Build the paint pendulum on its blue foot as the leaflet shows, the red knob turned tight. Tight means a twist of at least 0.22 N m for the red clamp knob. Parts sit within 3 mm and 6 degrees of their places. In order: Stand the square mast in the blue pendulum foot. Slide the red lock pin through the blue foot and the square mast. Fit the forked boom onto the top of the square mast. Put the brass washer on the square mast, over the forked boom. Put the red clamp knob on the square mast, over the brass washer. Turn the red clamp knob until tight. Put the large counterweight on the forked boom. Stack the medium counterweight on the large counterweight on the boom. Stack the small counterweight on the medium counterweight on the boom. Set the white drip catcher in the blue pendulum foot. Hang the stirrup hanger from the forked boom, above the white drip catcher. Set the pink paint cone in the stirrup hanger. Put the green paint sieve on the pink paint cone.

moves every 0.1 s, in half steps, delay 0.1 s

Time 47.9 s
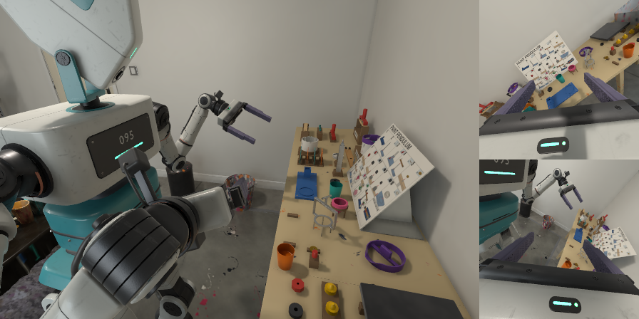C525 R483566352511538592596471500128e421590276 L520579482584538461448538424128e422615497

hold
L510492498
L525480492
L539468488
L547462488
L542464488
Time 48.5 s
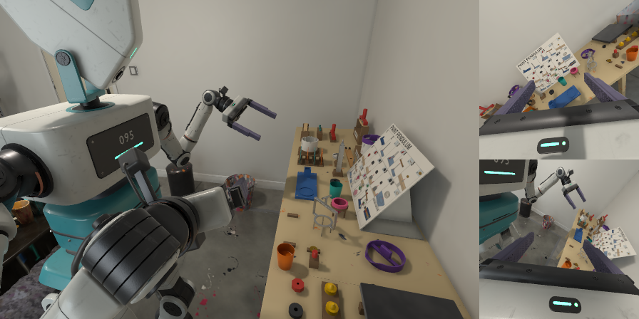C525 R483566352511538592596471500128e421590276 L527574480584538461448538424128e427612501

L531472492
L517484496
hold
hold
L500500500
B500500502
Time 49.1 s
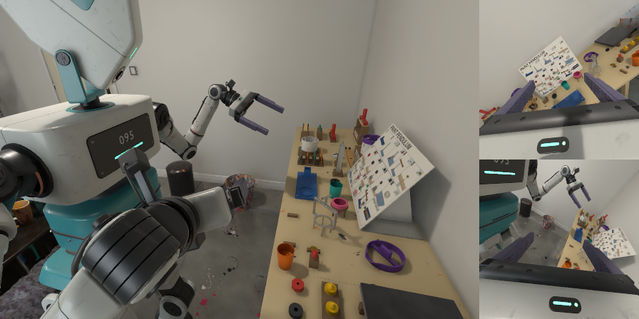C525 R483566352511538592596471500128e421590276 L532569479584538461448538424128e434606506

B500500508
B500500515
B500500523
L499500502 B500500530
B500500538
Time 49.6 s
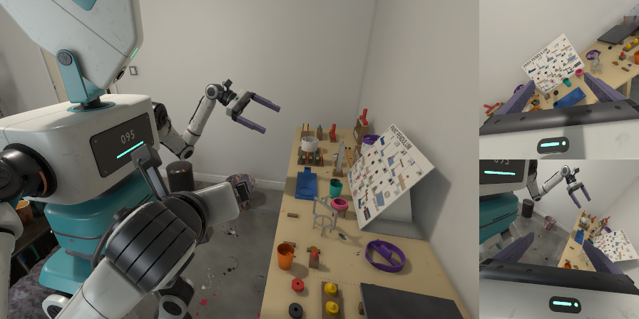C525 R485566355507538592596471505128e426590277 L529569484586538465451538422128e429606508

R500500503 B500500544
B500500551
L499500502 B500500556
B500500562
B500500567
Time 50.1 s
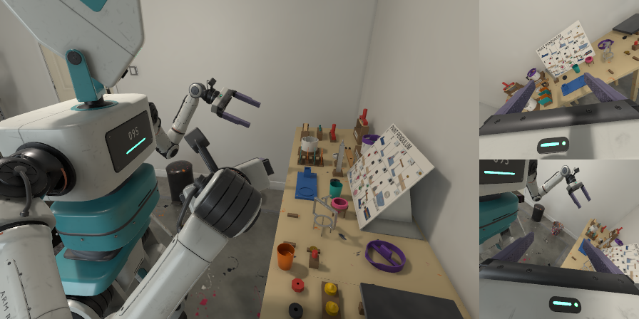C525 R491566372491538592593471521128e447590285 L511569507591538480466538414128e409606512

B500500571
L499502502 B500500574
B500500577
B500500580
B500500582
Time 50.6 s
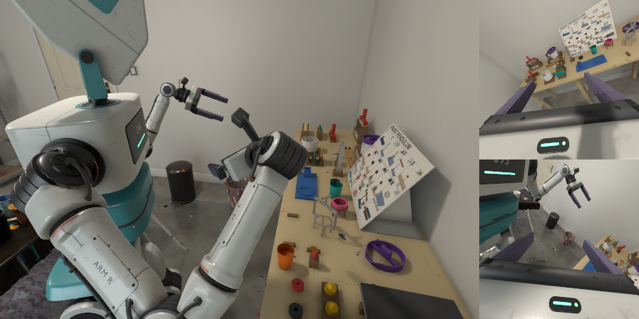C525 R494566399466538586584471546128e476590303 L477569534593538506490538408128e378606511

B500500583
B500500582
B500500582
B500500581
B500500579
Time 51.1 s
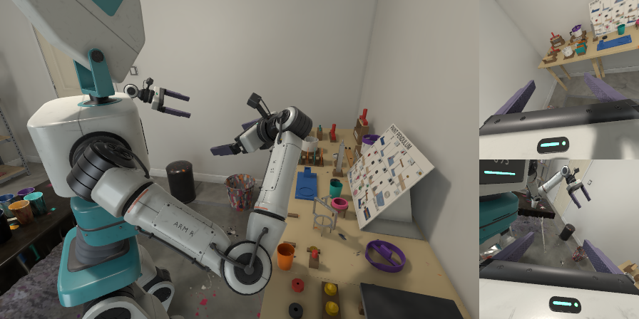C525 R489566430441538571565471570128e501590333 L430569553586537534519538410128e343606500

B500500576
B500500572
B500500568
B500500564
L502500501 B500500559
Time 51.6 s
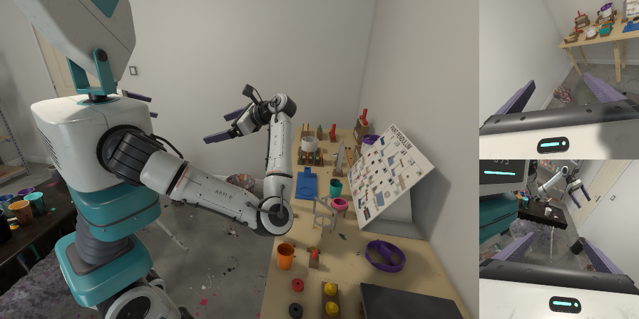C525 R475566455423538551543471586128e515590365 L384569556573537557544538419128e316606481

B500500554
B500500547
B500500541
L503498500 B500500534
B500500527
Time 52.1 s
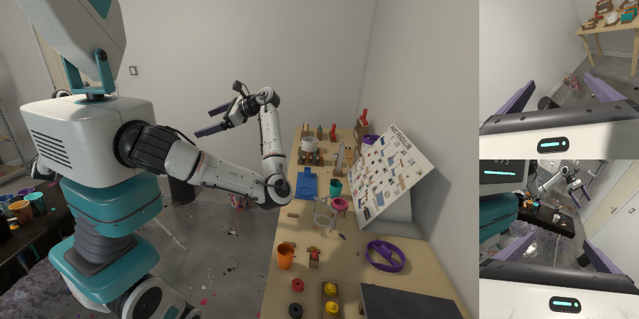C525 R463566469415538535526471592128e519590389 L354569551561537570559538429128e301606464

R503500500 B500500519
B500500511
L502500501
B504500500
B511500500
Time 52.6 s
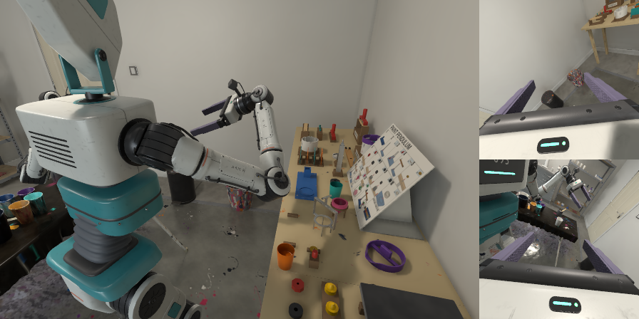C525 R458566474413538530520471594128e519590397 L344569548556538574563538433128e297606458

B520500500
B527500500
L502502501 B534500500
B540500500
B547500500
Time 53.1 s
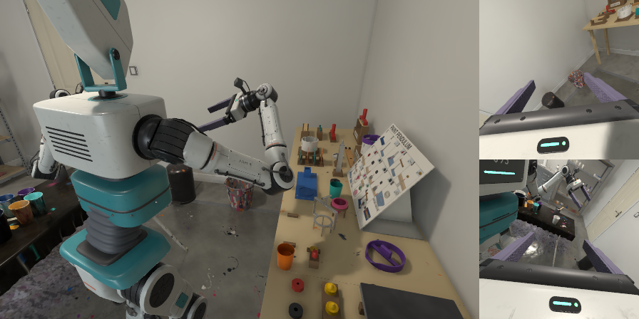C525 R464566484413538530520471594128e525590407 L350569559556537574563538433128e302606468

B552500500
B557500500
R500500500 B561500500
B564500500
B567500500
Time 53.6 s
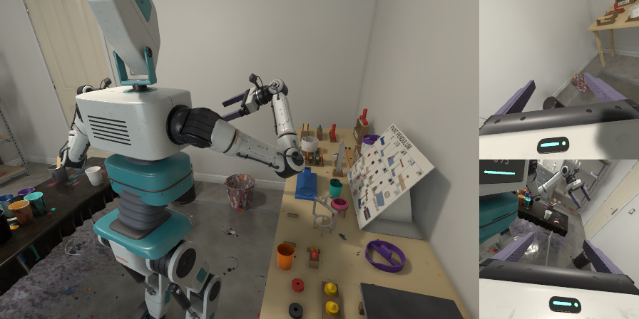C525 R478566509413538530520471594128e539590433 L364569584556538574563538433128e316606494

B569500500
B571500500
B571500500
B570500500
B569500500
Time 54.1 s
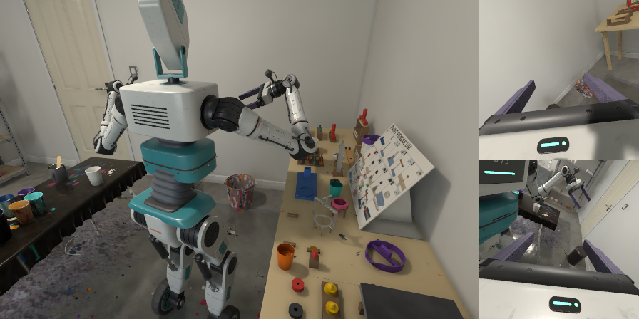C525 R496566543413538530520471594128e557590467 L382569618556538574563538433128e335606528

B567500500
B564500500
B560500500
B556500500
B551500500
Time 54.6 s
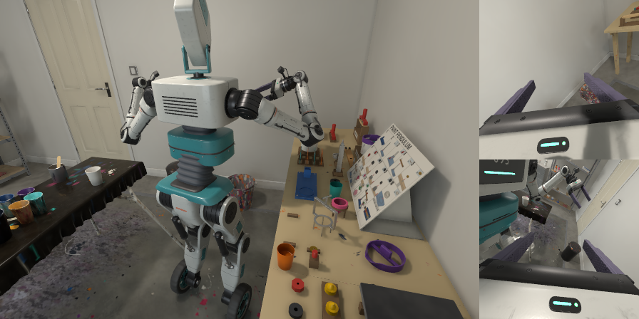C525 R513566575413538530520471594128e574590498 L399569650556538574563538433128e352606559

B545500500
B539500500
B533500500
B526500500
B518500500
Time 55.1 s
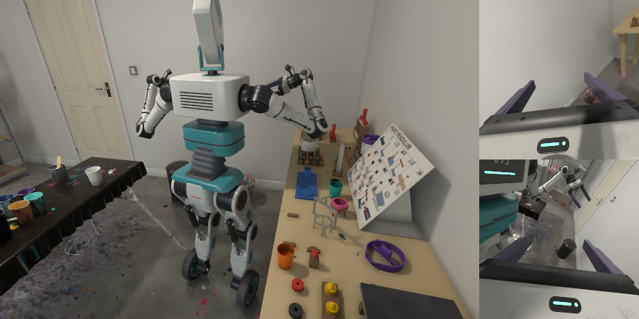C525 R524566596413538530520471594128e586590519 L411569671556538574563538433128e363606580

B510500500
hold
B500500496
B500500489
B500500481
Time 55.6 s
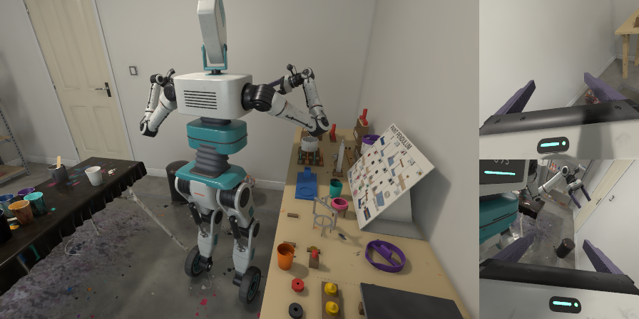C525 R527566600413538530520471594128e588590523 L414569675556538574563538432128e366606585

B500500474
R501500498 L503500500 B500500468
B501500461
B501500455
B500500449
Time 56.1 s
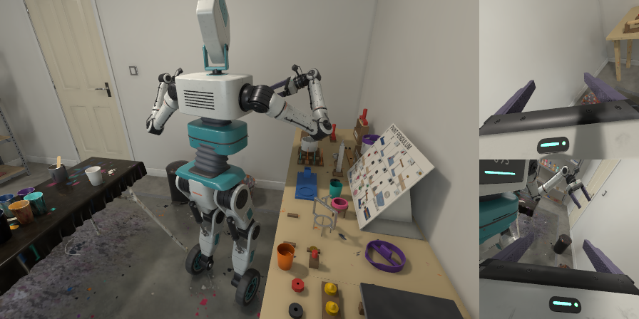C525 R535566593417538540530471591128e587590510 L430569680564538567556538426128e373606595

B500500444
R500500497 L500498500 B500500439
L502500501 B500500434
B500500430
B500500426
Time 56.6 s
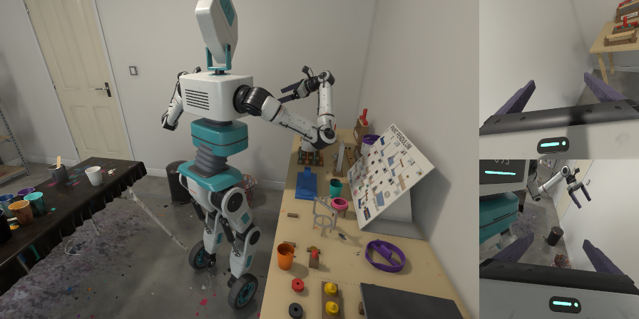C525 R549566575427538557549471582128e581590483 L466569684577538552538538416128e391606614

B500500423
L501500498 B500500421
B500500419
B500500417
B500500416
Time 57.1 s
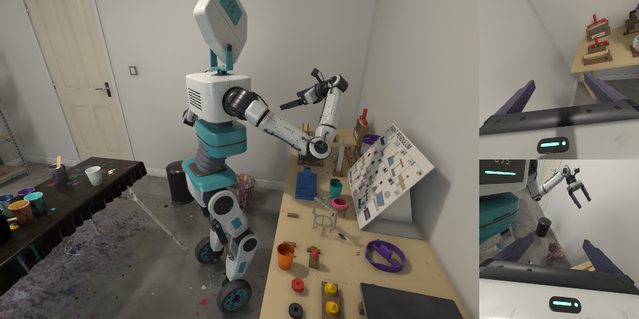C525 R560566548447538576571471564128e564590450 L513569676589538527512538408128e421606631

B500500417
B500500418
R500500500 B500500418
B500500419
B500500422
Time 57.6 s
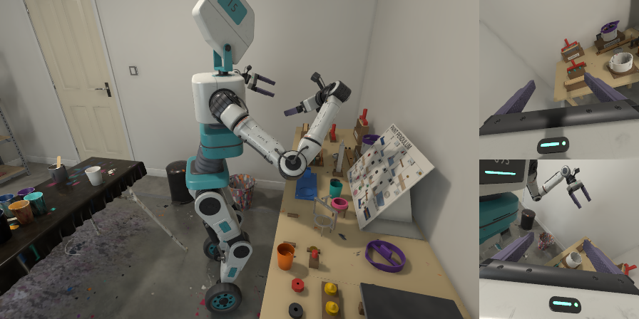C525 R563566517474538589588471538128e536590423 L558569653593538498482538409128e456606640

B500500426
B500500429
B500500432
B500500437
L499500502 B500500442
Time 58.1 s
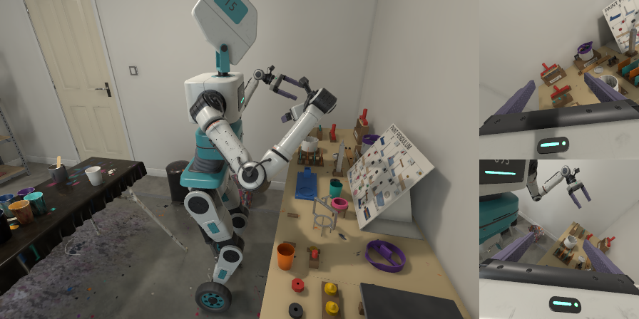C525 R557566490500538592595471512128e505590407 L590569622588538472458538418128e489606637

B500500447
B500500453
B500500459
L499500502 B500500465
R502500501 B500500472
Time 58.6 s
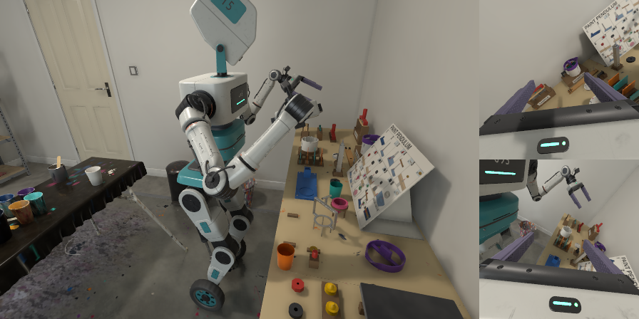C525 R548566472517538591596471494128e481590401 L607569595581538455443538428128e510606630

B500500479
L500500503 B500500486
R500500503 B500500493
hold
hold
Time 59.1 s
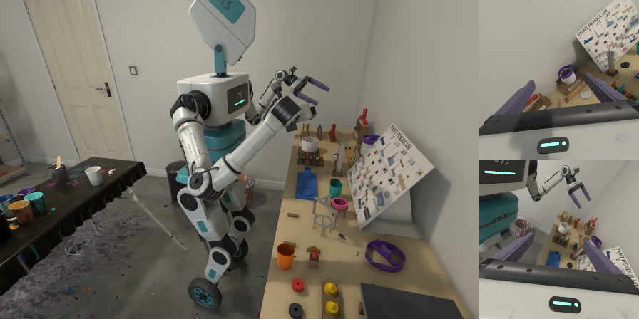C525 R545566466524538589595471487128e473590400 L611569585578538450437538432128e518606626

hold
hold
R500502500 L500502500
R500512500e500512500 L500512500e500512500
R500528500e500528500 L500528500e502528501
R500542500e500542500 L500542500e500542500
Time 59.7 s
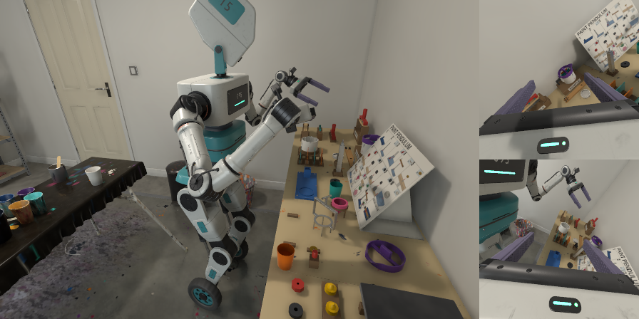C525 R545567467524538589595471487128e473591400 L611570585578538450438538432128e518607626

R500548500e497546500 L500548500e497546497
R500548500e497546500 L500548500e495546496
R500540500e500540500 L500540500e500540500
R500526500e504532498 L500526500e506528505
hold
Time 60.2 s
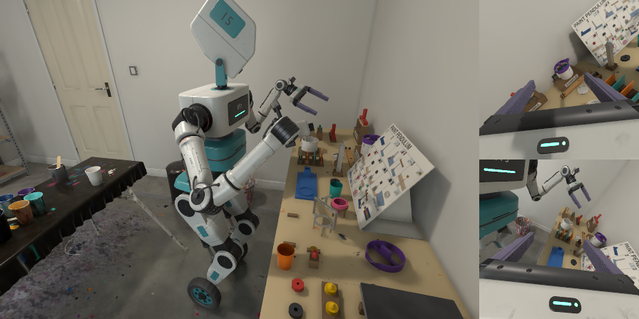C525 R545579467524538589595471487128e472603400 L611582585578538450437538432128e517619626

hold
hold
hold
hold
L501508480505506504460
L504514459508512509460
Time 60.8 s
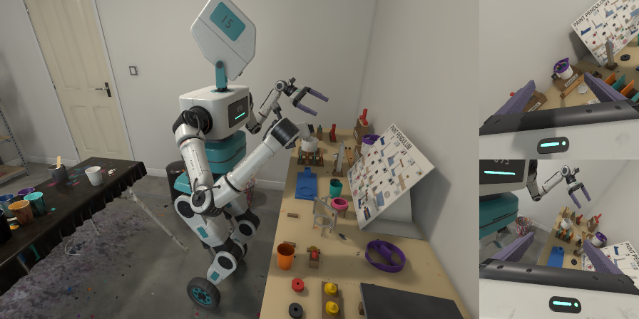C525 R545580467524538589595471487128e473604400 L611583585578538450437538432128e518620626

L507518440511518512460
L506522429514524515500
L504524425515528516460
L503524426515528516460
L503524426515528516460
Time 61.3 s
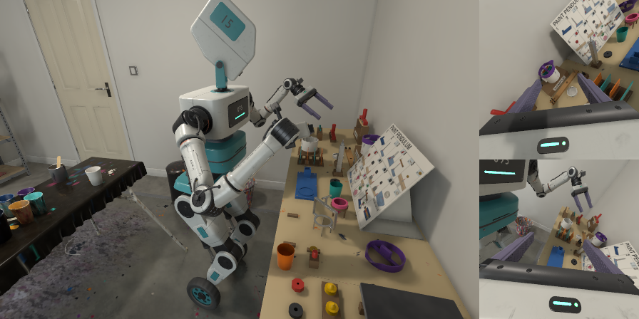C525 R545580467524538589595471487128e473604400 L613589569562552442422537449088e527609632

L503522429515526516460
L503516444512522513500
L501512456509518511500
L500510463508516509500
L502510464508514509500e540464484
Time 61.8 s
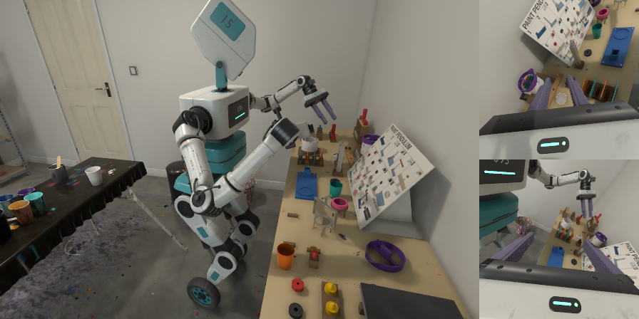C525 R545580467524538589595471487128e473604400 L614594552540568438408530473042e539587638

L504512461508516509500e550504464
L502514457509518511500e560522446
L501514453511518512500
L501516443512522513500
L503520434515526516500
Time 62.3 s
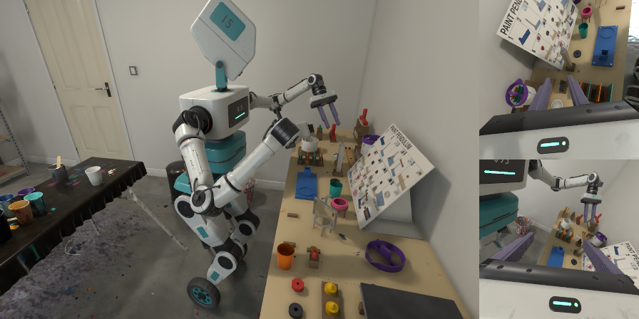C525 R545580467524538589595471487128e473604400 L614598542523577440403522490042e553586627

L506522429517526517500
L503522429515526516500
L502520433514524515500
L504518443514520512500
L504514456509516508500
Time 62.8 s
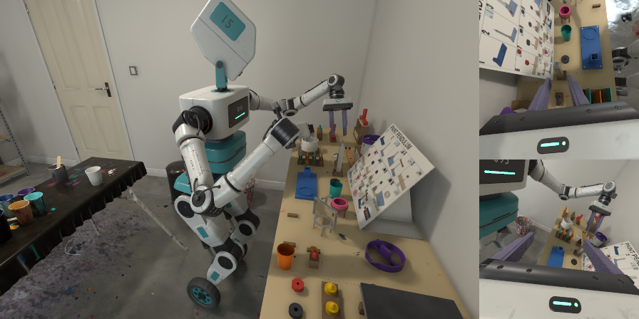C525 R545580467524538589595471487128e473604400 L615603523496586449401505516042e571586600

L503510471506510505500e513484464
L500506487e506486490
hold
hold
hold
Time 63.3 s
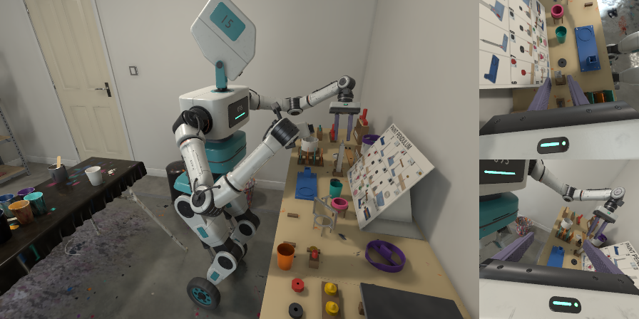C525 R545580467524538589595471487128e473604400 L615606516488589455403500525042e574582590

hold
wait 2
L499520489
L498540477500502500500
L497548473
L495544478
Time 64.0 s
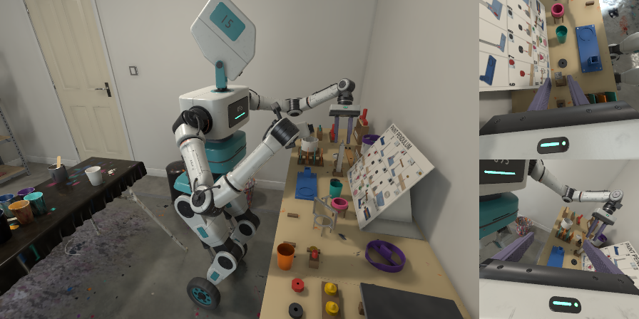C525 R545580467524538589595471487128e473604400 L615610514488588455403500525042e574584590

L496532483
L498520490
L498510496
hold
L500500500
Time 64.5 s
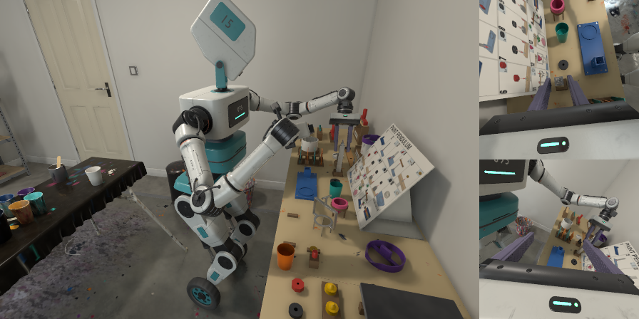C525 R545580467524538589595471487128e473604400 L614618510488588455403500525042e573588588

L500500500500500500460
L500500500500500500460
L500500500500500500460
hold
L500500500500500500476
hold
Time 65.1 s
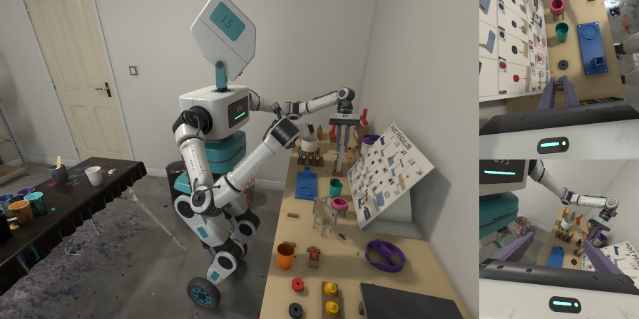C525 R545580467524538589595471487128e473604400 L614618510488588455403500525019e573588588

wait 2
L500480500
L500458500
L497448497
L489450498
L468454494
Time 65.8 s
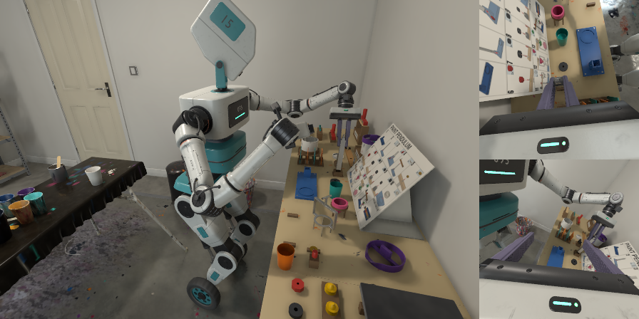C525 R545580467524538589595471487128e473604400 L614610510488588455403500525020e574585587

L445458490e499488520
L425464486e497488529
L412470485499502502500e495494527
L406480483
L406490483
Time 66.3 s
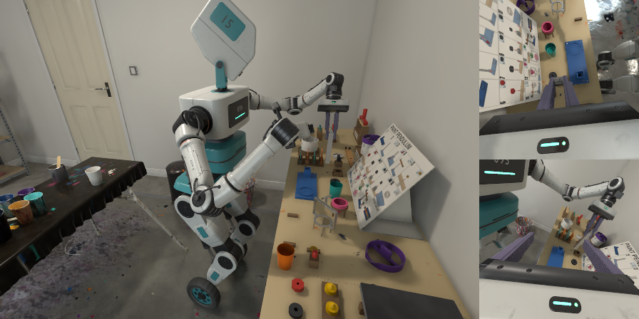C525 R545580467524538589595471487128e473604400 L596600506489588455403501526020e574582592

L414502487
L426512492
L447514494
L467512498
L484508500
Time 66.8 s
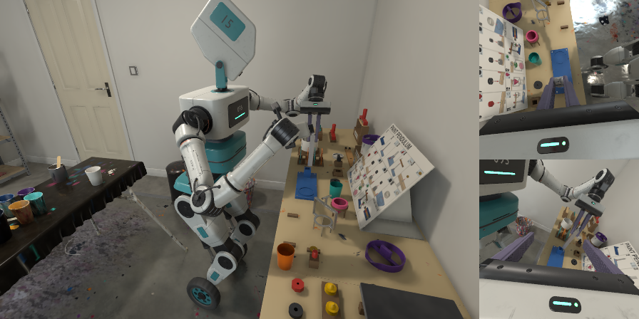C525 R545580467524538589595471487128e473604400 L576602504488588455403500526020e572585594

hold
hold
hold
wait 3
L499514502
L500528503
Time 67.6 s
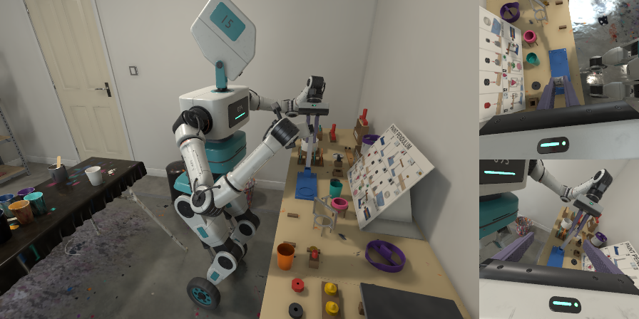C525 R545580467524538589595471487128e473604400 L575603504488588455403500526020e572586595

L500532503
L499532502
L500536500
L500536500
L500528500
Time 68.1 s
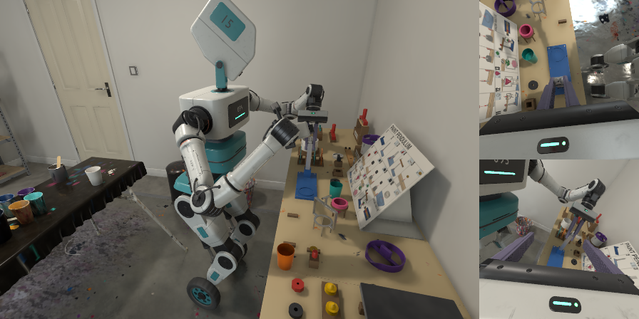C525 R545580467524538589595471487128e473604400 L575612504488588455403500526020e570590598

L499520502
hold
L500502500
hold
hold
L500500500500500500518
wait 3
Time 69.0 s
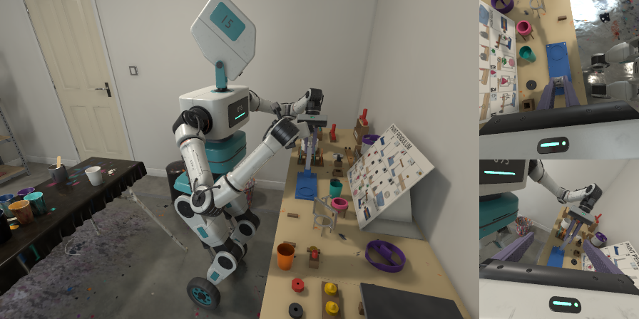C525 R545580467524538589595471487128e473604400 L575616504488588455403500526020e569592599

hold
hold
L502494510
L508482528
L513472540
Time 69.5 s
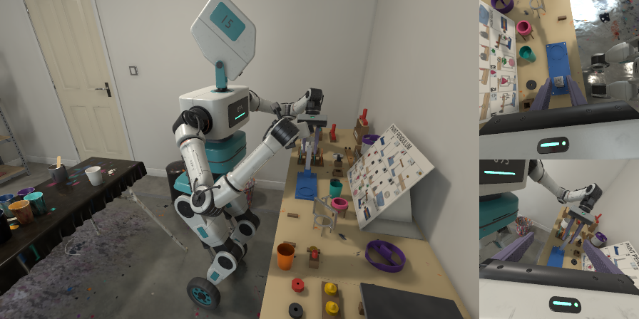C525 R545580467524538589595471487128e473604400 L575615505487588455403500526038e569592599

L510470543
L508476536
L506482524
L505490512
hold
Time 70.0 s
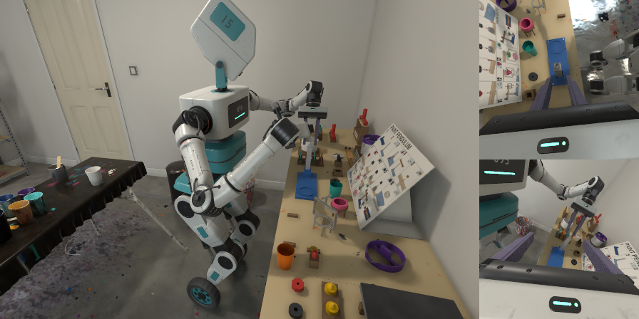C525 R545580467524538589595471487128e473605400 L578609514488588454403500526038e567588606

hold
hold
hold
hold
R498510480500506503460 L514506512504506495500
R498522456500514506460 L529512525511512491500
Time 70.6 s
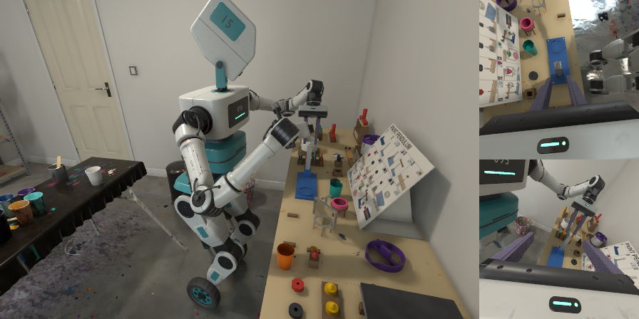C525 R545580467524538589595471487128e473604400 L578608515488588455403500526038e567588606

R497534436499522507460 L544516535515518486500
R497542424499528510460 L554518538519524484500e510476495
R497546418498532511460 L558518539521526484500e513466490
R496546415498532511460 L558518537521528484500e513462490
R498544416500532513477 L557520535523528485500e513464488
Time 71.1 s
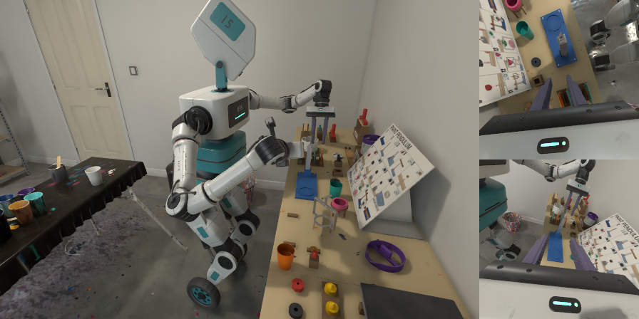C525 R544591447542542581591479464047e456605397 L592613525492596472412506546038e569583605

R498544419500534513500 L557520535523528485500e513464485
R497544421498534511500 L558520534522528487500e511468484
R497542421498532511500 L557518535522528490500e513468479
R498544419500532513500 L558514537523528491500e512468476
R497544421500534513500 L560510541523530491500e511478475
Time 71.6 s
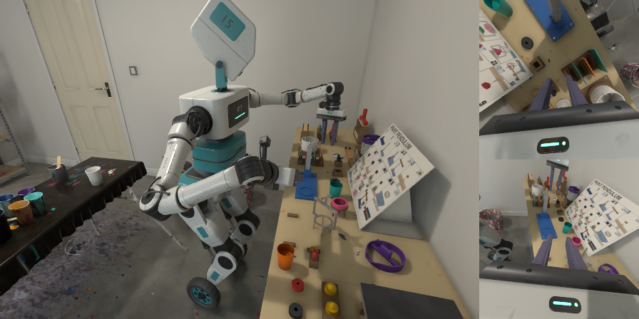C525 R543603425560548565577489437034e438602396 L607618534498600494428502569038e572574601

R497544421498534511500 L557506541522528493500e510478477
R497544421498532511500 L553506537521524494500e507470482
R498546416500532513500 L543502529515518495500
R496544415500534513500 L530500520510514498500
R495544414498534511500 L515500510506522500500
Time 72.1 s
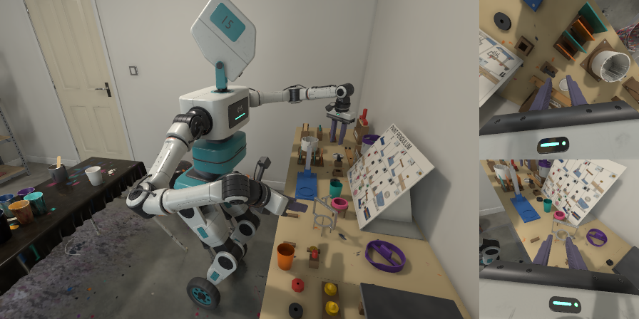C525 R542615402571555544555496416034e428601398 L621620544503599512445492583038e575567596

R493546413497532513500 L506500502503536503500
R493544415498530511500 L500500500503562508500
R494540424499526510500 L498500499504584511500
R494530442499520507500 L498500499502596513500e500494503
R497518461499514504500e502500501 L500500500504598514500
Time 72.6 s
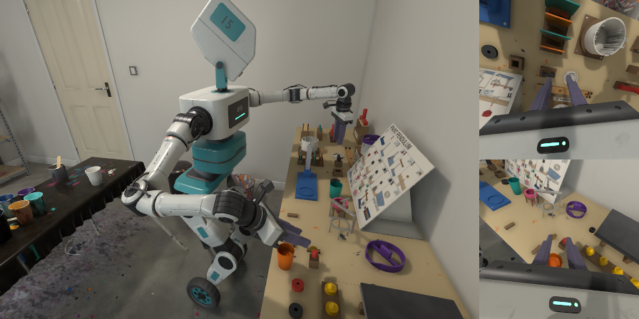C525 R541626380574563524530500405034e425599398 L622620545504599513497487599038e575567595

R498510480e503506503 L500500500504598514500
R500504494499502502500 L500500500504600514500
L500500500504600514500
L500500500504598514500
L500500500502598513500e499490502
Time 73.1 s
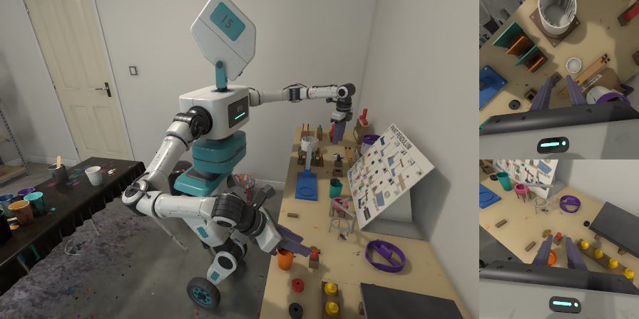C525 R540628376574564520526500403034e425599398 L622620545503599513579489560038e575566595

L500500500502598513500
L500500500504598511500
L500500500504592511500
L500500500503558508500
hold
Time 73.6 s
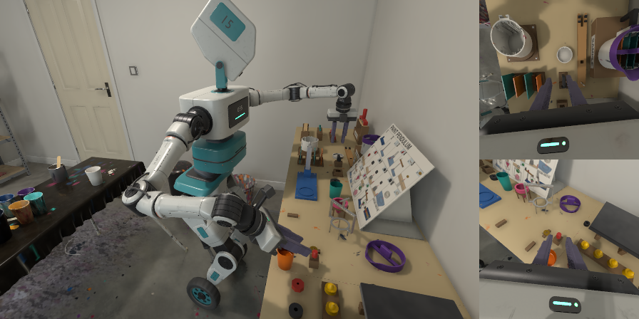C525 R540628376574564520526499403034e425599398 L622620545504599513597499478038e575565595

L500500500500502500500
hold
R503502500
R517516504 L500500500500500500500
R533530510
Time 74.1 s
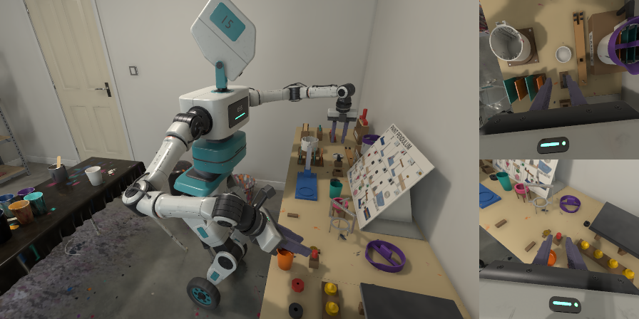C525 R541629376574564520526499403034e425599398 L622620545504599513597500474038e575565595

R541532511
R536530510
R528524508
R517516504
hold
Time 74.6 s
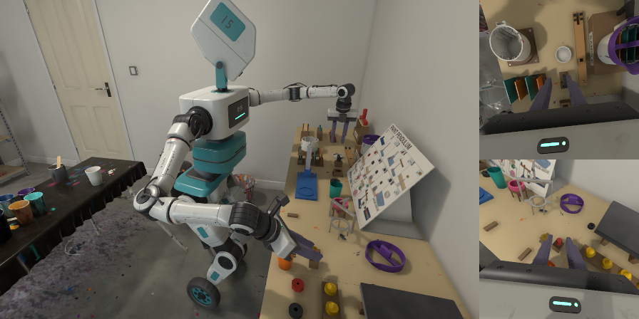C525 R550636379574564520526500403034e432603398 L622620545504599513597500474038e575565595

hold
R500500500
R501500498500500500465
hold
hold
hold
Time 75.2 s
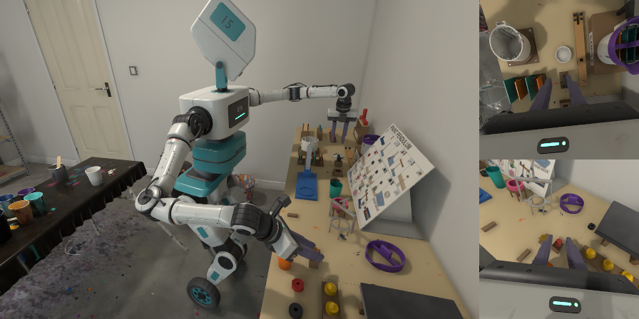C525 R551637379574564520526500403034e433604398 L622620545504599513597500474038e575565595

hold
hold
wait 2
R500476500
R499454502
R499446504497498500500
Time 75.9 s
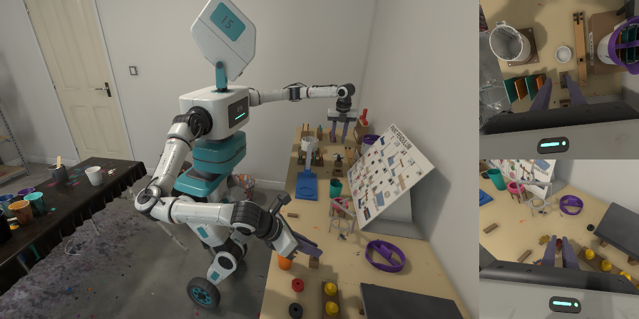C525 R551633379574564520526499403014e433603398 L622620545504599513597500474038e575565595

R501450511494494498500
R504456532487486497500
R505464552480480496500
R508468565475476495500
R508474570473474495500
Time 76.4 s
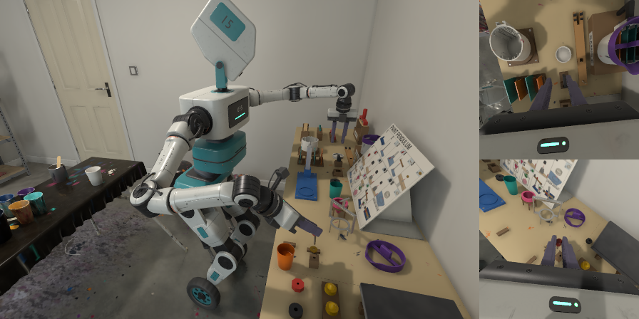C525 R551621388573565520537487408014e432597395 L622620545504599513597500474038e575565595

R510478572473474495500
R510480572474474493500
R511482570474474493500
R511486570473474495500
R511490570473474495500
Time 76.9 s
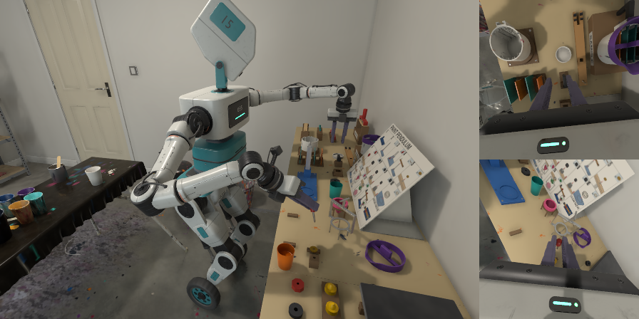C525 R554616407572567520556462426014e434595394 L622620545504599513597500474038e575565595

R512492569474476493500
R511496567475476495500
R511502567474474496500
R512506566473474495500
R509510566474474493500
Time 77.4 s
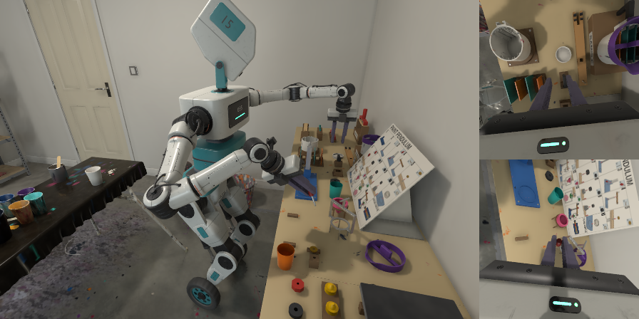C525 R557615426570568520568443453014e442598393 L622620545504599513597500474038e575565595

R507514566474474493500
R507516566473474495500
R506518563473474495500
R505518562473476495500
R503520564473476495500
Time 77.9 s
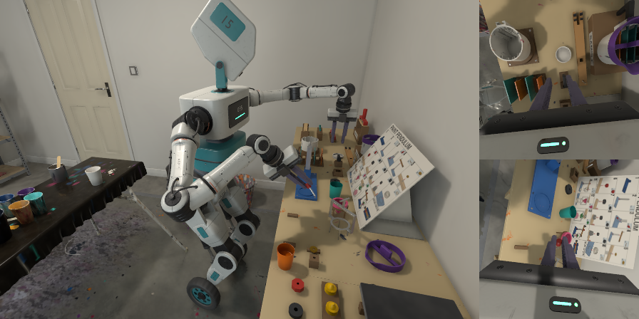C525 R559619443569570518572432487014e452603396 L622620545504599513597500474038e575565595

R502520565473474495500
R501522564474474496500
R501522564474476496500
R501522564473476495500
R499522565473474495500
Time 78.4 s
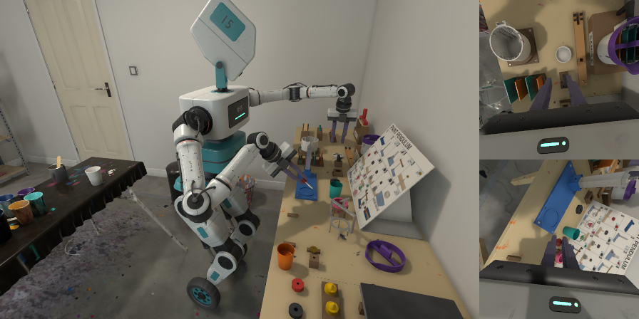C525 R559625459569571517568429519014e465609400 L622620545504599513597500474038e575565595

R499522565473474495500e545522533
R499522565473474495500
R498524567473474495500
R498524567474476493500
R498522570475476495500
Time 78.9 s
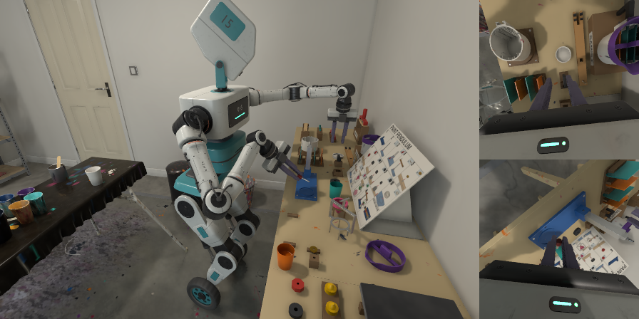C525 R559631479569571514554437555014e478614409 L622620545504599513597500474038e575564595

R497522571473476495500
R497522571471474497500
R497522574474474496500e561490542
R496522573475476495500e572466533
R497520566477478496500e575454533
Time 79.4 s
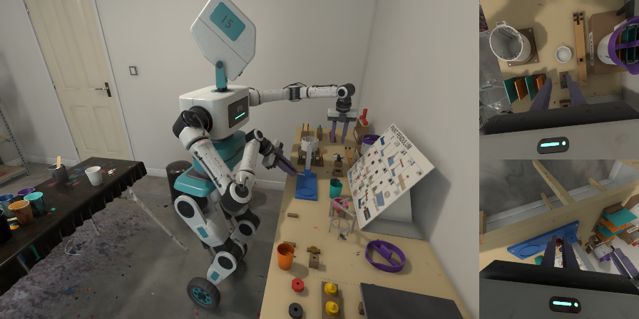C525 R558638499569571512535452580014e493615421 L622620545504599514597500474038e575564595

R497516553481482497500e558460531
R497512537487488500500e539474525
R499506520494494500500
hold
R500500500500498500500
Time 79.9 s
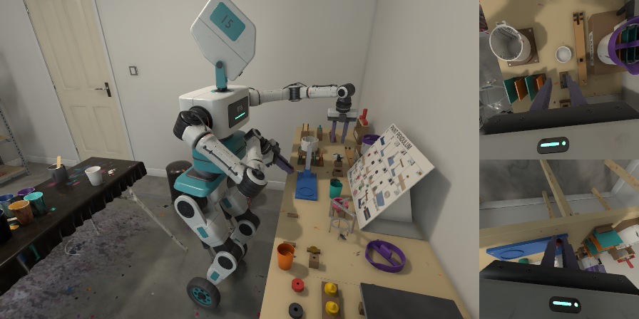C525 R558641510570571511525463589014e506607429 L622620545504599513597500474038e575564595

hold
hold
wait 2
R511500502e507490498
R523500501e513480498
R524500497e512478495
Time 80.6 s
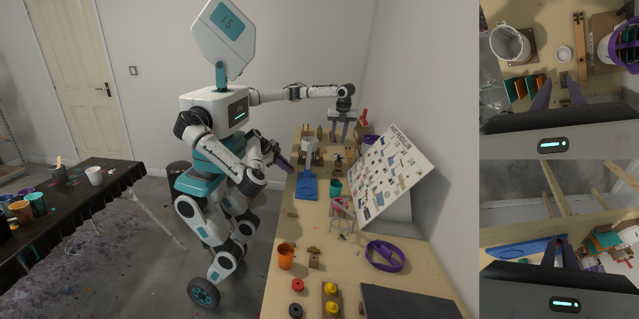C525 R559641510570571511524463590014e507606428 L622620545504599513597500474038e575564595

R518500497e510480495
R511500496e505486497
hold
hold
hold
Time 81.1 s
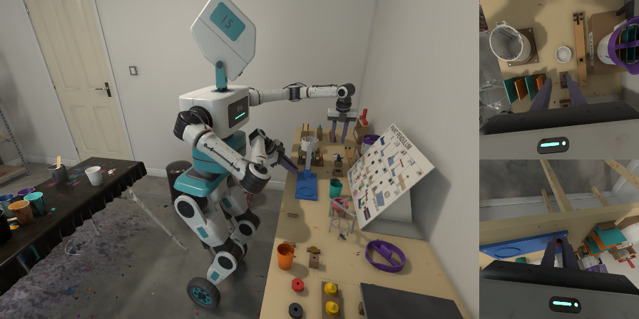C525 R563641509569571511524463590014e509602427 L622620545504599513597500474038e575564595

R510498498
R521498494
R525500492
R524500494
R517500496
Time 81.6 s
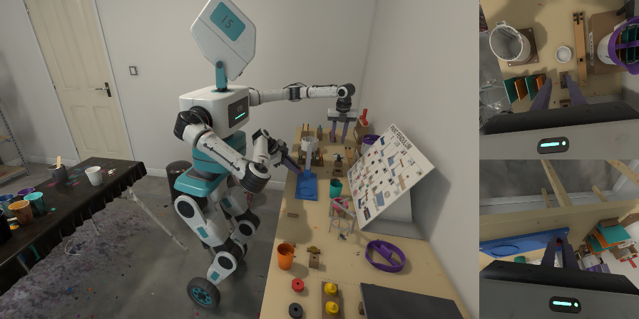C525 R567641508569571511524463590014e509600427 L622620545504599513597500474038e575564595

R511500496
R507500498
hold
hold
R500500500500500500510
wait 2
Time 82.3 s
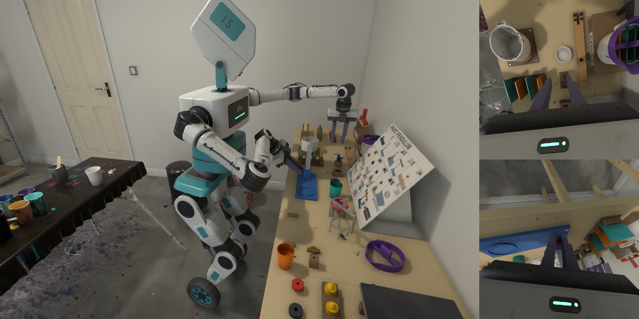C525 R569641507569571511524463590014e509600426 L622620545504599513597500474038e575564595

hold
hold
hold
R493492499
R477478496
R468468494
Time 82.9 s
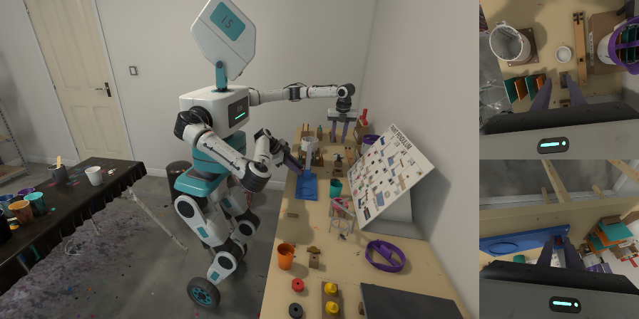C525 R568640507569571511524463590024e509600426 L622620545504599513597500474038e575564595

R468466494
R473472495
R481480497
R490488499
hold
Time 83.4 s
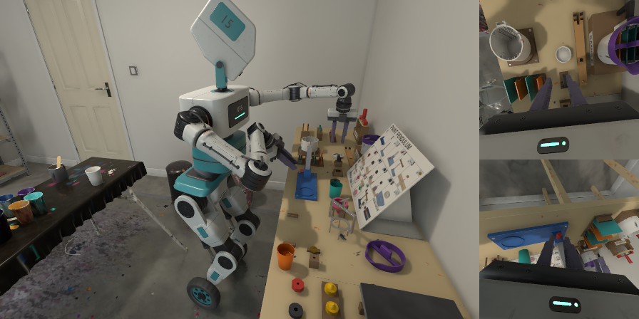C525 R561632506569571511524462590024e510597424 L622620545504599513597500474038e575564595

hold
hold
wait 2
R500500500511512502500 L521508491500500500503
R500500500524526502500 L543516481
R500502500542542507500e493516505 L560526470
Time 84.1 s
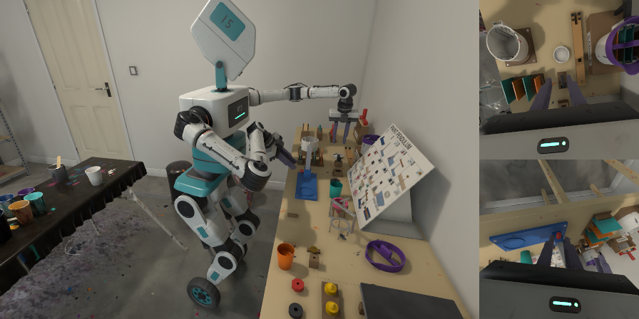C525 R561632506569571511530458586024e510598425 L625621544504599513597500474038e575564593

R500500500556558508500e500502500 L571532463501500498500
R501500498563566509500e501496498 L568540461
R500500500565566511500e500498497 L552546463503500497500
R500500500565566511500e500498497 L531542474
R498500496560562510500e498500496 L514532483
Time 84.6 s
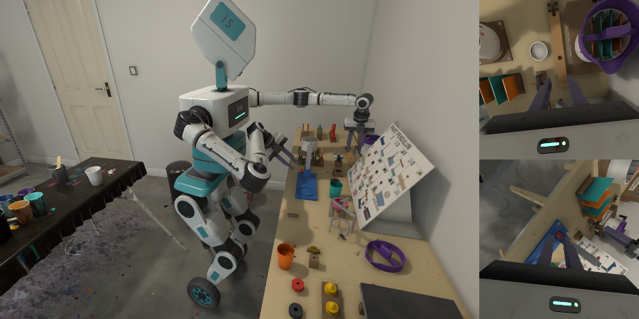C525 R561632506569571511567431525024e509600425 L641631534503599515597501474041e578567570

R494496482543542508500 L505518494
R492492464526524507500
R490488447519518508500
R488486437521518513500
R489486430524522512500
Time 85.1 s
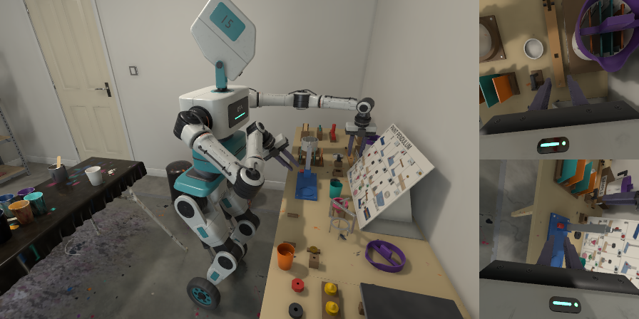C525 R559630497567573512574436479024e503601419 L642634533504599515597500474041e577568566

R490486428524524512500
R493486431524524512500
R496486434522524514500
R498486435522524514500
R499484436522524514500
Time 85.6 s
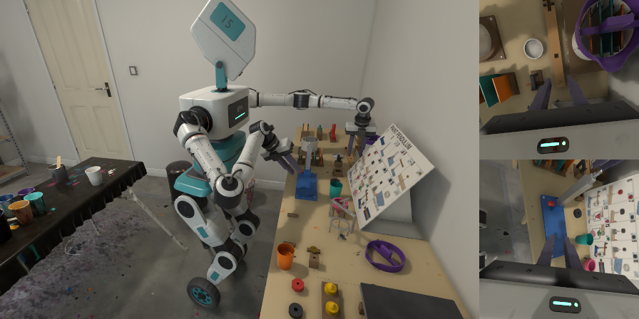C525 R557626478560578515573454450024e488599405 L642634533504599515597500474041e577568566

R497484436522526514500
R491486437521526515500
R488486434520526514500
R486488433520526514500
R486488430520526514500
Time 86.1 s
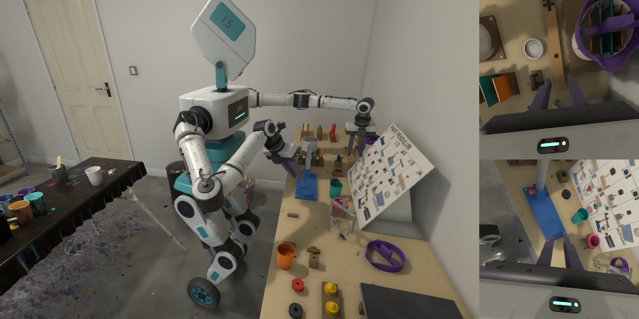C525 R555622460553583518562476426024e475595396 L642634533504599515597500474041e577568566

R487490429518526516500
R486492433517524514500
R488492437515522513500
R490494450512518510500
R495496466506512508500
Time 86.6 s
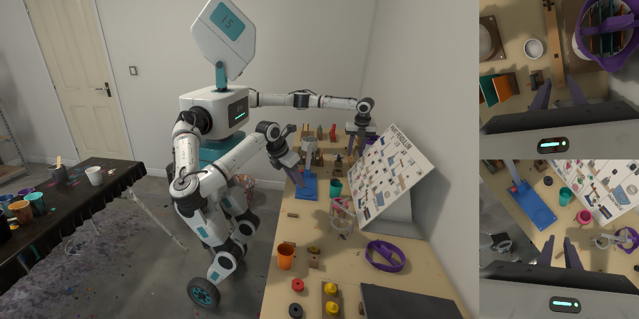C525 R551619442547586521546497411024e462590391 L642634533504599515597500474041e577568566

R497498482502506504500
hold
hold
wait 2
L500524497
L500548497
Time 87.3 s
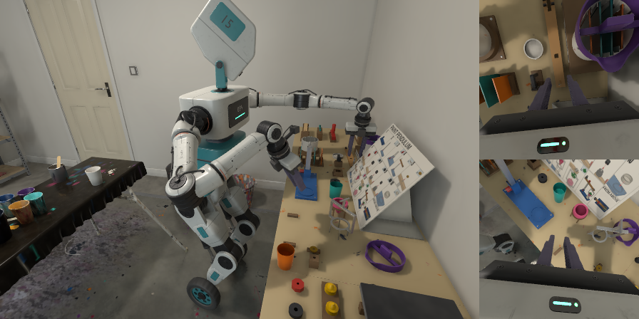C525 R551619439545587521542500409024e460589390 L642634533504599515597500474041e577568566

L500554500
L500546500
L498536499
L500526500
L500514500
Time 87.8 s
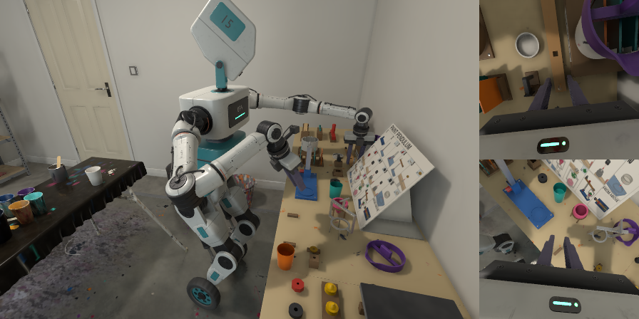C525 R551619439545587521542500409024e460589390 L642646533504599515597500474041e577574565

hold
hold
L502500501500500500460
hold
hold
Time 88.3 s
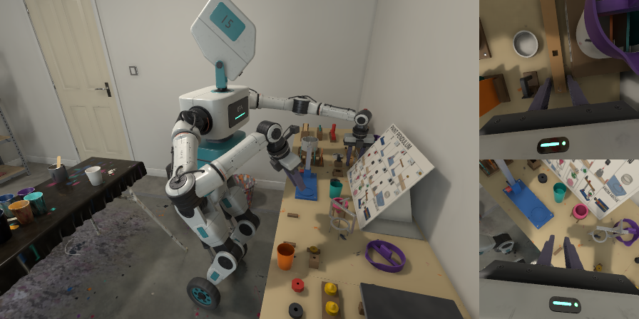C525 R551619439545587521542500409024e460589390 L642648533504599515597500474041e577575565

hold
hold
hold
L500496500
L500478500
L500462500
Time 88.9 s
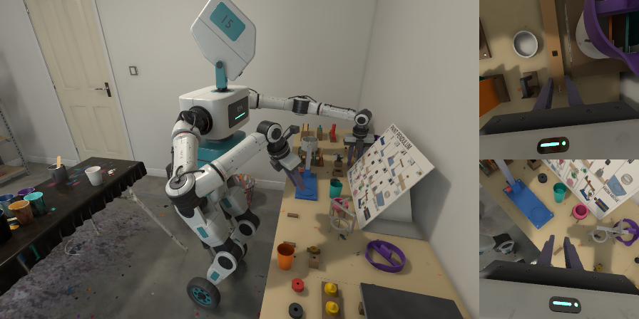C525 R551619439545587521542500409024e460589390 L642647533504599515597500474029e577575564

L500464500
L500474500
L500486500
hold
hold
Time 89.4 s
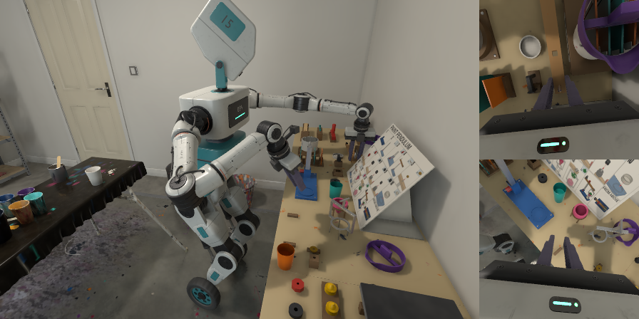C525 R551619439545587521542500409024e460589390 L642640533504599515597500474029e577572566

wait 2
L500486500502494501500
L501472498502486501500
L503460500501476498500
L503458503501468498500
L498458506500464500500
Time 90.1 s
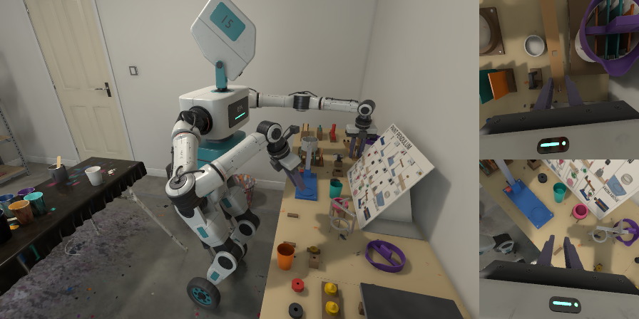C525 R551619439545587521542500409024e460589390 L642635533502599515599500485029e577569562

L493458508500462500500
L487460510501462498500
L479464509500462500500e503480527
L472470511500464500500e507484538
Re497494497 L467474511502464501500e503490542
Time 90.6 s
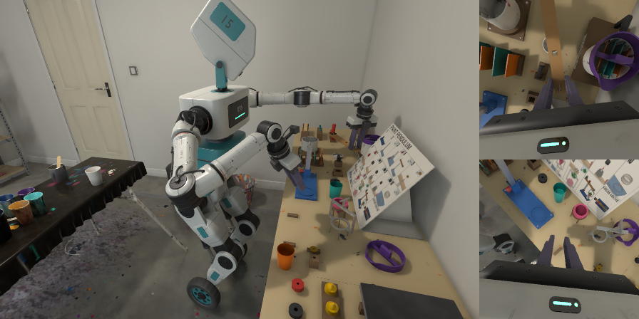C525 R551619439545587521542500409024e460589390 L640624534498599515598499520029e577564563

L464478511502462501500
L464480508499462502500
L462484507499462502500
L461484506499462502500
L461486506502462501500
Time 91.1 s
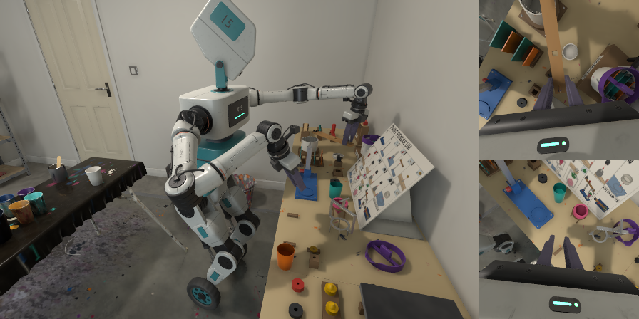C525 R551619439545587521542500409024e459588390 L630618537493599513585499553029e578563575

L464486506502462501500e497492531
L462488504499462502500e495480540
L461488503499462502500e494476537
L461488503500462503500e493484533
L462490502502462501500
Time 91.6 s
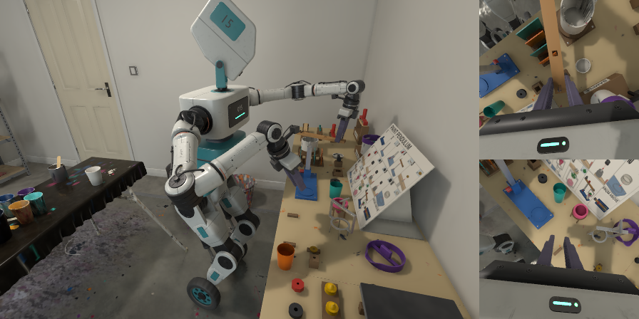C525 R551619439545587521542500409024e459588390 L620615538488599509560500580029e577560586

L462488499500462500500
L460490500500462500500
L460490500500462503500
L462490499500462503500
L463490497499462502500
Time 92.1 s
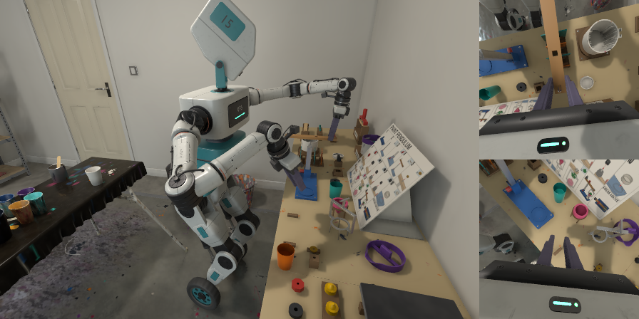C525 R551619439545587521542500409024e459588390 L609612538486599505528499596029e575560595

L463492497500462500500
L461490496502462501500
L463490494500462503500
L464490493499462502500e490492523
L462490492499462502500
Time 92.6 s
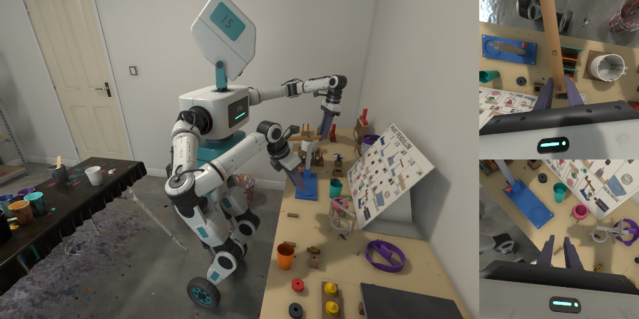C525 R551619439545587521542500409024e459588390 L599609537485599499492499600029e572560601

L462488492500462500500
L464488490500462500500
L464488490499462502500
L464490487499462502500
L463490484500462503500
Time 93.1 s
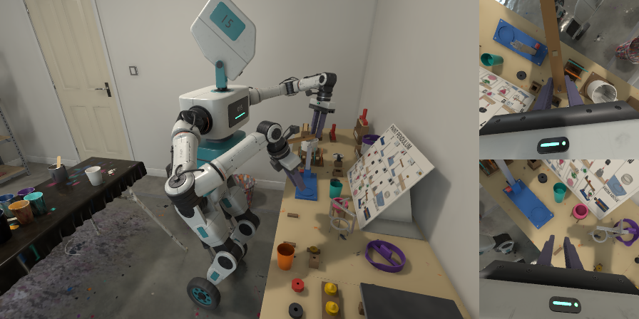C525 R551619439545587521542500409024e459588390 L588607535487599493457500590029e570559607

L463488484500462503500
L465486483500462500500
L467486480500462500500
L467484477499462502500
L468484475499462502500e500482494
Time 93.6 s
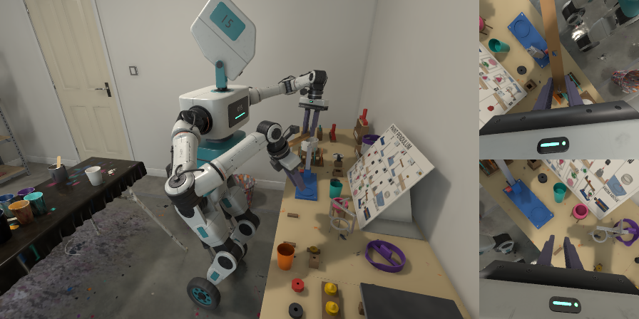C525 R551619439545587521542500409024e459588390 L579603530490599489428500569029e569557608

L469484471500464500500
L472484468500464500500
L476484469499464502500
L481484470499466502500
L485486474499474502500
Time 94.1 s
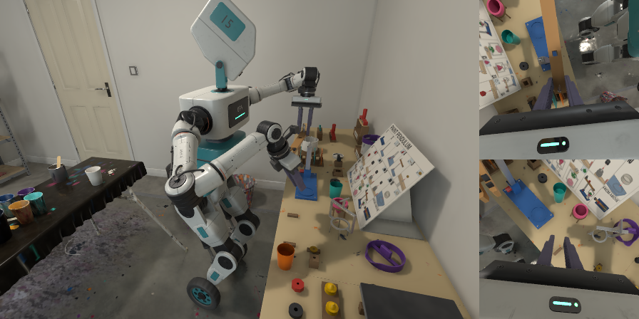C525 R551619439545587521542500409024e459588390 L571599522494599486408500540029e570552604

L490490481499484502500
L495494490499492502500
hold
hold
hold
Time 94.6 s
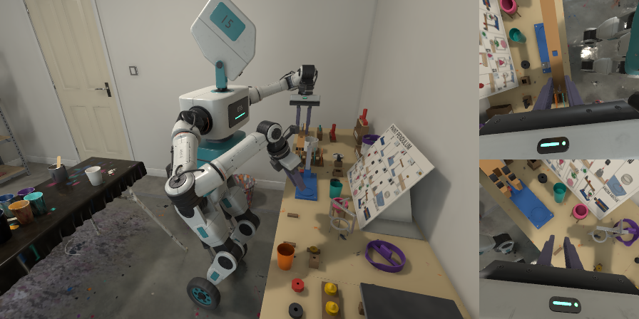C525 R551619439545587521542500409024e459588390 L569597518495599485404500526029e571550601

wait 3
L525504508
L548508515
L552512516
L543514511
L526520507500498497500
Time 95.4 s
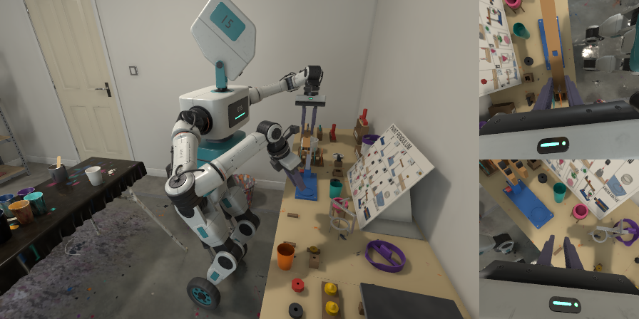C525 R551619439545587521542500409024e459588390 L576598521495599485404499527029e571552603

L510526503
L502526501
L500522500
L500520500
L498516499
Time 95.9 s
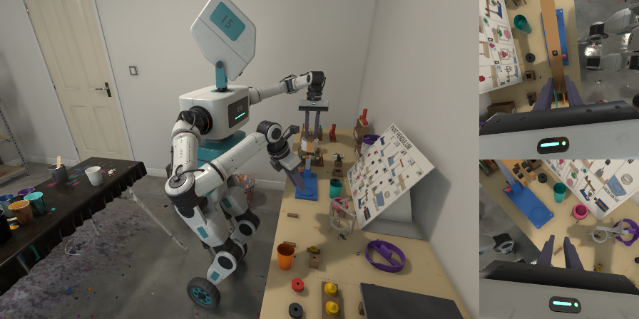C525 R551619439545587521542500409024e459588390 L580605522496599485403500526029e571555604

L498508499
hold
hold
L500500500500500500517
hold
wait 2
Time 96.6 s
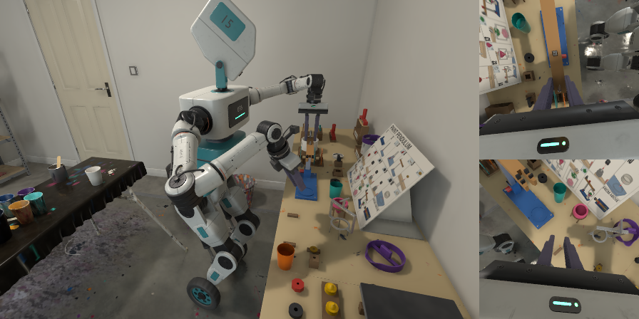C525 R551619439545587521542500409024e459588390 L580607521496599485403500526029e571556604

hold
hold
L502488501
L502468504
L502454507e496478502
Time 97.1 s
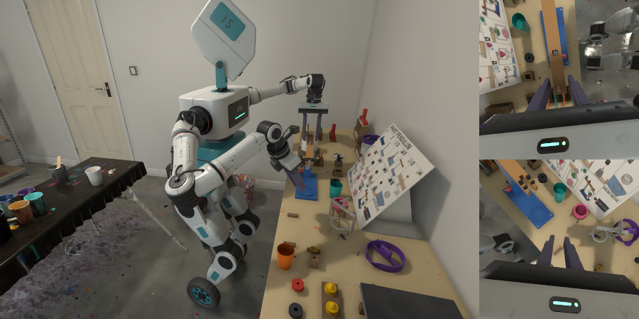C525 R551619439545587521542500409024e459588390 L580606522496599485403500526046e571556604

L501452508e496474499
L502460507
L502474504
L502486501
L500494500
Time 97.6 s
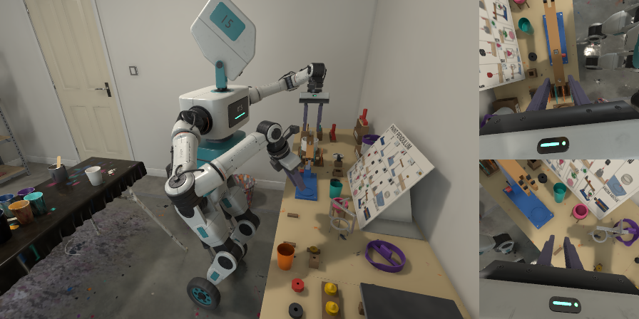C525 R551619439545587521542500409024e459588390 L580595523496599485403500526046e570551604

hold
hold
hold
hold
R500506482500506500515
R498514462500514500500
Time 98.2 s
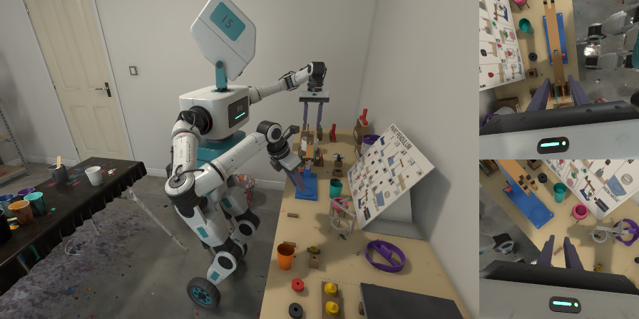C525 R551619439545587521542500409024e459588390 L580594523496599485403500526046e570551604

R498518443502522501500
R499520433500528503500
R499524428499532502500
R497524426499534502500
R496522428499534502500
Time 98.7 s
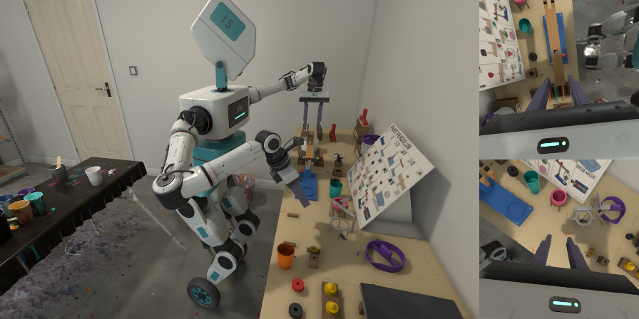C525 R550625422548587510519501402039e452587389 L580594523496599485403500526046e570551604

R496522428499532502500
R494524427499532502500
R494524427499532502500
R495520432500530500500
R497518439500526500500
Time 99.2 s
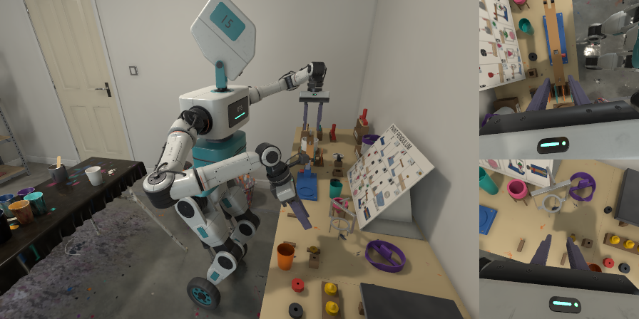C525 R549631402547588495488500401039e446585389 L580594523496599485403500526046e570551604

R498514453499520502500
R498510469499512502500
R499506483
R500502494500502500500
hold
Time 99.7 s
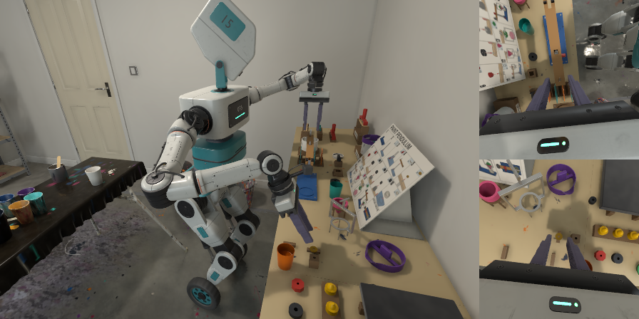C525 R548634392546588488475500403039e444585389 L580594523496599485403500526046e570551604

hold
hold
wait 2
R511520499
R522540495
R524550494
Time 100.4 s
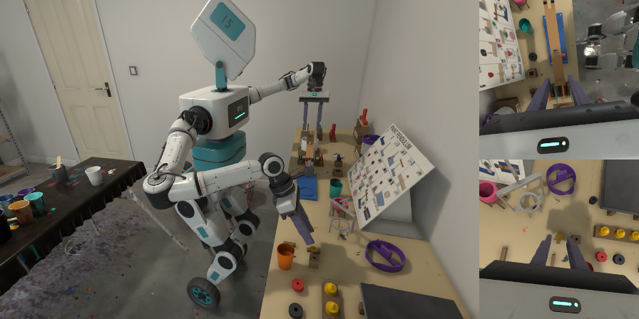C525 R550636392546588489475500403039e445586389 L580594523496599485403500526046e570551604

R521544494
R517532496
R511520496
R505510497
hold
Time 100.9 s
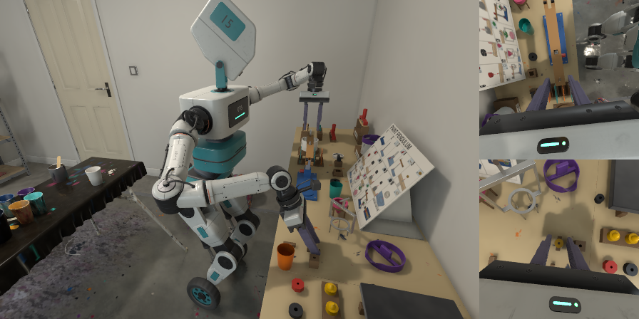C525 R555646391545588488475500403039e449591391 L580594523496599485403500526046e570551604

hold
R500500500500500500493
hold
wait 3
R499500502500500500493
hold
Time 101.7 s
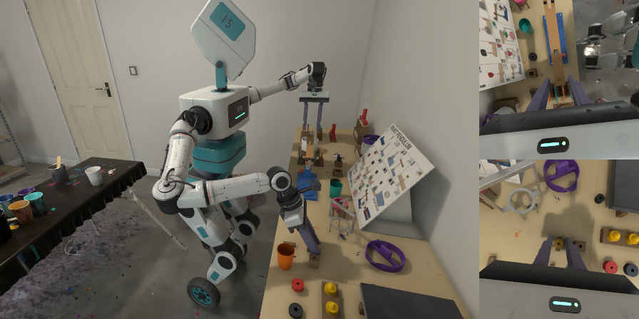C525 R555646391546588488475500403032e450592391 L580594523496599485403500526046e570551604

R500500500500500500493
hold
hold
hold
R500500500500500500493
R500500500500500500504
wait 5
R500482503500498500500 L507500516500506494500
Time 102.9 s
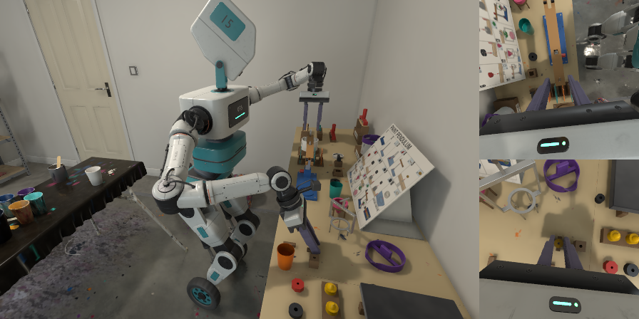C525 R555646391546588488475500403023e450592391 L580594523496599485403500526046e570551604

R501464511500496500500 L513498534499512489500
R504448532500492500500 L515498550500518484500
R506442555500488500500 L519498558500522482500
R507438575500484500500 L523498562503524479500
R508434586500480500500 L525498563504524477500
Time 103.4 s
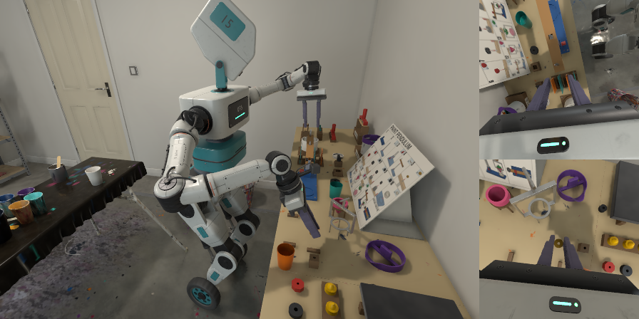C525 R556634400547588492482500402023e451590390 L584594535507599484409513540046e566553613

R508434592502478501500 L527500560504524477500
R508436592502478501500 L529500559505524478500
R510436593500478500500 L530502557507526480500
R509438594500478500500 L533504554508524478500
R509440597500478500500 L536510547508524475500
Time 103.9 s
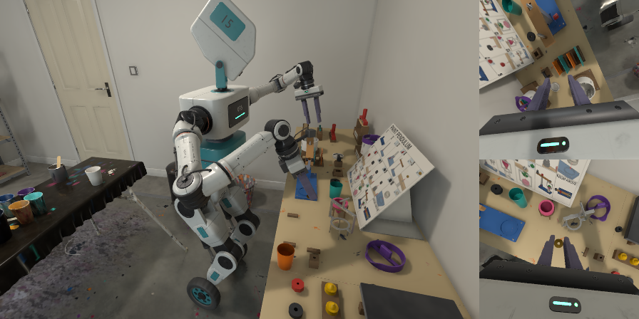C525 R558616425547588501502500400023e464588391 L592594551524596485426528561046e556557627

R510442598502478501500 L541516541510524477500
R512446600502478501500 L544518541511524478500
R512450600500478500500 L544518543511522478500
R514456604500478500500e575462530 L541518541510520479500
R515462605500478500500e569450530 L537518534510518482500
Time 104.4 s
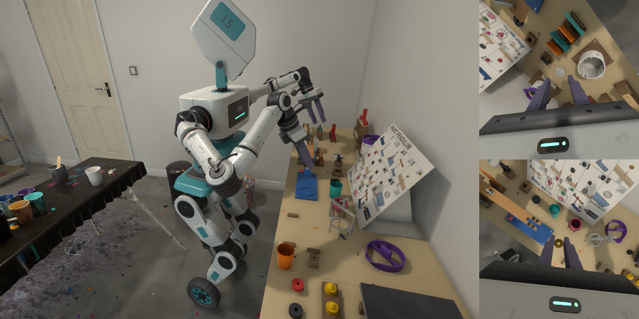C525 R561601452546588510523499403023e486584397 L604598563542590486448536578046e546562636

R518470608501478498500e570462541 L532514525508512488500
R520480609503478500500e569478551 L524510515505510491500
R521488610503480500500 L513506506509516492500
R521496610501480498500 L502502501516530493500
R522504603501482498500 L498498499531554492500
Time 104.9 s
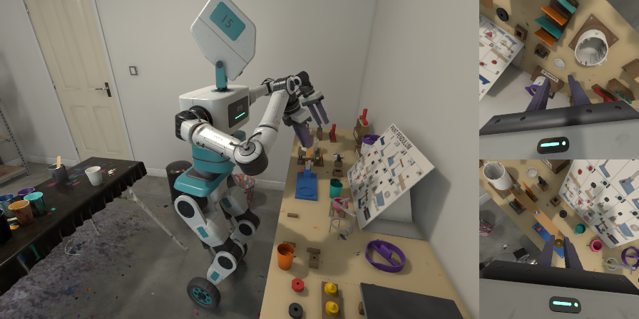C525 R566595482542588520542500409023e506574410 L610601568548587487465533588046e541563640

R521508592500486500500 L500498500542576488500
R517508570501492498500 L501500498547584488500
R511506546 L500500500549586486500
R505502522 L500500500549588486500
L500500500549588486500
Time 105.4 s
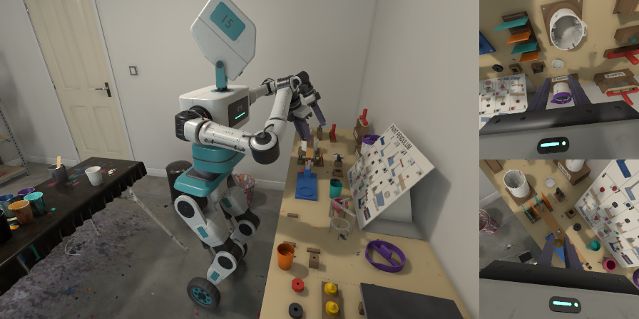C525 R570597502541588523550500413023e517573424 L610601568548586487536494593046e542563639

R500500500 L500500500549586486500
L500500500549586486500
L500500500549586486500
L500500500549586486500
L500500500549588486500
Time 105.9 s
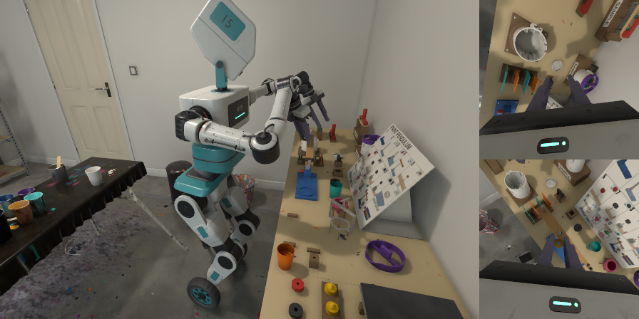C525 R570597502541588524550500413023e517573425 L610601568549586487586456526046e541564640

L500500500550588488500
L500500500549586486500
L500500500549586486500
L500500500549588486500
L500500500549588486500
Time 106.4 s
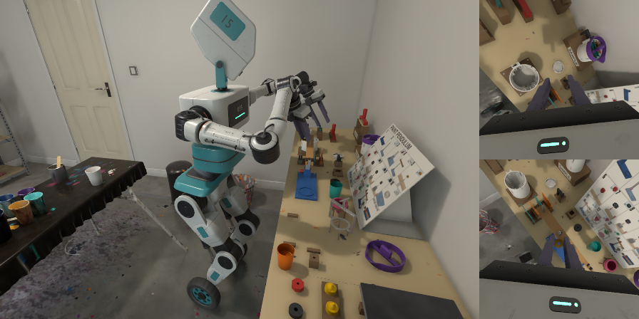C525 R570597502541588524550500413023e517573425 L610601568549586487564455437046e542564639

L500500500549586486500
L500500500549586486500
Re501500498 L500500500547588488500e499492502
L500500500544582488500
L500498500528550492500
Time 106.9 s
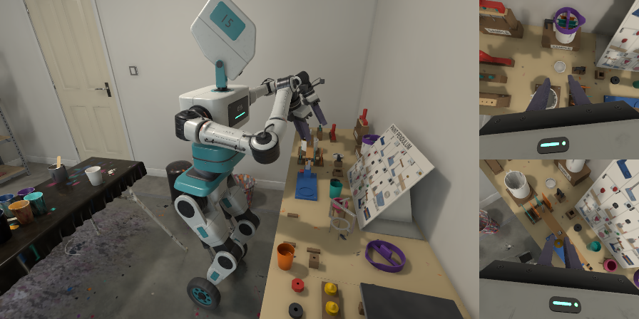C525 R570597502541588524550500413023e517573425 L610601568548587487488491401046e541563640

hold
L500500500501502498500
L500500500500500500500
hold
hold
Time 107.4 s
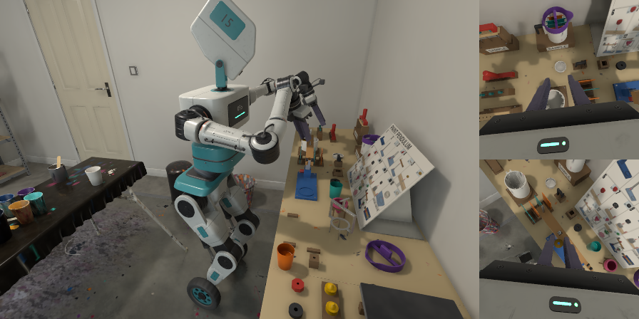C525 R570597502541588524550500413023e517573425 L610601568548587487474500403046e541563640

R522506511
R540510521
R537512521
R524510515
R512512508
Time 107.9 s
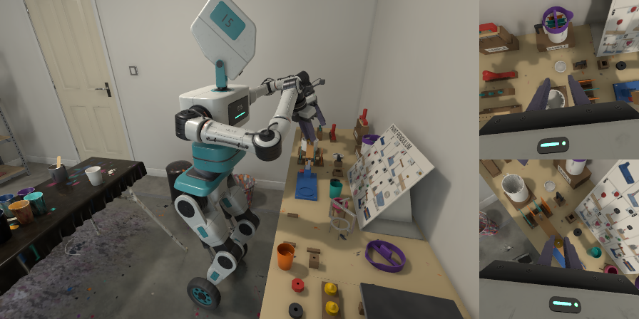C525 R577599506541588523550500413023e519572429 L610601568548587487474500403046e541563640

R503516503
R500518500
R500516500
hold
hold
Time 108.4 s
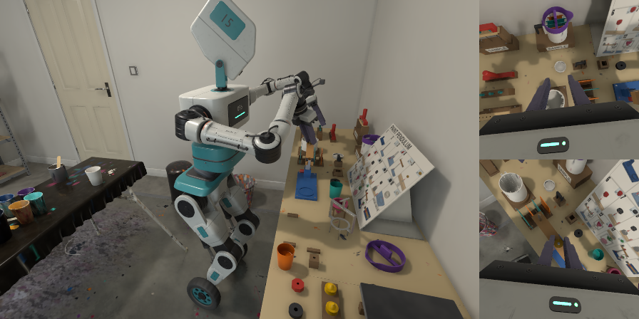C525 R577603506541588524550500413023e519575429 L610601568548587487474500403046e541563639

hold
R498500499499500502511
hold
hold
hold
hold
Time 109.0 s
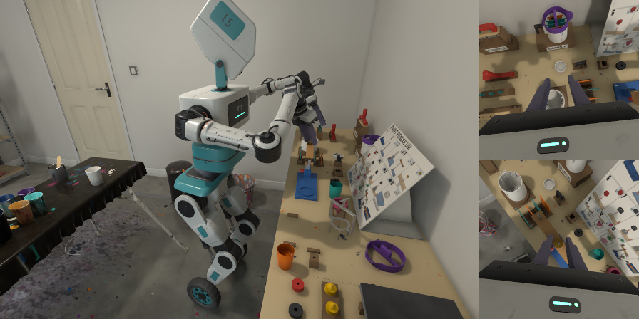C525 R577603506540589523550500413034e519574429 L610601568548587487474500403046e541563640

hold
R497490497
R488472492
R482460490
R479456487
R484464489
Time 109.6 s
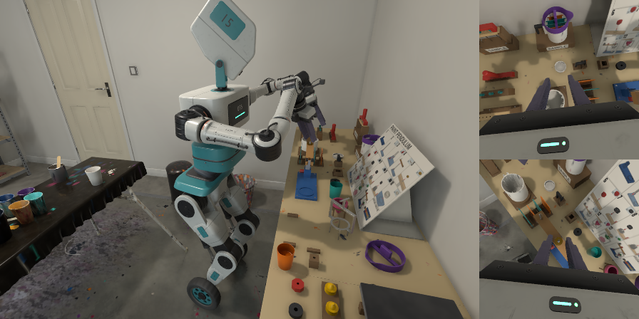C525 R575598505541588523550500413034e519572428 L610601568548587487474500403046e541563640

R490476494
R494488498
hold
hold
hold
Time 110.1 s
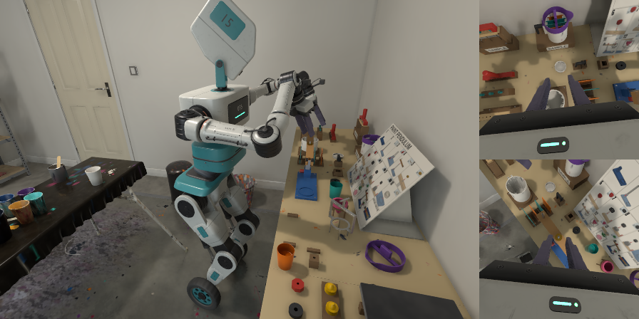C525 R572592503541588523550500413034e519569427 L610601568548587487474500403046e541563640

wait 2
R493502478500500500516
R485506453500498500500
R480510428499494502500
R475514413496488505500
R471516404492486506500
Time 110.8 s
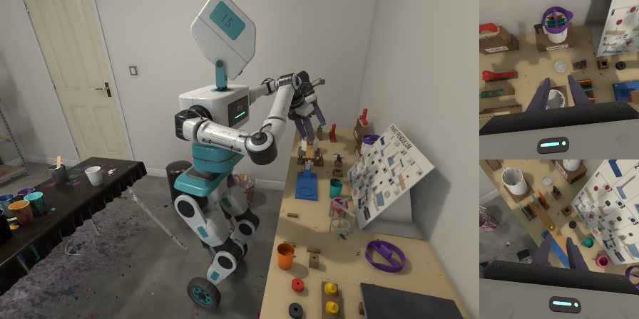C525 R569594491539589524552499415048e514571420 L610601568548587487474500403046e541563640

R471518402491484508500
R471520402491484508500
R471520399491484508500
R471522399491482508500e434498448
R472520400492482506500e433494453
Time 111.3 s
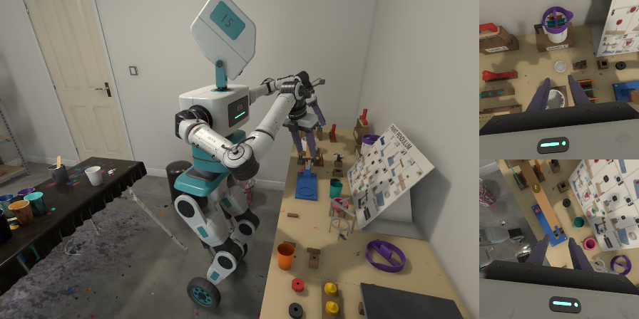C525 R561599464530593522565497424050e499574404 L610601568548587487474500403046e541563640

R472520400489482507500e442494463
R471522399489482507500
R474522398491482508500
R474522398491482508500
R474520398489482507500
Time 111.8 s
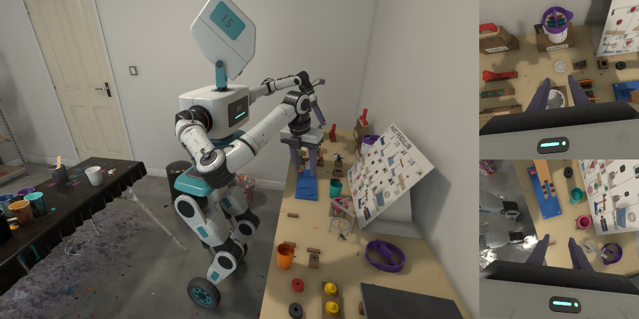C525 R554604439522596519576495435050e482574393 L610601568548587487474500403046e541563640

R474520398489482507500
R472522397489482509500
R474524398489482509500e465484489
R474524398489482507500e469480490
R475522397489482507500e472486492
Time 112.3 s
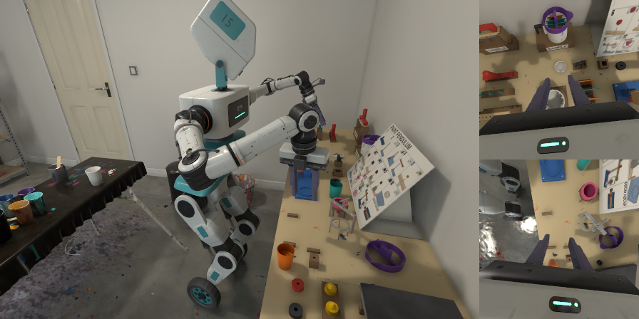C525 R546611408511599513587496452050e471572389 L610601568548587487474500403046e541563640

R474524398489482507500e483496496
R475526400490482505500e487500497
R474532401490482505500
R474536401489484507500
R476544405489484507500
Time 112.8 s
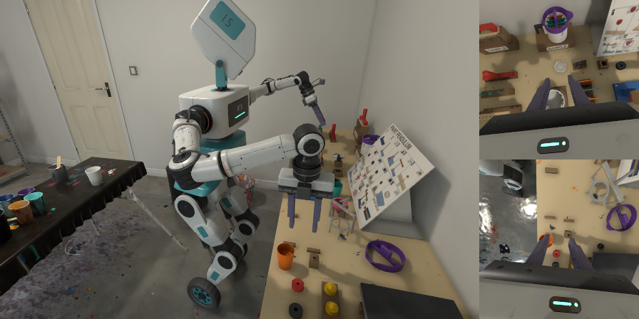C525 R539618381504600506594498467050e465571388 L610601568548587487474500403046e541563640

R476552414490484505500
R480558428493488505500
R485560447496494502500
R491552471497498500500
R496538486
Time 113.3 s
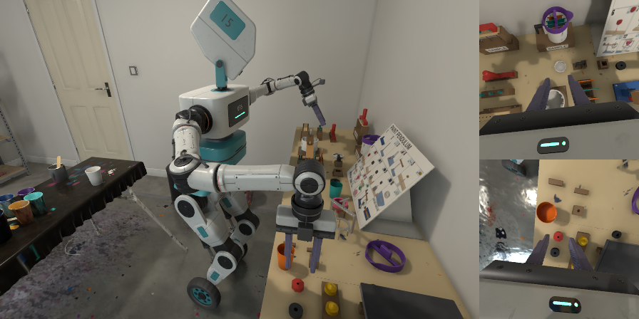C525 R534631362500600501597500477050e465574388 L610601568548587487474500403046e541563640

R498520496
R500506500
hold
hold
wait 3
R500520497
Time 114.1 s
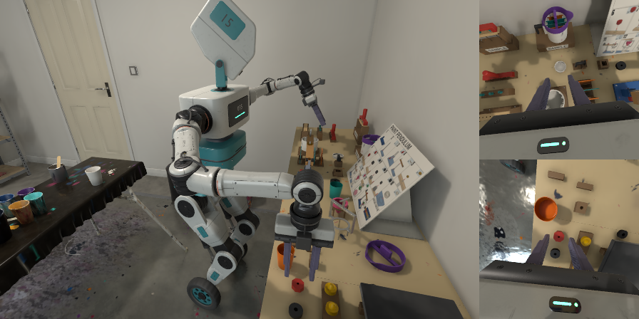C525 R534637360500600500597500477050e464575388 L610601568548587487474500403046e541563640

R500538497
R498546499
R500540500
R500530500
R500518500
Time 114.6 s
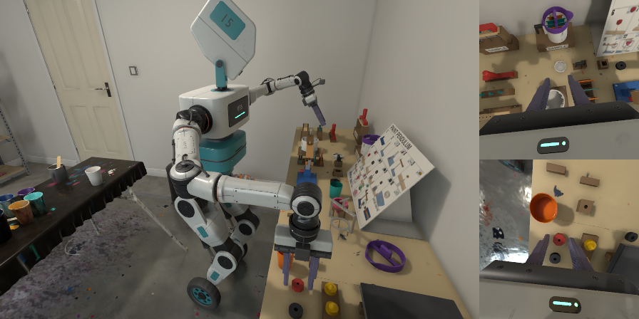C525 R533645360500600500597500477050e464578389 L610601568548587487474500403046e541563640

R500508500
hold
hold
R500500500500500500460
R500500500500500500460
R500500500500500500460
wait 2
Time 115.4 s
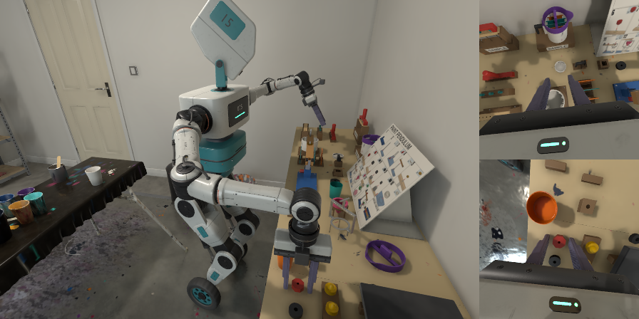C525 R533648360500600500597500477050e464579389 L610601568548587487474500403046e541563640

R500500500500500500466
hold
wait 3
R503478500500498500500
R509454502500496500500
R523434510500492500500
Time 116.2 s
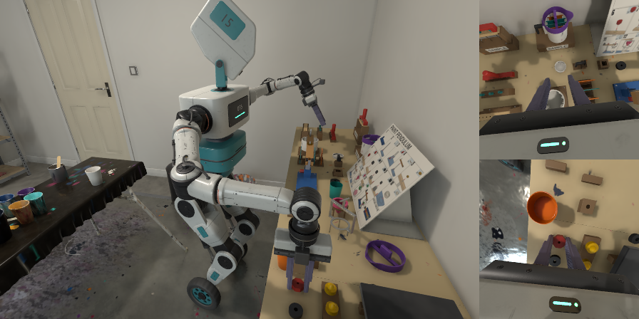C525 R534646360500600500597500478031e464579389 L610601568548587487474500403046e541563640

R537426521500488500500
R544424538500486500500
R547428556500486500500
R544436569500486500500
R540442576500486500500
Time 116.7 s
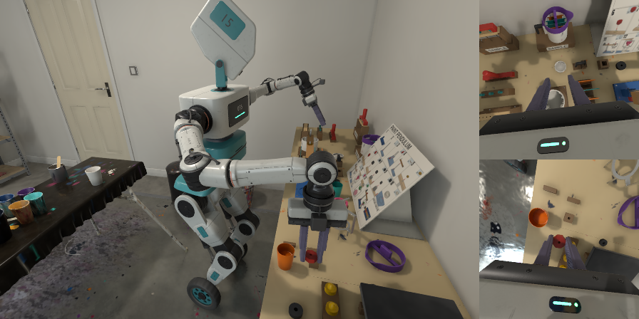C525 R543627368500600500599500488031e472573390 L610601568548587487474500403046e541563640

R536448584502484501500
R532454588502484501500e533476510
R533458591500484500500e528462508
R530462591500484500500e526458512
R527466594503484500500e532458515
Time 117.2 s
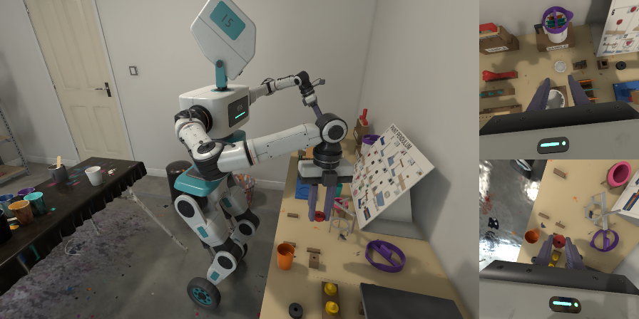C525 R553613391500600499600500503031e481566392 L610601568548587487474500403046e541563639

R526470596503484500500e533464517
R525472597500484500500e534464521
R525472600500484500500e540466527
R525474600503484500500e541466529
R523478599503484500500e541468532
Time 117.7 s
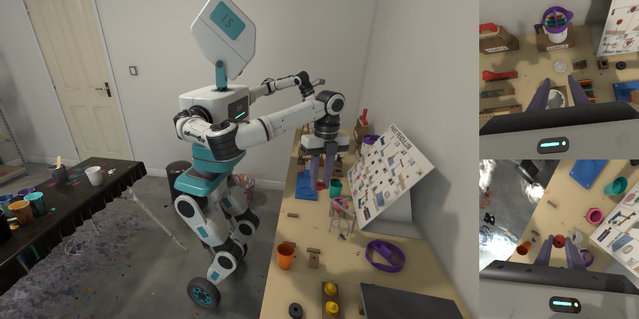C525 R560604418500600499598500518031e490556398 L610601568548587487474500403046e541563639

R523480599500484500500e544474538
R523482602500484500500
R523484602501484498500
R522486600503484500500
R522488600502484501500
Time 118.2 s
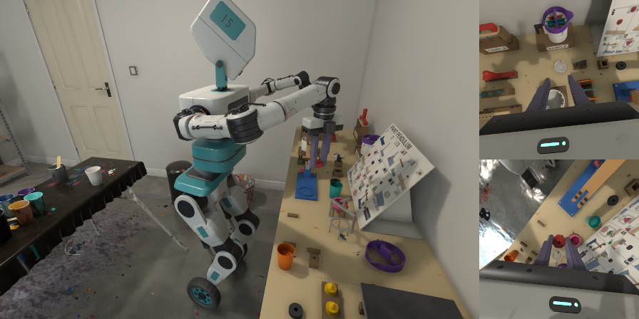C525 R566599445500600499594500533031e503549409 L610601568548587487474500403046e541563639

R523490602500484500500
R525494603501484498500
R525496600501486498500
R525498600501486498500
R525498600501486498500
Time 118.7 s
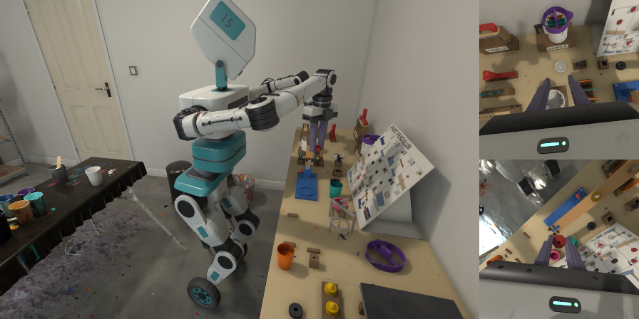C525 R572597473499600500589501547031e516547427 L610601568548587487474500403046e541563639

R526500593501486498500
R525504582500488500500
R518504562498492499500
R513504543500496497500
R506502521501498498500
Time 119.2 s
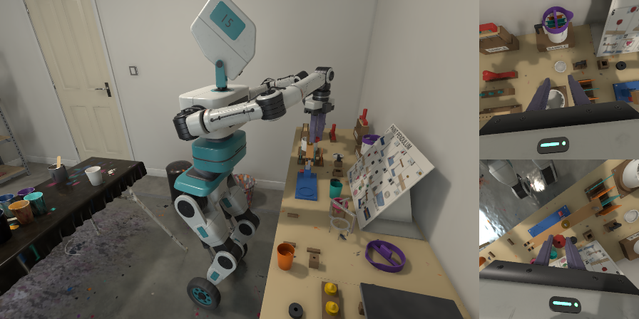C525 R578597495499600500583501556031e524546448 L610601568548587487474500403046e541563639

hold
R500500500
hold
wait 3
R487504518
R477506533
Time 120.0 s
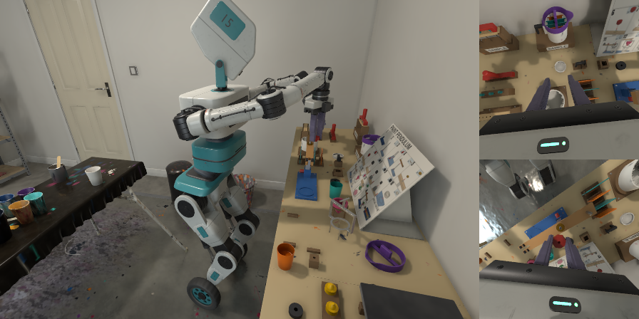C525 R579598499500600500582500557031e525546451 L610601568548587487474500403046e541563639

R480512530
R490516515
R496518505
R499516502
R500510500
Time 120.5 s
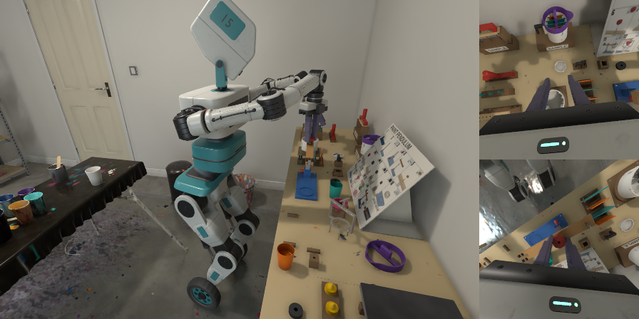C525 R575601505500600500582500557031e525547451 L610601568548587487474500403046e541563639

hold
hold
R500500500500522500500
R500500500500548500500
R500500500500576500500
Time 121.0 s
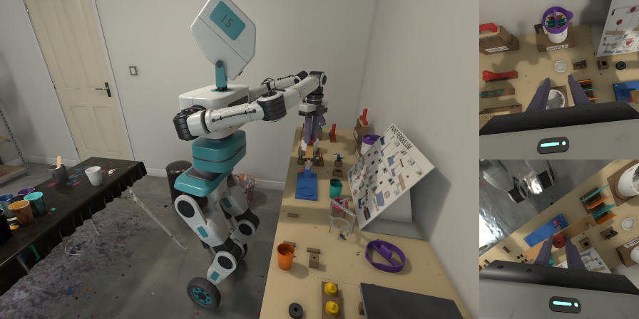C525 R576602505500600500586500551031e525548451 L610601568548587487474500403046e541563639

R500500500500598500500
R500500500500608500500
R500500500500610500500
R500500500500610500500
R500500500500610500500
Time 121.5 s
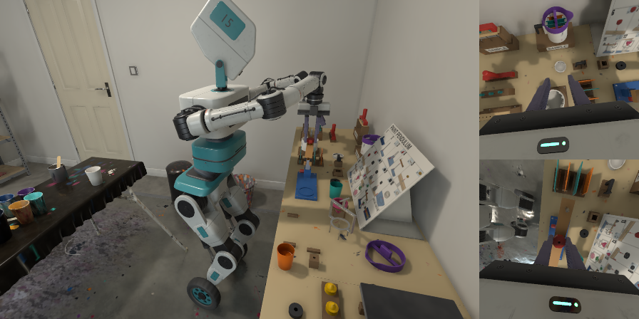C525 R576602505500600500594500466031e525546451 L610601568548587487474500403046e541563639

R500500500500608500500
R500500500500608500500
R500500500500610500500
R500500500500610500500
R500500500500610500500e496480505
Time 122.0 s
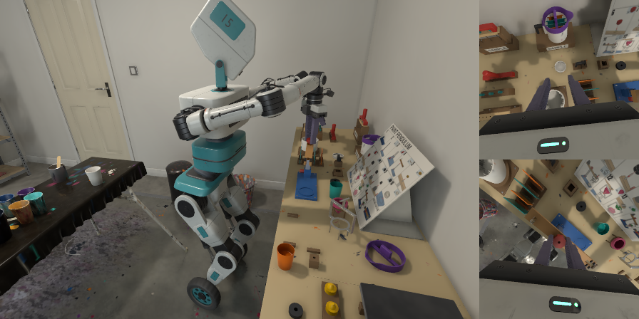C525 R575602505500600500519500402031e524544451 L610601568548587487474500403046e541563639

R500500500500610500500
R500500500500610500500
R500500500499610502500
R500500500499610502500
R500500500500610500500
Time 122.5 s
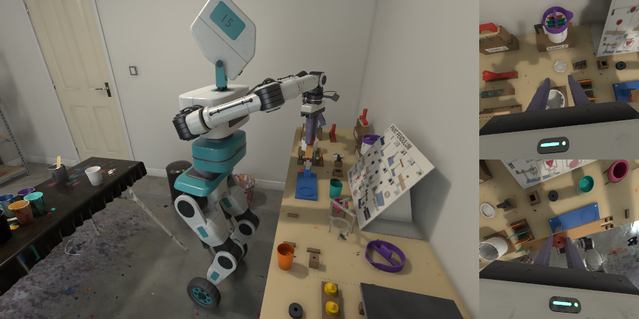C525 R576602505500600500425500433031e523540452 L610601568548587487474500403046e541563640

R500500500500610500500
R500500500499606502500
R500500500499586502500
R500500500500562500500
R498500499500534500500
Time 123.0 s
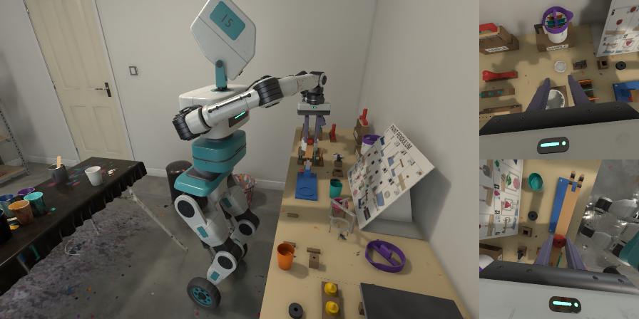C525 R576602505500600500403500523031e522536453 L610601568548587487474500403046e541563640

hold
R500500500
hold
R500500500500500500511
hold
hold
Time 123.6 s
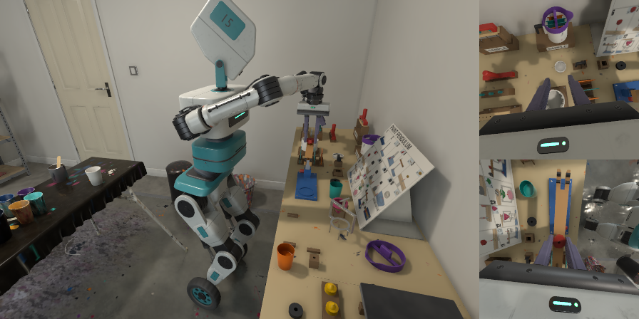C525 R576602505500600500407500537031e521536453 L610601568548587487474500403046e541563640

hold
R500500500500498500500
R500500500500484500500
R499502502500468500500
R500502500500458500500
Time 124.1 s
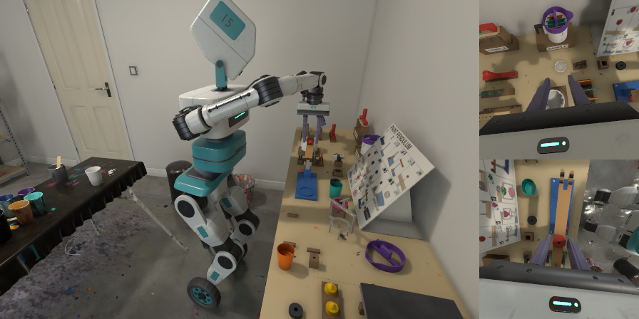C525 R576602505500600500404500530042e521536453 L610601568548587487474500403046e541563640

R500500500500446500500
R500500500500424500500
R500500500500402500500
R500500500500392500500
R500500500500392500500
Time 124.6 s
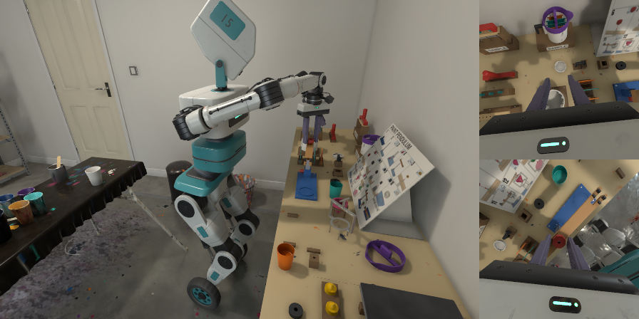C525 R575602505500600500408500461042e522538452 L610601568548587487474500403046e541563640

R500500500500392500500
R500500500500390500500
R500500500500390500500
R501500498500392500500
R500500500500392500500
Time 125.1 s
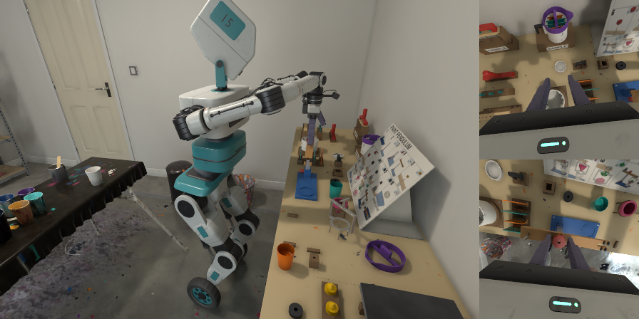C525 R575602505500600500486500401042e524542451 L610601568548587487474500403046e541563640

R500500500500390500500
R500500500500390500500
R500500500500392500500
R500500500500392500500
R500500500500390500500
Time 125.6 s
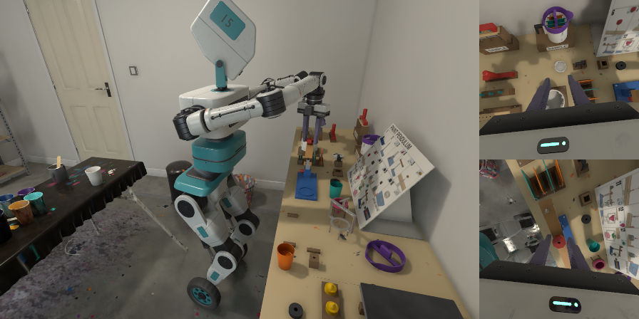C525 R576602505500600500578500437042e524545451 L610601568548587487474500403046e541563640

R500500500500390500500
R500500500502392501500
R500500500500392500500
R500500500500390500500
R500500500500390500500
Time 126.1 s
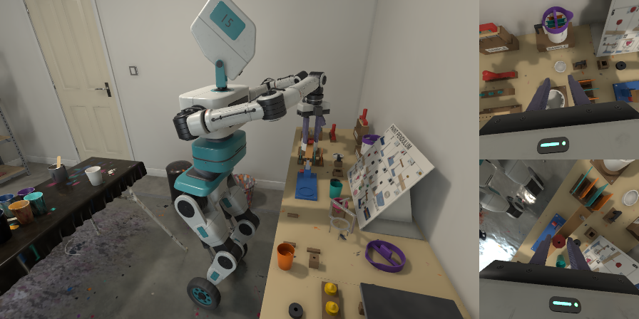C525 R576602505500600500594500534042e525547451 L610601568548587487474500403046e541563640

R500500500500392500500
R500502500500392500500
R500502500500390500500
R500500500500390500500
R500498500500394500500
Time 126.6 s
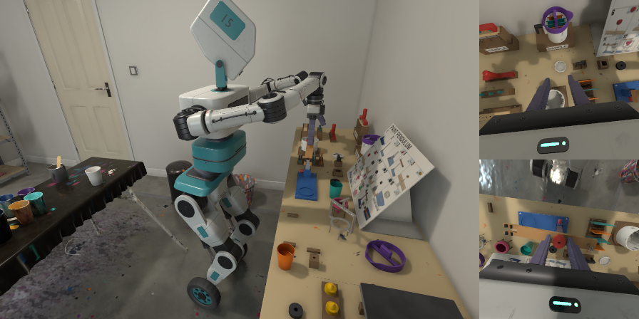C525 R576603505500600500519500598042e525549451 L610601568548587487474500403046e541563640

R500500500500414500500
R500500500500438500500
R499500502500466500500
hold
hold
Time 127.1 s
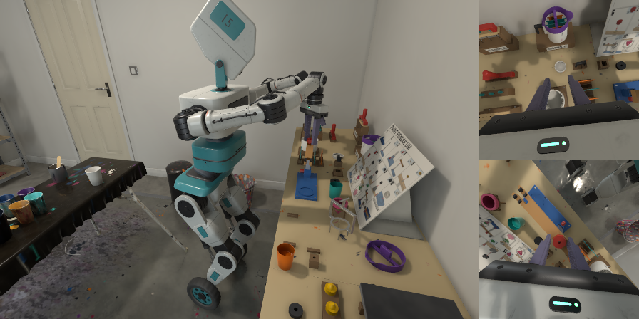C525 R575602505500600500460500592042e526550451 L610601568548587487474500403046e541563640

R500500500498502499460
R500500500498500499460
R500500500500500500460
R501500498500500500462
hold
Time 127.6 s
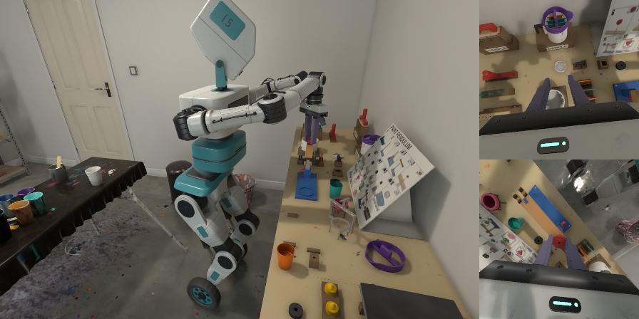C525 R575602505500600500461500592031e526550451 L610601568548587487474500403046e541563640

R500500500
R500500500500504500500
R500500500500522500500
R500500500500546500500
R500500500500574500500
R500500500500594500500
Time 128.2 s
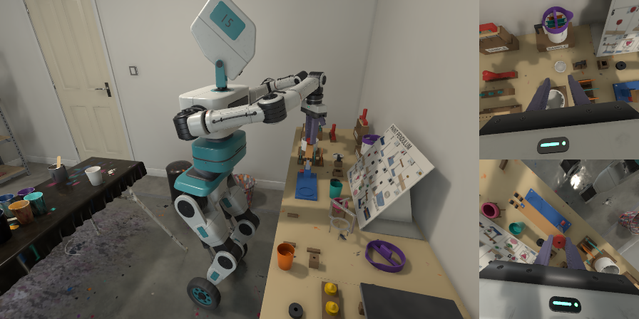C525 R576602505500600500477500597031e525550451 L610601568548587487474500403046e541563639

R500500500500602500500
R500500500500606500500
R500500500500606500500
R500500500500606500500
R500500500500606500500
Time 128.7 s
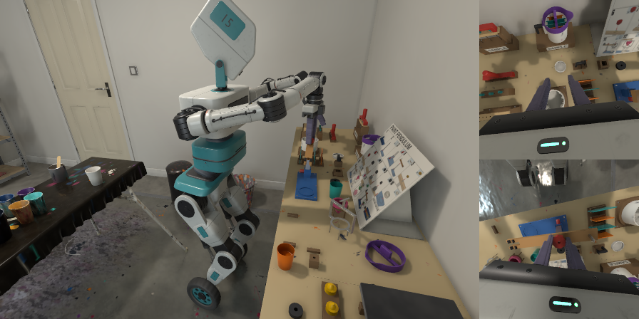C525 R576602505500600500566500576031e525548451 L610601568548587487474500403046e541563640

R500500500500604500500
R500500500500604500500
R500500500500606500500
R500500500500606500500
R500500500500606500500
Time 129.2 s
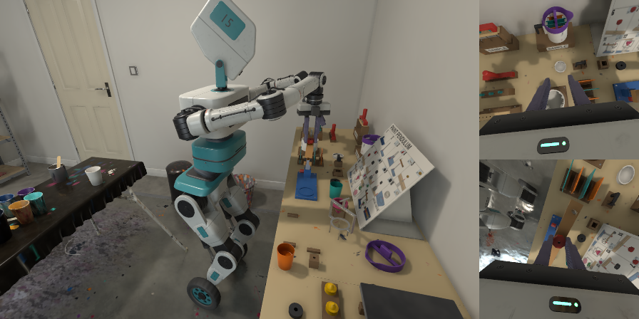C525 R576602505500600500599500486031e525547451 L610601568548587487474500403046e541563640

R500500500500606500500
R500500500500604500500
R500500500500604500500
R500500500500606500500
R500500500500606500500
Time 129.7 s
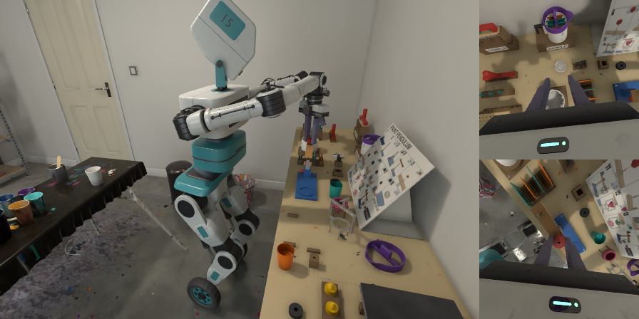C525 R576603505500600500543500410031e524544451 L610601568548587487474500403046e541563640

R500500500500606500500
R500500500500606500500
R500500500500604500500
R500500500500604500500
R500500500500606500500
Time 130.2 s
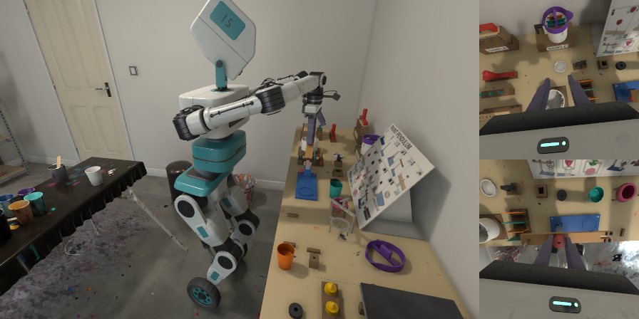C525 R576603505500600500448500415031e523542451 L610601568548587487474500403046e541563640

R500500500500606500500
R500500500500606500500
R500500500500606500500
R500500500500602500500
R500500500500582500500
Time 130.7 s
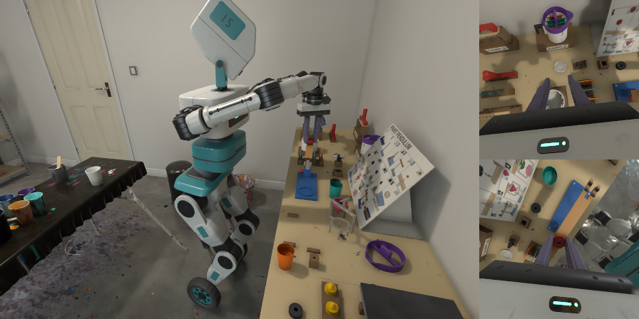C525 R576603505500600500400500498031e522539452 L610601568548587487474500403046e541563640

R500498500500560500500
R500498500500532500500
R500498500500510500500
hold
hold
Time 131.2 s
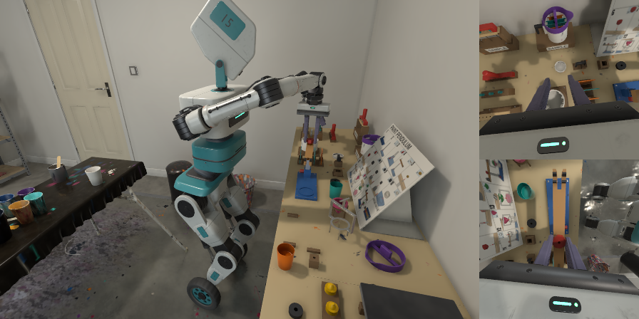C525 R576603505500600500410500543031e522537452 L610601568548587487474500403046e541563640

hold
hold
hold
hold
R500496500500500500511
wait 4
R500502500
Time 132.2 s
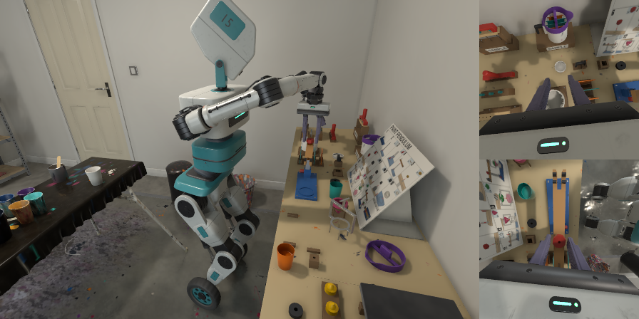C525 R576602505500600500410500543042e522536452 L610601568548587487474500403046e541563640

R500502500500492500500
R500502500500478500500
R500502500500462500500
R500502500500452500500
R500500500500436500500
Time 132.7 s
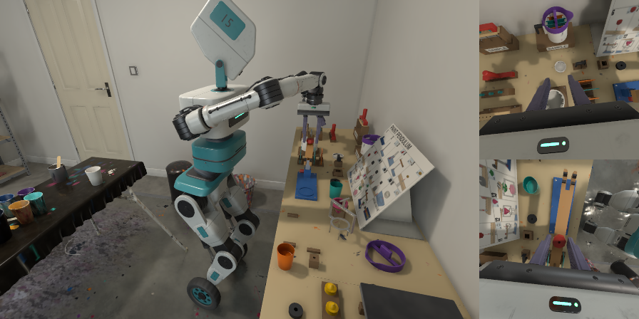C525 R576602505500600500403500524042e522537452 L610601568548587487474500403046e541563640

R500500500500412500500
R500500500500396500500
R500500500500392500500
R500500500500392500500
R500500500500390500500
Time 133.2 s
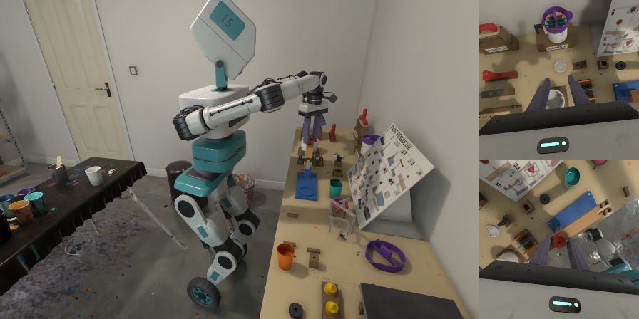C525 R576602505500600500420500440042e523540452 L610601568548587487474500403046e541563640

R500500500500390500500
R500500500500392500500
R500500500500392500500
R500500500500390500500
R500500500501390498500
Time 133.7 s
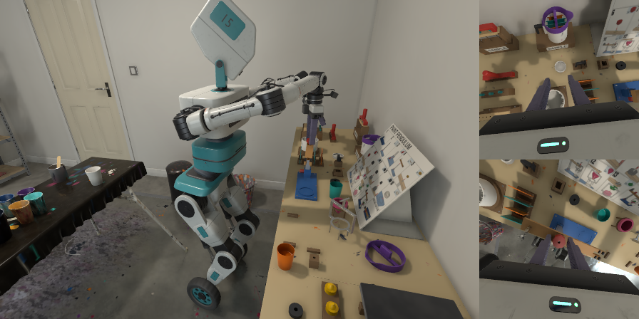C525 R576602505500600500510500401042e524544451 L610601568548587487474500403046e541563640

R500502500501390498500
R500500500500392500500
R500500500500392500500
R500500500500390500500
R500500500500390500500
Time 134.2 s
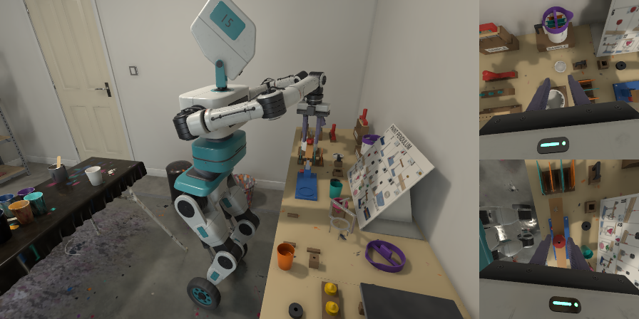C525 R575602505500600500591500458042e525546451 L610601568548587487474500403046e541563640

R500500500500392500500
R500500500500392500500
R500500500500390500500
R500500500500390500500
R500500500500392500500
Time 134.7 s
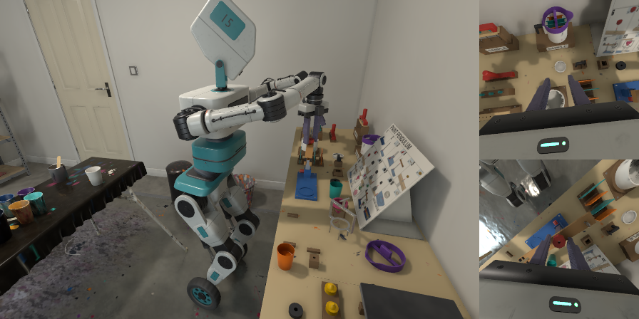C525 R576602505500600500583500556042e525548451 L610601568548587487474500403046e541563640

R500500500500392500500
R500500500500390500500
R500500500498390499500
R500500500498404499500
R499500502500426500500
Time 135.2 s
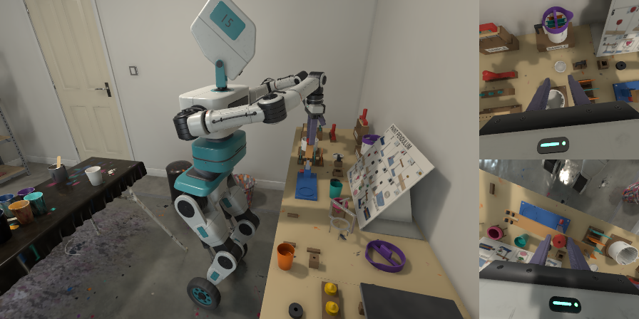C525 R576602505500600500496500600042e525550451 L610601568548587487474500403046e541563640

R500500500500452500500
hold
R500500500500496500500
hold
R500500500500500500460
R500500500500500500460
R500500500500500500460
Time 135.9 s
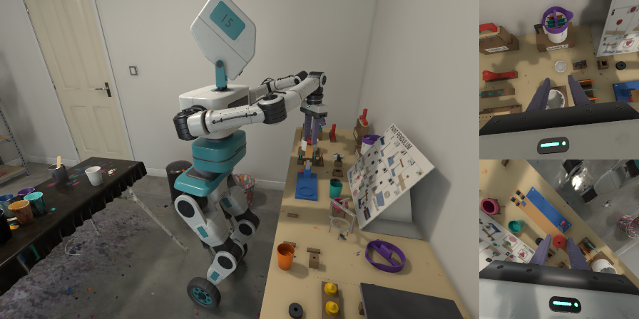C525 R575602505500600500467500594042e526550451 L610601568548587487474500403046e541563640

hold
R500500500500500500490
R500500500500500500490
R500500500500512500490
R500500500500534500500
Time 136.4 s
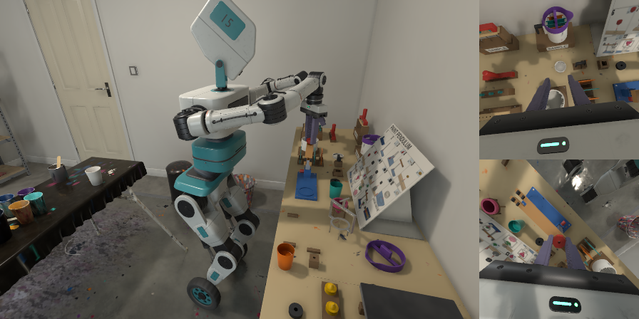C525 R575602505500600500468500595031e526550451 L610601568548587487474500403046e541563640

R500500500500560500500
R500500500500584500500
R500500500500598500500
R500500500500602500500
R500500500500604500500
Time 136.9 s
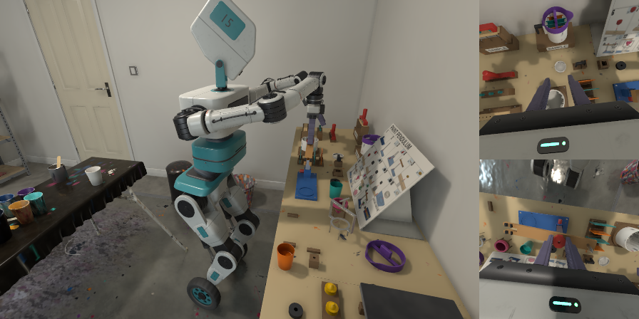C525 R575602505500600500536500593031e525549451 L610601568548587487474500403046e541563640

R500500500500604500500
R500500500500604500500
R500500500500604500500
R500500500500604500500
R500500500500604500500
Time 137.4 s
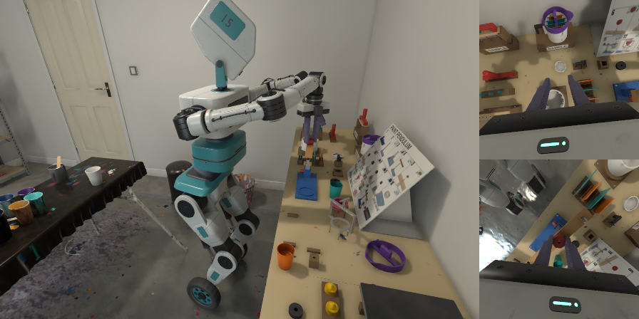C525 R576602505500600500598500522031e525548451 L610601568548587487474500403046e541563640

R500500500500604500500
R500500500500604500500
R500500500500604500500
R500500500500604500500
R500500500500604500500
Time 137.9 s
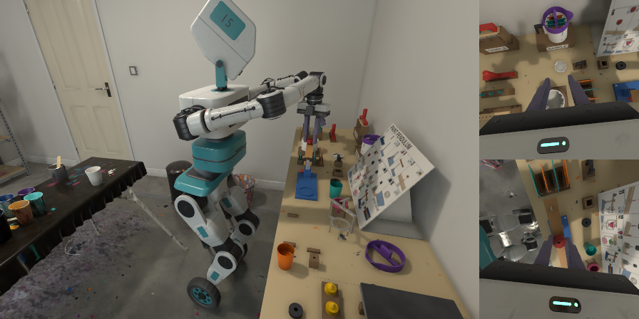C525 R576602505500600500572500431031e525546451 L610601568548587487474500403046e541563640

R500500500500604500500
R500500500500604500500
R500500500500604500500
R500500500500604500500
R500500500500604500500
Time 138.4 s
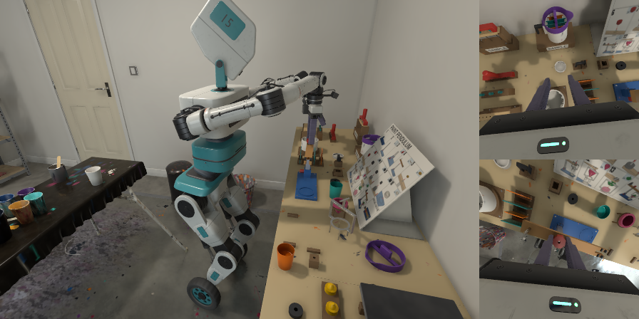C525 R576603505500600500483500401031e524544451 L610601568548587487474500403046e541563639

R500500500500604500500
R500500500500604500500e495480503
R500500500500604500500
R500500500500604500500
R500500500500604500500
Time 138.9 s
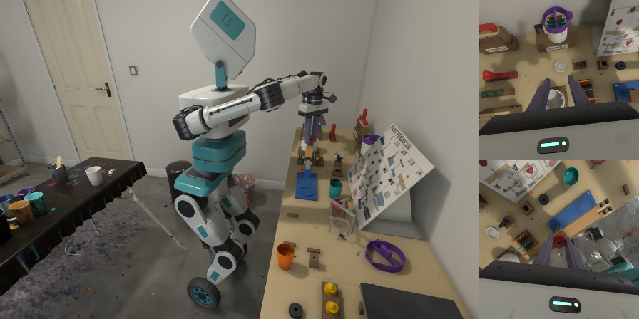C525 R576603505500600500409500459031e523540452 L610601568548587487474500403046e541563640

R500500500500604500500
R500500500500592500500
R500500500500572500500
R500500500500546500500
hold
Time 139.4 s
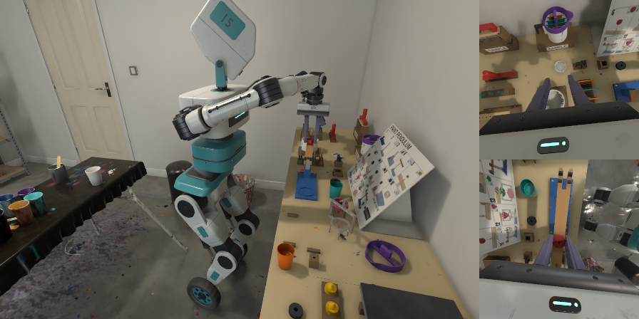C525 R576603505500600500408500539031e522536452 L610601568548587487474500403046e541563640

R500500500500504500500
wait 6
R500502500500500500511
hold
hold
hold
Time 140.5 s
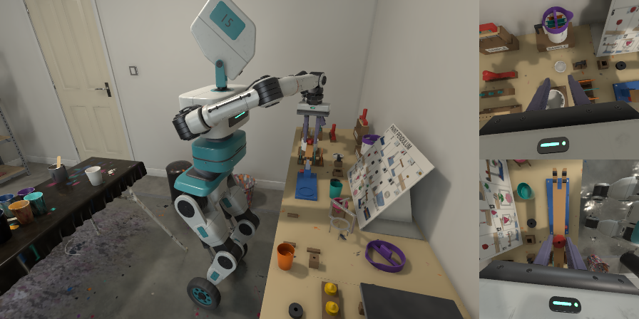C525 R575603505500600500410500543041e522536452 L610601568548587487474500403046e541563640

R500500500500492500500
R500500500500476500500
R500500500500462500500
R500500500500452500500
R500500500500436500500
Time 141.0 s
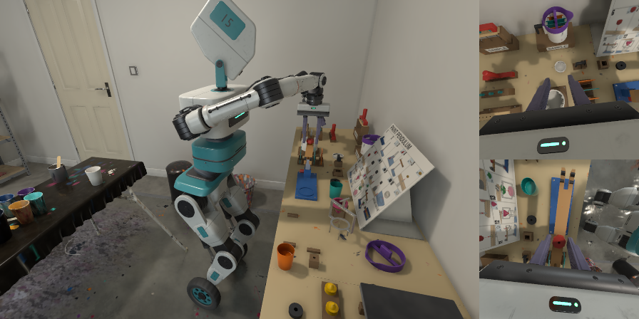C525 R576603505500600500404500528042e522537452 L610601568548587487474500403046e541563640

R500500500500412500500
R500500500500396500500
R500500500500392500500
R500500500500392500500
R500500500500390500500
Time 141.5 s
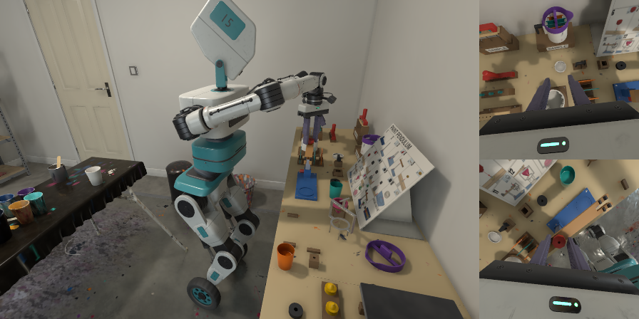C525 R575603505500600500415500448042e523540452 L610601568548587487474500403046e541563640

R500500500500390500500
R500500500500392500500
R502500501501392498500
R500500500501390498500
R500500500500390500500
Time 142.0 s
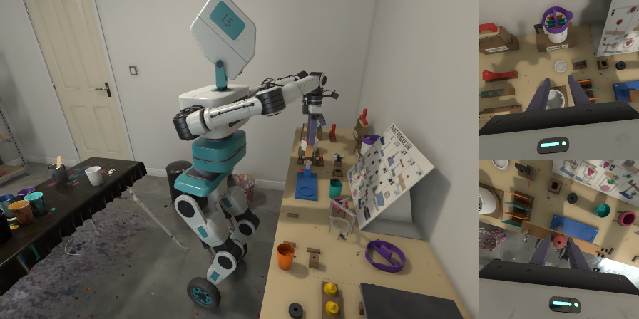C525 R576603505500600500501500400042e524543451 L610601568548587487474500403046e541563640

R500500500500392500500
R500502500500392500500
R500500500500390500500
R500500500500390500500
R500500500500392500500
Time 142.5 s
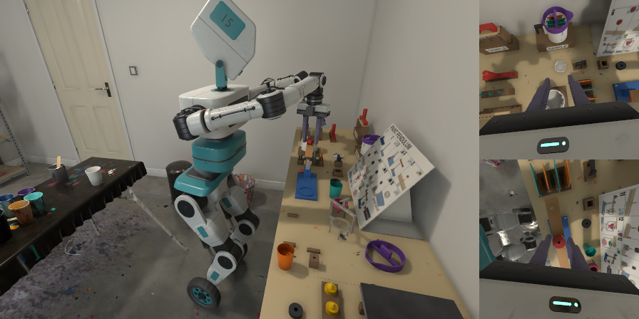C525 R576603505500600500586500449042e525546451 L610601568548587487474500403046e541563640

R500500500500392500500
R500500500500390500500
R500500500500390500500
R500500500500392500500
R500500500500392500500
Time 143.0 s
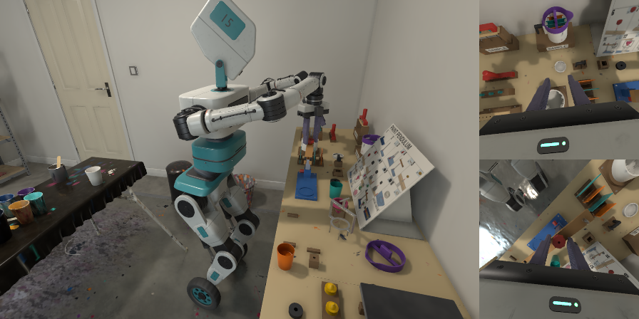C525 R576603505500600500588500548042e525548451 L610601568548587487474500403046e541563640

R500500500500390500500
R500500500500390500500
R500500500500390500500
R500500500500404500500
R500500500500426500500
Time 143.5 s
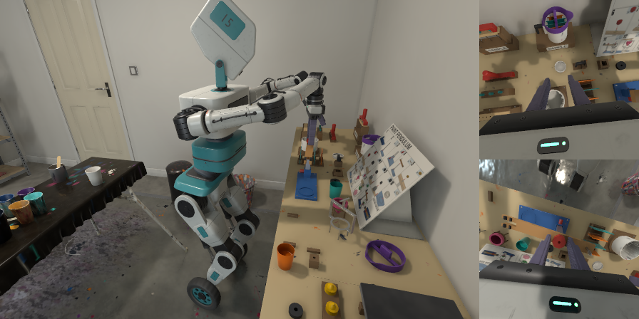C525 R576603505500600500504500600042e525550451 L610601568548587487474500403046e541563640

R500500500498452499500
hold
R499500502500496500500
hold
R500502500500500500460
R500500500500500500460
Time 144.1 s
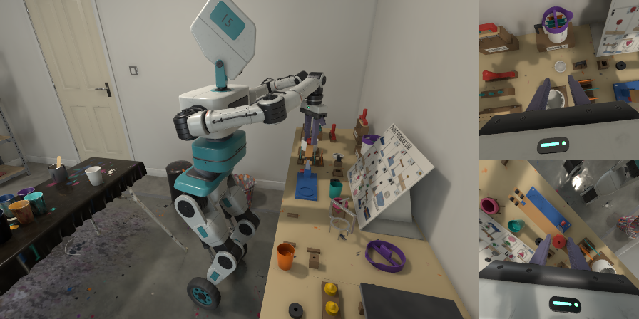C525 R575603505500600500466500594042e526550451 L610601568548587487474500403046e541563640

R500500500500500500460
R500500500500500500469
hold
hold
R500500500500512500500
R500500500500534500500
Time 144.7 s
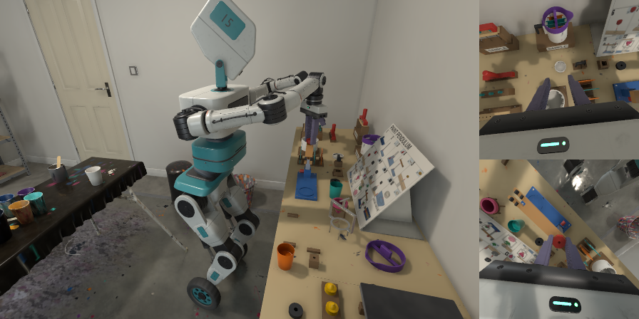C525 R575603505500600500466500594031e526550451 L610601568548587487474500403046e541563640

R500500500500560500500
R500500500500584500500
R500500500500598500500
R500500500500602500500
R500500500500604500500
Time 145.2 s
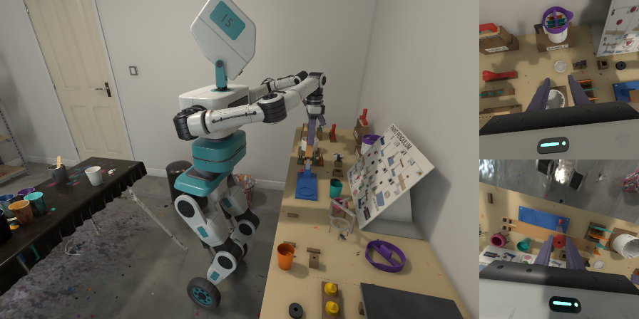C525 R576603505500600500527500596031e525549451 L610601568548587487474500403046e541563640

R500500500500604500500
R500500500502604501500
R500500500502604501500
R500500500500604500500
R500500500500604500500
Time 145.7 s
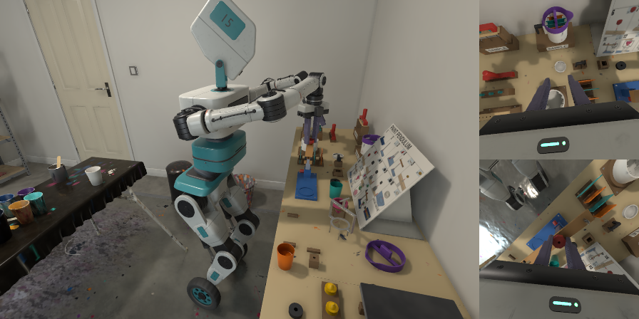C525 R576603505500600500595500532031e525548451 L610601568548587487474500403046e541563640

R500500500500604500500
R500500500502606501500
R500498500502606501500
R499498502500604500500
R499498502500604500500
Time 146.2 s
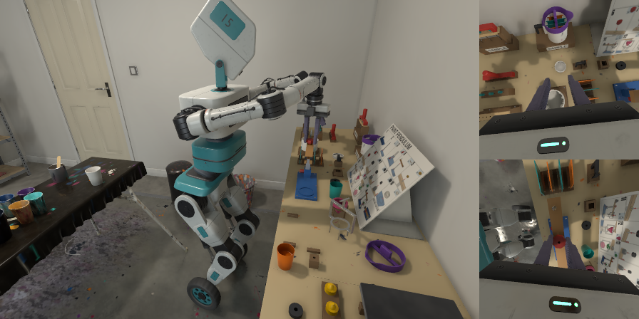C525 R576603505500600500579500438031e525546451 L610601568548587487474500403046e541563640

R499498502500604500500
R500498500502604501500
R500498500500604500500
R500498500500604500500
R500498500500604500500
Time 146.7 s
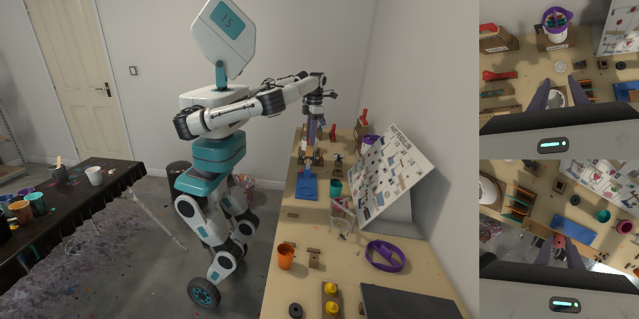C525 R576603505500600500493500400031e524544451 L610601568548587487474500403046e541563640

R500498500500604500500
R500498500500604500500
R500498500500604500500
R500498500500604500500
R500498500500604500500
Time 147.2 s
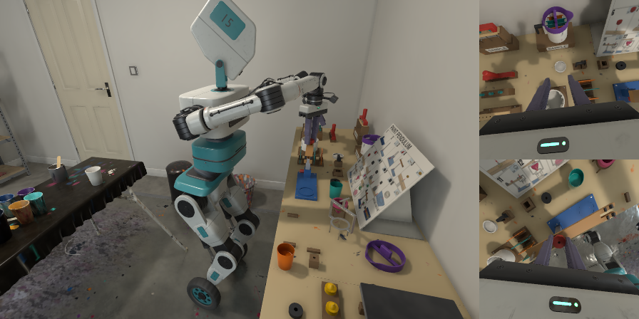C525 R576603505500600500413500451031e523541452 L610601568548587487474500403046e541563640

R500498500500604500500
R500498500498592499500
R500498500498572499500
R500498500500546500500
R500498500500520500500
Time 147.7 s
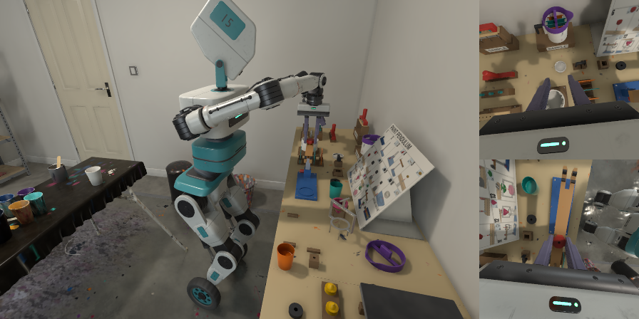C525 R576603505500600500406500535031e522538452 L610601568548587487474500403046e541563640

hold
hold
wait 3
R500496500
hold
hold
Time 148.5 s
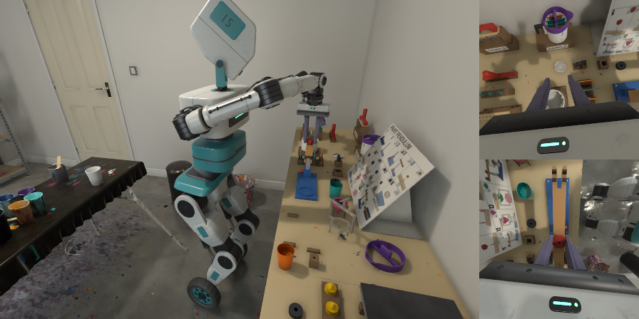C525 R576603505500600500410500543031e522537452 L610601568548587487474500403046e541563640

hold
R500498500500500500511
hold
hold
hold
hold
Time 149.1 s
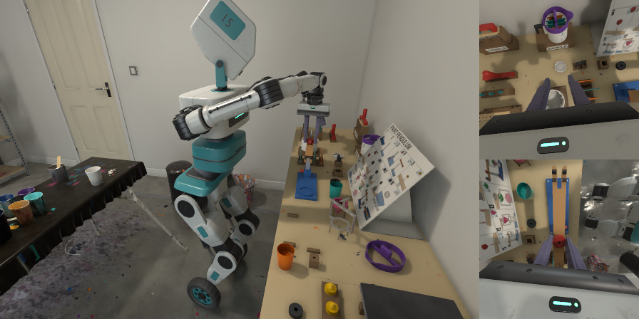C525 R576603505500600500410500543041e522537452 L610601568548587487474500403046e541563640

hold
R500502500500492500500
R500502500500476500500
R500502500500462500500
R500502500500452500500
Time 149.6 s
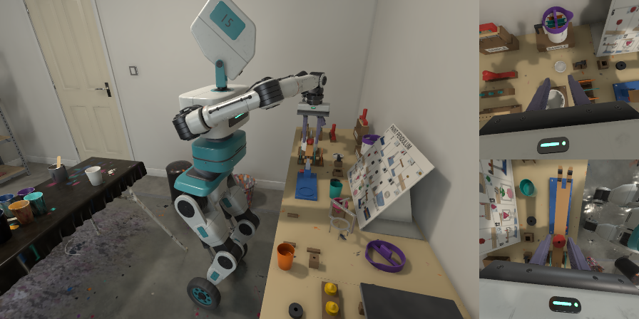C525 R576603505500600500405500532042e522538452 L610601568548587487474500403046e541563640

R500500500500436500500
R500500500500412500500
R500500500500396500500
R500500500500392500500
R500500500501392498500
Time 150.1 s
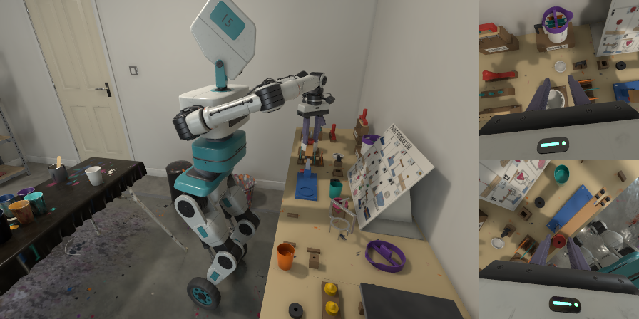C525 R576603505499600500410499457042e523540452 L610601568548587487474500403046e541563640

R500500500501390498500
R500500500500390500500
R500500500500392500500
R500500500500392500500
R500500500500390500500
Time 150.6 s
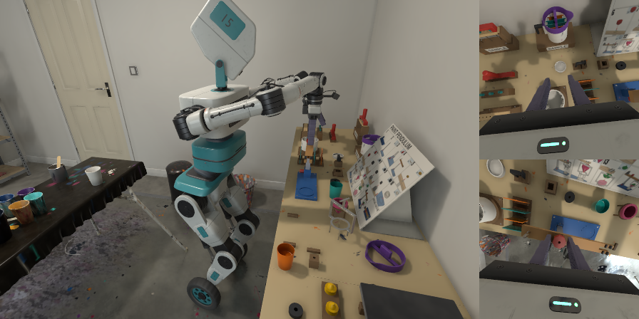C525 R576603505500600500490500400042e524544451 L610601568548587487474500403046e541563640

R500500500500390500500
R500500500500392500500
R500500500500392500500
R500500500500390500500
R499500502500390500500
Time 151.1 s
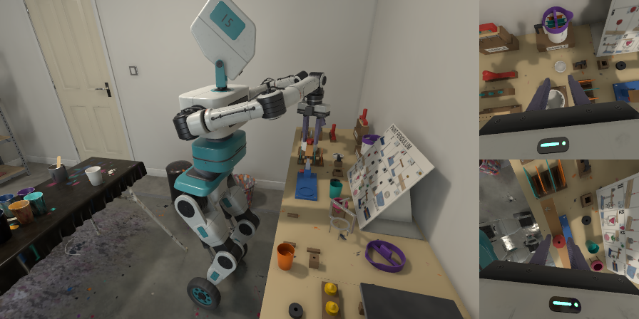C525 R576603505500600500580500440042e525546451 L610601568548587487474500403046e541563640

R500500500500392500500
R500500500500392500500
R500500500500390500500
R500500500500390500500
R500500500500392500500
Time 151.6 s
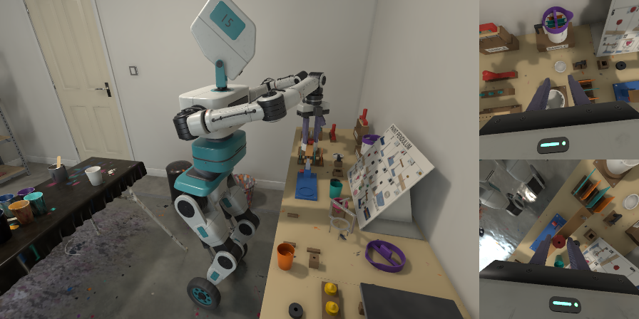C525 R575603505500600500592500539042e525548451 L610601568548587487474500403046e541563640

R500500500500392500500
R500500500500390500500
R500500500500390500500
R500500500500392500500
R500500500499404502500
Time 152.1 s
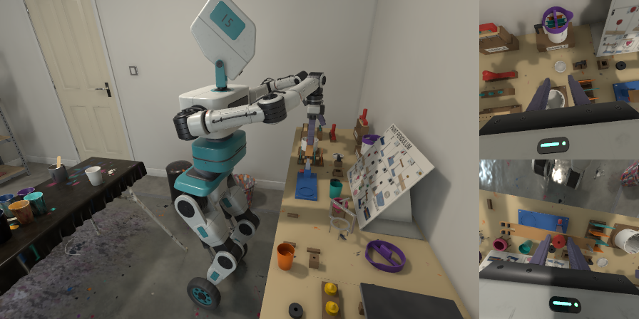C525 R575603505500600500515500599042e525550451 L610601568548587487474500403046e541563640

R500500500499424502500
R500500500500452500500
R500500500500480500500
hold
hold
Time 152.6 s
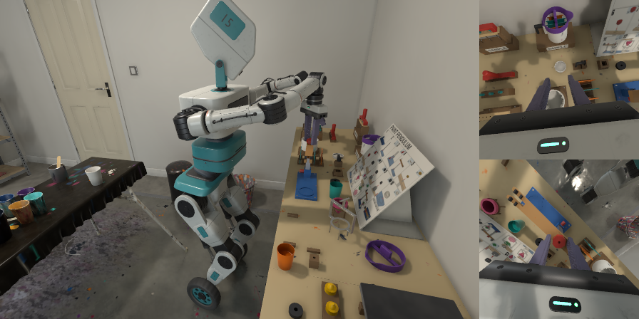C525 R575603505500600500466500594042e526550451 L610601568548587487474500403046e541563640

R500500500500500500460
R500500500500500500460
R500500500500500500460
hold
R500500500500500500490
R500500500500500500490
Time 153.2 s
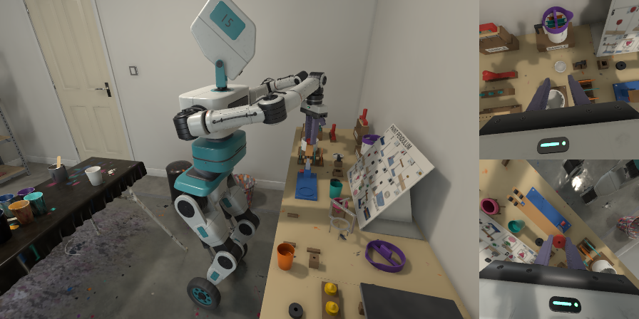C525 R575603505500600500466500594031e526550451 L610601568548587487474500403046e541563640

R500500500500512500490
R500500500500532500500
R500500500500558500500
R500500500500582500500
R500500500500596500500
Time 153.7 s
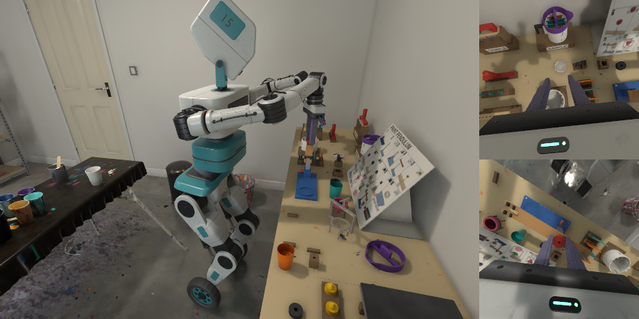C525 R575603505500600500498500600031e526550451 L610601568548587487474500403046e541563640

R500500500498602499500
R500500500498602499500
R500500500500602500500
R500500500500602500500
R500500500500602500500
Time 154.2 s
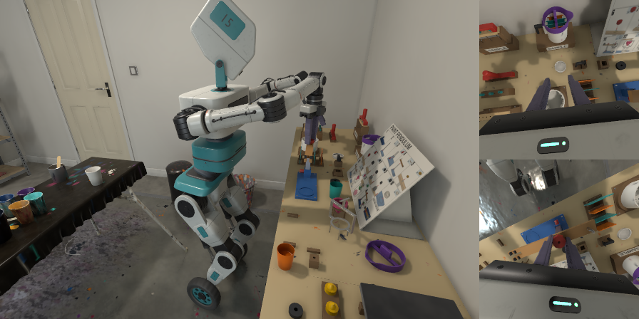C525 R575603505500600500580500560031e525549451 L610601568548587487474500403046e541563640

R500500500500602500500
R500500500500602500500
R500500500499602502500
R500500500499602502500
R498500499500602500500
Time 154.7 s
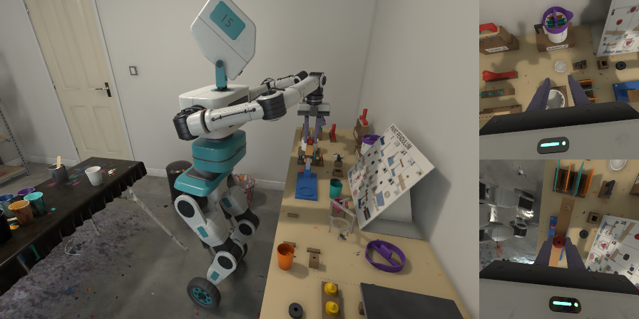C525 R576603505500600500595500468031e525547451 L610601568548587487474500403046e541563640

R498500499500602500500
R500500500499602502500
R500500500499602502500
R497500500500602500500
R497500500500602500500
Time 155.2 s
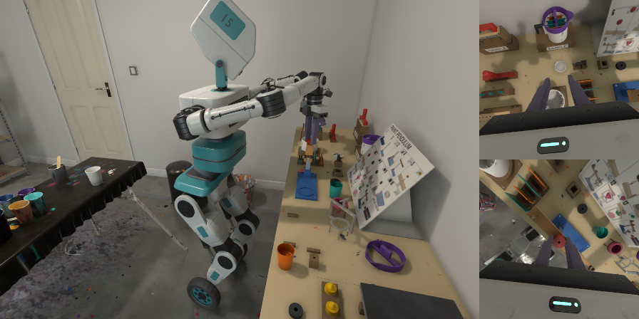C525 R576603505500600500528500404031e524545451 L610601568548587487474500403046e541563640

R500500500502602501500
R500500500502602501500
R499500502502602501500
R499500502502602501500
R499500502502592501500
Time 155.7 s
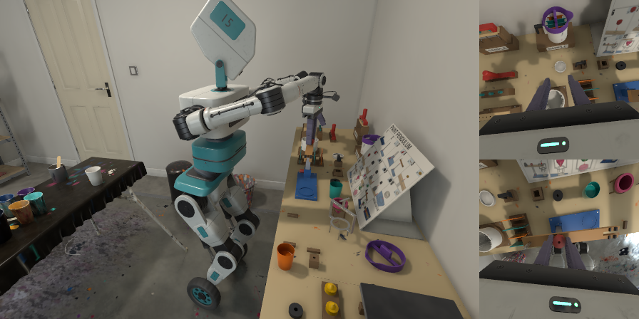C525 R576603505500600500438500422031e524542451 L610601568548587487474500403046e541563640

R499500502502572501500
R499500502500544500500
R499500502500520500500
hold
hold
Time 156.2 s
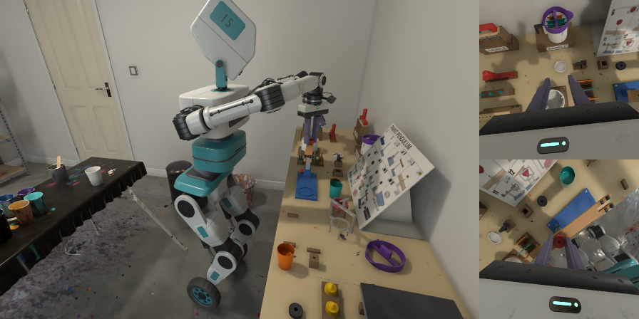C525 R576603505500600500410500457031e523541452 L610601568548587487474500403046e541563640

R500500500502508501500
R500500500502516501500
R499500502500520500500
R499500502500520500500
hold
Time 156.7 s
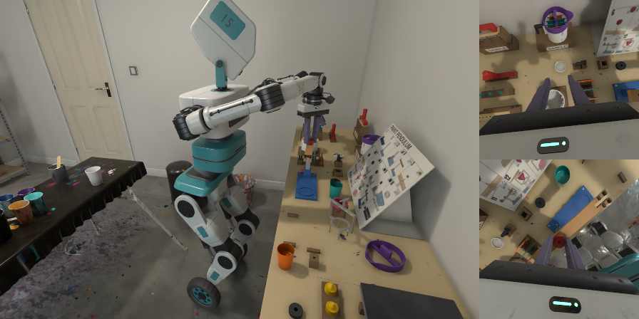C525 R576603505500600500406500467031e523540452 L610601568548587487474500403046e541563640

R500500500500506500500
hold
hold
R500500500500500500500
R500500500500496500500
R500500500500494500500
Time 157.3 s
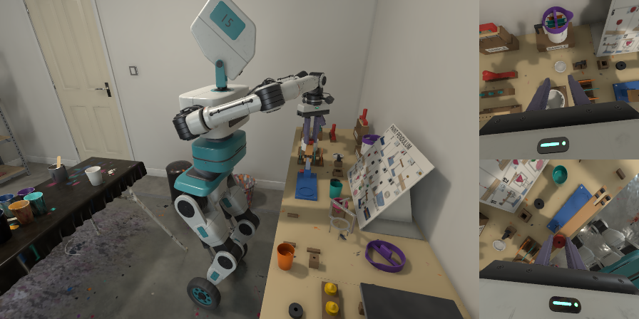C525 R576603505500600500405500469031e523540452 L610601568548587487474500403046e541563640

R500500500500494500500
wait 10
R500502500
hold
hold
R500502500500500500515
hold
hold
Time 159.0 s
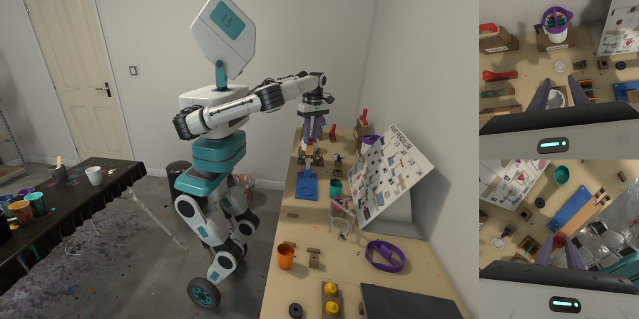C525 R576603505500600500406500466031e523541452 L610601568548587487474500403046e541563640

hold
hold
hold
R500488500
R500468500
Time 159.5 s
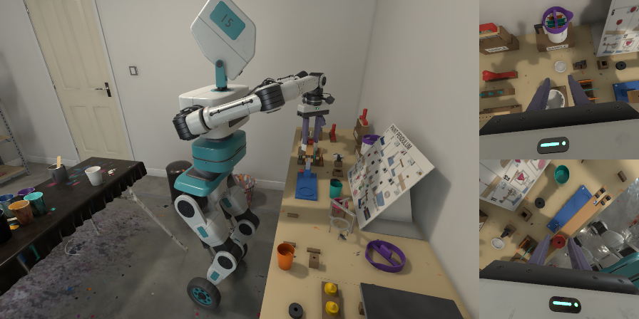C525 R575603505500600500406500466046e523541452 L610601568548587487474500403046e541563640

R500454500
R500450500
R500458500
R499474502
R500486500
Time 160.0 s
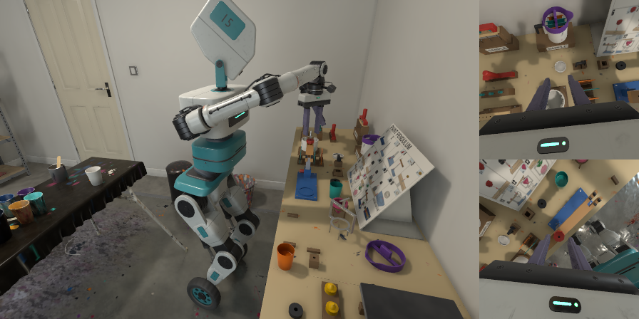C525 R575592505500600500406500466046e522536454 L610601568548587487474500403046e541563640

hold
hold
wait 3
R500500500500484500514
R500500500500464500500
R500500500500436500500
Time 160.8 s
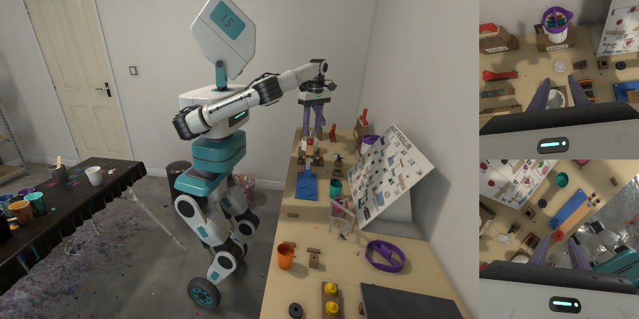C525 R576591505500600500408500462046e522535454 L610601568548587487474500403046e541563640

R500500500500414500500
R500500500500404500500
R500500500500400500500
R500500500500400500500
R500500500500402500500
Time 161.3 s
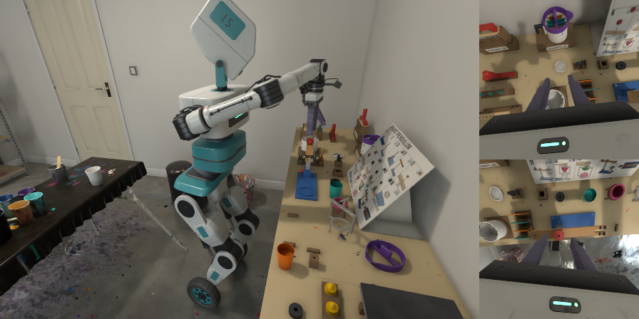C525 R575591505500600500461500408060e522538454 L610601568548587487474500403046e541563640

R500500500500402500500
R503500497500406500500
R510498482504434498500
R521496466508466497500
R533500449514476496500
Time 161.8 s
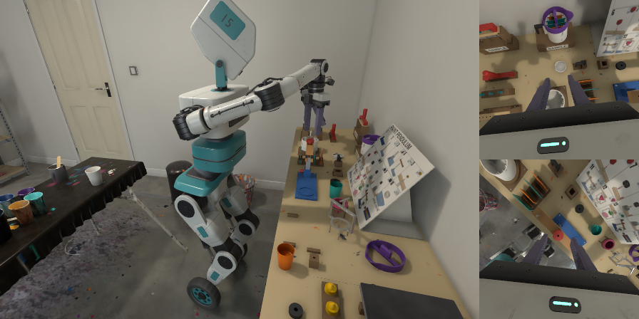C525 R576591504500600501542501409060e523540452 L610601568548587487474500403046e541563640

R541508443515474495500
R548522447516472493500
R554536459518472492500
R553548472518470489500
R551554483516470487500
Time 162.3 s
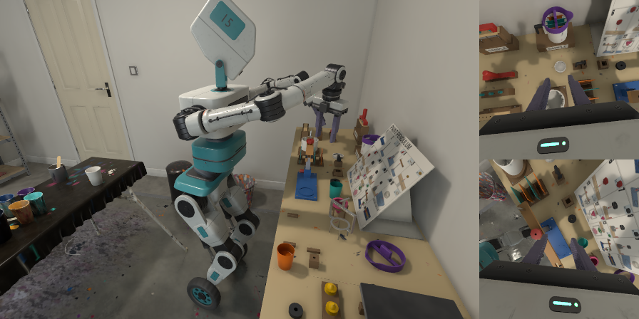C525 R588595490504599516563510423060e523547442 L610601568548587487474500403046e541563640

R549558492516470487500
R548560496516470485500
R544564498516470485500
R538568498516472485500
R530572499516472482500
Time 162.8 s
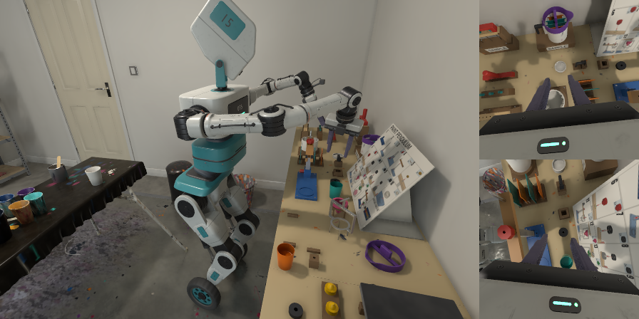C525 R601611488508594533584512446060e525559442 L610601568548587487474500403046e541563640

R520574498514472480500
R506572500513476482500
R496566502511480484500
R489552504509484487500
R487534502507490492500
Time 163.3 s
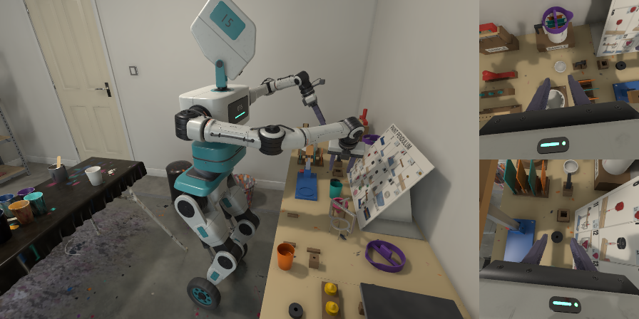C525 R605631488513587548595503469060e523574438 L610601568548587487474500403046e541563640

R493516502503494497500
hold
R499500502500500500500
hold
hold
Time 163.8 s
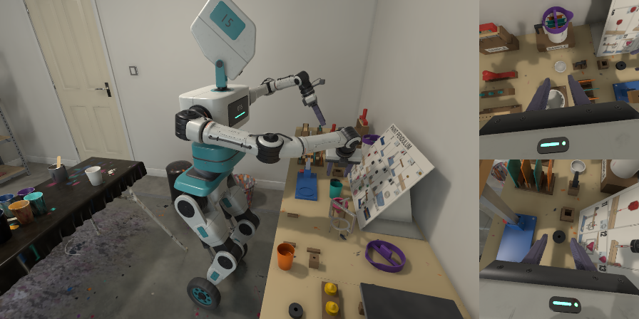C525 R603635488514585551597500474060e521578435 L610601568548587487474500403046e541563640

hold
hold
R504520511
R509540521
R509548526
R508540525
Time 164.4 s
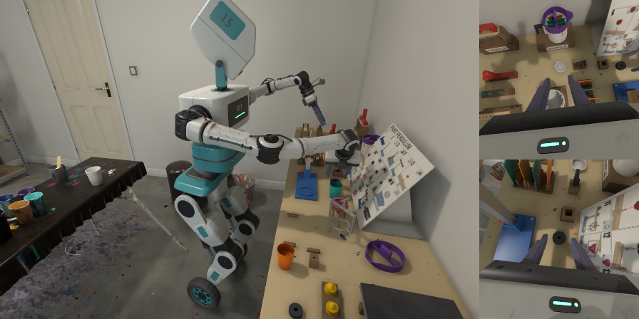C525 R604640490513585551597500474060e522580438 L610601568548587487474500403046e541563640

R506530518
R504520511
R502510507
hold
hold
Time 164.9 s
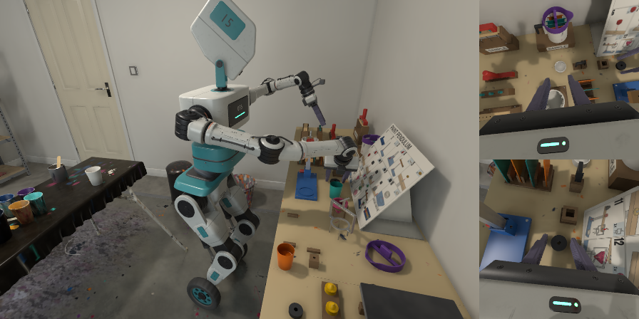C525 R605647495514585551597500474060e523583443 L610601568548587487474500403046e541563639

R500500500500500500460
R501500498500500500460
R500500500500500500460
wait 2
R500500497500500500460
R498500499500500500490
R500500500500500500490
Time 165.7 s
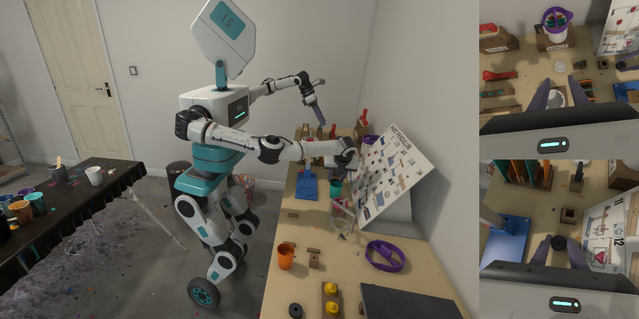C525 R605647495514585551597500474041e523583443 L610601568548587487474500403046e541563640

R500500500500500500490
hold
hold
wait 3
R502476501
R504450501
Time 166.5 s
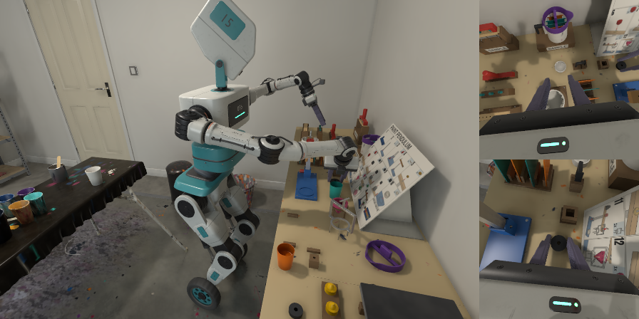C525 R605647495514585551597500474041e523583443 L610601568548587487474500403046e541563640

R507422504
R506406508500502500500
R504398511500512500500
R498396511500522500500
R487396515500528500500
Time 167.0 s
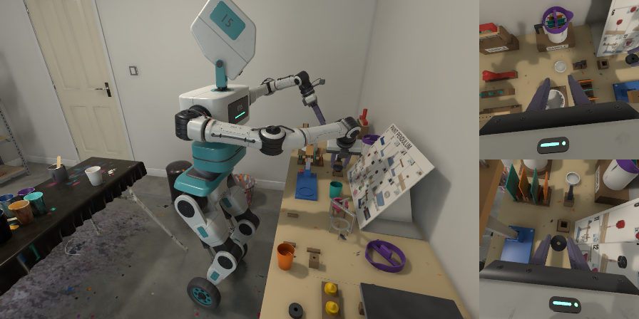C525 R607626496516585550595500470041e524573441 L610601568548587487474500403046e541563640

R476400519502532501500
R464408524503536500500
R452414528502536501500
R440422533502536501500
R433432538502536501500
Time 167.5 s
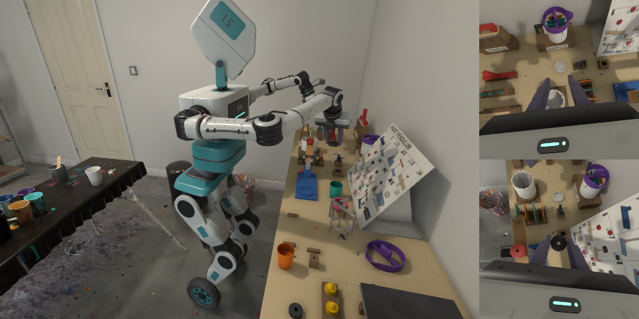C525 R599600502531585543582499442041e519559429 L610601568548587487474500403046e541563640

R425448544502536501500
R420464547500534503500
R426486550499530502500
R436504548502526501500
R453512539502520501500
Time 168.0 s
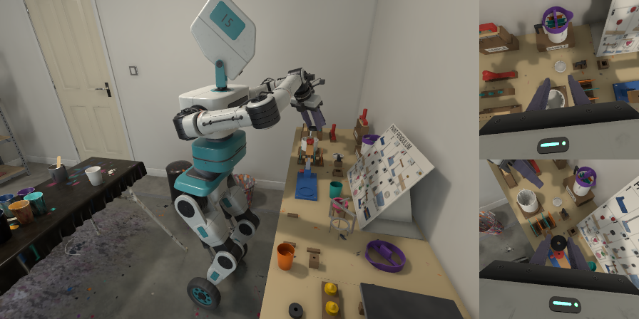C525 R579587513543585531559499419041e516545427 L610601568548587487474500403046e541563640

R472512526502514501500
R488508514
hold
R500500500
hold
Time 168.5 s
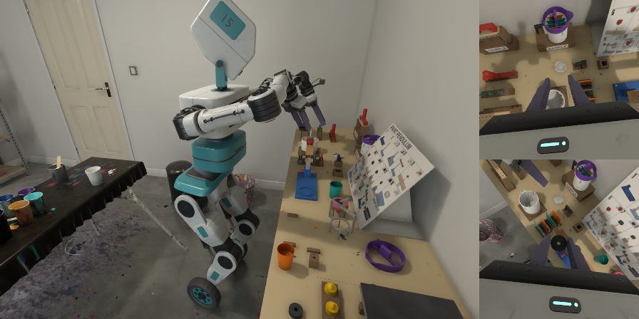C525 R572590519546585526550500413041e517542431 L610601568548587487474500403046e541563640

hold
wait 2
R519500511
R541502522
R548504528
R540504524
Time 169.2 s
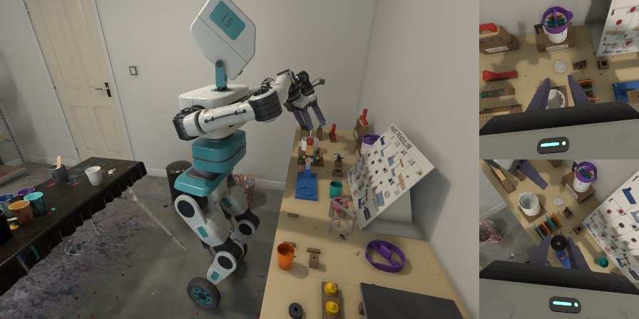C525 R575590521546585527550500413041e519543435 L610601568548587487474500403046e541563639

R525510514
R513518506
R504524501
R500528500
R499532502
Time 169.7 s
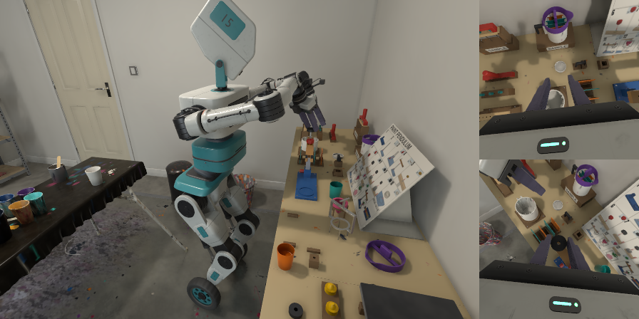C525 R583594525546585527550500413041e521545439 L610601568548587487474500403046e541563639

R497536500
R497530500
R500520500
R500510500
hold
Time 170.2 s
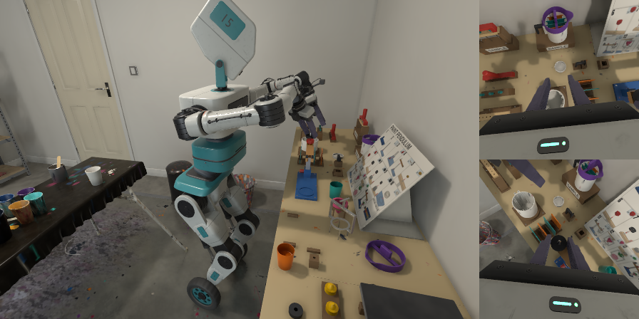C525 R583602526546585527550500413041e522549438 L610601568548587487474500403046e541563640

hold
R500500500500500500515
hold
hold
hold
R497496497
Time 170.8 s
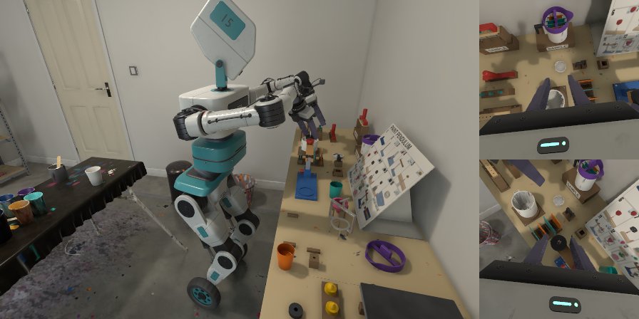C525 R583603526546585527550500413056e522549439 L610601568548587487474500403046e541563640

R490482494e494482495
R481466489
R478460486
R479460487
R485470493
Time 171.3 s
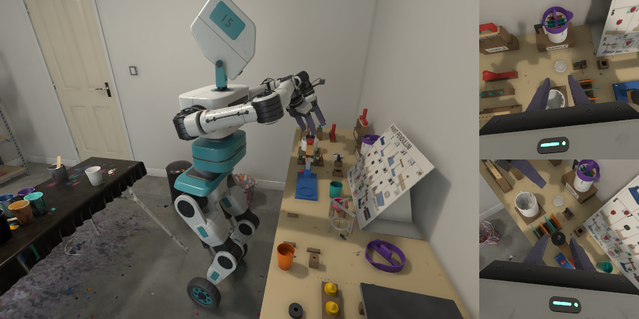C525 R579596523546585527550500413056e520545436 L610601568548587487474500403046e541563640

R491482495
hold
R498498499
hold
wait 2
R494494476500506500496
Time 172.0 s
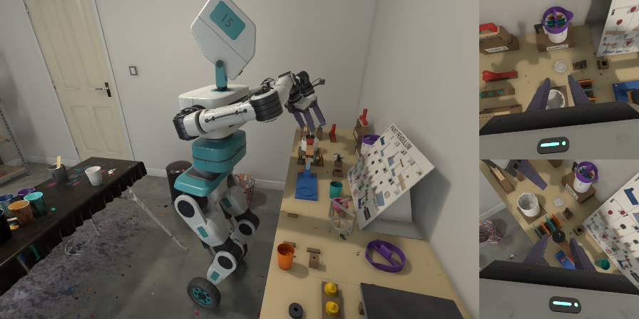C525 R577592522546585527550500413056e519543434 L610601568548587487474500403046e541563640

R488488453500512500500
R480484428500520500500
R476484411499524502500
R472488400499526502500
R472494397499528502500
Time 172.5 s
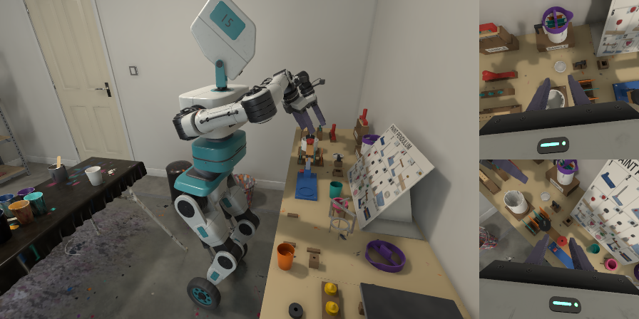C525 R572588505550585519536500407052e513541424 L610601568548587487474500403046e541563640

R471500396499530502500
R471508396500530503500
R471516396500532503500e442502445
R471522396499532502500
R471526399499532502500
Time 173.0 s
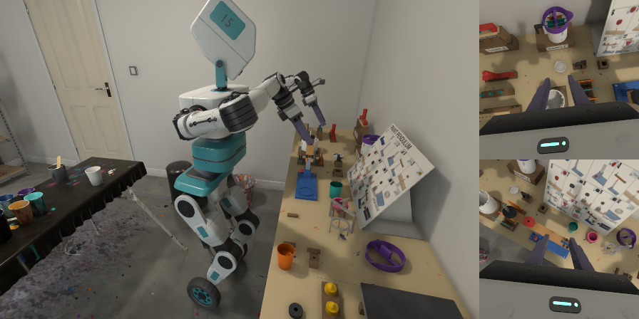C525 R564590476552585505508501400052e498541407 L610601568548587487474500403046e541563640

R471532399500532503500
R472536397499532502500
R472538400499532502500
R471538402499534502500
R474538401500534500500e441520473
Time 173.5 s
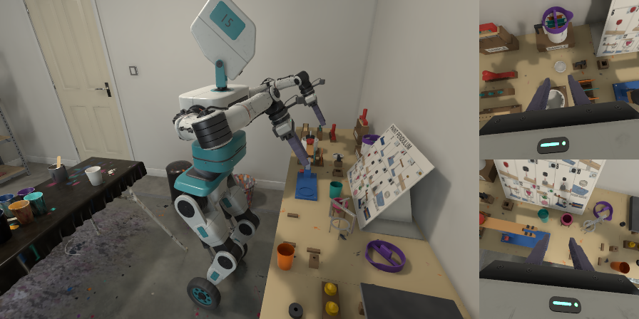C525 R556600448551586489477501403052e481547395 L610601568548587487474500403046e541563640

R474538401499532502500
R472534400499532502500
R472532400499534502500
R472532397500534500500
R472530397500532500500
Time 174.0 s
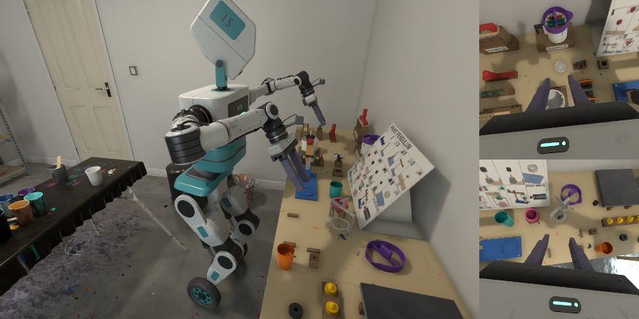C525 R549609421544586474448501414052e465554388 L610601568548587487474500403046e541563640

R471530399499532502500e448512493
R471528399499534502500
R472526400500534500500
R470532400502532501500
R471532399499530502500
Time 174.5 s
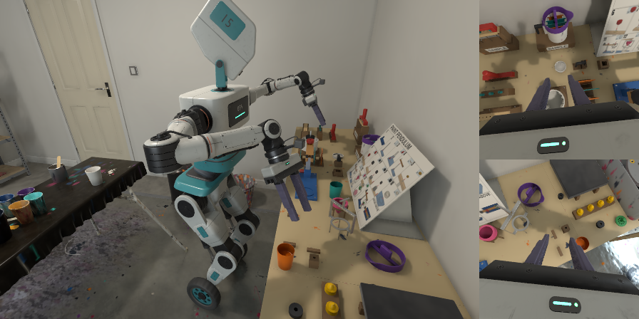C525 R541618393534586463424501435052e451559386 L610601568548587487474500403046e541563640

R471534402499530502500
R470534403499530502500
R470536403500530500500
R470538406500528500500
R472538413500526500500e496504502
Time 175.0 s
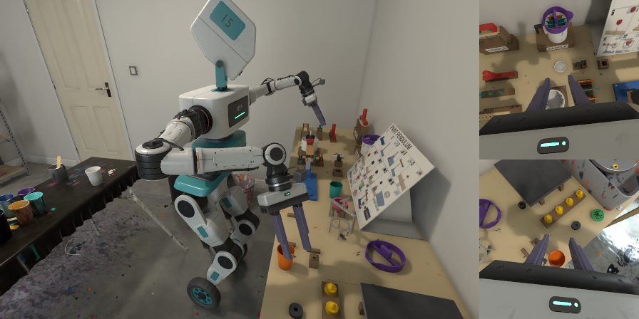C525 R533627366521587455409500458052e445563386 L610601568548587487474500403046e541563640

R476534424497522500500e503500500
R483526443497516500500
R488520461500512500500
R494510479
hold
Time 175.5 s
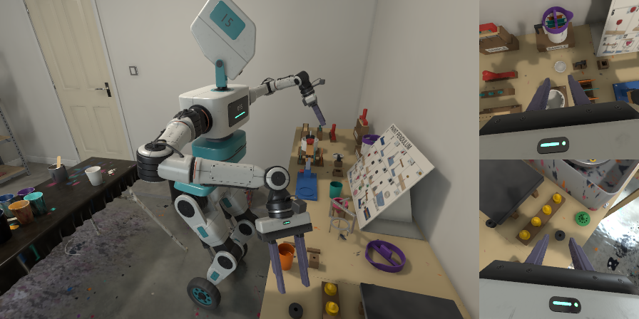C525 R528635349513587452403500474052e445564386 L610601568548587487474500403046e541563640

hold
hold
R500500500
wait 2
R502520489
R502540476
R505548473
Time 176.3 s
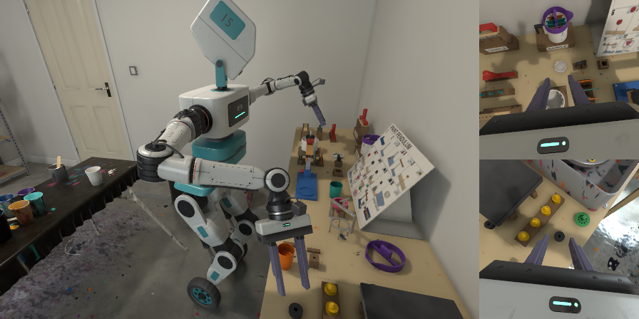C525 R528637348513587452403500474052e446565386 L610601568548587487474500403046e541563640

R505544475
R504532483
R502520489
R502510494
R501502498
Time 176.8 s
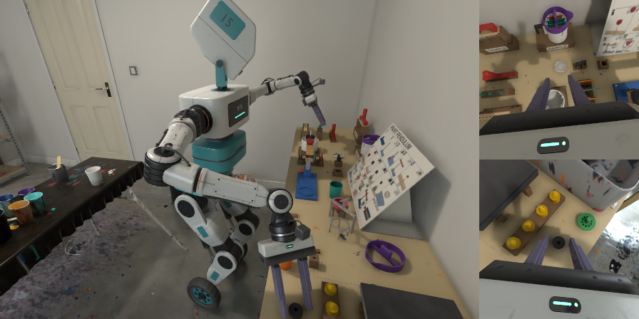C525 R529647342513587452403500474052e449568386 L610601568548587487474500403046e541563640

hold
R500498500498500499460
R500500500500500500460
R500500500500500500460
R500500500
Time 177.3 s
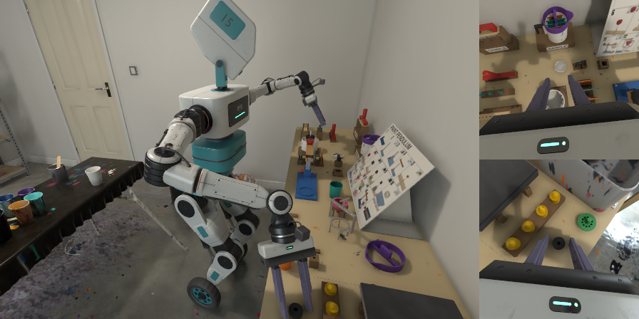C525 R529647342513587452403500474052e449568386 L610601568548587487474500403046e541563640

R500500500500500500460
R500500500500500500467
hold
hold
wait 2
R500482503500498500500
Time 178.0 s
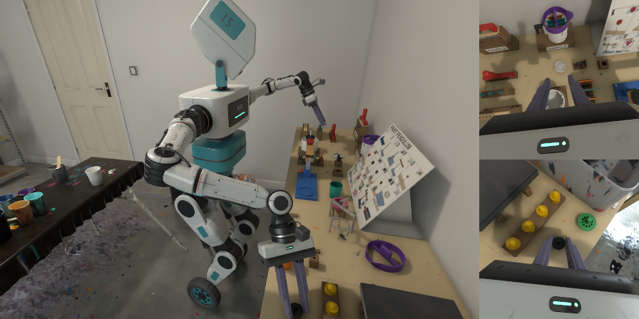C525 R529647342513587452403500474033e449568386 L610601568548587487474500403046e541563640

R505464510500494500500
R512450529500488500500
R520446551500482500500
R527442570500478500500
R529442583502474501500
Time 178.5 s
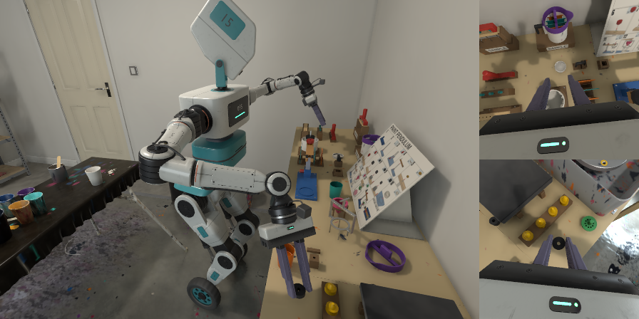C525 R533636350519586453407500464033e446566386 L610601568548587487474500403046e541563640

R531444590502472501500e502482501
R531448590500472500500e507480501
R531450593500472500500
R530452594500470500500
R529454596502470501500
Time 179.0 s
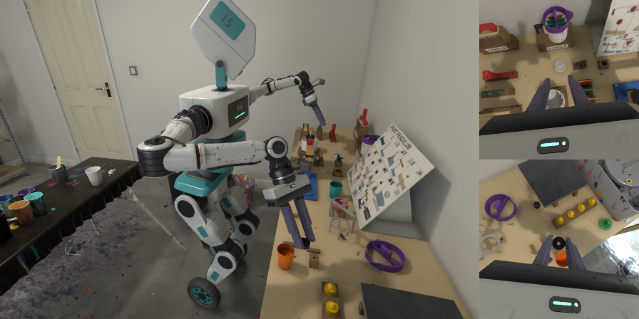C525 R541621375530586459420500440033e447562386 L610601568548587487474500403046e541563640

R529456596502470501500
R529456598500468500500
R528458600500468500500e530476502
R526460599502468501500e536472504
R528462600503470500500
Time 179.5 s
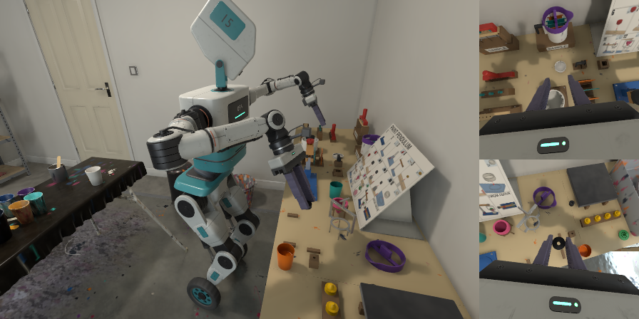C525 R548609402540586470441499420033e454557387 L610601568548587487474500403046e541563639

R526464602501470498500
R525466603500468500500
R524466605500468500500
R522468603500468500500e554474517
R522470603500468500500e554472520
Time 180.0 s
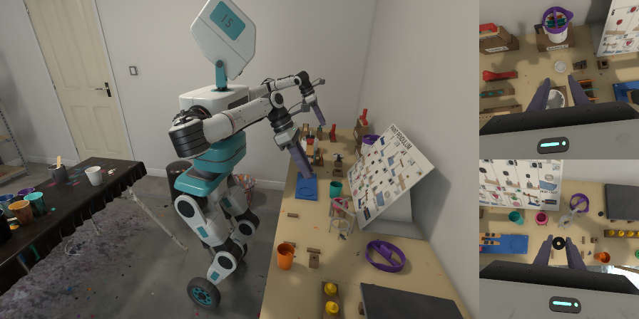C525 R555599430547586483467499406033e468551390 L610601568548587487474500403046e541563639

R522472606503468500500e556474524
R522476606503468500500e558472531
R522478606500468500500
R521480608500468500500
R520482609501468498500
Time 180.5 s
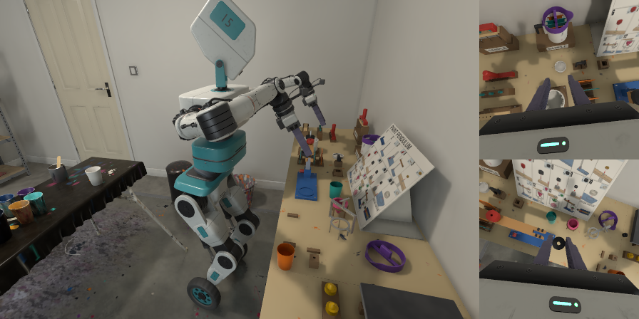C525 R561592459550587497496499400033e484543398 L610601568548587487474500403046e541563639

R521484608503470500500
R521488608501470498500
R521492608501470498500
R520494609501472498500e554488560
R521496608500472500500
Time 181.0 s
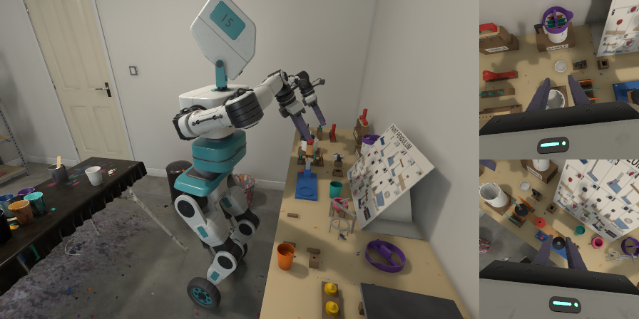C525 R566589489548587512525500403033e502540411 L610601568548587487474500403046e541563639

R522500606500472500500
R523502599501474498500
R520504588501478498500
R515504566501484498500 L500500500
R512504544501488498500
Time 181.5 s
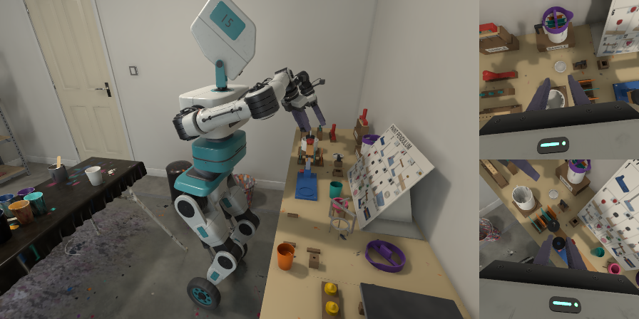C525 R572590516544587523547499411033e515539429 L610601568548587487474500403046e541563639

R507502522
hold
hold
hold
hold
hold
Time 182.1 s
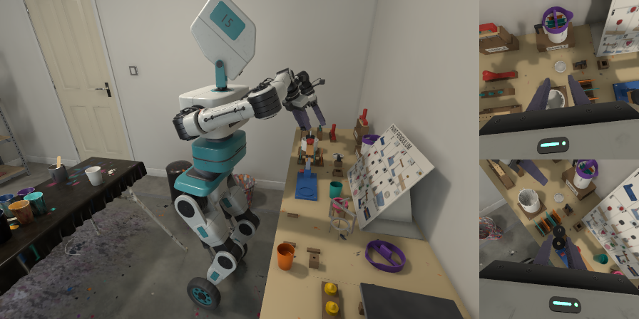C525 R573590520544587525550500413033e517540433 L610601568548587487474500403046e541563639

hold
R521502513
R542504525
R545506528
R536506523
R521512513501500498500
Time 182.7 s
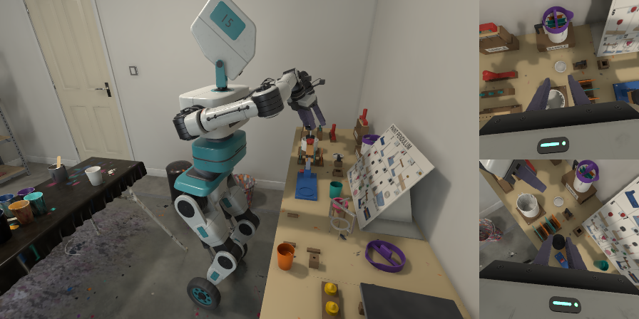C525 R580591524543587524550500413033e520541439 L610601568548587487474500403046e541563640

R509520505
R503528500
R500532500
R498530499
R500522500
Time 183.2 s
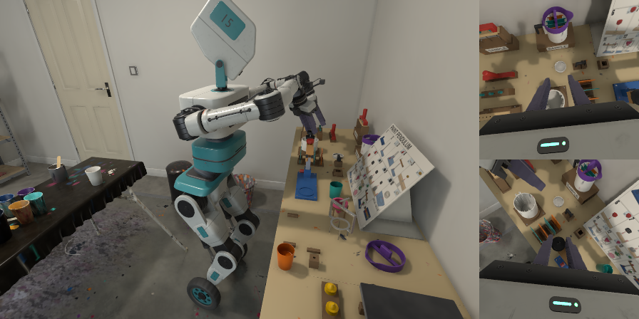C525 R583598526543587525550500413033e522545441 L610601568548587487474500403046e541563639

R500512500
hold
hold
R498500499500500500515
hold
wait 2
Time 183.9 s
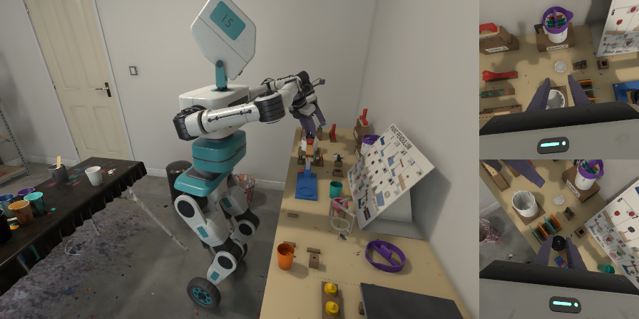C525 R583600526544586525550500413033e522546441 L610601568548587487474500403046e541563640

hold
hold
R500496500
R491482495
R482466490
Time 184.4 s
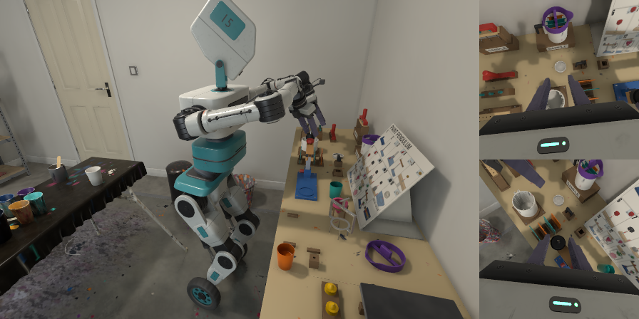C525 R582599526544587525550500413048e522546441 L610601568548587487474500403046e541563640

R479458487
R481458489
R484470491
R491482495
hold
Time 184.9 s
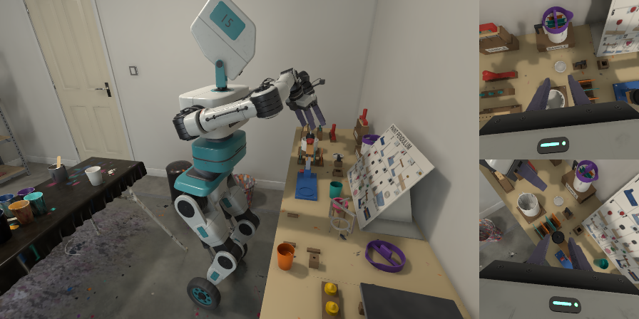C525 R577590523544586525550500413048e519541437 L610601568548587487474500403046e541563640

R500498500
R500500500
hold
hold
R504498474500508500487
R507496448500516500500
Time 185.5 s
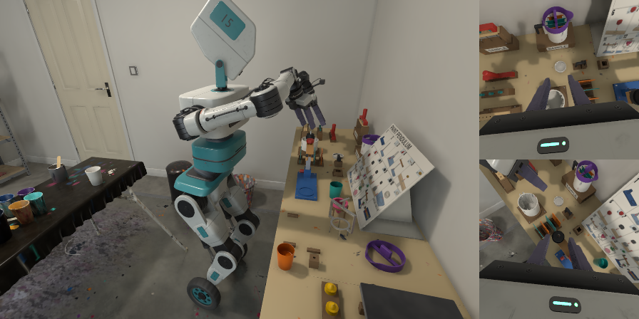C525 R577589522544587525549500413048e519540437 L610601568548587487474500403046e541563640

R510496421500522500500
R514496404498528499500
R516498392498534499500e466490447
R513498390498536499500e465490452
R513500390498536499500e467498453
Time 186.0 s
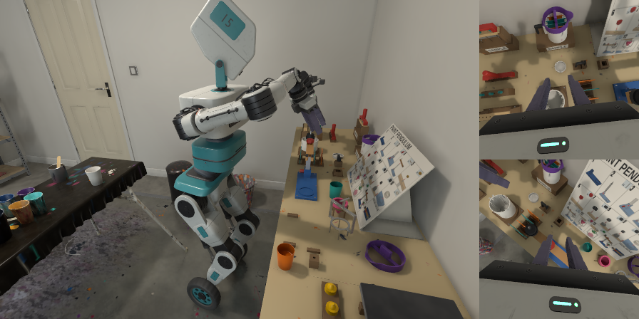C525 R581588498549586512525499403035e513539425 L610601568548587487474500403046e541563640

R513504390500536500500e469498460
R513508390498536499500
R510508393498536499500
R510510396498538499500
R509512394498538499500
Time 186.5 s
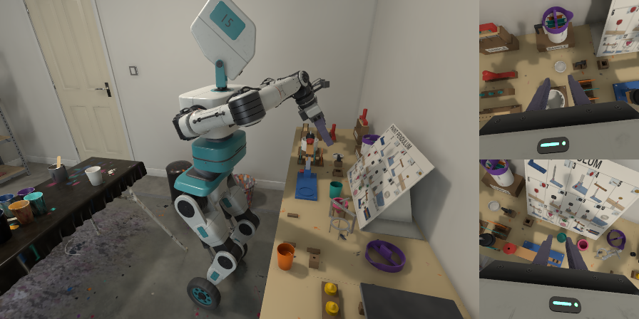C525 R584590468552585495491499400035e504539414 L610601568548587487474500403046e541563640

R508514396497538500500
R506516397497536500500
R505520399498536499500
R505522399498538499500
R503522398498538499500
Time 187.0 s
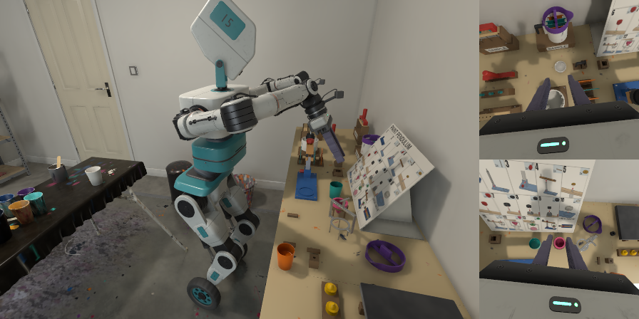C525 R586594440547585476457498410035e498542407 L610601568548587487474500403046e541563640

R502524402498536499500e488508487
R500528402498536499500
R500532402498536499500
R498536404498538499500
R497538402497538497500
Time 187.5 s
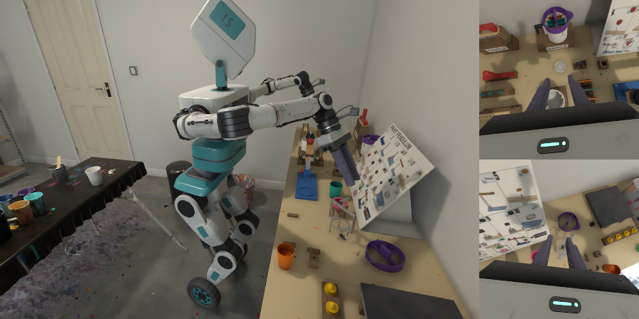C525 R586602412536584461429498430035e495546404 L610601568548587487474500403046e541563640

R494542405498536499500
R494546405500536497500
R494552408498536499500
R492558411498536499500
R492562414497536497500
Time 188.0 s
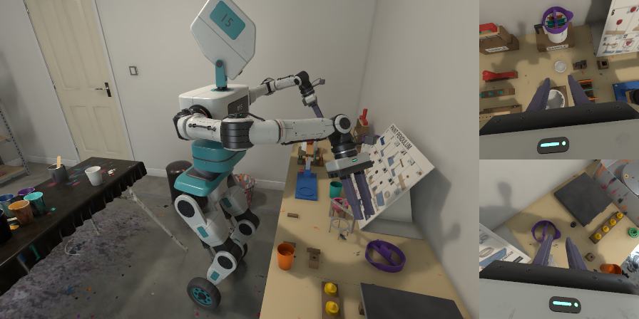C525 R585614389523584451410499456035e497553403 L610601568548587487474500403046e541563640

R491566416497534497500
R492564427498530499500
R491560440498526499500
R494548458498520499500
R496532470498514499500
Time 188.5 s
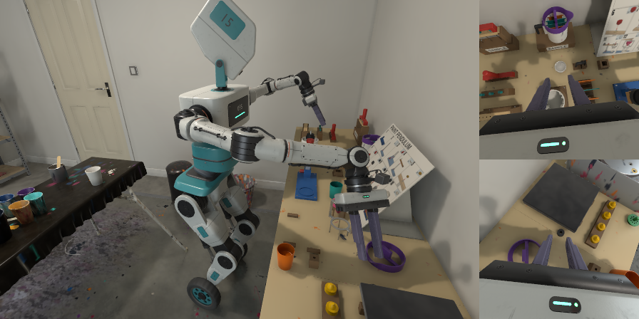C525 R582632366507583445401499487035e503564407 L610601568548587487474500403046e541563640

R499516486
hold
hold
hold
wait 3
R501510493496506499500
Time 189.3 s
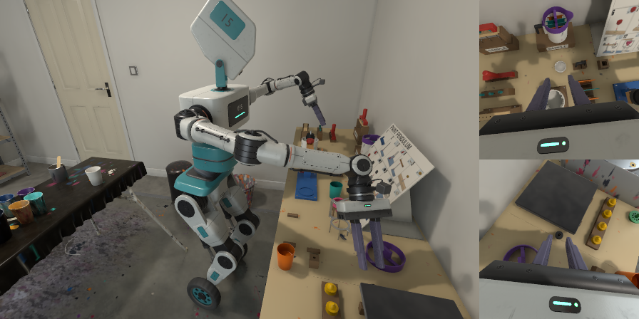C525 R582635364505583444400500491035e505567409 L610601568548587487474500403046e541563640

R502520486490512499500
R503528484489514501500
R503530481490512499500
R501532477493508499500
R500532476
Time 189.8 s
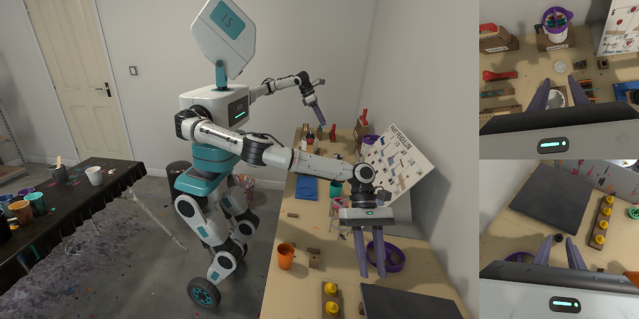C525 R582641360499579438400500501035e511572415 L610601568548587487474500403046e541563640

R500526482
R500516487
hold
hold
R500500500500500500465
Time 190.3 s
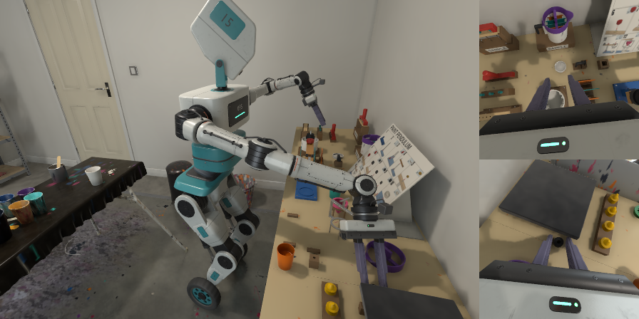C525 R582647356499578437400500502035e513577420 L610601568548587487474500403046e541563640

hold
R502500501
hold
hold
hold
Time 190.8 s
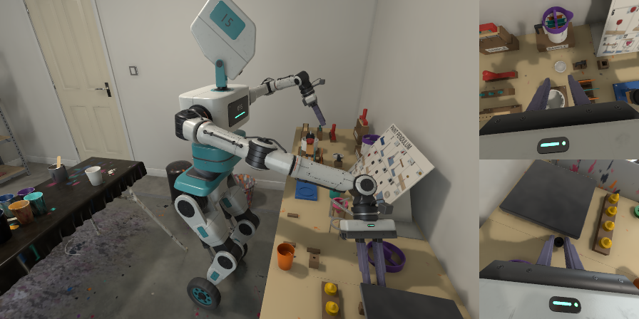C525 R582647356499578437400500502025e514577420 L610601568548587487474500403046e541563640

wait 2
R502490513
R508476525500498500500
R508460528500492500500
R505450525500486500500
R501432533500478500500
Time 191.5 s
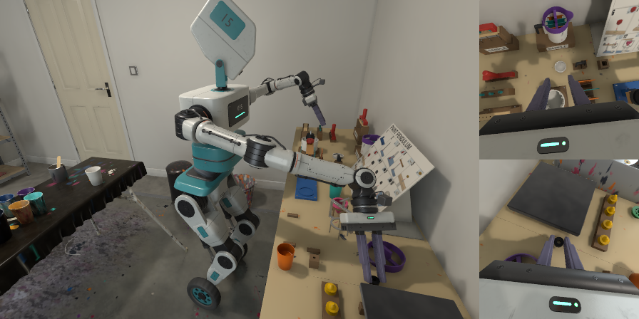C525 R584642360500578437400500499025e511573416 L610601568548587487474500403046e541563640

R499416544500470500500e447434444
R499412557502468501500e450432457
R498418570502466501500
R499424581502464501500
R500430587502464501500
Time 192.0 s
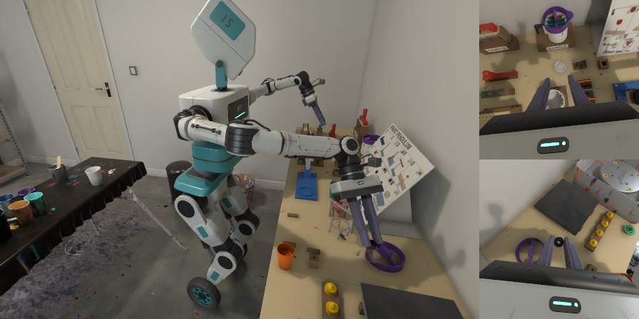C525 R584621373518577439404500472025e498557403 L610601568548587487474500403046e541563640

R497438592502464501500
R498446598500462500500
R499452602500462500500
R498458604502462501500e490470502
R498464607502462501500
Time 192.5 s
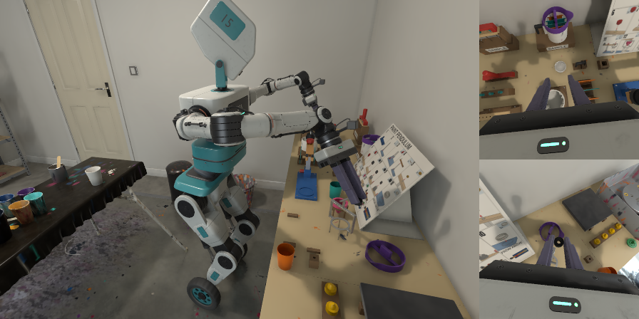C525 R583604399538577449419500441025e490548400 L610601568548587487474500403046e541563639

R497468608502462501500
R495472607502462501500
R497474608502462501500
R496478610500462500500
R494480611500462500500e513480516
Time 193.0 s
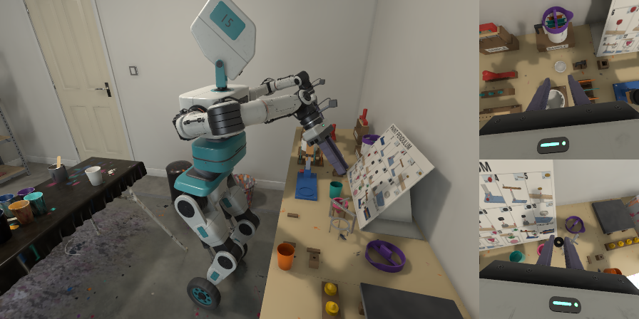C525 R582595428553578466445500416025e490542401 L610601568548587487474500403046e541563639

R494484611500462500500
R493486613502462501500
R493488613502462501500
R492490614500464500500
R490492616501464498500e529490530
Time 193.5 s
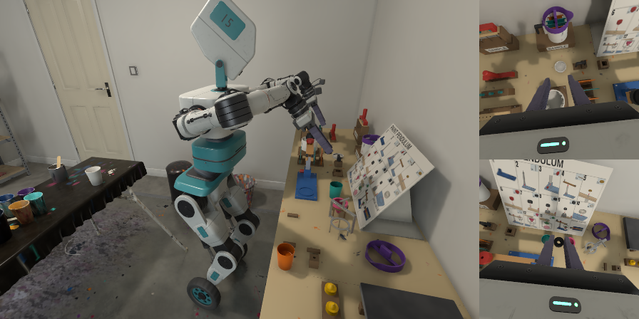C525 R580591459561578486478500402025e496539407 L610601568548587487474500403046e541563639

R489494614503462500500e528492529
R489494614502462501500e531494532
R489498614500464500500e537496540
R488498616500466500500e537498543
R487498613501466498500e536500547
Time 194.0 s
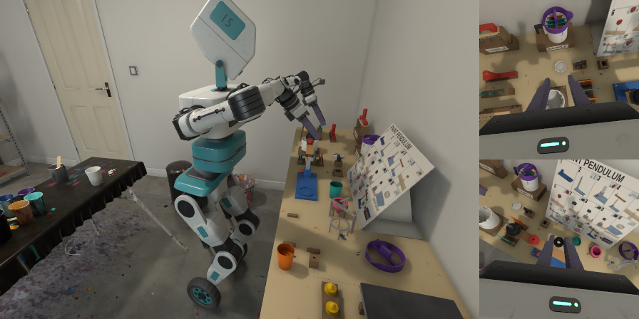C525 R577589490562578508513500401025e505536416 L610601568548587487474500403046e541563639

R487500607501468498500e533502544
R489502596502472501500e530502544
R492502574502478501500
R494500550501486498500
R495500525501492498500
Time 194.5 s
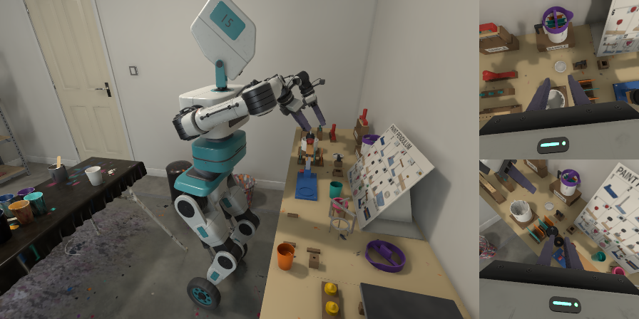C525 R573590517558578524539500408025e513536429 L610601568548587487474500403046e541563639

hold
R500500500
hold
hold
hold
hold
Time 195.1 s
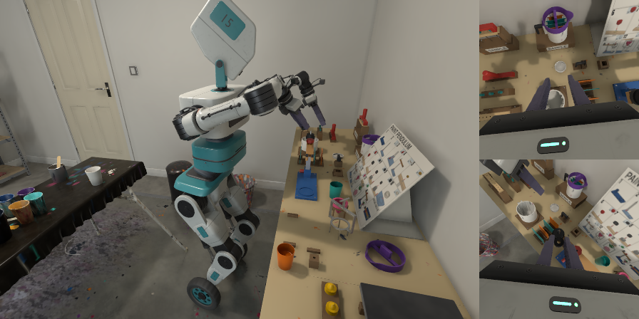C525 R573590521557578527542500409025e514537430 L610601568548587487474500403046e541563640

R524502512
R546506523
R546510523
R533510517
R518516510
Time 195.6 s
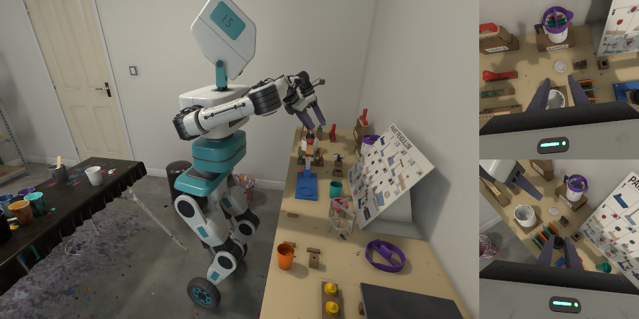C525 R581591525557578526542500409025e518538435 L610601568548587487474500403046e541563640

R505524504
R500526500
R501522498
R500514500
hold
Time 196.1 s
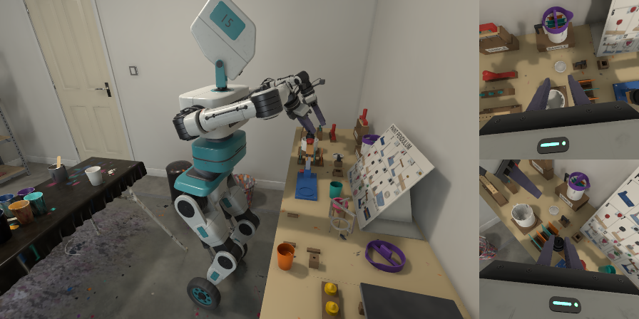C525 R582597526557578527542500409025e519542437 L610601568548587487474500403046e541563639

hold
hold
R500500500500500500515
hold
hold
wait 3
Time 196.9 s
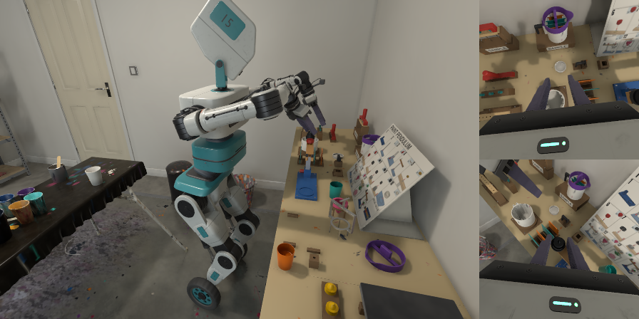C525 R582597526557578527542500409040e519542437 L610601568548587487474500403046e541563640

R493490496
R482474490
R475464486
R472462487
R477468490
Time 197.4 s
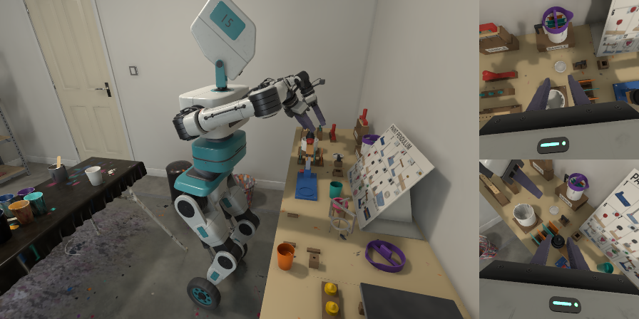C525 R579593524557577527542500409040e518539434 L610601568548587487474500403046e541563640

R484480494
R493490496
R497496497
hold
hold
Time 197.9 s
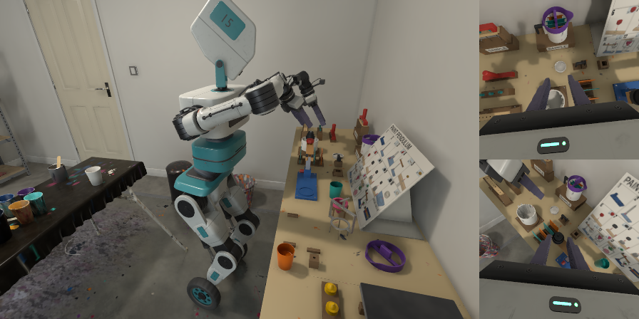C525 R575588522557577527542500409040e515537432 L610601568548587487474500403046e541563640

hold
hold
R494502479 L513518498500504500530
R489502454499502502500 L524538494500508497500
R485504429500504503500e466500444 L535558490500514497500
R479504414499504504500 L542570491498518499500
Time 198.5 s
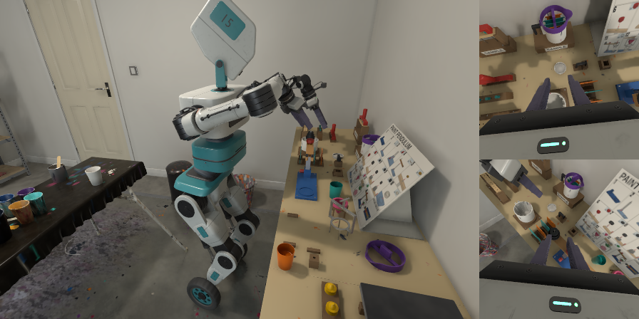C525 R573588516557578526541500409040e513537428 L613607567548586485470500405047e542564639

R478506402497506503500 L548580491498520499500
R478510400499506504500 L549582489498520496500
R478510400499506504500 L544576488498518496500
R478510400498506506500 L534566487500514497500
R478512400498506506500 L523550491500510497500
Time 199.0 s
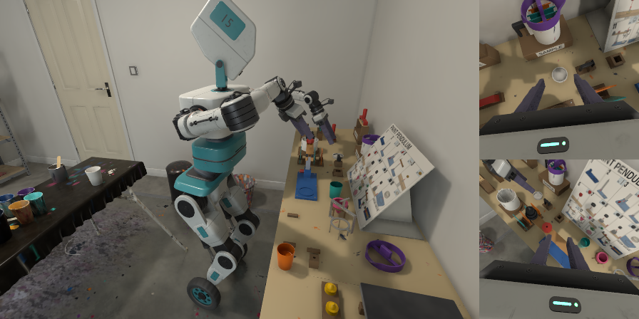C525 R567590489556580522537501407040e499541408 L626628564546585476454500411076e544567638

R478514400496506505500e426518445 L514532493500508497500
R475512400496506505500e425520452 L505514497
R475510400498506506500e423522458
R475512400499506504500e422524465 L500502500
R477510398499506504500e423522471 L500500500
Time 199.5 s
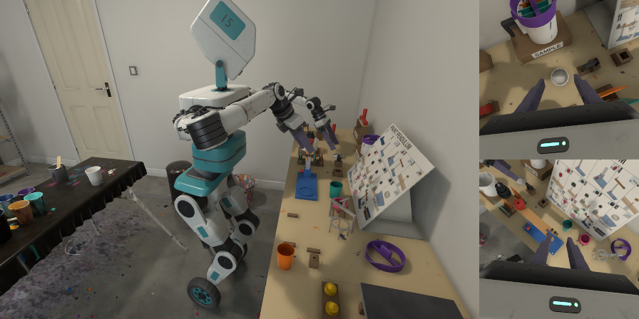C525 R561593461554582518532501405040e478547394 L628634563546585473450500414076e547568636

R477508398498506506500
R477508401497506503500
R479508411497506503500
R482508419
R487506439499504502500
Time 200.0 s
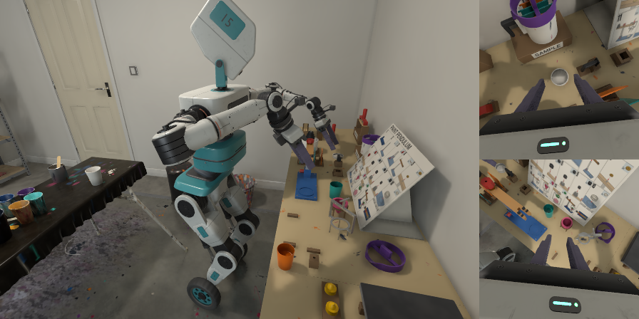C525 R555595435552584515527500404040e458554387 L628634563546585473450500414076e547568636

R491504458499502502500
R496500480
R500500494
hold
hold
L509520492
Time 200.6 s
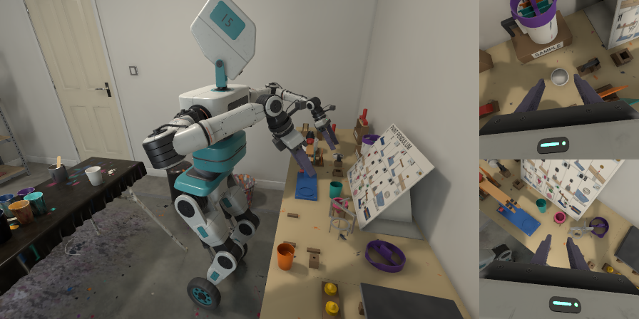C525 R553596427551585514526500403040e453556387 L628634563546585473450500414076e547568636

L520540486
R502500501 L525548487
L522542487
L516530490
L511520493
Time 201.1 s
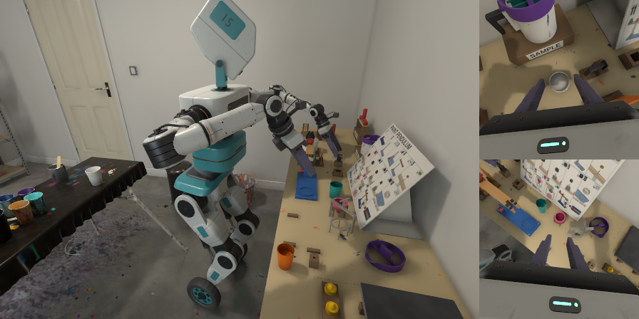C525 R553596427551585514526500403040e453556387 L633644559546585473450500414076e552571632

L505508497
hold
hold
L500500500500500500495
hold
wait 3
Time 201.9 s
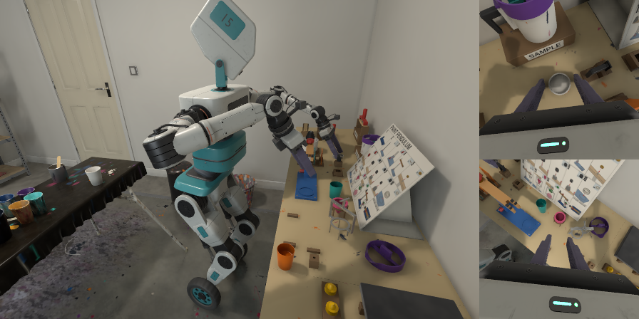C525 R553596427551585514526500403040e453556387 L634645559546585473450500414076e553572630

L500500500500500500495
hold
L500500500500500500495
hold
L500500500500500500495
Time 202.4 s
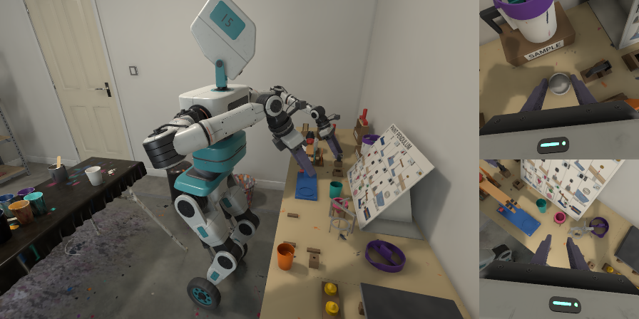C525 R553596427551585514526500403040e453556387 L634645559546585473450500414061e553572630

hold
L500500500500500500495
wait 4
L499476502
L496450502
L487426500
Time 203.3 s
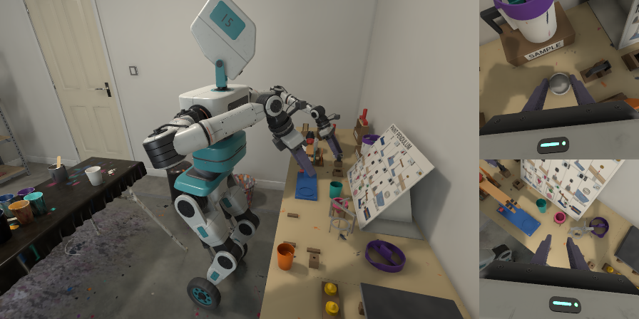C525 R554596427551585514526500403040e453556387 L634644559546585473450500414057e553571631

L476412498
L464406498
L453406497
L446408493
L441412489
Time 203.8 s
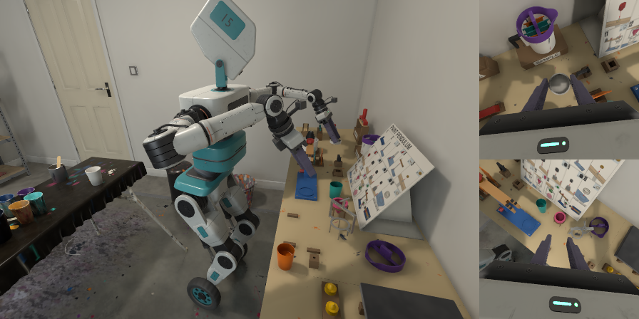C525 R553596427551585514526500403040e453556387 L626620559546584473450500413057e548566635

L436418485
L433422480
L430426474
L426430466e511480491
L423438458e521478484
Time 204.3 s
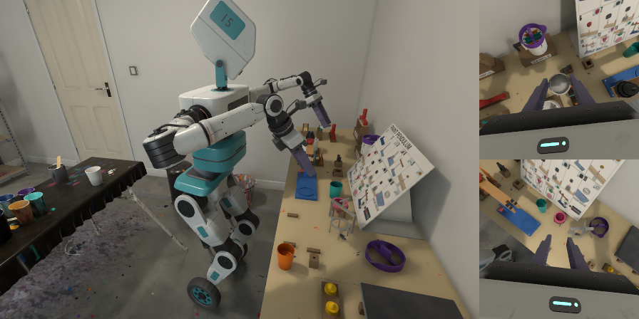C525 R553596427551585514526500403040e453556387 L609598554547584474450501413057e546563637

L420446452e531474474
L421456445
L421464438
L421478430
L425490425
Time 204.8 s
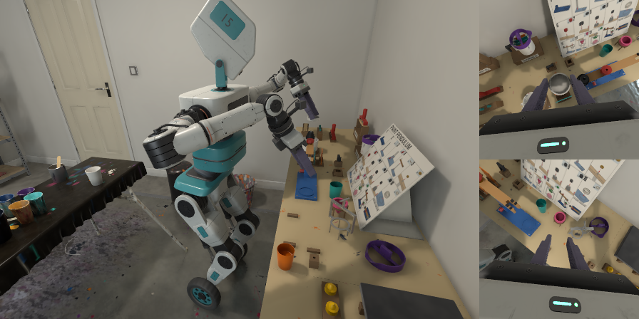C525 R553596427551585514526500403040e453556387 L587584541547584474450501413057e555555628

L429504420e552456415
L433516419
L440528417
L447540418
L454552418
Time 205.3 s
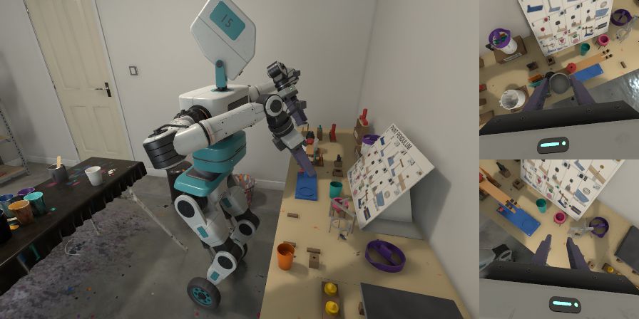C525 R553596427551585514526500403040e453556387 L568586519547585474450501413057e569545603

L460560421
L467566425
L475572428
L479578432e506528416
L482582435
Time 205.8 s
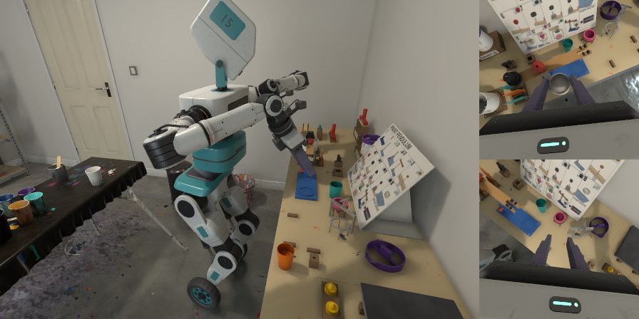C525 R553596427551585513526500403040e453556387 L558603498546585474450501413057e575547573

L488586440
L492588445
L496586452
L498578459
L501562472
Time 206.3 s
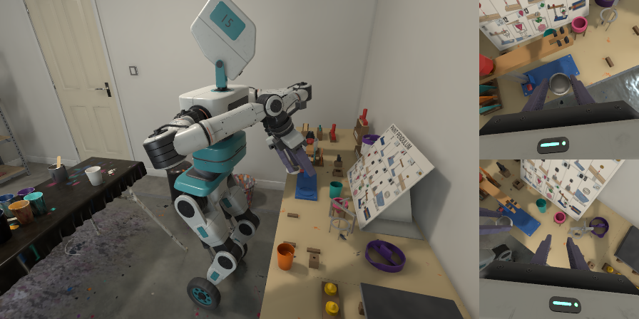C525 R553596427551585514526500403040e453556387 L555626482546585474450501413057e575558554

L502542483
L502522491
hold
hold
hold
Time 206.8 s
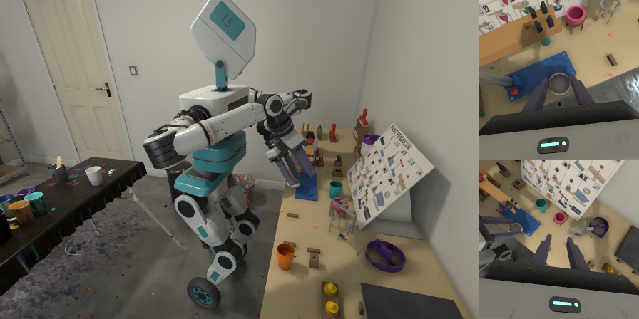C525 R553596427551585514526500403040e453556387 L555636478546585473450500414057e574564550

hold
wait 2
L519502490495500493500
L538504477490500484500
L549506471488500480500
L550506469488500480500
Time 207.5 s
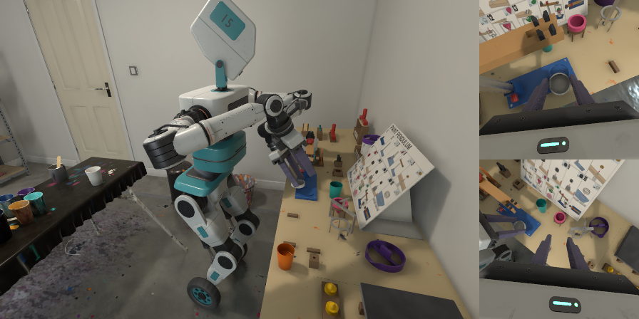C525 R553596427551585514526500403040e453556387 L561637475552580470450500413057e574565550

L538506477490500484500
L522510487492500491500
L508514494
L501514498
L495510503
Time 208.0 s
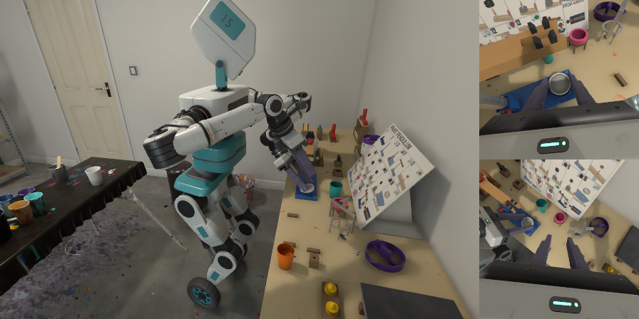C525 R553596427551585514526500403040e453556387 L568640470560572465450499413057e574567549

L493504505
L496504502505500507500
L500506500510500516500
L500508500513500519500
L500506500510500516500
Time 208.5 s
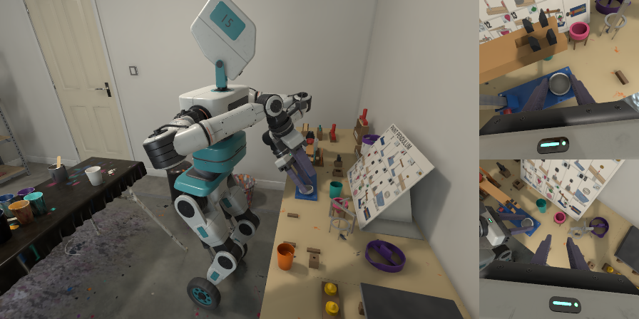C525 R553596427551585514526500403040e453556387 L567641471554578469450500413057e574568549

L503506500507500514500
L503504500505502512500
L501502498505500507500
L500500500
hold
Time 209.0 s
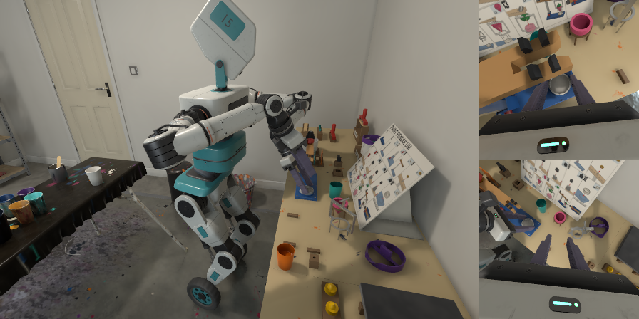C525 R553596427551585514526500403040e453556387 L568642470546585474450500413057e574567551

hold
L500500500500500500513
hold
hold
hold
hold
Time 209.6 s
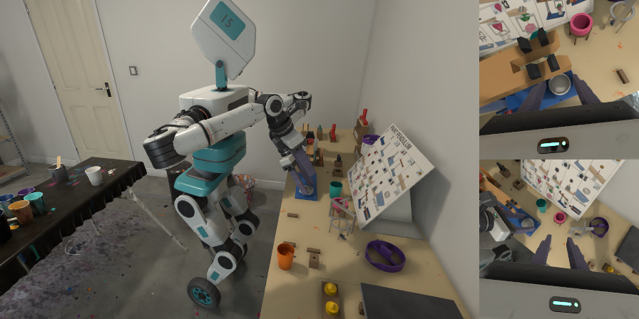C525 R553596427551585514526500403040e453556387 L568642470546585474450500413070e574567551

hold
L499498502
L490482505
L482466511
L478458513
L480460512
L485472508
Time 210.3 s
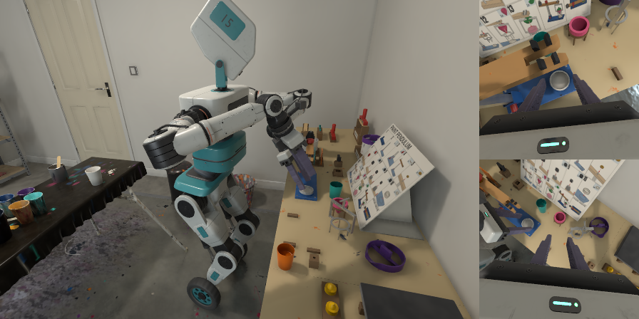C525 R553596427551585514526500403040e453556387 L564636472546585473450500413070e574563551

L490482505
hold
L499498502
hold
hold
hold
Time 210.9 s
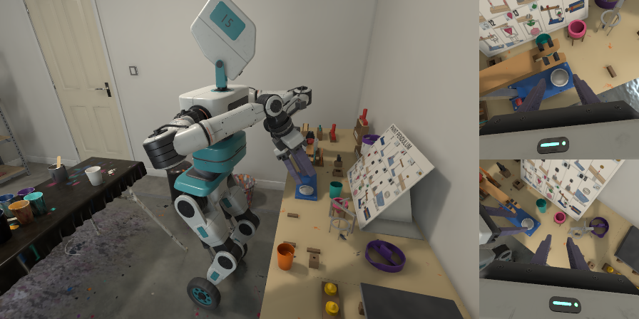C525 R553596427551585514526500403040e453556387 L562632474546585474450500413070e574561551

R506514484500498500488 L490486518
R514528465500496500500 L477470539500498500500
R521542447500494500500e496510499 L473450556500496500500
R523552436500492500500 L474436567500496500500
R527556428500490500500 L483426572502496501500
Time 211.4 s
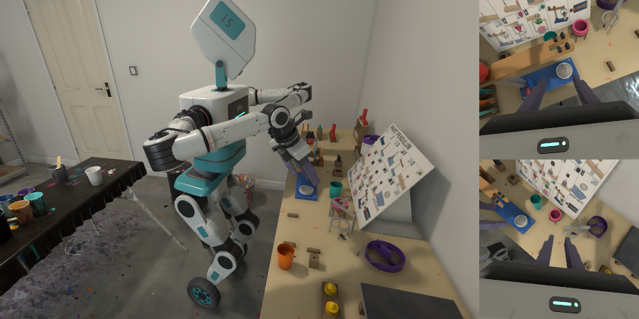C525 R557603419550585516530500405028e452558387 L557623483546585474451500413070e575557555

R531560427500490500500 L494420574502494501500e502446565
R540558429498490499500 L510416572502494501500
R546554434498490499500 L523416572502494501500
R554544449498492499500 L535420572502494501500
R558532463498494499500 L544428575502494501500
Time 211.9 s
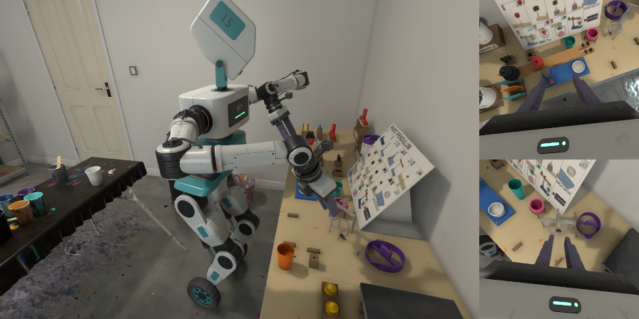C525 R567618400548585521539501408028e458563387 L559602503547585476455499410070e575545575

R551516480498496499500 L550438577502494501500
R536504494 L556448582502492501500
R518498500 L559460588502492501500
R506498500 L558476592502494501500
L558494592502494501500
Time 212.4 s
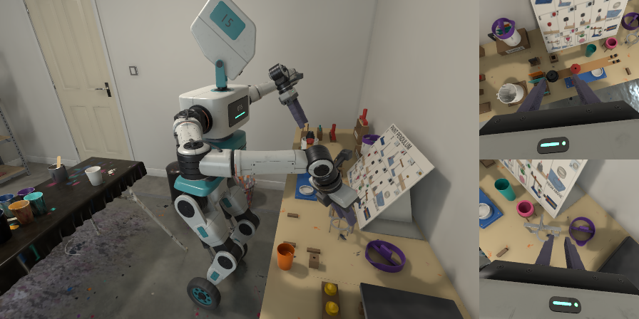C525 R577622396548585522541500409028e470565389 L573587525547586479461499408070e568545605

R500500500 L558510592503494500500
L558528589501494498500
L556546585500494500500
L556560577500494500500
L556570564503494500500
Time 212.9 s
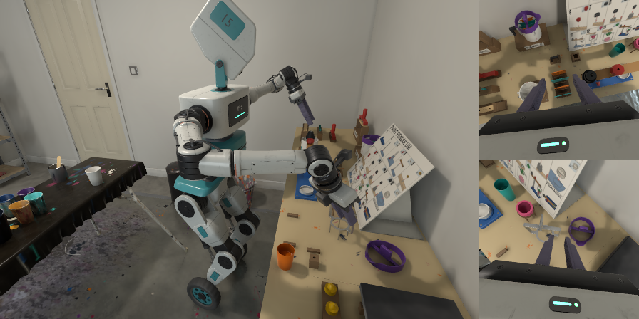C525 R577622396549585522541500409028e470565389 L589594549547586482465499406070e552558631

L553574546503494500500
L548572530
L535558517500496500500
L523540507
L513520500
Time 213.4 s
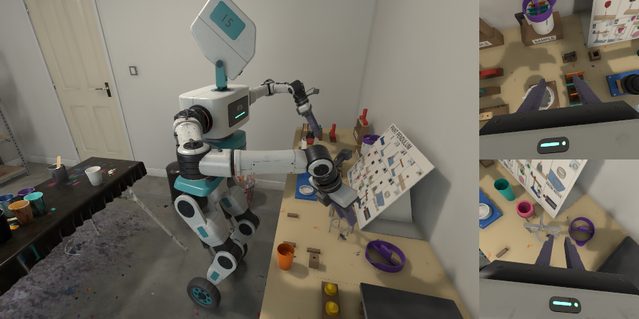C525 R577622396549585522541500409028e470565389 L601612559547587485469500405070e542564639

hold
hold
hold
hold
R513520506
R525540511
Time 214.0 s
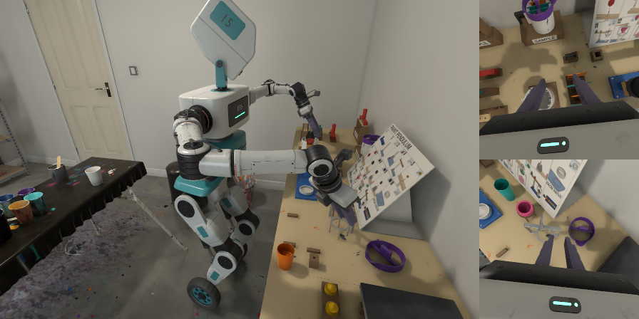C525 R578622396549585522541500409028e470565389 L602614559547587485470500405070e543564639

R526546512
R523542510
R518532507500498500500
R512520505
R507508504e506496502
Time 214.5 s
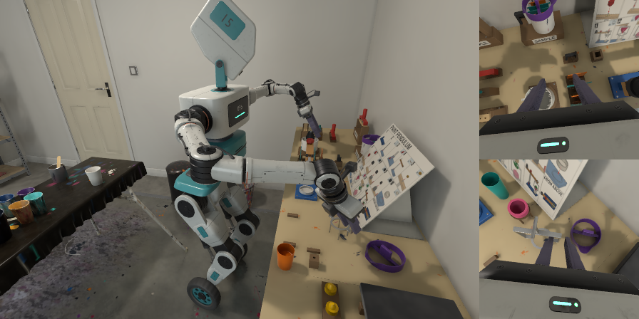C525 R584633399548585522542500409028e476569391 L602614559547587485470500405070e543564639

hold
hold
R498500499500500500491
hold
hold
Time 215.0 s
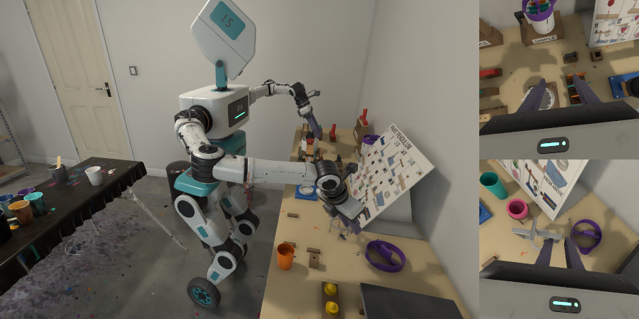C525 R584633399548585522542500409024e477569391 L602614559547587485470500405070e543564639

R500500500500500500491
hold
R500500500500500500496
hold
R500500500500500500497
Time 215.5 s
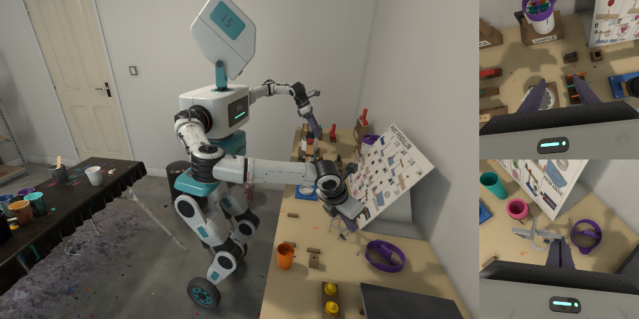C525 R584633399548585522542500409003e477569391 L602614559547587485470500405070e543564639

hold
hold
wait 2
R499484502500502500500
R495470506500506500500
R482464521500512500500
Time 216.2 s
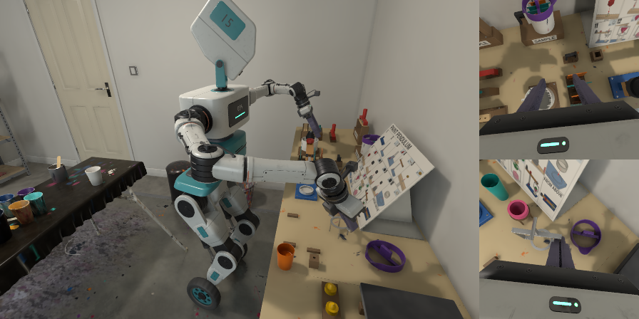C525 R584631400549585522541500409002e477569391 L602614559547587485470500405070e543564639

R469468539500516500500
R453476552502524501500
R442484561502528501500
R439492569502530501500
R442498577502532501500
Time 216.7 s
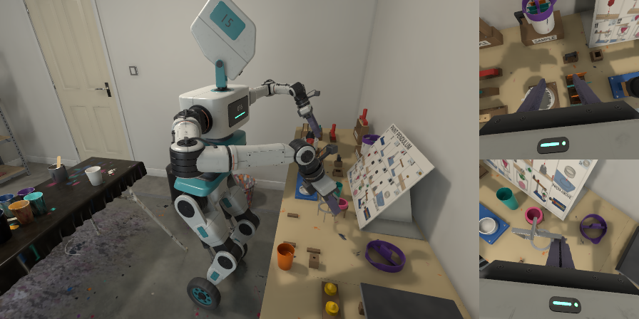C525 R572624412552585511521499402002e466563388 L602614559547587485469500405070e543564639

R453500583502534501500
R466500586502534501500
R477498591502532501500e558486513
R487494592502530501500
R494490584503528500500
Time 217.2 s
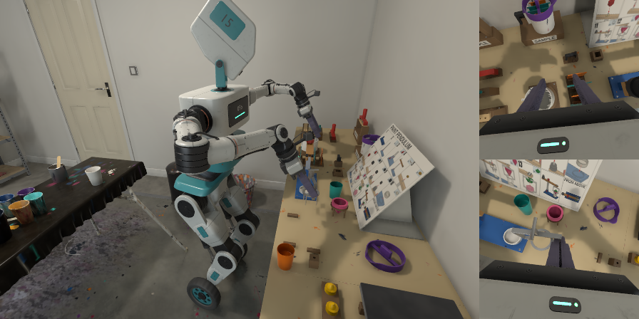C525 R562624435553585495491499400002e469561388 L602614559547587485470500405070e543564639

R497490574503524500500
R499492557500516500500
R500494537500510500500
R500496518
hold
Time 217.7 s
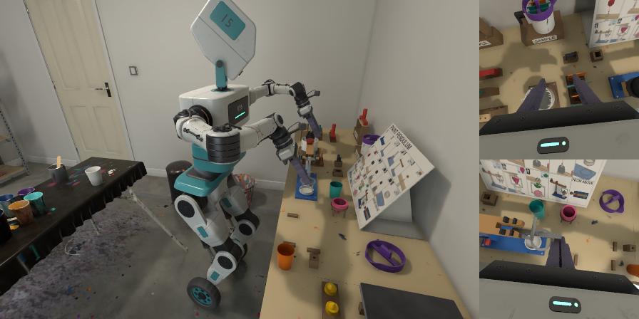C525 R562622451551585486475500403002e487559396 L602614559547587485470500405070e543564639

hold
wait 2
R500500500500502500500
hold
hold
R504496514
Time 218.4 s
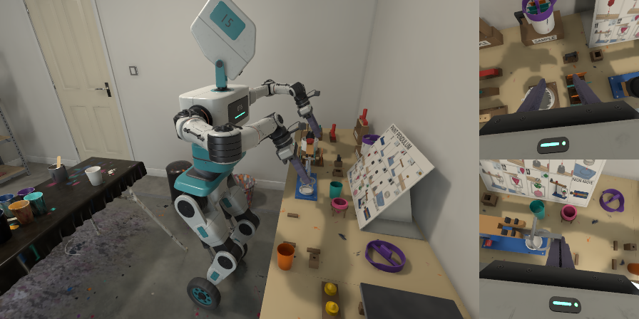C525 R562622451551585486474500404002e488559396 L602614559547587485470500405070e543564639

R508490528
R508492531
R508496525e524488518
R506498524
R505500522
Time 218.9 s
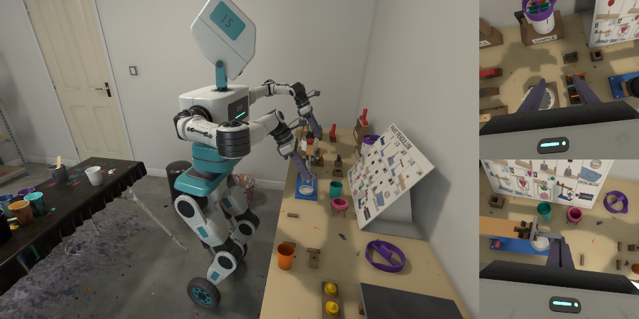C525 R563620457551585486474500404002e494557400 L602614559547587485470500405070e543565639

R504506517
R503510508
R502512501
R500510500
R500506500
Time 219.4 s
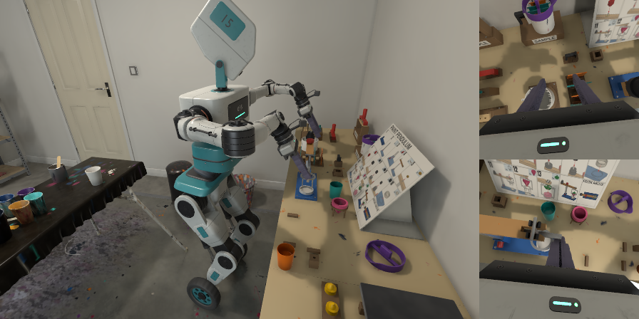C525 R564622460551585486474500404002e497558402 L602614559547587485470500405070e543565639

hold
hold
R500500500500500500518
hold
hold
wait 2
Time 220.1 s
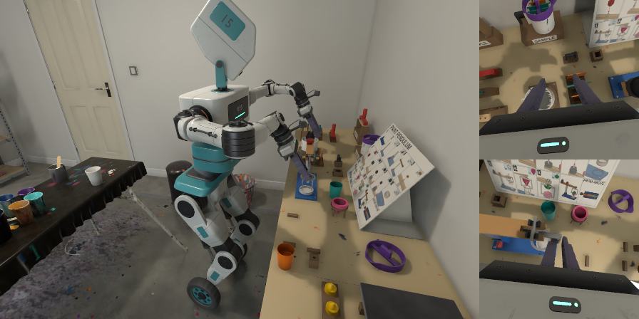C525 R564623460551585486474500404020e497558402 L602614559547587485470500405070e543565639

hold
R497498500
R489482504
R479464506
R475458508
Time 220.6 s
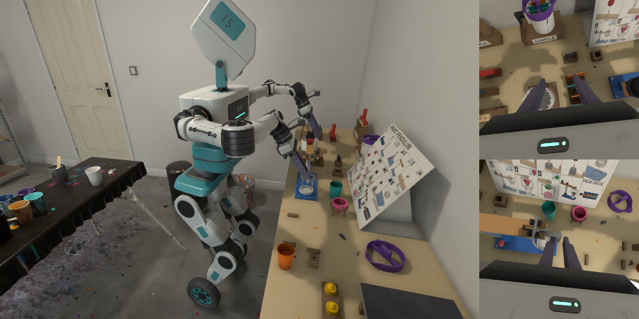C525 R563620461551585486474500404020e497557402 L602614559547587485470500405070e543565639

R476462506
R483472504
R490482502
hold
hold
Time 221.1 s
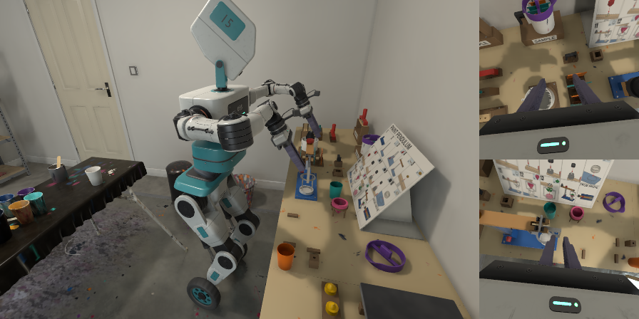C525 R558612462551585486474500403020e495553402 L602614559547587485470500405070e543565639

hold
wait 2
R486504485500494500540
R472508468500488500540
R468514449502482501540
R472518437500478503540e400514451
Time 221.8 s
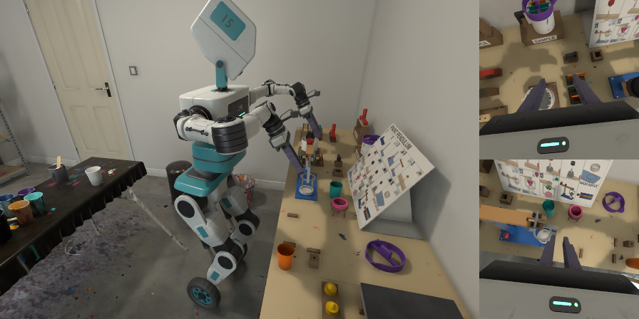C525 R555613459552585488478500402020e490554398 L602614559547587485469500405070e543565639

R489518436499476502537
R510516440499476502500
R538518446500476503500
R563520451500472503500
R579518463499470502500
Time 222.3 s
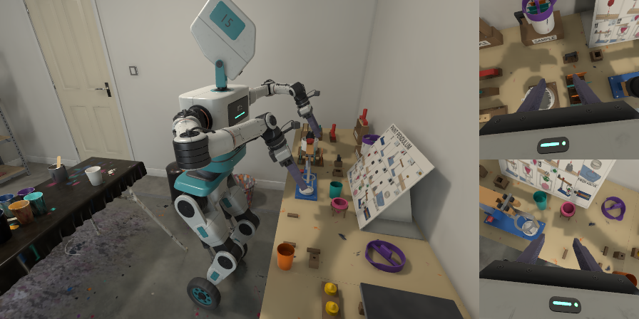C525 R555618442551586500500500400073e468559389 L602614559547587485469500405070e543564639

R585518475500470500500
R581516485500476500500
R570516492499480502500
R554512496e542502515
R534508497e523496510
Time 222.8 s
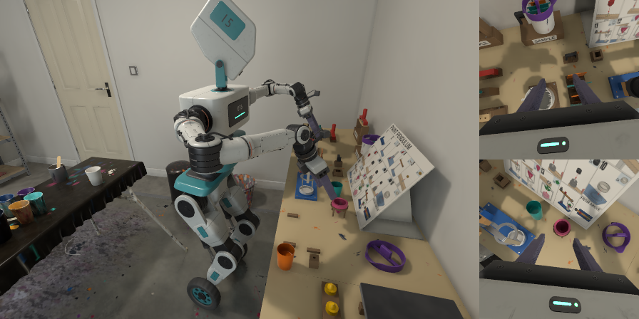C525 R576623436548587512524500403073e478562391 L602614559547587485470500405070e543564639

R517504499
hold
hold
hold
hold
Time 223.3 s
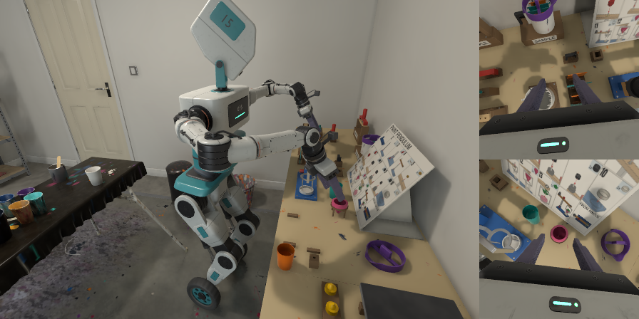C525 R581624435548587512525500403073e482562393 L602614559547587485470500405070e543565639

hold
hold
R510520503
R522540505
R526548507
R525542505
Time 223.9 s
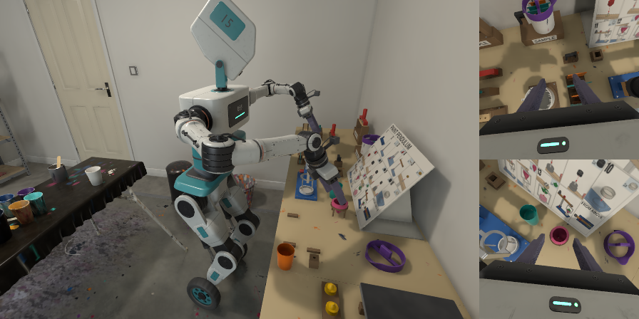C525 R584630436548587512525500403073e484564394 L602614559547587485470500405070e543565639

R517532504
R511520502
R507508501
hold
hold
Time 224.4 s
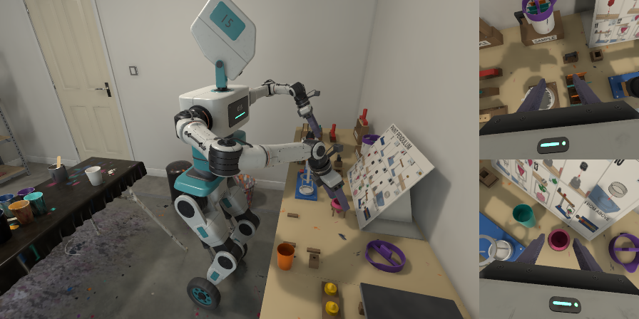C525 R588636437548587512525500403073e488567396 L602614559547587485470500405070e543565639

R499500502500498500495
hold
hold
R500500500500502500495
hold
R500500500500500500495
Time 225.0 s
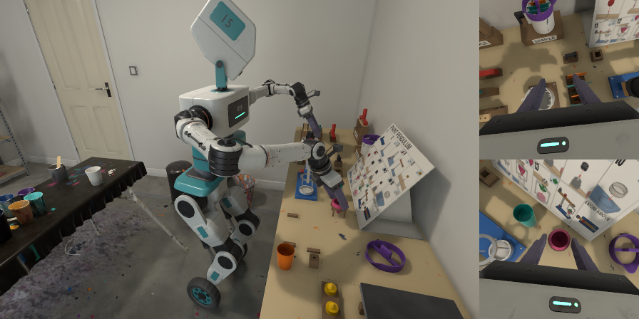C525 R588636437548587513526500403063e488568396 L602614559547587485470500405070e543565639

hold
R500500500500500500495
hold
R500500500500500500495
hold
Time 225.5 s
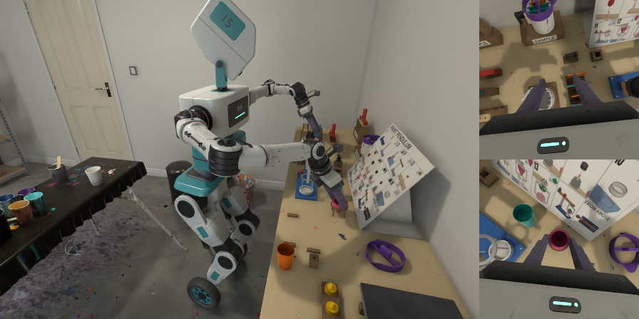C525 R588636437548587512526500403054e488568396 L602614559547587485470500405070e543565639

R500500500500500500495
R500500500500500500504
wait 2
R500478500
R500454500
R496434499
R487430500
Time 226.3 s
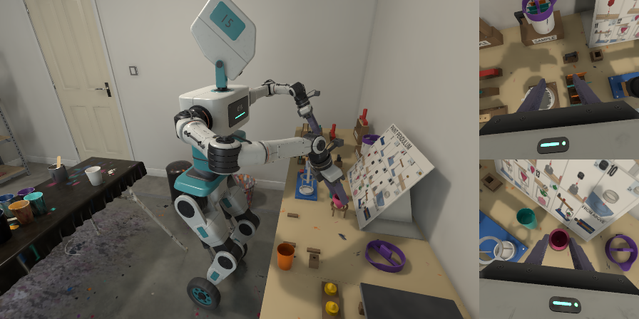C525 R588629437548587512526500403053e488566396 L602614559547587485470500405070e543565639

R467430501500506500500
R444436504500512500500
R423446510500518500500e444464479
R408462518502522501500
R403478527502524501500
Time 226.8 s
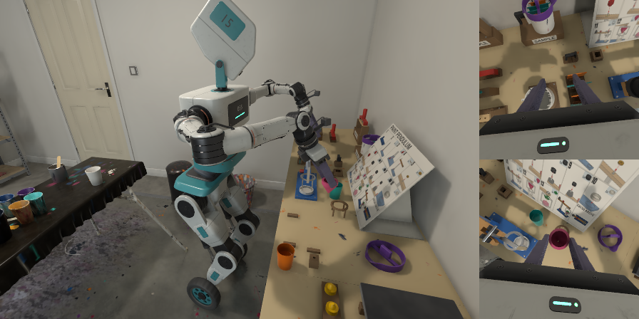C525 R573612438550586507515500401053e479557392 L602614559547587485469500405070e543565639

R404490539500524503500
R413500555500524503500
R428506572502526501500
R449512588502526501500e578474535
R471516596499524502500
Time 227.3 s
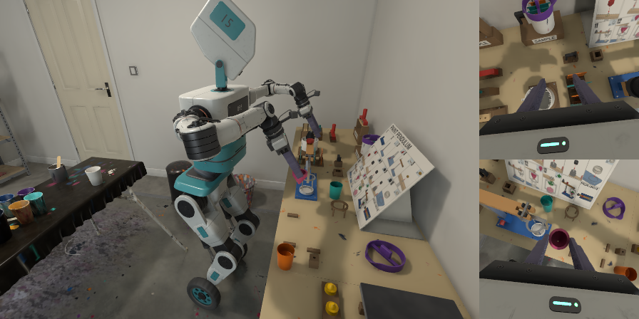C525 R550611453550586496491500400053e475553391 L602614559547587485470500405070e543564639

R490516594499520502500
R501514585502518501500
R506510563503514500500
R506506542503508500500
R503502521
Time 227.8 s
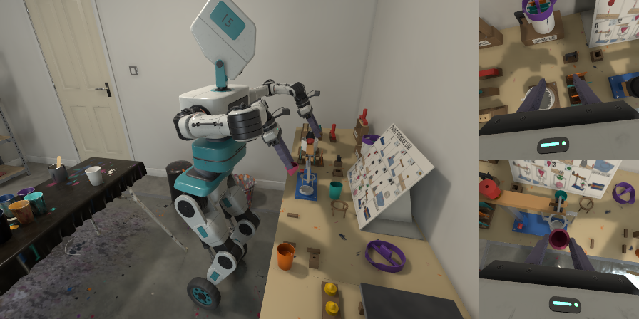C525 R549614474548587487475500403053e502548408 L602614559547587485470500405070e543564639

R502500507
R502500501500500500500
hold
hold
hold
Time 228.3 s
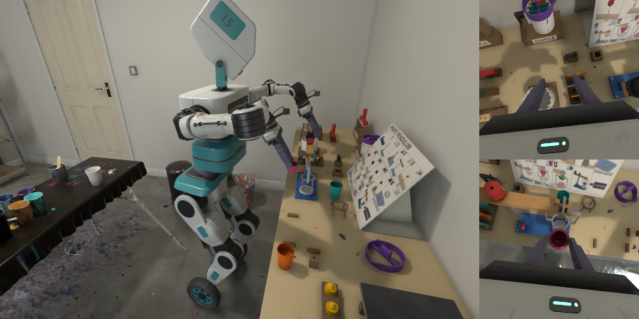C525 R549615476548587487474500403053e505548411 L602614559547587485470500405070e543564639

hold
R512498495
R528496492e497494500
R540498490
R544500488
R539500488
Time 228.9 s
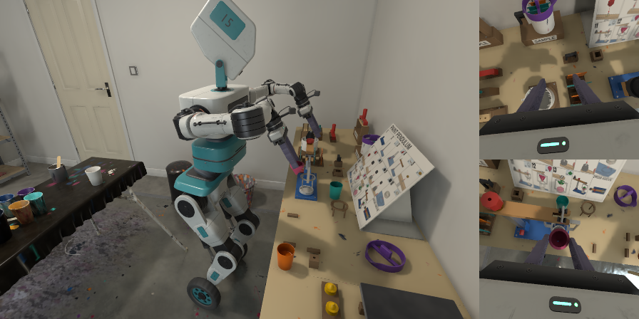C525 R556614474548587487474500403053e504548411 L602614559547587485470500405070e543564639

R533500489
R524504494
R515510497
R510514498
R510518498
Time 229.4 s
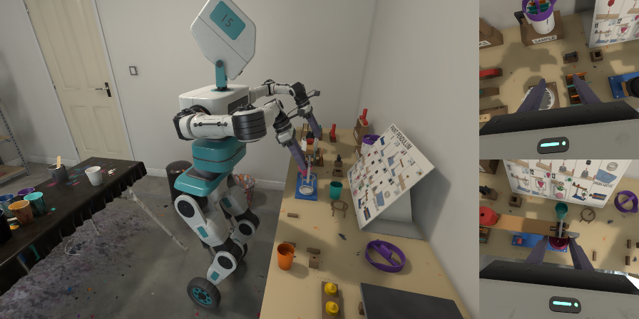C525 R563616472548587487474500403053e505550411 L602614559547587485470500405070e543564639

R511522496
R511526496
R510526498
R508522499
R504518498
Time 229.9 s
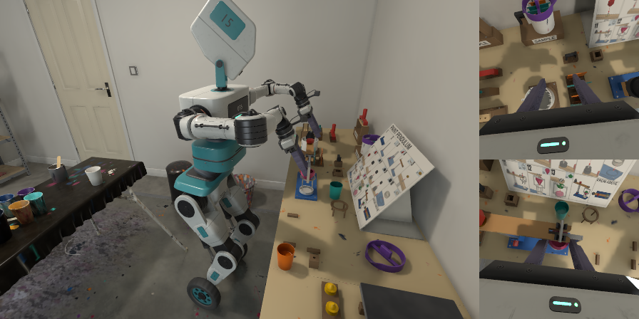C525 R566622472548587487474500403053e506554411 L602614559547587485470500405070e543564639

R501514498
R500510500
R499506502
hold
hold
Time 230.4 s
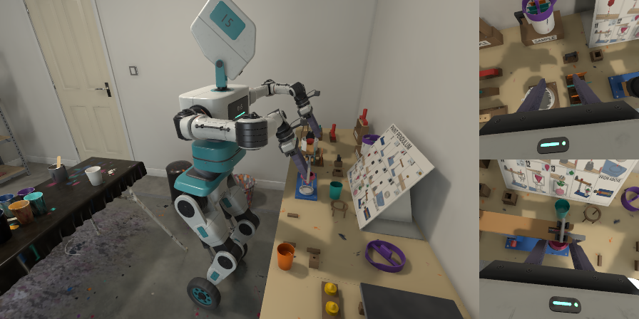C525 R566625472548587487474500403053e506556411 L602614559547587485470500405070e543564639

hold
R500500500500500500510
R500500500500500500509
hold
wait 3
R490496502
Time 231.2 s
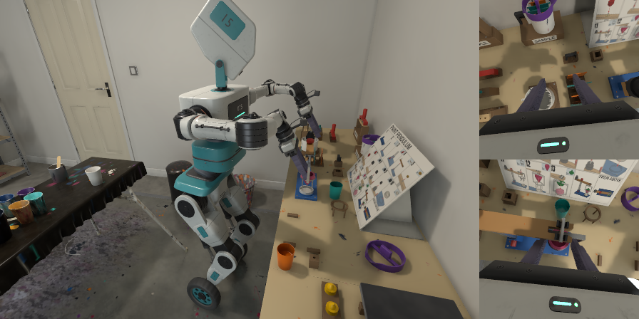C525 R566625472548587487474500403062e507556411 L602614559547587485470500405070e543564639

R474488506
R462482510e494478498
R457478510e496478502
R457476510
R461474512
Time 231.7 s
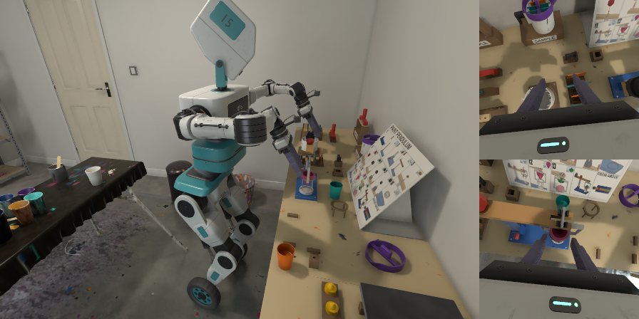C525 R558621473548587487474500403062e505553411 L602614559547587485470500405070e543564639

R471476509
R482484506
R490492502
hold
hold
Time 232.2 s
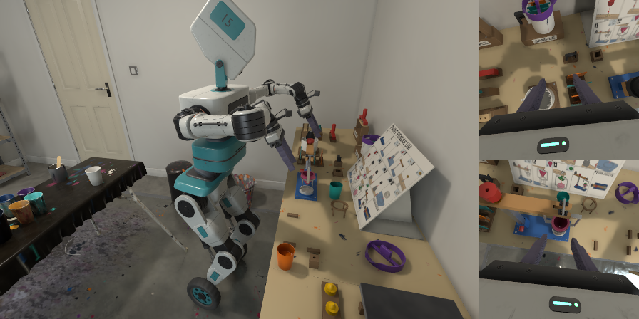C525 R551616475548587487474500403062e505549411 L602614559547587485470500405070e543564639

R500500500
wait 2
R495500475498506499470
R492502445497514497500
R487502417495520496500
R484502399495522496500e437502451
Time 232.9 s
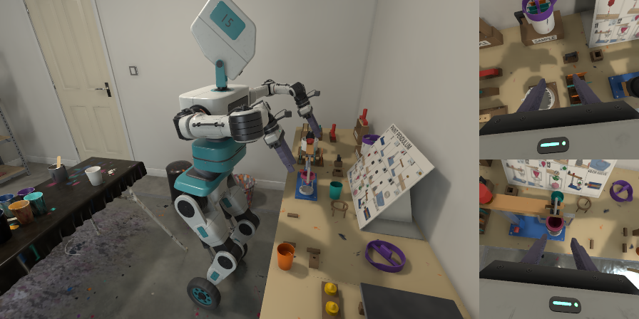C525 R550616470548586484469499405062e502550408 L602614559547587485469500405070e543564639

R483502388495526496500e428504452
R484500386493528496500e430506456
R485502385493530496500e430508461
R485502385493532496500e432512466
R485502385493532496500e435514471
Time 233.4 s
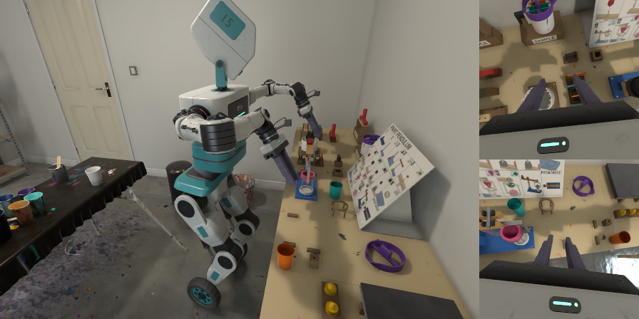C525 R546617440546583468447497415032e483552394 L602614559547587485469500405070e543564639

R484502386493532496500e437514475
R483504385492532493500e438514481
R479506387492532493500e439514485
R474506389491532495500e447514489
R472508389491532495500e450516491
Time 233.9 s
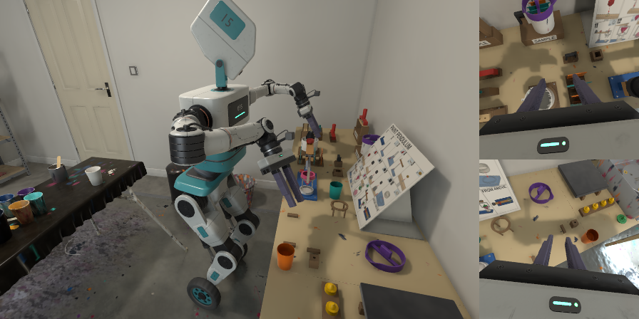C525 R542618408537579451424495435032e465556388 L602614559547587485469500405070e543564639

R467514390493532496500e453516494
R465518391493532496500e454514495
R463518392492530493500
R464520395492530493500
R462524397493530496500
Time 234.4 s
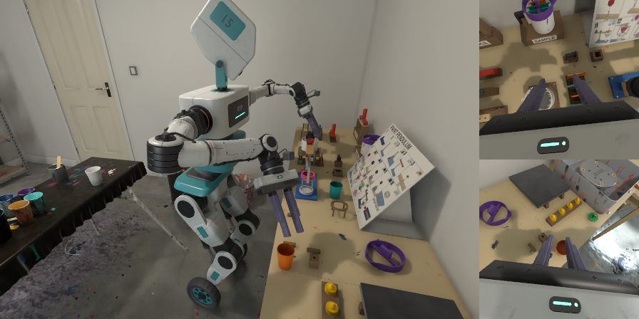C525 R533622378524574437408496461032e451560386 L602614559547587485470500405070e543565639

R462526397493530496500
R462528397494528495500
R462528399494528495500e489504501
R464526406494526495500
R469524416495522496500
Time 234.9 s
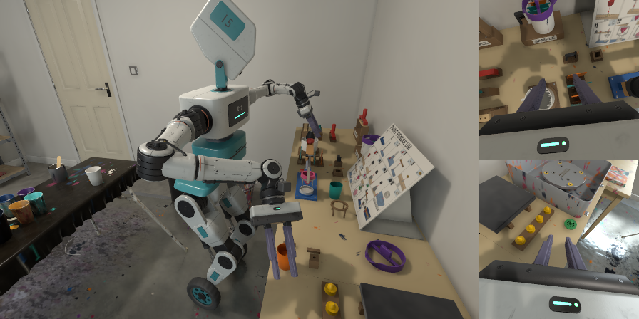C525 R522629350508569428401498488032e445564386 L602614559547587485469500405070e543564639

R477522435496514499500
R487514457496508499500
R494506479
hold
R500500500
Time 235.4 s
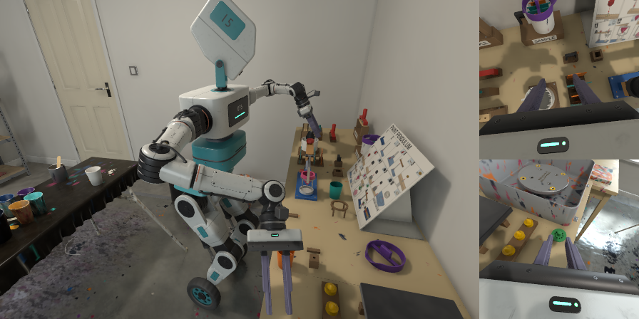C525 R517634334499567425400500500032e446565386 L602614559547587485469500405070e543564639

hold
hold
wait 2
R499516483
R500530466
R500536460
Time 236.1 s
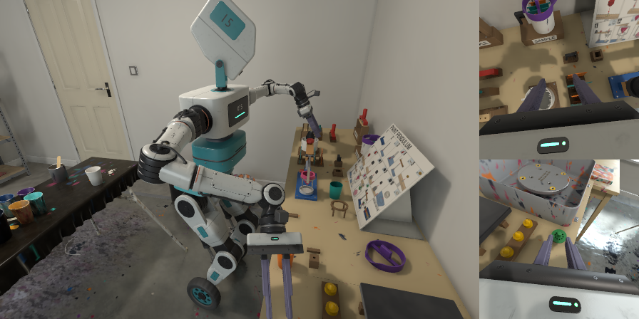C525 R517636331500567425400500500032e446565386 L602614559547587485470500405070e543564639

R500532463
R499524473
R500516484
R501508493
hold
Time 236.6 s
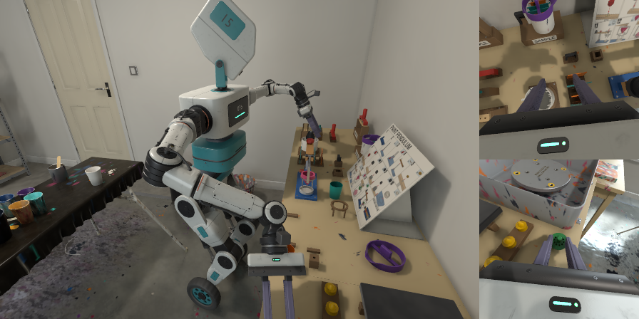C525 R517643324500567425400500500032e449568386 L602614559547587485469500405070e543564639

hold
R499500502501500498493
hold
R500498500500500500500
hold
R501500498500500500493
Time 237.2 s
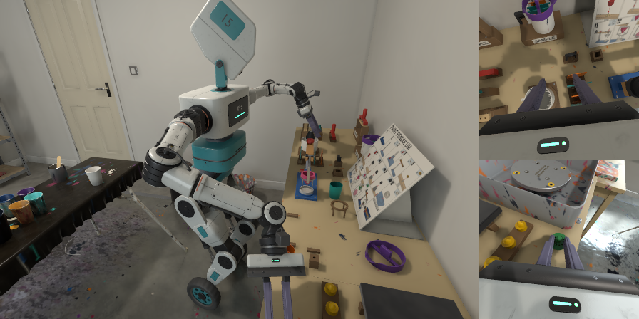C525 R517643324500567426400500500025e449568386 L602614559547587485470500405070e543564639

hold
R500500500500500500493
hold
R500500500500500500495
hold
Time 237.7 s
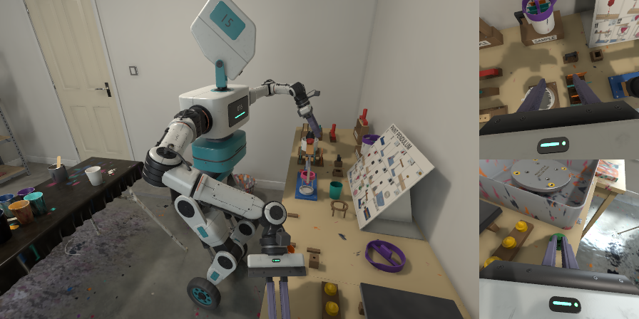C525 R517643324500567426400500500012e449568386 L602614559547587485470500405070e543564639

hold
R500500500500500500504
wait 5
R500480506
R501462514
R504452538
R508452562e492482501 Le498500499
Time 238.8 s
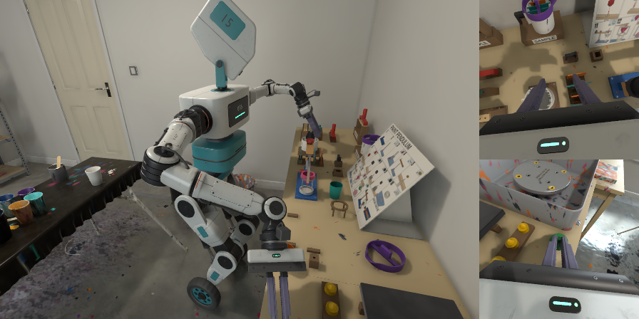C525 R517639325500567426400501500011e447567386 L602614559547587485470500405070e543564639

R512448581
R513448593
R513448595
R516446595
R516442595
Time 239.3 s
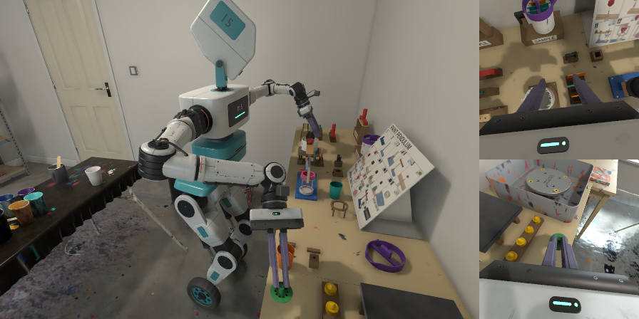C525 R520625347501567426400501500011e447563386 L602614559547587485470500405070e543564639

R518438592e541476501
R520438591502498501500e549466505
R521436589500494503500
R522434588499482502500
R528432587500472500500e525462508
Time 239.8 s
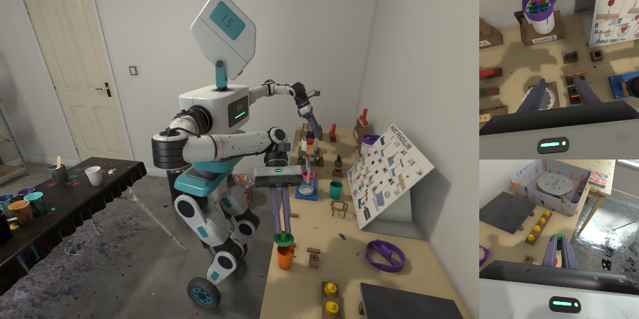C525 R525608372502567426400500497011e457556387 L602614559547587485470500405070e543564639

R530434589502468501500e521442513
R533438591502466501500e520424520
R534446595500464500500e519418527
R536454599500462500500e522426529
R535472604502462501500e532448527
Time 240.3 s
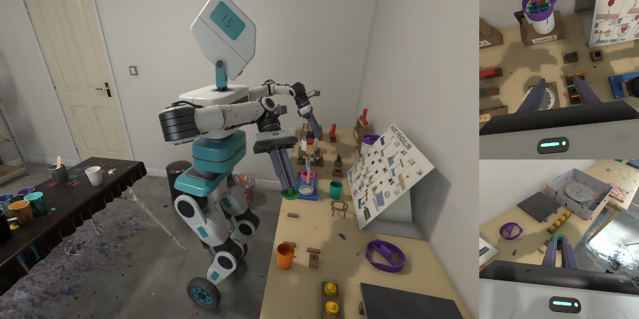C525 R533591397524566429405500467011e463540392 L602614559547587485470500405070e543564639

R534488608502462501500e542464525 L500500500
R535506609503462500500e550476525
R533522610503462500500e556486527
R530536607500460500500e560494528
R528544606500460500500e563500531
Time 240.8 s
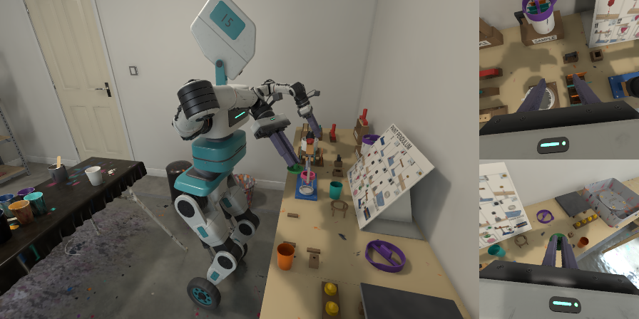C525 R542589426547567443423500436011e476530400 L602614559547587485470500405070e543564639

R526552604503462500500e568506532
R523556602503462500500e569514536
R523560599502462501500e570520539
R520562596500464500500e570528541
R517560591501468498500e566530540
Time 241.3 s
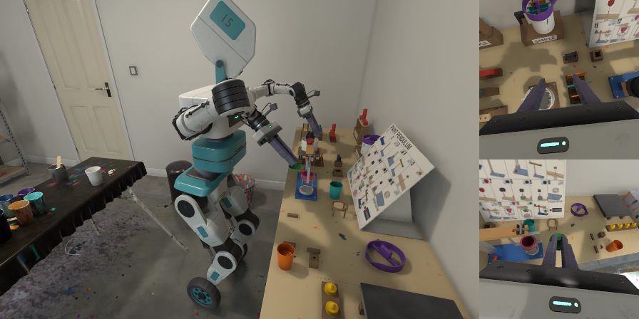C525 R548603455564567463451499413011e495532410 L602614559547587485470500405070e543564639

R513556583503470500500
R511546564502476501500
R508534546500484500500
R503518524500492500500
hold
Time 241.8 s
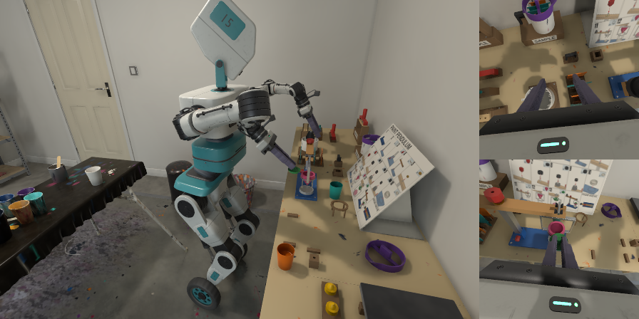C525 R552617474571567480473500404011e510540420 L602614559547587485470500405070e543564639

hold
hold
hold
hold
hold
R513498498
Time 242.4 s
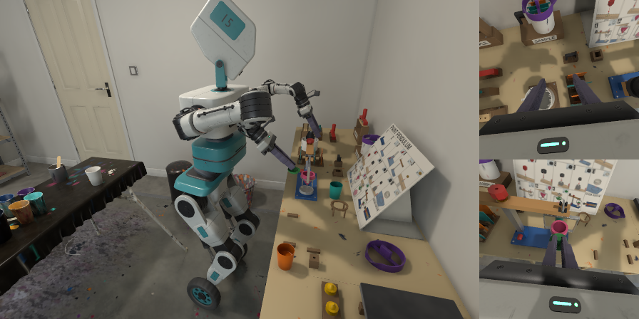C525 R552617475572567480474500403011e510541421 L602614559547587485470500405070e543564639

R525496495
R536498492e491494489
R540500490e491494489
R539498488
R535498490
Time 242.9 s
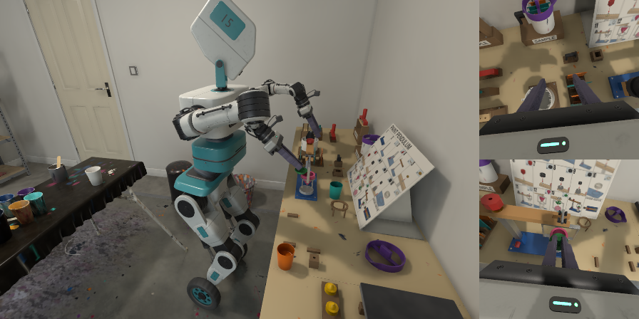C525 R560617473572567480474500404011e509540419 L602614559547587485470500405070e543564639

R528500492
R520502496
R511504496
R507508498
R503510500
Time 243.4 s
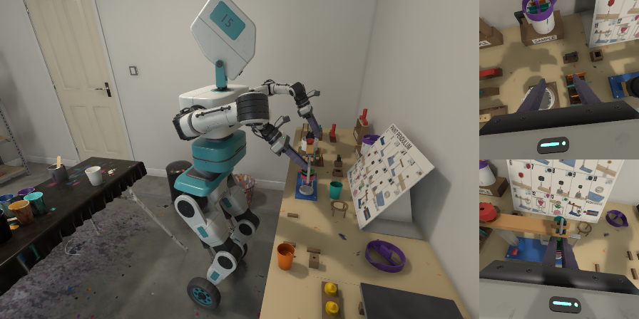C525 R566618472572567480474500404011e508541417 L602614559547587485470500405070e543564639

R502510501
R500510500
R498510499
R498508499
R498506499
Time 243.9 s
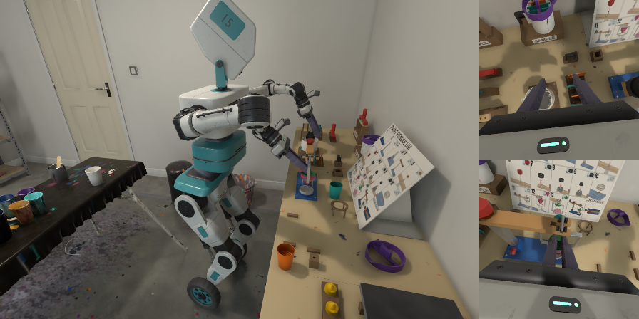C525 R566620472572567480474500404011e509543418 L602614559547587485470500405070e543564639

hold
hold
hold
hold
R500500500500500500514
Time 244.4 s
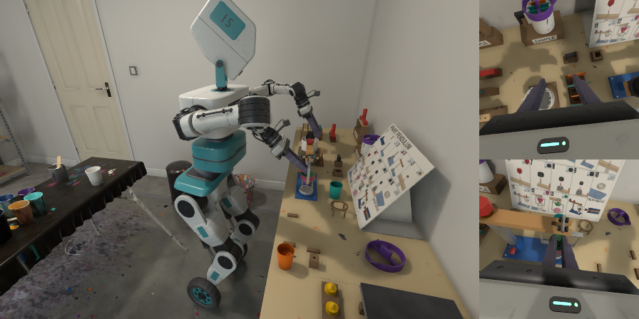C525 R566621471572567480474500404011e509543417 L602614559547587485470500405070e543564639

hold
hold
hold
hold
hold
R489496504
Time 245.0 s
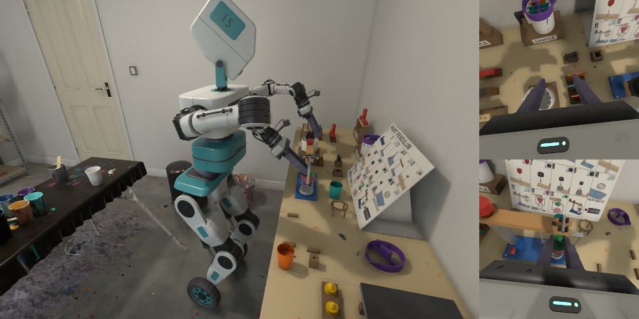C525 R566621471572567480474500404025e509543417 L602614559547587485470500405070e543564639

R469488508e499486504
R458480512500498500500e495478503
R457474513500494503500e489476498
R463460513502490510540e469466484
R472436508501484517540
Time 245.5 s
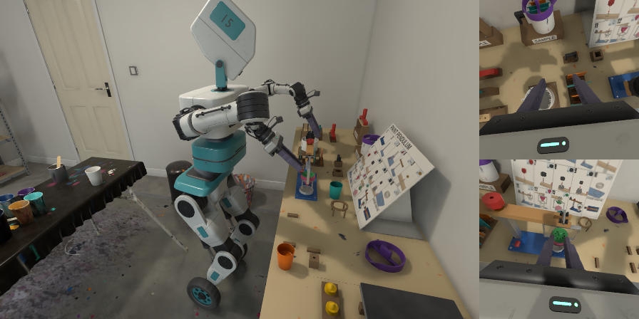C525 R558617474572568482476500403025e507540418 L602614559547587485470500405070e543564639

R477422496500478521540
R481416479502474523540
R483422464503476521540
R481434457503478518524
R480450462503482515500
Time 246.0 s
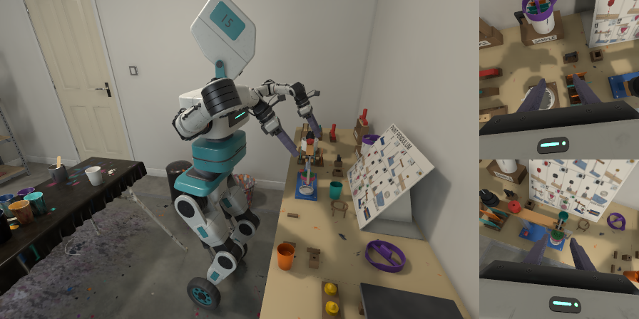C525 R552597470560580496495499400065e485530404 L602614559547587485469500405070e543565639

R485466471501490508500e452500480
R490480484500496503500
hold
hold
R500502500499500502500
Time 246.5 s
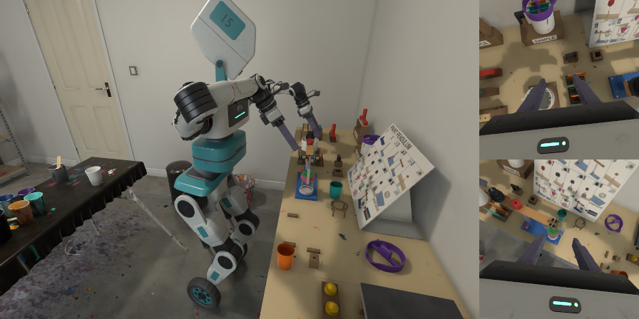C525 R548588464555584503504501400070e473531398 L602614559547587485470500405070e543564639

hold
hold
hold
hold
hold
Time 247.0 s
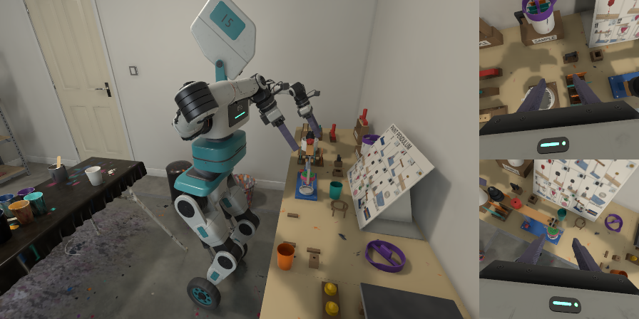C525 R548588464554584503505500400070e473531398 L602614559547587485470500405070e543564639

hold
hold
hold
hold
hold
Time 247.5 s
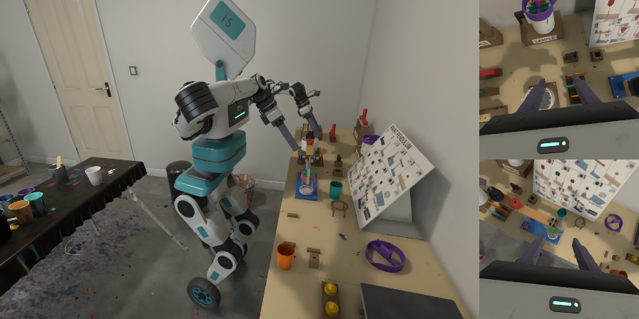C525 R548588464554584503504500400070e473531398 L602614559547587485470500405070e543564639

done
